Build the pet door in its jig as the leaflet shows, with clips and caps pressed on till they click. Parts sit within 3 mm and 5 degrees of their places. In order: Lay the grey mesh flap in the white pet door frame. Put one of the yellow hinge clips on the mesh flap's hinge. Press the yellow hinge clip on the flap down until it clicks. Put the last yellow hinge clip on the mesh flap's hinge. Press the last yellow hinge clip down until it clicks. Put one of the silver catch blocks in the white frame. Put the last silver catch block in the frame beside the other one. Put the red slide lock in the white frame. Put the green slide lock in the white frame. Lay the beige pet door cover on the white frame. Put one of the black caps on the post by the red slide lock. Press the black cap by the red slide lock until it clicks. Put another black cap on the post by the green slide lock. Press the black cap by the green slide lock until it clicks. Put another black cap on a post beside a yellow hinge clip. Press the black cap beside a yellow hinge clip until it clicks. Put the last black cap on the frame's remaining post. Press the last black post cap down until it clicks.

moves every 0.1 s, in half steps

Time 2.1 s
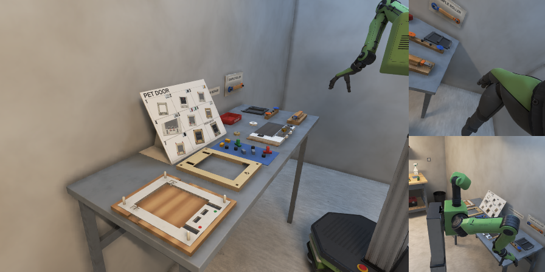C522 R713572630500600500440500580096t515488623i521606624m504606625r487607622e755458629

hold
Rm500498500
Ri498500500m500481499r500489501
Ri496500500m500456485r500458494
Ri495500500m502444462r502436467
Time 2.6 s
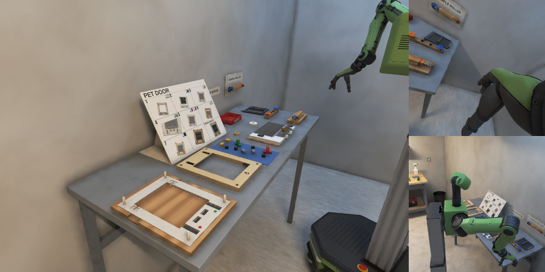C522 R713572630500600500440500580086t515488623i518605624m504574618r487579621e755458629

Rm502457456r503448447
Ri498500500m502481468r502476456
Rm501495486r501496478
Rm500499494r500499493
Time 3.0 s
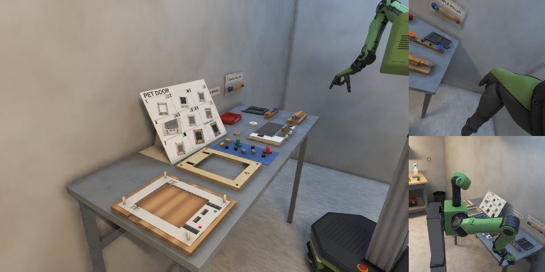C522 R713572630500600500440500580071t515488623i516605624m506543579r490540571e755458629

Rm500500495r500500495
B500500502
B500500508
B500500516
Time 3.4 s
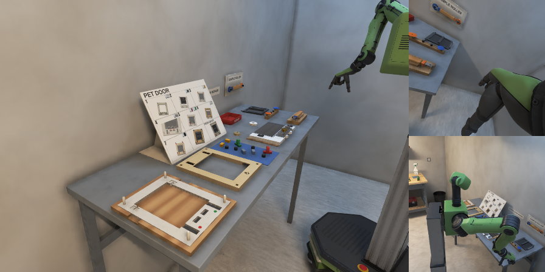C522 R712572630500600500439500579072t515488623i516605624m506544574r490540567e754458629

B500500524
R498500500 B500500531
B500500538
R498500500 B500500545
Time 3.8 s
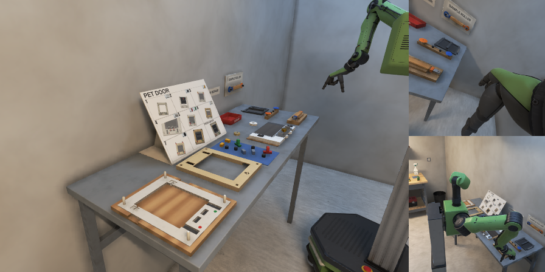C522 R702572628500600500432500574072t515488623i516605624m506544574r490540567e744458631

B500500552
R498500498 B500500558
B500500563
B500500567
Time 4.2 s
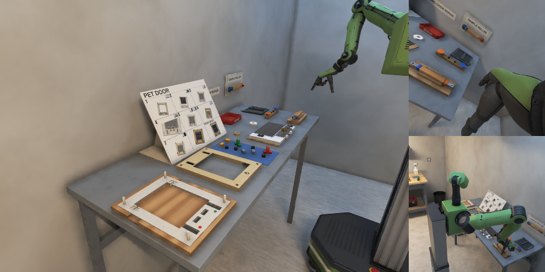C522 R679572621500600500419500559072t515488623i516605624m506544574r490540567e722458632

B500500572
B500500576
R498498498 B500500580
B500500581
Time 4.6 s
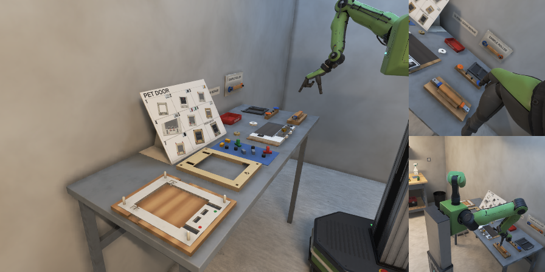C522 R655572607500600500408500539072t515488623i516605624m506544574r490540567e695458627

B500500583
B500500584
B500500585
R500500500 B500500585
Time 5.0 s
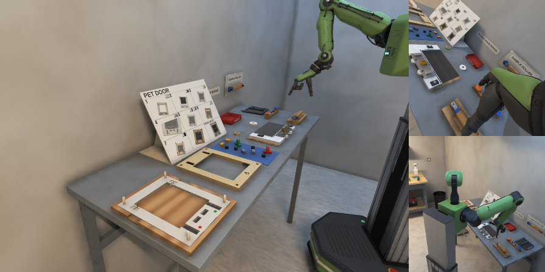C522 R634572586500600500401500515072t515488623i516605624m506544574r490540567e667458616

B500500583
B500500580
B500500577
B500500574
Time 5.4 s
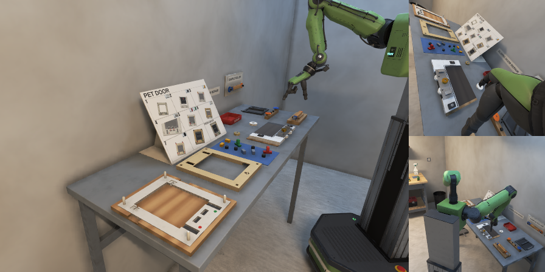C522 R618572562500600500400500491071t515488623i516605624m506544574r490540567e644458598

B500500570
B500500566
B500500561
B500500554
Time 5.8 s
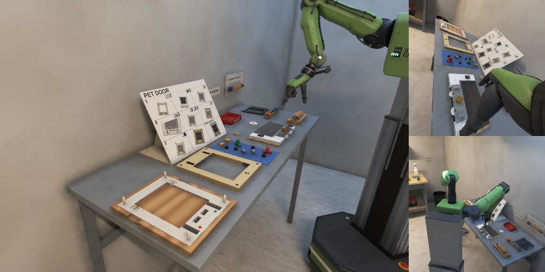C522 R611572540500600500404500472071t515488623i516605624m506544574r490540567e628458580

R502500502 B500500548
B500500541
B500500535
B500500527
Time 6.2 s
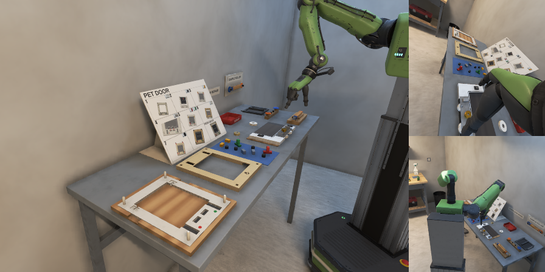C522 R608572526500600500408500461071t515488623i516605624m506544574r490540567e620458567

B500500520
R500498502 B500500512
hold
hold
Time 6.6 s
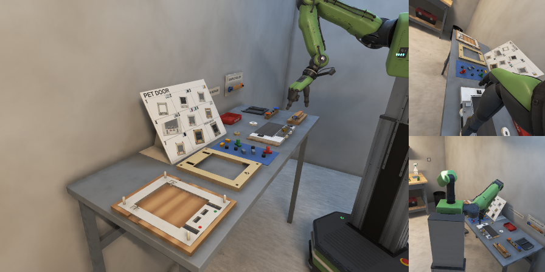C522 R608572523500600500409500458071t515488623i516605624m506544574r490540567e618458563

hold
R500500500
hold
hold
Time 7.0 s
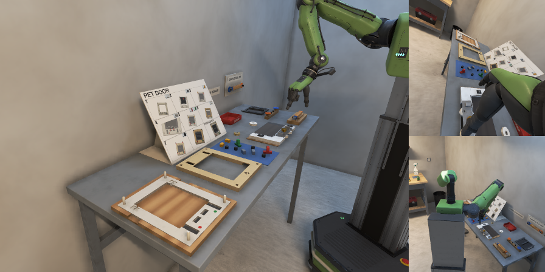C522 R608572523500600500409500458071t515488623i516605624m506544574r490540567e618458564

R499506512502498500500t500505501i499496501
R496510526502496502500t500512501i499489501
R484510543504494508500t500512501i500489501
R469510554507490512500t500513500i500487500
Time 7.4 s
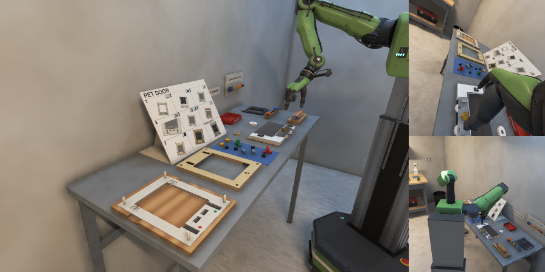C522 R605574530496600502411498454054t515499624i515594625m506544574r490540566e621463575

R441514550504482508500t500512500i500487500
R416518541504478502500t500513500i500487500
R408516545504478500500t500514500i500487500
R413516557504480500500t500512500i500488500
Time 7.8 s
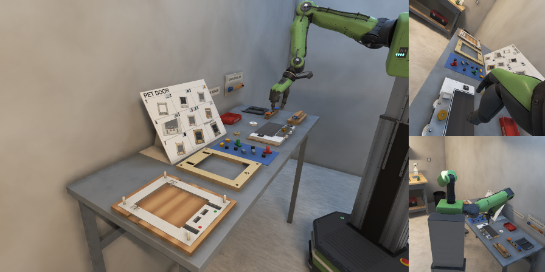C522 R588578540494600504419498441031t515515624i515578625m506544574r490540566e627470591

R424514573504484504500t500510500i500488500
R433512584506486506500t500508500i500493500
R443512589506488508500t500507500i500495500
R453512591506488508500t500503500i500497500
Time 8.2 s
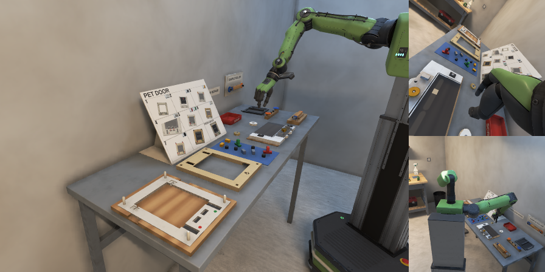C522 R574581559489599508426497433016t515525624i515569625m506543574r490540566e632476600

R461512594506488508500t500501500i500499500
R470514600506488508500t500503499i500495499m500500499r500500499
R478514603506488508500t500502500i500499500m500500501
R486514605506488508500t500503499i500496499m500500499
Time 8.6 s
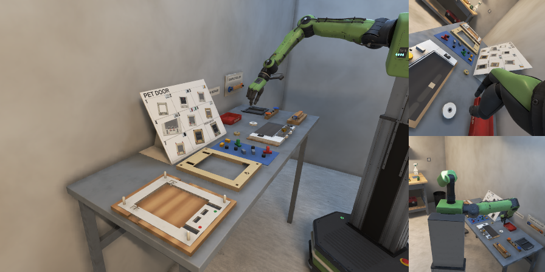C522 R568583581483598510433496426012t515527624i515566625m506543574r490540566e639484608

R496514606506488508500t501507499i501493499m500500498r500500497
R504512606504488508500t500501500i500499500m500501500r500500501
R514512605504486508500t500504499i500497499m500500499r500500499
R524512603504486508500t499496501i499505501m500500502r500500502
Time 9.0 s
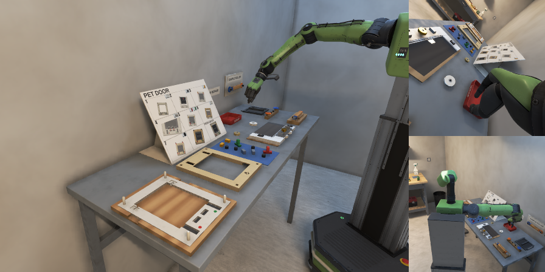C522 R569586601477597511440495420008t516530624i516563625m506544573r490540565e647493614

R534512600504486506500
R546512598502484504500
R555512593500484506500
R561512587501484510500
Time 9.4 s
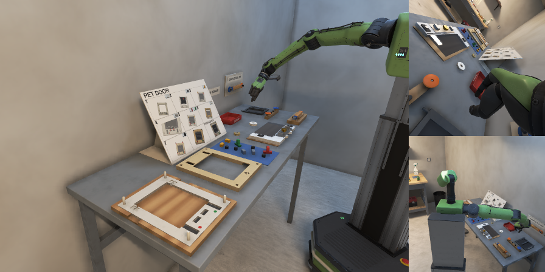C522 R579589625470595509451493413012t515527624i515567625m506543574r490540566e654501618

R555512585507486516500
R545512584511490521500
R526510567513496521500
R507510546515500517500
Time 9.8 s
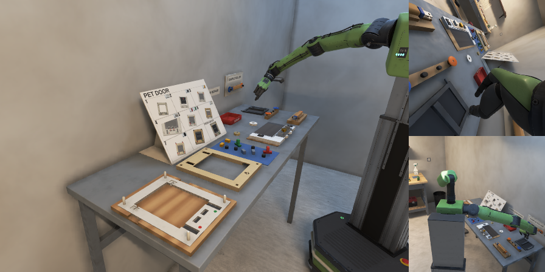C522 R587591641456589514458493410013t515527624i515567625m506543574r490540566e662509621

R498508526513504511500
R497508514506504506500
hold
hold
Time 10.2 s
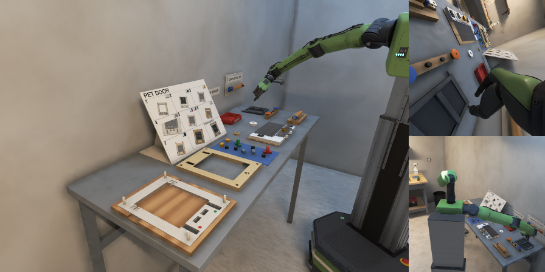C522 R586592644452586518457495410013t515527624i515567625m506543574r490540566e664511621

hold
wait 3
R498500498
hold
R500500500500500500500
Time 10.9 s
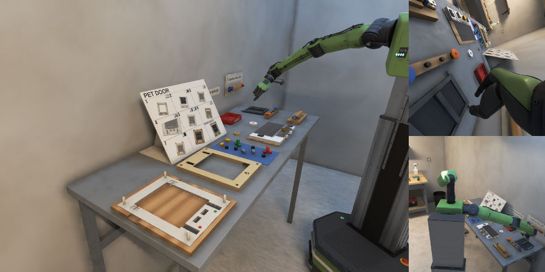C522 R586592644452586518456495410013t515527624i515567625m506543574r490540566e664511621

R500500500
hold
R500504500
R500516500e500516500
R500528500e500528500
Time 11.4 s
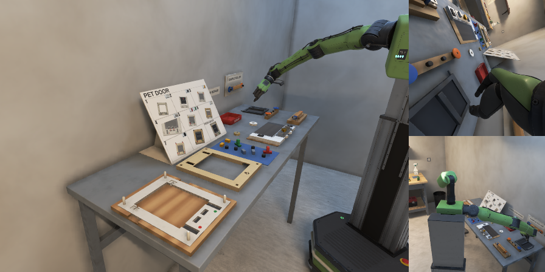C522 R586595644452586518456495410013t515527624i515567625m506543574r490540566e664513621

R500528500e500528500
R500516500e500518500
hold
hold
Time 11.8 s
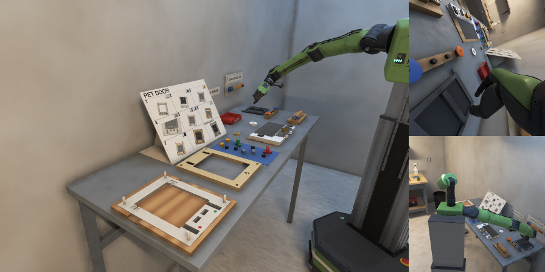C522 R586598644452586518456495410013t515527624i515567625m506543574r490540566e664517621

hold
hold
R500508500502502502500
R500516498504504502500
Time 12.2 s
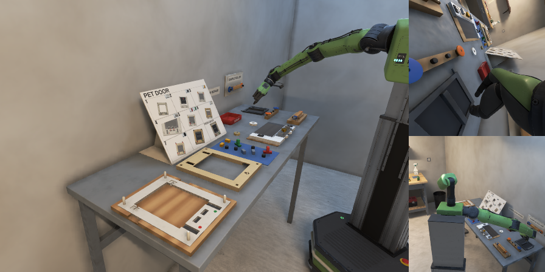C522 R586599644452586520456496410013t515527624i515567625m506543574r490540566e664517621

R500514496
R500508498502502502500
R500504500
hold
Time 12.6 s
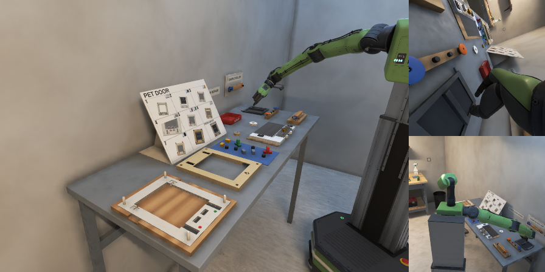C522 R586600644452585521454497411013t515527624i515567625m506543574r490540566e665518621

hold
R513510511502502500500
R525522521502506502500
R525526521504508502500
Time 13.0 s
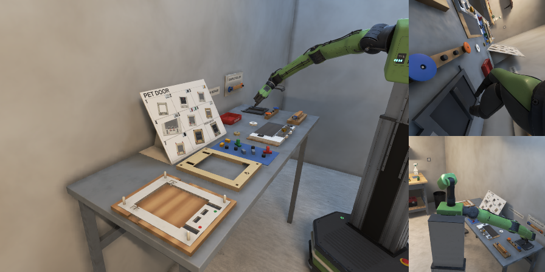C522 R589604646452584524452497412013t515527624i515567625m506544574r490540566e666520621

R517526513504508502500
R508524508506506502500
R504522502506506504500
R502518500
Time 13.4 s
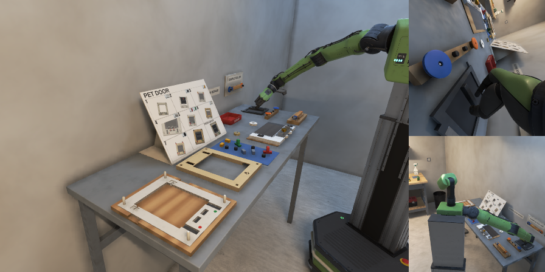C522 R591608648451582529448500415013t515527624i515567625m506544574r490540566e669524621

R502512500502504502500
R500506500
hold
hold
Rt500505500i500496500
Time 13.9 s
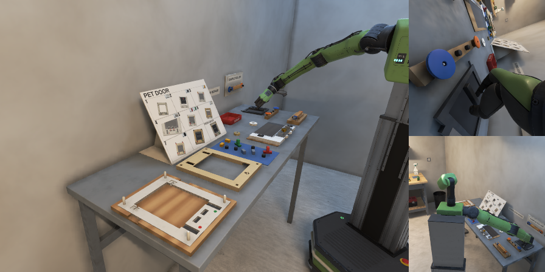C522 R591610648451582530447500415013t515527624i515567625m506544574r490540566e670525621

Rt500506500i500495500
Ri500495500
Rt500505500i500495500
Rt500504500i501495500
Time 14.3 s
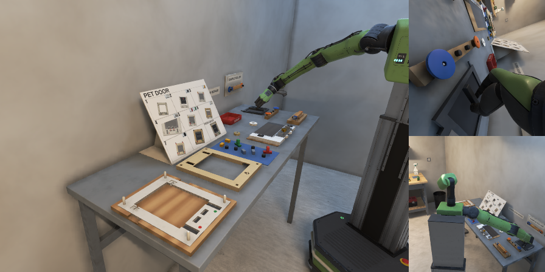C522 R591610648451582530447500415004t515533624i515562626m506543574r490540566e670525621

Rt500504500i501494500
Rt500502499i500497499
Rt501506497i501493497m500500498r500500498
Rt501511496i502490496m500500497r500500497
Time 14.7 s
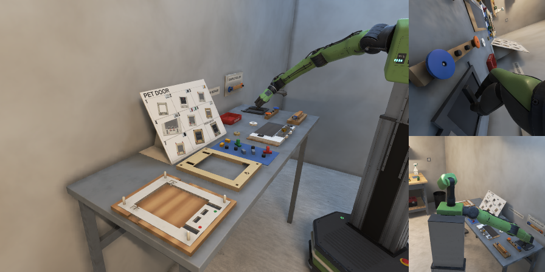C522 R591610648451582530447500415002t515534624i516559626m506544574r490540566e670525621

hold
Rm500500497r500500497
R500496500500498500500i501491497m500500497r500500497
R498492500m500500497
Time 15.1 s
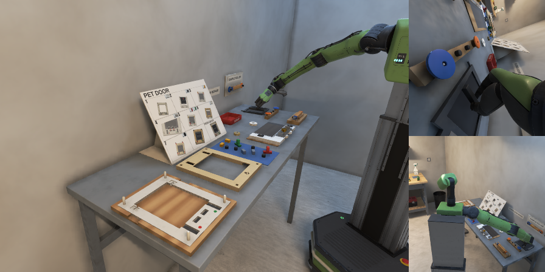C522 R591609648451582530447500415001t515535624i516559625m506544570r490540562e670525621

R498486502500494500500m500500497r500500497
R498480502500492500500
R498474504500490500500m500500497r500501497
R496470504500488500500
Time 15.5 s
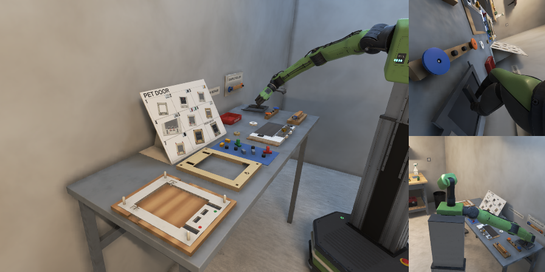C522 R590606649450582527452500412001t515535624i516559625m506544567r490541559e668523621

R498474502500490500500m500500497r500501498
R500482500500494500500
R500490502t501510497m500501497r500501499
R500496500500498500500
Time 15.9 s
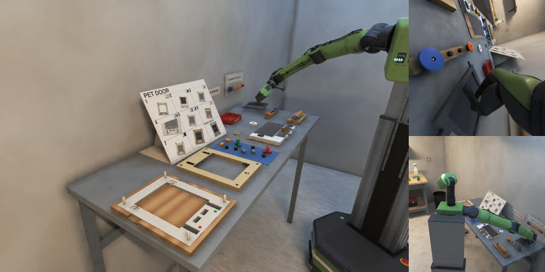C522 R590601649448582525456500410002t515535624i516559625m506544564r490542557e667520621

hold
hold
R500498500
R500490500e500492500
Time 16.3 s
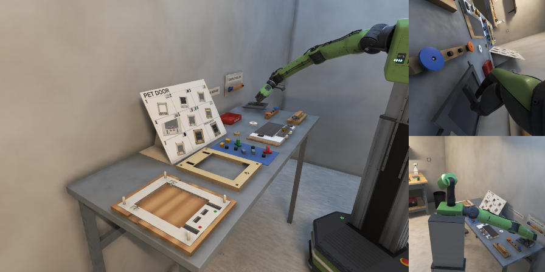C522 R590602649448582524457500410002t515535624i516559625m506545563r490542556e667521621

R500476500e500478500
R500462498e500464500
R502450498e498454500
R502444498e496450500
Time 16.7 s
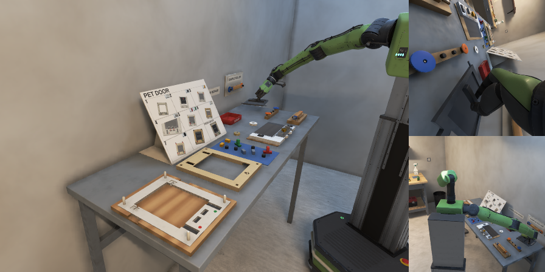C522 R590594650448582524457499410002t515535624i516559625m506545563r490542556e666514621

R502446498e498452500
R502452498e498454500
R502456498e500456500
R502454498e500456500
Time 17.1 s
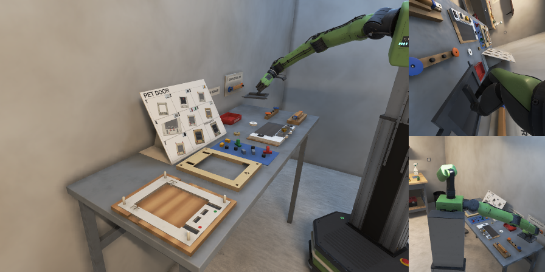C522 R590583650448582524457499409002t515535624i516559625m506545563r490542556e666503621

R502452498e500456500
R502460498e502458500
R502474498e504470500
R502490498
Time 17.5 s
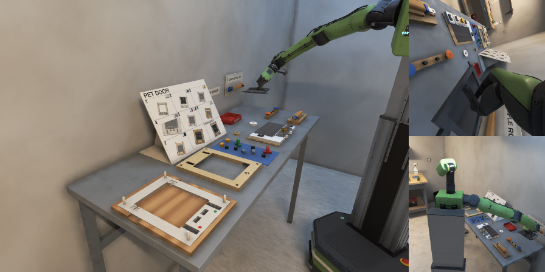C522 R590575649448582524457500410002t515535624i516559625m506545563r490542556e667494621

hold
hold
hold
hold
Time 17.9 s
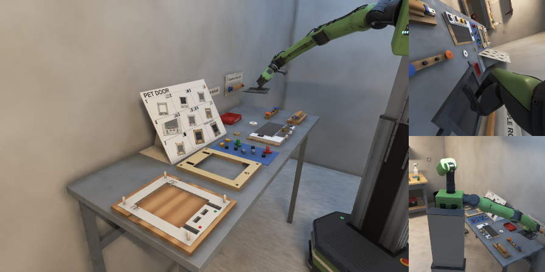C522 R590575649448582524457500410002t515535624i516559625m506545563r490542556e667494621

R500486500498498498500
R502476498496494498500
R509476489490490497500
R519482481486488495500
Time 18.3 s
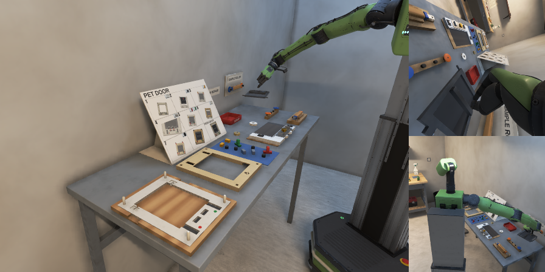C522 R591572648449584519461497408000t516541622i517553623m506545563r490542556e666493621

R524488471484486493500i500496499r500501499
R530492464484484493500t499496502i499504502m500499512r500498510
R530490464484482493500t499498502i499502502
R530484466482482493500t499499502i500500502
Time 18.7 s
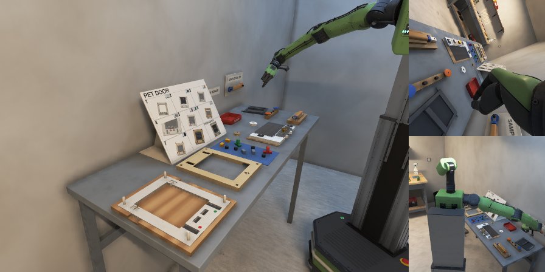C522 R596570642451587505470488405000t516540623i516554624m507543568r490541561e666492621

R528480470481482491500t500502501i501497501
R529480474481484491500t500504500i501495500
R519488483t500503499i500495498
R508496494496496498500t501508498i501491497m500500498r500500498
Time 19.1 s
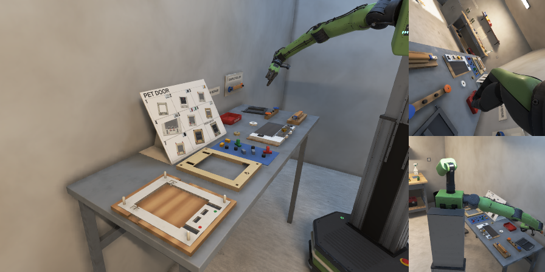C522 R602566636457589488480477405000t515540625i517552626m506544575r490540566e665491621

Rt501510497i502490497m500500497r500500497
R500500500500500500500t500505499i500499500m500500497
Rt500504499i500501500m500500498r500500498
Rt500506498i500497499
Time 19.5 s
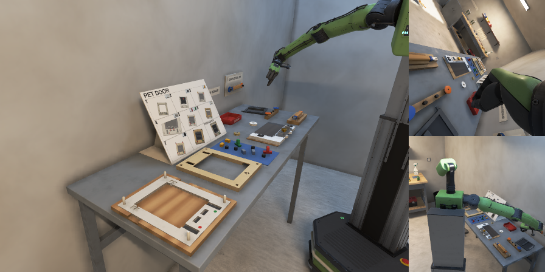C522 R602567635457589487481477405000t515541625i517552626m506544571r490540563e665492621

R500500500500500500500t501507498i501495498m500500499r500501499
Rt501506498m500500499
R496504506504504502500t501500500i500500499m500499500
R489506513508506504500t500490500i499509500m500500502r500499502
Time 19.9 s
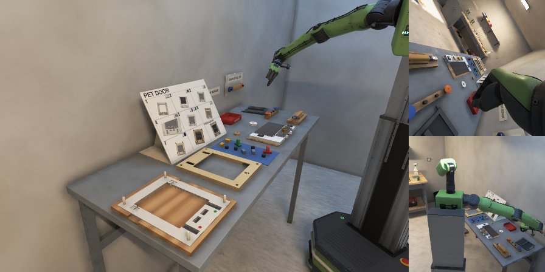C522 R602567636457589488480478405000t515541624i517553626m506544570r490541562e665492621

R477506523512510505500t500485500i498515500m500500504r500499504
R468504532516514507500t500486500
R464504538519518509500
R466506538519518509500t500497500
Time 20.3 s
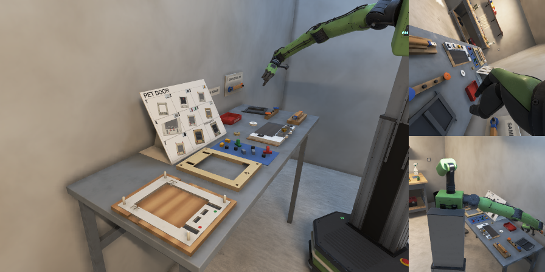C522 R596568643452588503472487405013t515527624i515567626m507544574r490540566e665492621

R474506534516514507500
R483506525512512505500
R489506517508508504500
R494506508506504504500
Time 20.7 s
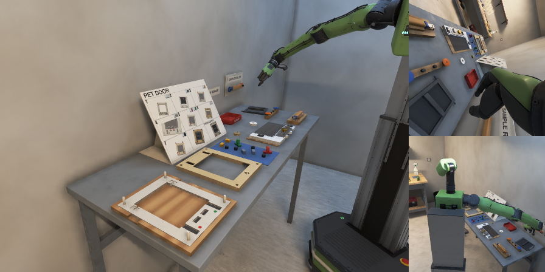C522 R591569649449585515463495407014t515526624i515568626m507544574r490540566e665492621

hold
hold
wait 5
R500500500
R500508500e500508500
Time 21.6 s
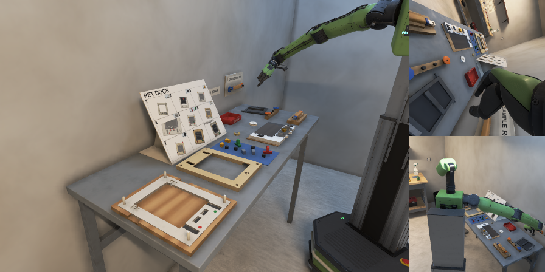C522 R591570649448584517463496407014t515526624i515568626m507544574r490540566e665493621

R500522500e500522500
R500536500e500536500
R500546500e502544500
R500556500e504548500
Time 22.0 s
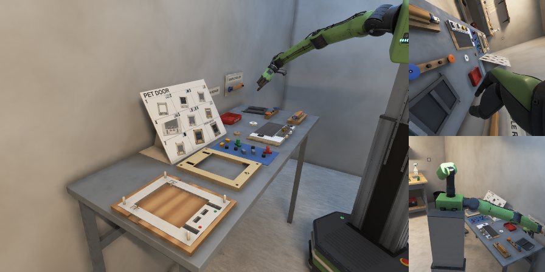C522 R591578649448584517463496407014t515526624i515568626m507544574r490540566e665500621

R500554500e502548500
R498548500e500546500
R498544502e500544500
R498544502e500544500
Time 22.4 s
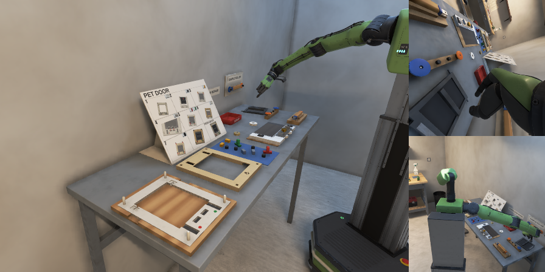C522 R591589649448584518462496407014t515526624i515568626m507544574r490540566e665510621

R498546502e500544500
R498546500e500544500
R498544500e500544500
R498536500e496540500
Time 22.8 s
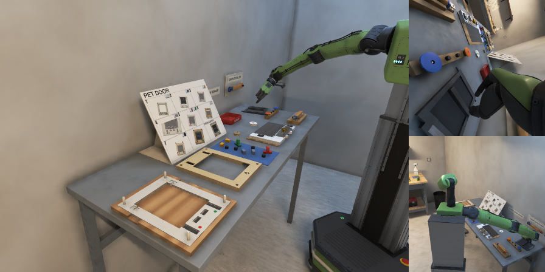C522 R591598649448584517463496407014t515526624i515568626m507544574r490540566e665520621

R498522502e496528500
hold
R502500498
hold
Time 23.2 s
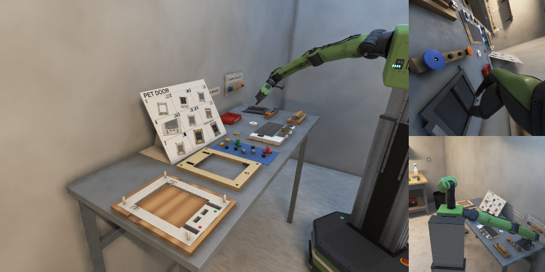C522 R591600649448584517463496407014t515526624i515568626m507544574r490540566e665524621

hold
hold
R500514498502504502500
R502528498504506504500
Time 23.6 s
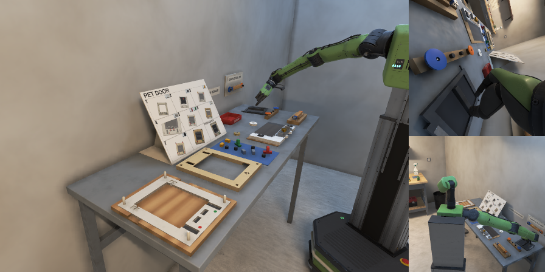C522 R591603649448583518462496408014t515526624i515568626m507544574r490540566e665524621

R502534496506506504500
R502532498508508504500
R500528498506506504500
R500520498504504502500
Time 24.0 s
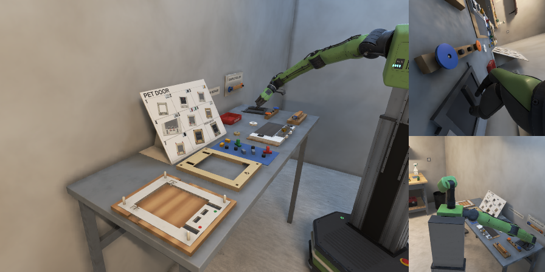C522 R591609649447581524458499409014t515526624i515568626m507544574r490540566e668527621

hold
R500502500
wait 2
Rt500505500i500496500
Rt500506500i500495500
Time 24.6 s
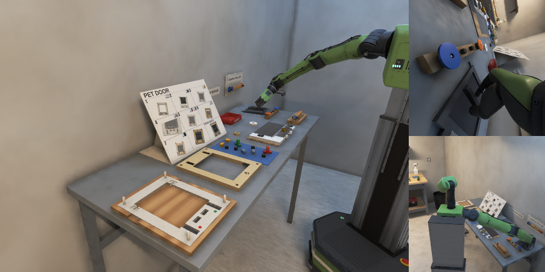C522 R591610649447581525457500410013t515527624i515567626m507544574r490540566e668528621

Rt500506500i500495500
Rt500505500i500495500
Rt500504500i501495500
Rt500504500i501495500
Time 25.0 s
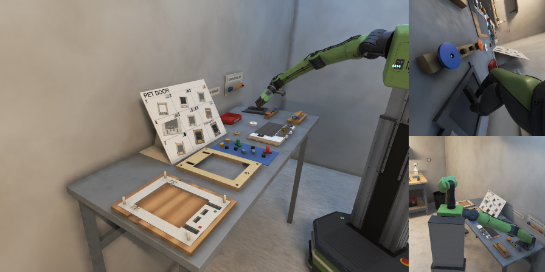C522 R591610649447581525457500410004t515534625i515561626m507544574r490540566e668528621

Rt500501500i500498500
Rt501505498i501494498m500500499r500500499
Rt501509497i501490496m500500497r500500497
Rt501511496i502488496
Rm500500497r500500497
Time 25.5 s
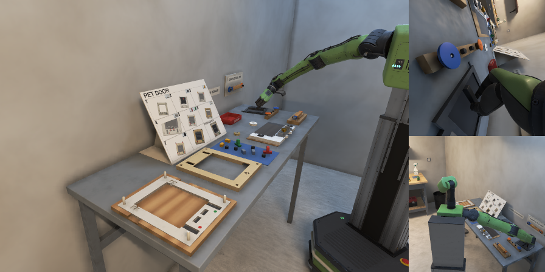C522 R591610649447581525457500410002t515534624i516559625m507544572r490540564e668528621

R500496500t501511497m500500497r500500497
R500492500500498500500m500500497
R498486502500494500500m500500497r500500497
R498480502500492500500
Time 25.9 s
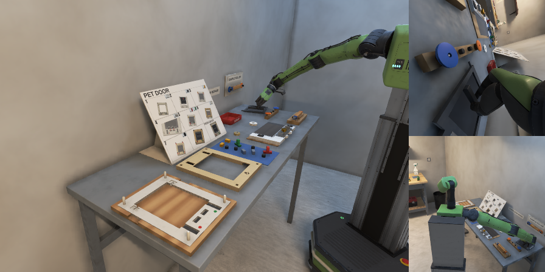C522 R591608649446581524459500409002t515535624i516559626m507544568r490540560e668527621

R498474502500490500500m500500497r500501497
R498470504500490500500
R498474504500492500500
R500482502500494500500m500500497r500501498
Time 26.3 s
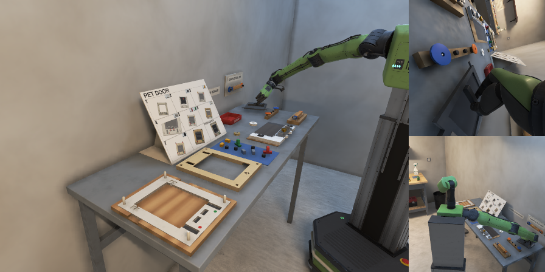C522 R590602650445581520465500406002t515535624i516559626m507544566r490541558e666525621

R500490500
hold
Rm500501498r500501499
hold
R500498500
R500490500e500492500
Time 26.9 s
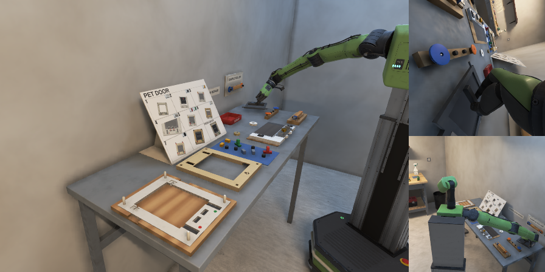C522 R590602650445581519466500406002t515535624i516559626m507545562r490543556e665524621

R500478500e500478500
R500464498e500464500
R502450498e498456500
R502442498e496450500
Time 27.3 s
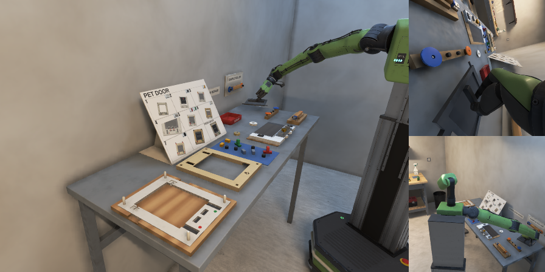C522 R590596650445581519466500406002t515535624i516559626m507545562r490543556e665517621

R502446498e498452500
R502450498e498454500
R502454498e500456500
R502454498e500456500
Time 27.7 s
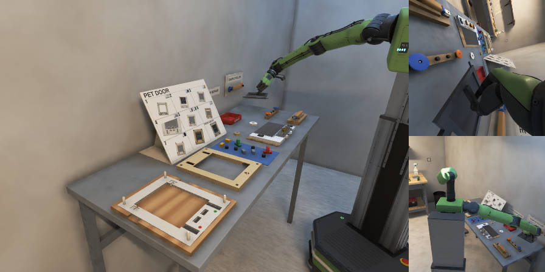C522 R590583650445581519467499406002t515535624i516559626m507545562r490543556e665507621

R502456498e500458500
R502454498e500456500
R502460498e502458500
R502470498e504466500
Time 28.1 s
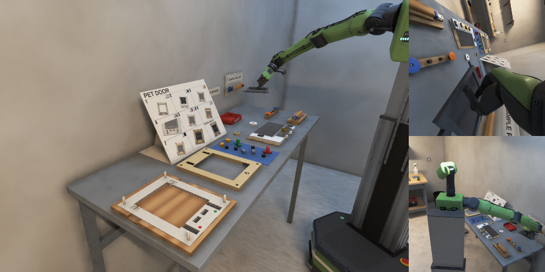C522 R590574650445581519466499406002t515535624i516559626m507545562r490543556e665497621

hold
hold
hold
hold
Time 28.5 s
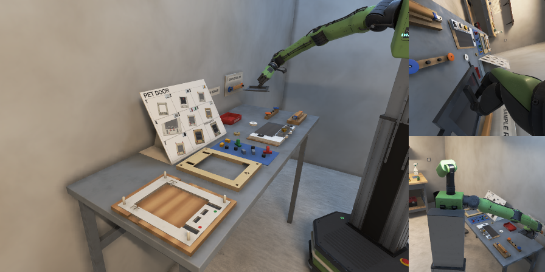C522 R590573650445581520466500406002t515535624i516559626m507545562r490543556e665495621

hold
R502484498498496500500
R504474496494494498500
R513476485490490495500
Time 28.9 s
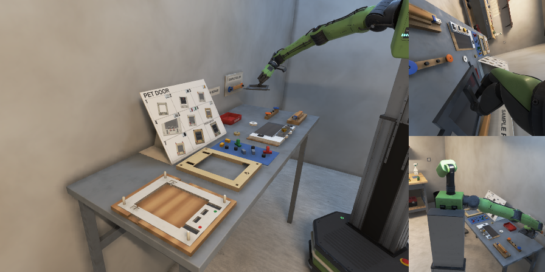C522 R590570650445582516469498405002t515535624i516559626m507545562r490543556e664494621

R522482473484486493500
R530486464482482493500
R534486460480480493500
R536482460479480491500
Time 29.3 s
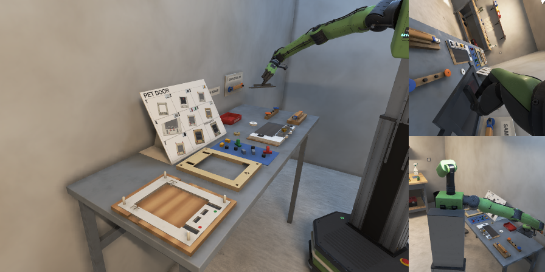C522 R596567642448585498480486403002t515535624i516559626m507545562r490543556e664494621

R536478462479480491500
R538478466479480491500
R542480467479480491500
R546484465480480493500
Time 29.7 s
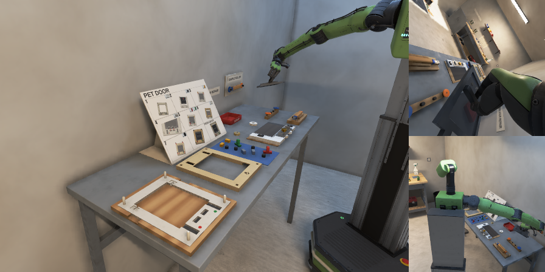C522 R604563635454587481492474404002t515535624i516559626m507545562r490543556e664493621

R546488465480482493500
R536486470482484493500
R525482477486488495500
R511480487492492496500
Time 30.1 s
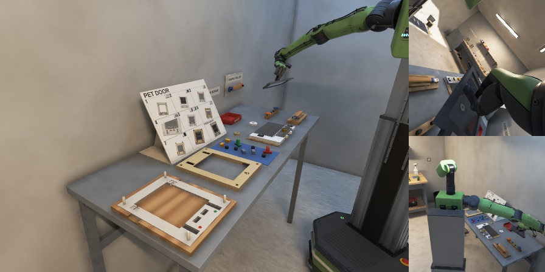C522 R612560628462585463502461408002t515535624i516559626m507545562r490543556e665493621

R504482496496494498500
R500488500
hold
hold
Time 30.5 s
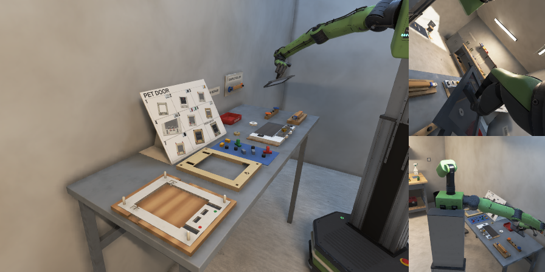C522 R613557627465584459505458409002t515535624i516559626m507545562r490543556e665493621

hold
B500500503
B500500512
B500500525
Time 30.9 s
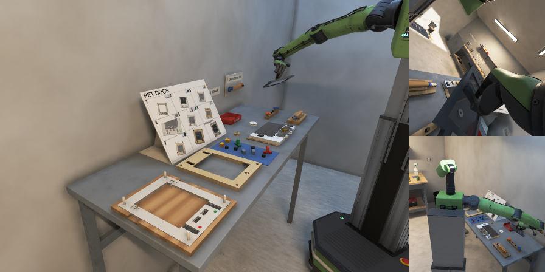C522 R611557625465584458507458409002t515535624i516559626m507545562r490543556e663493621

R498498496 B500500539
B500500550
B500500560
R498500496 B500500567
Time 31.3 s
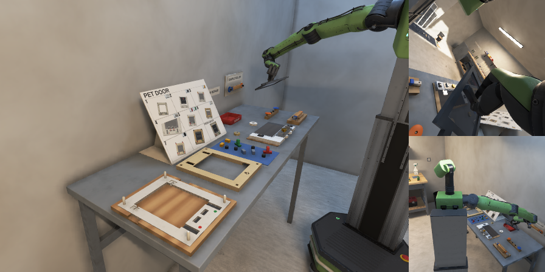C522 R594557605473584453521458412002t515535624i516559626m507545562r490543556e648493610

B500500573
B500500576
B500500576
B500500575
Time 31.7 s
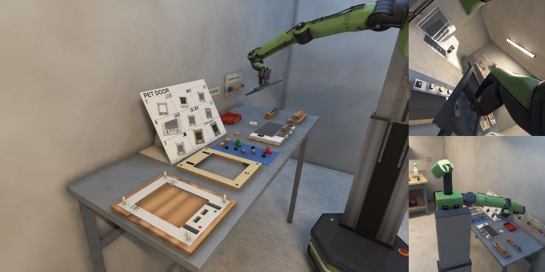C522 R577557572484584448541458419002t515535624i516559626m507545562r490543556e628493590

B500500571
B500500565
Rt502511496 B500500556
R502498502 B500500546
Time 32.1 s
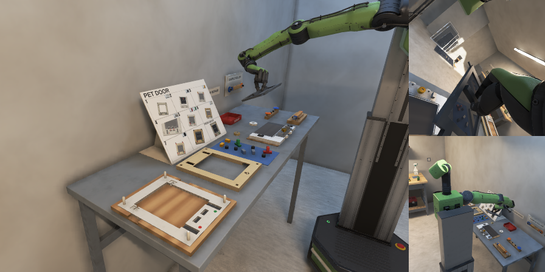C522 R569557546493584447554458427002t515535624i516559626m507545562r490543556e615493569

B500500534
B500500522
R502500504
B503500501
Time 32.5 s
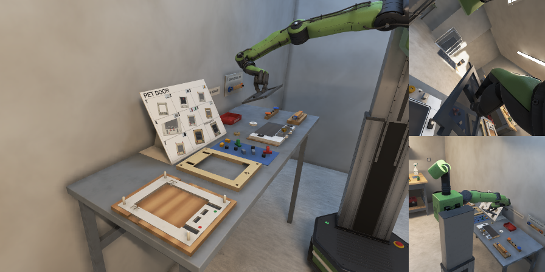C522 R567557534497584446559458431002t516535624i516559626m507545562r490543556e611493561

B510500499
B517500499
R498500494 B524500499
B530500499
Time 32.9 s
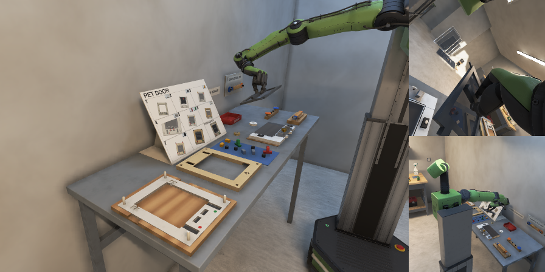C522 R563557528496584446559458431002t516535624i516559626m507545562r490543556e608493556

B537500500
B543500500
B548500500
B553500499
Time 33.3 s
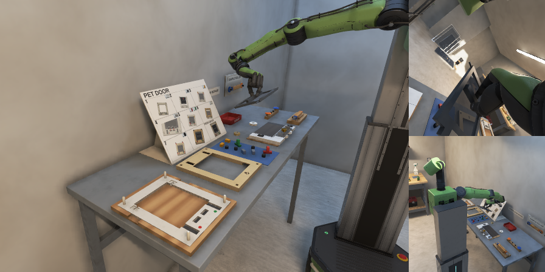C522 R554557511496584446559458431002t516535624i516559626m507545562r490543556e600493540

B557500499
B562500499
B565500499
B568500499
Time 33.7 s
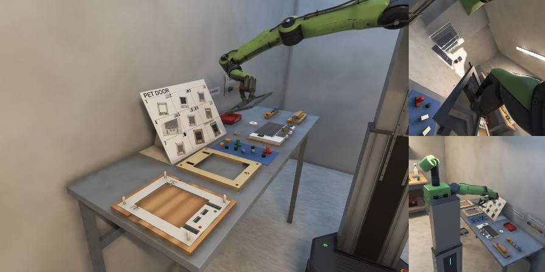C522 R543557491496584446559458431002t516535624i516559626m507545562r490543556e587493517

B570500499
B572500500
B573500500
B573500499
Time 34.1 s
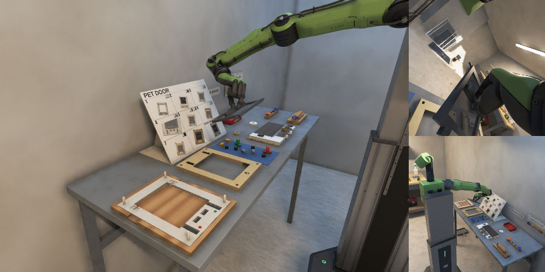C522 R526557460496584446559458431002t516535624i516559626m507545562r490543556e573493490

B573500499
B572500499
B570500499
B567500499
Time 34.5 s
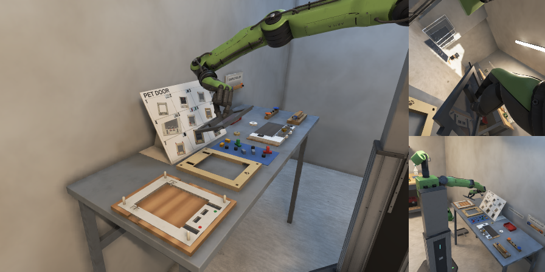C522 R512557433496584446558458430002t516535624i516559626m507545562r490543556e558493463

B565500499
B561500499
B557500500
B552500500
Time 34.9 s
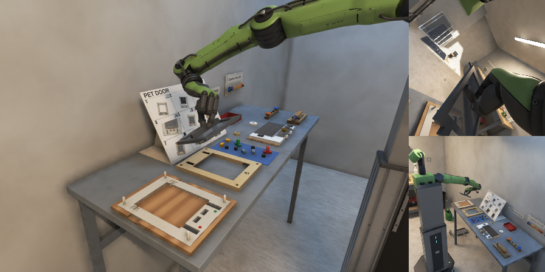C522 R499557411496584446558458430002t516535624i516559626m507545562r490543556e546493439

Rt500511497 B547500500
B541500499
B535500499
B528500500
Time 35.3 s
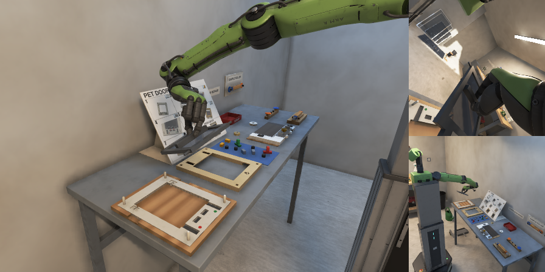C522 R491558396496584446558458430002t515535624i516559626m507545562r490543556e537493424

B522500500
B516500500
B509500500
hold
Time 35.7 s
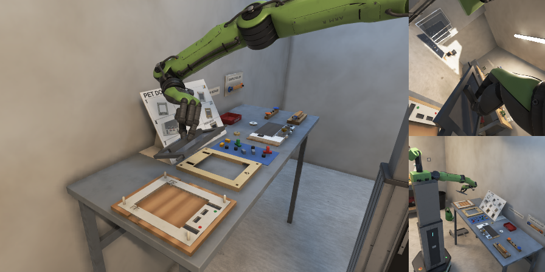C522 R488558391496584446558458430002t515535624i516559626m507545562r490543556e533493417

hold
hold
hold
hold
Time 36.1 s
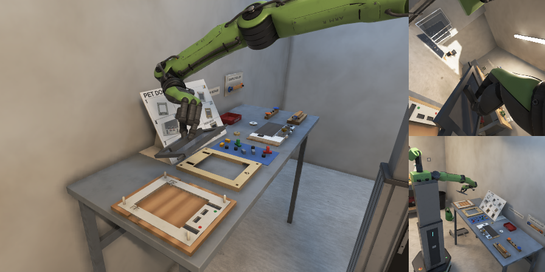C522 R489557391496584446558458430002t515535624i516559626m507545562r490543556e533493417

R496508496502502504500
R490518499503504510500
R484528499505506518500
R476534497507508522500
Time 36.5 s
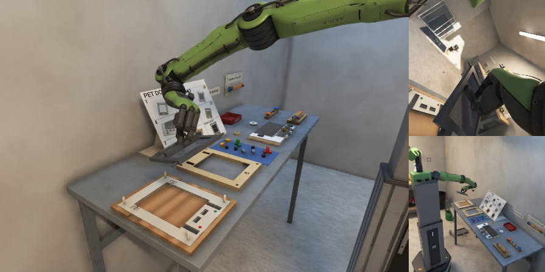C522 R486562391487585449559465427002t515535624i516559626m507545562r490543556e534493418

R466532496509510523500
R455528493511510525500
R451524489512510527500
R451522485511512525500
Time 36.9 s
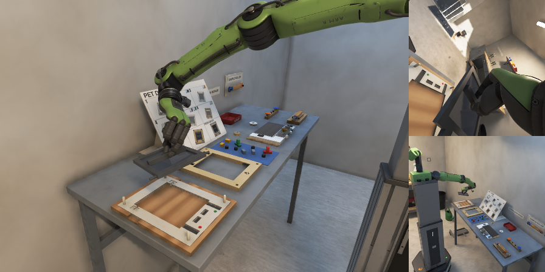C522 R476568389467584457558483421002t515535624i516559626m507545562r490543556e534493417

R451522483509514523500
R453524481509516523500
R455528483509520520500
R461530484507524516500
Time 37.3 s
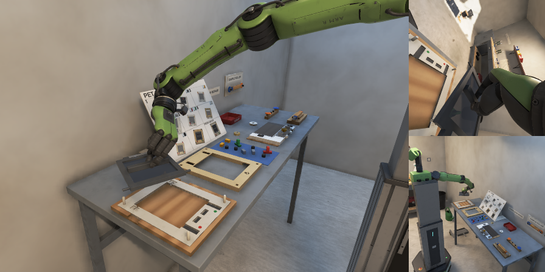C522 R465574386449580469549497413002t515535624i516559626m507545562r490543556e533494417

R469530486505528512500
R475532485502528508500
R479530487500528504500
R481530489500530500500
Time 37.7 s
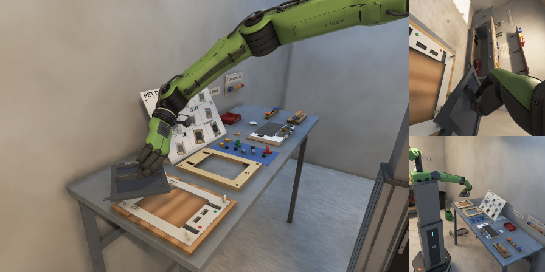C522 R459580383440578482529500404002t515535624i516559626m507545562r490543556e535497418

R483528489500530500500
R485526489500530500500
R487522491500530500500
R487520491500530500500
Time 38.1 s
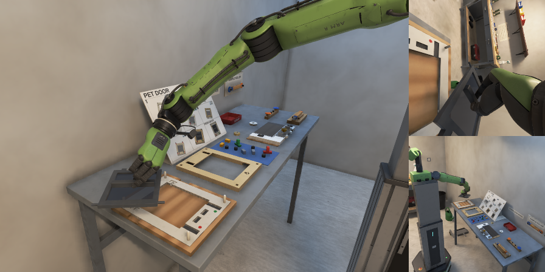C522 R456585382438578494510500400002t515535624i516559626m507545562r490543556e537501418

R487518491500528500500
R487514491500528502500
R485510491498530502500
R488508493498530502500
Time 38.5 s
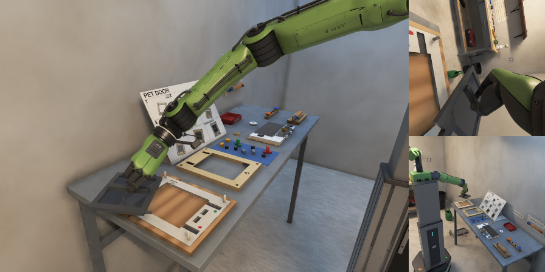C522 R453589381438578509485499401002t515535624i516559626m507545562r490543556e538504418

R490508493500530502500
R490508493500528502500
R492508494498528502500
R494508496498530504500
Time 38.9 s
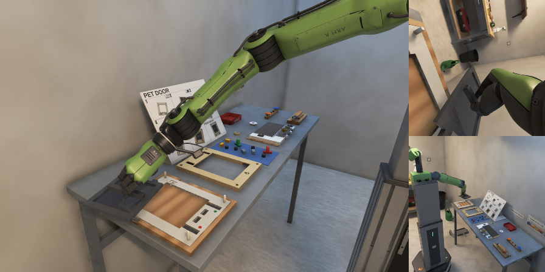C522 R451591380440577522464498407002t515535624i516559626m507545562r490543556e539507418

R496506498498530504500
R498506498496530502500
R500504500496528502500t502511497
R500504500498528502500
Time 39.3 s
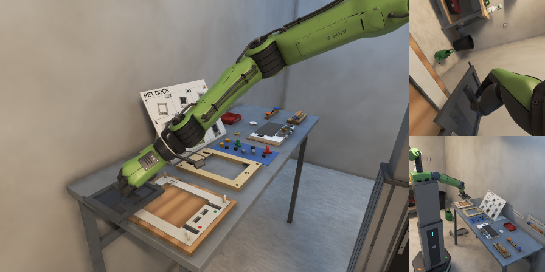C522 R451592380446577533444496417002t515535624i516559626m507545562r490543556e540511417

R498500500500528504500
R500500500500530502500
R502498500498530502500
R504498502498530502500
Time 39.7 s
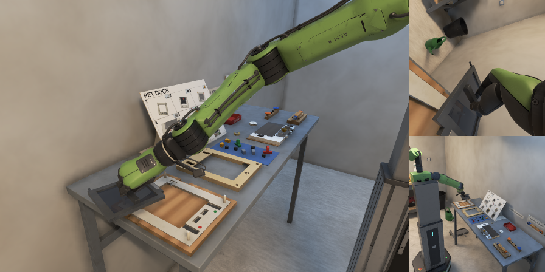C522 R451592381453577544427494432002t516535624i516559626m507545562r490543556e541516414

R506498502500530502500
R508498502500528500500
R510500505500528500500
R510498507500530500500
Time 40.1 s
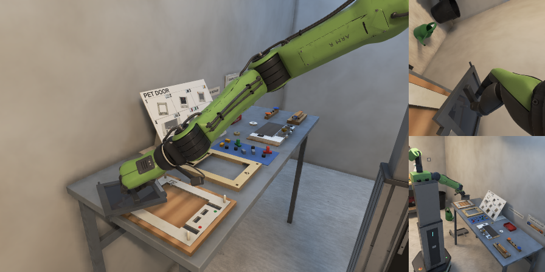C522 R453592383463576553414494450002t516535624i516559626m507545562r490543556e542520412

R510498507500530498500
R510498507500530498500
R511498509500530498500
R511498509500528498500
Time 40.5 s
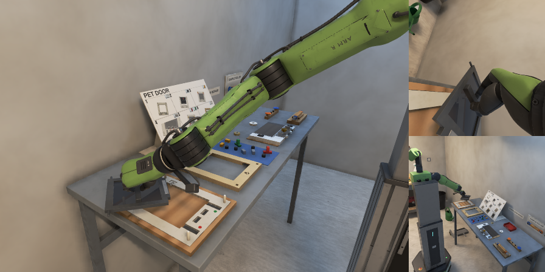C522 R456592384475577559406494468002t516535624i516559626m507545562r490543556e542524407

R509498512500528498500
R511498511500530498500
R511498509498530498500
R511498509498530498500
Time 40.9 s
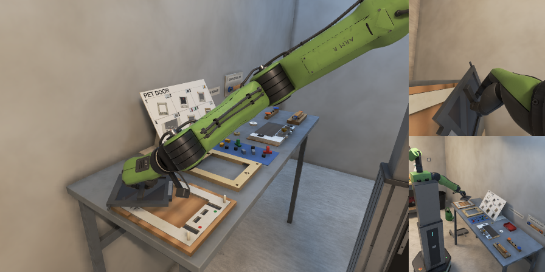C522 R459592387491577563400495492002t516535624i516559626m507545562r490543556e542527402

R515498509498530498500
R517498509498530498500
R521500509500528498500
R525500509500528498500
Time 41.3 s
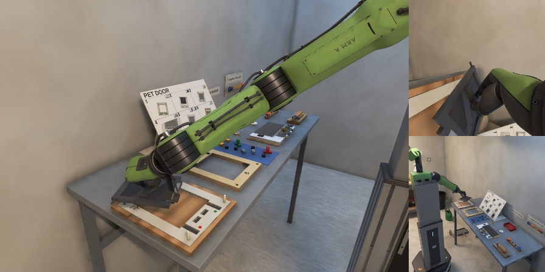C522 R463592389506578562401497514002t516535624i516559626m507545562r490543556e541529397

R531500510502530498500
R535500514502530498500
R537502518504528500500
R537504520504528500500
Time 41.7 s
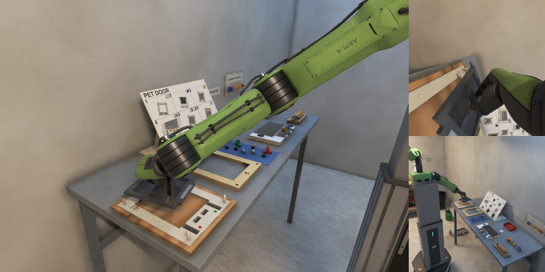C522 R471593392520576561406496535002t516535624i516559626m507545562r490543556e542531395

R535510520504530500500
R529514518502528500500
R521516515500524500500
R515516509498520500500
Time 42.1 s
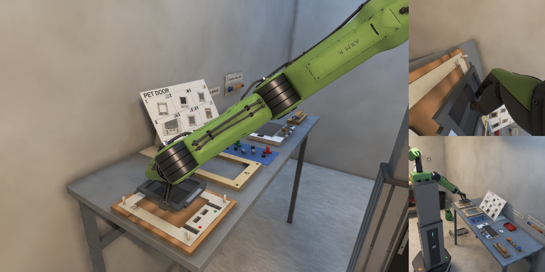C522 R477596395532576557415496553002t516535624i516559626m507545562r490543556e542532392

R508512504498514500500t500511496
R506506500498508500500
hold
hold
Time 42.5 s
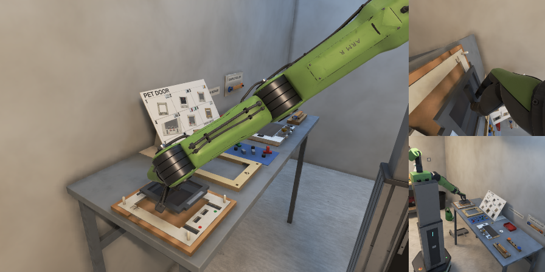C522 R478598395535576554418496558002t516535624i516559626m507545562r490543556e542533389

hold
hold
hold
R500498502
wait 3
R494504494496496500500
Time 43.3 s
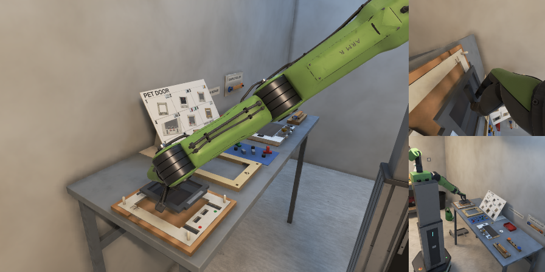C522 R478598395534576555418496557002t515535624i516559626m507545562r490543556e542533389

R487508487492492502500
R491510488492494502500
R496508494496496502500
R500504498
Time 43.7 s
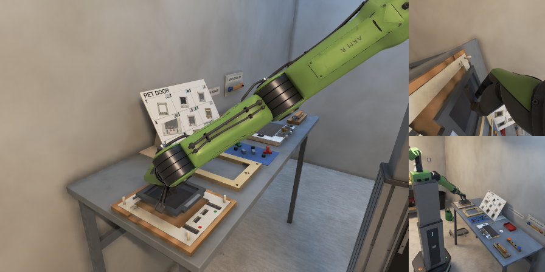C522 R476600394531579553416497554002t515535624i516559626m507545562r490543556e542532388

hold
R500500498500500500500
hold
hold
R500500500
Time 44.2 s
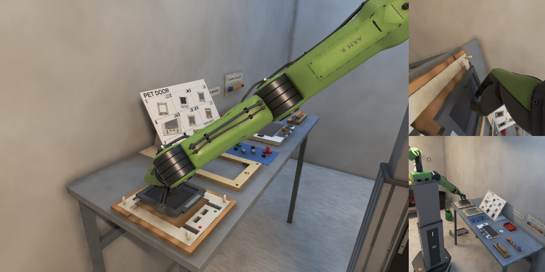C522 R476600394531579552416498554002t515535624i516559626m507545562r490543556e542532388

hold
hold
R500498498
R500496496
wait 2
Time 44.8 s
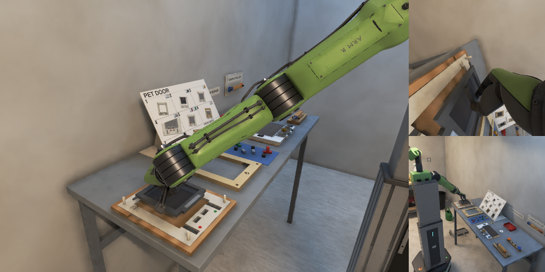C522 R476600393531579552416498554002t515535624i516559626m507545562r490543556e542532388

R502498500
hold
hold
R500500500500502500500
R500510500e498514500
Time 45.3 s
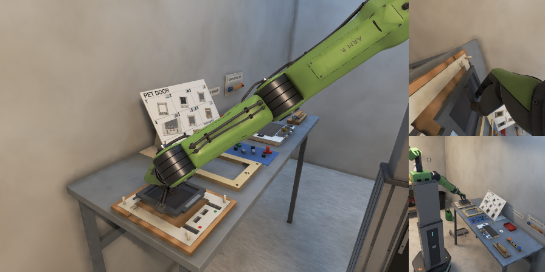C522 R476599393531579552416497554002t515535624i516559626m507545562r490543556e542532388

R500526500e500530502
R500538500e500540502
R498540498e500540500
R500532498e500534502
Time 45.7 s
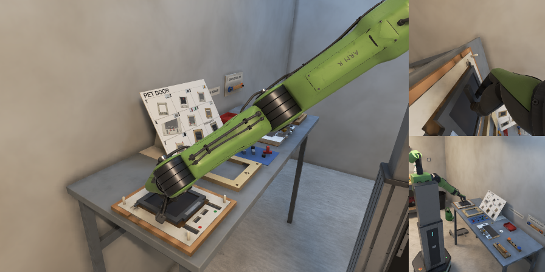C522 R476607393531579552416497554002t515535624i516559626m507545562r490543556e542540388

Re500518502
R500502500t501510497
hold
hold
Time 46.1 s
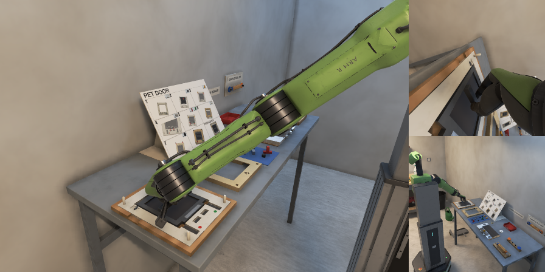C522 R476608393531579552416497554002t515535624i516559626m507545562r490543556e542541388

hold
Rt501506498i501492497
Rt500502500i500498500
Rt500499500i500501500
R502500500t500498500i500503500
R502488500504500500500t501497500i500503500
R500476500506500500500t500495500i499506500m500500501r500500501
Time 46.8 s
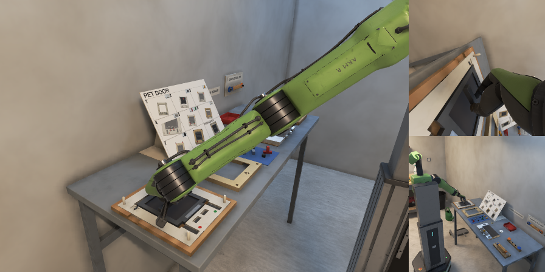C522 R476607393531579553416497554007t515532624i516562626m507545562r490543556e542541388

R500472500t500495500i499506500m500499505r500499505
R500478498504502500500i500504499m500497506r500497506
R500486500t500498500m500499505r500497507
Rm500498505r500499505
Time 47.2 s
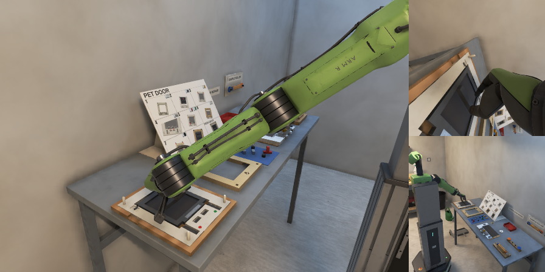C522 R476603393532577555417496555012t515528624i515567625m507543568r490540563e541540389

Rr500500504
Rm499499504
hold
R500490500e500492502
R500474500m500501501e500476502
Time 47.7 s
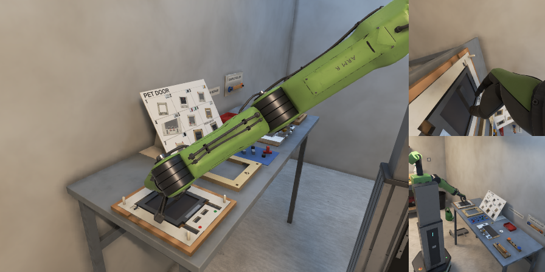C522 R476602393532577555417496555012t515527624i516567625m506542572r490540566e541540389

R502462500m500501501e500464502
R502464500e502466502
R502476500m500501501e500478502
R502492500500500500500m500501501
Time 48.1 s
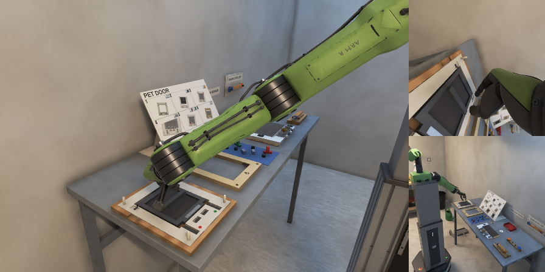C522 R476596393532577555417495555012t515527624i516567625m506543573r490540566e541533389

R500500500
hold
hold
hold
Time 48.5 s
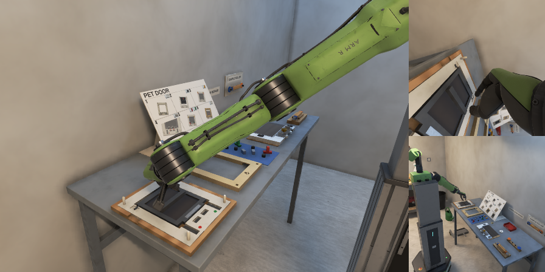C522 R476595393532577555417496555013t515527624i516567625m506543574r490540566e541533389

B497500498
B487500491
B473500481
B460501471
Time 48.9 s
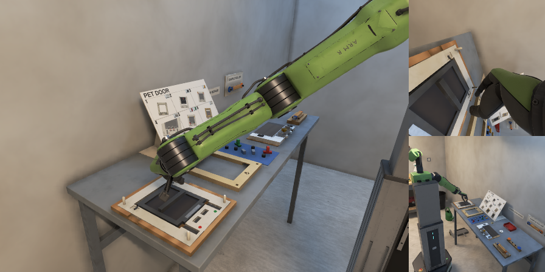C522 R480596405534577554418495558013t515527624i516567625m506543574r490540566e544533397

R505498512 B449502464
R505498510 B442502460
B440502460
B442502461
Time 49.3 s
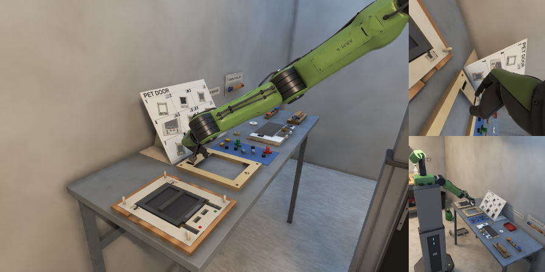C522 R500595448540577549426495567013t515527624i516567625m506543574r490540566e561532429

B449502465
B460501472
B472501481
R497500490 B487500491
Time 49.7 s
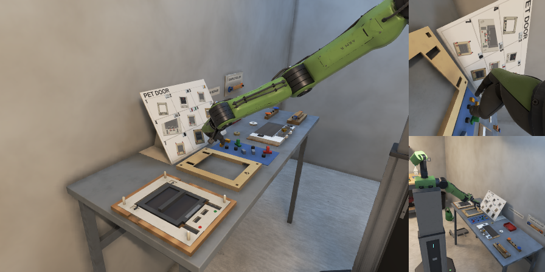C522 R515595473544577546431495573013t515527624i516567625m506543574r490540566e576533452

R495500490 B497500490
B501500477
R498500500 B501500459
R504500508 B501500448
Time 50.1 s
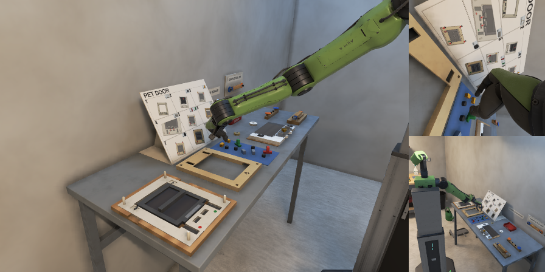C522 R520595484548577543438495578013t515527624i516567625m506543574r490540566e580533459

B500500450
R502500502 B499500462
B499500481
R498498494
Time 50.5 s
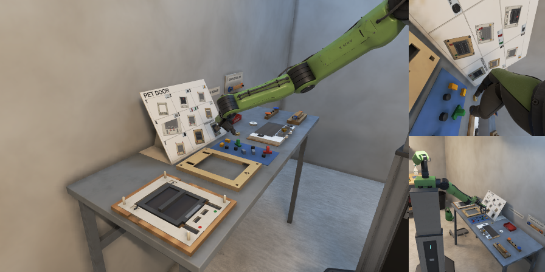C522 R529596500551577538446495584013t515527624i516567625m506543574r490540566e587533470

R498498494
R500498498
hold
hold
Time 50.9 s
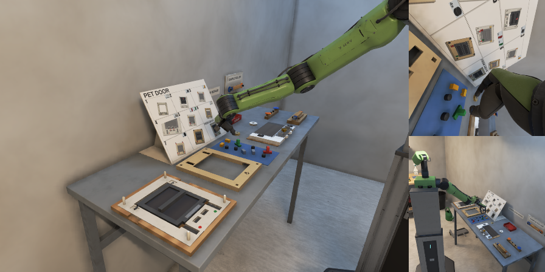C522 R528595499551577538445496584013t515527624i516567625m506543574r490540566e587533470

R498502500500494500500
R494504498500486502500
R488506501498478502500
R482508503498472502500
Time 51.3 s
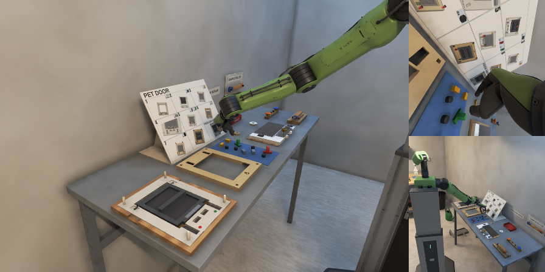C522 R526596499546578543435495576013t515527624i516567625m506543574r490540566e589533472

R478508503498468502500
R476508503498466500500
R478506501498464500500
R480504501500464500500
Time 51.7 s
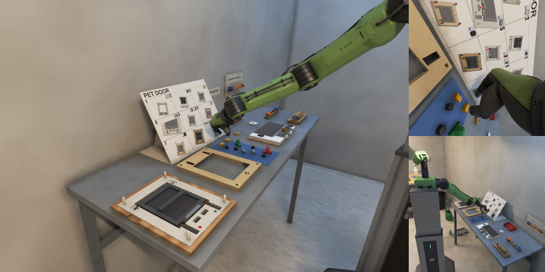C522 R521598500533578553418496557013t515527624i516567625m506543574r490540566e592532476

R482502499500464500500
R482502499500464500500
R484502499500466500500
R486502499502466500500
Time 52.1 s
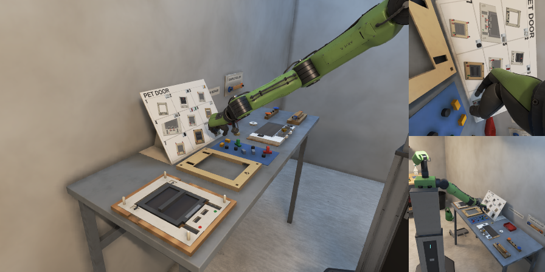C522 R517598501520578559407496537013t515527624i516567625m506543574r490540566e596529482

R488502499502464498500
R488502501502464498500
R490502499500464498500
R490502499500466498500
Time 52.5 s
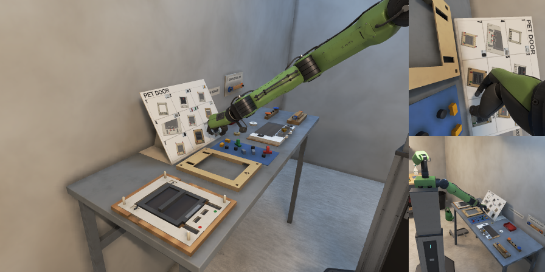C522 R514599501503577564400497507013t515527624i516567625m506543574r490540566e598525487

R490502499502466498500
R492502500502464498500
R492500502502464498500
R492498504502466496500
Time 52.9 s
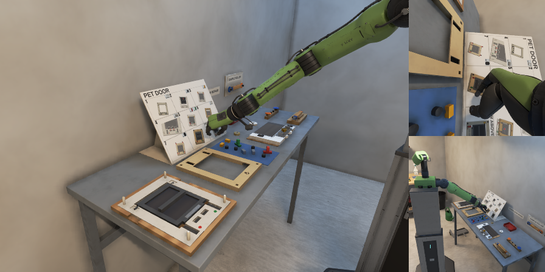C522 R511599501488576563402500481013t515527624i516567625m506543574r490540566e600520492

R492496506502466496500
R494498508502464496500
R497498510500464496500
R501498510498466494500
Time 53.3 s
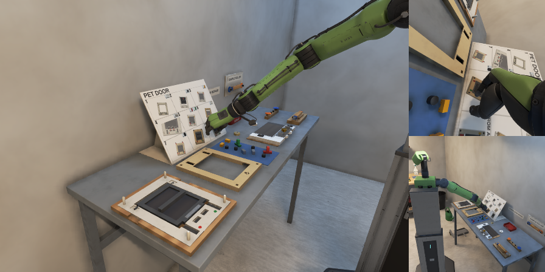C522 R509598503474577559410503456013t515527624i516567625m506543574r490540566e600514495

R503494512498466494500
R505492516498466492500
R511492519496466492500
R515494523493468490500
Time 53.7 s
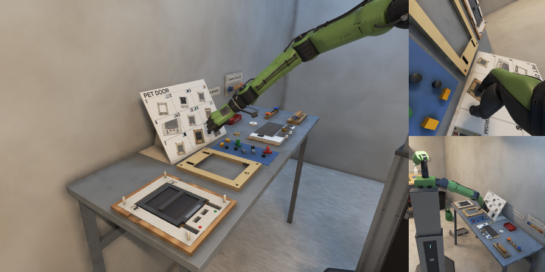C522 R511597506464580549425507434013t515527624i516567625m506543574r490540566e598507498

R528500526489468489500
R544506526487470487500
R553508521485476487500
R557510513483484485500
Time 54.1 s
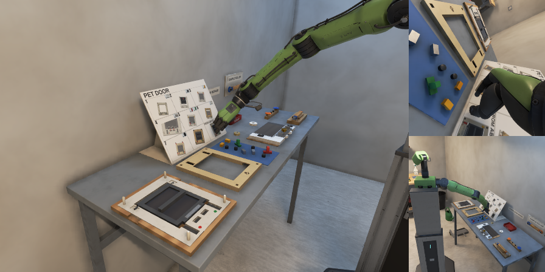C522 R520599510464587533440505420013t515527624i516567625m506543574r490540566e599504500

R553514509485492489500
R541518508490496495500
R526516504494500498500
R516512503
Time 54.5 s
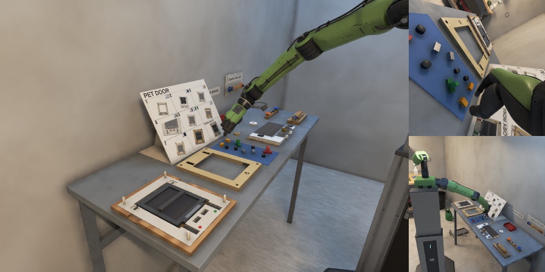C522 R527602511467591526442502418013t515527624i516567625m506543574r490540566e602506501

R508506502498502500500
R504504500
R502502500
hold
hold
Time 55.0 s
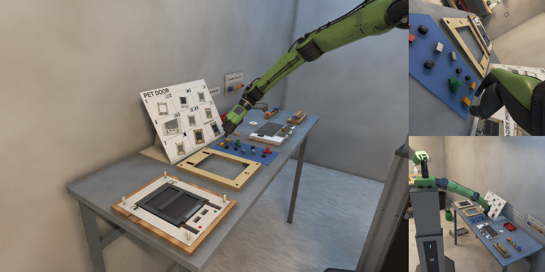C522 R529603512467591526442502419013t515527624i516567625m506543574r490540566e603507501

hold
hold
R500510498502504502500
R500522496502506506500
R502526496502508508500
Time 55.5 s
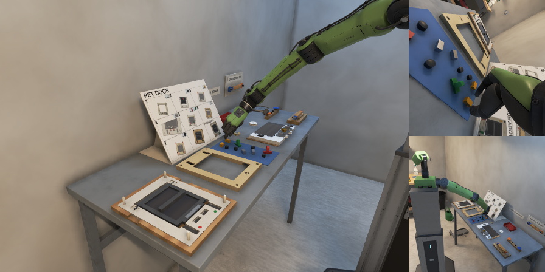C522 R528606511465589528439501421013t515527624i516567625m506543574r490540566e604509500

R502526498502506508500
R502520500502504506500
R500516500502504504500
hold
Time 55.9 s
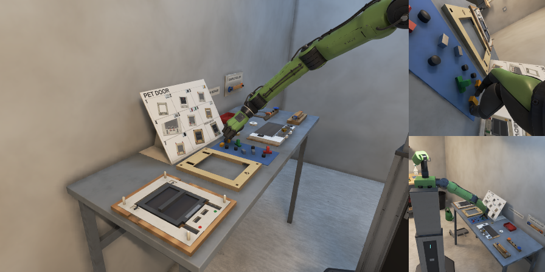C522 R529610511463588530436500423013t515527624i516567625m506543574r490540566e607515498

hold
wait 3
Rt500504500i499498500
Ri499497500
Rt500504500
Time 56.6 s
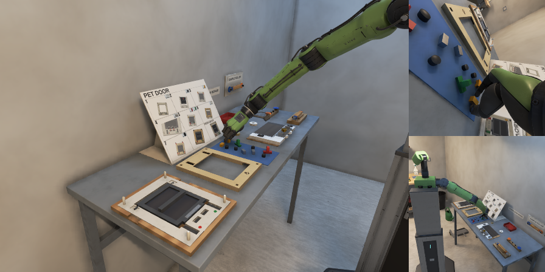C522 R528610511463588531436500423011t515529624i515567625m506543574r490540566e607515498

Rt500504500i500496500
Rt500504500i500496500
Ri500496500
Rt500504500i500496500
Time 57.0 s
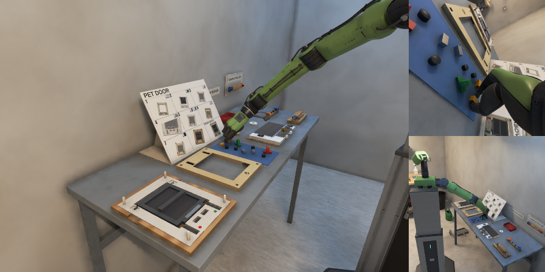C522 R528610511463588531436500423003t515534624i515562625m506543574r490540566e607515498

Rt500504500i500496500
Rt500501500i500499500
Rt501505498i501495498m500500499r500500499
Rt501509497i502490497m500500497r500500497
Rt501509497
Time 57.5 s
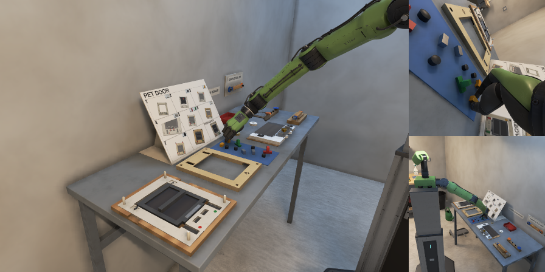C522 R528610511463588531436500423001t515535624i516560625m506544573r490540565e607515498

Rt501510497m500500497r500500497
R500496500i501491497m500500497r500500497
R500490500500498498500m500500497
R500476500498494492500m500500497r500500497
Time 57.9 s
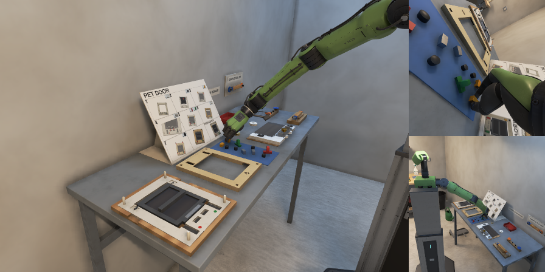C522 R528610511463588530436500423001t515536624i516560625m506544570r490540561e606514499

R498462500495492488500
R498450502491490486500m500500497r500501497
R498446502487488485500
R498454502489490487500
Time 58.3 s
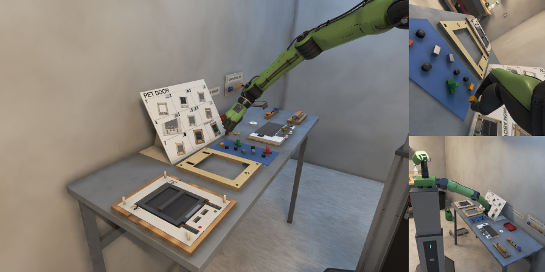C522 R528600512470593522443501418001t515535624i516560625m506544566r490541558e601504501

R500468502491492490500m500500497r500501498
R500484500
R500494500
hold
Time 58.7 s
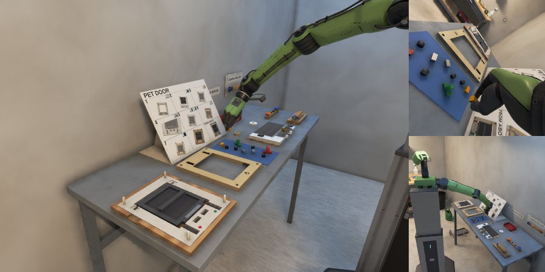C522 R528595512473595518446500416001t515535624i516560625m506544563r490542556e599500501

hold
Rm500501499r500501500
hold
R500490500e500490500
R500474500e500474500
R502462498e500462500
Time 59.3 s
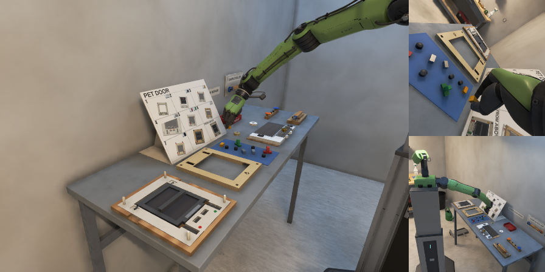C522 R528592512473595518446500416002t515535624i516560625m506545562r490543556e599498501

R502464498e502464500
R502478498e502478500
hold
R500500500
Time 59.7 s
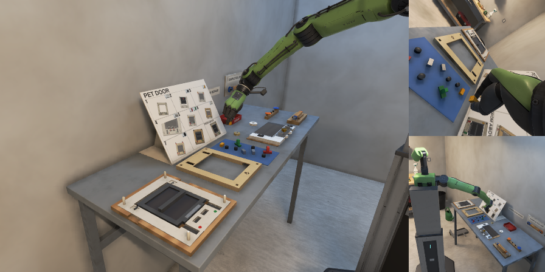C522 R528588511473595518446500416002t515535624i516560625m506545562r490543556e599493501

hold
hold
hold
B503500501
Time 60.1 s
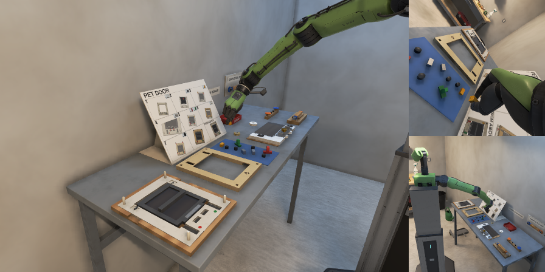C522 R528588511473595518446500416002t515535624i516560625m506545562r490543556e599493501

B510500503
B521500507
B532500512
B543501516
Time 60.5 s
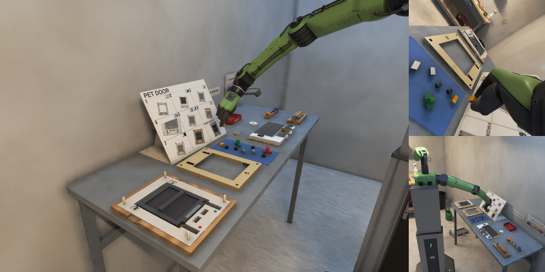C522 R518588502472595517448500415002t515535624i516560625m507545562r490543556e591493495

B551501519
B558501519
B562501520
R500498498 B566501523
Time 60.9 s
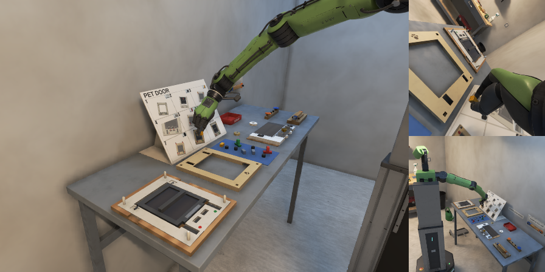C522 R493588475472595515453500412002t515535624i516560625m507545562r490543556e567493474

B567502524
B566502523
B563501521
B558501518
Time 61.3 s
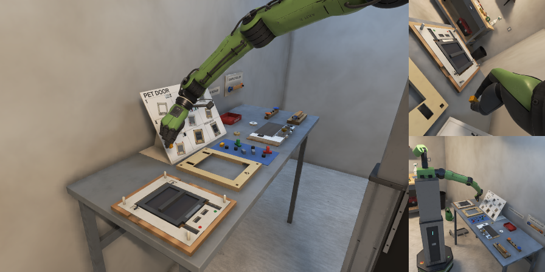C522 R466588444471595513459500409002t515535624i516560625m507545562r490543556e541493448

R506498506 B551501518
B543501515
B534501511
B523500507
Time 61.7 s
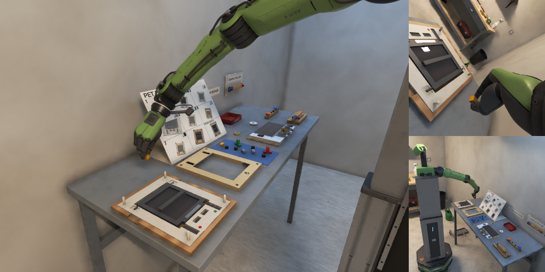C522 R451588424471595512463501407002t515535624i516560625m507545562r490543556e524493429

B511500503
R504498504
hold
hold
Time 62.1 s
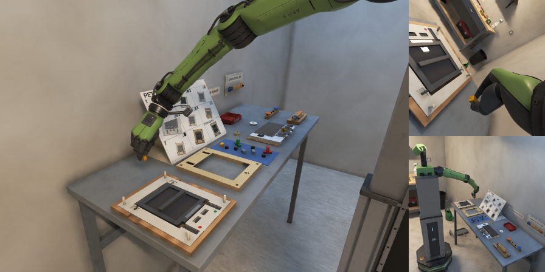C522 R451588424470595512463500407002t515535624i516560625m507545562r490543556e522493427

hold
hold
hold
hold
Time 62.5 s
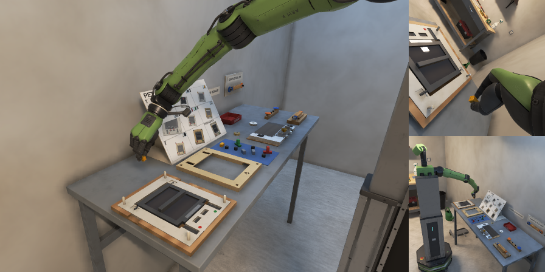C522 R450588423470595512464500407002t515535624i516560625m507545562r490543556e522493426

hold
hold
R500502496
R499508486500502502500
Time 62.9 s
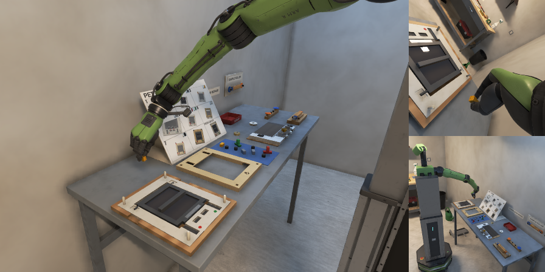C522 R450588422470595512463500407002t515535624i516560625m507545562r490543556e522493426

R496514472500504504500
R483514449502506508500
R470510426505508514500
R473514409505512516500
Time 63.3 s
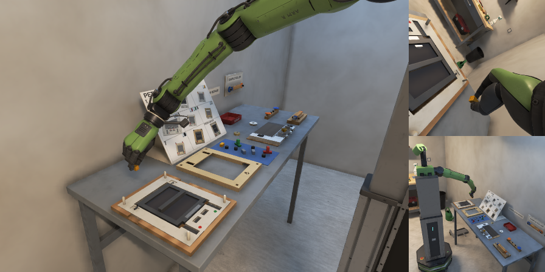C522 R446591410464592516459499409002t515535624i516560625m507545562r490543556e521494426

R486518403507516514500
R511516405509516510500
R533512414508516504500
R536516434504516504500
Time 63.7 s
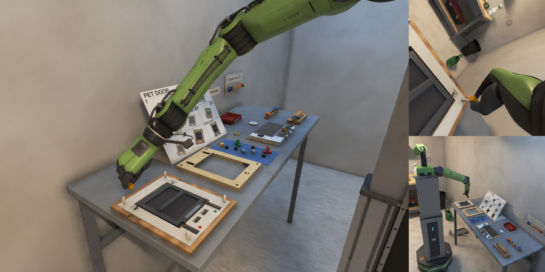C522 R448594393461589524449501414002t515535624i516560625m507545562r490543556e523497425

R526520456500514504500
R513522481498508504500
R504520494
R500514500498500502500
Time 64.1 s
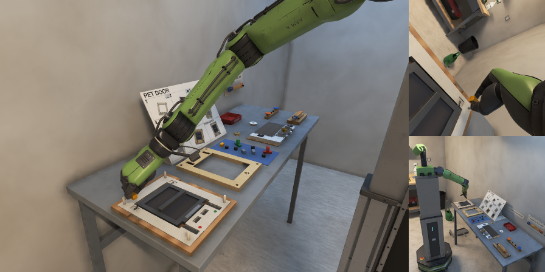C522 R452599387460588527443499418002t515535624i516560625m507545562r490543556e528506425

hold
hold
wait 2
Rt502510497
R500500500
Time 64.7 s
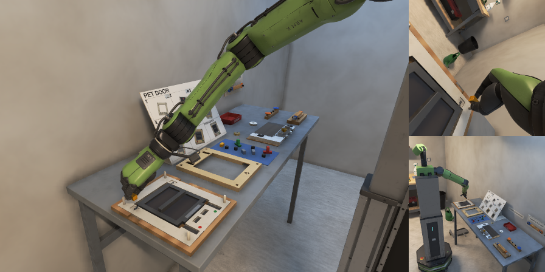C522 R451599387460588526443499418002t515535624i516560625m507545562r490543556e528507425

hold
hold
R500504500
R500514500e500514500
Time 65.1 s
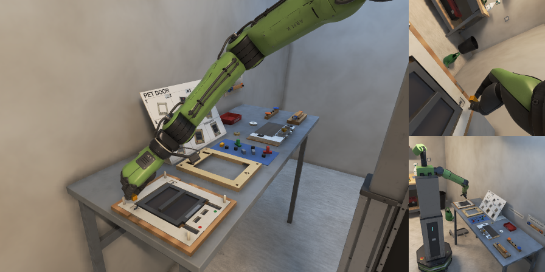C522 R451599387460588526443499418002t516535624i516560625m507545562r490543556e528507425

R500520500e498522500
R498518498e498518500
Re500508500
hold
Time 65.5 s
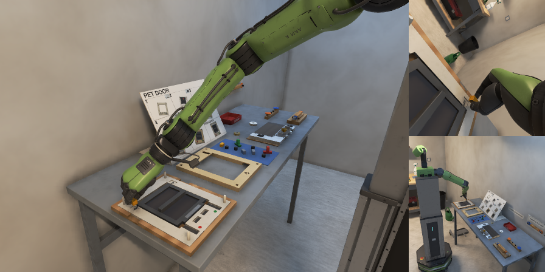C522 R451603387460588526443499418002t516535624i516560625m507545562r490543556e528511425

R502498500
hold
hold
R504508500502498502500
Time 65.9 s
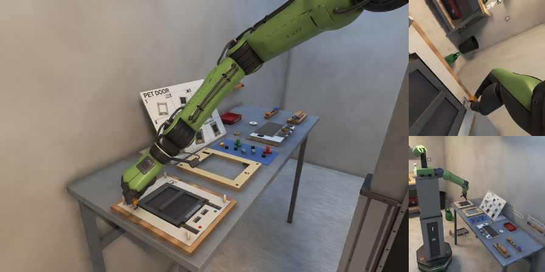C522 R451603387460588526443499418002t516535624i516560625m507545562r490543556e528510425

R506516500
R506518500502498504500
R502514500
R502508500
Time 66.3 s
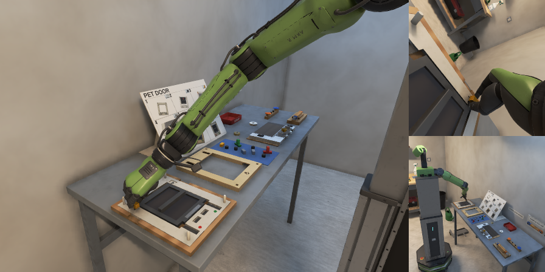C522 R452606387458587527445499417002t516535624i516560625m507545562r490543556e531515424

R500502500
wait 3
R500500500
R498502500500498502500
hold
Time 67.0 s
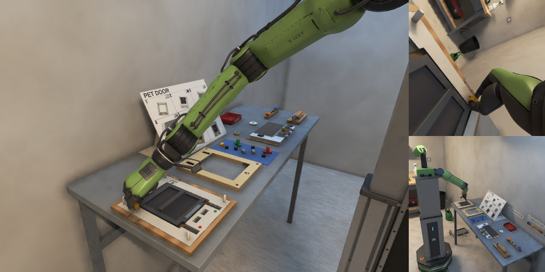C522 R452607387457586527445499416002t516535624i516560625m507545562r490543556e531516424

R500504500
R500506500
R500506500
hold
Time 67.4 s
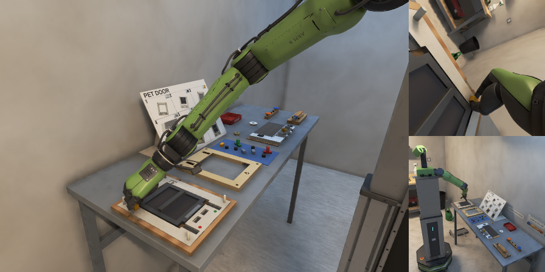C522 R452607387457586527446499416002t515535624i516560625m507545562r490543556e532517423

hold
hold
R500500500
R500498500
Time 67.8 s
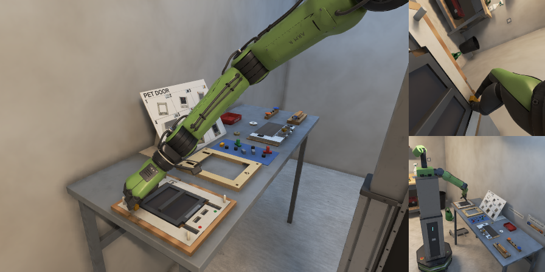C522 R452607387457586527445499416001t515536624i516560625m507545562r490543556e532517423

R500496500
R500494500
hold
hold
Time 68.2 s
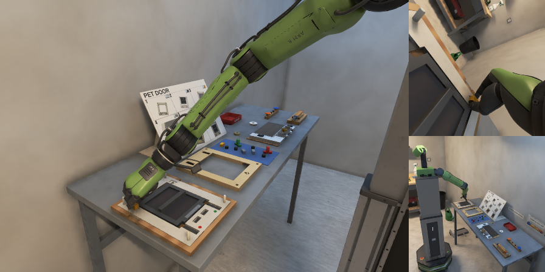C522 R452607387457586527446499416002t516535624i516560625m507545562r490543556e531516424

hold
hold
R500498498500502500500
R500500498498504500500
hold
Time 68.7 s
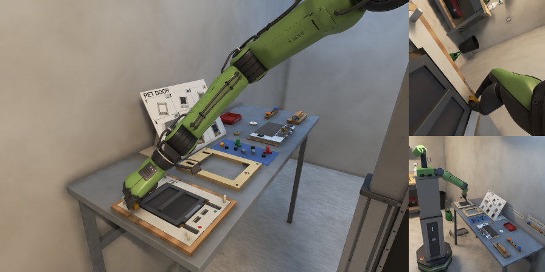C522 R452607387458587527444498417002t516535624i516560625m507545562r490543556e531516423

R502504500
R500504500
R500504500
hold
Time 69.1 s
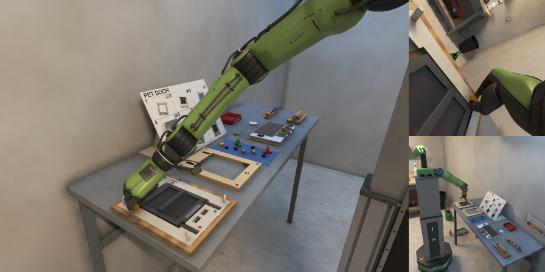C522 R452607387457586527444498417002t515536624i516560625m507545562r490543556e532517423

R500502500
hold
hold
hold
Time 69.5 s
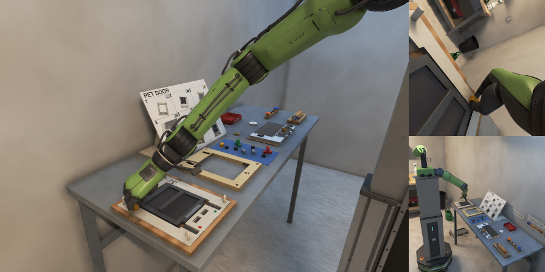C522 R452608387457586527444498417001t515536624i516560625m507545562r490543556e532517423

Rt501505499i501496499
R500502500t500499500i500499500
Rt500498500i500501500
Rt500497500i499503500
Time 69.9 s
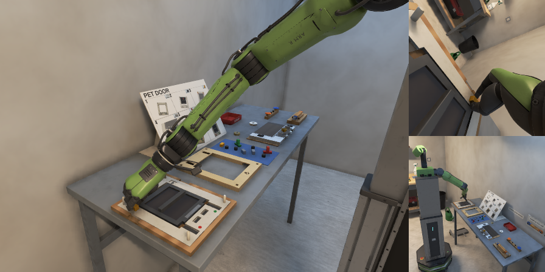C522 R452608387457586527444498417003t515535624i516561626m507545562r490543556e532517423

Rt500496500i499504499
Rt500493501i499505500m500500502r500499502
Rt500492501i500503500m500497504r500499505
Rt501491501m500500506r500499505
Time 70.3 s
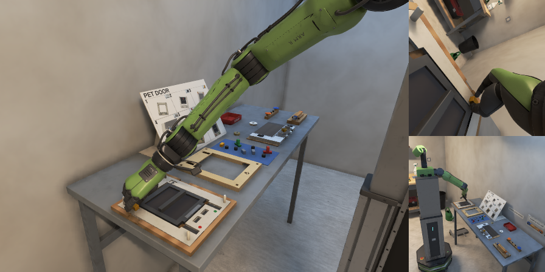C522 R452608387457586527444498417007t514533624i515566625m507543565r490542559e532517423

Rt501491501m500498506r500499505
Rt501490501m500500507r500499505
R500496502r500499505
R500490502t502495501m500501504
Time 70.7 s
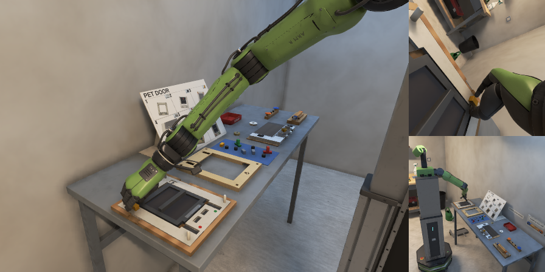C522 R452607387458586527444498417016t515523624i515566625m507543573r490541565e531517423

R500484500500500498500t501500500
R502480500502498498500t500504500
R506484506502498496500t500505500
R511488513502500496500
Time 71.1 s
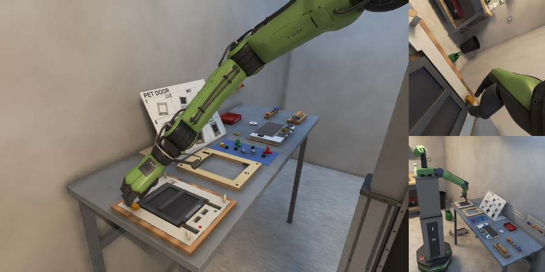C522 R453604388460587527445501417013t515526625i515566625m507543574r490541566e529511425

R513494517504500494500
R511498513
R506500508502500498500
hold
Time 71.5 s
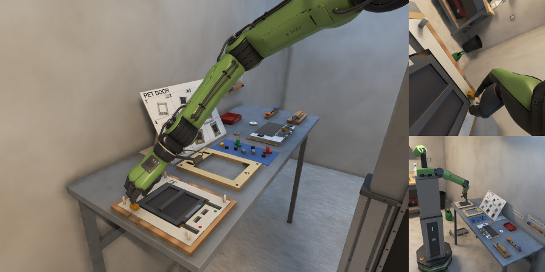C522 R455604391462588529445504417012t516527625i515566625m507543574r490541566e528508426

hold
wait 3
R502502500
R504506502
R504508502
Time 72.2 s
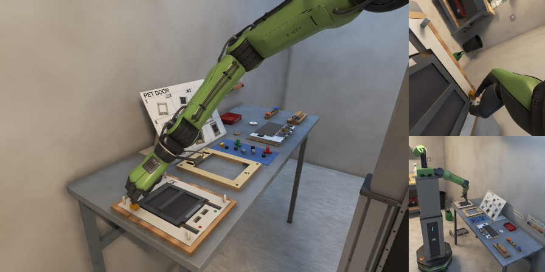C522 R455604391462588529445504417012t516527625i515566625m507543574r490541566e528508426

R504508502
R504508502
R506512506
R508516508
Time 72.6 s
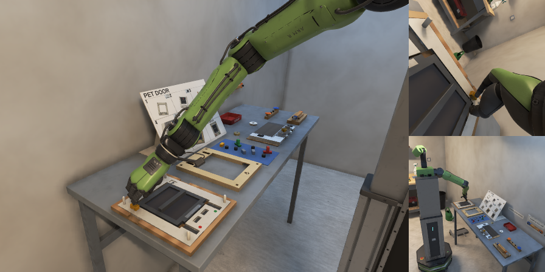C522 R455605391461587529445503417012t516527625i515565625m507543574r490541566e529510426

R511518509
R513518511i500501501
R513518511
hold
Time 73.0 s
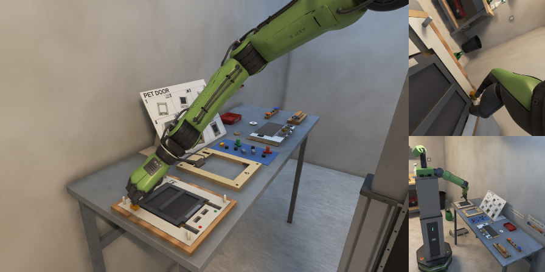C522 R455605391460587528445502417011t516527625i515564625m507544574r490541566e530511426

hold
R515518513
Ri500503502
Ri500504502
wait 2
R511514511i500505502
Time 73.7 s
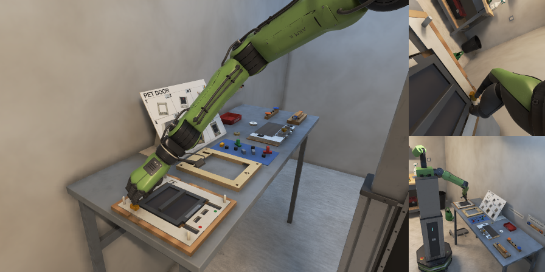C522 R455605391460587528445502417011t516527625i515564625m507544574r490541566e530511426

R509508510
R504500508i500506502
R500494504i500507501
R500488502502500496500
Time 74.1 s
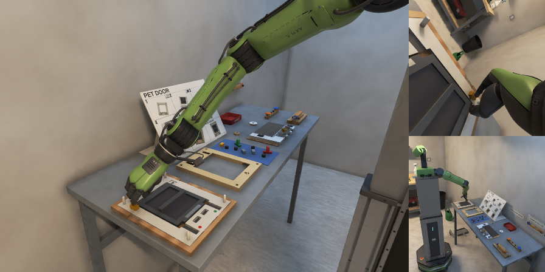C522 R455605391462588529445503417012t516527625i515566627m507544574r490541566e529509426

R502484502
Ri500498499
Ri500496499
hold
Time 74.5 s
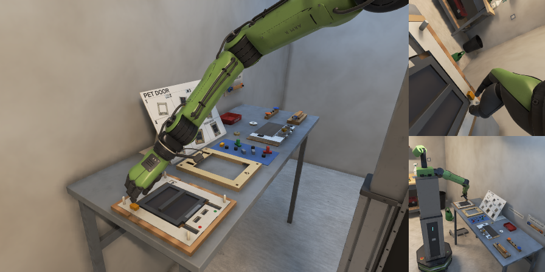C522 R455603391463588529445504417013t516527625i515567626m507544574r490541566e527506426

hold
hold
hold
R502500500
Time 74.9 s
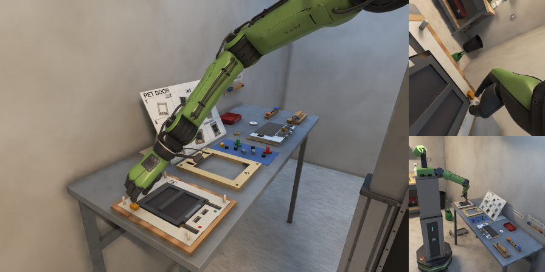C522 R455603391463588529445505417012t516527625i515566626m507544574r490541566e527506426

hold
hold
hold
R498506502500500502500
R496512504
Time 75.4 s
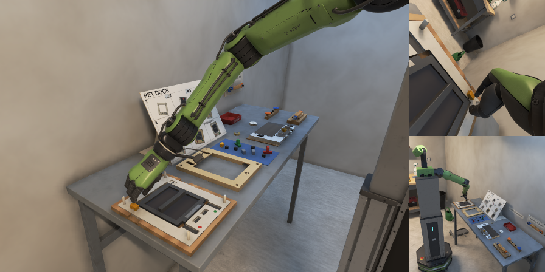C522 R455603391463588529445504417012t516527625i515566626m507544574r490541566e527507426

R498512506498500502500
R502510502
R504510504
R506512506
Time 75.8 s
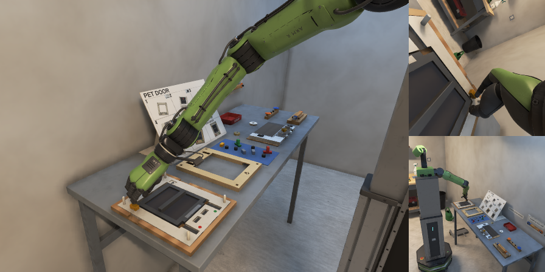C522 R454605392461588528445503417012t516527625i515566626m507544574r490541566e529510426

R508516508502502500500
R511520509
R513522513
hold
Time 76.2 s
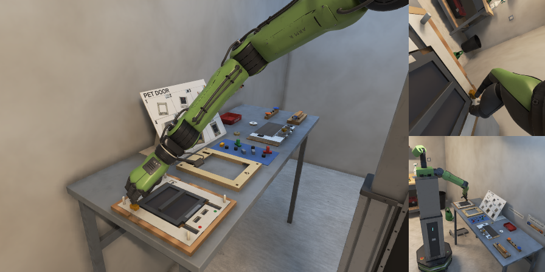C522 R454605392460587529445502417011t516527625i515565625m507544574r490541566e530511425

R515522515
Ri500502501
R515520515i500503501
R515518513
Ri500504501
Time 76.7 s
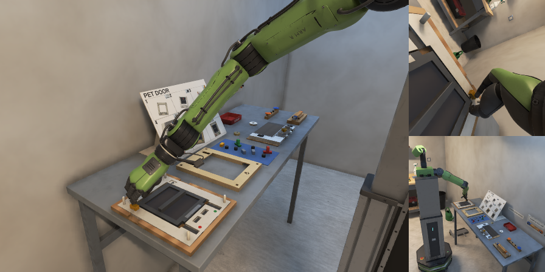C522 R454605391460587528445501417011t516527625i515564624m507544574r490541566e530512425

hold
R515518515i500505502
Ri500505502
Ri500506502
R513514509i500506502
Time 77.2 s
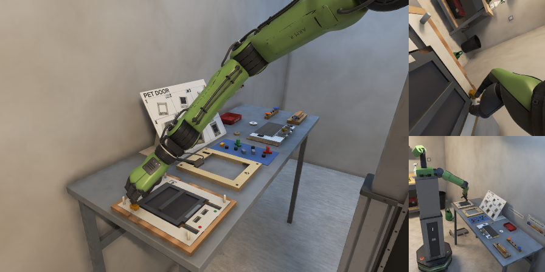C522 R454605392460587528445502417011t516527625i515564625m507544574r490541566e530512425

R510508507
R506500504i500506502
R502492504502500496500i500507502
R500478502502498494500
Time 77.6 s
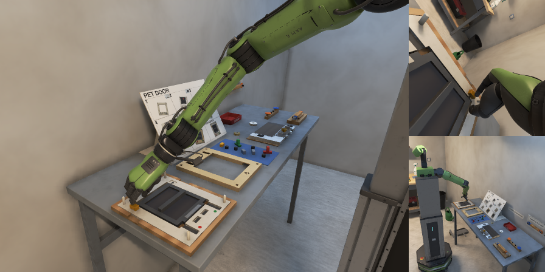C522 R454604392462588529444503417014t516527625i515569627m507544574r490541566e529509426

R502468500504498494500i500502501
R504470500504498494500i500497499
R502476500504500496500i500496499
R500476500506502496500i500496499
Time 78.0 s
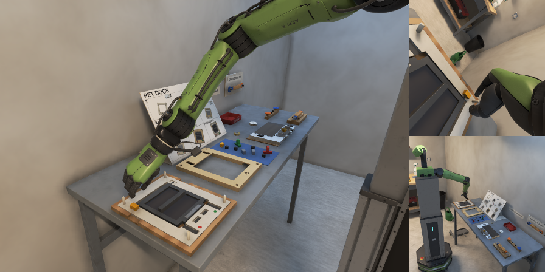C522 R454599392465588531445507417013t516527625i515568626m507544574r490541566e522499426

R500474500510502495500i500498499
R500478498508502496500
R502486498504502498500
hold
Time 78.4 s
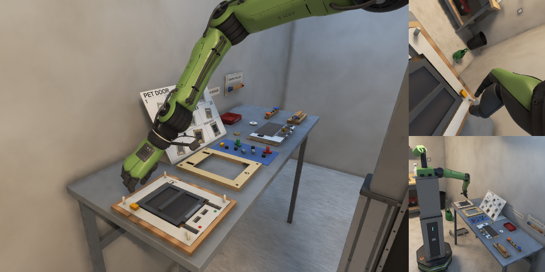C522 R454595392468588536444513418012t516527625i515565625m507544574r490541566e516491424

R502498500502500500500
hold
hold
R500500500
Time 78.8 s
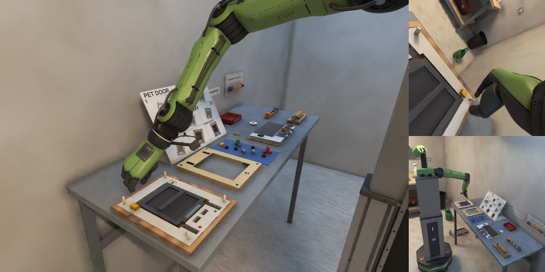C522 R454595392468587537444514418012t516527625i515565625m507544574r490541566e516490424

B494500498
B484500495
B473500491
B463500488
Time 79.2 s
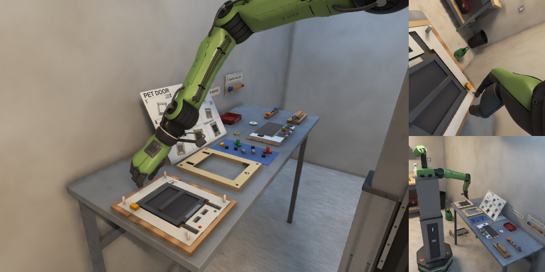C522 R460595400469587537443514419012t516527625i515565625m507544574r490541566e520490429

B453501484
B445501482
B440501481
B436501481
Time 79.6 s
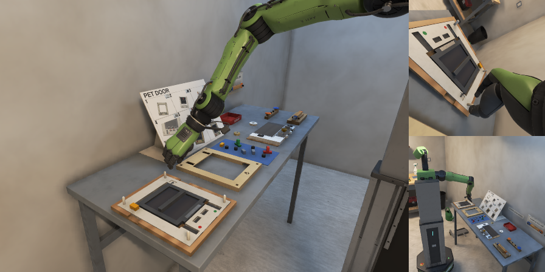C522 R479595427471587539439514422012t516527625i515565625m507544574r490541566e540490451

B433501479
B433501479
B435501480
B439501481
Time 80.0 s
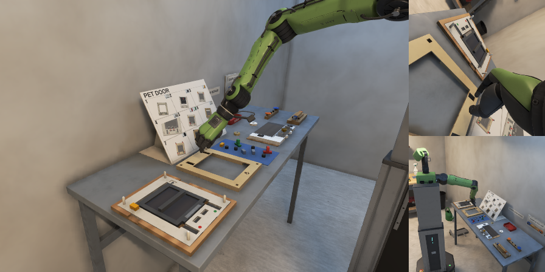C522 R501595453473587540435514426012t516527625i515565625m507544574r490541566e566490477

B444501483
B452501485
B461501488
B471501491
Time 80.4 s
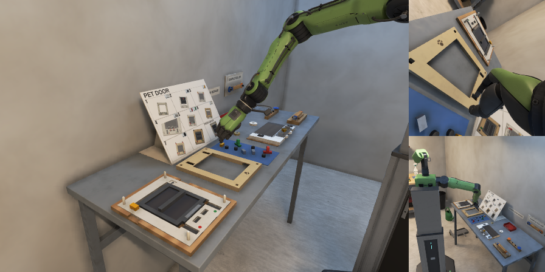C522 R521594475475587541431514429012t516527625i515565625m507544574r490541566e586490495

B481500495
hold
B499500496
B501500491
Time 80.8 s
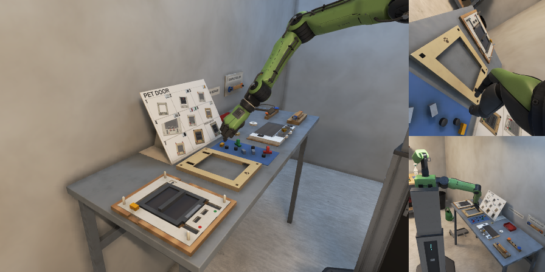C522 R525594479475587542430514430012t516527625i515565625m507544574r490541566e591490499

B500500491
hold
hold
hold
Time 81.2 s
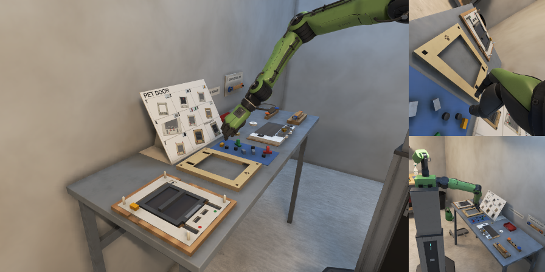C522 R526594482476587542429514431012t516527625i515565625m507544574r490541566e593490501

hold
R498492498504502498500t499496499i499505500
R498486500506502496500t499494499i499506500
R496488502506500498500t500495500
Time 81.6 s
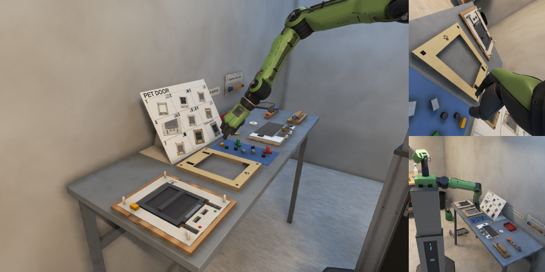C522 R526593482478587545429517432018t515523624i515570625m507544574r490541566e589487499

R490494507504496500500i500503500
R475498517498486504500
R462502530490478509500
R467506546489474511500
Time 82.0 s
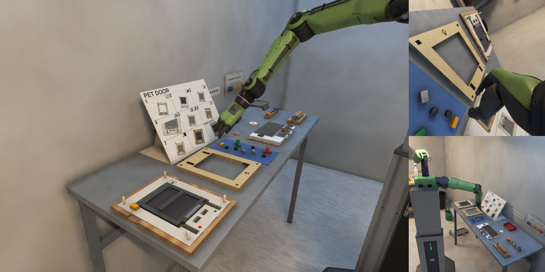C522 R519593486470587539437512423021t515522625i515572625m507544574r490541566e591489500

R479508557490470509500
R499508560492470506500
R515506555492472502500
R522510541494482504500
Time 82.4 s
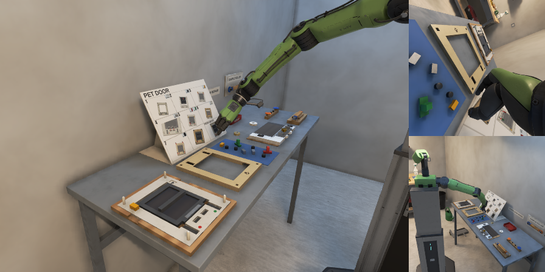C522 R519594498459588526454505411021t515522625i515572625m507544574r490541566e597497501

R519516525496492508500
R511518511498498508500
R504514502500500506500
R500508498
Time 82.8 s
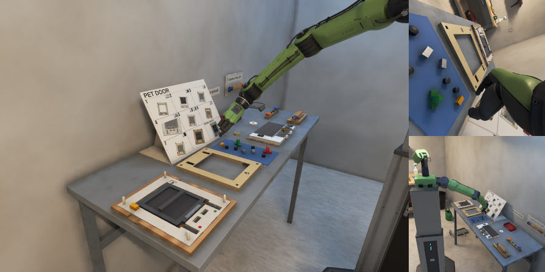C522 R521598500454586524455502411021t515522625i515572625m507544574r490541566e601503501

hold
hold
hold
R500502500
R500510500
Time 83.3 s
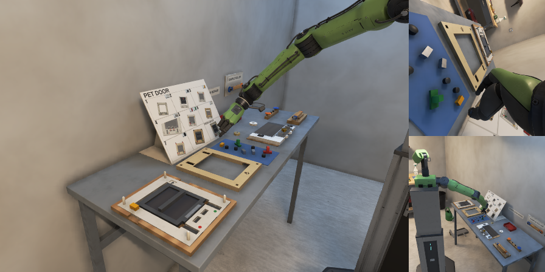C522 R521598500454586525455502411021t515522625i515572625m507544574r490541566e601503501

R500520500e502522500
R500526500e502526500
R500520500e500522500
hold
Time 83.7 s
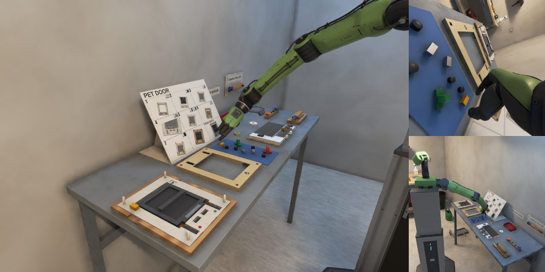C522 R521603500455586525455502411021t515522625i515572625m507544574r490541566e601508501

hold
hold
hold
hold
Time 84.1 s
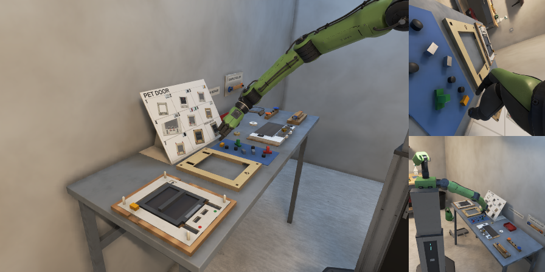C522 R521602500455586525455502411021t515522625i515572625m507544574r490541566e601508501

R500512498500504504500
R500524494502506508500
R502528494503506510500
R500526496502506508500
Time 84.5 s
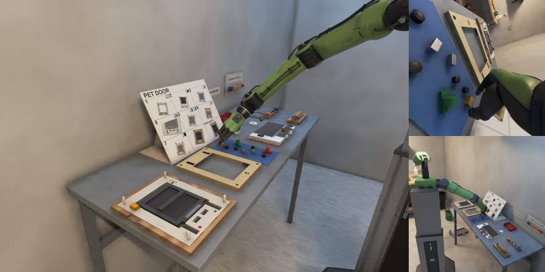C522 R521607500451583528452501412021t515522625i515572625m507544574r490541566e604513500

R500522498502506506500
R500518498502504506500
hold
hold
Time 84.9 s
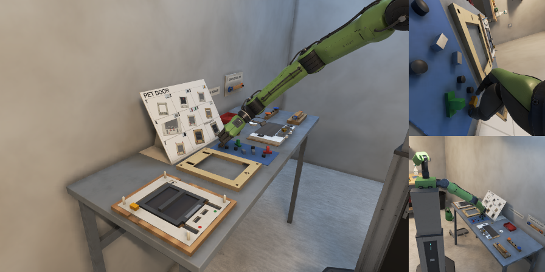C522 R521610500449581530450500414021t515522625i515572625m507544574r490541566e606518498

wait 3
R502500500
hold
R502498502500500500500
hold
hold
R500500498t500506500i500496500
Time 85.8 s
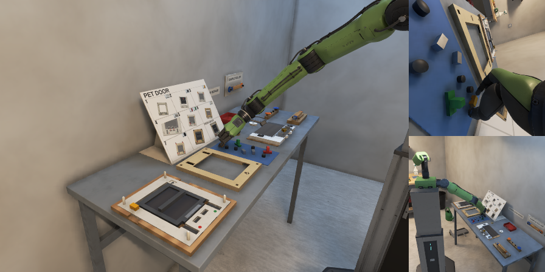C522 R521610500449581530450500413021t515522625i515572625m507544574r490541566e606518498

hold
Rt500506500i500496500
Rt500505500i500495500
Rt500505500
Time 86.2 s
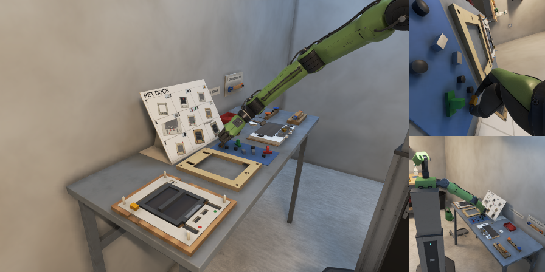C522 R521610500449581530450500413013t515528625i515568625m507544574r490541566e606518498

Ri500495500
Rt500502499i500498499
Rt500506498i501494498m500500499r500500499
Rt501510497i502490497m500500497r500500497
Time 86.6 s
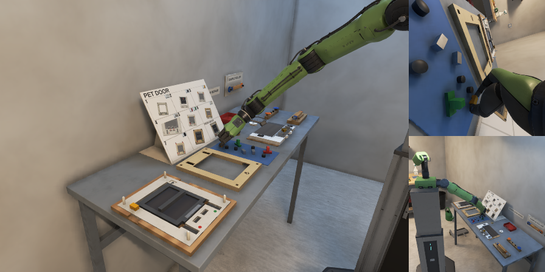C522 R521610500449581530450500413010t515530625i515566625m507544574r490541566e606518498

hold
Ri501491498m500500497r500500497
R502496500m500500497r500500497
R500488500500498498500m500500497
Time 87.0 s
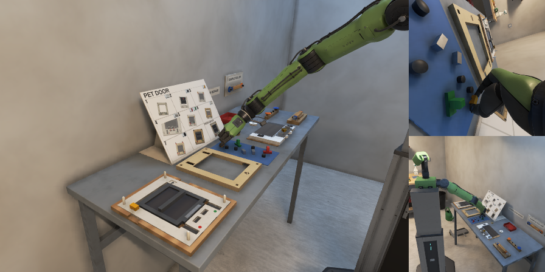C522 R521610500449581530450500414009t515530624i515565625m507544570r490541562e606518498

R500468502498494492500m500500497r500500497
R498452502495488484500
R496438504491484480500m500500497r500501497
R496432502485480479500
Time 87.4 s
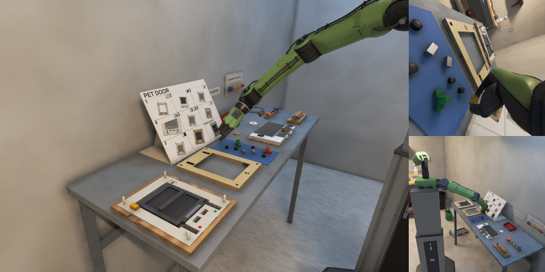C522 R521601500455587523457501410009t515531624i515565625m507544567r490541559e600506501

R498440502485484485500m500500497r500501498
R500458502487488491500
R502478502m500501498r500501498
R500494502498498498500
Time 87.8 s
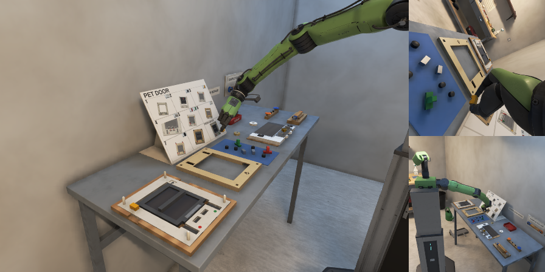C522 R521592500461591511466496406009t515531624i515565625m507544564r490542557e595499501

R500500500
hold
R500498500500500500500
R502490498496496498500
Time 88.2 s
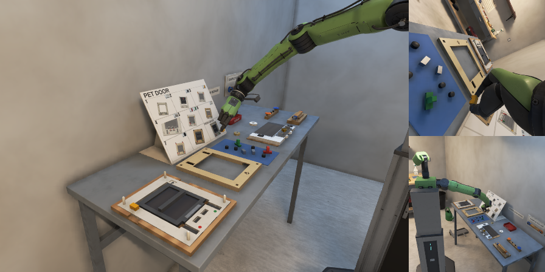C522 R521592500462592510466496406009t515531624i515565625m507545563r490543556e595499501

R506480496494492494500
R515474485489486491500
R525474475483482487500
R536478468479480485500
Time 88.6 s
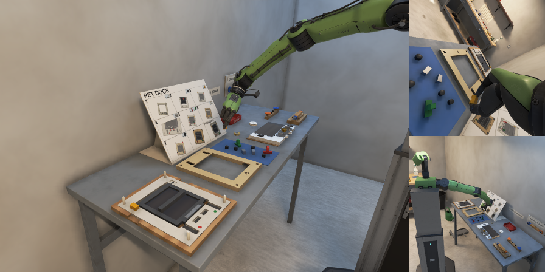C522 R524587497467594499474490404009t515531624i515565625m507545563r490543556e593497501

R546482465479480485500
R550480469479480483500
R553476473479480481500
R561480476479482481500
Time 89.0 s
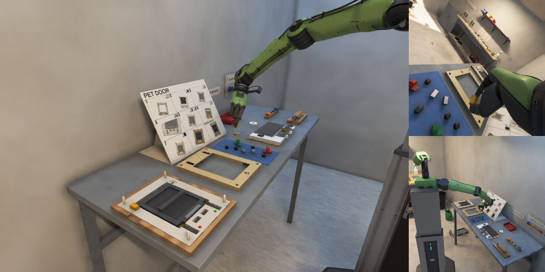C522 R533583490478596482486479403009t515531624i515565625m507545563r490543556e593495501

R567486478479484481500
R555482481483486483500
R533476484487488487500
R515478489491490490500
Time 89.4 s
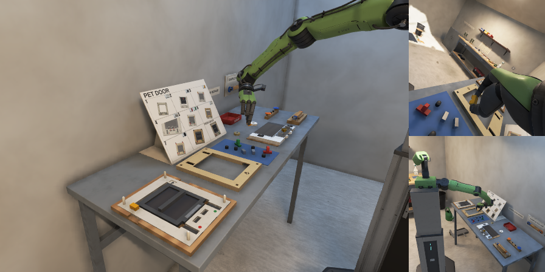C522 R546579485495594467494466406009t515531624i515565625m507545563r490543556e594494501

R506484494494494494500
R500490498
hold
R502498500500500500500
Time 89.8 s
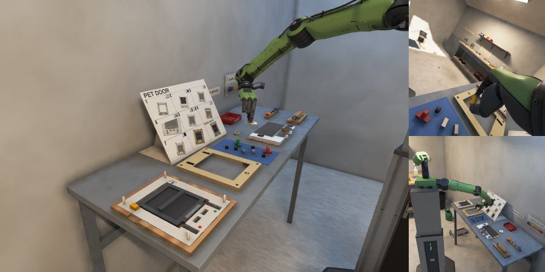C522 R547577485498593464496464407009t515531624i515565625m507545563r490543556e593494501

hold
hold
hold
B502500500
B506500502
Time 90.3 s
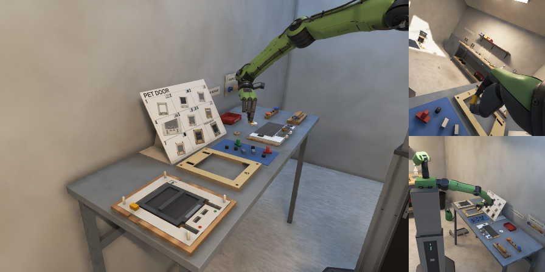C522 R547577485498593464496464407009t515531624i515565625m507545563r490543556e593494501

B513500504
B520500508
B527500511
B533500513
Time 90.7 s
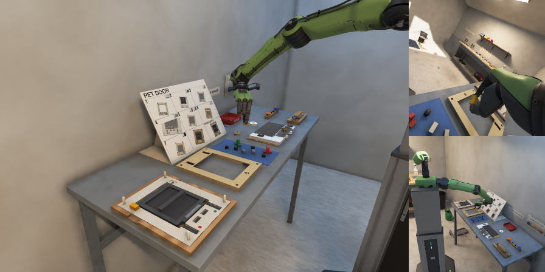C522 R539577477499593463498463407009t515531624i515565625m507545563r490543556e585494494

B540501515
B545501517
B551501518
B555501519
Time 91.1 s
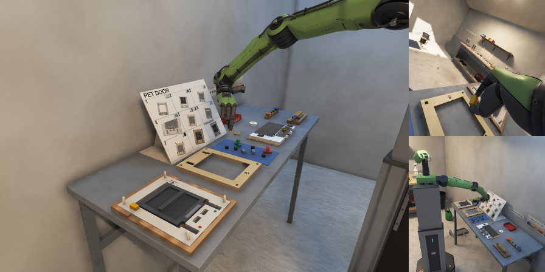C522 R524577461500593463502463407009t515531624i515565625m507545563r490543556e566494477

R500500496 B560501522
B563501523
B566502525
B569502526
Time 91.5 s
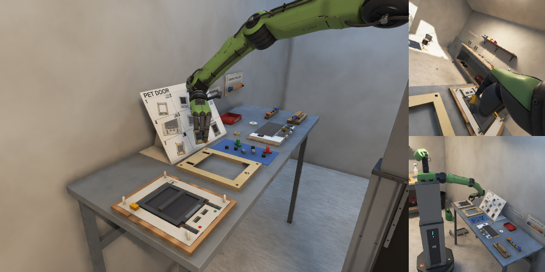C522 R497577430503593464509463407009t515531624i515565625m507545563r490543556e540494452

B572502525
B573502525
B573502527
B573502526
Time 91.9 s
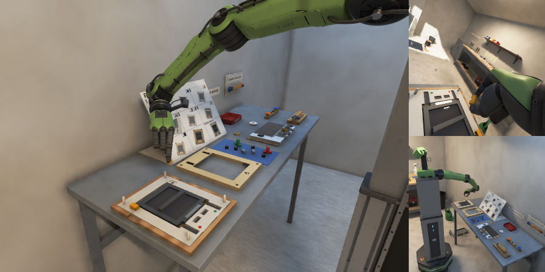C522 R475577399506593464515464408009t515531624i515565625m507545563r490543556e513494421

B572502525
B571502525
B568502525
B566502524
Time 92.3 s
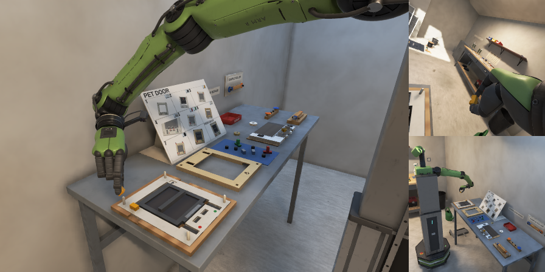C522 R452577363509593465523464410009t515531624i515565625m507545563r490543556e489494388

B563501522
B559501520
B554501520
B549501519
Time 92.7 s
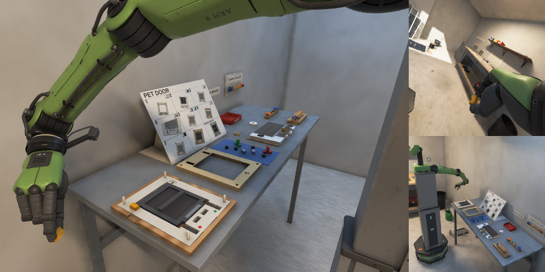C522 R435577331511593465529464411009t515531624i515565625m507545563r490543556e471494359

R502498502 B544501516
R502498504 B538501514
B532501511
B525501508
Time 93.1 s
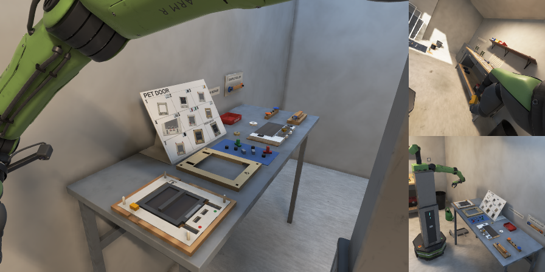C522 R424577306513593466533464413009t515531624i515565625m507545563r490543556e460494339

B519500505
B512500503
hold
B501500498
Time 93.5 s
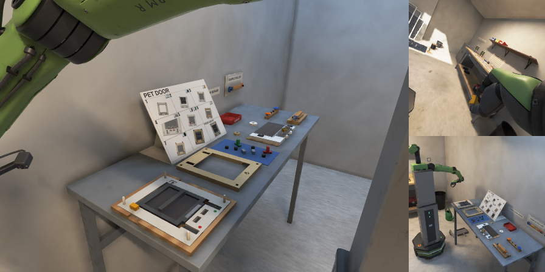C522 R421577299513593466534464413009t515531624i515565625m507545563r490543556e457494333

B500500488
B500500475
R500500500 B500500464
R500500502 B500500454
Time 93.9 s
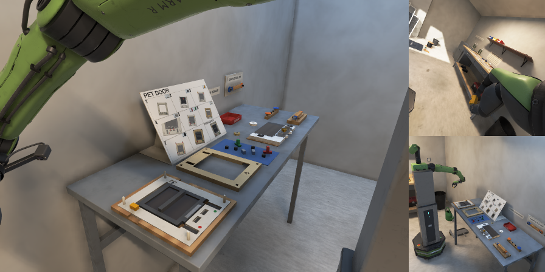C522 R423577307512593466530464412009t515531624i515565625m507545563r490543556e460494341

B500500444
B500500436
R502498502 B500500431
R502500502 B500500426
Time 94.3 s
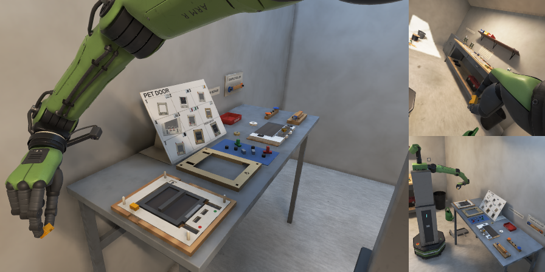C522 R431577337504593464511464408009t515531624i515565625m507545563r490543556e473494360

B500500423
B500500421
B500500420
B500500422
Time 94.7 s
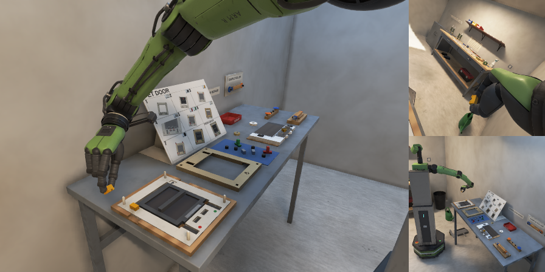C522 R448577368496593464489464407009t515531624i515565625m507545563r490543556e495494381

B500500425
B500500431
B500500437
B500500445
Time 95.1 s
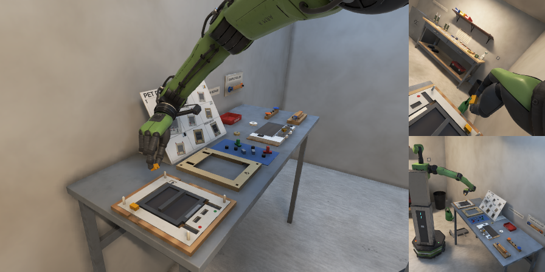C522 R469577392488593466470464412009t515531624i515565625m507545563r490543556e517494395

B500500453
R498498498 B501500463
B501500474
B500500485
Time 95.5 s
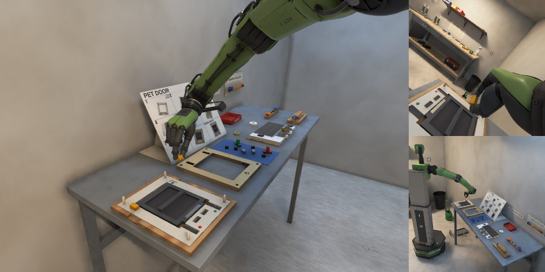C522 R483577404484593467460463416009t515531624i515565625m507545563r490543556e531494400

R496500496
hold
hold
hold
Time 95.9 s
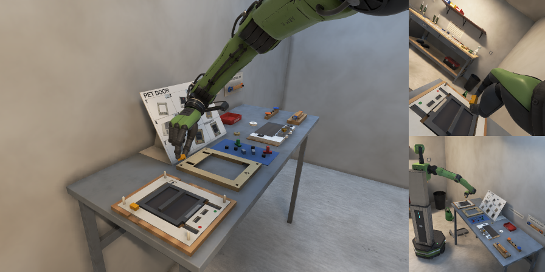C522 R484577404484593467459464416009t515531624i515565625m507545563r490543556e532494401

hold
hold
R500512500504504500500
R498526504508512500500
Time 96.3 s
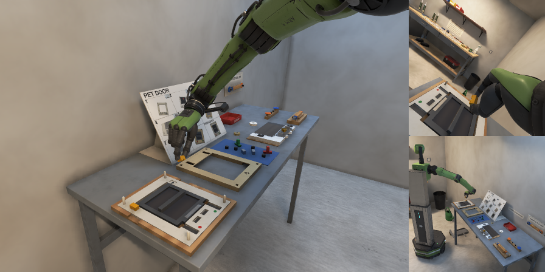C522 R483579404483594469457465416009t515531624i515565625m507545563r490543556e532494401

R489528513510520495500
R475524523512526491500
R454518529518528493500
R434512530522528497500
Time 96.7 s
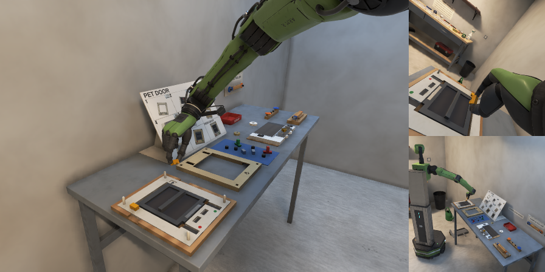C522 R478583409484597480443474422009t515531624i515565625m507545563r490543556e532495401

R421508527522528501500
R419504525522530503500
R423502524522530507500
R429502524523530509500
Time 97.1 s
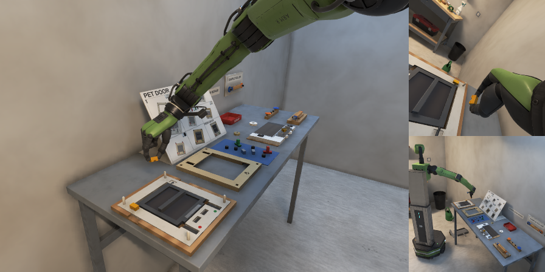C522 R459584416479598502426486435009t515531624i515565625m507545563r490543556e528494400

R435502522521530509500
R441500521521530509500
R453504523521530509500
R467508522518530507500
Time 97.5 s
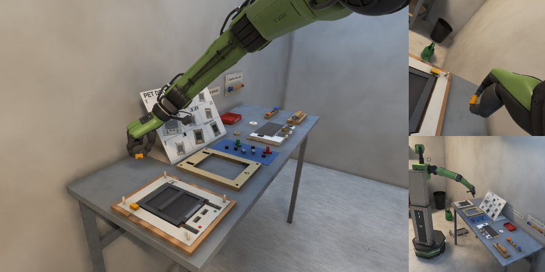C522 R448585421477595522413490451009t515531624i515565625m507545563r490543556e527494400

R479512519518532505500
R485512519516534505500
R495514518516534503500
R501512516516532501500
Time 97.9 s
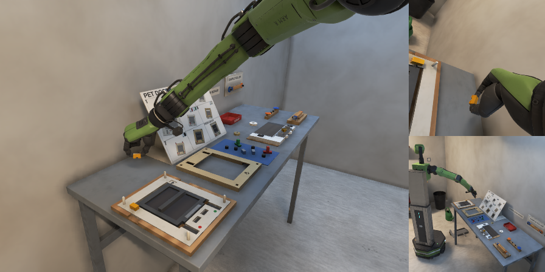C522 R446587426481591536405492470009t515531624i515565625m507545563r490543556e529496400

R507508514516532501500
R511506509516534501500
R518506505516534499500
R526504500516532499500
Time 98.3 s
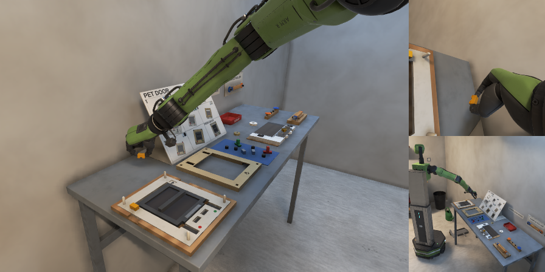C522 R449589429493585552400494497009t515531624i515565625m507545563r490543556e530498400

R538504492518532497500
R547504485518534497500
R559504479516534495500
R569504474514534495500
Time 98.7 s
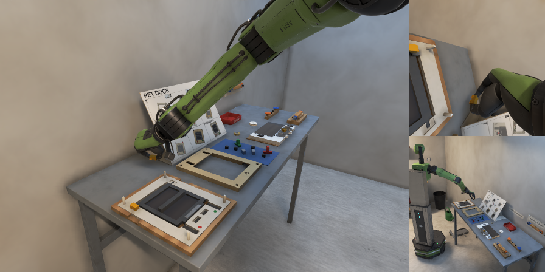C522 R458589426507579560402495518009t515531624i515565625m507545563r490543556e533501399

R577508476510534497500
R575512482506536500500
R558520493500534506500
R536530502495532510500
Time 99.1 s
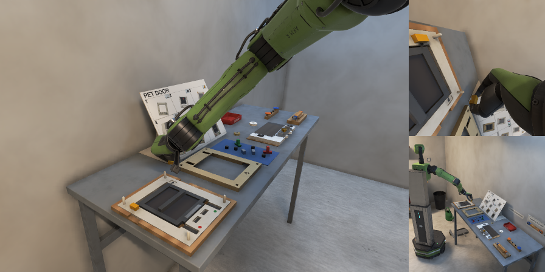C522 R475593422523578558411493544009t515531624i515565625m507545563r490543556e538505399

R517540509492526506500
R504548508492520500500
R498540504494510498500
R498526500496504498500
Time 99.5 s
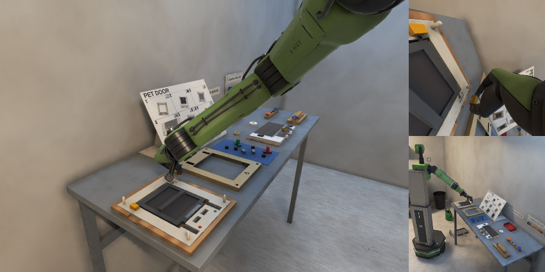C522 R476601423529581551417494555009t515531624i515565625m507545563r490543556e542518393

R500512500498500498500
hold
hold
R491508490496496500500
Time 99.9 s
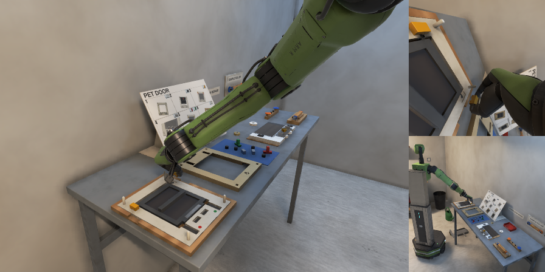C522 R476603423529581551417495555009t515531624i515565625m507545563r490543556e542520392

R485516481494494498500
R487520485494496498500
R494516492496498498500
R500510498
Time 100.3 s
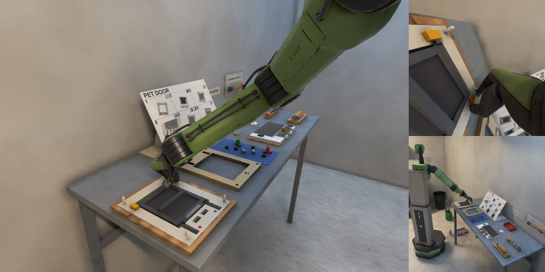C522 R474607420529583548415498553009t515531624i515565625m507545563r490543556e542524389

hold
R500500500
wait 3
R500502500
hold
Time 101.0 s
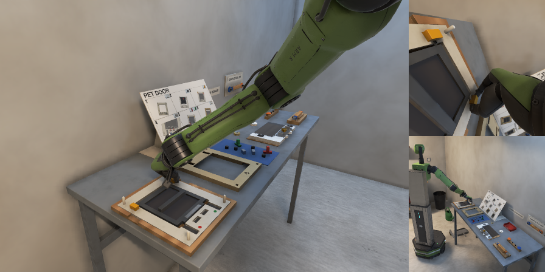C522 R474607420529583548415499553009t515531624i515565625m507545563r490543556e542525389

R500504500500498500500
hold
R500502500500500500500
hold
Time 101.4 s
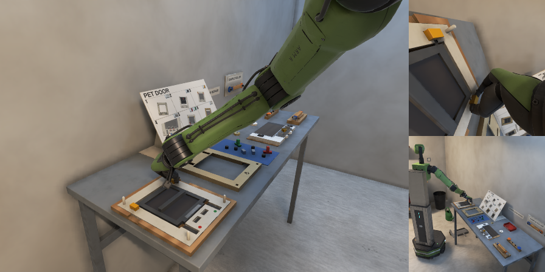C522 R474608421529583548415499553009t515531624i515565625m507545563r490543556e542525389

hold
hold
R500500498
hold
R498500498
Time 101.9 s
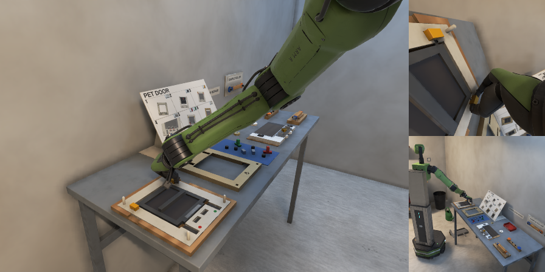C522 R474608421529583548415499553009t515531624i515565625m507545563r490543556e542525389

hold
R500500498
hold
hold
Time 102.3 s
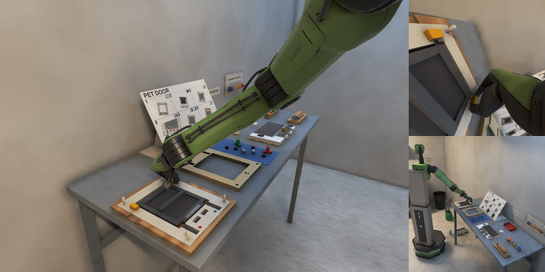C522 R473608420529583548415499553009t515531624i515565625m507545563r490543556e542525389

R500500498500500500500t501504499i501495499
R500502498t500499500i500499500
Rt500498500i500501500
R500498500t500497500i500503500
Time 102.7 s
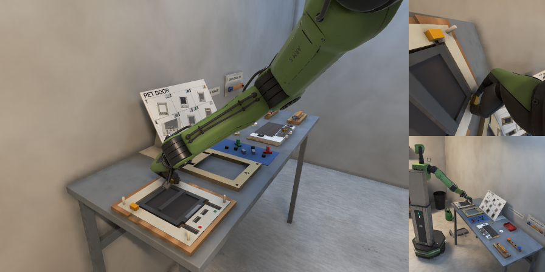C522 R473608420529583548415499553011t515529624i515567625m507545563r490543556e542526388

R500492500502500500500t500496500i500504500
R500486500i500504500
R502484498502500500500t500496500i500502500m500499504r500499504
R506482496504500500500m500500506r500499505
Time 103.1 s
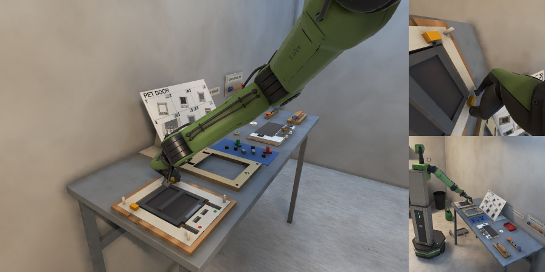C522 R474605420529582549415498553017t515525624i515570625m507544565r490542557e542524390

R516486491r500499505
R521492485m499500506r500499506
R521498487t500499500m499500502r500499505
R515500489500500498500m499500502r500499504
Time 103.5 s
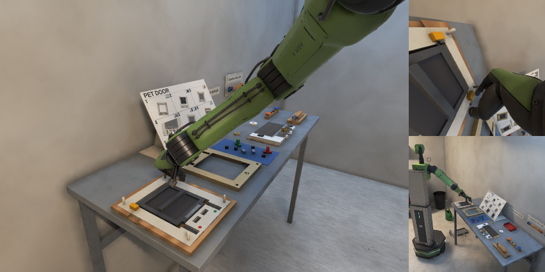C522 R478604418529582550415498553018t515523624i515570625m506544571r490540564e544520392

R510502493m500500502
Rr500500501
Rm500500502
Rm500500502
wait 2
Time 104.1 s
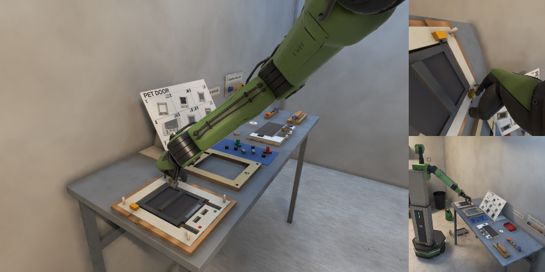C522 R478604417530582550415499553019t515523624i515571625m506544574r490540566e544520392

R500504500498500500500
R500508500
R500510500
R498510500498500500500
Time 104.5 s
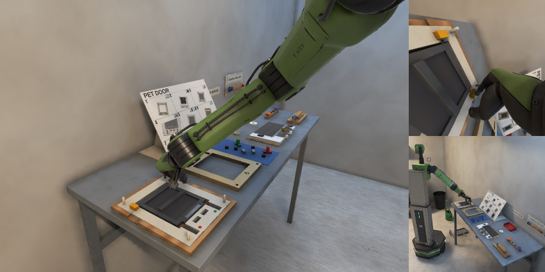C522 R478605417530582549415499553019t515523624i515571625m506544574r490540566e545521391

R498514498496500500500
R498522498i501501500
R498530498494500498500
R498536500
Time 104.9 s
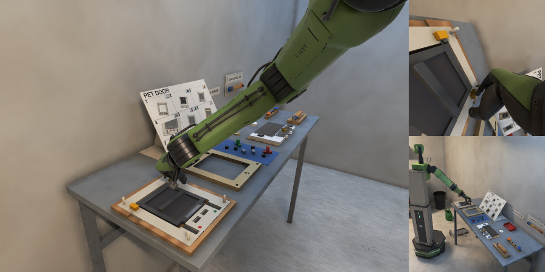C522 R478606417530583548415499553019t515523624i514570624m506544574r490540566e544523390

R498536498494500496500i501501501
R498538496
R498540498i501502502
R498540496492498496500
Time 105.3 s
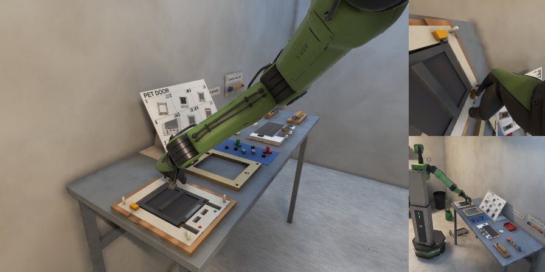C522 R478606417530582548416499554018t515523624i514569624m506544574r490540566e544524390

R500540496i501503502
Ri502504502
hold
hold
R500530498494498496500i502505502
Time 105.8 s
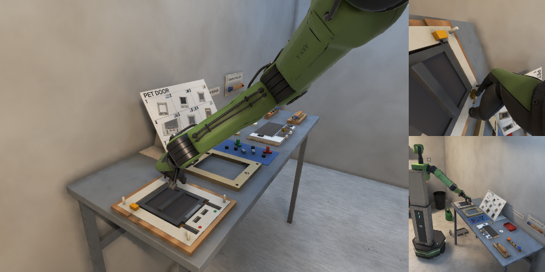C522 R478606417530582548416499554018t515523624i514569625m506544574r490540566e544523390

R502520498496498498500
R500508498498498498500i503505502
R502494498502498498500
R502482496504500500500i502506501
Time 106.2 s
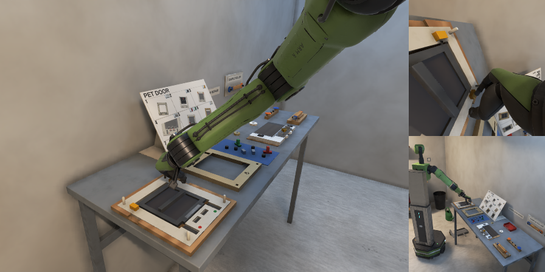C522 R478605417529582549415499553020t515523624i517573627m506544574r490540566e544521392

R504476498506500500500i499500499
R504478498i498497498
R502482498504500500500i498497499
R500480498504500502500
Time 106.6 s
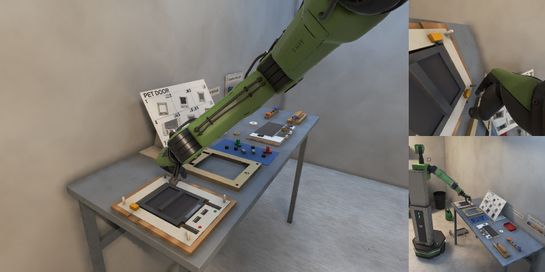C522 R479600417529580552415497553019t515523624i515572625m506544574r490540566e544517394

R500474500506498502500
R500478500
R498486498504500500500
hold
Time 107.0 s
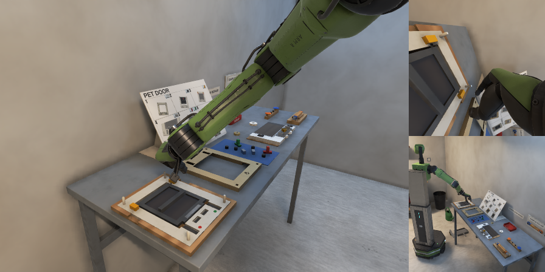C522 R478595417528579555415494552019t515523624i515571626m506544574r490540566e542512396

R500498498
hold
hold
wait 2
B500500497
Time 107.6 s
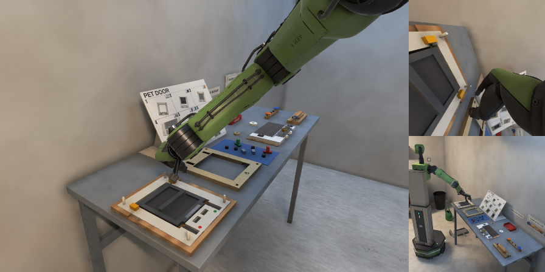C522 R478595417528579555415494552019t515523624i515571626m506544574r490540566e542512396

B500500488
B500500475
R504500502 B500500461
B500500449
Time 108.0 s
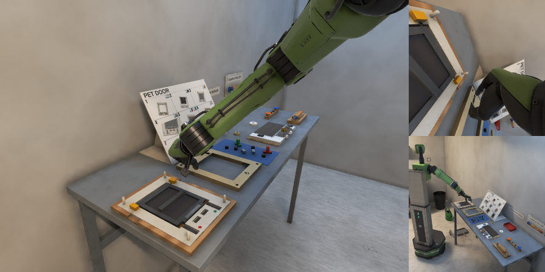C522 R491595424533578552420494559019t515523624i515571626m506544574r490540566e550512398

B500500440
B500500433
R502500500 B500500427
B500500424
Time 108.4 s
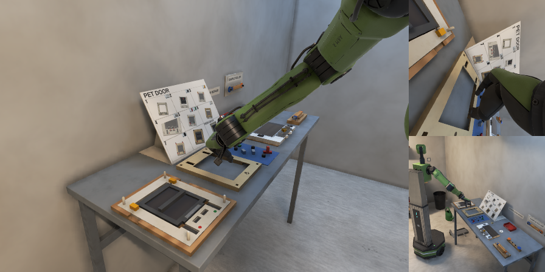C522 R522595438543579544434494575019t515523624i515571626m506544574r490540566e573512400

B500500424
B500500426
R500498500 B500500430
B500500437
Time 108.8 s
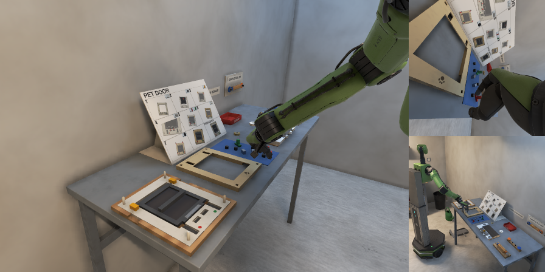C522 R553595445551579535449494586019t515523624i515571626m506544574r490540566e599512396

B500500446
B500500456
R496498500 B500500468
B500500481
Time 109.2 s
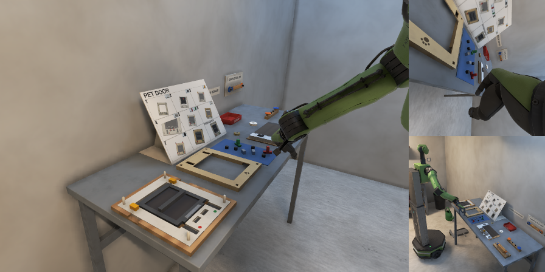C522 R577595446555579528462494592019t515523624i515571626m506544574r490540566e615512391

R496500500
R496500500
hold
hold
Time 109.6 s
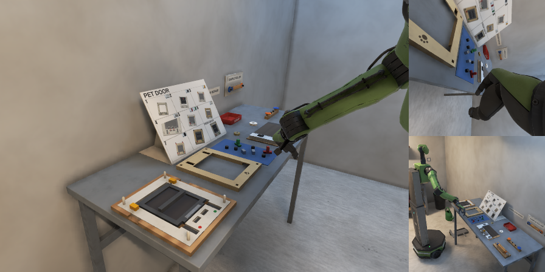C522 R577595446555579527463494593019t515523624i515571626m506544574r490540566e616512391

hold
R500482500504500500500t500504500i500494500
R496466500510502499500
R488466507512510505500t500504500
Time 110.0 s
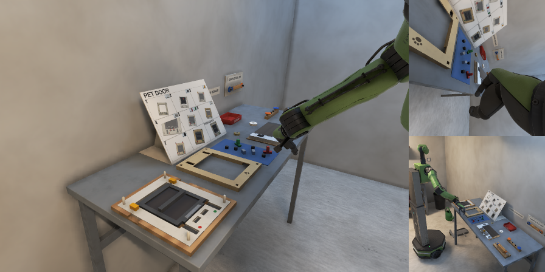C522 R577591446556578530464490593014t515526624i515567626m506544574r490540566e616509393

R483476515513520511500t500504500i500495499
R479484523513524517500t500501500i500500499
R476490527511526521500
R478492529511526523500i500502500
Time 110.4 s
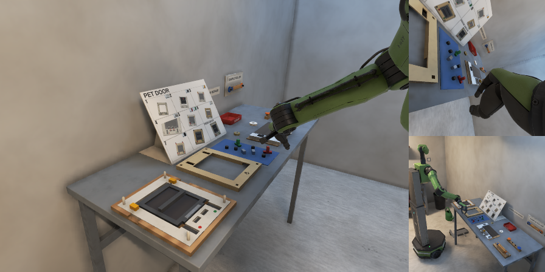C522 R572588451550582527484478596011t515528624i515565625m506544574r490540566e613514392

R478494531511524525500
R480494531511524525500
R484492531511524523500
R484490529511526523500
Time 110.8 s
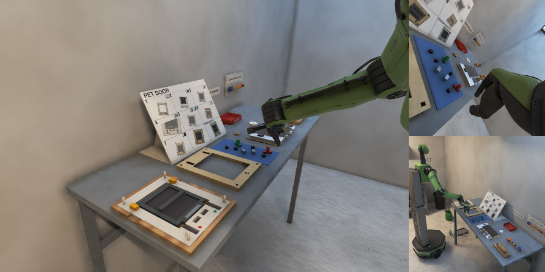C522 R567587458539588526507469595012t515528624i515566625m506544574r490540566e608519392

R484488529511526523500
R484488527511526521500
R483488523511526521500
R483488521511526523500
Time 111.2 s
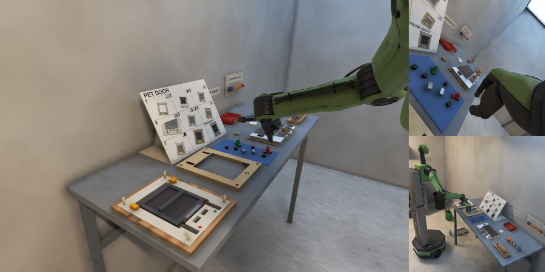C522 R563585463530592526528465590012t515528624i515566625m506544574r490540566e603523392

R485488519511526521500
R483488519509526521500
R481486517509526521500
R481488515509526521500
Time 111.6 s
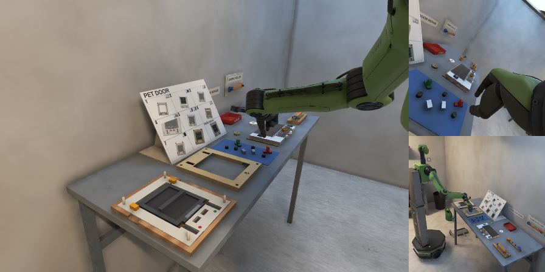C522 R559582468519594528553466578012t515528624i515566625m506544574r490540566e596526392

R481488511509528521500
R480488509509528521500
R480488509509528521500
R480490507507528522500
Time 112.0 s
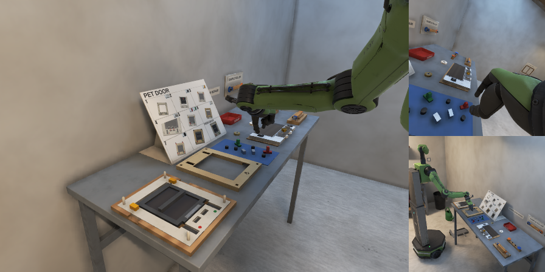C522 R554580470509594532573472562012t515528624i515566625m506544574r490540566e589529393

R480492505507528522500
R480494505507528522500
R480496505507528522500
R479496509507528522500
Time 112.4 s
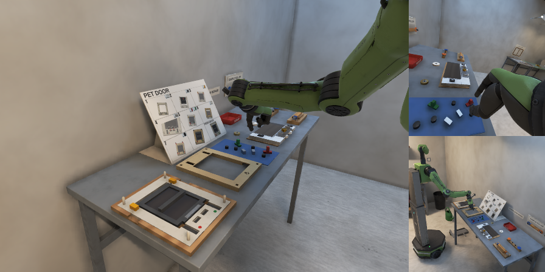C522 R549579472501593536588482543012t515528624i515566625m506544574r490540566e582530393

R481494513507528520500
R483490513505524518500
R485486511505518514500
R490486507504512508500
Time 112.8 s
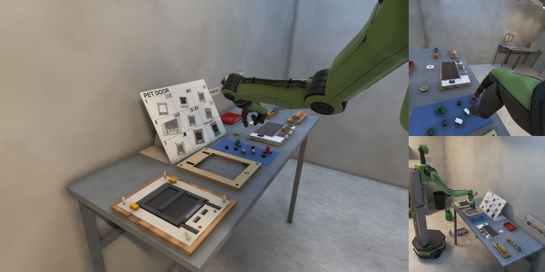C522 R545577474497592539596492528012t515528624i515566625m506544574r490540566e574530395

R496486504502506504500
R498490502
hold
R500500500500500500500
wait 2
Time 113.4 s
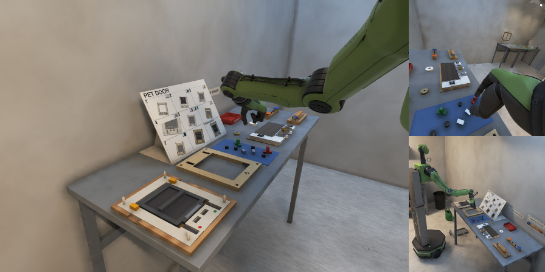C522 R545576475496592540596492526012t515528624i515566625m506544574r490540566e573529395

R500508498e500508500
R500522498e500522500
R500538500e500536500
R498548500e498544498
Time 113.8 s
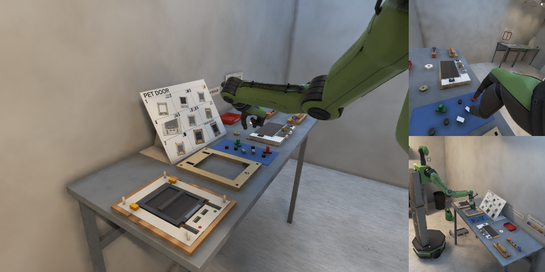C522 R545582475496592540596492526012t515528624i515566625m506544574r490540566e573533395

R498554500e498548498
R498550500e500546498
R500546500e500544500
R500544500e500544500
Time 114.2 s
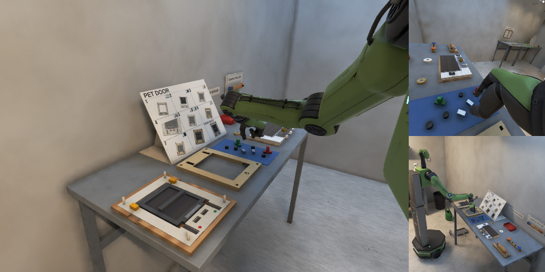C522 R545591475496592540596493526012t515528624i515566625m506544574r490540566e573544395

R500544500e500544500
R498544500e500544500
R498540500e500542500
R500526500e500536502
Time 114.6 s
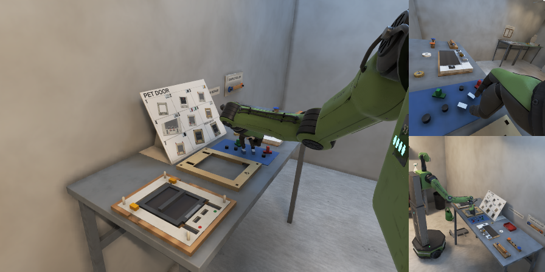C522 R545602475496592540596493526012t515528624i515566625m506544574r490540566e573554395

R500510500
hold
hold
hold
hold
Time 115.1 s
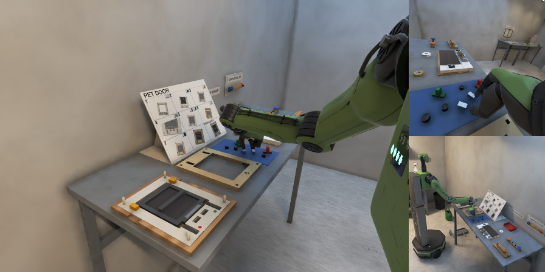C522 R545602475496592540596492526012t515528624i515566625m506544574r490540566e573556395

R493510516498498504500
R488516531499496510500
R488520531499496510500
R491522521498498508500
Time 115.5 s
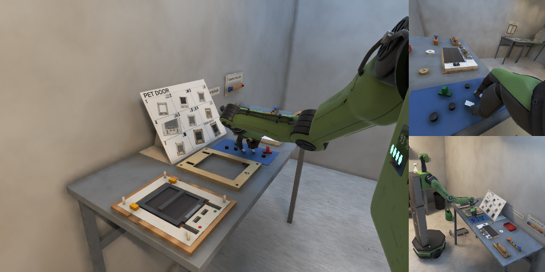C522 R543604479492592539596497528012t515528624i516566625m506544574r490540566e569555396

R495520510500498506500
R498516506500498504500
R500512502
R500510500
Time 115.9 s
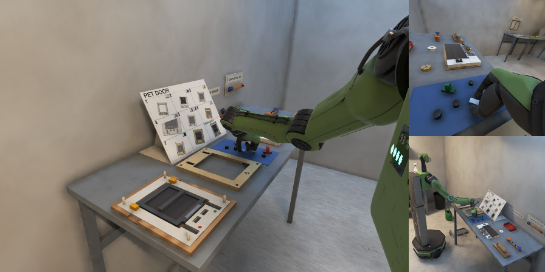C522 R542608481488592538596501529012t515528624i516566625m506544574r490540566e567555396

hold
hold
hold
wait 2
R500500502
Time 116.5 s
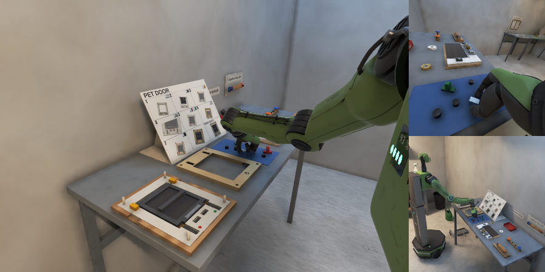C522 R542609481487592538596501529012t515528624i516566625m506544574r490540566e567555396

hold
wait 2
Rt500505500i500497500
hold
Ri500496500
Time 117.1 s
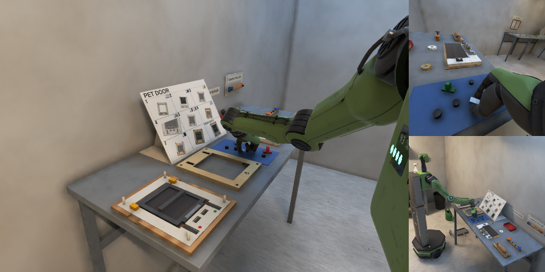C522 R542609482487591538596501529008t515531624i516564625m506544574r490540566e567555396

Rt500504500i500496500
Rt500504500i500496500
Rt500504500i500496500
Rt500504500i500496500
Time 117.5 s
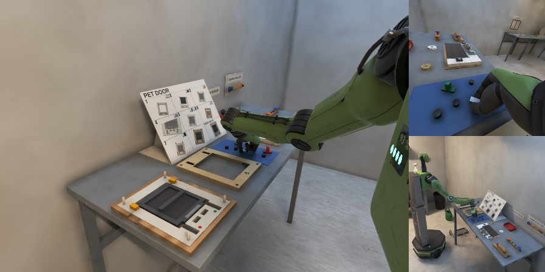C522 R542609482487591538596501529002t515535624i516560626m506544574r490540566e567555396

Rt500501500i500499500
Rt501505498i501495498m500500499r500500499
Rt501509497i502491497m500500497r500500497
R500498500
R500494500t500510497i501491497m500500497r500500497
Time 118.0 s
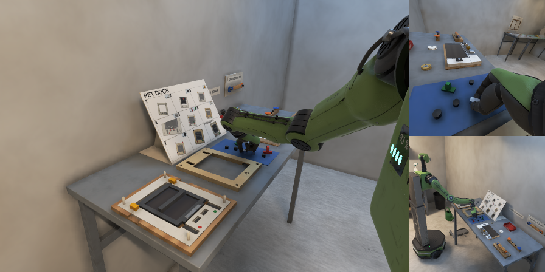C522 R542609482487592538596501529000t515536624i516559625m506544572r490540563e567555396

R500488500m500500497r500500497
R500482498500500498500t501509497m500500497
R498474498502500498500m500500497r500500497
R500470500502502498500
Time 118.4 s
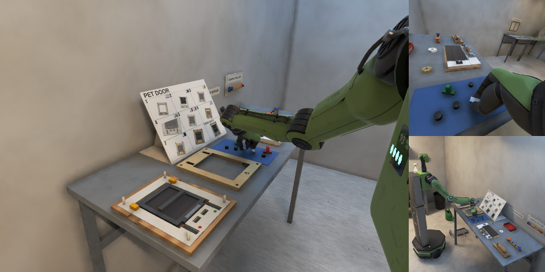C522 R542606482489591539596499529000t515536624i516559625m506544569r490540560e568554396

R500470500500502498500m500500497r500501497
R500476500
R498486500500500498500
R500494498m500500497r500501498
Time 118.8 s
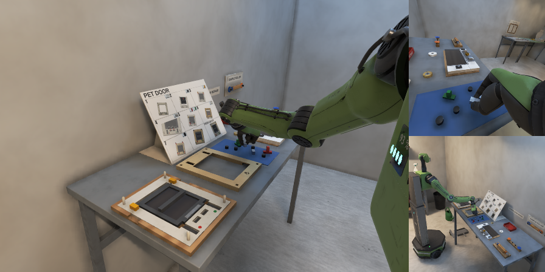C522 R542601482491592539596498528000t515536624i516559625m506544566r490541557e568553397

hold
hold
hold
R498482498502500498500
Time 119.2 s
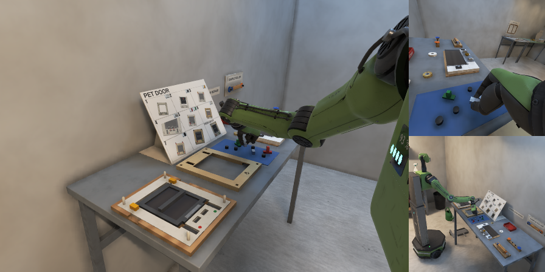C522 R542600482491592539596498528000t515536624i516559625m507544564r490542556e568553397

R496468492504500498500
R486470473510492495500
R479482453516480495500
R475490451516472497500
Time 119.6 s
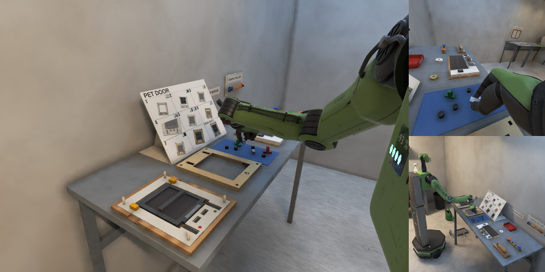C522 R539595475489588546593492537000t515536624i516559625m507544564r490542556e575555396

R472494464514468499500
R473494482512466499500
R474494494512466499500
R476494497510466499500
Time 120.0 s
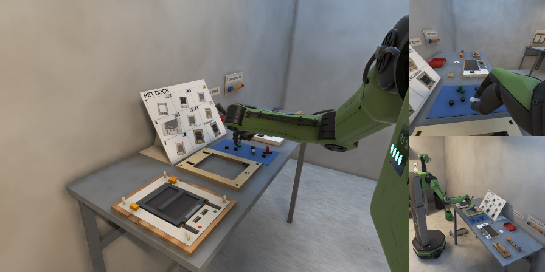C522 R533593471478584550581487558000t515536624i516559625m507544564r490542556e586555394

R480494495510466497500
R481494491510464495500
R481492487510464495500
R481492479508466494500
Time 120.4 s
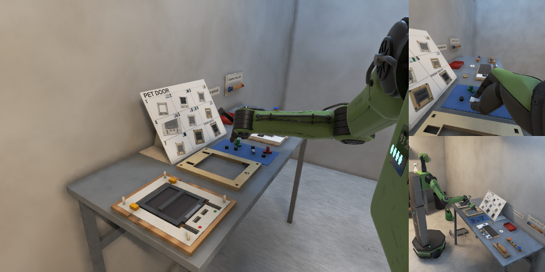C522 R529591469467581548562480576000t515536624i516559625m507544564r490542556e595550395

R478492473506466492500
R476492467506464492500
R476492461504464492500
R473494455504466492500
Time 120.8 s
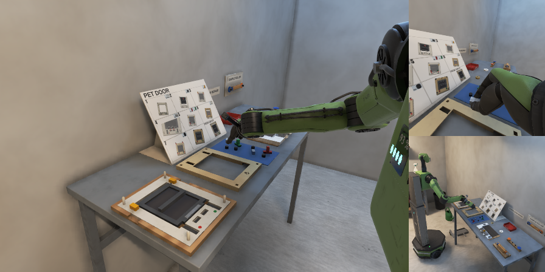C522 R524590461461582542539474588000t515536624i516559625m507544564r490542556e601543397

R473494451502466492500
R471494446502466492500
R471494442500464492500
R470494438500464492500
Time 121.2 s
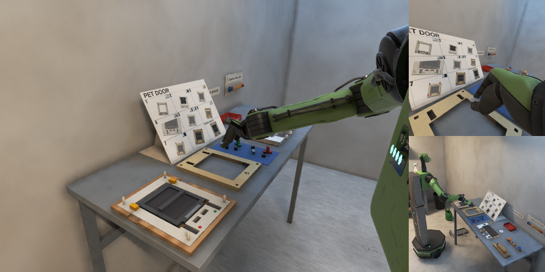C522 R517588449456584531513471595000t515536624i516559625m507544564r490542556e605533400

R470494434499464490500
R472494428497466490500
R472494424497466490500
R473494421497464490500
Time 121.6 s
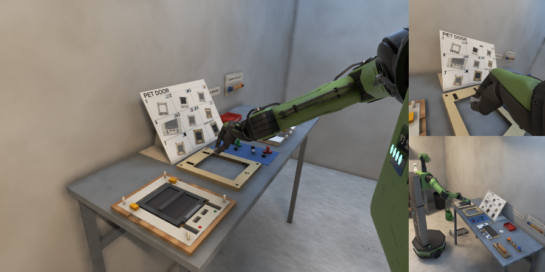C522 R511587433456588519486472595000t515536624i516559625m507544564r490542556e604524403

R475494419495464490500
R479494417495466490500
R481494413495466490500
R483492411495466488500
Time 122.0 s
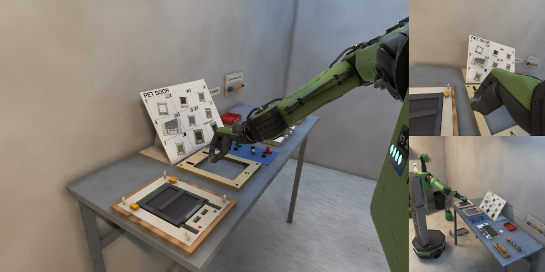C522 R507585414460591506460477589000t515536624i516559625m507544564r490542556e600514406

R485492411495464488500
R487492415495464490500
R489492418495466490500
R488494429494466492500
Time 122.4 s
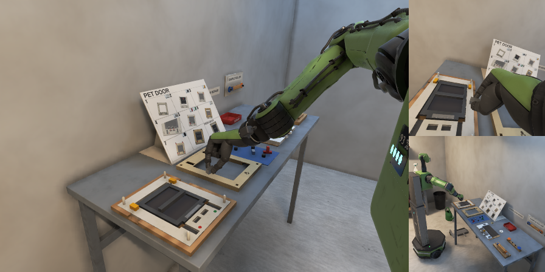C522 R505583396467594493437483576000t515536624i516559625m507544564r490542556e592504410

R485498441492466492500
R483498455492470494500
R484496467494478494500
R487494477496486496500
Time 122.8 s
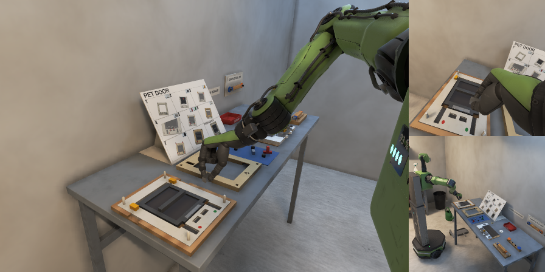C522 R502583387473595483424490564000t515536624i516559625m507544564r490542556e583495411

R491494484498492498500
R496494492
hold
hold
hold
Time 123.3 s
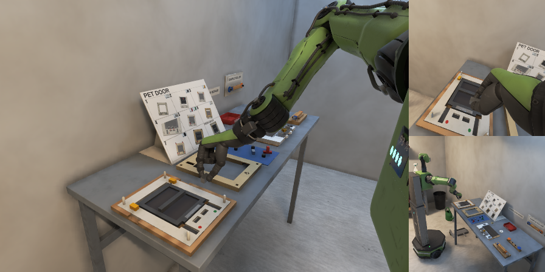C522 R501582385474595482421491561000t515536624i516559625m507544564r490542556e580492411

R500504500
R500516500e498514500
R500532500e498530500
R500546500e498542500
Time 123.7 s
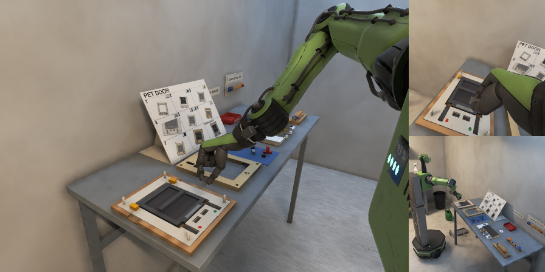C522 R501585385475595482421491561000t515536624i516559625m507544564r490542556e580496411

R500556500e500546500
R498556498e500548500
R498550498e500544500
R498546496e498542500
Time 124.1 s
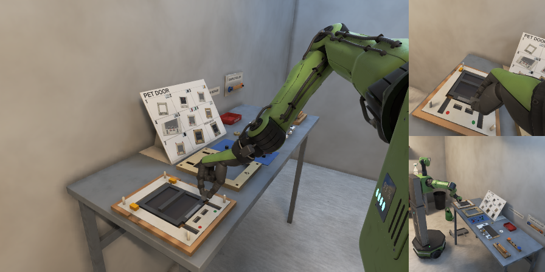C522 R501597385475595481421492561000t515536624i516559625m507544564r490542556e580506411

R498540496e496540500
R496526498e496528500
hold
hold
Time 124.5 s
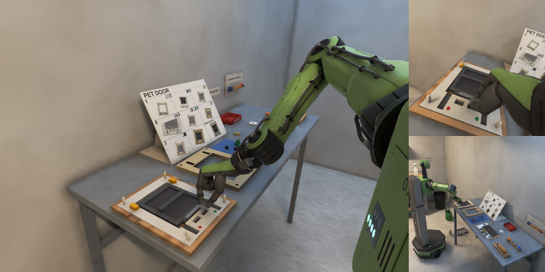C522 R501603385475595481421491561000t515536624i516559625m507544564r490542556e579512411

hold
hold
hold
R500508500492500500500
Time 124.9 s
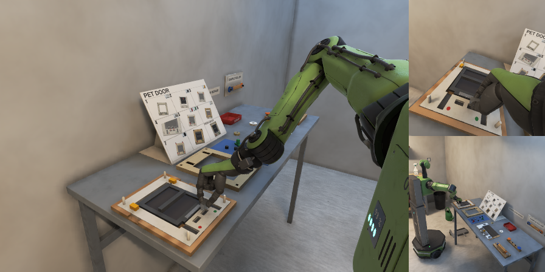C522 R501602385475595482421491561000t515536624i516559625m507544564r490542556e580512411

R502516500486498503500
R502518502484496503500
R500514502486496501500
R500508502
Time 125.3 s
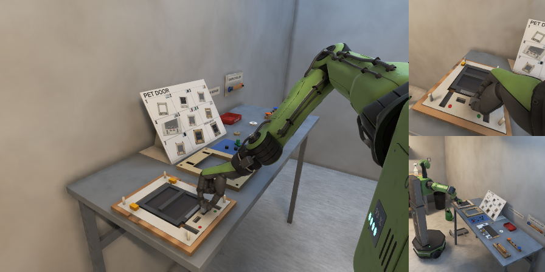C522 R501605385474592471420496560000t515536624i516559625m507544564r490542556e584516411

R498504500
hold
hold
hold
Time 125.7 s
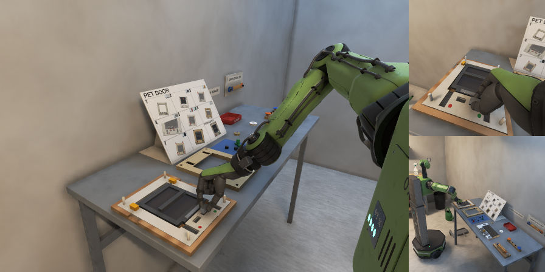C522 R501606385474592471420497560000t515536624i516559625m507544564r490542556e584516411

R498500500498500498500
R496500500496498498500
R498504500494498496500
R500508502494500494500
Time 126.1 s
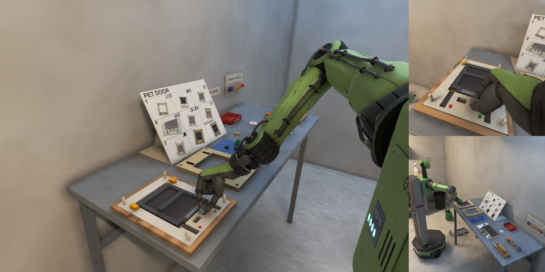C522 R500606385475592468420499559000t515536624i516559625m507544564r490542556e581514411

R498508502494500494500
R496506500496500494500t502509497m500501499r500501500
R498504500498500494500
hold
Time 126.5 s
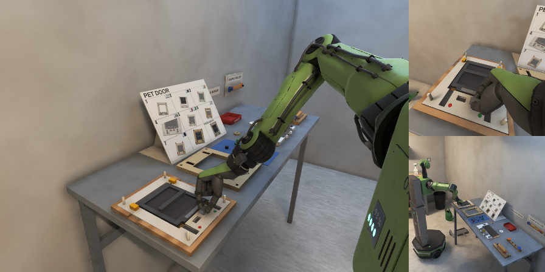C522 R500608385480591465420505559001t515536624i516558625m507545563r490543556e576511411

hold
hold
R500502500t501505499i501496499
R500502500498500500500t499500500i500499500
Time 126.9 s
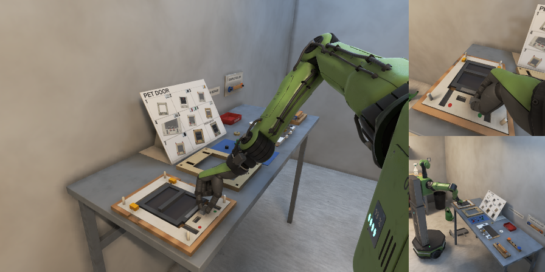C522 R500608385480591465420505559001t515536624i516558625m507545563r490543556e575510411

Rt500498500i500502500
Rt500498500i499503500
Rt500497500i499505500
Rt500495500i499507501m500500502r500499502
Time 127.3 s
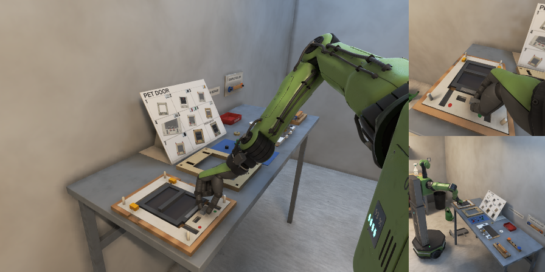C522 R500608385480591464420506559004t515533624i516559624m507545563r490543556e576511411

R500500500t500494500i499509501m500498506r500498506
R500494500i499509501m500499505r500497507e498490500
R500480500t500498500i499509501m500499507r500498506e498476500
R500468500i499502500m500501504r500499505e498466500
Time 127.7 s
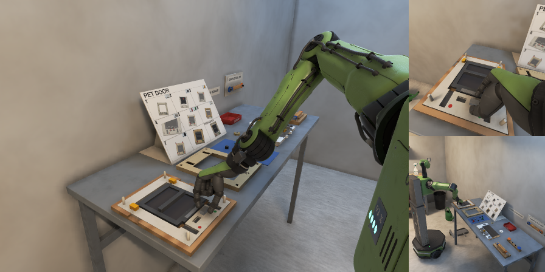C522 R500606385480591464420506559014t515527624i515568625m507544568r490540563e575509411

R500466500t500501500i500498500r500500503e500464500
R502478500m500500502e500476500
hold
Rm499500502
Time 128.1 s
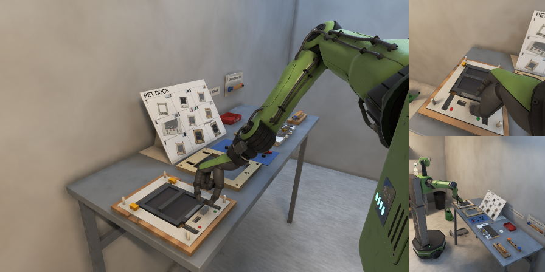C522 R501601385480591464420506559012t515528624i515567625m507544572r490540566e576504411

R498500500i500499500
Rm500500502
hold
R500496498502500502500
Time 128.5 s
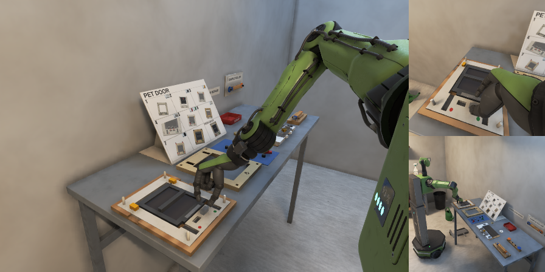C522 R500601385480591464420506559012t515528624i515566625m507544574r490540566e576504411

R500490498506502504500
R504486502512510507500
R508482508517518509500
R511482519517524509500
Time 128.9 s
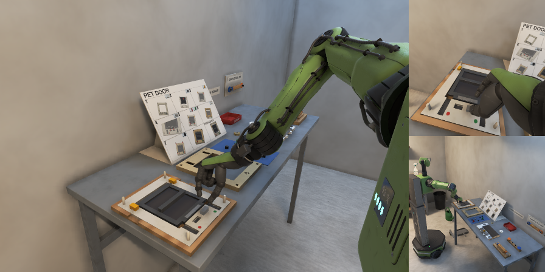C522 R501598387472593475426495567012t515528624i515566625m507544574r490540566e581507411

R514490535512530507500
R511498551506534508500
R504500568503534510500
R501500580503534512500
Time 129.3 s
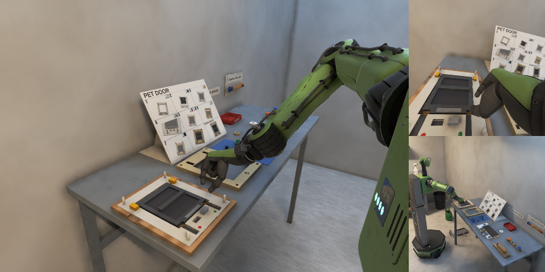C522 R502597399461591488445487582012t515528624i515566625m507544574r490540566e589514410

R503500586503536514500
R509500588505536512500
R515500587505536512500
R517498585507534512500
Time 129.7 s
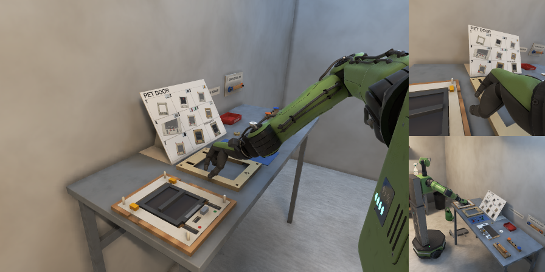C522 R504597419451587502470481594012t515528624i515566625m507544574r490540566e596521409

R523500581507534510500
R529500578505536510500
R530498574505536510500
R530498570505536510500
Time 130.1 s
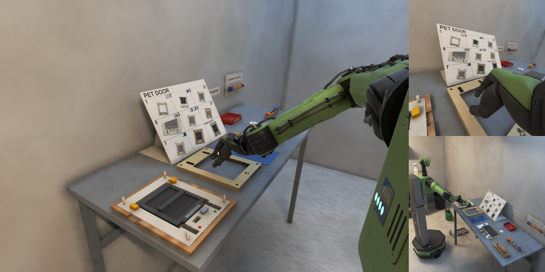C522 R510597436448583518497476597012t515528624i515566625m507544574r490540566e600528406

R532500566505536510500
R536500562505536510500
R535500558504536508500
R533498554502536508500
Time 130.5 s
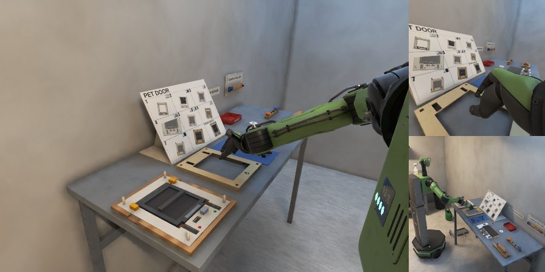C522 R517598450450579534524475594012t515528624i515566625m507544574r490540566e604539403

R533498548503536510500
R535496546503536510500
R536498542500538508500
R534498536500536508500
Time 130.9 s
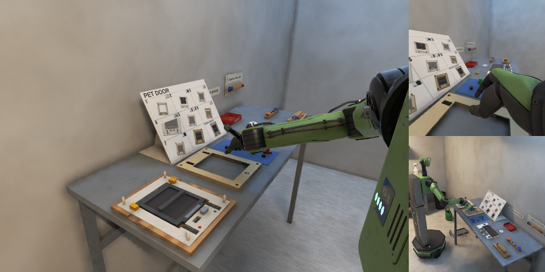C522 R524598459455576547548476585012t515528624i515566625m507544574r490540566e603549400

R534498530500536508500
R531496524498536508500
R531498518498538508500
R529498514496536506500
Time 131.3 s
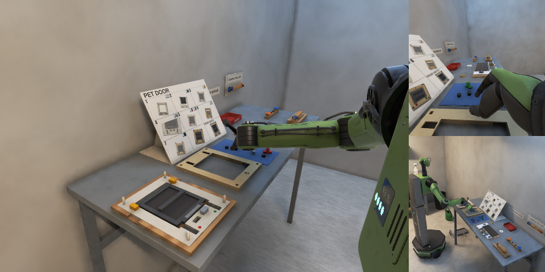C522 R532598466466574558572482566012t515528624i515566625m507544574r490540566e600557398

R529498508496536506500
R526498502496536506500
R526498496494536504500
R523498491494536504500
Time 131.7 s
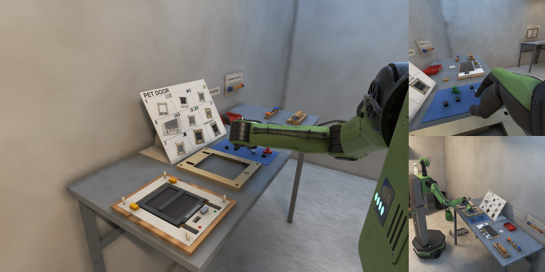C522 R538598466479575562588487545012t515528624i515566625m507544574r490540566e594563396

R521498487492536504500
R523498489492536502500
R523498491492536500500
R528498504492536500500
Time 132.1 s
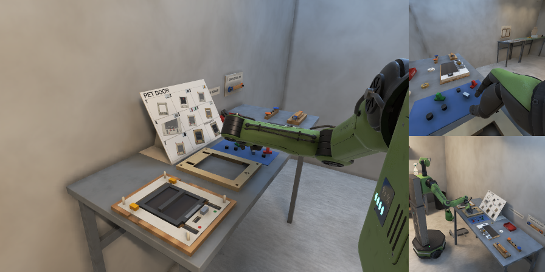C522 R543597464494579561597491521012t515528624i515566625m507544574r490540566e587567396

R533500522492536500500
R532502534490534501500
R526504535488528501500
R520506527486522503500
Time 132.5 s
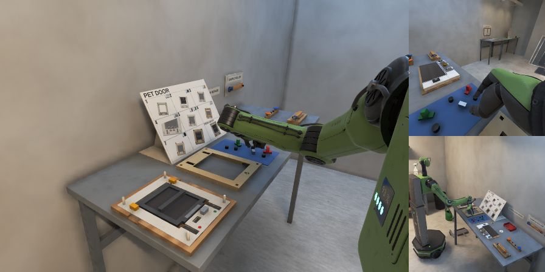C522 R550598470507583556600492500012t515528624i515566625m507544574r490540566e578566398

R511508517488516503500
R507510510492508502500
R502514502
R500512500
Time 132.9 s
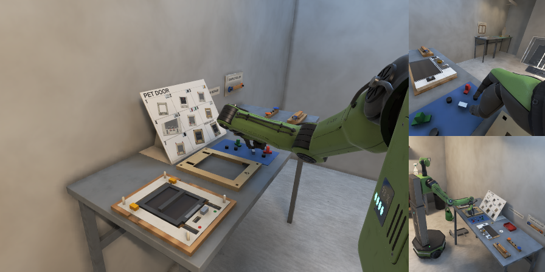C522 R551601472509586549600493493012t515528624i515566625m507544574r490540566e573565398

R500508500
R500504500
hold
hold
hold
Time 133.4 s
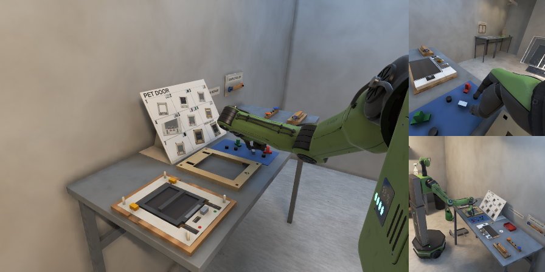C522 R551602472509586550600494493012t515528624i515566625m507544574r490540566e573565398

R501508520500498504500
R504516540500498508500
R504520540500496508500
R504520528500496506500
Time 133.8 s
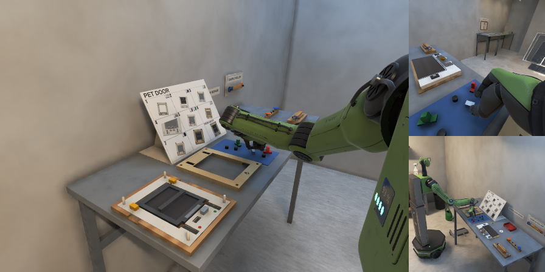C522 R552604478505587550600497494012t515528624i515566625m507544574r490540566e571564399

R501518514500498504500
R500516506
R500512502500500502500
R500508502
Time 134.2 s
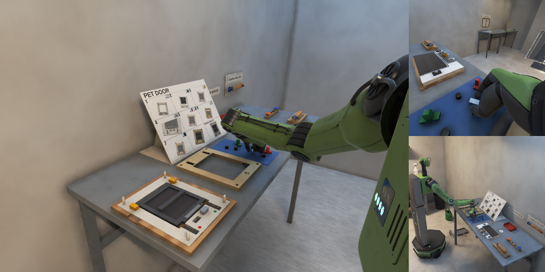C522 R552609481502587550600500496012t515528624i515566625m507544574r490540566e569564399

R500504500
R500502500
hold
hold
Rt500504500i500496500
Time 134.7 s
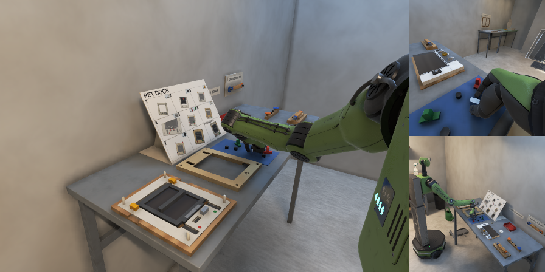C522 R552609481502587550600500496012t515528624i515566625m507544574r490540566e569564399

Rt500505500i500495500
Ri500495500
Rt500504500i501494500
Rt500504500i501495500
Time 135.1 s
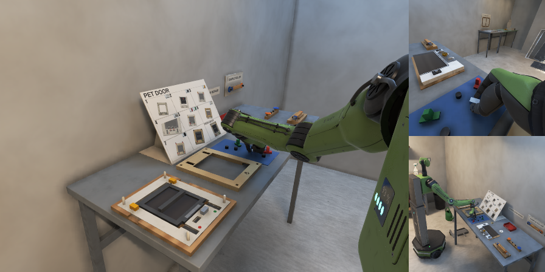C522 R552609481502587550600500496004t515533624i515561626m507544574r490540566e569564399

Rt500504500i501494500
Rt500501500i500498500
Rt501504498i501494498m500500499
Rt501509497i502490496m500500497r500500497
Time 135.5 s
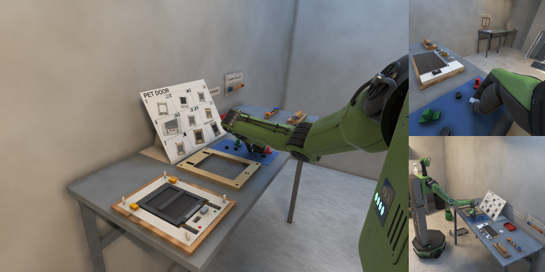C522 R552609481502587550600500496002t515534625i516558626m507544574r490540566e569564399

Rt501510497i502490496
Rt501511497i501490497m500500497r500500497
R500496498m500500497r500500497
R500490498m500500497
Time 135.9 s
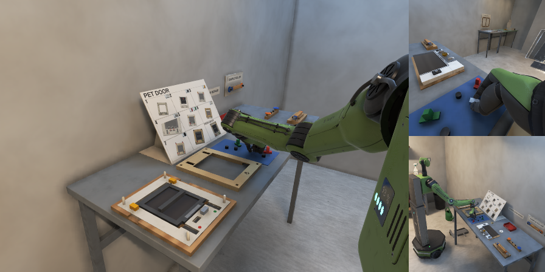C522 R552609481502587550600500496001t515535624i516557626m507544570r490540562e569564399

R500484500m500500497r500500497
R500480500500500498500
R500472500i502490496m500500497r500501497
R500468500500500498500
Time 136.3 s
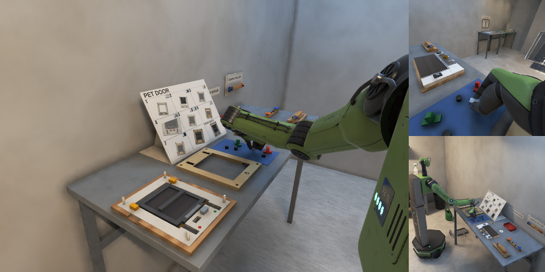C522 R552605481503587550600499496001t515535624i516557626m507544567r490540559e570563400

R500472498
R500482498m500500497r500501498
R500490500502502500500
R500496500
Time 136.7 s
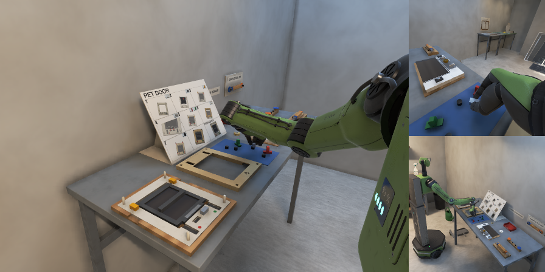C522 R552601481504587550600498495001t515535624i516557625m507544564r490542556e570562400

R500498500500500500500
hold
hold
R498484496502500498500
R496472492504498498500
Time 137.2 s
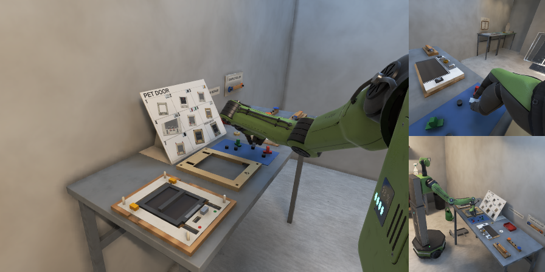C522 R552599481504586550600498495001t515535624i516557625m507544563r490542556e571562401

R485476475510490495500
R473488455516482493500
R469496450518474495500
R468498460514470497500
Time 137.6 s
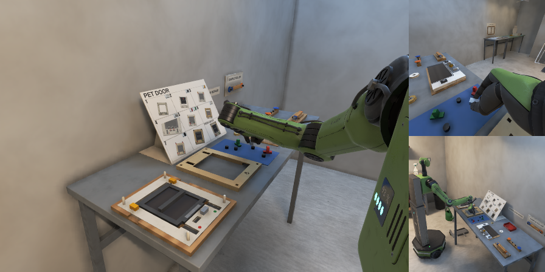C522 R547595473501581559600494507001t515535624i516557625m507544563r490542556e579565398

R467498478510466499500
R468498494510466499500
R470498502510466499500
R470498506508466500500
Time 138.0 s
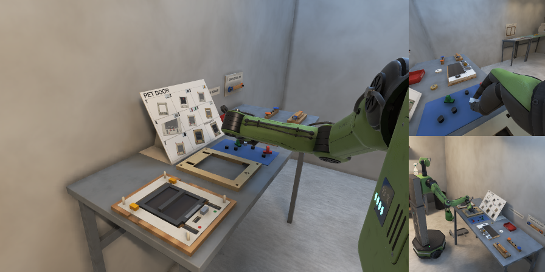C522 R540595471486576564595492531001t515535624i516557625m507544563r490542556e587564397

R470496506508466498500
R472496502508466498500
R472498498508464496500
R472498494506464496500
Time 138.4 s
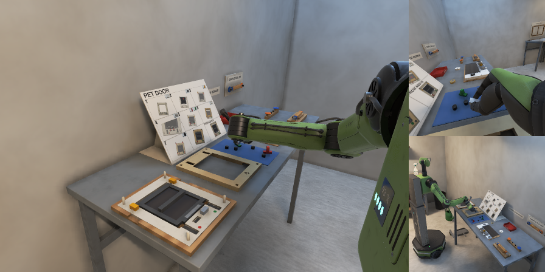C522 R533594471471572563583487554001t515535624i516557625m507544563r490542556e593561398

R469498488506466496500
R469496482506466496500
R469496476504466494500
R466498470504466494500
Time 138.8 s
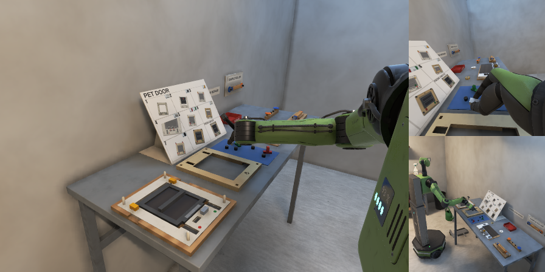C522 R526593468459572556566481572001t515535624i516557625m507544563r490542556e599556399

R466496464502466492500
R464496460502464492500
R463498456502464492500
R465498452500466492500
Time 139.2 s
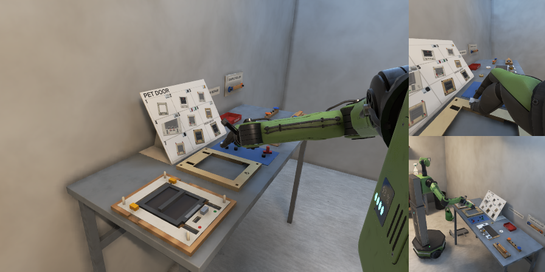C522 R518593459450573545544477587001t515535624i516557625m507544563r490542556e602548400

R465498446500466492500
R465498442500466492500
R464498438500466492500
R466498436498466492500
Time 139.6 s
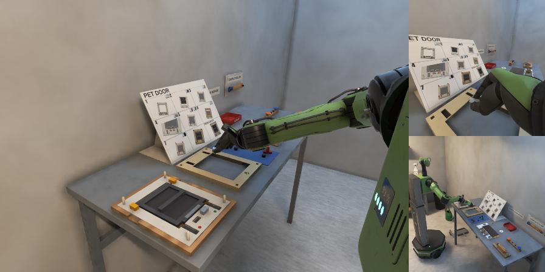C522 R511592446445577532519475595001t515535624i516557625m507544563r490542556e603541403

R468498432498464492500
R470498428498464492500t502510497i501491497m500501499r500501500
R472496424498466492500
R475496419498466492500
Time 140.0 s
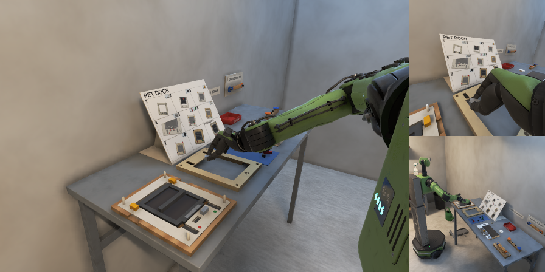C522 R504591430443581516493476597001t515535624i516557625m507545563r490543556e602532405

R477498417495466490500
R481498415495466490500
R483496411495466490500
R489496409495466490500
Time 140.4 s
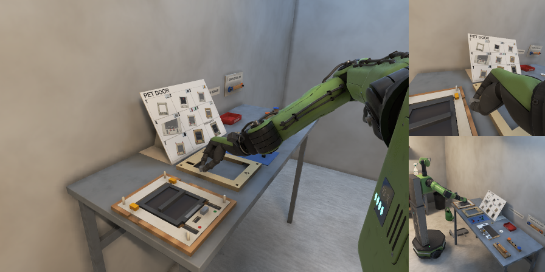C522 R500591411447585500467480592001t515535624i516557625m507545562r490543556e597523408

R493496408497464490500
R497496412497466490500
R497496420495466490500
R494498428495466490500
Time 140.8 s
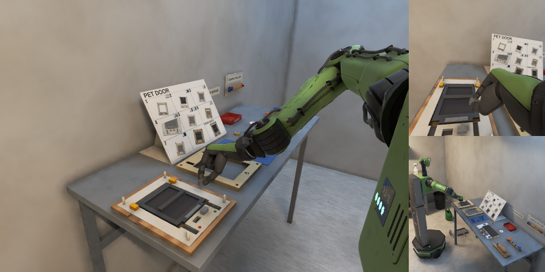C522 R500590391455588485444485581001t515535624i516557625m507545562r490543556e591516410

R489498441494466492500
R485498451490466495500
R484498465488472495500
R485498477490480495500
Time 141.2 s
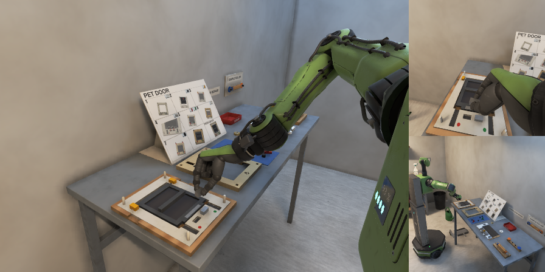C522 R497590380465589470425493566001t515535624i516557625m507545562r490543556e583507411

R489498485494488496500
R491498490496492498500
R496498494
hold
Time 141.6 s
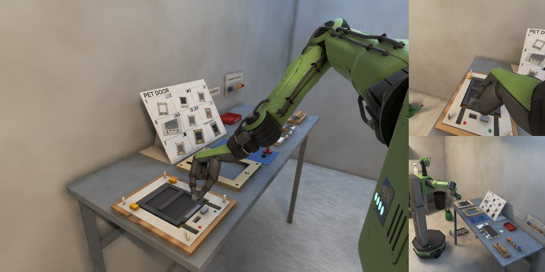C522 R496589377469588465421497561001t515535624i516557625m507545562r490543556e579502411

hold
R500500500
hold
R500510500e498508500
R500526500e496524500
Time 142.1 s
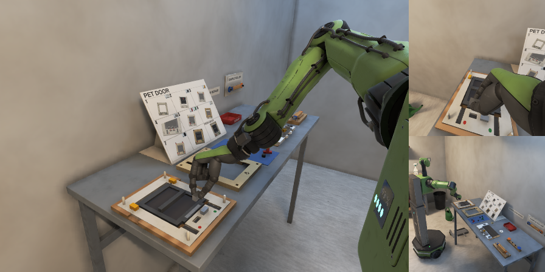C522 R496591377469588465421497561001t515535624i516557625m507545562r490543556e579503410

R500542500e498538500
R498550500e500546500
R498554498e500546500
R498550498e500544500
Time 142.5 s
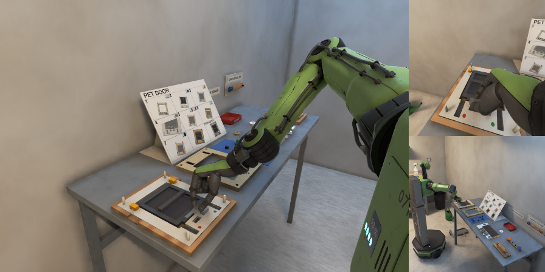C522 R496601378470588464421497561001t515535624i516557625m507545562r490543556e579513411

R498540498e496540500
R498522498e496524500
hold
hold
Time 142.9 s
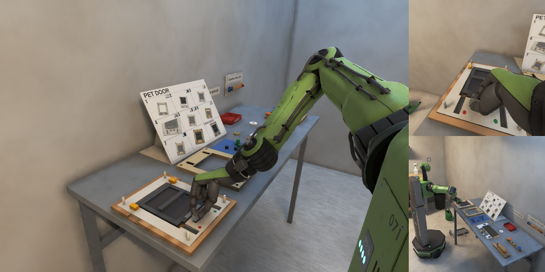C522 R496605377469588465421497561001t515535624i516557625m507545562r490543556e579518410

hold
R500500500
hold
R500502500500498500500
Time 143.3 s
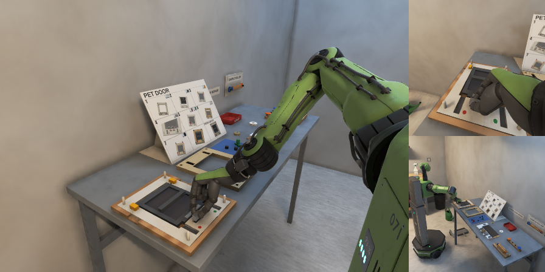C522 R496605378469588465421497561001t515535624i516557625m507545562r490543556e579519411

R498504500500494500500
hold
R500502500500498502500
R500500500
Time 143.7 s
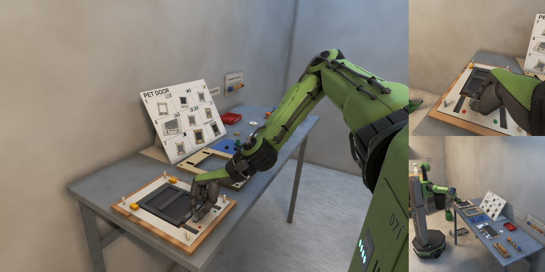C522 R496606378470588464419496559001t515535624i516557625m507545562r490543556e580520411

R500500500
hold
hold
R498500500498498498500
R498502500
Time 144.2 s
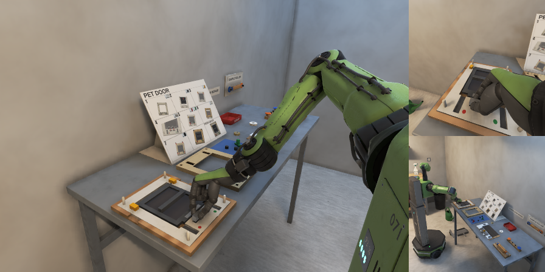C522 R496606378470588463419497558001t515535624i516557625m507545562r490543556e580520411

R498504500496498498500
R498506502492500496500
R498508502492500494500
R498508502494500494500
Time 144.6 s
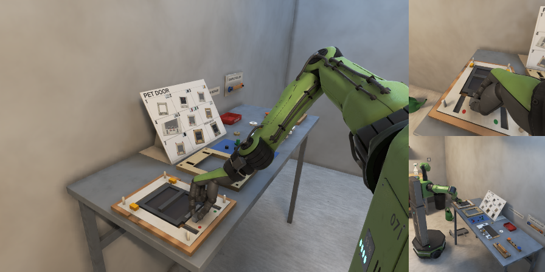C522 R495607378473587459418502558001t515535624i516557625m507545562r490543556e578518410

R498506500496500496500
hold
R500500500
hold
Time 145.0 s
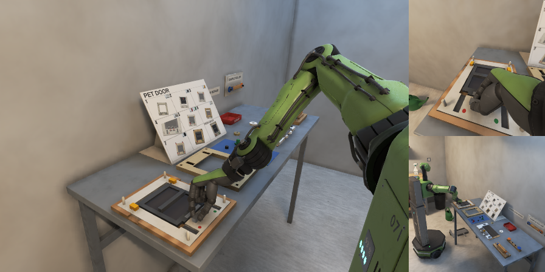C522 R495608378474586457418504558001t516535624i516557625m507545562r490543556e576517410

hold
Rt500505499i501495499
R500500500500498498500t500501500i500500501
Rt500499500i500502500
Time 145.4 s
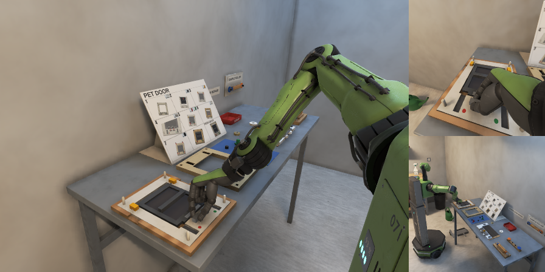C522 R495608378474587457418504557002t515534625i516557626m507545562r490543556e576516410

Rt500498500i499503500
Rt500497499i499504499
Rt500494500i499508500m500500502r500499502
Rt500495500i499509500m500497504r500499505
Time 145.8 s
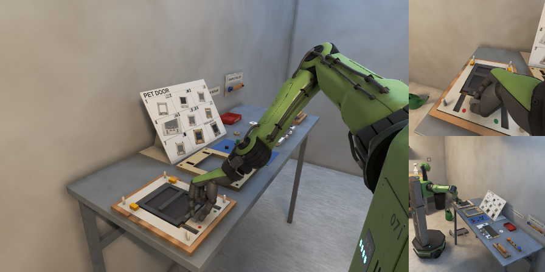C522 R495608378475587457418505557007t515531624i516560625m507545563r490543556e575516410

R500496500t500497500i499509500m500500506r500499505
R500484500i499507500m500498505r500499505e502486500
R500470500m499500506r500499505e502472500
R500458500i500499500m499500505r500499505e502462500
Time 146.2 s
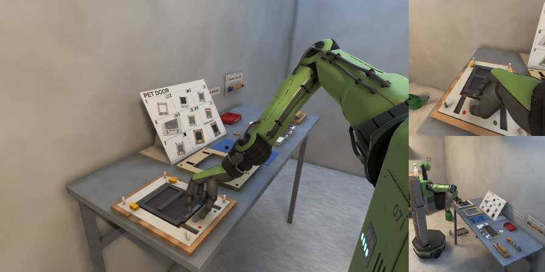C522 R495604378475587457418505557013t515528624i515569625m507543569r490541563e575513410

R500448500i500497500m499501505e500454500
R500442500m500500502e500452500
R502446500m500500502e500454500
R504450502e502456500
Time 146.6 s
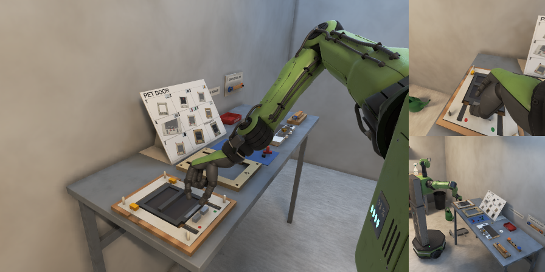C522 R495593378474587457418504557012t515528624i515567625m506543573r490541566e575502410

R504452502e502458500
R504452502498500498500e502458500
R504452502e502458500
R504450502e500456500
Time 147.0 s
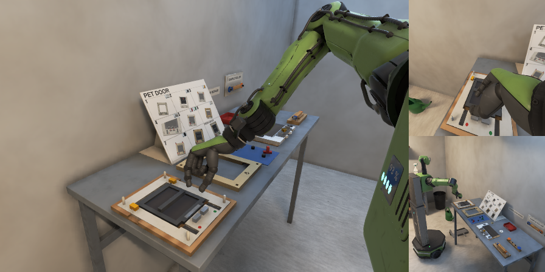C522 R495585378474586457418504557012t515528624i515567625m506543574r490541566e576492410

R504452502e500456500
R504452502e500458500
R504458502e502460500
R504470502e502468500
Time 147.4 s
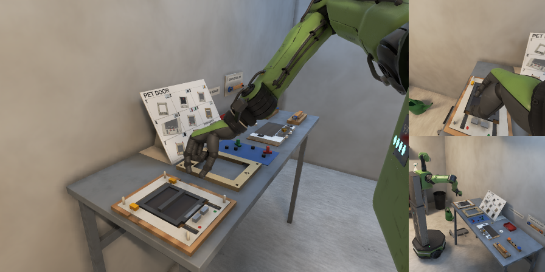C522 R495574378474586457418504557012t515528624i515567625m506543574r490541566e576483410

R502486500
R500496500
hold
hold
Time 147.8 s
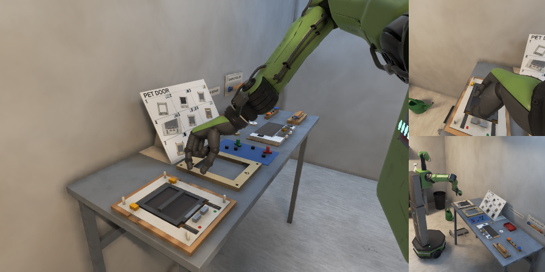C522 R495572378475586456418505557012t515528624i515567625m506543574r490541566e576480410

hold
R504504504502504502500
R509510510504508502500
R515510515508514506500
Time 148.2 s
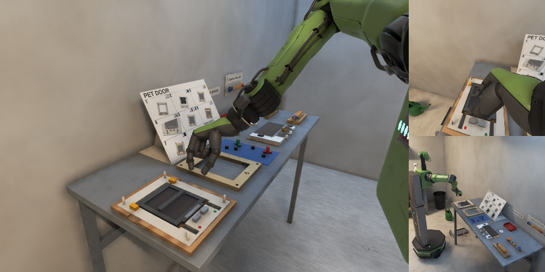C522 R496573380472587459420503560012t515528624i515567625m506543574r490541566e578483411

R519506521514522507500
R518504531514530507500
R516502541512532505500
R511506557506534506500
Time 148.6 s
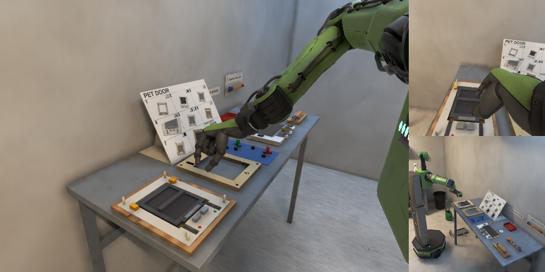C522 R500574388461588475436493576012t515528624i515567625m506543574r490541566e588493410

R506512574502534506500
R507514586502536508500
R507512592503536510500
R511512593505534510500
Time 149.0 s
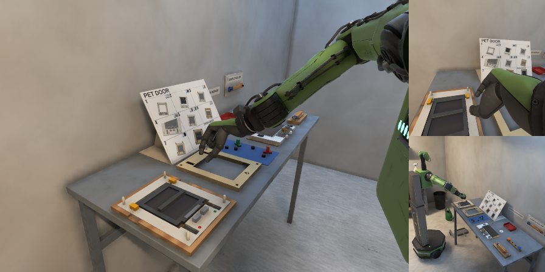C522 R500577405451586486455489589012t515528624i515567625m506543574r490541566e595501409

R515512593504534508500
R521510591504536508500
R525510589504536508500
R529508584504536508500
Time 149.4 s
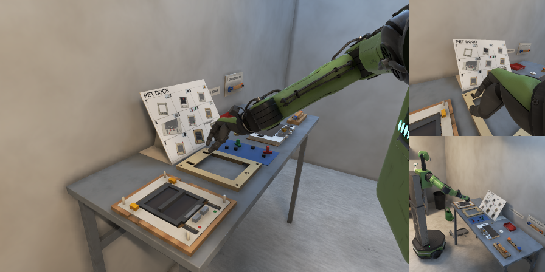C522 R505580428444583504484484597012t515528624i515567625m506543574r490541566e601510406

R531508580504536506500
R535508578504534506500
R536508574504534506500
R536508570504536508500
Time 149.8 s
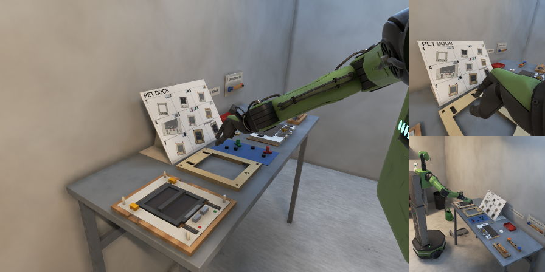C522 R513582445444580521510481598012t515528624i515567625m506543574r490541566e604517403

R538510566502536508500
R540508562502536506500
R540506560502536506500
R539506556502536506500
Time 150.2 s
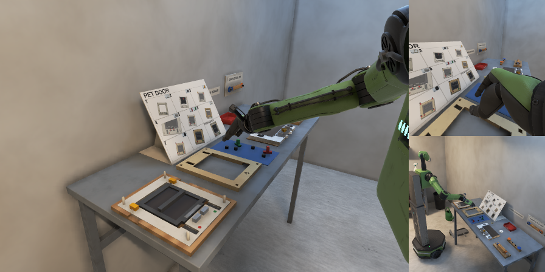C522 R522584459448577537537481591012t515528624i515567625m506543574r490541566e605527400

R539506552500536506500
R539508546500536506500
R540508540500536504500
R540506536500536504500
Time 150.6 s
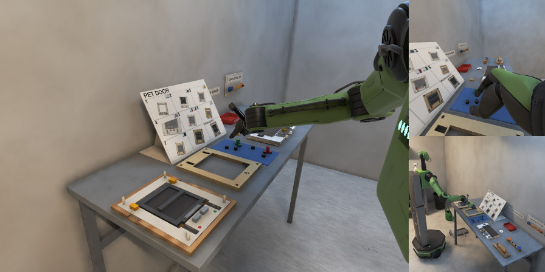C522 R531586469456575549560484578012t515528624i515567625m506543574r490541566e602536397

R538506532498536504500
R538508526498536504500
R535508520496536502500
R535508512496536502500
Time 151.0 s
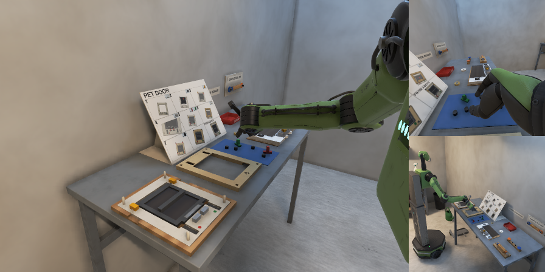C522 R539588475469575558579487560012t515528624i515567625m506543574r490541566e597542395

R532508506496536502500
R532508500494534500500
R530506494492534498500
R527506488492536498500
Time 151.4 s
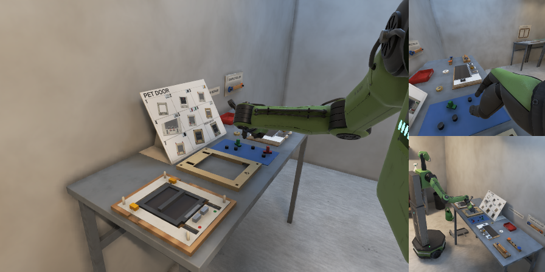C522 R546590475484578560592490538012t515528624i515567625m506543574r490541566e591546395

R525508483492536498500
R527508480492534496500
R527508478490534497500
R529508480490534495500
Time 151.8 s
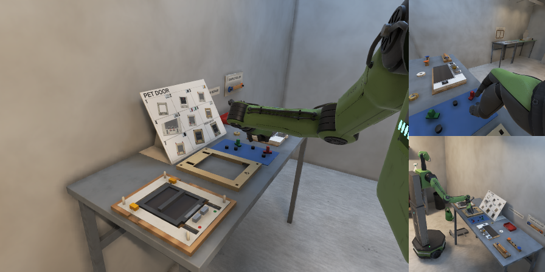C522 R551592471498582557598490517012t515528624i515567625m506543574r490541566e585549394

R533510484490534495500
R538510498488534495500
R541508512486532495500
R540506528484528499500
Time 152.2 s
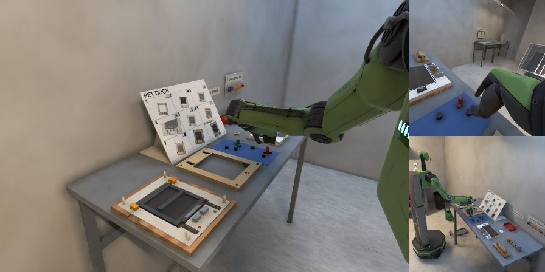C522 R561595471516587546599487490012t515528624i515567625m506543574r490541566e577549395

R538506536484522503500
R528508530486512505500
R517512521490506507500
R509516510
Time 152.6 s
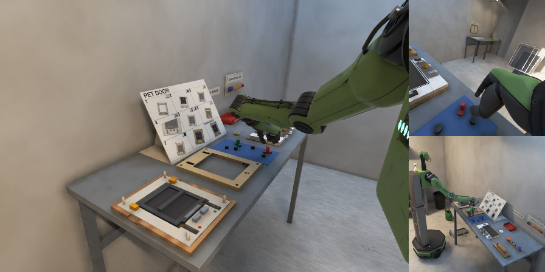C522 R566597476516592536598490483012t515528624i515567625m506543574r490541566e568544399

R504514502500500502500
R500510498
R500506498
hold
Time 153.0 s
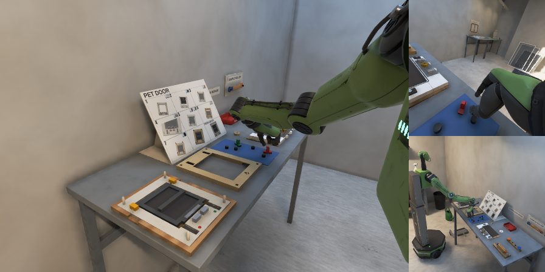C522 R566599476515592536598490483012t515528624i515567625m506543574r490541566e568544399

hold
hold
R503508518502496506500
R508518534505494510500
R508520532505494510500
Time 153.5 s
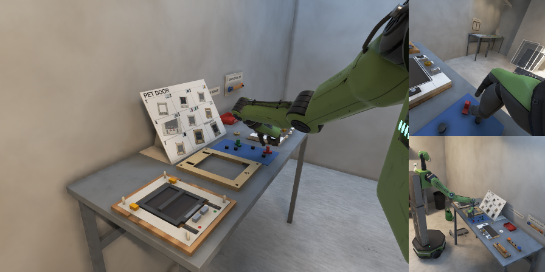C522 R567601480511592538599494485012t515528624i515567625m506543574r490541566e567543399

R505520522502494508500
R503520512502496506500
R500518504502498504500
R500514500502498502500
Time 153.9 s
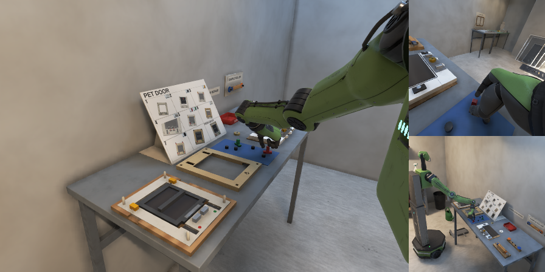C522 R568606483506592540599499488012t515528624i515567625m506543574r490541566e565542400

R500510500
R500506500
hold
R500500500
hold
Rt500503500i500497500
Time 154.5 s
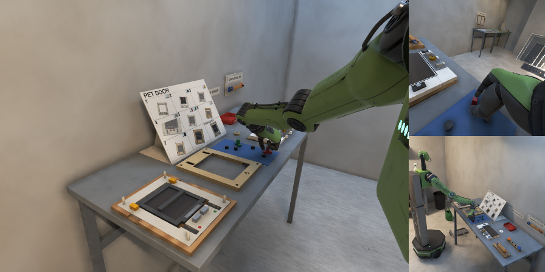C522 R568607483505591540599500489012t515528624i515567625m506543574r490541566e565543400

Rt500504500i500496500
R500500500500500500500t500504500
Rt500504500i500496500
Rt500504500i501496500
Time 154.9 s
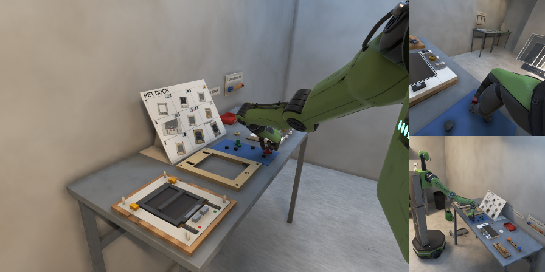C522 R568607483505591540599500489006t515532624i515563625m506543574r490541566e565543400

Ri501496500
Rt500504500i501496500
Rt500504500i500496500
Rt500501500i500499500
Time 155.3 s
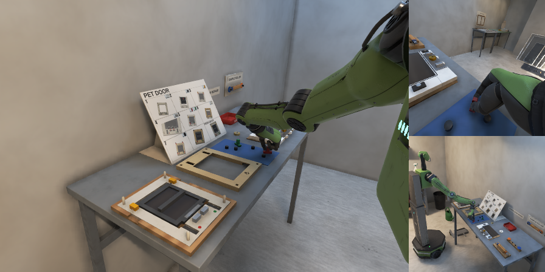C522 R568607483505591540599500489001t515535625i516559626m506543574r490541566e565543400

Rt500504498i500495498m500500499r500500499
Rt500509497i501491497m500500497r500500497
Rt501509497i501491497
R500498500t501510497m500500497r500500497
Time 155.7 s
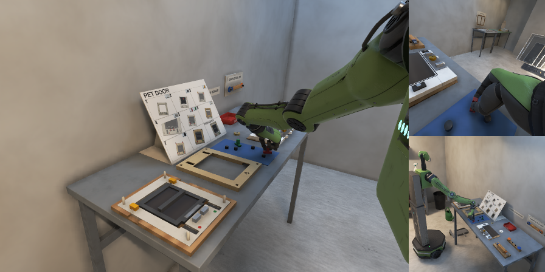C522 R568607483505591540599500489000t515536624i516558625m506544572r490541564e565543400

R500494500i501491497m500500497r500500497
R500490500m500500497
R498484500498502498500m500500497r500500497
R498480498
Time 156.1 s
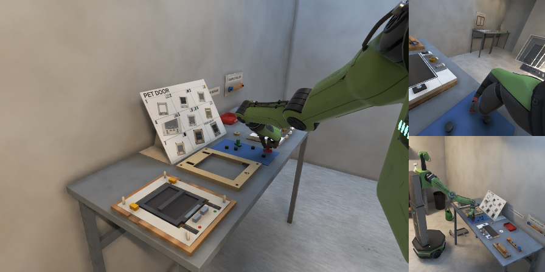C522 R568605483506592540599499488000t515536624i516558625m506544569r490541560e565542400

R498472500498502496500m500500497r500501497
R500468500498504496500
R500472500
R500480500500502498500m500500497r500501498
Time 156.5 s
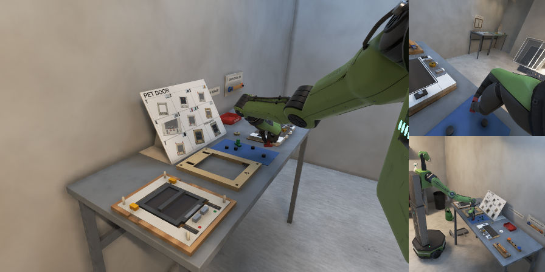C522 R568599483508592538599497486000t515536624i516558625m506544566r490542558e565541401

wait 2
Rm500501498r500501499
hold
R500498498
R500492498e500494500
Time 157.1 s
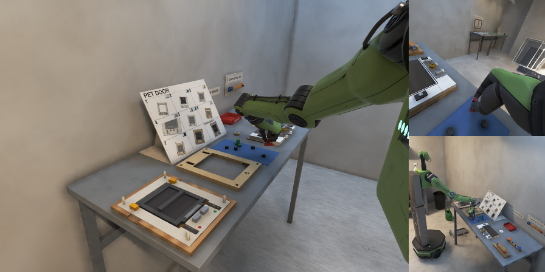C522 R568598483509592538599496486001t515536624i516558625m506545563r490543556e566541401

R500482500e500484500
R500480500e500482500
hold
hold
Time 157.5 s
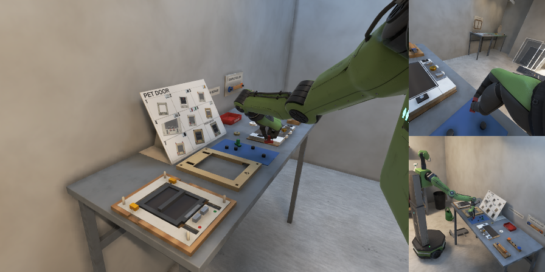C522 R568595483509592539599496486001t515536624i516558625m506545563r490543556e566538401

hold
hold
hold
R498482496500500498500
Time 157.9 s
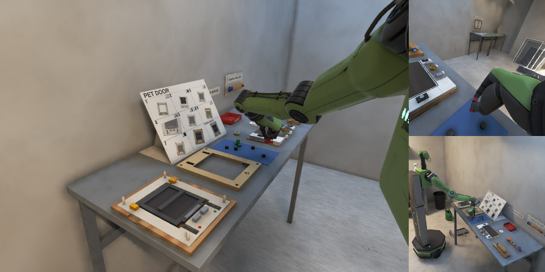C522 R568595483509592538599496486001t515536624i516558625m506545563r490543556e566538401

R496470492500500494500
R487476477505494488500
R478488459511484483500
R469496452511474485500
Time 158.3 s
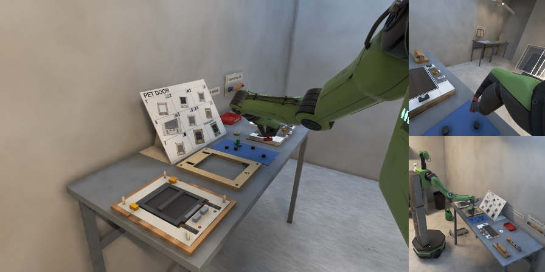C522 R564590477515589544599487493001t515536624i516558625m506545563r490543556e573542399

R467496458507468490500
R471494478506466494500
R474494498504464496500
R475494509502464496500
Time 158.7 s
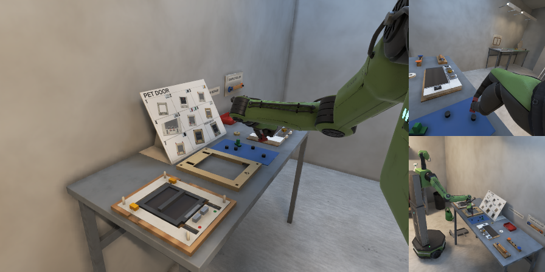C522 R558589473508586550597482515001t515536624i516558625m506545563r490543556e583545395

R477494513502464496500
R479496515504464496500
R479496513504464496500
R479494511504464494500
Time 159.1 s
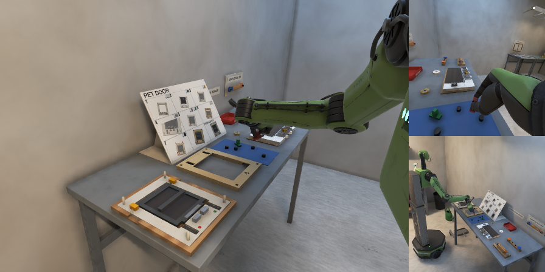C522 R554588476497585553589478540001t515536624i516558625m506545563r490543556e590543395

R478494507502464492500
R478494501502464492500
R478496497502464492500
R475494491501464490500
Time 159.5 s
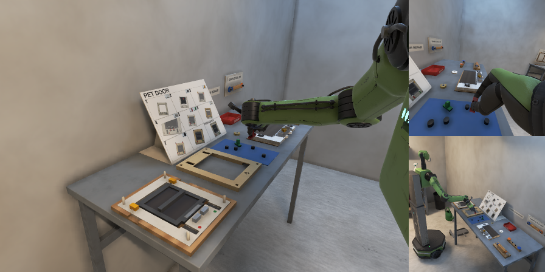C522 R548587477488585552571471564001t515536624i516558625m506545563r490543556e596539396

R473494488499464490500
R473494484499466490500
R473496478499466488500
R470494474499466488500
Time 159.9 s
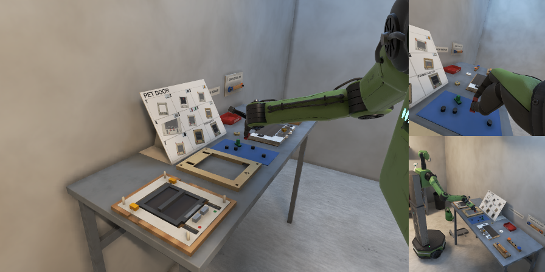C522 R543586473483586549553466578001t515536624i516558625m506545563r490543556e601534397

R468496470499464488500
R468496468499466488500
R468496464499466486500
R466496460497466486500
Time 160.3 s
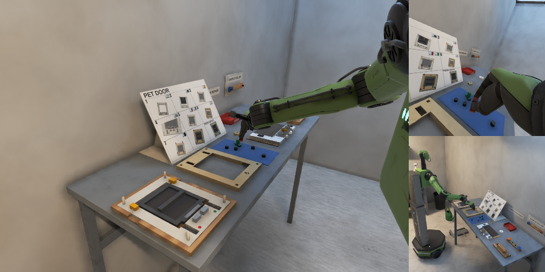C522 R535585465479588543524462590001t515536624i516558625m506545563r490543556e605527399

R465496456497466486500
R467496452497466486500
R467496450497466486500
R467496448497466486500
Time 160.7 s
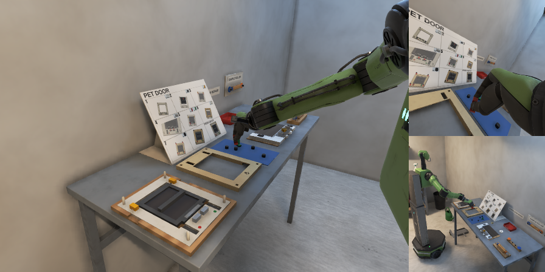C522 R528584455479591536496462593001t515536624i516558625m506545563r490543556e605519401

R469498444497466486500
R468498440497466486500
R468498438497466486500
R470496436497466486500
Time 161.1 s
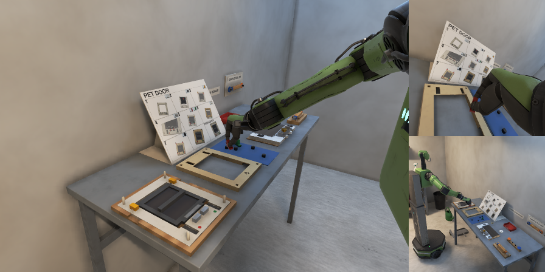C522 R521583441480593529469466589001t515536624i516558625m506545563r490543556e603511404

R472496434497466486500
R474496429497466486500
R476496425497466486500
R480496423497466486500
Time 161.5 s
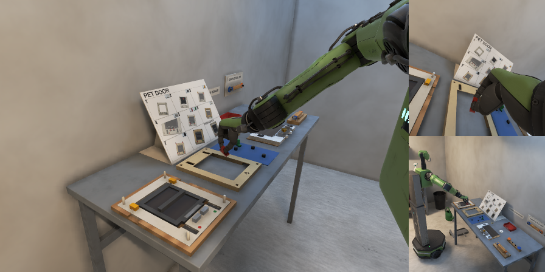C522 R516582428483596524447471580001t515536624i516558625m506545563r490543556e598502408

R481496421495466486500
R485496421495466486500
R489496418495466486500
R493496414497466486500
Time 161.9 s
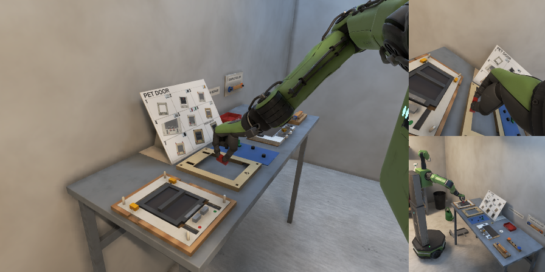C522 R513581408489598517424480562001t515536624i516558625m506545563r490543556e592494410

R499496414497466486500
R503496414497466486500
R507496417497466486500
R506496426495466488500
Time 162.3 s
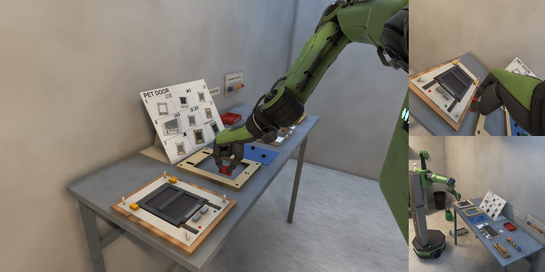C522 R514580392494599514411488543001t515536624i516558625m506545563r490543556e585489411

R500496436495466488500
R493496444493466490500
R487496451492466494500
R487496451490464495500
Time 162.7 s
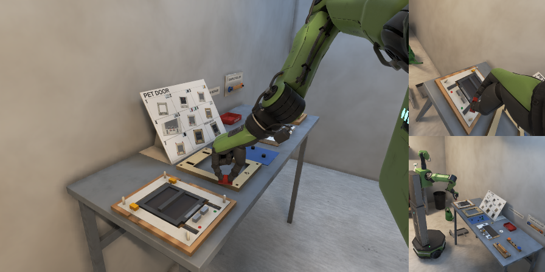C522 R513579378498600508401496516001t515536624i516558625m506545563r490543556e577483411

R493496450490464495500
R499498450490466493500
R503498450489468491500
R503498456493468484500
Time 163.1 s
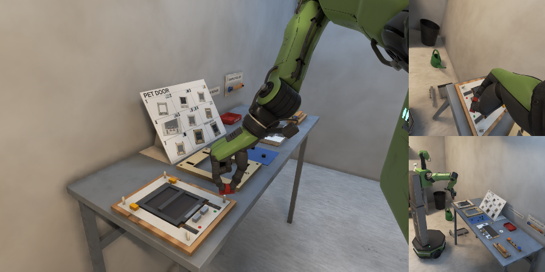C522 R513578367503600501400503491001t515536624i516558625m506545563r490543556e568477410

R506498462497470482500
R506498468501470484500
R506498474503470488500
R507496486
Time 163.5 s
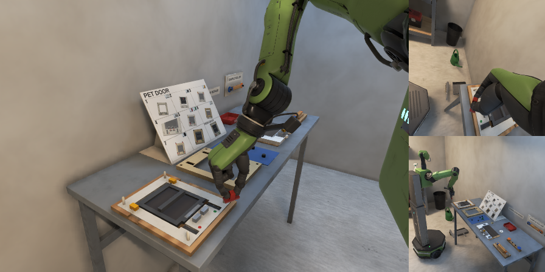C522 R515578361514599505406514470001t515536624i516558625m506545563r490543556e552468405

R504496496500502500500
R502496502498514504500
R500498504
R500500504498508502500
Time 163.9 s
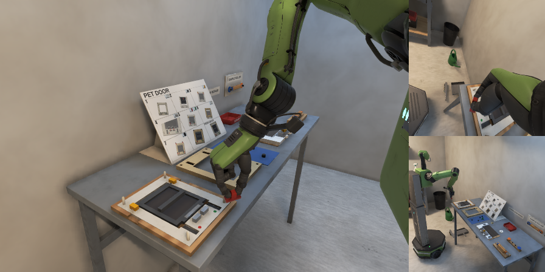C522 R515578361512599503404512475001t515536624i516558625m506545563r490543556e553468406

R498502504
R500500502500504500500
hold
hold
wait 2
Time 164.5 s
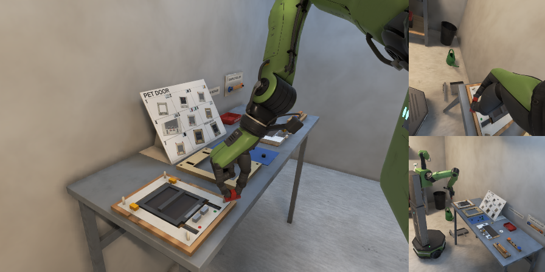C522 R515578361512599502403512478001t515536624i516558625m506545563r490543556e554469406

hold
B500500503
B500500510
B500500518
B500500526
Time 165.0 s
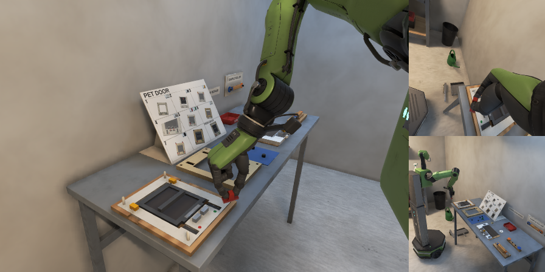C522 R513578360512599503404512476001t515536624i516558625m506545563r490543556e551469406

B500500532
R498500498 B500500539
B500500545
B500500552
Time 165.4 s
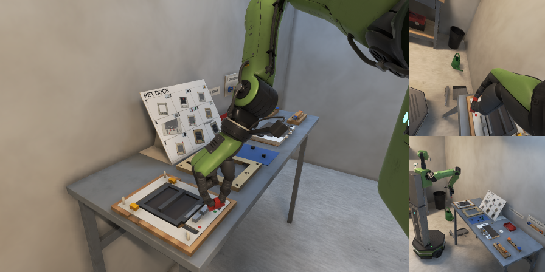C522 R505578353511599504407512465001t515536624i516558625m506545563r490543556e536469403

B500500557
B500500562
B500500567
B500500571
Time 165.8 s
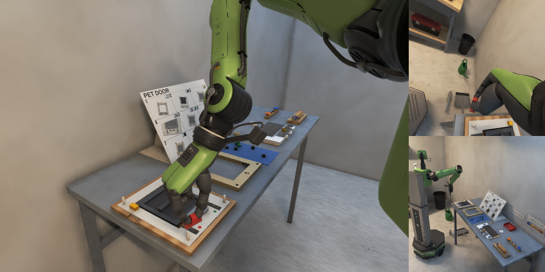C522 R494578341511599506414512451001t515536624i516558625m506545563r490543556e515469394

B500500575
B500500578
B500500581
B500500583
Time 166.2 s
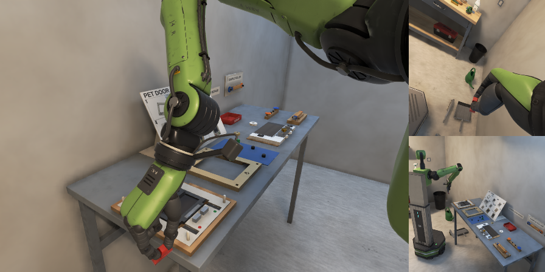C522 R481578319509599508429512430001t515536624i516558625m506545563r490543556e490469378

B500500584
R500498498 B500500584
B500500585
B500500585
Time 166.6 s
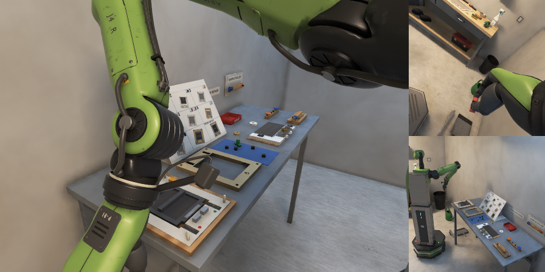C522 R475577295506599510449512415001t515536624i516558625m506545563r490543556e468468354

R500500500 B500500583
B500500581
B500500578
B500500575
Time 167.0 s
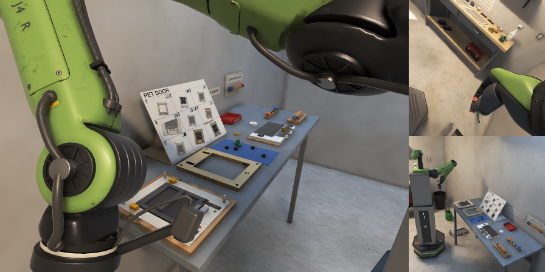C522 R474578271504599511472512405001t515536624i516558625m506545563r490543556e454468327

B500500571
B500500567
B500500562
B500500557
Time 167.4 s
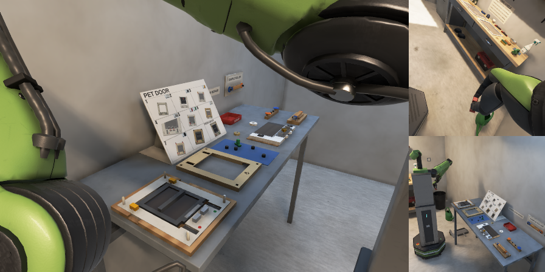C522 R477578254502599512489512401001t515536624i516558625m506545563r490543556e447468302

B500500551
B500500545
B500500539
B500500532
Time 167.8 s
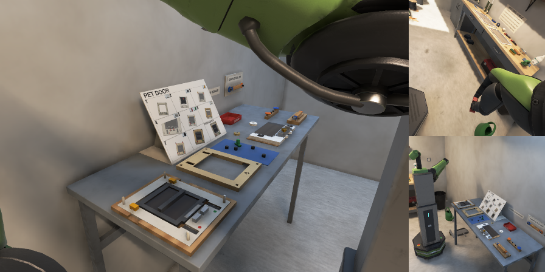C522 R483578239500599512505512401001t515536624i516558625m506545563r490543556e445468285

B500500525
R500500502 B500500517
B500500510
B499500502
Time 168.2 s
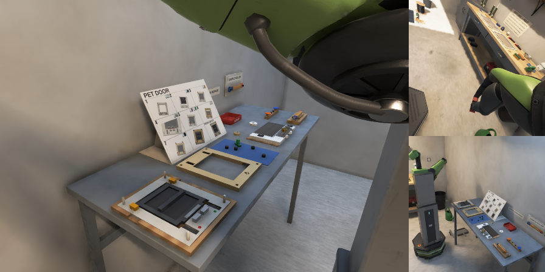C522 R486578234499599512511512401001t515536624i516558625m506545563r490543556e445469278

B493500493
B482500481
B471501470
R505498510498500500500 B460502459
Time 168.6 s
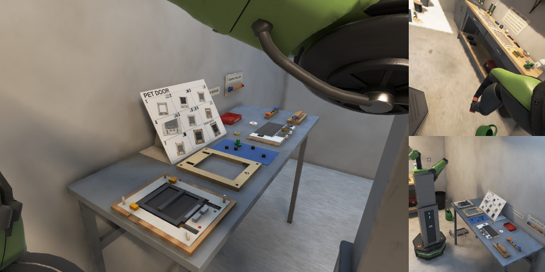C522 R487578243500599513506512401001t515536624i516558625m506545563r490543556e449469289

B451502450
B444503444
B439503438
R502498500 B436504435
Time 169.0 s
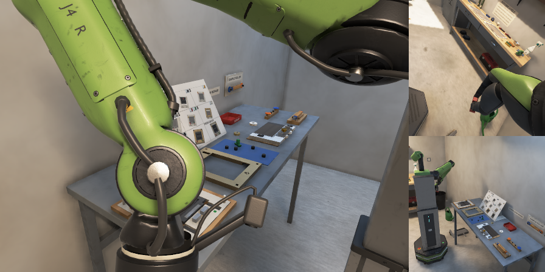C522 R494578279502599512490512401001t515536624i516558625m506545563r490543556e464469330

B433504432
B433504432
B436504435
B440504438
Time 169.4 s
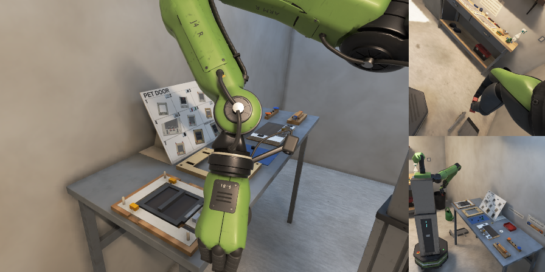C522 R512578319504599511470511405001t515536624i516558625m506545563r490543556e492469375

B446503446
B452503454
B462502462
B472502473
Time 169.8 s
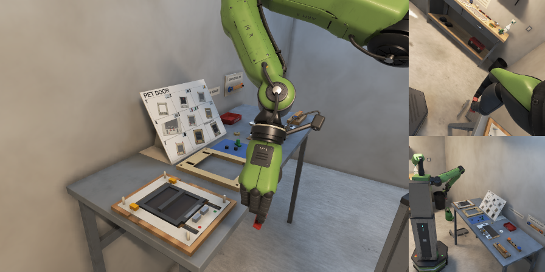C522 R528578343505599510457511410001t515536624i516558625m506545563r490543556e519469404

B483501484
hold
hold
hold
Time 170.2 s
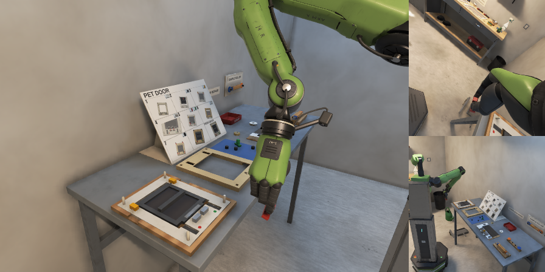C522 R533578349505599510454511412001t515536624i516558625m506545563r490543556e524469409

hold
R504498502
hold
hold
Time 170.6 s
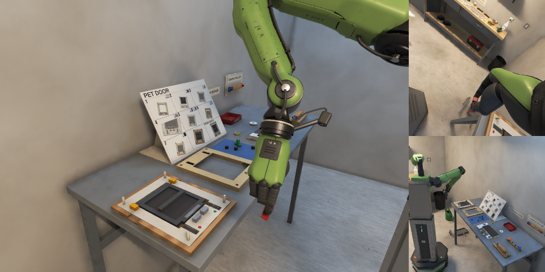C522 R533578349506599510454512412001t515536624i516558625m506545563r490543556e524469408

hold
hold
R500488500e500488500
R502472500e500472500
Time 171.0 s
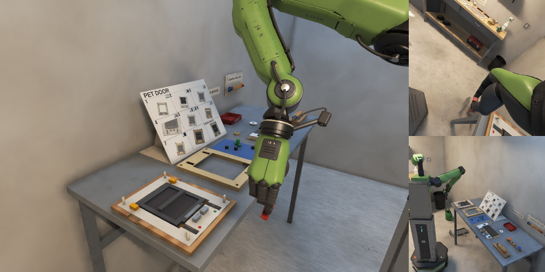C522 R533577349506599510453512412001t515536624i516558625m506545563r490543556e524468408

R502456500e500460500
R500448500e500452498
R500446502e500450498
R500448504e500454498
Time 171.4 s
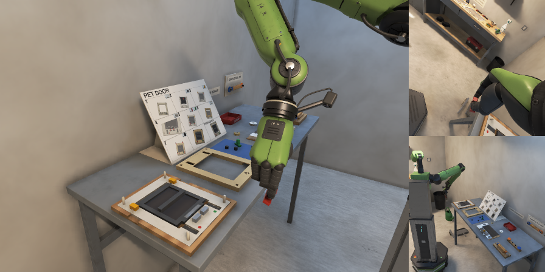C522 R533567349505599510453511412001t515536624i516558625m506545563r490543556e524458408

R498456504e500458502
R498470504e500468506
hold
hold
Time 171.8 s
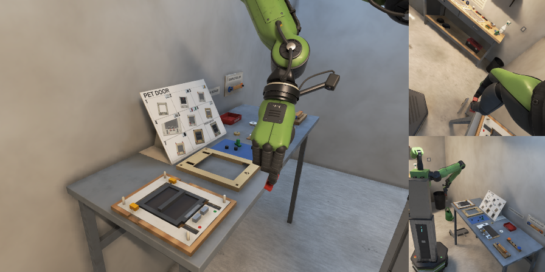C522 R533560349506599510454512412001t515536624i516558625m506545563r490543556e524452409

hold
hold
hold
R502498498502494500500
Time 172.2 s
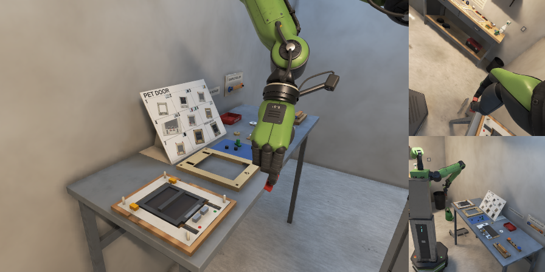C522 R533560349506599510454512412001t515536624i516558625m506545563r490543556e524452409

R500500498502490498500
R498504500500498496500
R494510504496508494500
R487516515492518498500
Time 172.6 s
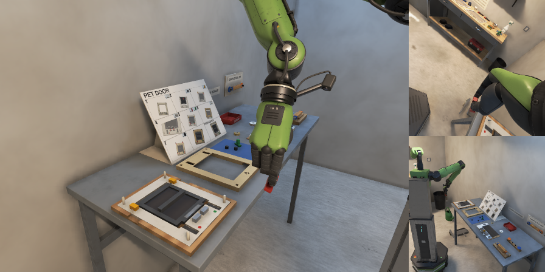C522 R533561349508599510455512412001t515536624i516558625m506545563r490543556e524452409

R479520525490526505500
R476516529490532509500
R474510528493532510500
R467504522493532510500
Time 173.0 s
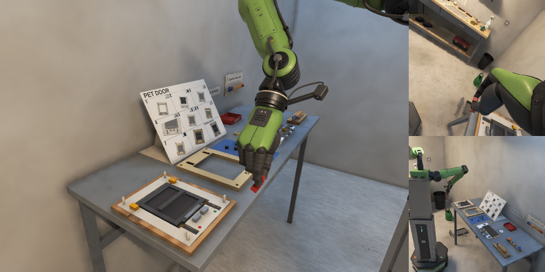C522 R528565354505600502439505421001t515536624i516558625m506545563r490543556e532463425

R463504520493534510500t502509498
R461504524491534511500
R462504528490532509500
R464508532490532507500
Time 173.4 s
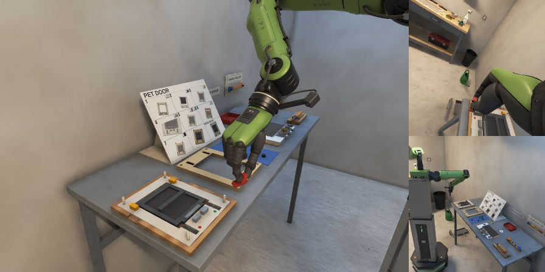C522 R519566360497600494420494441001t516536624i516558625m506545563r490543556e542473436

R466510532490534507500
R468512532490534507500
R470512532490534507500
R472512532490534507500
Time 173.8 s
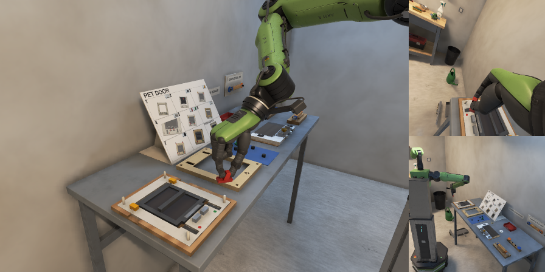C522 R511568366491599489408487464001t516536624i516558625m506545563r490543556e554486443

R474512530490534505500
R475512525488532505500
R477512519488532505500
R481512515488532503500
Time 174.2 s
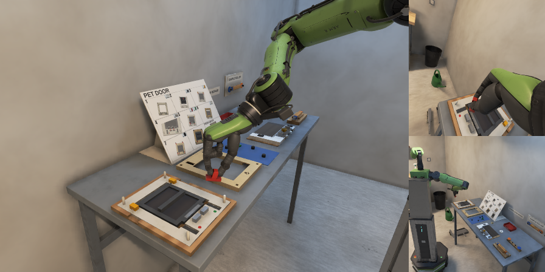C522 R506571372484597483402482489001t516536624i516558625m506545563r490543556e565501446

R483512511486532503500
R482514505484532501500
R482514499484532501500
R483514491484532499500
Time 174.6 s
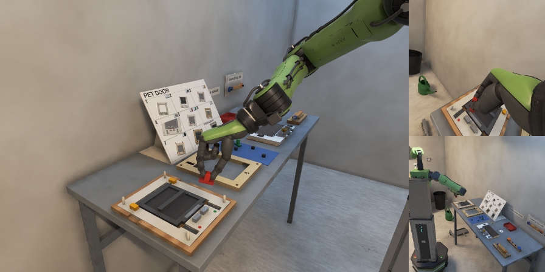C522 R502574373478595477403481515001t516536624i516558625m506545563r490543556e576518442

R483514485482530499500
R479510479482530497500
R475504477484530497500
R473504482486532495500
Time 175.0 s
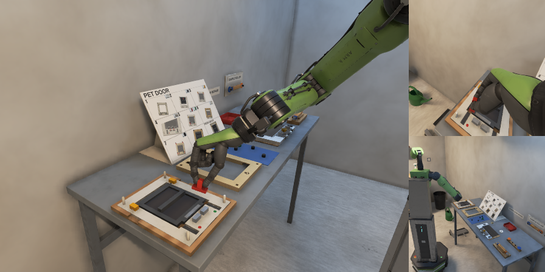C522 R498576370475592471408486536001t516536624i516558625m506545563r490543556e582536430

R471506492490532493500
R474510500492526492500
R478514505494520494500t500509497
R486516507496514496500
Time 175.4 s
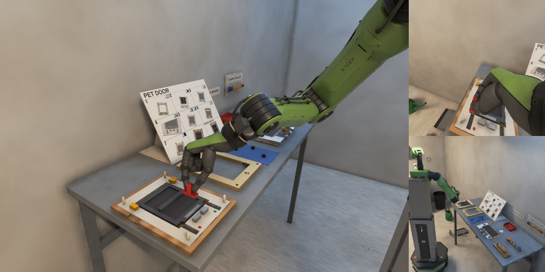C522 R492579368473591469418495556001t516536624i516558625m506545563r490543556e580545420

R492514504498508498500
R498510502
R500502500500500500500
hold
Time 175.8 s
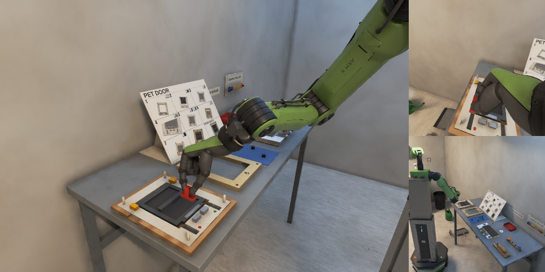C522 R491581369474591468419497559001t515536624i516558625m506545563r490543556e580546419

hold
R500504500
R500516500e500516500
R500534500e500534500
R500548500e502544500
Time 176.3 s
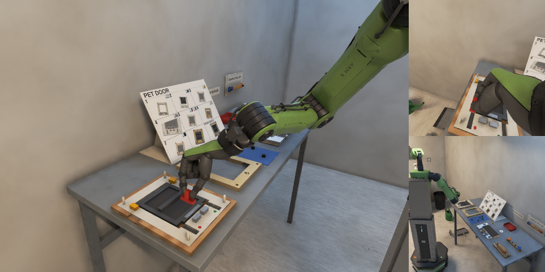C522 R491583369474591468419497559001t515536624i516558625m506545563r490543556e580549419

R500554500e504546498
R502552500e502546498
R502548498e502546498
R502540498e498544500
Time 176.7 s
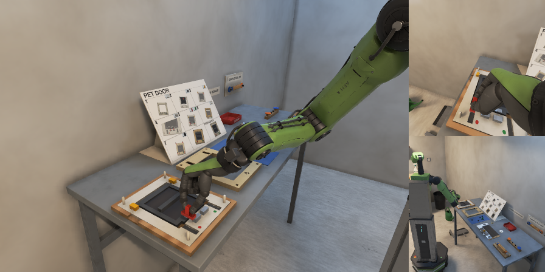C522 R491596369474591468419498559001t515536624i516558625m506545563r490543556e580559419

R500528498e496538502
hold
hold
hold
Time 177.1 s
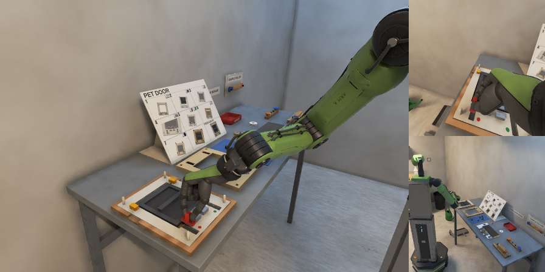C522 R491599369473591468419497559001t515536624i516558625m506545563r490543556e580564419

hold
hold
R500510504
R502518504498500498500
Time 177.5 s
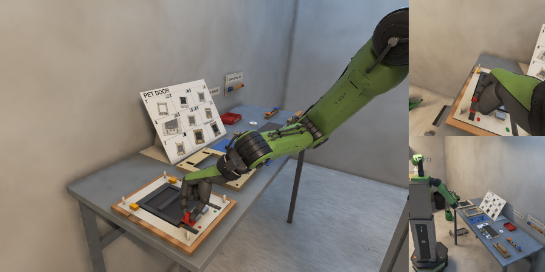C522 R491600369474591468419497559001t515536624i516558625m506545563r490543556e580564419

R502520504
R500518502
R500510500500500498500
hold
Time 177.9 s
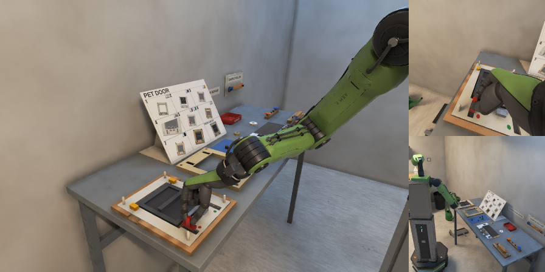C522 R491604370475591468419499559001t515536624i516558625m506545563r490543556e581565419

hold
R500500500
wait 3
R498500498
R498504498
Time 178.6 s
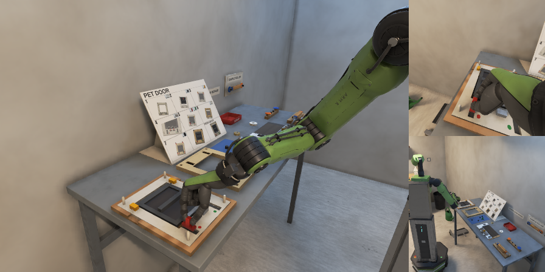C522 R491604369475591468419499559001t515536624i516558625m506545563r490543556e581565418

R500508500498500500500
R500508500
R500508500
hold
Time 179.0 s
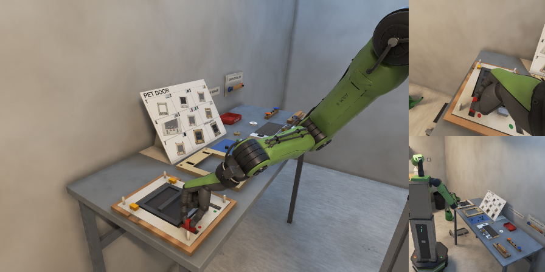C522 R491605369475591467419499559001t515536624i516558625m506545563r490543556e581565418

R500502500
hold
hold
Rt501505499i501495499
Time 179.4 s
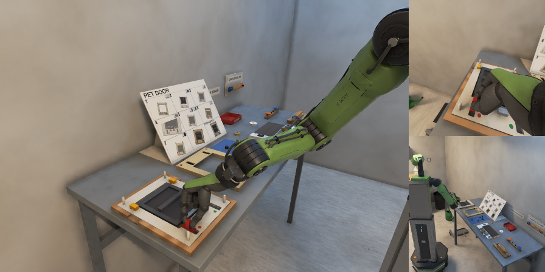C522 R491606369475591467419499559001t515536624i516558625m506545563r490543556e581565418

Rt499500500i500499500
Rt500498500i500501500
R500502500t500497500i500503500
Rt500496500i499504500
Rt500494500i499506500m500500502r500499502
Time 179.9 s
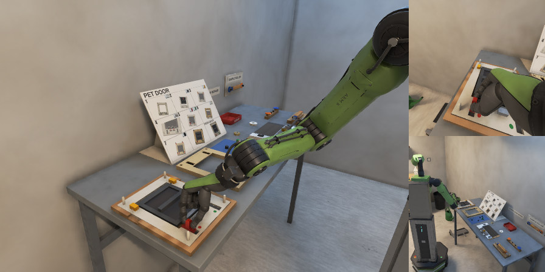C522 R491606369475591467419499559005t515533625i516561626m506545563r490543556e581565418

Rm500497504r500499505
Rm500500506r500499505
Rm500498506r500499505
Rm500500507r500499505
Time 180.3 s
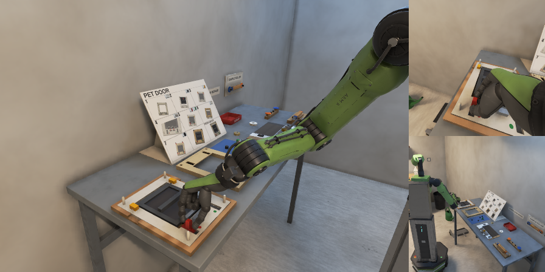C522 R491606369475591467419499559012t515528624i515566626m506544568r490542561e581565418

Rm500500505r500499505
hold
Rm500501502r500499502
hold
hold
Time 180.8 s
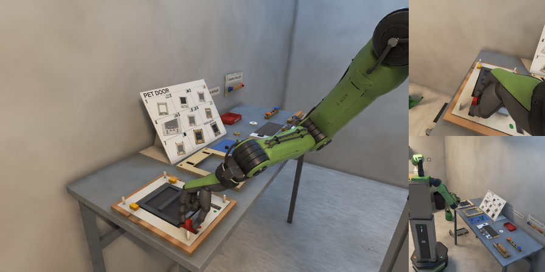C522 R491606369475591467419499559012t515528624i515566626m507544574r490540566e581565418

R500496498
R500486498e500488498
R500470500e500472498
R500456500e498460500
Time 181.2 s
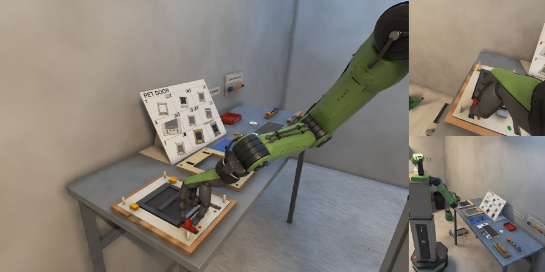C522 R491601369475591467419499559012t515528624i515566626m507544574r490540566e581563418

R502450500e498456502
R500450500500500498500e498456500
R500454502e498456500
R500456500e500456500
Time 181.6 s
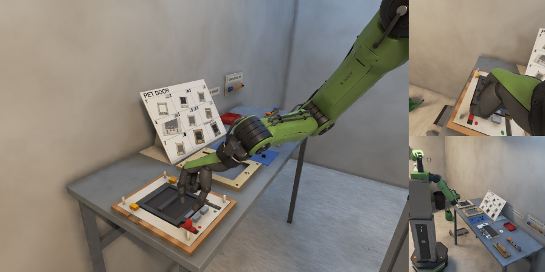C522 R491591369475591467420499559012t515528624i515566626m507544574r490540566e581553418

R500456500e500456500
R500456500e500456500
R500454500e500456502
R500458500e500456500
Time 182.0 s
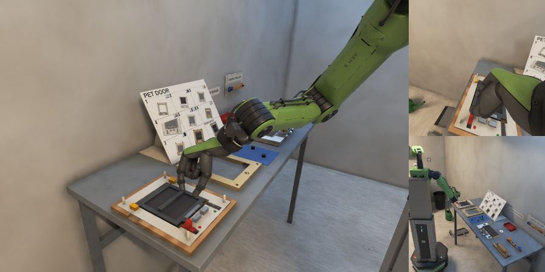C522 R491581369475591467420499559012t515528624i515566626m507544574r490540566e581543418

R500470500e502460498
R500486500
hold
hold
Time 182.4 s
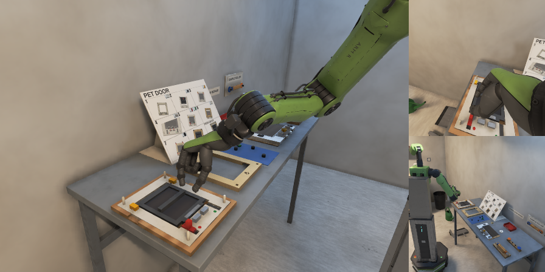C522 R491578369475591467419500559012t515528624i515566626m507544574r490540566e581538417

hold
hold
R507502516500502500500
R514508533502504500500
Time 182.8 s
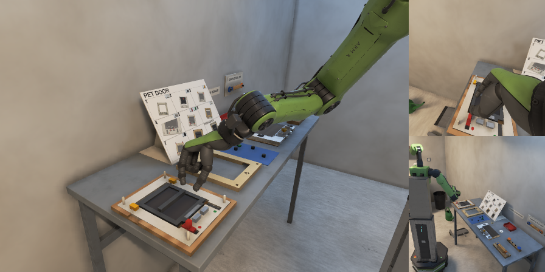C522 R491578370475591467420500560012t515528624i515566626m507544574r490540566e582537419

R521508559506508500500
R525508579508510500500
R511512591510508499500
R492516597510508501500
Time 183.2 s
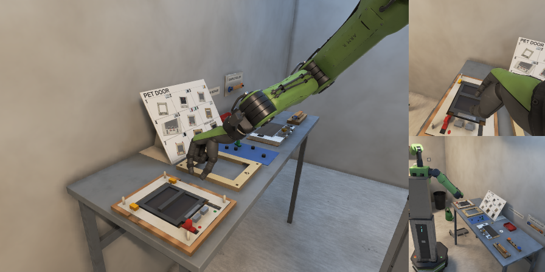C522 R495581389473593475424496565012t515528624i515566626m507544574r490540566e582525432

R469516594508506506500
R457516591504506506500
R455514593504506506500
R464512598504506506500
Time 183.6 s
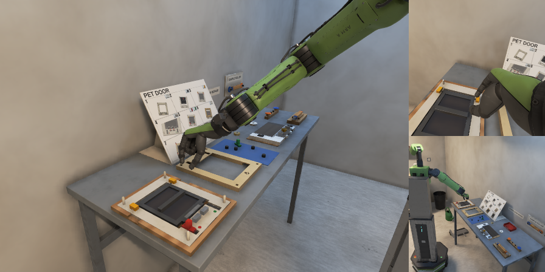C522 R486585410468593479427490568012t515528624i515566626m507544574r490540566e577514440

R472508600504506504500
R480508601506506502500
R490508603508508500500
R498508602508508498500
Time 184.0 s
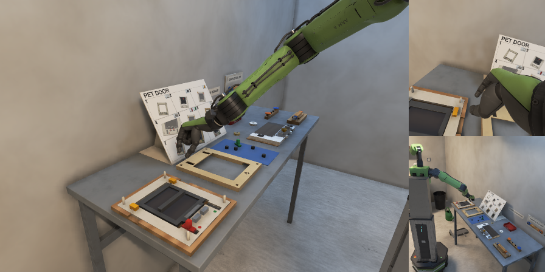C522 R483587432467593485430487571012t515528624i515566626m507544574r490540566e573505444

R506508602506508498500
R514508601506508496500
R524508599506508496500
R532508598506508494500
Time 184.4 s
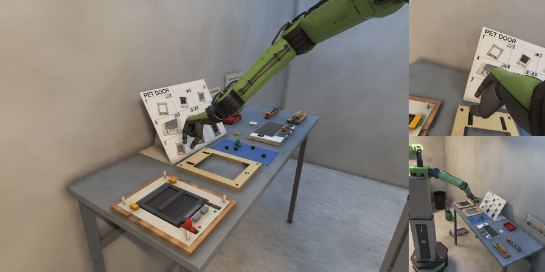C522 R486589452469594489434486573012t515528624i515566626m507544574r490540566e571498446

R540506596506508492500
R545506592506508492500
R553506587501508490500
R563506584499508488500
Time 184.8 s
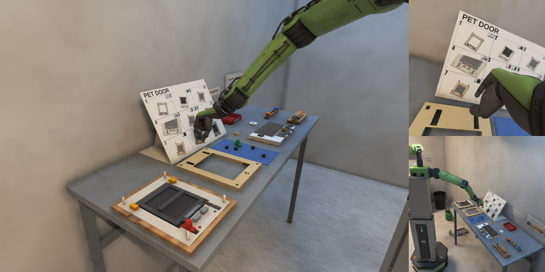C522 R497591474476597493437490577012t515528624i515566626m507544574r490540566e572493448

R569506578497506488500
R576508570493506486500
R586508559489506485500
R591506551485506483500
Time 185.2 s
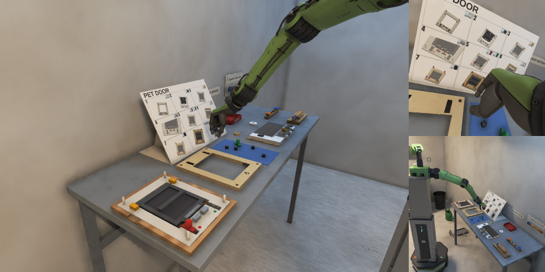C522 R515593489486598488440501580012t515528624i515566626m507544574r490540566e574489450

R597508542477506485500
R598508538473510490500
R599508540480514493500
R593508543490516497500
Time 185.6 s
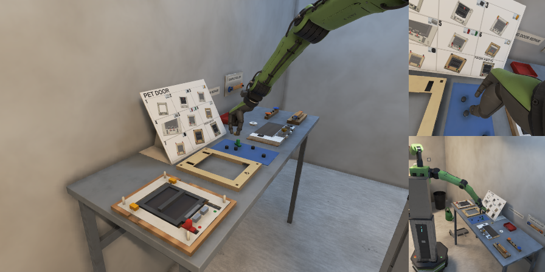C522 R536595497490596473448518583012t515528624i515566626m507544574r490540566e581489451

R567508542506516498500
R540506538516514499500
R517506525518510499500
R507510512516508499500
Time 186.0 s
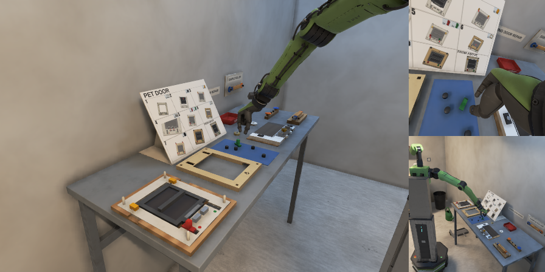C522 R544596504489598482455512589012t515528624i515566626m507544574r490540566e586492451

R502512504510504501500
R502512500504500504500
R500510500
R500506498
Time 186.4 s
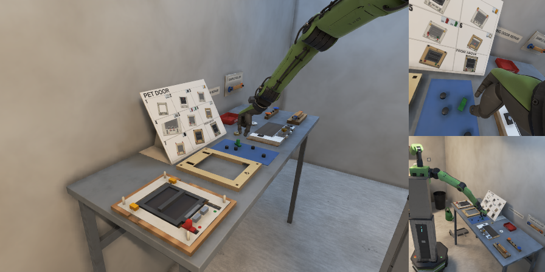C522 R544599505487598487456507590012t515528624i515566626m507544574r490540566e588495450

hold
hold
hold
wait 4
R485510491502500504500
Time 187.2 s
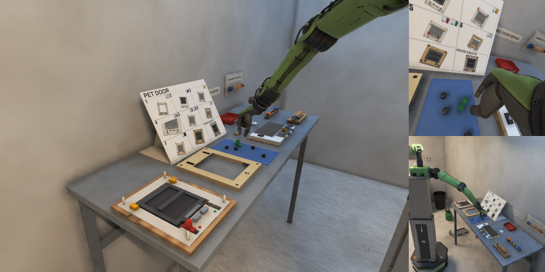C522 R544599505487598487456507590012t515528624i515566626m507544574r490540566e588495450

R475522483506502508500
R479528485506502508500
R487526491504500506500
R494522496
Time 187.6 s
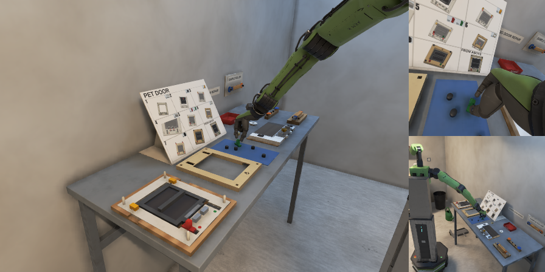C522 R540604502483598490457502590012t515528624i515566626m507544574r490540566e589502448

R498516498502500502500
R500510500
R500502500
hold
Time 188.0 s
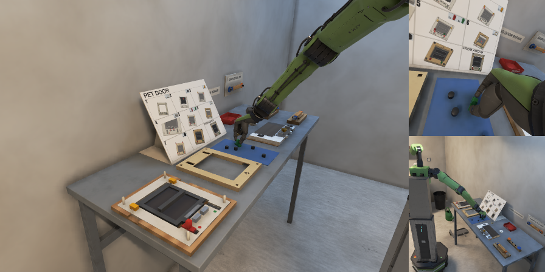C522 R539607502481598491457500590012t515528624i515566626m507544574r490540566e590506446

R500498500500500500500
R500500500t500505500i500495500
Ri501494500
Rt501505500i501494500
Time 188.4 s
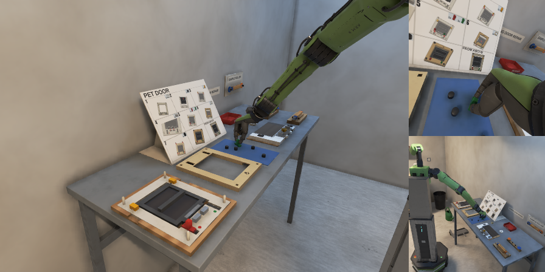C522 R539607502481598491457500590006t515532625i515562626m507544574r490540566e589506446

Rt501505500i501494500
Rt500505500i500494500
Rt500505500i501494500
Rt500503499i501496499
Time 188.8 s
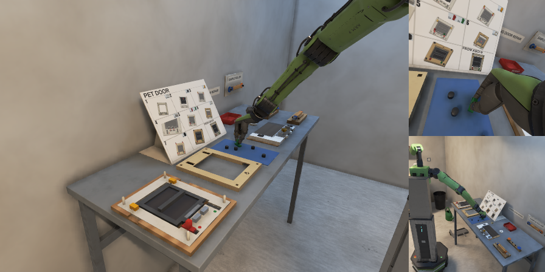C522 R539606502481598491457500590001t515534625i516558627m507544574r490540566e589506446

Rt500507497i501492497m500500498r500500498
R500500500t501510496i502489495m500500497r500500497
R500496500i501490496m500500497
R500490500498500500500t502512497i502489497m500500497r500500497
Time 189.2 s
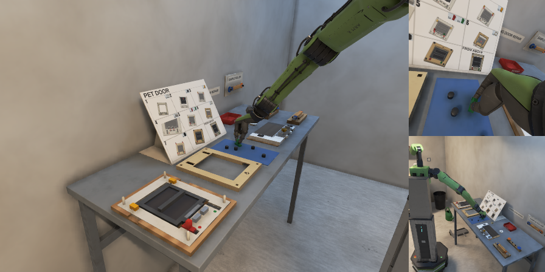C522 R539606502482598491457500590001t515535624i516557625m507544571r490540563e589506446

R500484500498498498500t501512497m500500497r500500497
R498478500498498498500m500500497
R498472500496500496500t501511497i502488496m500500497r500500497
R500470500496500494500
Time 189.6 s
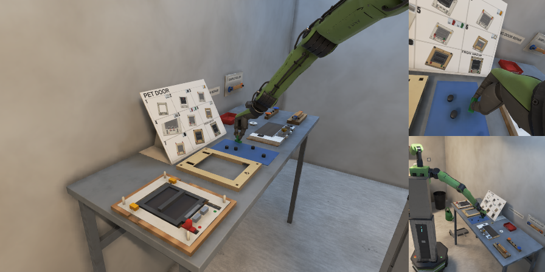C522 R539601502484598488456503590000t515535625i516557626m507544567r490540560e588499449

R500474500496498494500m500500497r500501497
R500480500
R500488500498500498500i501489496m500500497r500501498
hold
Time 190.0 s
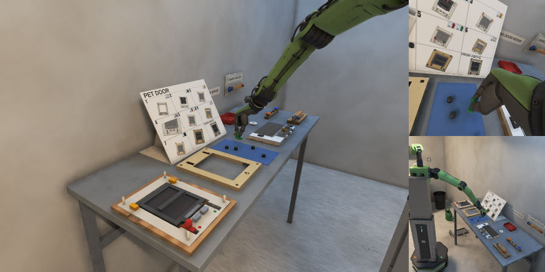C522 R539598502486598486456506590000t515535625i516557626m507544564r490541557e586493451

R500500498
Rm500501499r500501499
hold
hold
R500490500496498498500
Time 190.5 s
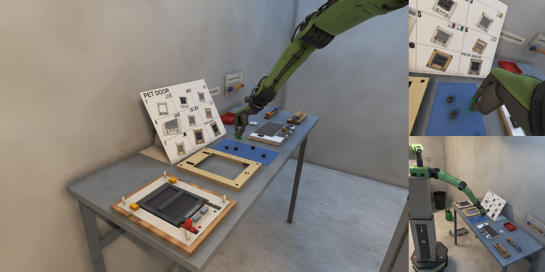C522 R539598502486598486456507589001t515535625i516557626m507545563r490542556e586493451

R498482500492498496500
R496478496484492497500
R489478489478488499500
R465482476486484501500
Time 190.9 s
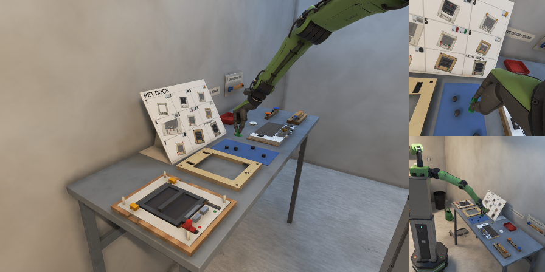C522 R537593500489596473450518585001t515535625i516557626m507545563r490542556e583490451

R438488466500484502500
R424494466516488503500
R422494472528494504500
R424494468532496506500
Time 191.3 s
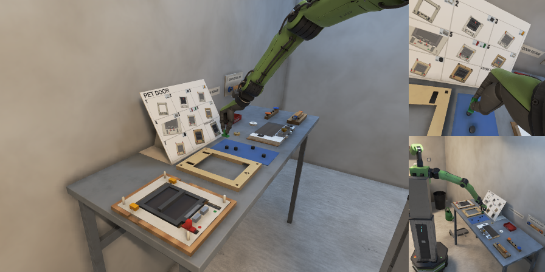C522 R521592494489598486443505582001t515535625i516557626m507545563r490542556e576487450

R427492458531494508500
R427492444523492511500
R426494432517492513500
R429494424511492513500
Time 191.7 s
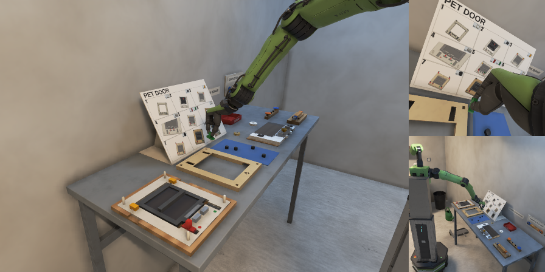C522 R507591484483598500440489579001t515535625i516557626m507545563r490542556e571487449

R439494417505492512500
R449494411501492510500
R456496406498492508500
R466496402498490506500
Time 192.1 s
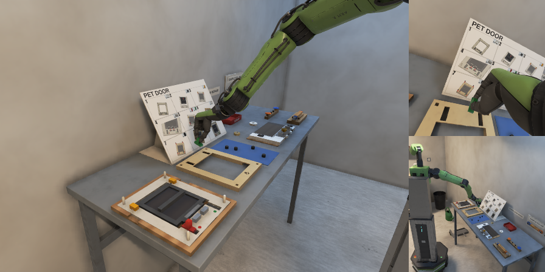C522 R495589465476597501436484575001t515535625i516557626m507545563r490542556e570491448

R474494399498490504500
R486494397496490502500t503511497r500501500
R496494396496492502500
R508494397496492500500
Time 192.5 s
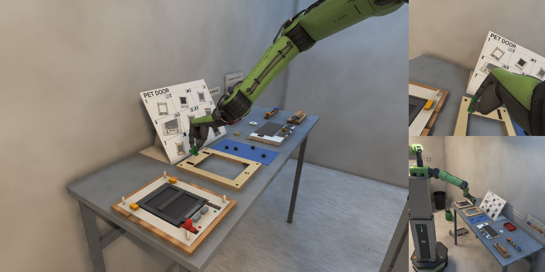C522 R492588440474597497431484571001t516535625i516557626m507545563r490543556e572496447

R518494399496492498500
R532494402496494496500
R543492405498494494500
R553492413499494490500t500511496
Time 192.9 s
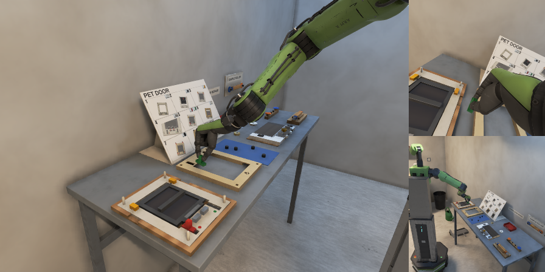C522 R498586421477597494428487568001t516535625i516557626m507545563r490543556e576502446

R559494416497494490500
R549494413494494492500
R529492410492492494500
R507494419492490496500
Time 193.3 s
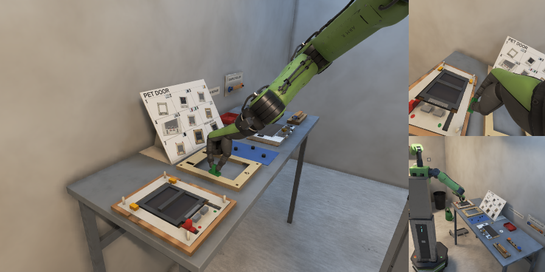C522 R508584400484598489424494564001t516535624i516557626m507545563r490543556e583512442

R492498434492492498500
R489498455494494500500
R493496474
R497498488
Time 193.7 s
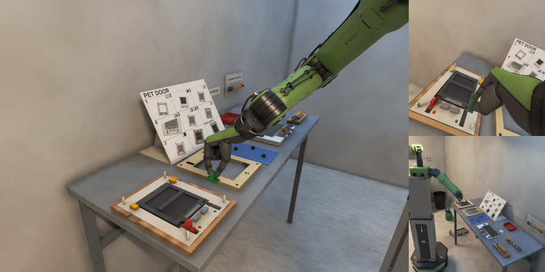C522 R506583392484598486421496562001t516535624i516557626m507545563r490543556e585522436

hold
R500500500
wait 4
R500502500
hold
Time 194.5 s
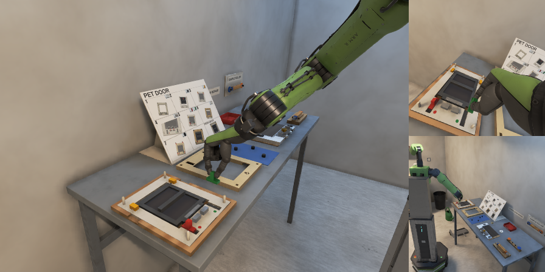C522 R506584392485598486421497562001t516535624i516557626m507545563r490543556e585522435

R500500500
hold
hold
R500504500
R500516500e500516500
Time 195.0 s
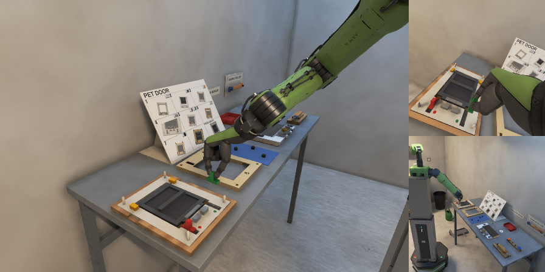C522 R506584392484598486421497562001t516535624i516557626m507545563r490543556e585523435

R500534498e500534500
R502548498e502548500
R500554500e504550496
R500556500e504552496
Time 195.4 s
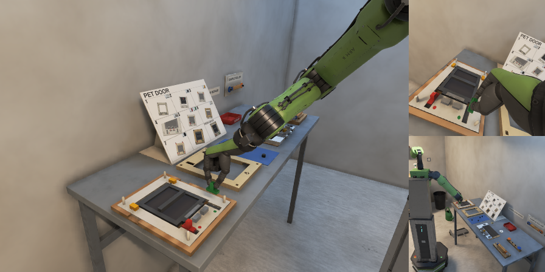C522 R506594392485598485421497562001t516535624i516557626m507545563r490543556e585532435

R502550498e502548496
R502540498e498542502
R502524500e496528506
hold
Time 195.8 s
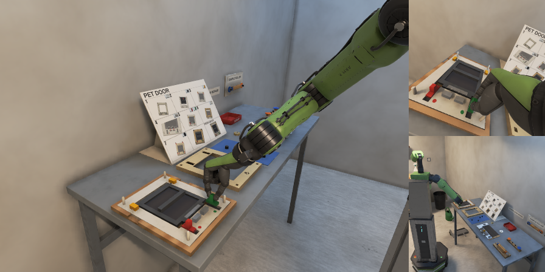C522 R506602392485598485421497562001t516535624i516557626m507545563r490543556e585541435

hold
R500498500
hold
hold
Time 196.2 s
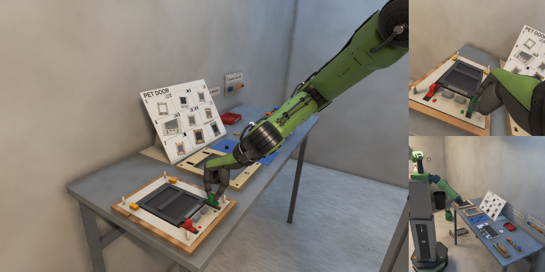C522 R506602392484598486421496562001t516535624i516557626m507545563r490543556e585541435

R500504500502492500500
R500504500502488500500
R500504500502492500500
R500502500500496500500
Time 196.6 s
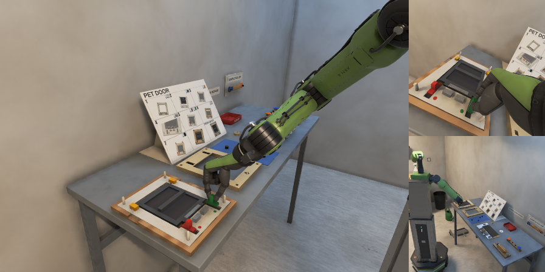C522 R506603392485598486418496557001t516535624i516557626m507545563r490543556e585540436

hold
hold
hold
R500500498
hold
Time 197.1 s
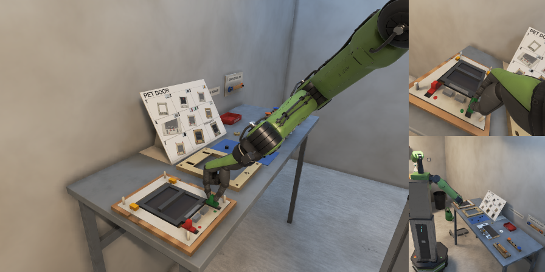C522 R506603392485598486418496556001t516535624i516557626m507545563r490543556e585539436

R500504498
R500508500
R500508500498500500500
R500508500
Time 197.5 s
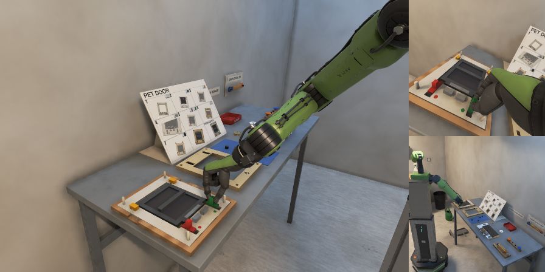C522 R506604392485598485418496556001t516535624i516557626m507545563r490543556e586540436

hold
R500502500
hold
hold
Rt500505499i501494498
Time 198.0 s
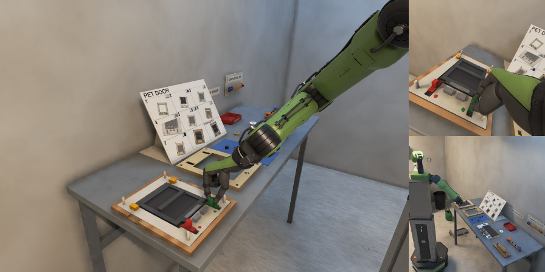C522 R506605392486598485418497556001t516535624i516557626m507545563r490543556e586541436

Rt500499500i500499500
R500502500t500498500i500501500
R500502500500500500500t500498500i500503500
Rt500497500i499504500
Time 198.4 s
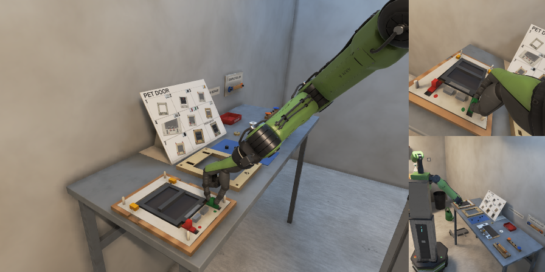C522 R506605392486598485418497556004t515532625i516559626m507545563r490543556e586541435

Rt500493500i499509500m500500502r500499502
Rt500495500i499507500m500501504r500498506
Rt500498500m500500505r500497507
Rm499498507r500498506
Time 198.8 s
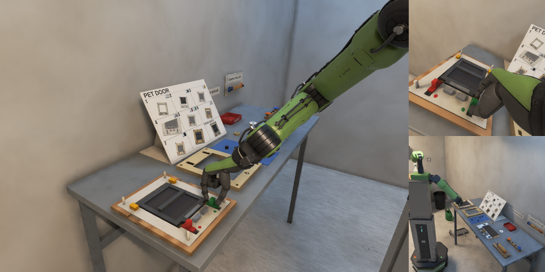C522 R506605392486598484418497556013t515527625i515566626m507545567r490541561e586541435

Rr500499504
Rr500500503
Rm500500502
Rm500500502
Rm500500502
hold
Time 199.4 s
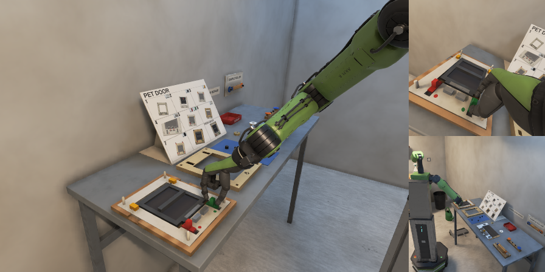C522 R506605392486598484418497556012t515528625i515567626m506543573r490540566e586541435

R500494498m500501501e502496498
R500482498e502484498
R500468500e500470498
R500462500e500462498
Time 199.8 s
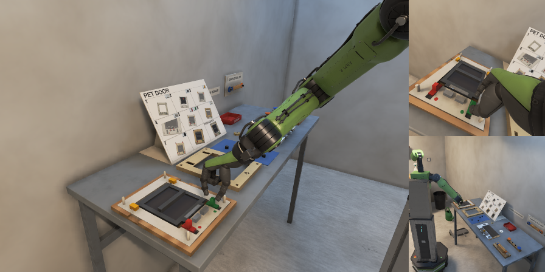C522 R506601392486598484418497556012t515528625i515567626m506544574r490540566e586537435

R502468500e502468498
R500484500e502484498
R500496502
hold
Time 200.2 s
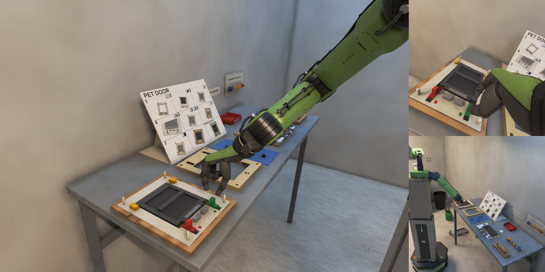C522 R506597392486598485418497556012t515528625i515567626m506544574r490540566e586533435

hold
hold
R500486500502500500500t500495500i500504500
R498476506506500502500t500486500i500513500
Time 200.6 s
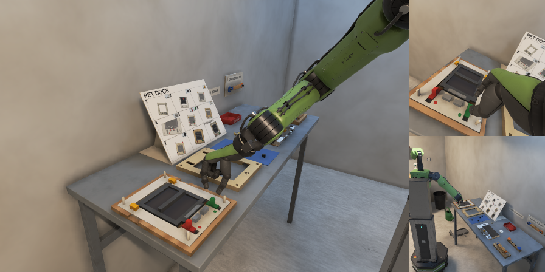C522 R506596392485598485418496556013t515527625i515567626m506544574r490540566e586532436

R492482529516500499500t500479500i500520500
R483496549526498494500i500516499
R467502560530498492500i500509499
R452502567532496494500
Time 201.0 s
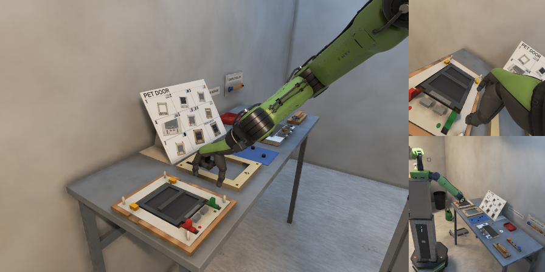C522 R501595404489599504417488554043t515507625i515587625m506544574r490540566e581529437

R442502573532498494500
R442502577530500492500
R451502583527502490500
R459500591527504488500
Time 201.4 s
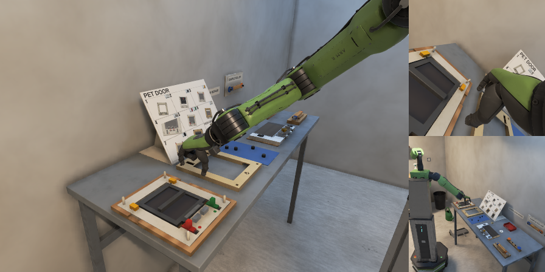C522 R490596422495597525416483551044t515506625i515587625m506544574r490540566e575530435

R471500594527504486500
R483500593527506482500
R495500590527508480500
R507502584525508477500
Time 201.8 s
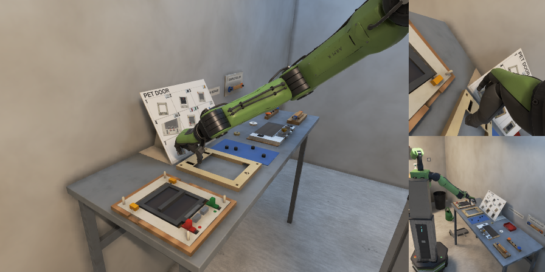C522 R487596442510589544416484552044t515506625i515587625m506544574r490540566e569530433

R518502577523508477500
R526504571521510477500
R524504571517508477500
R514508567513506481500
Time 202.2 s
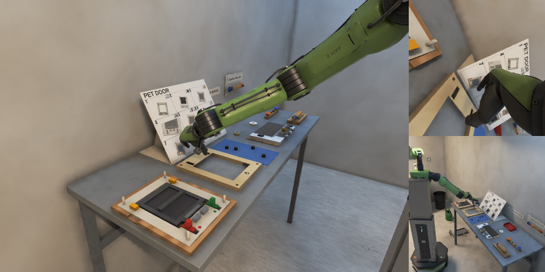C522 R492597458528579554417492555044t515506625i515587625m506544574r490540566e567530432

R505516552505504486500
R500524532500502492500
R499522516496500496500
R500514506
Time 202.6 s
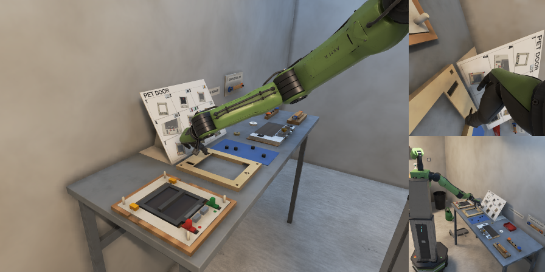C522 R493602464534577554417497556044t515506625i515587625m506544574r490540566e564532429

R502508500498500500500
R500504498
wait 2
R500500500
hold
R500502500
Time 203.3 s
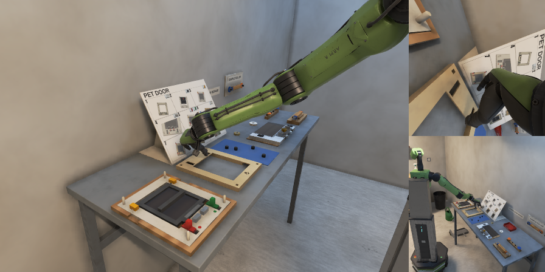C522 R493603464533578553417497556044t515506625i515587625m506544574r490540566e564533428

R500510500498500500500
R500522500494500500500
R500526500494498500500
R500526502494498500500
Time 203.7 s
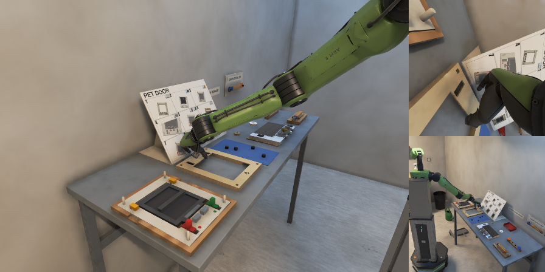C522 R493607464533579551417499556044t515506625i515587625m506544574r490540566e564534427

R500522500
R500514500496500500500
R500506500
R500502500
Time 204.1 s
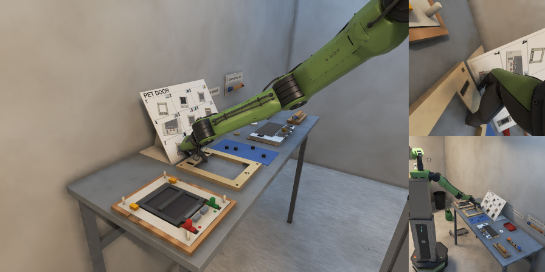C522 R492610465533581549417500556044t515506625i515587625m506544574r490540566e563536425

hold
hold
Rt500504500i500495500
hold
Ri500495500
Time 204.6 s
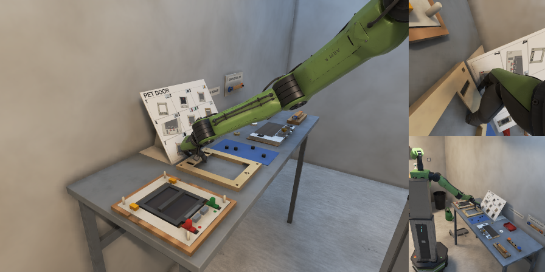C522 R493610465533581549417500556039t515509625i515583625m506544574r490540566e563536425

Rt500503500i500495500
Rt500503500i500495500
Rt500503500i500495500
Rt500503500i500501500
Rt500503500i500495500
Rt501514498i502486498m500500498r500500498
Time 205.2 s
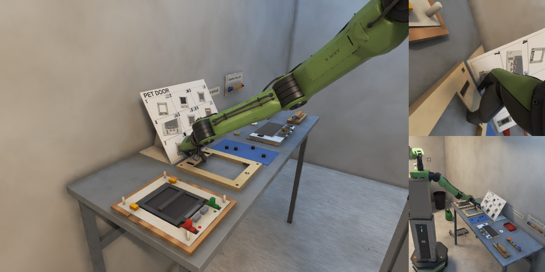C522 R493610465533581549417500556034t515512625i515579625m506544574r490540566e563536425

Rt502523496i503475495m500500497r500500497
Rt502525495i503474494m500500497
R500496498500498500500t502527495i503473494m500500497r500500497
R498486494502496500500t501527495m500500497r500500497
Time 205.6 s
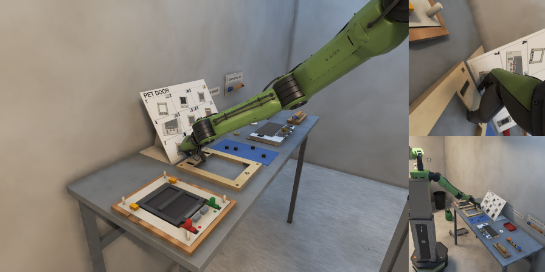C522 R493610464532581550416500555032t516513624i516577625m506544570r490540562e563536425

R495472490504492500500m500500497
R493460486506486502500i502473493m500500497r500500497
R493454480508478502500
R493456474506472502500m500500497r500501497
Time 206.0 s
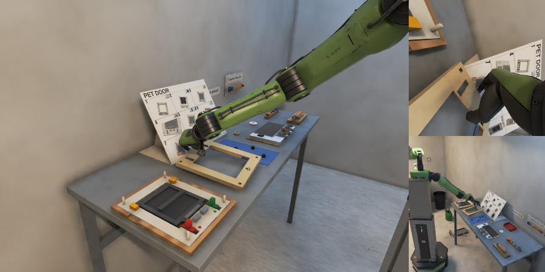C522 R491601461524578558410496543032t517513625i514577625m506544567r490540559e567531431

R494464470504468502500
R496478474500474502500m500500497r500501498
hold
R498502494
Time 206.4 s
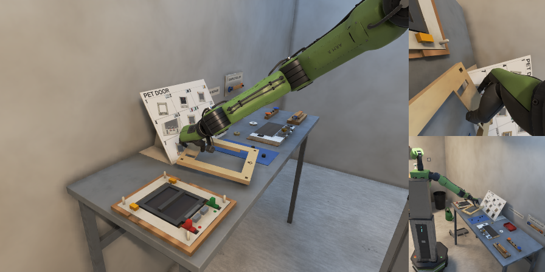C522 R490596458514578562405493530032t517513625i514577625m506544564r490541557e570524438

Rt499528494m500501499r500501499
hold
hold
R502502498
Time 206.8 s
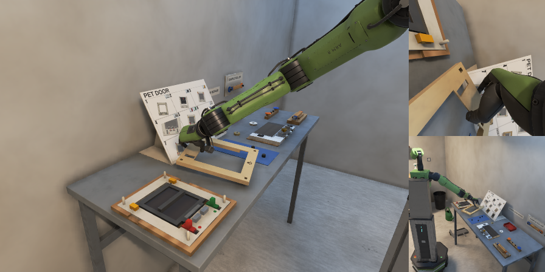C522 R490597458514578561405494530032t517513625i514577625m506545563r490542556e570525437

R502504496t498527494r500501500
hold
hold
R500502498500500498500
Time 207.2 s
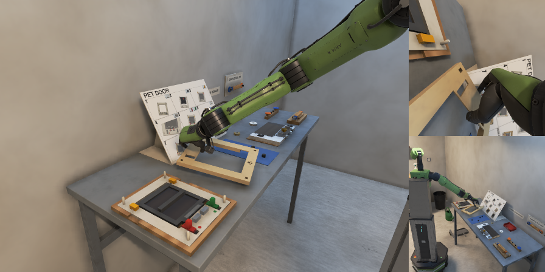C522 R490597458514578561405494530032t516513624i514577625m506545563r490543556e570525437

hold
R500500498
R500490498e500490498
R500476498t497527494e500476498
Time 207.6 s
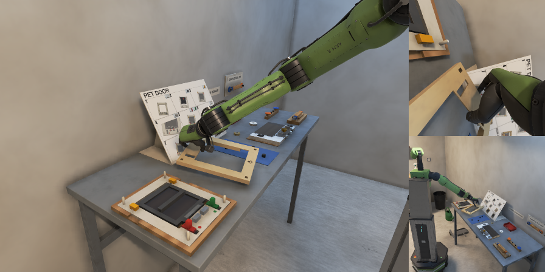C522 R490595458515578561405494530032t516513624i514577625m506545563r490543556e570524437

R500464498e500464498
R502462498e500462498
R502470498e500470498
R500488498
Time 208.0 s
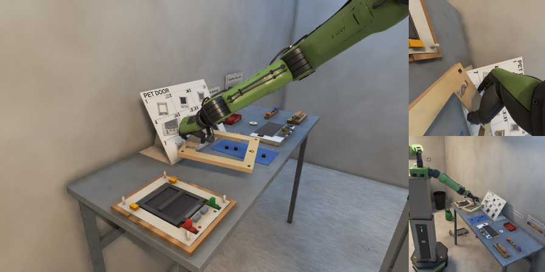C522 R490588458515578561405494530032t514513624i514577625m506545563r490543556e570516437

R500500498
hold
hold
hold
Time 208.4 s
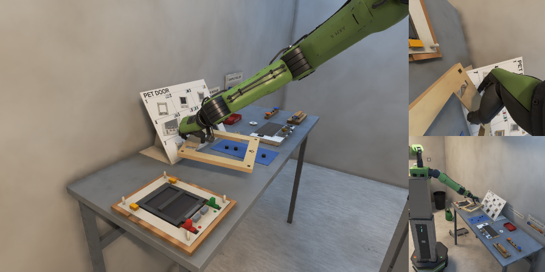C522 R490588458515578561405494530032t514513624i514577625m506545563r490543556e570516437

R495494486500498498500
R491486475
R486474459
R487468449500500498500
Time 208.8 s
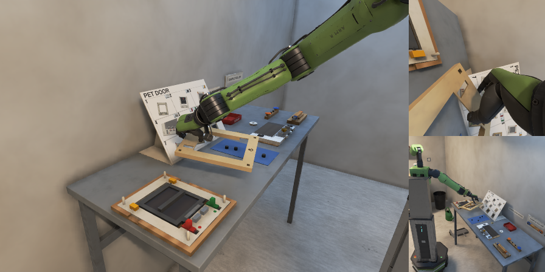C522 R488584451514577562405494529032t514513624i514577625m506545563r490543556e569516436

R513472451502500498500
R546480461504502498500
R566482470504502496500
R571484474506502496500
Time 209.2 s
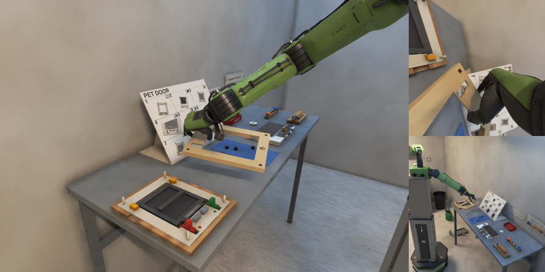C522 R498579444515575564405494530032t514513624i514577625m506545563r490543556e571512440

R573484476504504496500
R571484476504504498500
R559484479506504498500
R545488481
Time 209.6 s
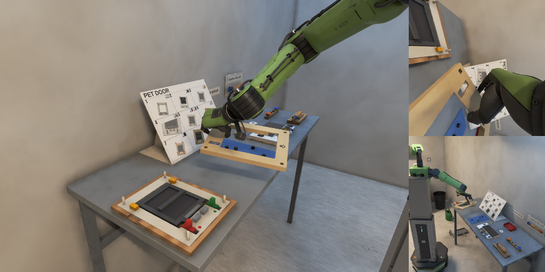C522 R511575439517572567405494532032t514513624i514577625m506545563r490543556e574505444

R525490485
R509492487
R503496490500500496500
Rt500527495
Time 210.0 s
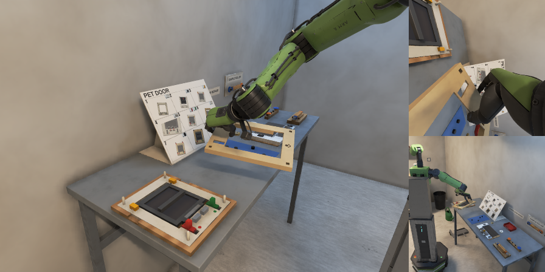C522 R514573437518572567405494532032t514513624i514577625m506545563r490543556e574504445

hold
hold
B500500501
B500500507
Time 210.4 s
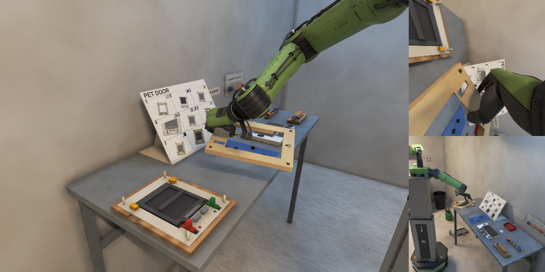C522 R514573437518572567405494532033t514513624i514577625m506545563r490543556e574504445

B500500517
B500500530
R498500496 B500500542
B500500552
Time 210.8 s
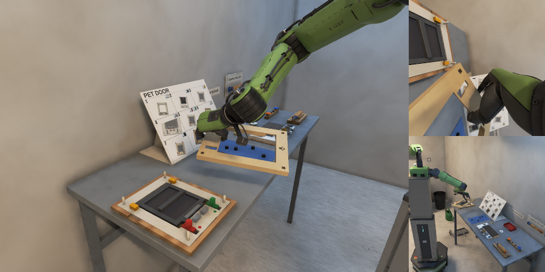C522 R504573425511572569403494522033t514513624i514577625m506545563r490543556e566504440

R498500496 B499500561
R500500496 B499500568
B499500574
B500500576
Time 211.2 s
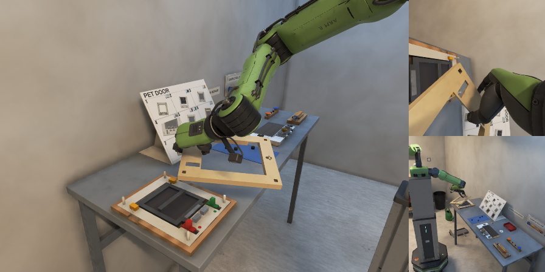C522 R489573397497572570400495501033t514513624i514577625m506545563r490543556e547505425

R500500496 B499500578
B499500576
B499500574
B499500569
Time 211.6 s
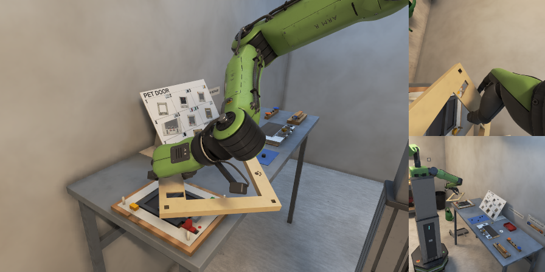C522 R480573363481572567402495479033t514513624i514577625m506545563r490543556e530505404

B499500562
B499500554
R502502500 B499500544
B499500532
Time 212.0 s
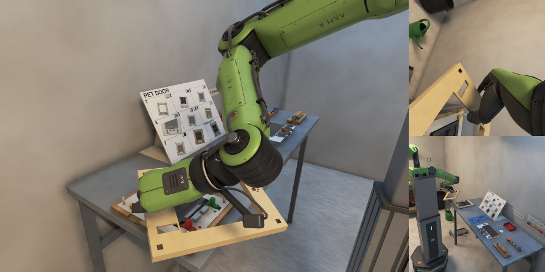C522 R478573340471572564407495464033t514513624i514577625m506545563r490543556e521505386

R502502502 B500500520
R502500502 B499500508
R502500502 B494500504
Rt501528495 B484500507
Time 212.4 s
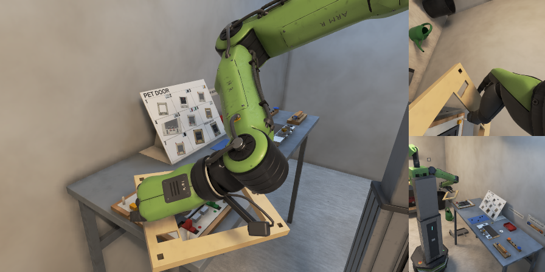C522 R478573338470571563408495462033t514513624i514577625m506545563r490543556e519504383

B473500515
B463499525
B454499532
R502500500 B446498535
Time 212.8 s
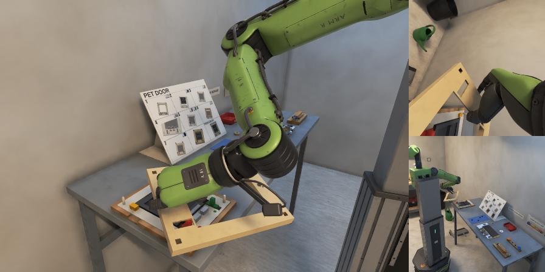C522 R485573346466571561410495457033t515513625i514577625m506545563r490543556e523504392

B440497537
R502500500 B436497539
B433497538
B433497538
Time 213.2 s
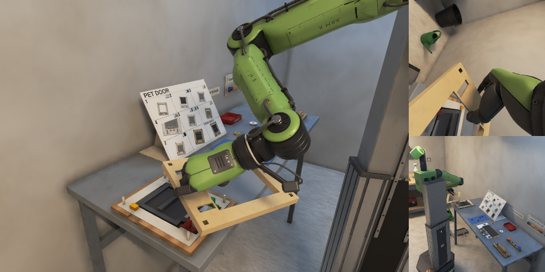C522 R494573357460572557415494448032t515513625i514577625m506545563r490543556e527505406

B434496537
B438497534
B443497529
Rt498527494 B450497525
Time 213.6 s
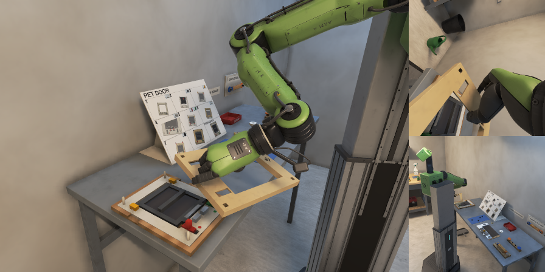C522 R502573368454572553421494439033t516513625i514577625m506545563r490543556e530505421

B458498520
B468498513
R500502498 B479498508
B489499504
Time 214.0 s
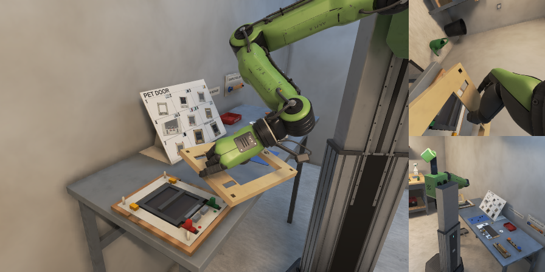C522 R505573375452572551424494436032t515513624i514577625m506545563r490543556e530504429

hold
hold
hold
hold
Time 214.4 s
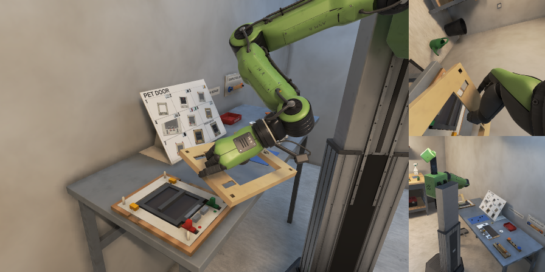C522 R505573375452571551423494436032t515513624i514577625m506545563r490543556e530504430

hold
R496504500502496498500 B500500500
R492508496502490496500
R490510493502482496500
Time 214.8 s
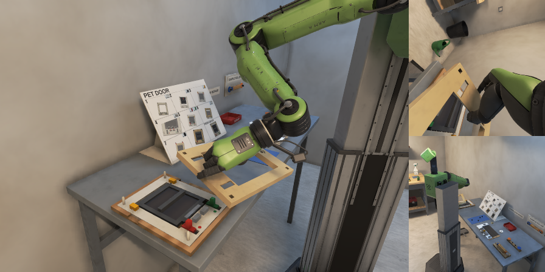C522 R503574374451572549427496432032t515513624i514577625m506545563r490543556e530503430

R491510486502476496500
R489510477504474494500
R488510467504472494500
R487510457504472494500
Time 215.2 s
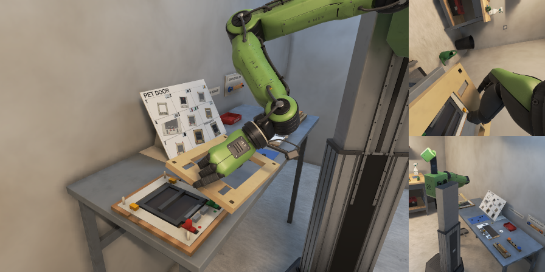C522 R500576368445573540442500419032t515513624i514577625m506545563r490543556e527496428

R487508451504472494500
R489508453502472494500e491496484
R491508456502470494500e491492486
R494512462504470494500e496498492
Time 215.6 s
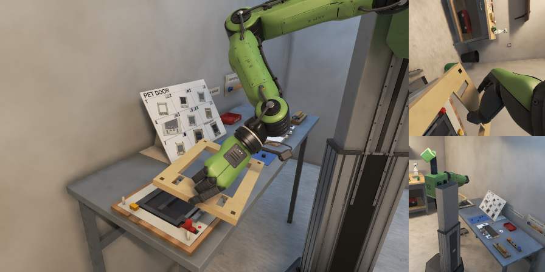C522 R497577359440574530458503409032t514513624i514577625m506545563r490543556e526495426

R494512466504472494500e500500496
R494514472504472494500e498496496
R495514476504472494500
R497512482504472492500
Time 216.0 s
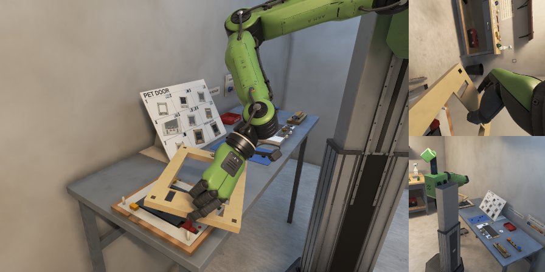C522 R496580351438577517481507402032t514513624i514577625m506545563r490543556e526495425

R497512484504470492500
R497512486504470494500
R495510490504472494500
R496508492504472494500
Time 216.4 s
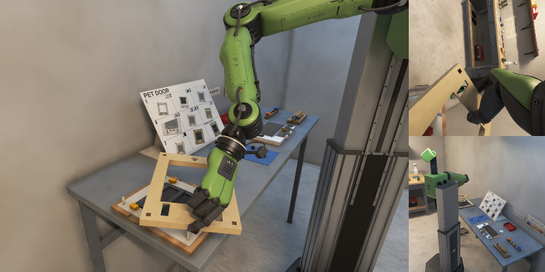C522 R495583348439579507501509400032t514513624i514577625m506545563r490543556e525492424

R496508494504472494500
R496506496504472494500
R496506500506472494500
R496504504506472496500
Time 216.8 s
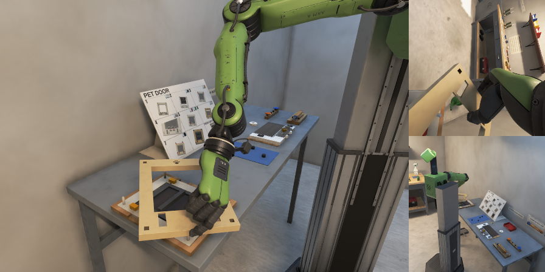C522 R494585347443582495525511404032t514513624i514577625m506545563r490543556e524489422

R496502506504470496500
R495502510504472494500
R493502514504472494500
R491502519504472494500
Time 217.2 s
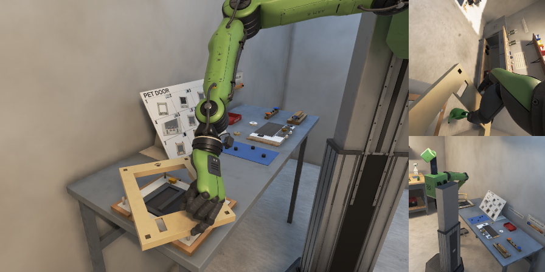C522 R492586349449584484546511412032t514513624i514577625m506545563r490543556e523487421

R487500525504472496500
R486498533504472496500
R484496541506472496500
R485498551506472494500
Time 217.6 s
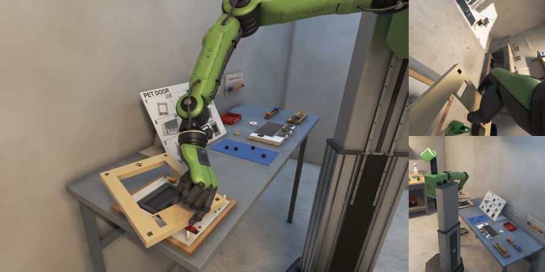C522 R489586356456587476564511424032t514513624i514577625m506545563r490543556e523485421

R489498557504470494500
R497500560504470496500
R510504562504472496500
R526512563504474496500t501527495
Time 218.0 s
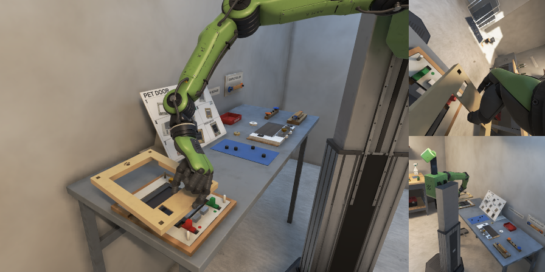C522 R490587369466589469579509440032t513513624i514577625m506545563r490543556e523486422

R540518560504476496500
R543524546504484498500
R540526530
R529522518502498500500
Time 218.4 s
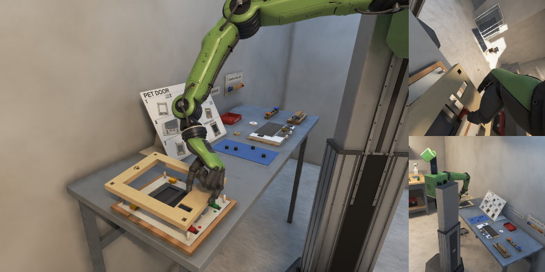C522 R499592378471590467585508448033t514513624i514577625m506545563r490543556e524486427

R517514511
R508506504
hold
hold
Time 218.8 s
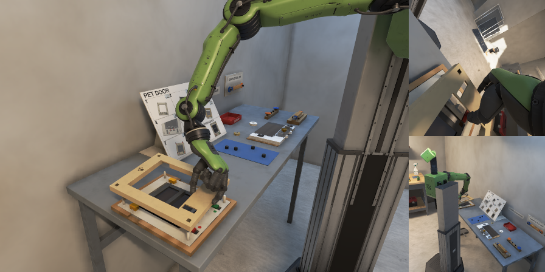C522 R500593379471590468585508448033t514513624i514577625m506545563r490543556e525487428

hold
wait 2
R496498498t502528495
hold
hold
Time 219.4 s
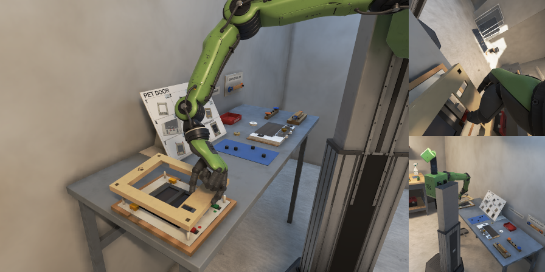C522 R500593379471590468585508448033t515513625i514577625m506545563r490543556e524487428

R500500500500500502500
hold
R500502502
R504508504494504500500
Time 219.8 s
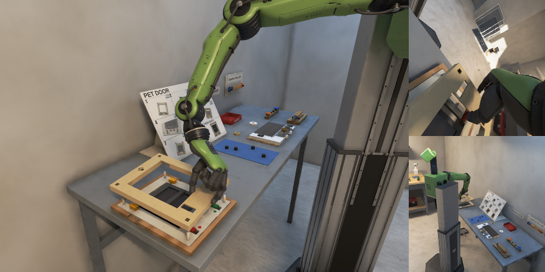C522 R500593379471590467585509448033t515513625i514577625m506545563r490543556e525487428

R508516506490506503500
R506518506492508504500
R504514502494506504500
R502508500
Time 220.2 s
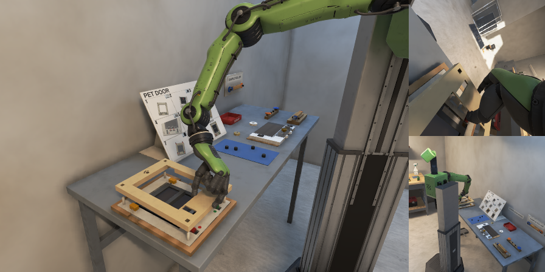C522 R501596380468587463582507443033t515513625i514577625m506545563r490543556e527492433

hold
R500502500500500502500
Rt499528494
hold
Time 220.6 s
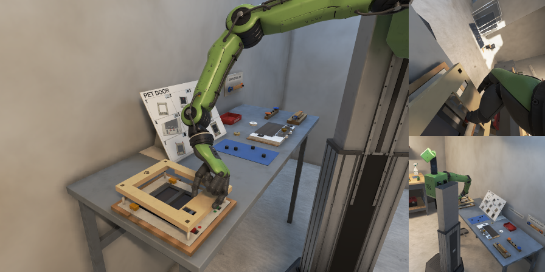C522 R501597379467587463582507443033t515513625i514577625m506545563r490543556e527493434

hold
R500502500502498504500
R502502500502496506500
R502502500
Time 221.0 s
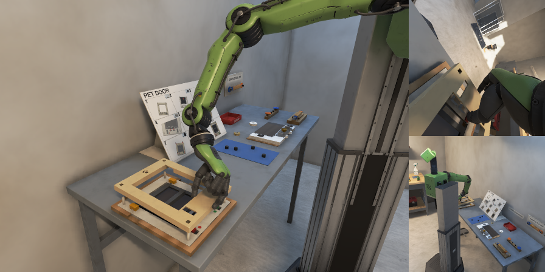C522 R501597380466586463583509445032t515513625i514577625m506545563r490543556e527492433

hold
hold
hold
hold
R500504500e500506500
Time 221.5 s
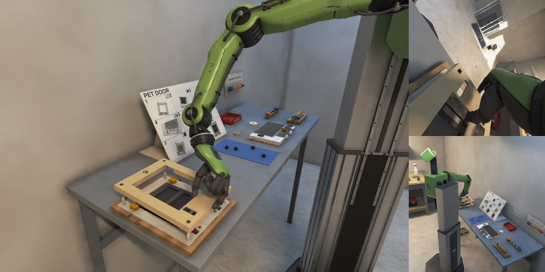C522 R501597380466586463583509445032t515513625i514577625m506545563r490543556e527492433

R500516500e500516500
R500526500e500526500
R500526498e500526500
R498514498e500516500
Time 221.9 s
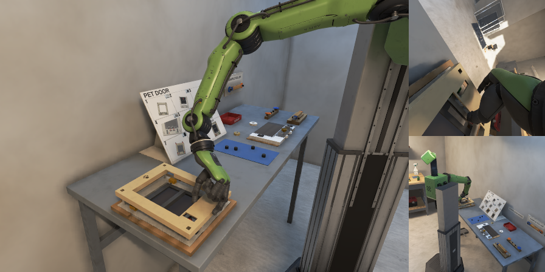C522 R501602380466586463583509445032t515513625i514577625m506545563r490543556e527497433

hold
hold
hold
hold
hold
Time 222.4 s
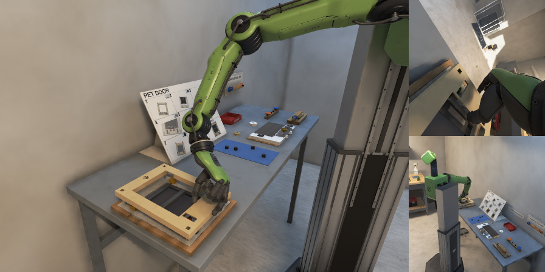C522 R501602379466586462583509445032t515513625i514577625m506545563r490543556e527497433

R500508500e500508500
R502520500e500520500
R502528500e500528500
R500524500e500524500
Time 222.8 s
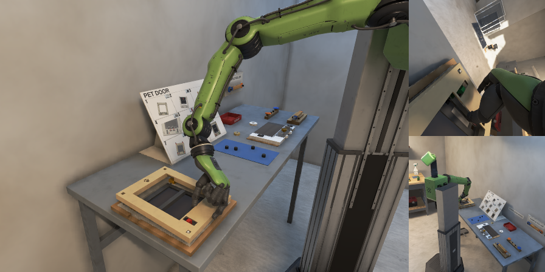C522 R501606380466586463583509445032t515513625i514577625m506545563r490543556e527501433

hold
hold
hold
hold
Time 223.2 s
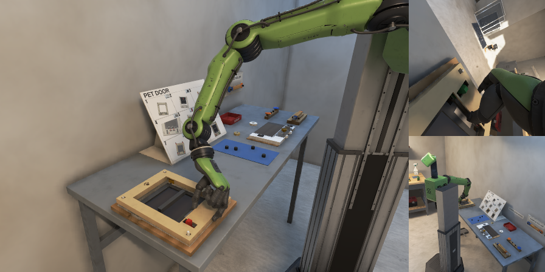C522 R501607380466586462583509445033t515513625i514576625m506545563r490543556e527502433

Rt499518497i503483497
R500502500t500504500i501496500
Rt500499500i500501500
Rt500498500i500502500
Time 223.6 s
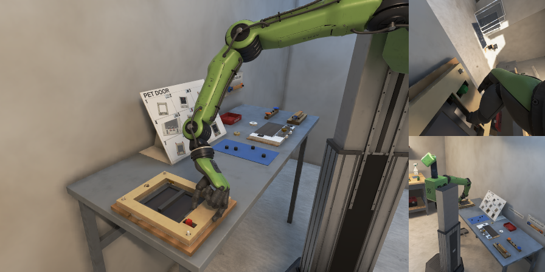C522 R501607379466586462583509445035t515511625i514577625m506545563r490543556e527502433

R498496500502498500500t500498500i500503500
R498488500502496496500t500496500i500506500m500500501r500499501
R498482500502494492500t500494500i501510500m500499505r500498505
R498478498501492490500t500497499i501507500m500500506r500499505
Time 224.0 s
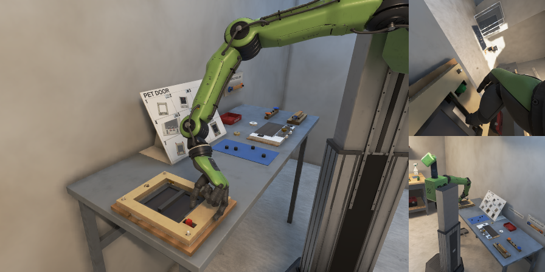C522 R501606380468587463584508446040t515508625i514582625m506545563r490543556e526501432

R498482500502494492500m500500506r500499505
R500488500500496496500t500501500m500500506r500499505
R500494500500498498500m500499505r500499505
R500498500
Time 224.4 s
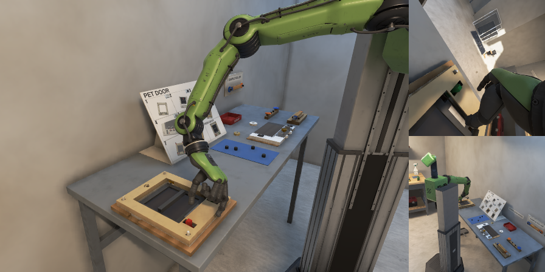C522 R501602379474589462586504450045t515506624i515587625m506544571r490541563e525499430

hold
Rm500500501
hold
R500490500e500490500
R502472500e500474500
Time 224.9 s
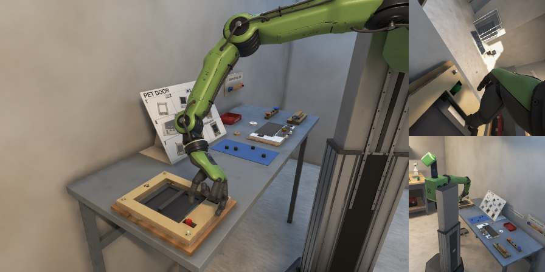C522 R501601379474589462586504450044t515506624i515587625m506544574r490541566e525498430

R502460500e500460500
R502460500e500460502
R502470502e500470502
hold
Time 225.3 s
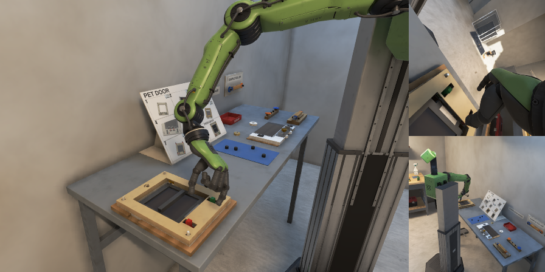C522 R501593380474589462586504450044t515506624i515587625m506544574r490541566e525491430

R500498500
hold
hold
hold
hold
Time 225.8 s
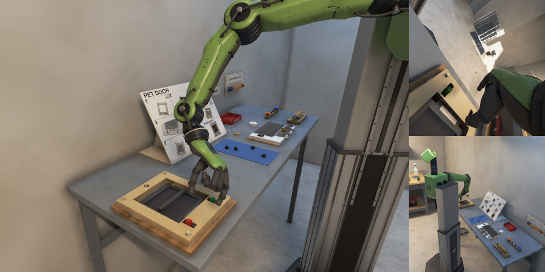C522 R501594380474589462586504450044t515506624i515587625m506544574r490541566e525490430

B504500497
B511500491
B519500485
B526500479
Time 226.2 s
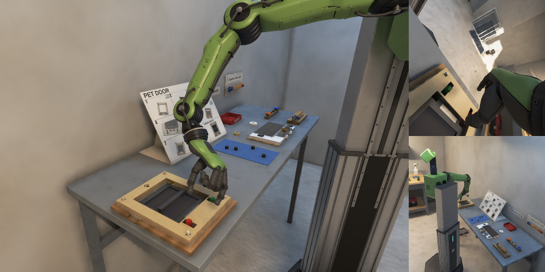C522 R500594379473589462585504448044t515506624i515587625m506544574r490541566e525490429

B533499474
R500500500 B540499468
B546499465
B551498461
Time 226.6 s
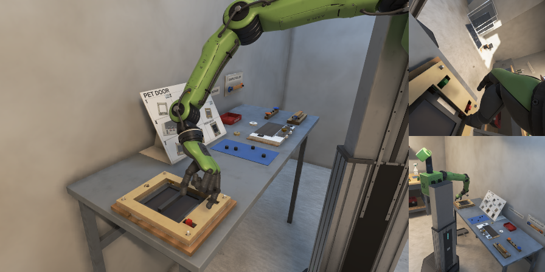C522 R494594376470589465580504440044t515506624i515587625m506544574r490541566e524490423

B556498456
B561497453
B564497450
B567497448
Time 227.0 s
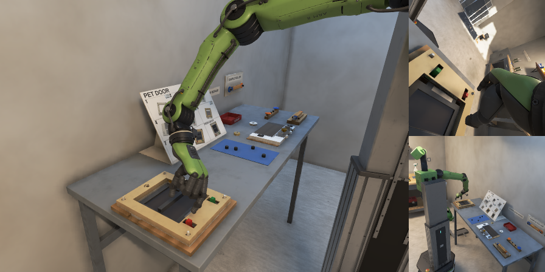C522 R486594373465589470571504430044t515506624i515587625m506544574r490541566e522490416

B570497447
B571496445
B572496444
R500500502 B572496445
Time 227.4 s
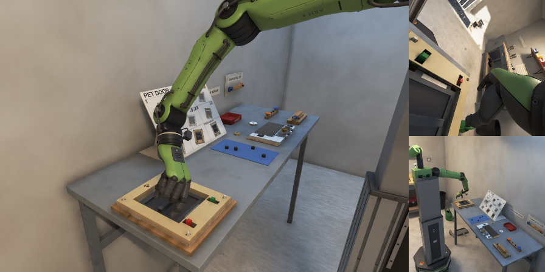C522 R475594371461589476558504419044t515506624i515587625m506544574r490541566e518490406

B572496446
B570496446
B568496448
B565496451
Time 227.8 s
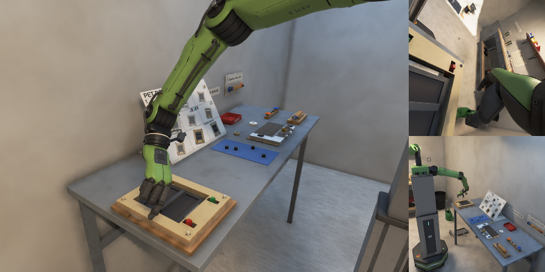C522 R464594370457589483544504410044t515506624i515587625m506544574r490541566e513490398

B561497454
R500500500 B556497459
B551498461
B546498465
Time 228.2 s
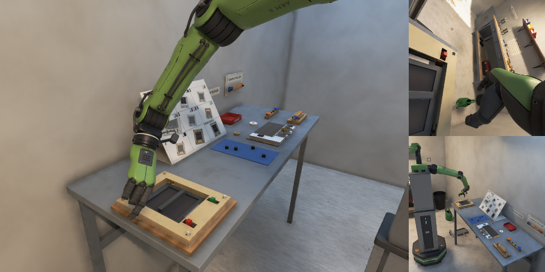C522 R455594371456589489531504405044t515506624i515587625m506544574r490541566e507490392

B540498470
B534498475
B526499482
B519499488
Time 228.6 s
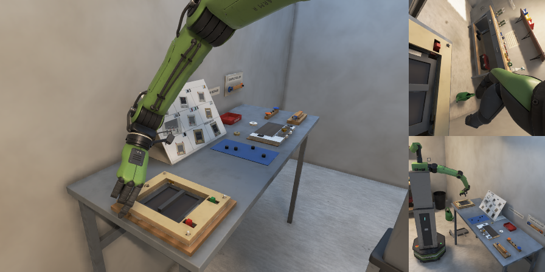C522 R449594372455589492524504403044t515506624i515587625m506544574r490541566e503490389

R502498500 B512499492
B505499495
B500499492
B499499482
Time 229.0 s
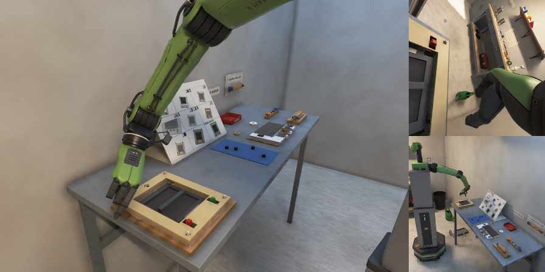C522 R448594371455589493522504403044t515506624i515587625m506544574r490541566e502490388

B499499470
R502500502 B500499459
B500499450
B500499442
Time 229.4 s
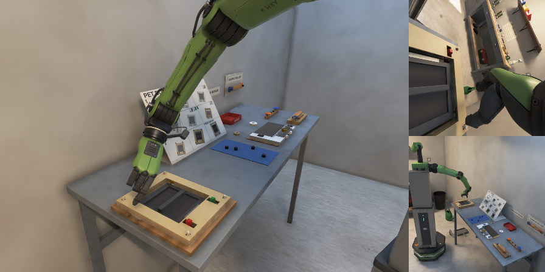C522 R458594386454589498511504401044t515506624i515587625m506544574r490541566e513490396

R502500502 B500499436
B500499430
B500499426
B500499422
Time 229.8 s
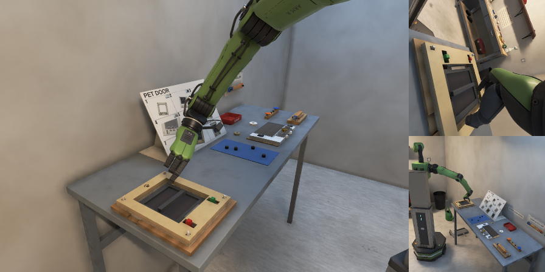C522 R480594410455589508490504401044t515506624i515587625m506544574r490541566e536490408

B499499421
B499499421
B499499422
B499499426
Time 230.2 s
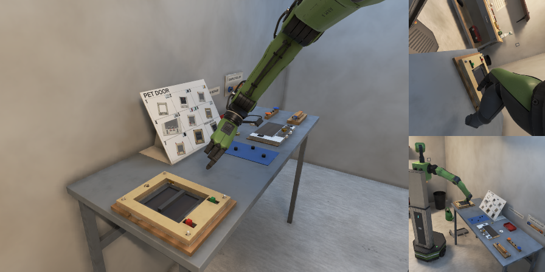C522 R511594430458589518467504406044t515506624i515587625m506544574r490541566e565490415

B499499432
B499499437
B499499445
B499499454
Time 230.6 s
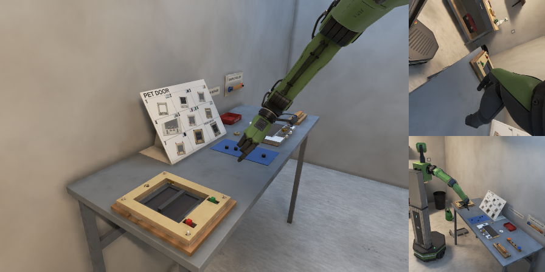C522 R538594441462589526450504414044t515506624i515587625m506544574r490541566e588490416

B499499464
R496498498 B499499475
B499499486
hold
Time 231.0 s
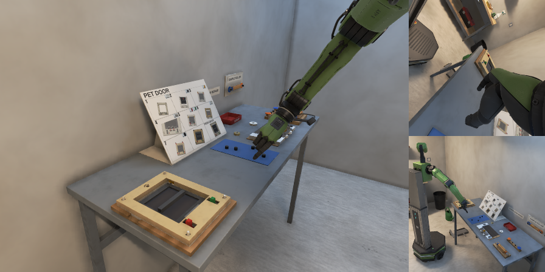C522 R550594444464589529443503418044t515506624i515587625m506544574r490541566e598490415

hold
hold
hold
hold
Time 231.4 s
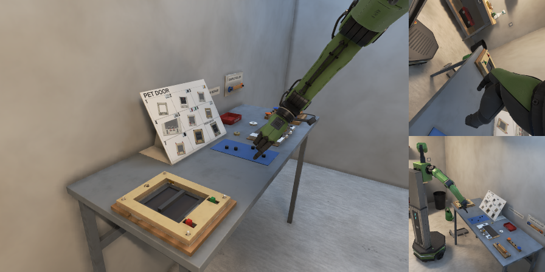C522 R550594444464589529443504418044t515506624i515587625m506544574r490541566e599490415

R502500502498506498500t500506500i500491500 B500500500
R502502504496512494500t500511500i500487500
R502502506492518492500t500511500i500487500
R502502508487524491500t500510500i500488500
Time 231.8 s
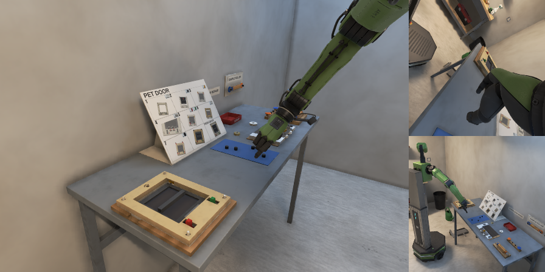C522 R551594444470591528437503423030t515515625i515576625m506544574r490541566e598490415

R503502512487530489500t500509500i500495500
R503500516487532487500t500509500i500496500
R501500518489532487500t500500499i500497500
R499500520491532488500t500503499i501491499m500500498r500500498
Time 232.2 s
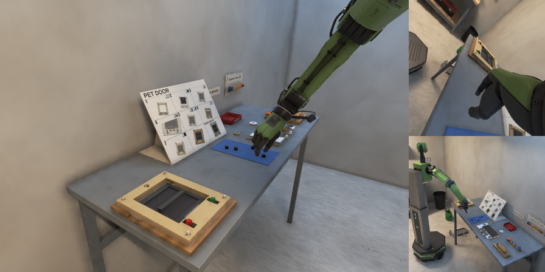C522 R552594448484596525421503439018t515524624i515570625m506544574r490541566e597489416

R495500520491534490500t500501500i500499500m500500501r500499500
R493500522494536492500t500506499i500497499m500500499
R491500523496536492500t500501501i500502501m500500501
R491500525496536494500t500501500i500498500
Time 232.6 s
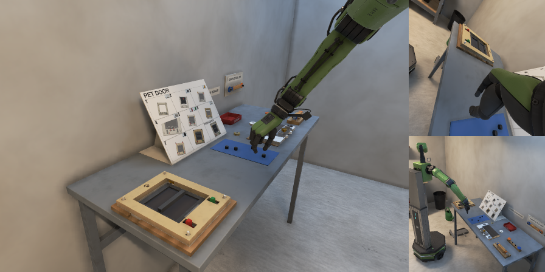C522 R552595452497598522408506461013t515527624i515566625m506543573r490540566e596489416

R491500525498536496500t501504499i501494499m500500498r500501498
R491500525498536496500t500499500i500501500m500500501r500500501
R491500525498536498500t500499500m500500501r500500501
R493500524498536500500
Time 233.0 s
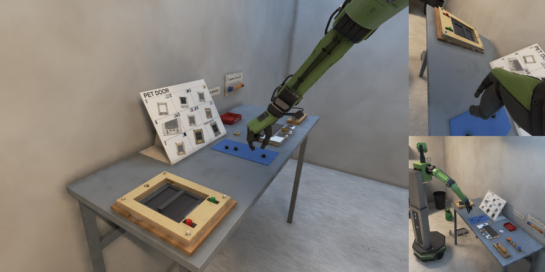C522 R550595457505598519402508484011t515527624i516565625m506543573r490540565e595488417

R495500522498536500500
R495500520498536500500
R497500520498536502500
R499502520498536502500
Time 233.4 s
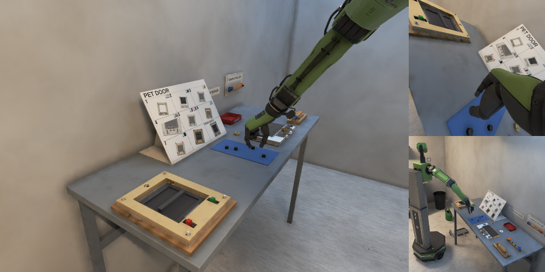C522 R549595462509598515401507515014t515526624i516567625m506543574r490540566e595489417

R501502518498536504500
R501500516498536504500
R503500516498536504500
R503502516498536506500
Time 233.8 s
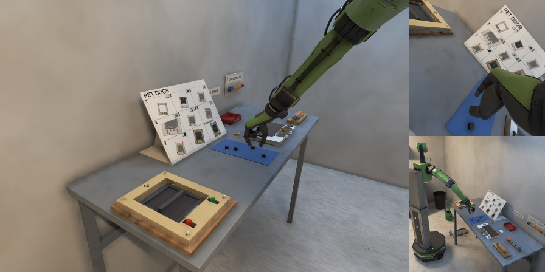C522 R550595465510599511408505538014t515526624i516567625m506543574r490540566e595489416

R505502516498536506500
R509502516498536506500
R511502515500536506500
R509500514500536508500
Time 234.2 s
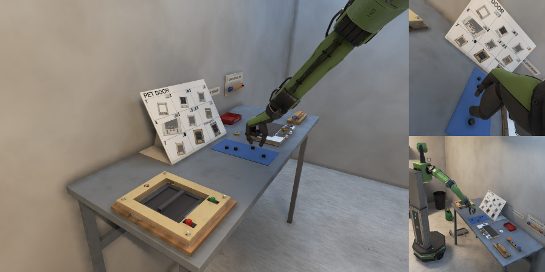C522 R551595469507599507423501564014t515526624i516567625m506543574r490540566e596490416

R511500513498534508500
R513500513499534510500
R515502511501536510500
R517500509501536510500
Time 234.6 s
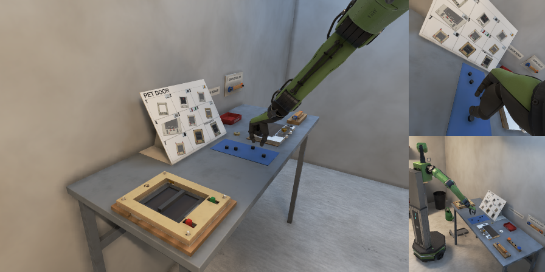C522 R554596472502600505443497582014t515526624i516567625m506543574r490540566e597491415

R519500509501534510500
R518500507501534510500
R520500505501534510500
R522500503503536512500
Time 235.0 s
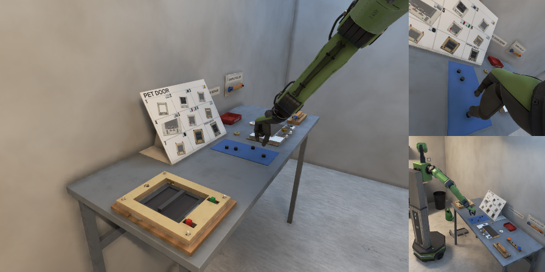C522 R558596474496600505466493594014t515526624i516567625m506543574r490540566e598491415

R522500501503536512500
R524500499503534512500
R524500495505534512500
R525500491505534512500
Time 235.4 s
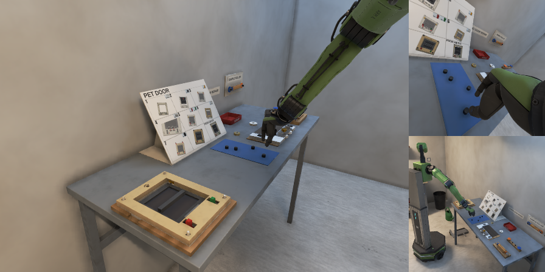C522 R562596474488599510493489599014t515526624i516567625m506543574r490540566e599491414

R527500484505532512500
R527502480505532512500
R527502478505534516500
R529502478503534516500
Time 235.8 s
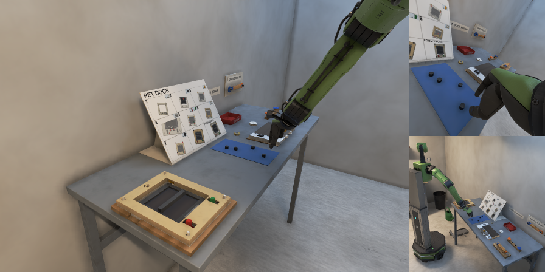C522 R568596471482597517519487597014t515526624i516567625m506543574r490540566e601491414

R527502482503532518500
R523504487503530518500
R520506493505530518500
R516508497507530518500
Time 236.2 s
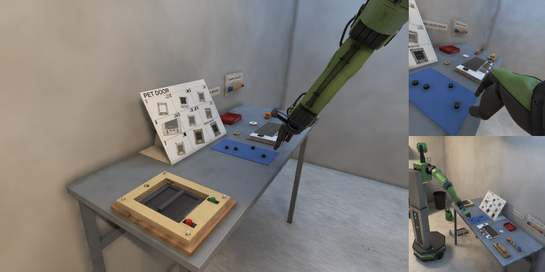C522 R572597468474593525543488589014t515526624i516567625m506543574r490540566e605493412

R512510501509528516500
R510512503509524512500
R506516504503518510500
R504520502499510510500
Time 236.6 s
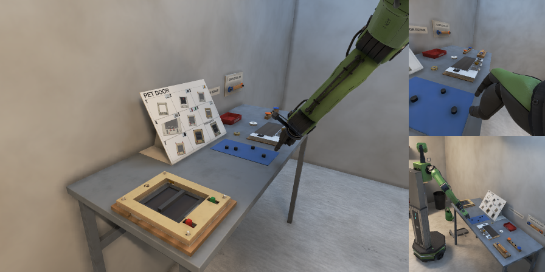C522 R574600469470589534560489580014t515526624i516567625m506543574r490540566e608501407

R502516500496506508500
R500510500
R500506500498500502500
R500504500498500502500
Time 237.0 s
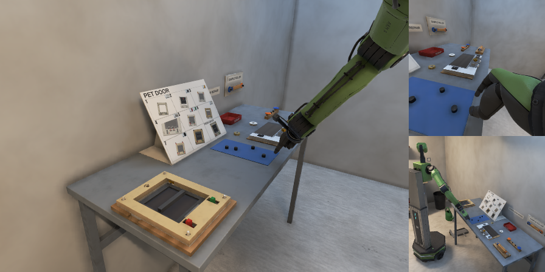C522 R575602469467588534562493578014t515526624i516567625m506543574r490540566e609504406

hold
hold
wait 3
R500498498
hold
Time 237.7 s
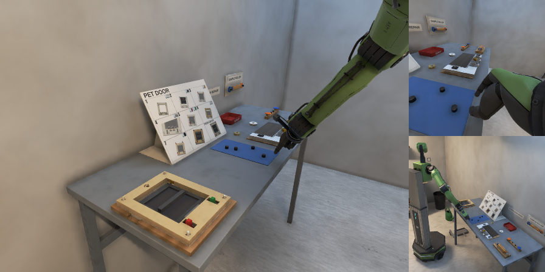C522 R575602469467588533562494578014t515526624i516567625m506543574r490540566e609504406

hold
hold
R471508512500500504500
R443518521500498508500
R443522521498498508500
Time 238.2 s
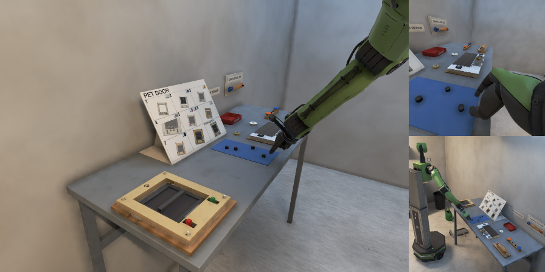C522 R569604471464587533562495579014t515526624i516568625m506543574r490540566e607509404

R461522516498498506500
R479520509498498504500
R490518503498498502500
R496512500498500502500
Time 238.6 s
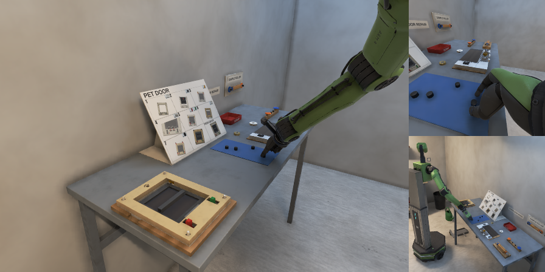C522 R563609474461587531561499579014t515526624i516568625m506543574r490540566e603517401

R498510500
hold
hold
hold
Rt500504500i500496500
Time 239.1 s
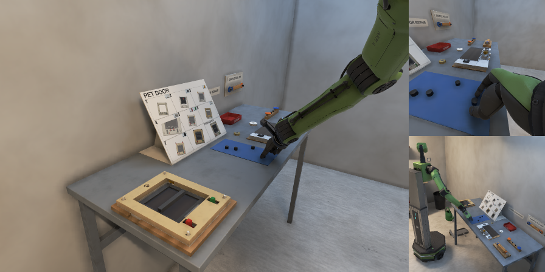C522 R563610474460586531561500579014t515526624i516568625m506543574r490540566e602518400

hold
Ri500495500
Rt500503500i500495500
Rt500503500i500495500
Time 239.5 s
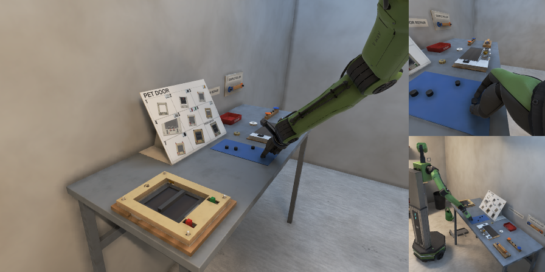C522 R563610474460586531561500579008t515530624i516562626m506543574r490540566e602518400

Ri500495500
Rt500503500i501495500
Rt500501500i500497499
Rt500506498i501494497m500500498r500501498
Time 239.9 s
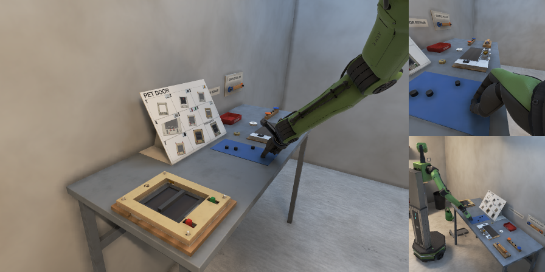C522 R563610474460586531561500579005t515531624i516559626m506543574r490540566e602518400

Ri501494497m500500497r500500497
R500498500t500509498i501493498
R500494500t501508498m500500497r500500497
R500488500502498500500t501508498m500500497r500500497
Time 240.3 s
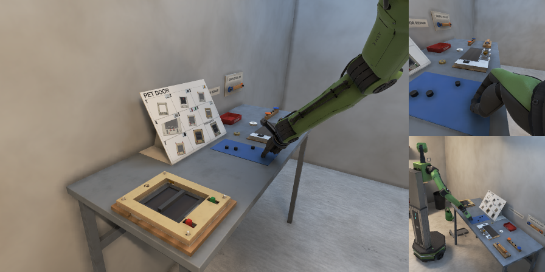C522 R563610474460586531561500579003t515532624i516559625m506544571r490540563e602518401

R500482498i501492498m500500497
R500476498502498500500t501508498m500500497r500500497
R500470500504498500500i501491497m500500497
R500472500m500500497r500501497
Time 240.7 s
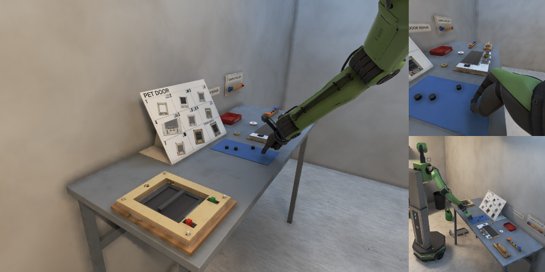C522 R563605474460586532560498580003t515532624i516558626m507544568r490540559e604512404

R500478498502500502500m500500497
R500486498t501509497m500500497r500501498
Rr500501498
Rt501510497m500501498
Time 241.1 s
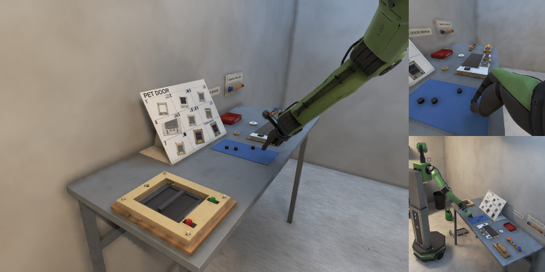C522 R563602474459585533560497580003t515532624i516558625m507544564r490542557e605508406

R500500500r500501499
Ri502491497r500501499
R500496500
R500488500e500488500
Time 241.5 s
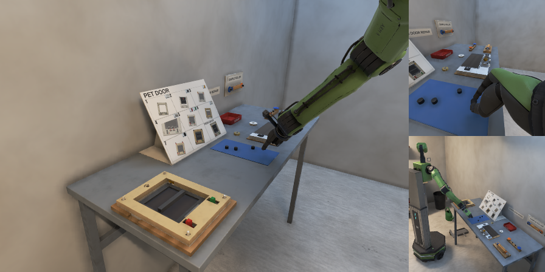C522 R563601474459585533560497580004t515532624i516558625m507545563r490543555e605508406

R500482500e500482498
R500484500
R500494498
hold
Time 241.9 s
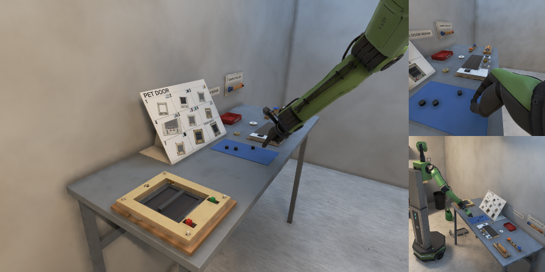C522 R563599474459585533560497580004t515532624i517558625m507545563r490543555e605505406

hold
R500498500
R498486496502498498500
R491474486502494498500
R470480462498486494500
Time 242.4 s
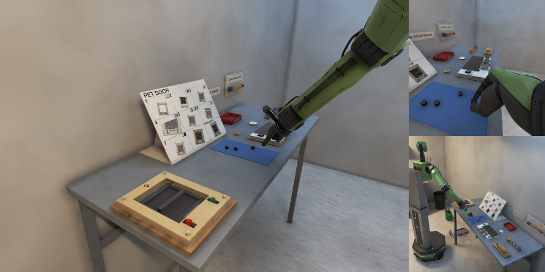C522 R562596472459585533558496581004t515532624i517558625m507545563r490543555e605501407

R448492439495476488500
R428498434493470486500
R414498439495468488500
R407500445496468492500
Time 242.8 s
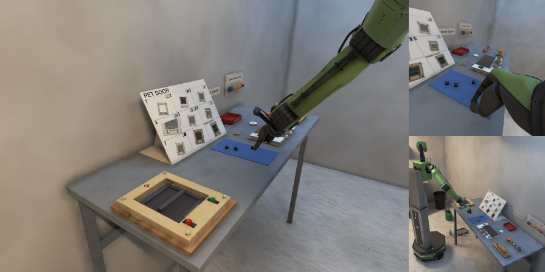C522 R548595459462590522540495591004t515532624i517558625m507545563r490543555e604501408

R405500449494466496500t502510498
R409498445494468500500
R414498437492470502500
R420498427492470504500
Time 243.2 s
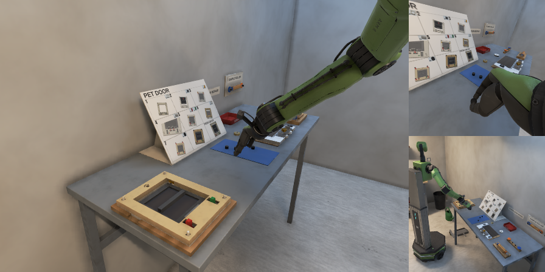C522 R530595448460591510520498598004t516532624i517558625m507545563r490543555e602509405

R427498420492470504500
R437500416492470504500
R445500411492470504500
R450500405492472504500
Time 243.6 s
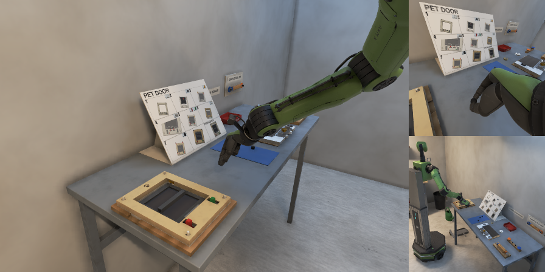C522 R513595428456590494495504600004t516533624i517558625m507545563r490543555e602517399

R458500400492472504500
R466500398494472502500
R476500395496470502500
R484500393496470502500
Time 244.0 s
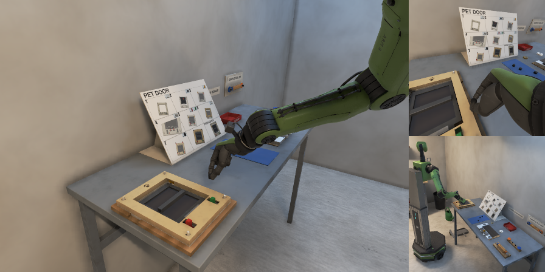C522 R506594405457588481474508596004t516533624i517558625m507545563r490543555e603526390

R490500392496470500500
R490500390498470500500
R486500391500468502500
R472498393502470506500
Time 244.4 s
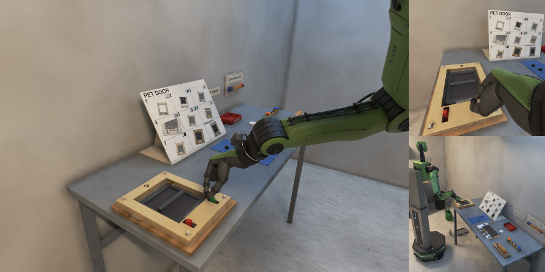C522 R503594385461588473456508589004t516533624i517558625m507545563r490543555e606536376

R460500402502472508500
R459500416504476508500
R468504438504482506500
R482510465502490504500
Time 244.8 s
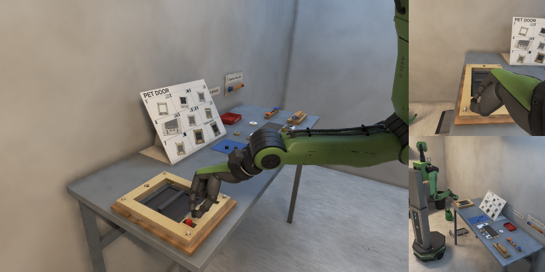C522 R494594365462587468438502579004t516533624i517558625m507545563r490543555e602545358

R495516486500496502500
R502514498
hold
hold
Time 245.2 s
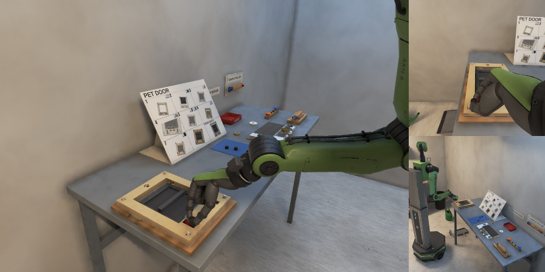C522 R494597363462587467437502578004t516533624i517558625m507545563r490543555e602546356

hold
R491508490502496502500
R485518485502494504500
R487520489502494504500
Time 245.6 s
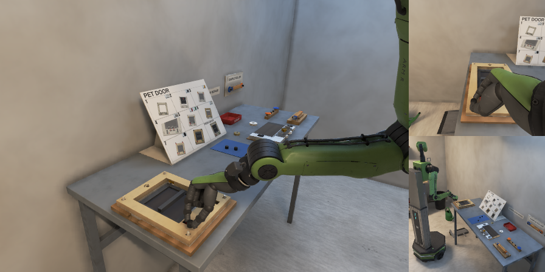C522 R492599362462586467435500576004t516533624i517558625m507545563r490543555e600547353

R494516494
R500510498
R500504500500500502500
hold
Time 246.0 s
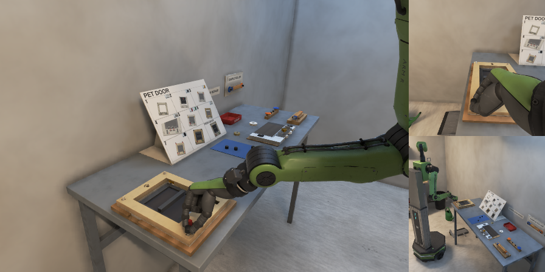C522 R491601361461586467434499575004t516533624i517558625m507545563r490543555e600547352

hold
hold
R500500502
R500500504500502498500
R500504502
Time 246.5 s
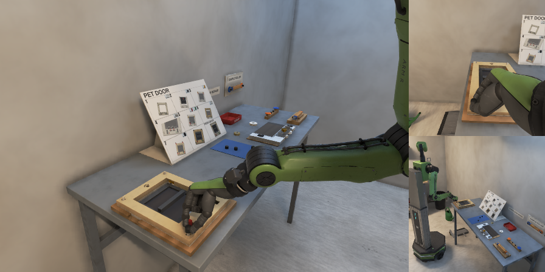C522 R491601361461586467434499576004t516533624i517558625m507545563r490543555e599547352

R498506500
R500508500
R500508500
R500508500
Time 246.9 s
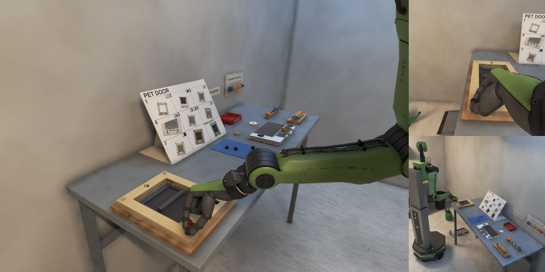C522 R491603361462586467434500576004t517532624i517558625m507545563r490543555e599548352

hold
hold
hold
Rt500505499i500496499
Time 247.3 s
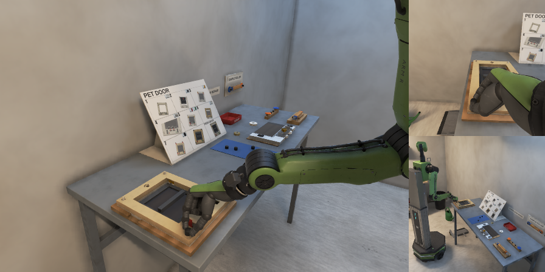C522 R491603361462586467434500575004t516532624i517558625m507545563r490543555e599548352

Rt500499500i500499500
Rt500499500i500502500
Rt500497500i500503500
Rt500497500i500504500
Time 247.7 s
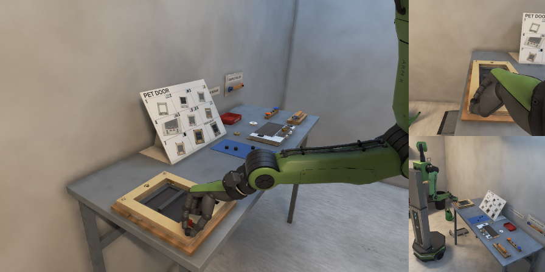C522 R491603361462586467434500576008t516530625i516560626m507545563r490543555e599548352

Rt500495500i500506500m500500502r500499503
Rt499497500i499505500m500501504r500498506
Rt499499500i499504500m500499507r500498508
Rm500500506r500498506
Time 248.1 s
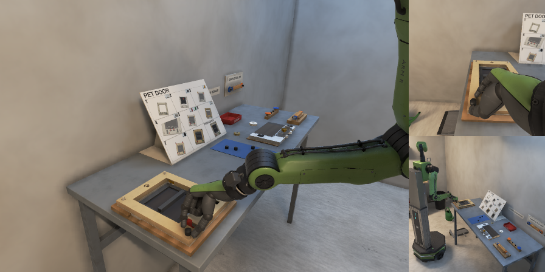C522 R491603361462586467434499576014t516526625i516566626m507545568r490541562e599548352

Rr500499505
Rm500500502
Rm499500502
R500496500
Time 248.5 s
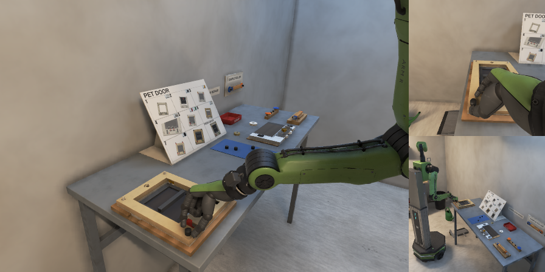C522 R491603361462586467434500576014t515527625i516567626m506544572r490540566e599548352

R500488500m500500502
R502484498
R502482496
R506484492500498502500m500499501
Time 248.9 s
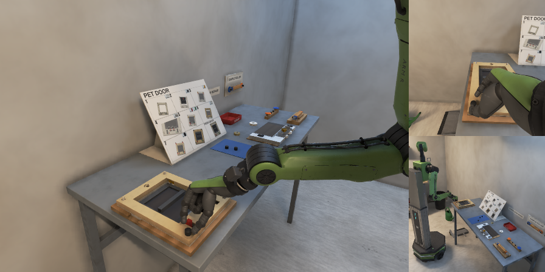C522 R492599361461586467434499575014t515527625i516567626m507544573r490540566e600547352

R511488483
R513494479498498500500
R511500481
R507502488
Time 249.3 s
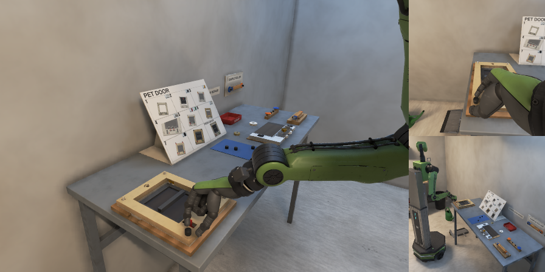C522 R494599357462586466433500575013t515527625i516567626m506543574r490540566e602547350

hold
R500500498500500500500
R500500498
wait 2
R500504498
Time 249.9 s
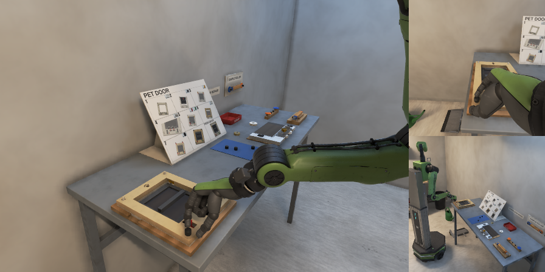C522 R494599357462586466433500574013t515527625i516567626m506543574r490540566e603547349

R500510498
R500510498
R500510498
R502514500500500498500i499500500
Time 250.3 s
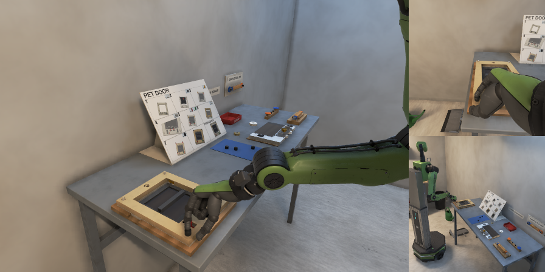C522 R494600356461585466433500574013t515527625i516566625m506543574r490540566e602547349

R504522498
R504528498i499501500
R506532498
R508534496i498503501
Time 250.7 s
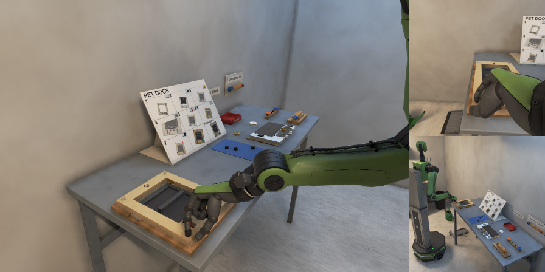C522 R494601357460585466433498574012t515527625i516564624m506543574r490540566e602547349

R508534494498502492500i498504501
Ri497505502
Ri497506502
R510534493i497507502
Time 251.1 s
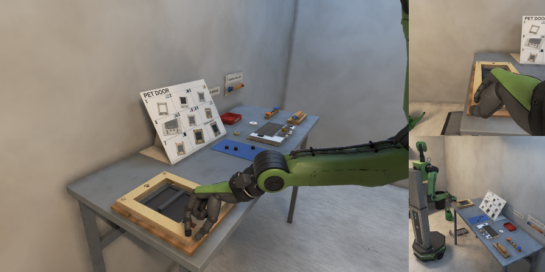C522 R494601357459585466433498574011t515527625i516563624m506543574r490540566e602547349

Ri497508502
Ri496509503
Ri496510503
Rt500499500i496512503
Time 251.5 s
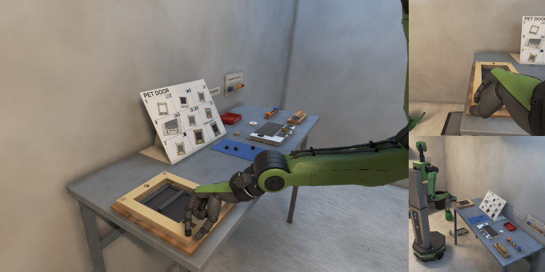C522 R494601357459585466433498574011t515527625i516563625m506543574r490540566e602547350

R508528492i496513502
R506518494i495514502
R504506494
R502494496500500496500i496514501
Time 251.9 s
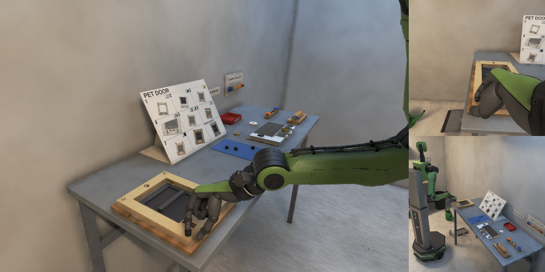C522 R494600356461586466433500574015t515526625i514569626m506543574r490540566e602547349

R502482498
R500472498i499501499
R504468500500502500500i501492499
R507470510498504498500i502491499
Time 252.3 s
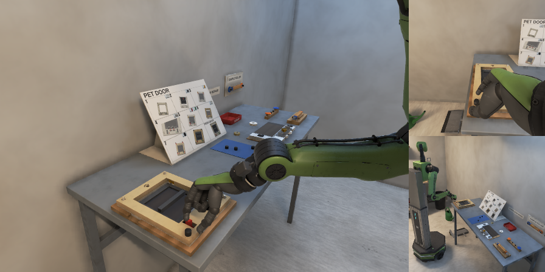C522 R494595357461586466433500574018t515526625i514575626m506543574r490540566e604546350

R520482537498510496500
R532494568496516494500i501496500
R535502590496520494500i500498500
R530504596498520494500
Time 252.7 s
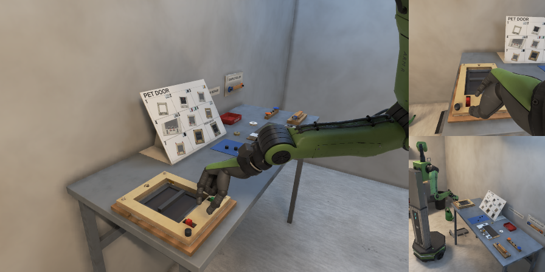C522 R501593372461586468443505582015t515526625i515568626m506543574r490540566e608540366

R512502599498522496500
R496500600500524500500
R486502601500524502500
R484502603502524502500
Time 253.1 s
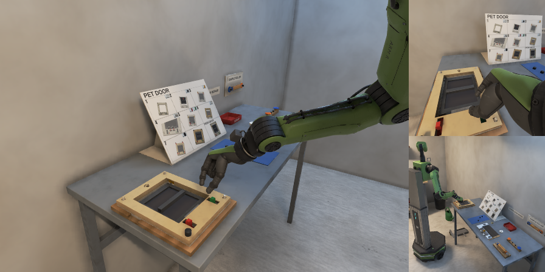C522 R501594394456586474458506591015t515526625i515568626m506543574r490540566e605531383

R490500605502522502500
R498500604504522502500
R506500602504522500500
R512500599506524498500
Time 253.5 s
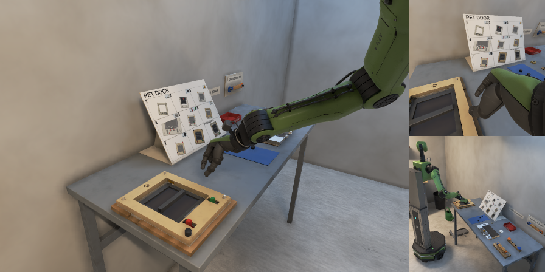C522 R501594416452586484473503596015t515526625i515568626m506543574r490540566e600525393

R520498599506524498500
R528498599506522498500
R538500594506522498500
R543500592504524498500
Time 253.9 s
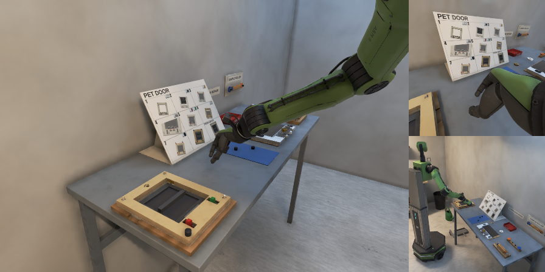C522 R507594435452587494488500599015t515526625i515568626m506543574r490540566e598518400

R549500587504524498500
R557500583506524496500
R563500578506526496500
R568500574504526498500
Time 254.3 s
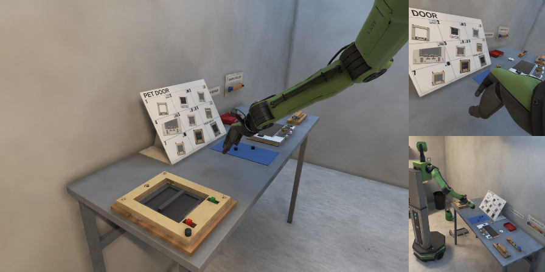C522 R521594455454588507509497600015t515526625i515568626m506543574r490540566e598512405

R574500568504526498500
R580500561504526500500
R585500553502528502500
R589500547502530502500
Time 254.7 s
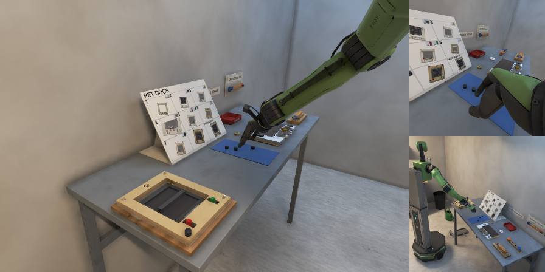C522 R539594469456588517529496596015t515526625i515568626m506543574r490540566e600505408

R589502541500532506500
R586502539501532510500
R577502546503532512500
R563502554505530514500
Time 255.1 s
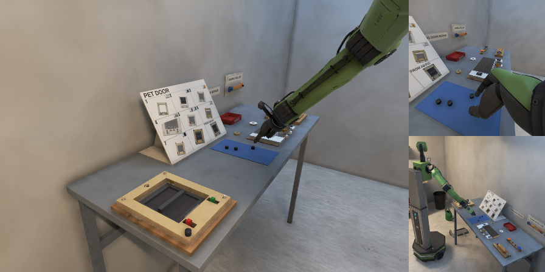C522 R555594477455585527548498588015t515526625i515568626m506543574r490540566e602502408

R545504553505524512500
R531506548504518508500
R514510529504512504500
R503514510
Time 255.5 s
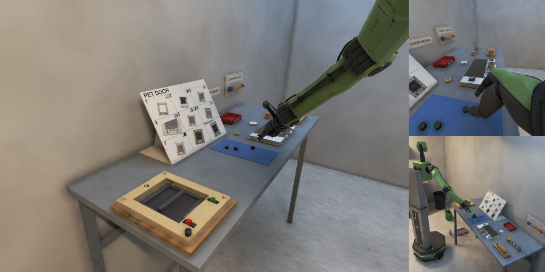C522 R562596488454581536560499580015t515526625i515568626m506543574r490540566e600508406

R498510500
R500502498500500500500
hold
hold
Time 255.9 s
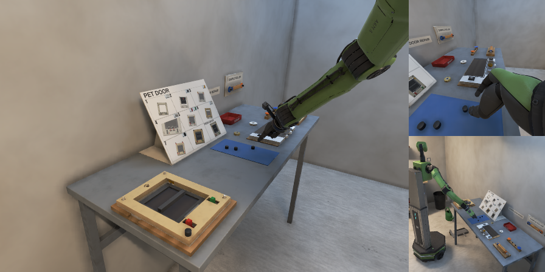C522 R562597487454581536561499580015t515526625i515568626m506543574r490540566e600510405

R500502500
R500510500e500510500
R498522500e500522500
R498528500e500530500
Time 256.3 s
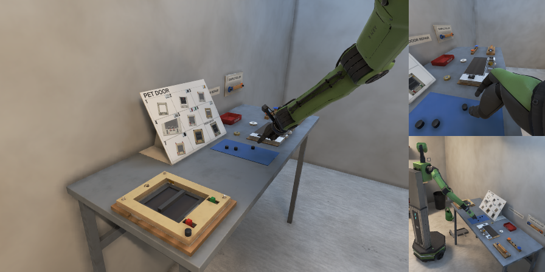C522 R562601488454581536561499580015t515526625i515568626m506543574r490540566e599513405

R500524500e500524500
hold
R500502498
hold
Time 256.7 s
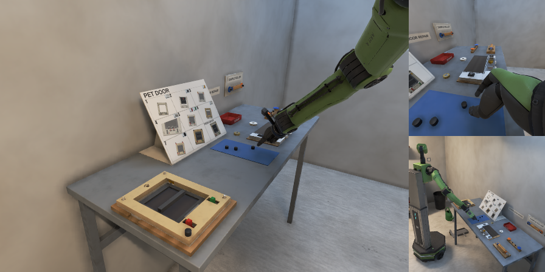C522 R562603488454581536561499580015t515526625i515568626m506543574r490540566e599516405

hold
hold
R483508513
R467516526502502500500
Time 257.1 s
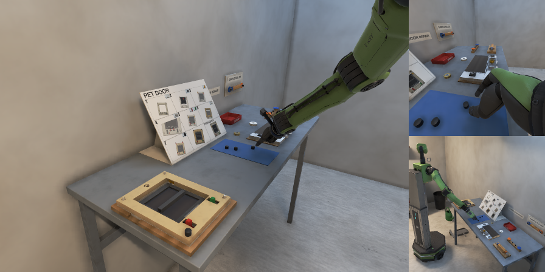C522 R560604489454581537561499580015t515526625i515568626m506543574r490540566e598518405

R467522524
R477522515
R488520509498500500500
R496516504
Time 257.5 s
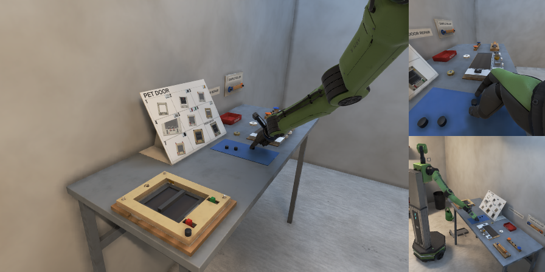C522 R555609493454581536561499579015t515526625i515568626m506543574r490540566e588526402

R498512502
R498510500498500500500
hold
hold
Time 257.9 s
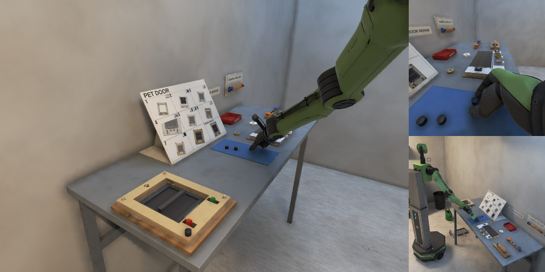C522 R555611493454581536561500579014t516526625i515568626m506543574r490540566e584528401

Rt499505500i500494500
Rt499506500
Ri500493500
Rt499507499i501493499
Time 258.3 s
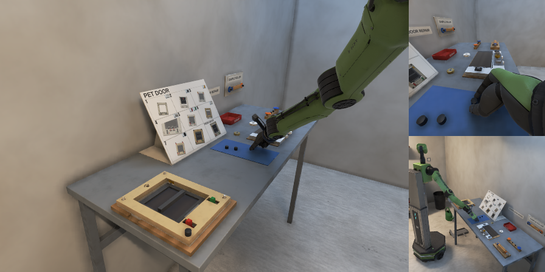C522 R555611492454581536561500579008t516530625i515562626m506543574r490540566e584528401

Rt499507499i501493499
Ri501494500
Rt499504499i500497499
R502500502500500500500t500508497i501493497m500500498r500501498
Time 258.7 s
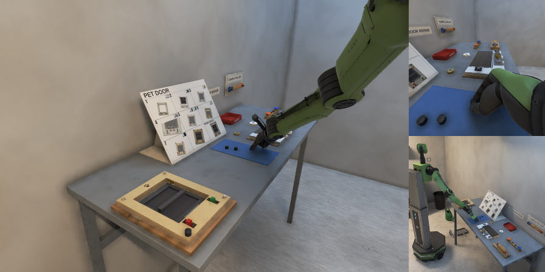C522 R555611492454581536561500579004t516531625i516558626m506543574r490540566e584528401

Rt500512496i502490496m500500497r500500497
R500496502
R500490502t500508498i501494498m500500497r500500497
R500484502502500500500t500505499i500496499m500500497r500500497
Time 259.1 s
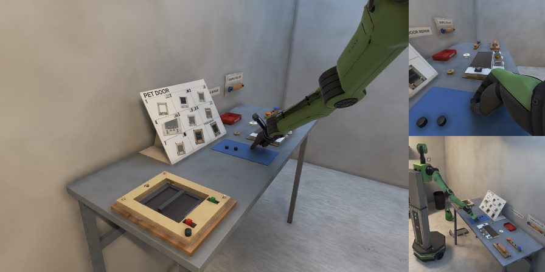C522 R555609493454581536561500579003t515533624i516558625m507544570r490540562e585527402

R500478500502498500500m500500497
R500472498502498502500t501505499m500500497r500501498
R500470498504498502500m500500499
R500474500
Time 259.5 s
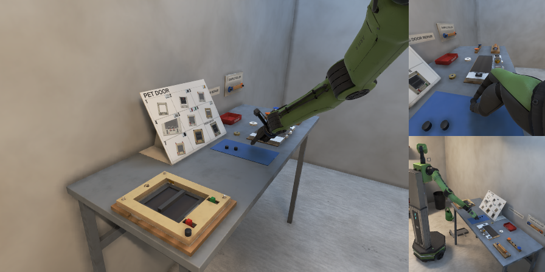C522 R555604493453580537560498580003t515532624i516559626m507544567r490541560e591523404

R500482500
R498490498
hold
hold
hold
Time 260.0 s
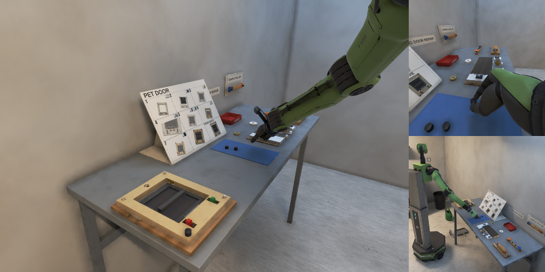C522 R555602493453580538560498580003t516532624i516559626m507544568r490541559e593520405

R500494500
R500482500e500484500
R500470500e498472498
R500468500e498470498
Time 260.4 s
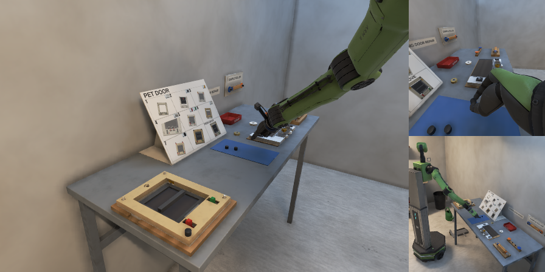C522 R555598493453580538560498580003t516532624i516559626m507544568r490541559e593517405

R500482498
hold
R500500500
hold
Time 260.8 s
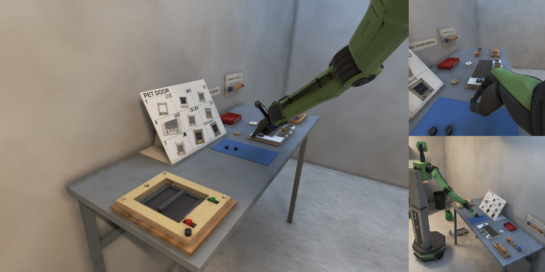C522 R555596493452579538560498580003t516532624i516559626m507544568r490541559e593514405

hold
R500496500
R498486498502498500500
R496478492502494498500
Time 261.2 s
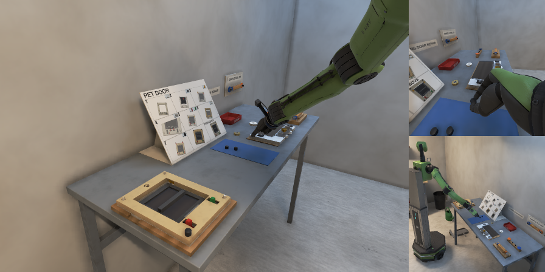C522 R555594493452579538559497581003t516532624i516559626m507544568r490541559e594513405

R489484475498486496500
R478496459494476492500
R466500458493470490500
R454500467495466490500
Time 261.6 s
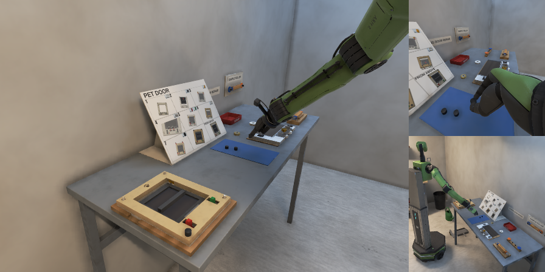C522 R549593485451583526543497590003t516532624i516559626m507544568r490541559e598507408

R444504469496466492500
R438504468498466496500
R434504460498466498500
R433504450498464498500
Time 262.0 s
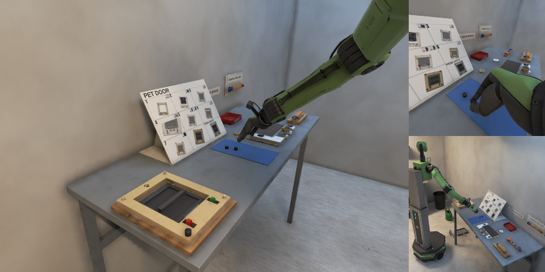C522 R535594476449585512519498598003t516532624i516559626m507544568r490541559e597508408

R437504442498464498500
R438502433498464500500
R442502425496466500500
R449504421496466502500
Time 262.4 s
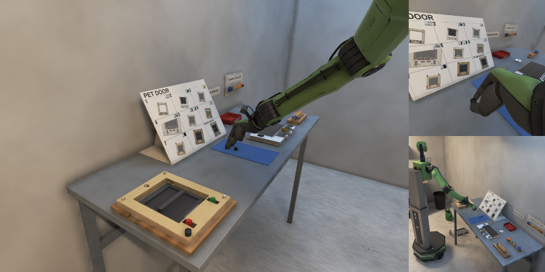C522 R524595463449586499496499600003t516532624i516559626m507544568r490541559e598509407

R457504414494464502500
R463504410496464502500
R470502406496466502500
R480502401494468502500i501494498r500500501
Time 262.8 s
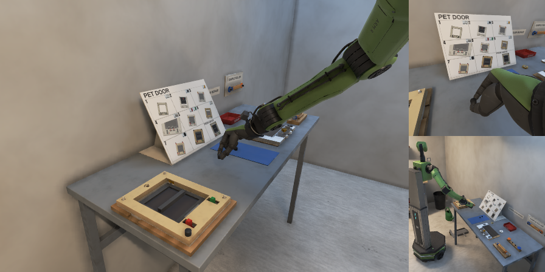C522 R515596440450585481467502594003t516532624i516559626m507544568r490541559e600510405

R492504400494468500500t502505499
R502504400494468500500
R512502399492468500500
R518502399492470500500t500506499r500500499
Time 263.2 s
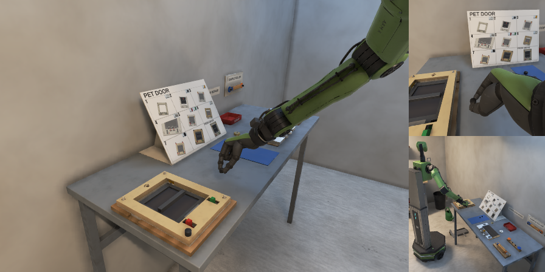C522 R515597421456584467448506585004t517532625i516558625m507544568r490541560e605509403

R514502401494472502500t500507498i501494498m500500499
R506502403498474506500t500508498i501493498
R495506418503478510500t500505499i501496499
R491510440505486512500
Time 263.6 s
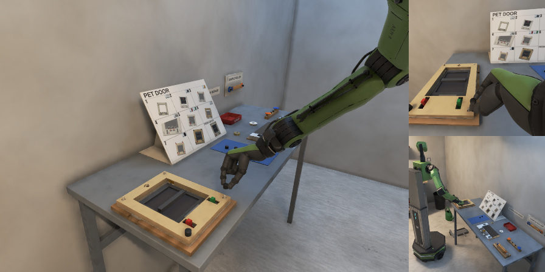C522 R517598400459582459433504574003t517532625i516558625m507544567r490541559e610513397

R492514468503494510500
R497516490m500500501
R500510500500500502500
R500504500
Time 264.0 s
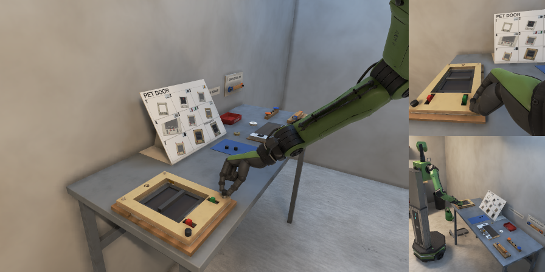C522 R515600396456580459431499572004t516532625i516558626m507544568r490541559e612519392

hold
hold
R500500502500502498500
R500502506500504498500
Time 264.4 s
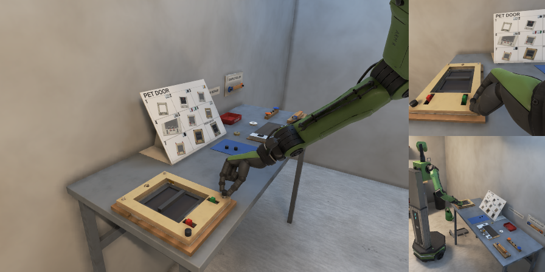C522 R516601397456580459432500573004t516532625i516558626m507544568r490541559e612519392

R500502504500504498500
hold
hold
R500500500
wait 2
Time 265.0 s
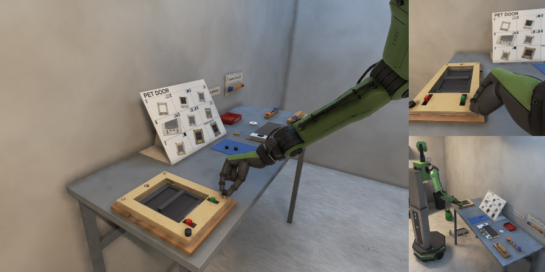C522 R516601397456581460433500574004t516532625i516558626m507544568r490541559e612519392

R500504498500502500500
R500506498
R500506498500502500500
R500506500500502500500
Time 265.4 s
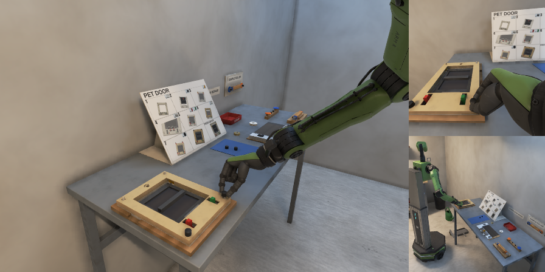C522 R516602397456581460434500575004t516532625i516558626m507544568r490541559e612520391

R500508500500502500500
R500506500500502500500
R500504500
hold
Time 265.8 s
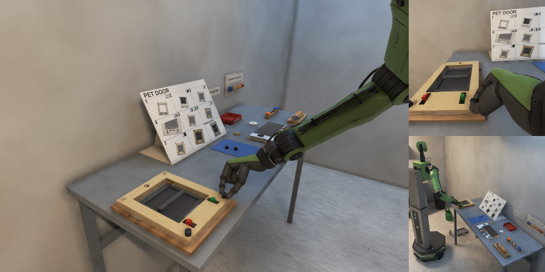C522 R516603397455581461435500576004t516532625i516558626m507544568r490541559e612521389

hold
hold
Rt500503499i500498499
Rt500501500i500500501
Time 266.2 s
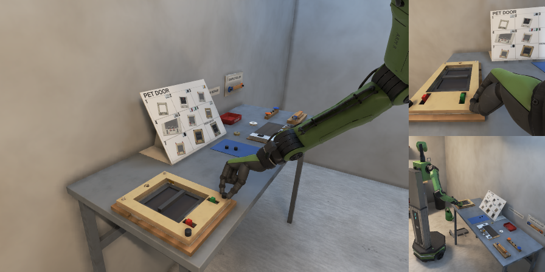C522 R516603397455581461435500576004t516532625i516559625m507544568r490541559e612521389

Rt500498500i500502500
R500498500t500497500i500503500
R500492500498500500500t500496500i500504499
R500484500498498498500t500495500i499507500m500500502r500500502
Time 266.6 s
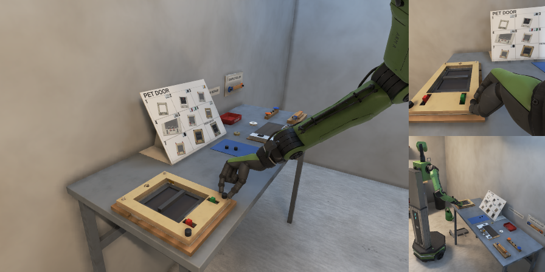C522 R516602397455580460434501576009t516528625i516562625m507544568r490541559e612521390

R500480500498498498500t499497500r500499504
R504480496498496498500m500500502r500499505
R507484486496496498500m500500502r500499504
R513490479496498496500t500501500m500500502r500500503
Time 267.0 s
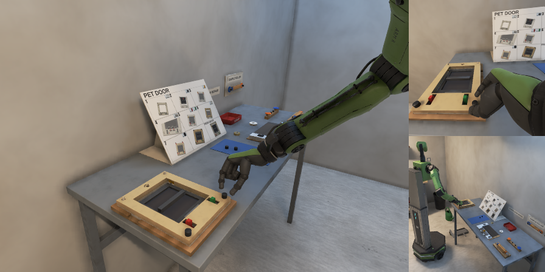C522 R517599395458580457433504574014t515526625i515567626m507544571r490540565e612516394

R511496481498498498500m500500502
R509500485t500501499m499500502
Rm499500502
R502500498500500500500m500500502
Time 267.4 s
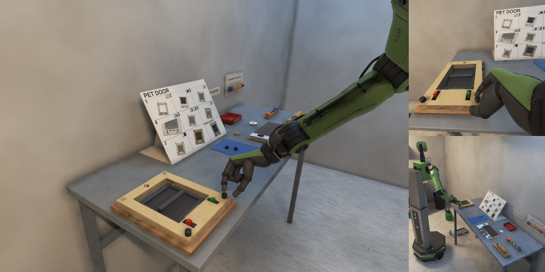C522 R518598393459580456432505573013t516527624i515567626m506543573r490540566e613515394

hold
Rm500500501
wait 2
R502504498
R502508498
R502508498502502500500
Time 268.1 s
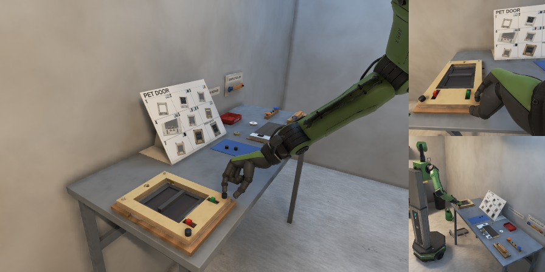C522 R519599392459580456432505573013t516527624i515567626m506543574r490540566e614516393

R504508500
R506508504
R510508505
R514510507
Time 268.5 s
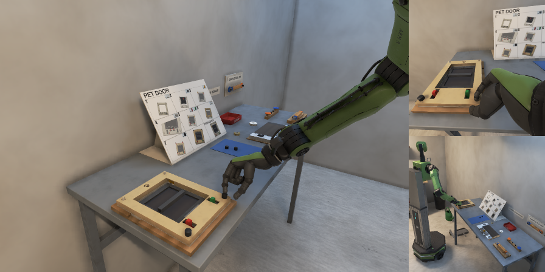C522 R519600393458580457432504573012t516527624i516566625m506543574r490540566e614517392

R517512509500500496500i498501500
R518512507
Ri497503500
R516512505
Ri496503500
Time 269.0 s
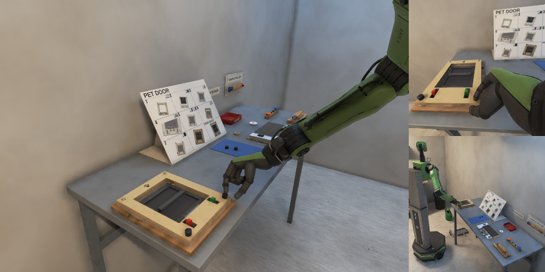C522 R520600393458580457431504573012t516527624i517565625m506544574r490540566e614517392

hold
Ri496504501
Ri496504501
Ri496505501
hold
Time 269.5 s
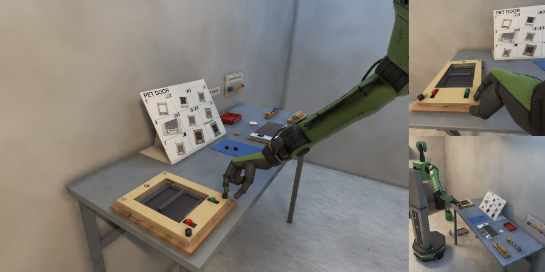C522 R519600393458580457431504573012t516527624i516565624m506544574r490540566e614517392

R516510505i495506502
R514510505
R512510503500504496500
Ri496507501
Ri496508501
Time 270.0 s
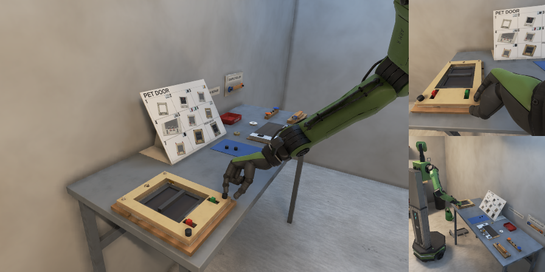C522 R519600393458580457432503573011t516527624i515564625m506543574r490540566e614517392

Ri496509501
Ri496510501
hold
R514510503i495511502
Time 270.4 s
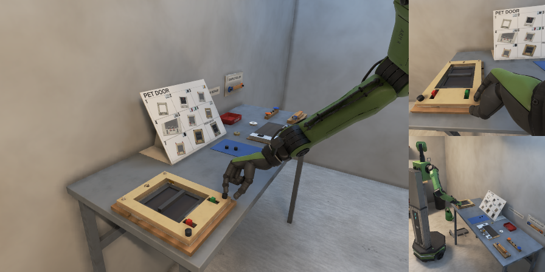C522 R519600393458580457432503573011t516527624i515564625m506544574r490540566e614517392

hold
Ri495511502
Ri495512502
R512510501i495513501
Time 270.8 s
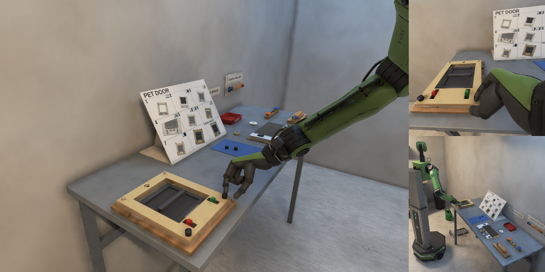C522 R519600393458580457432503573011t516527624i515564625m506544574r490540566e614517392

hold
R512510501i495513501
Ri495513501
Ri495514502
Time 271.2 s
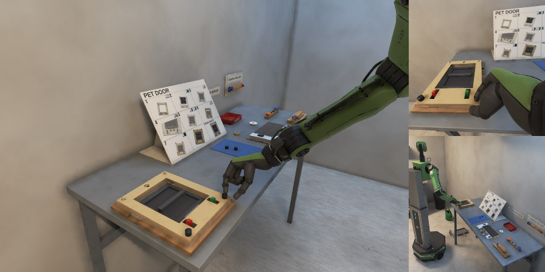C522 R519600393458580457432503573012t516527624i515565625m506544574r490540566e614517391

hold
hold
R508508502t500499500i496516501
R504504500
R502498498i496517501
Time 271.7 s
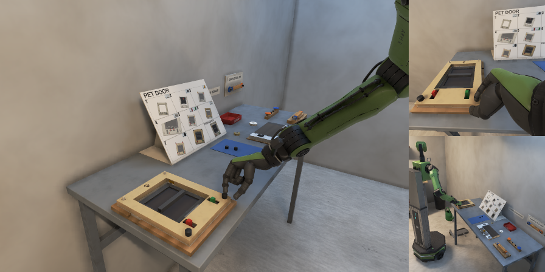C522 R519600393458580458433503574013t515526624i515566625m506544574r490540566e614518391

R500492498498500498500
R500480500496498496500i496514501
R500468500496496496500i501494500
R502464504496496494500i502488499
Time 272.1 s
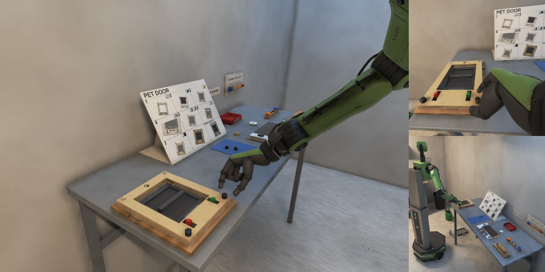C522 R518597393461580455432507573021t515526624i513581627m506543574r490540566e613513396

R503468512495498490500i502487499
R498482542497510488500
R494494574501522488500
R483498593506530494500
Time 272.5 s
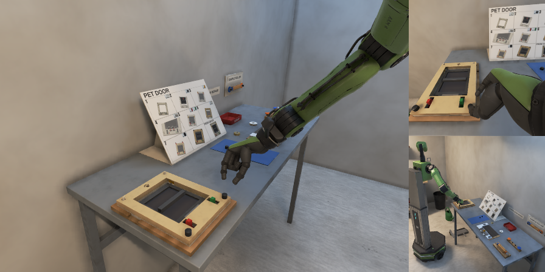C522 R518592401464583457438513577015t515526624i515569626m506543574r490540566e607503406

R474500598510534499500
R474502598510536501500
R482502599510536503500
R492502599510536501500
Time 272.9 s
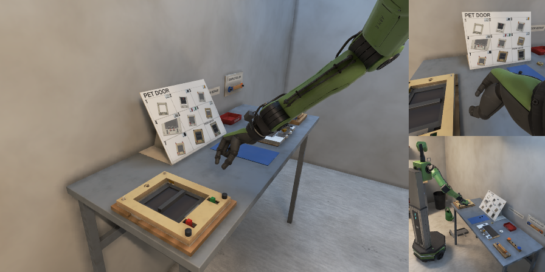C522 R513592424455585472459508591015t515526624i515569626m506543574r490540566e603505407

R502502598508536500500
R514502595508536500500
R521500591508536500500
R529500584508536500500
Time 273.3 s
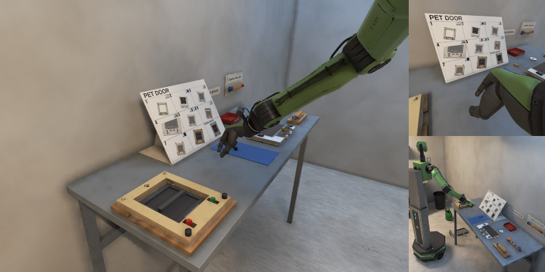C522 R516593445450586490485503599015t515526624i515569626m506543574r490540566e600507407

R535500578506536500500
R540500574506536500500
R544500568506538500500
R550500561506538500500
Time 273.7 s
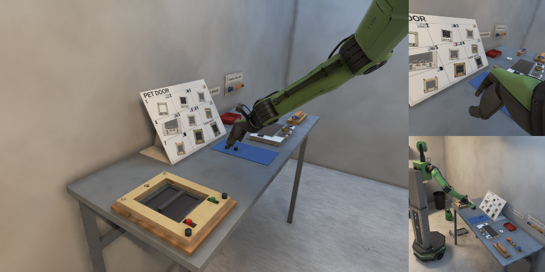C522 R524593462450586507512499599015t515526624i515569626m506543574r490540566e598507407

R551500553506536502500
R551500547504536502500
R550500541504536504500
R544500541504536506500
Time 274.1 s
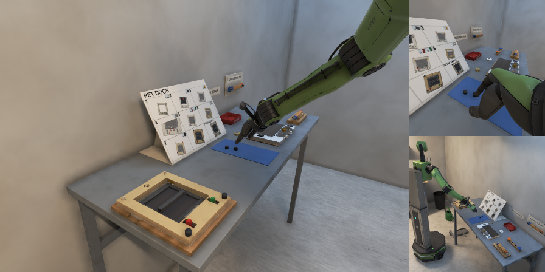C522 R536593473452585524538496592015t515526624i515569626m506543574r490540566e598509407

R537500544504534508500
R525500543504528508500
R516498539504522506500
R508498530504516504500
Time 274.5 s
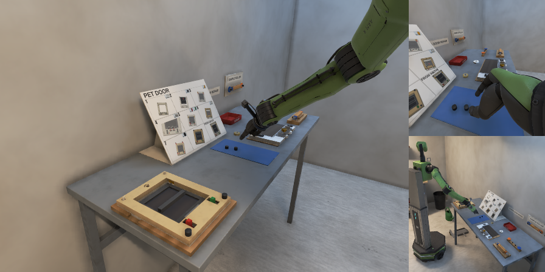C522 R542593481454581535556496583015t515526624i515569626m506543574r490540566e595513405

R505500518502510502500
hold
R500498502
hold
hold
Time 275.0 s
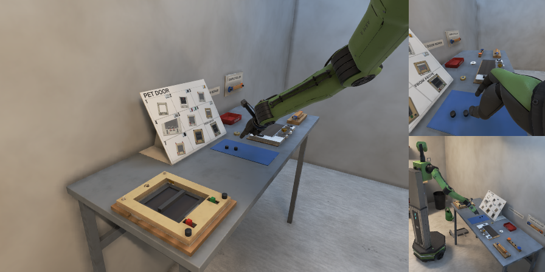C522 R543593485455580539561495579015t515526624i515569626m506543574r490540566e593514405

hold
R500510500e500510500
R500526500e500526500
R500540500e500540500
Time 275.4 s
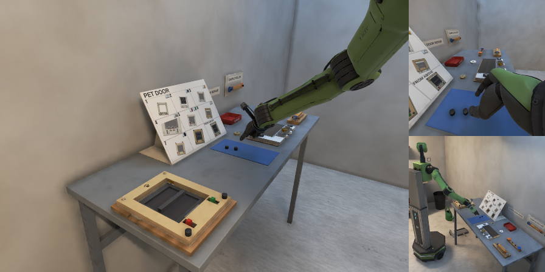C522 R543597485455580539561495579015t515526624i515569626m506543574r490540566e593517405

R500542500e500544500
R500536500e500536500
R500520498e500520500
R500504498
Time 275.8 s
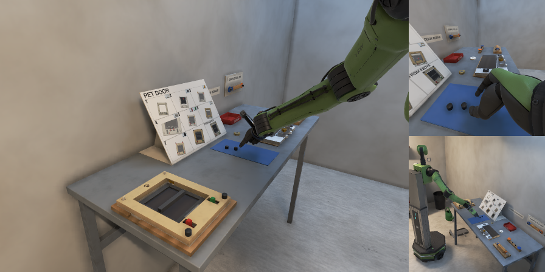C522 R543603485455580539561495579015t515526624i515569626m506543574r490540566e593524405

hold
hold
hold
R483508513498502502500
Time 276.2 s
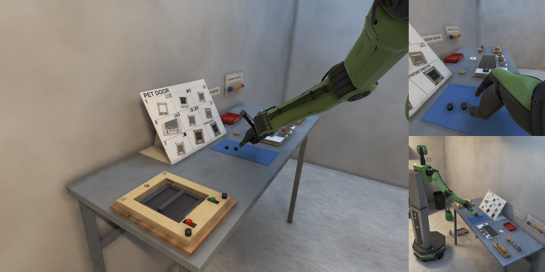C522 R542603485455580539561495579015t515526624i515569626m506543574r490540566e593524405

R467518526
R467522524496502500500
R477522515496500500500
R488518509
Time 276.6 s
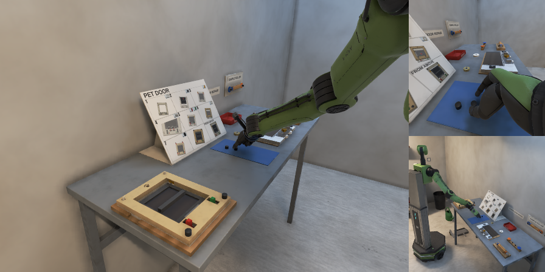C522 R536607490454581538562498579015t515526624i515569626m506543574r490540566e582531402

R496516504496500500500
R498512502
R498510500
hold
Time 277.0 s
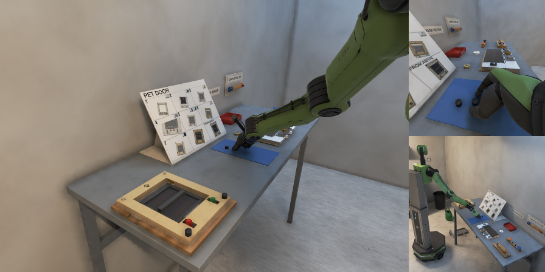C522 R536611490454581536562500579015t515526624i515569626m506543574r490540566e578533401

hold
Ri500499499
hold
Rt499502500i500495500
Rt500503500i500497500
Rt500504500i500496500
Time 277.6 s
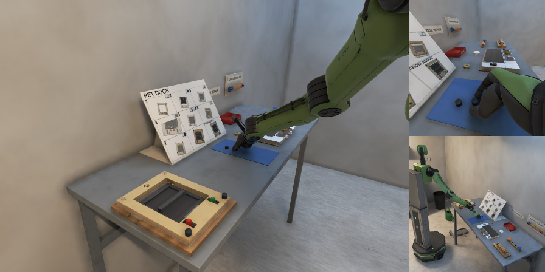C522 R536611490454581536562500579012t515527624i515566625m506543574r490540566e578533401

Rt500504500i501495500
Rt499503500i500496500
Rt499503500i500496500
Rt499504500i500495500
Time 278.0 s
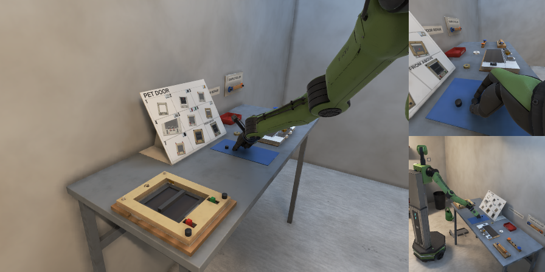C522 R536611490454581536562500579007t515531624i516562625m506543574r490540566e578533401

hold
Rt500501500i500499500
Rt500505498i501495498m500500499r500500499
Rt501509497i502491497m500500497r500500497
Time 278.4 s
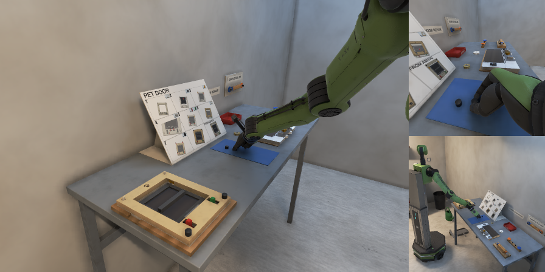C522 R536610490454581536562500579005t515531625i516560626m506544574r490540566e578533401

Ri501492497
Rt500505499i500496499m500500497r500500497
R500496500t500503499i500497499m500500497r500500497
R500492500m500500497
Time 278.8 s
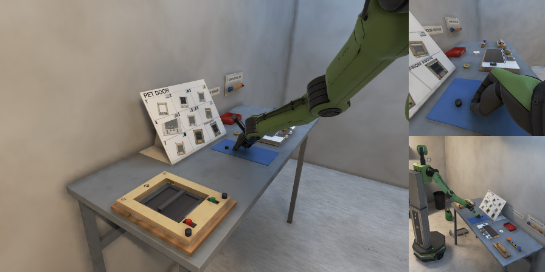C522 R536611490454581536562500579004t515532624i516559625m506544571r490540562e578533401

R500486500502498500500m500500497r500501498
R500480498504498500500
R500472498504500500500
R500468498506500500500
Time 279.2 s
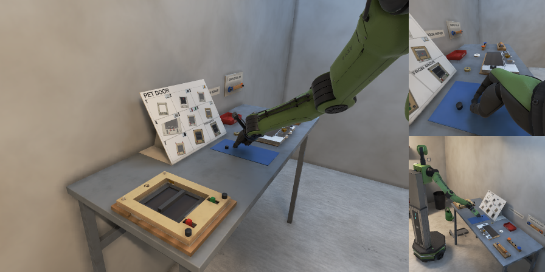C522 R536606490454580538561497579005t515532624i516559625m506544568r490541560e582531403

R500474498
R500482500
R498490500502500500500
hold
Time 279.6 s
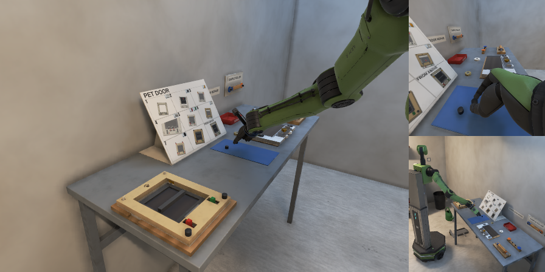C522 R536602490454580540561495579005t515532624i516559625m506544568r490541560e585528404

hold
hold
R500496500
R500482500e500482500
R500468500e500468500
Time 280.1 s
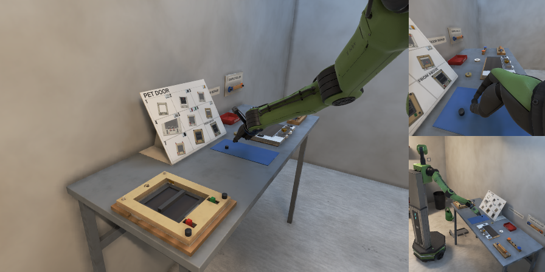C522 R536601490454579540561495579005t515532624i516559625m506544568r490541560e585527404

R500464498e500464498
R502474498e500474498
hold
R500500500
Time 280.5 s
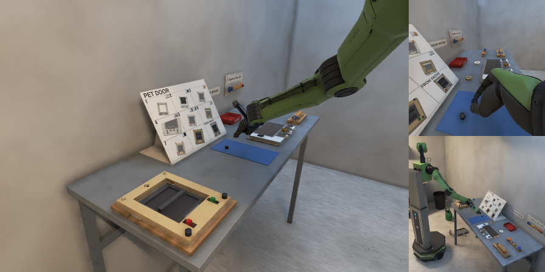C522 R536595490454579540561495579005t515532624i516559625m506544568r490541560e585521404

hold
hold
hold
R498486496502498500500
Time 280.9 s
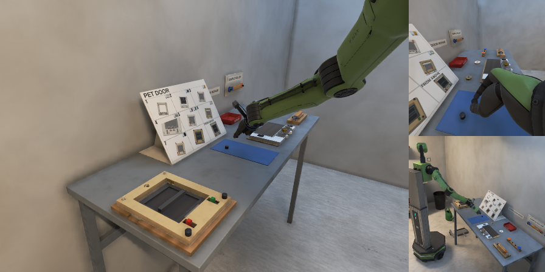C522 R536595490454579540561495579005t515532624i516559625m506544568r490541560e585521404

R491476490504496500500
R468482472500490498500
R443496453498484496500
R421502449496478494500
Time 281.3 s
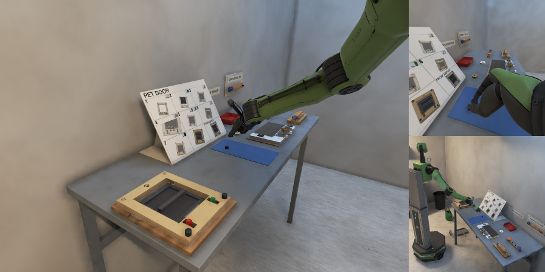C522 R527592483452580536553494584005t515532624i516559625m506544568r490541560e588520405

R409504455496476496500
R407506459496476498500
R407506459496474500500
R409504457496474502500
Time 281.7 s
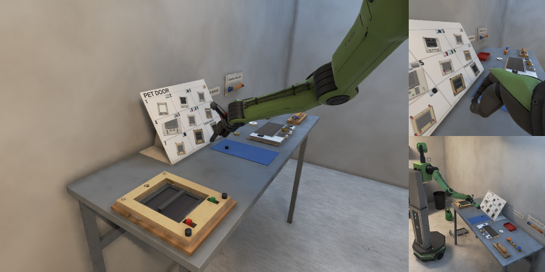C522 R507593474448582524537496593005t515532624i516559625m506544568r490541560e581526402

R413504451496476502500
R417504445496476502500
R418504439496476502500
R424504434496476502500
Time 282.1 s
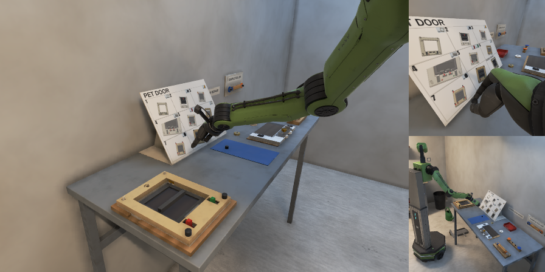C522 R489594461444582512520499598005t515532624i516559625m506544568r490541560e574532397

R428504432498478502500
R430504428498478502500
R432506426498478502500
R435506422498476502500
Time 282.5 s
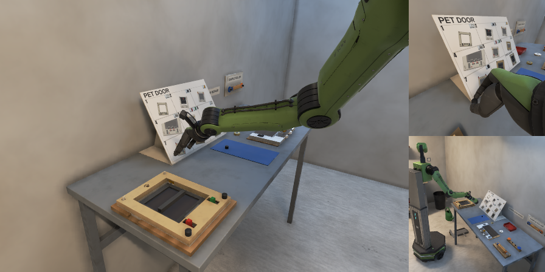C522 R474595445442581501503501600005t515532624i516559625m506544568r490541560e568537391

R439504417498476500500
R445504413498478500500
R449504411498478500500
R455506408500476500500
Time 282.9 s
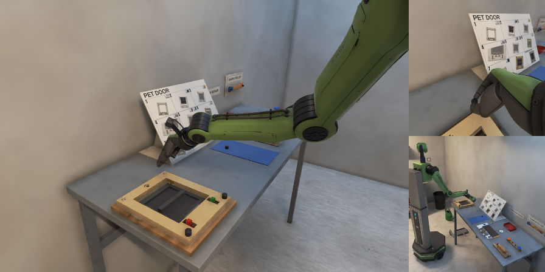C522 R462596426442581491486502599005t515532624i516559625m506544568r490541560e563543383

R458506406500476498500
R460506406500478498500
R458504406500478500500
R451504409500476500500
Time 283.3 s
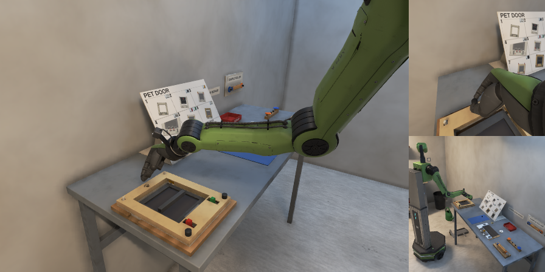C522 R453597406446582481469502595005t515532624i516559625m506544568r490541560e559548374

R443504417502478500500
R448508433502480502500
R459512452502486504500
R476516473500492502500
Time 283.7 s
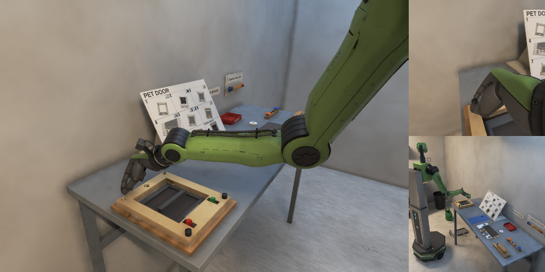C522 R444598394447582476458500591005t515532624i516559625m506544568r490541560e551550365

R493518490
hold
R500504500
hold
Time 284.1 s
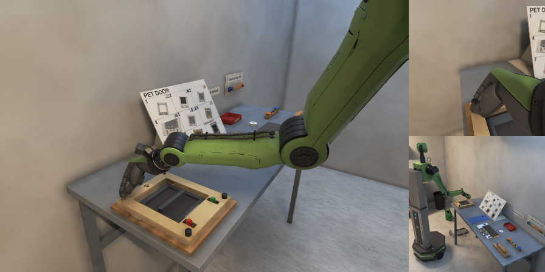C522 R443601393448581475457500590005t515532624i516559625m506544568r490541560e550550364

hold
R500500500500500498500
R500502500502500496500
hold
R500502500
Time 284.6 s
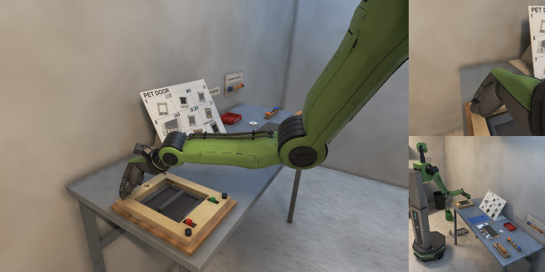C522 R443601393449582475456500590005t515532624i516559625m506544568r490541560e549550364

R500502500500500500500
hold
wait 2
R502498500
hold
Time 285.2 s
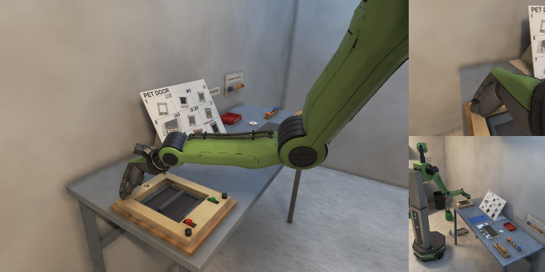C522 R443601393449582475456500590005t515532624i516559625m506544568r490541560e549550364

Rt501504500
R500500500
hold
hold
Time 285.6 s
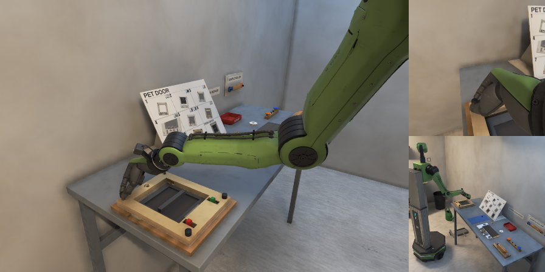C522 R443601393449582475456500590005t516532625i516559625m506544568r490541560e549550364

hold
hold
R500500502500500502500
R500504502
R500508500
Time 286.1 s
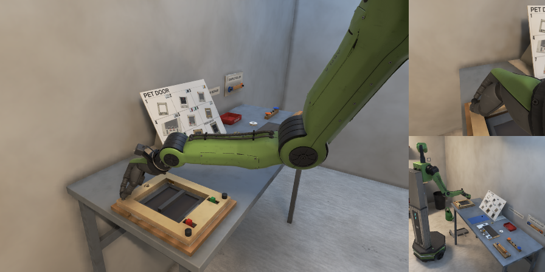C522 R443601394448582475456500590005t516532625i516559625m506544568r490541560e550550364

R500508498
R500508500
R500508500
R498506500500500500500
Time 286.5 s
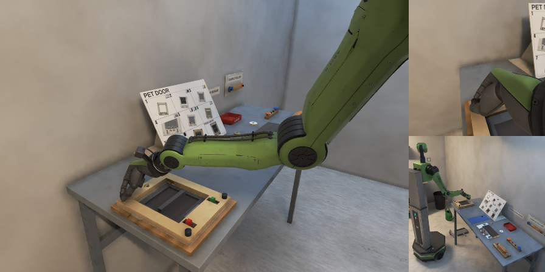C522 R443603393449582475456500590005t516531625i516559625m506544568r490541560e549550364

hold
Rt500506498
Rt500507498
Rt500505498i500498499
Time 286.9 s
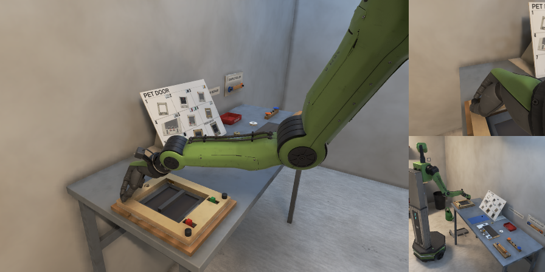C522 R443603393449582475456500590004t515531625i516558625m506544568r490541560e549550364

hold
Rt501507498i500497499m500500499
Rt501505499r500500499
Rt500502500i500499500r500500499
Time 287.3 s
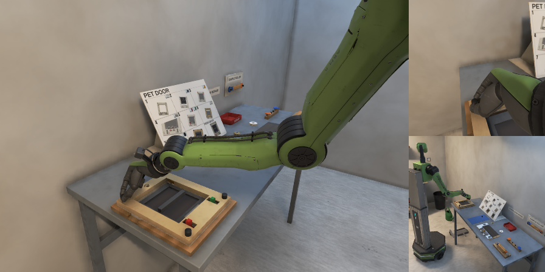C522 R443603393449582475456500590005t515531624i516558625m506544567r490541560e549550364

R500502500t500499500i500501500m500500501r500500501
Rt500498500i500503500m500500501r500500501
Rt500497500i499504500
Rt500496500i499505500
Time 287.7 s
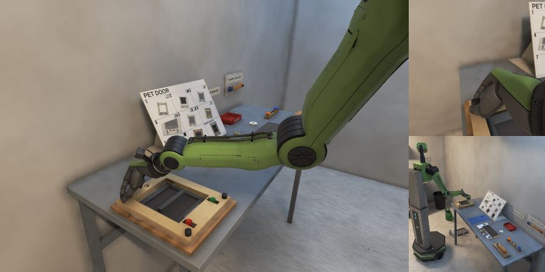C522 R443604394449582475456500590008t515529625i516560625m506544568r490541560e549550364

R500500500t500496500
Ri500502500
Rt500497500
Rt500499500
hold
Rt500501500
R500498500
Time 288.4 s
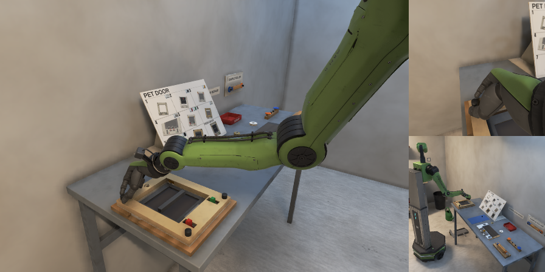C522 R443604394449582475456500590014t516525624i515564625m506544568r490541560e549550364

R500492500
R500484498t500501500i500502500m500500502r500499502
R502480498m500499503r500499504
R504480494t499501500i499502500m500499504r500499504
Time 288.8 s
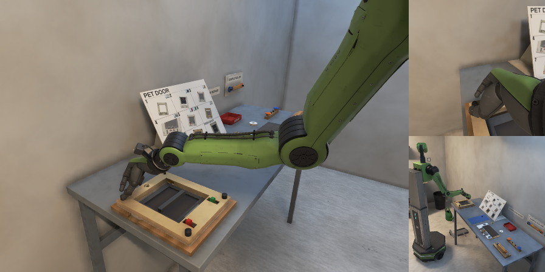C522 R443600393449582475457500590013t516526624i516565625m506544570r490540563e550550364

R507486486i499502500m500499503r500500503
R509492477498498502500m500500502r500500502
R509498477m500500502
R507500484498498500500m500501502
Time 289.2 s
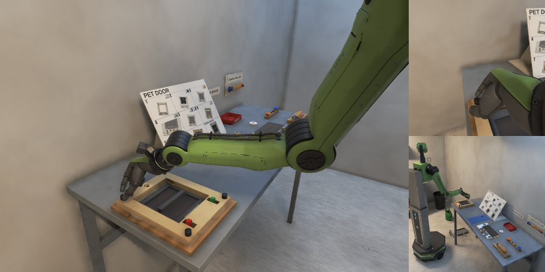C522 R445599389448581474455501590013t515527624i515567625m507543573r490540565e553551363

R504500492
R502502496
hold
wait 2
R502502498
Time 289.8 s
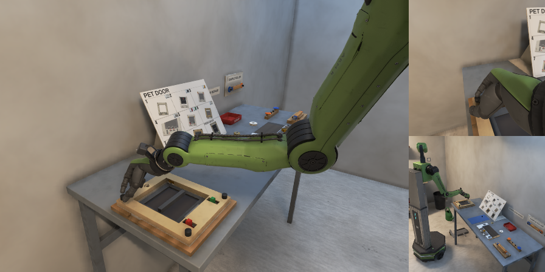C522 R445599389449581473455501589014t515527624i515567625m507544574r490540566e554551363

R502504496
R502506496
R502510498
R500514500
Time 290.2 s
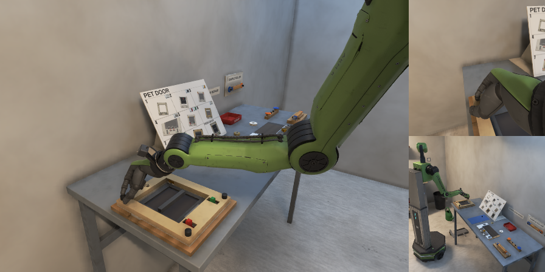C522 R446600388449581473455501589014t515527624i515567625m507544574r490540566e554551362

R500522500500500498500i500500501
R502528498
R502534498498500496500
R502536498i499504501
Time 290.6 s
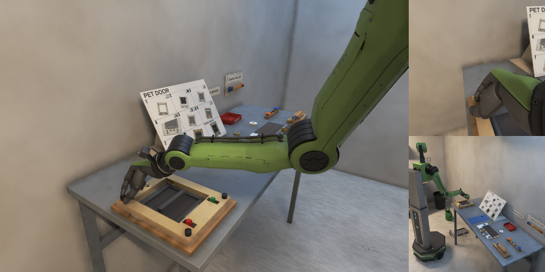C522 R446601389447581473455500589011t515527624i516563624m507544574r490540566e553551362

R502538496
R502538494i497507502
Ri497508503
Ri496510503
Ri496511503
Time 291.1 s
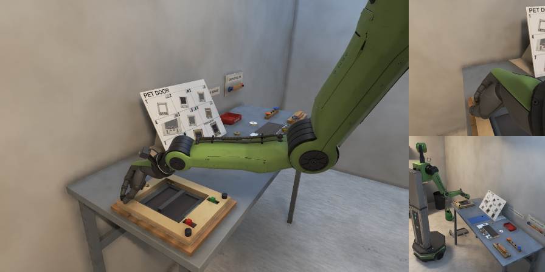C522 R445601389446580474455499589011t515527624i516561624m507544574r490540566e553551363

Ri496512502
Ri496513502
Ri496514502
R504538498i496515502
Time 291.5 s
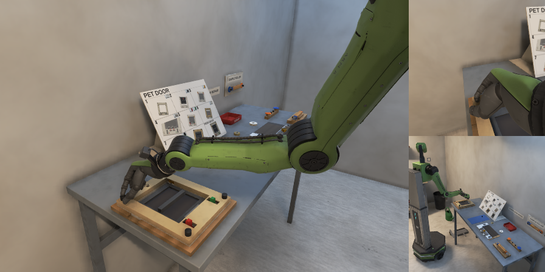C522 R445601389446580474454499589011t515527624i516562624m507544574r490540566e553551363

R504538502
R502538504498502492500i496516502
R502536504i496517503
Ri495519503
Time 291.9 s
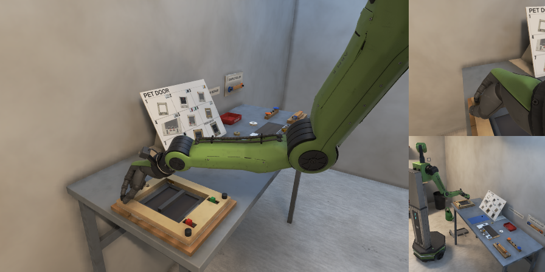C522 R445601389446580474455499589011t515527624i516561624m507544574r490540566e553551363

R504536502i495521503
Ri495522503
Ri494524503
Ri494525503
Ri494526502
R502536504t500499500i494528502
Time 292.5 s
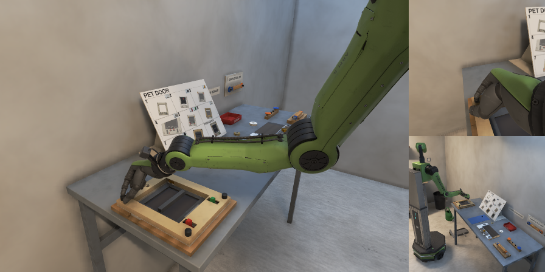C522 R445601389446580474455499589011t515527624i516562625m507544574r490540566e553551363

R502528502i494529501
R504518498i494530501
R502504496498500494500i494530500
R500492494
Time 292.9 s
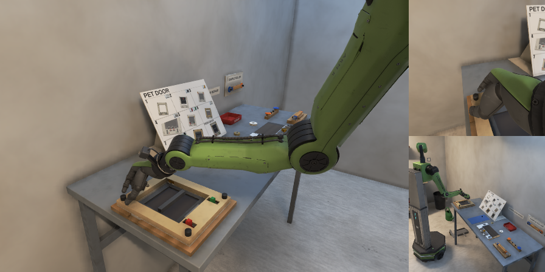C522 R446601389449582473455501589026t515526624i512590626m507544574r490540566e554551363

R496470492i501489500
R502466494i503479500
R504464500502500500500i503479500
R509466510504500498500
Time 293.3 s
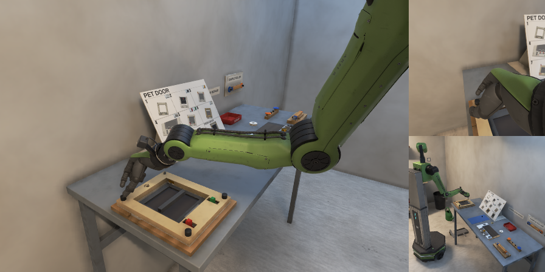C522 R446593388449582475455500589017t515526624i515571626m507544574r490540566e555551363

R524478539514498491500i501495499
R540490568521496487500
R541492586527494482500
R532490594529494480500
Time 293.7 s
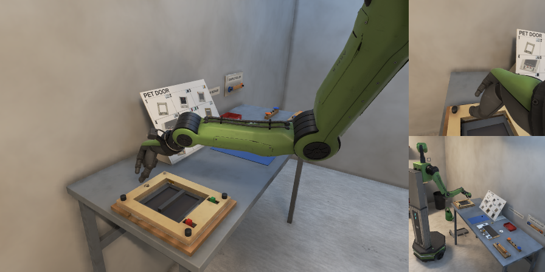C522 R454591404459590487452490587015t515526624i515568625m507544574r490540566e559549371

R520490601529496480500
R514494603527496480500
R516494605525498479500
R524490605523500479500
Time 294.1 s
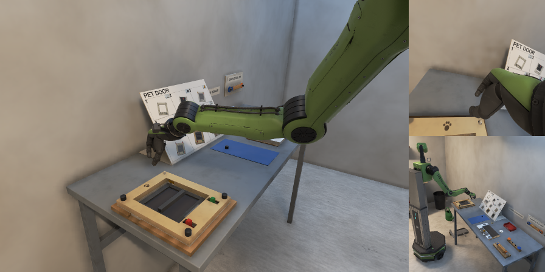C522 R458590426473596504448482583015t515526624i515568625m507544574r490540566e556543381

R534490600521500479500
R542492600519502477500
R548492595519502475500
R553490591519502475500
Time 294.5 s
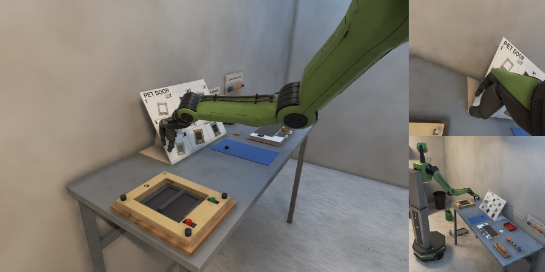C522 R468588448491598518445480581015t515526624i515568625m507544574r490540566e554537389

R561490587517502475500
R567492584514502473500
R571492578512504471500
R574492574512504471500
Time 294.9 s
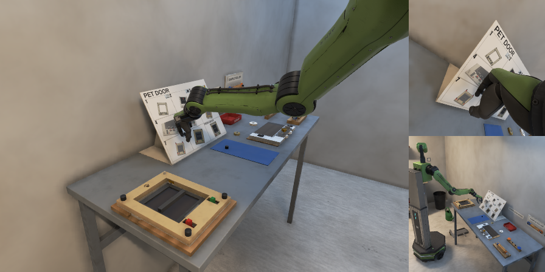C522 R483587466511595528443483580015t515526624i515568625m507544574r490540566e556531396

R580492569510504469500
R586492563508504467500
R589492555508504467500
R593494551506506468500
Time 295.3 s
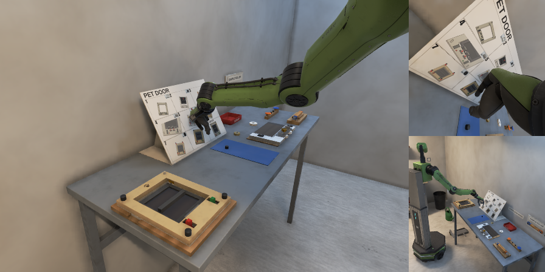C522 R500586478531589533442490581015t515526624i515568625m507544574r490540566e559527401

R591492553506506470500
R587494553504504474500
R569496552505500480500
R551496547503498488500
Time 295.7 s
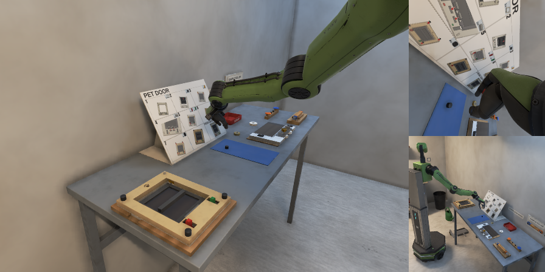C522 R520584491549580535442499582015t515526624i515568625m507544574r490540566e561523405

R530494534502498492500
R517494521
hold
R502498502500500500500
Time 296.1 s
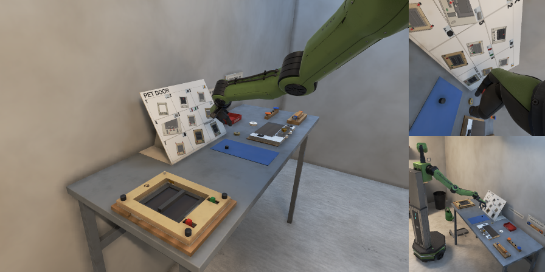C522 R523584495551578536442500582015t515526624i515568625m507544574r490540566e559521406

hold
hold
R500500498
R500508498e500510500
R500524498e500524500
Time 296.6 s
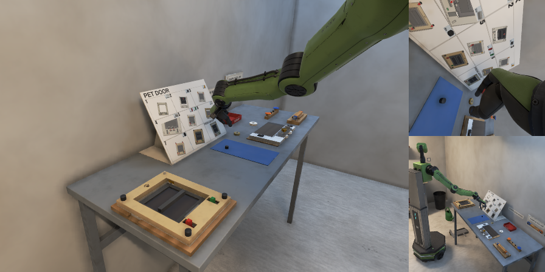C522 R523585495551578536442500582015t515526624i515568625m507544574r490540566e559521406

R500540500e498538498
R498552500e494544498
R498554500e494546498
R498548500e498546500
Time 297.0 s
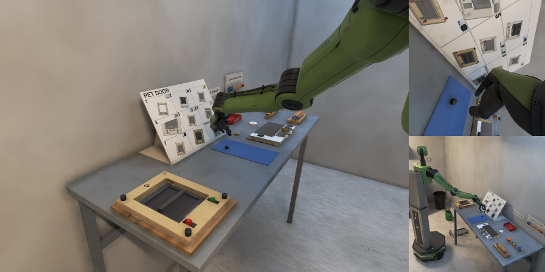C522 R523596495551579536442501581015t515526624i515568625m507544574r490540566e559530405

R500544500e500544500
R500538500e502542502
R500526500e506536502
Re504516502
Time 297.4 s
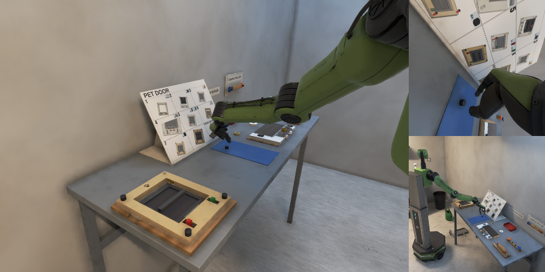C522 R523603495551578536442500582015t515526624i515568625m507544574r490540566e559540406

hold
hold
hold
hold
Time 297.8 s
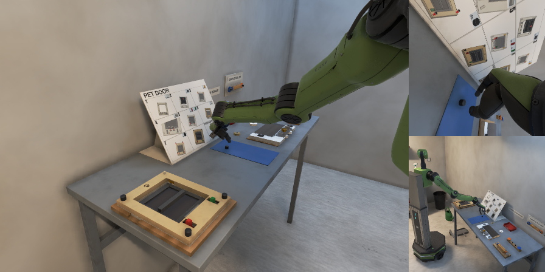C522 R523603495551578536442500582015t515526624i515568625m507544574r490540566e559540406

R504514496500500502500
R508524494498500504500
R508528494
R506526498498500504500
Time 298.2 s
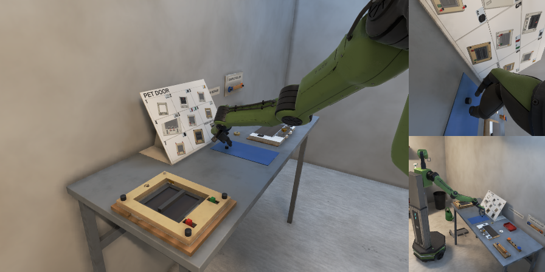C522 R525607494549580535442500581015t515526624i515568625m507544574r490540566e560541405

R502524498498500504500
R500518498498500502500
R498510500
R500502500
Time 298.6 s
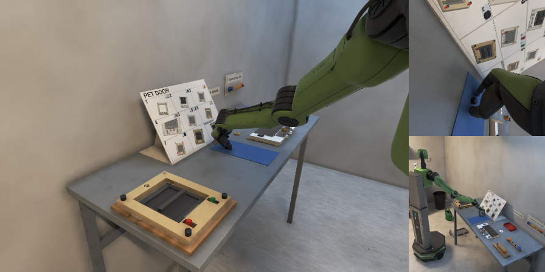C522 R525611494548581534442500581015t515526624i515568625m507544574r490540566e557541404

R500500500500500500500
hold
hold
Rt500504500i500497500
Rt500505500i500496500
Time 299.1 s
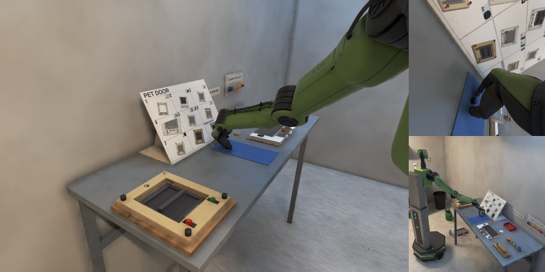C522 R525611494548581534442500581014t515526624i515568625m507544574r490540566e557541404

hold
Rt500505500i500495500
Rt500505500i500495500
Rt500505500i500495500
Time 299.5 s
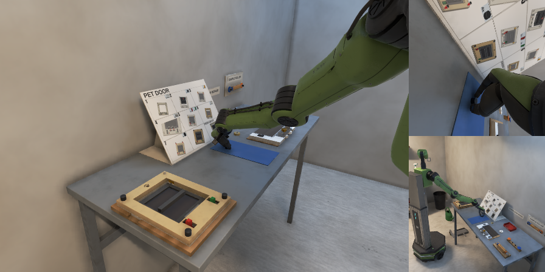C522 R525611494548581534442500581006t515532625i515563626m507544574r490540566e557541404

Rt501505500i501494500
Rt500502499i500497499
Rt501505498i501493498m500500499r500500499
Rt501508497i502490497m500500497r500500497
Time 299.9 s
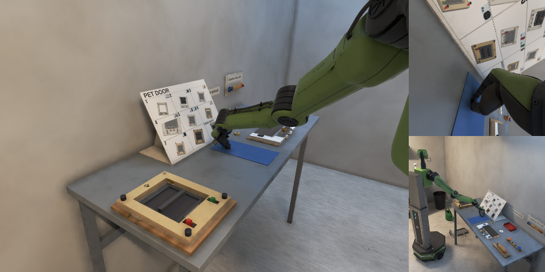C522 R525611494548581534442500581004t515534624i515561626m507544574r490540565e557541404

Rt501505498i501494498
R500496500t500504499i501495498m500500497r500500497
R500492500502500498500t500503499m500500497r500500497
R500484500502502498500t500504499i500496499m500500497r500501498
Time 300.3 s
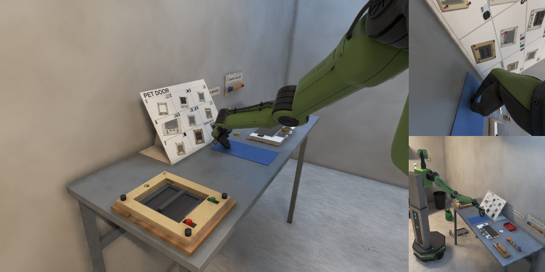C522 R525610494548581534442500581004t515533624i516560625m507544571r490540562e558541404

R500480498502502496500t500505499i500497499m500500497
R498474498502502496500
R498470498504504496500
R500472500
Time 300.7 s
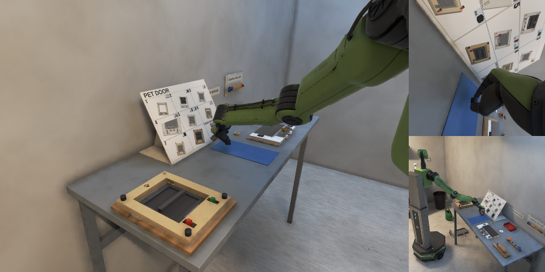C522 R524605494551579535444500583003t515534624i515561625m507544568r490541561e560540405

R500480500502502498500
R500490500
hold
hold
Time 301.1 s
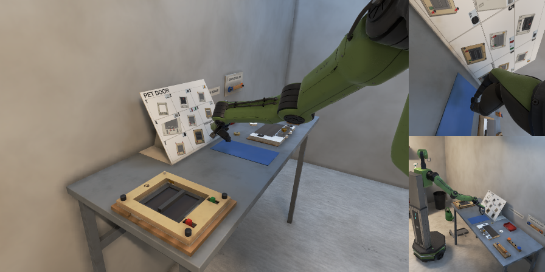C522 R525602494552578535444500583003t515534624i515561625m507544568r490541561e561540406

R500494500
R500482500500500500500e500484500
R500464498e500466500
R500452498e502454500
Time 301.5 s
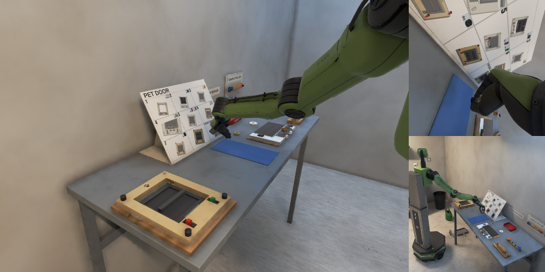C522 R524597494552578535444500583003t515534624i515561625m507544568r490541561e561536406

R502450498e502454500
R502454498e500456500
R500468500e500466500
R500486500e498484500
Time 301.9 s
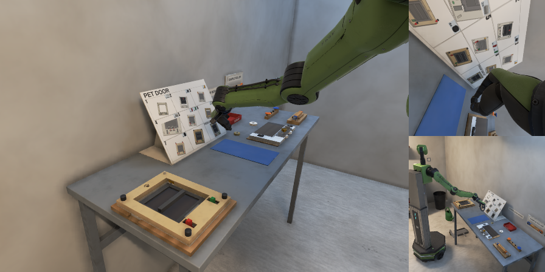C522 R525588494552578535444500583003t515534624i515561625m507544568r490541561e561527406

hold
hold
hold
hold
R489502487500496498500
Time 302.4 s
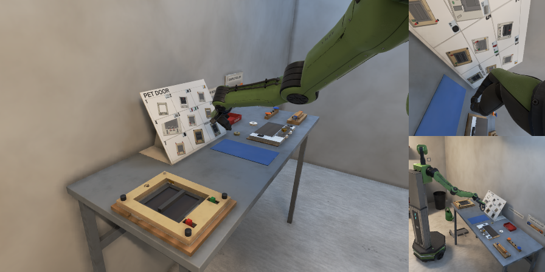C522 R525588494552578535444500583003t515534624i515561625m507544568r490541561e561526406

R474506471498490496500
R451508457496480494500
R433506448496474494500
R419508443496468496500
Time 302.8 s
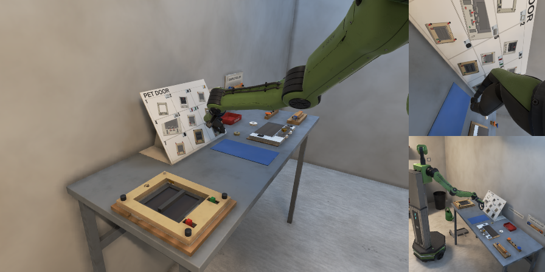C522 R515590486550577540434504575003t515534624i515561625m507544568r490541561e562530404

R412510439496466500500
R414512435496466502500
R418512433496466502500
R424512426498468502500
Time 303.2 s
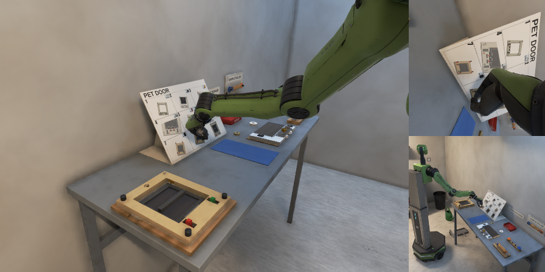C522 R499592474540578548419505558003t515534624i515561625m507544568r490541561e560535399

R427510420498468502500
R435512414496470500500
R441512411496472500500
R448512405496472502500
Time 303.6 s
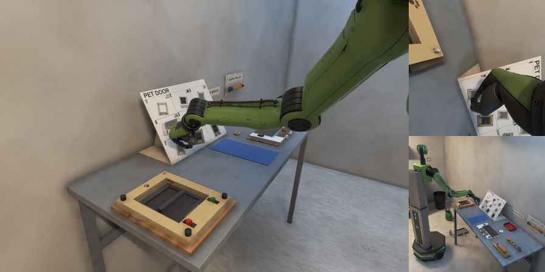C522 R482594455526579555407506536003t515534624i515561625m507544568r490541561e558541392

R454512400496472502500
R458510400496472504500i501495499
R458510404496474504500r500500499
R462512424498478504500
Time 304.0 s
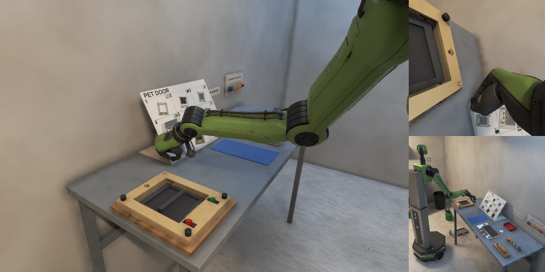C522 R472596434512581557401504516003t515534624i516561625m507544568r490541560e560547384

R465516446498482504500
R478520471498490502500i500496499
R491520488
R500514498498500500500
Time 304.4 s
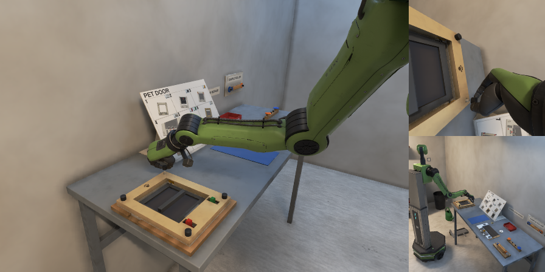C522 R467600427506582557400503507003t515534624i515561625m507544568r490541560e558550380

hold
hold
hold
R500500500502498502500
R500500502504496504500
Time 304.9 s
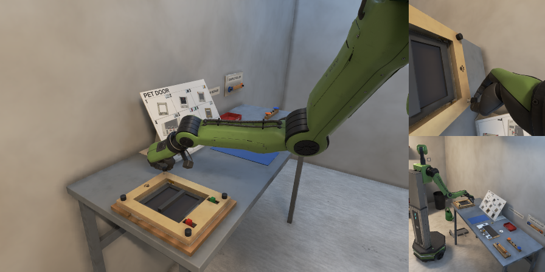C522 R467601427505582557400502507003t515534624i515561625m507544568r490541560e558550379

hold
hold
R500500500500500500500
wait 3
R500502498500498500500
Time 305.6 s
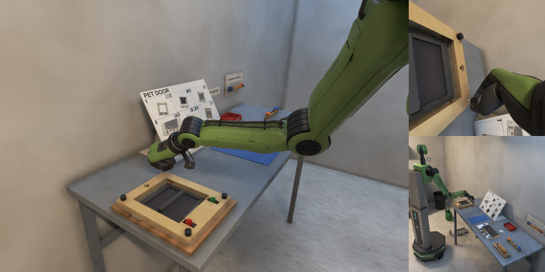C522 R467601427504581558400501505003t515534624i515561625m507544568r490541560e559550380

R500504498
R500508498
R500508500
R500508500500498500500
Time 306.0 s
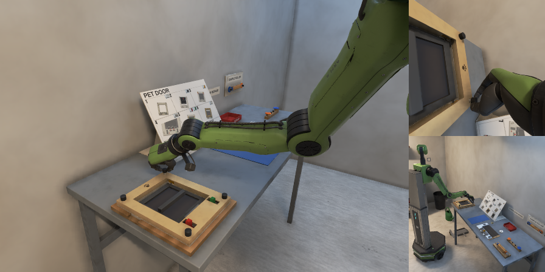C522 R467602427503581558400501504003t515534624i515561625m507544568r490541560e559550379

R500506500
R500506498
R500504498
R500502500
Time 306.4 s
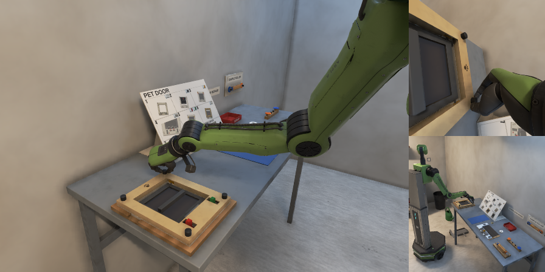C522 R467603427503581558400501504003t515534624i515561625m507544568r490541560e559551379

hold
hold
hold
Rt500502499i500498499
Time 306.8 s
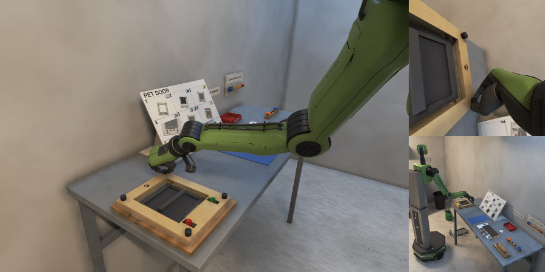C522 R467603427503581558400501504003t515534624i515561625m507544568r490541560e559551379

Rt499500500i500499500
R500502500t500498500i500502500
Rt500497500i500503500
Rt501496500i500504500
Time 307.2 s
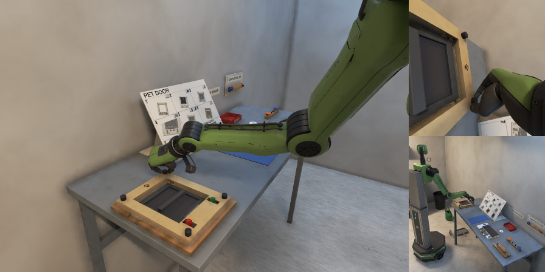C522 R467604427503581558400501504007t515532624i515563625m507544568r490541560e559551379

Rt500495500i499504500m500500502r500500502
Rt500496500r500499504
Rr500499505
Rm500500502
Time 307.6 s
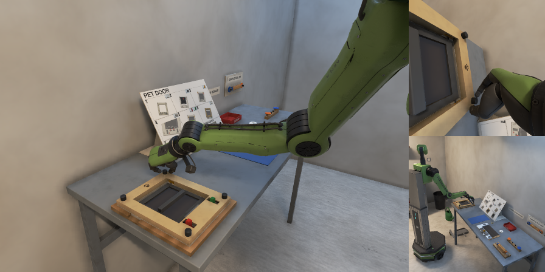C522 R467604427503581558400501504013t515527624i515567625m507544570r490540564e559551379

Rr500500502
Rm499500502r500500501
R500498500m499500502r500500501
R500494500m500500502
R500486498502500500500m500500502
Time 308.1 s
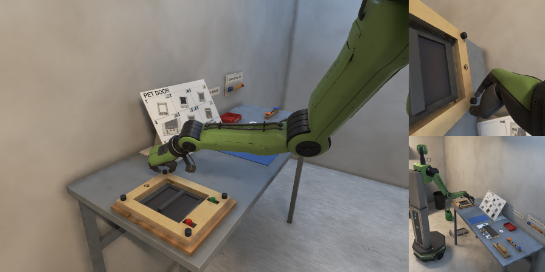C522 R467603427503581558400501504013t515527624i515567626m506544572r490540566e559550379

R500480498m500500502
R504478500
R510484499
R520490497502500500500
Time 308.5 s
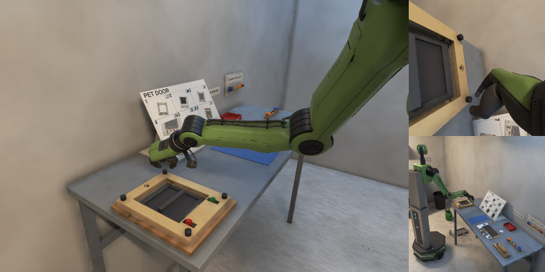C522 R468599427503580559400501504013t515527624i515567626m506544574r490540566e561550380

R524494497
R520498499
R512500499
R506502500
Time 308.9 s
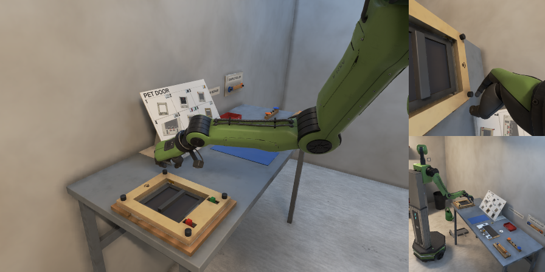C522 R472599427503580560400501504013t515527624i515567626m506544574r490540566e565550381

hold
hold
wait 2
R500504498
R500508498
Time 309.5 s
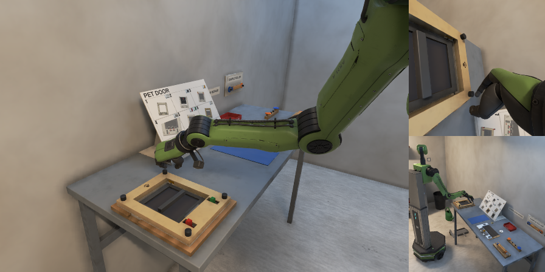C522 R472599426503580560400501504013t515527624i515567626m506544574r490540566e565550381

R500510498498500500500
R498512498
R498514498
R500522496498500498500
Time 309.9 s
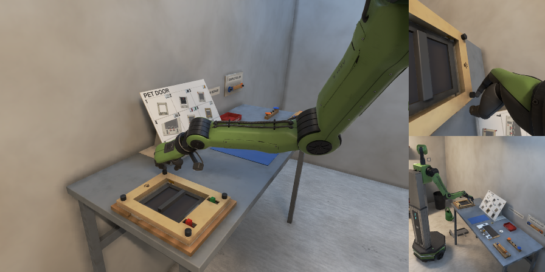C522 R471600426502580559400500503012t515527624i515566625m506544574r490540566e565550381

R502528496i500501500
R502534496498500496500
R504538498498500494500
R506538498
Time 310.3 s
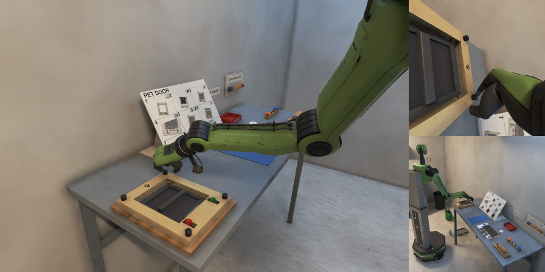C522 R471602425501581559400499503014t515527624i514570625m506544574r490540566e564551380

R504528502i501497500
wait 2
Ri501498501
hold
Ri501497501
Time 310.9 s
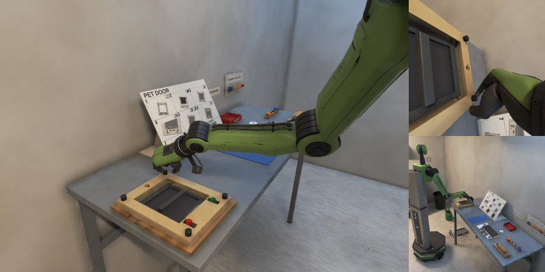C522 R470602425500581559400498502013t515527624i515568626m506544574r490540566e563551380

hold
R510518503
R512508505
R512494507500502494500
R511484509502502496500i502495499
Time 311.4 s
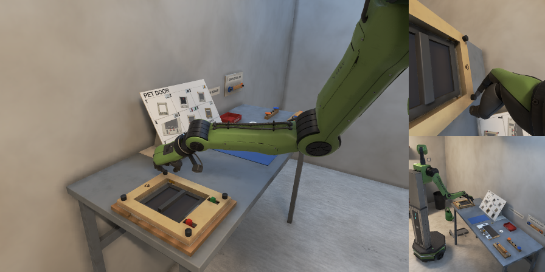C522 R471601425502581559400500503014t515527624i515570627m506544574r490540566e565550380

R508482508502502498500
R504484502i501495499
Ri499501500
hold
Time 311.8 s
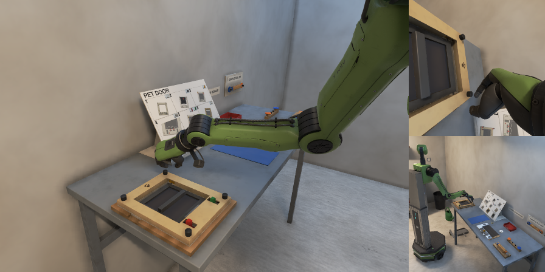C522 R472598426503580560400501504012t515527624i516564625m506544574r490540566e566550382

Ri499503500
hold
hold
hold
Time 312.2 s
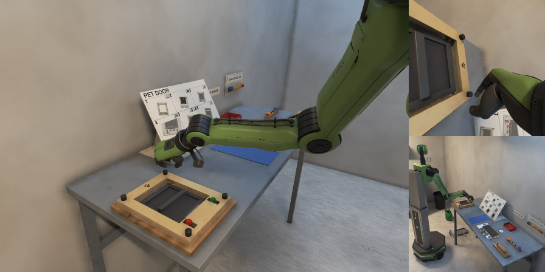C522 R472598427503580560400501504013t515527624i515567625m506544574r490540566e565550382

hold
R504506500
R506512500
R504514500
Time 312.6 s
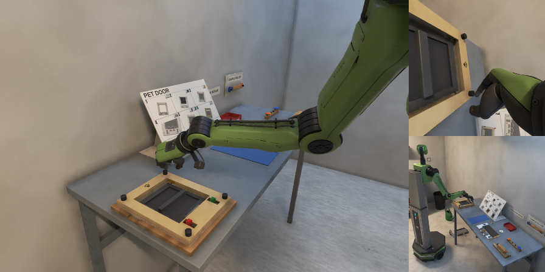C522 R473600426503580560400501504013t515527624i515567625m506544574r490540566e566550381

R500512498
R500514498498500500500
R500520496498500498500
R500528496
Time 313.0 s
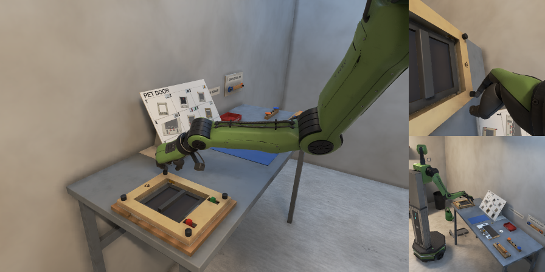C522 R472601426502580559400500504012t515527624i515565625m506544574r490540566e565550381

R502534496
R504538496496500496500i500503501
R504540494i500504501
Ri500505502
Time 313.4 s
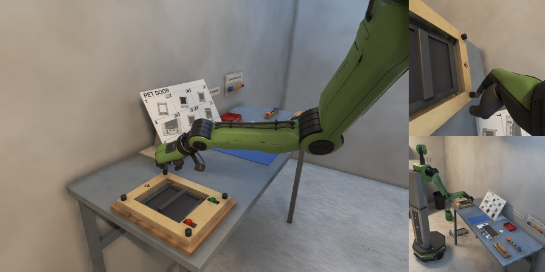C522 R472601427500580560400498503011t515527624i515563624m506544574r490540566e565550381

Ri500506502
Ri499507502
Ri499508502
Ri499509502
hold
R504538494t500496500i500514502
R504530494t500487500i500525501
R504520496498502492500t500480500i501537499
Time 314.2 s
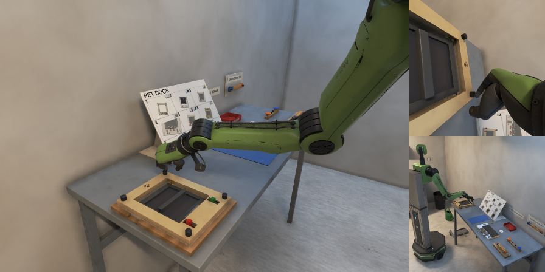C522 R472601426500580559400498503017t515523624i515567624m506544574r490540566e565550381

R502506498500502494500t500481500i503541497
R498490502i504538496
R498470500502500498500i500501500
R504466498502502500500i498486503
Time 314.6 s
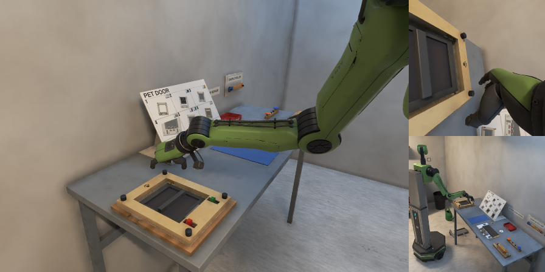C522 R472599427503580560400501504056t515505624i517607622m506544574r490540566e566550382

R506464498502502500500i498483503
R502462500504502500500i499490501
R504448496504502500500
R509430489504502502500
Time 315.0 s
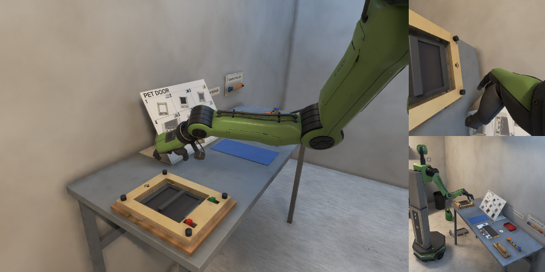C522 R473589426504579562400500506047t515504624i515590625m506544574r490540566e568548385

R521422477506502502500
R532428466
R538452464
R536474468
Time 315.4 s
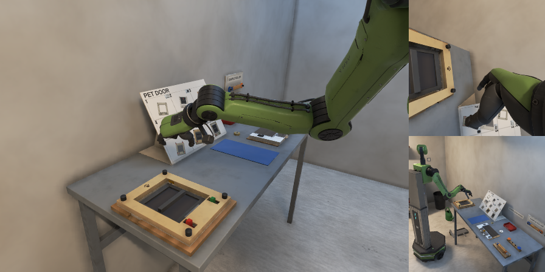C522 R480575420503577564400499506047t515504624i515589625m506544574r490540566e575544389

R527490476498500500500
R517496485
R508500492
hold
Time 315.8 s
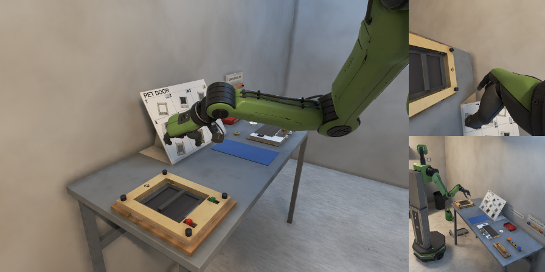C522 R484573416503578563400499506047t515504624i515589625m506544574r490540566e579543391

hold
hold
hold
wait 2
R500502500
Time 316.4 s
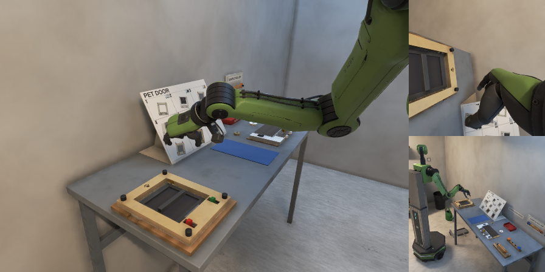C522 R484573416503578563400499506047t515504624i515589625m506544574r490540566e579543390

hold
hold
hold
hold
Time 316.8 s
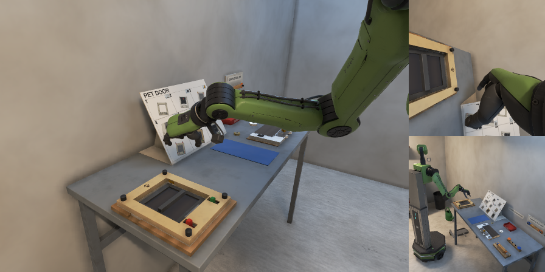C522 R484574416503578563400499506047t515504624i515589625m506544574r490540566e579543390

hold
hold
hold
hold
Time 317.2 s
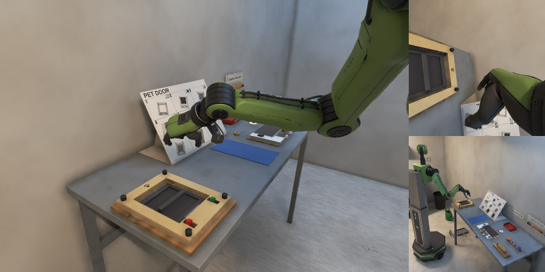C522 R484574416503578563400499506047t515504624i515589625m506544574r490540566e579543390

done
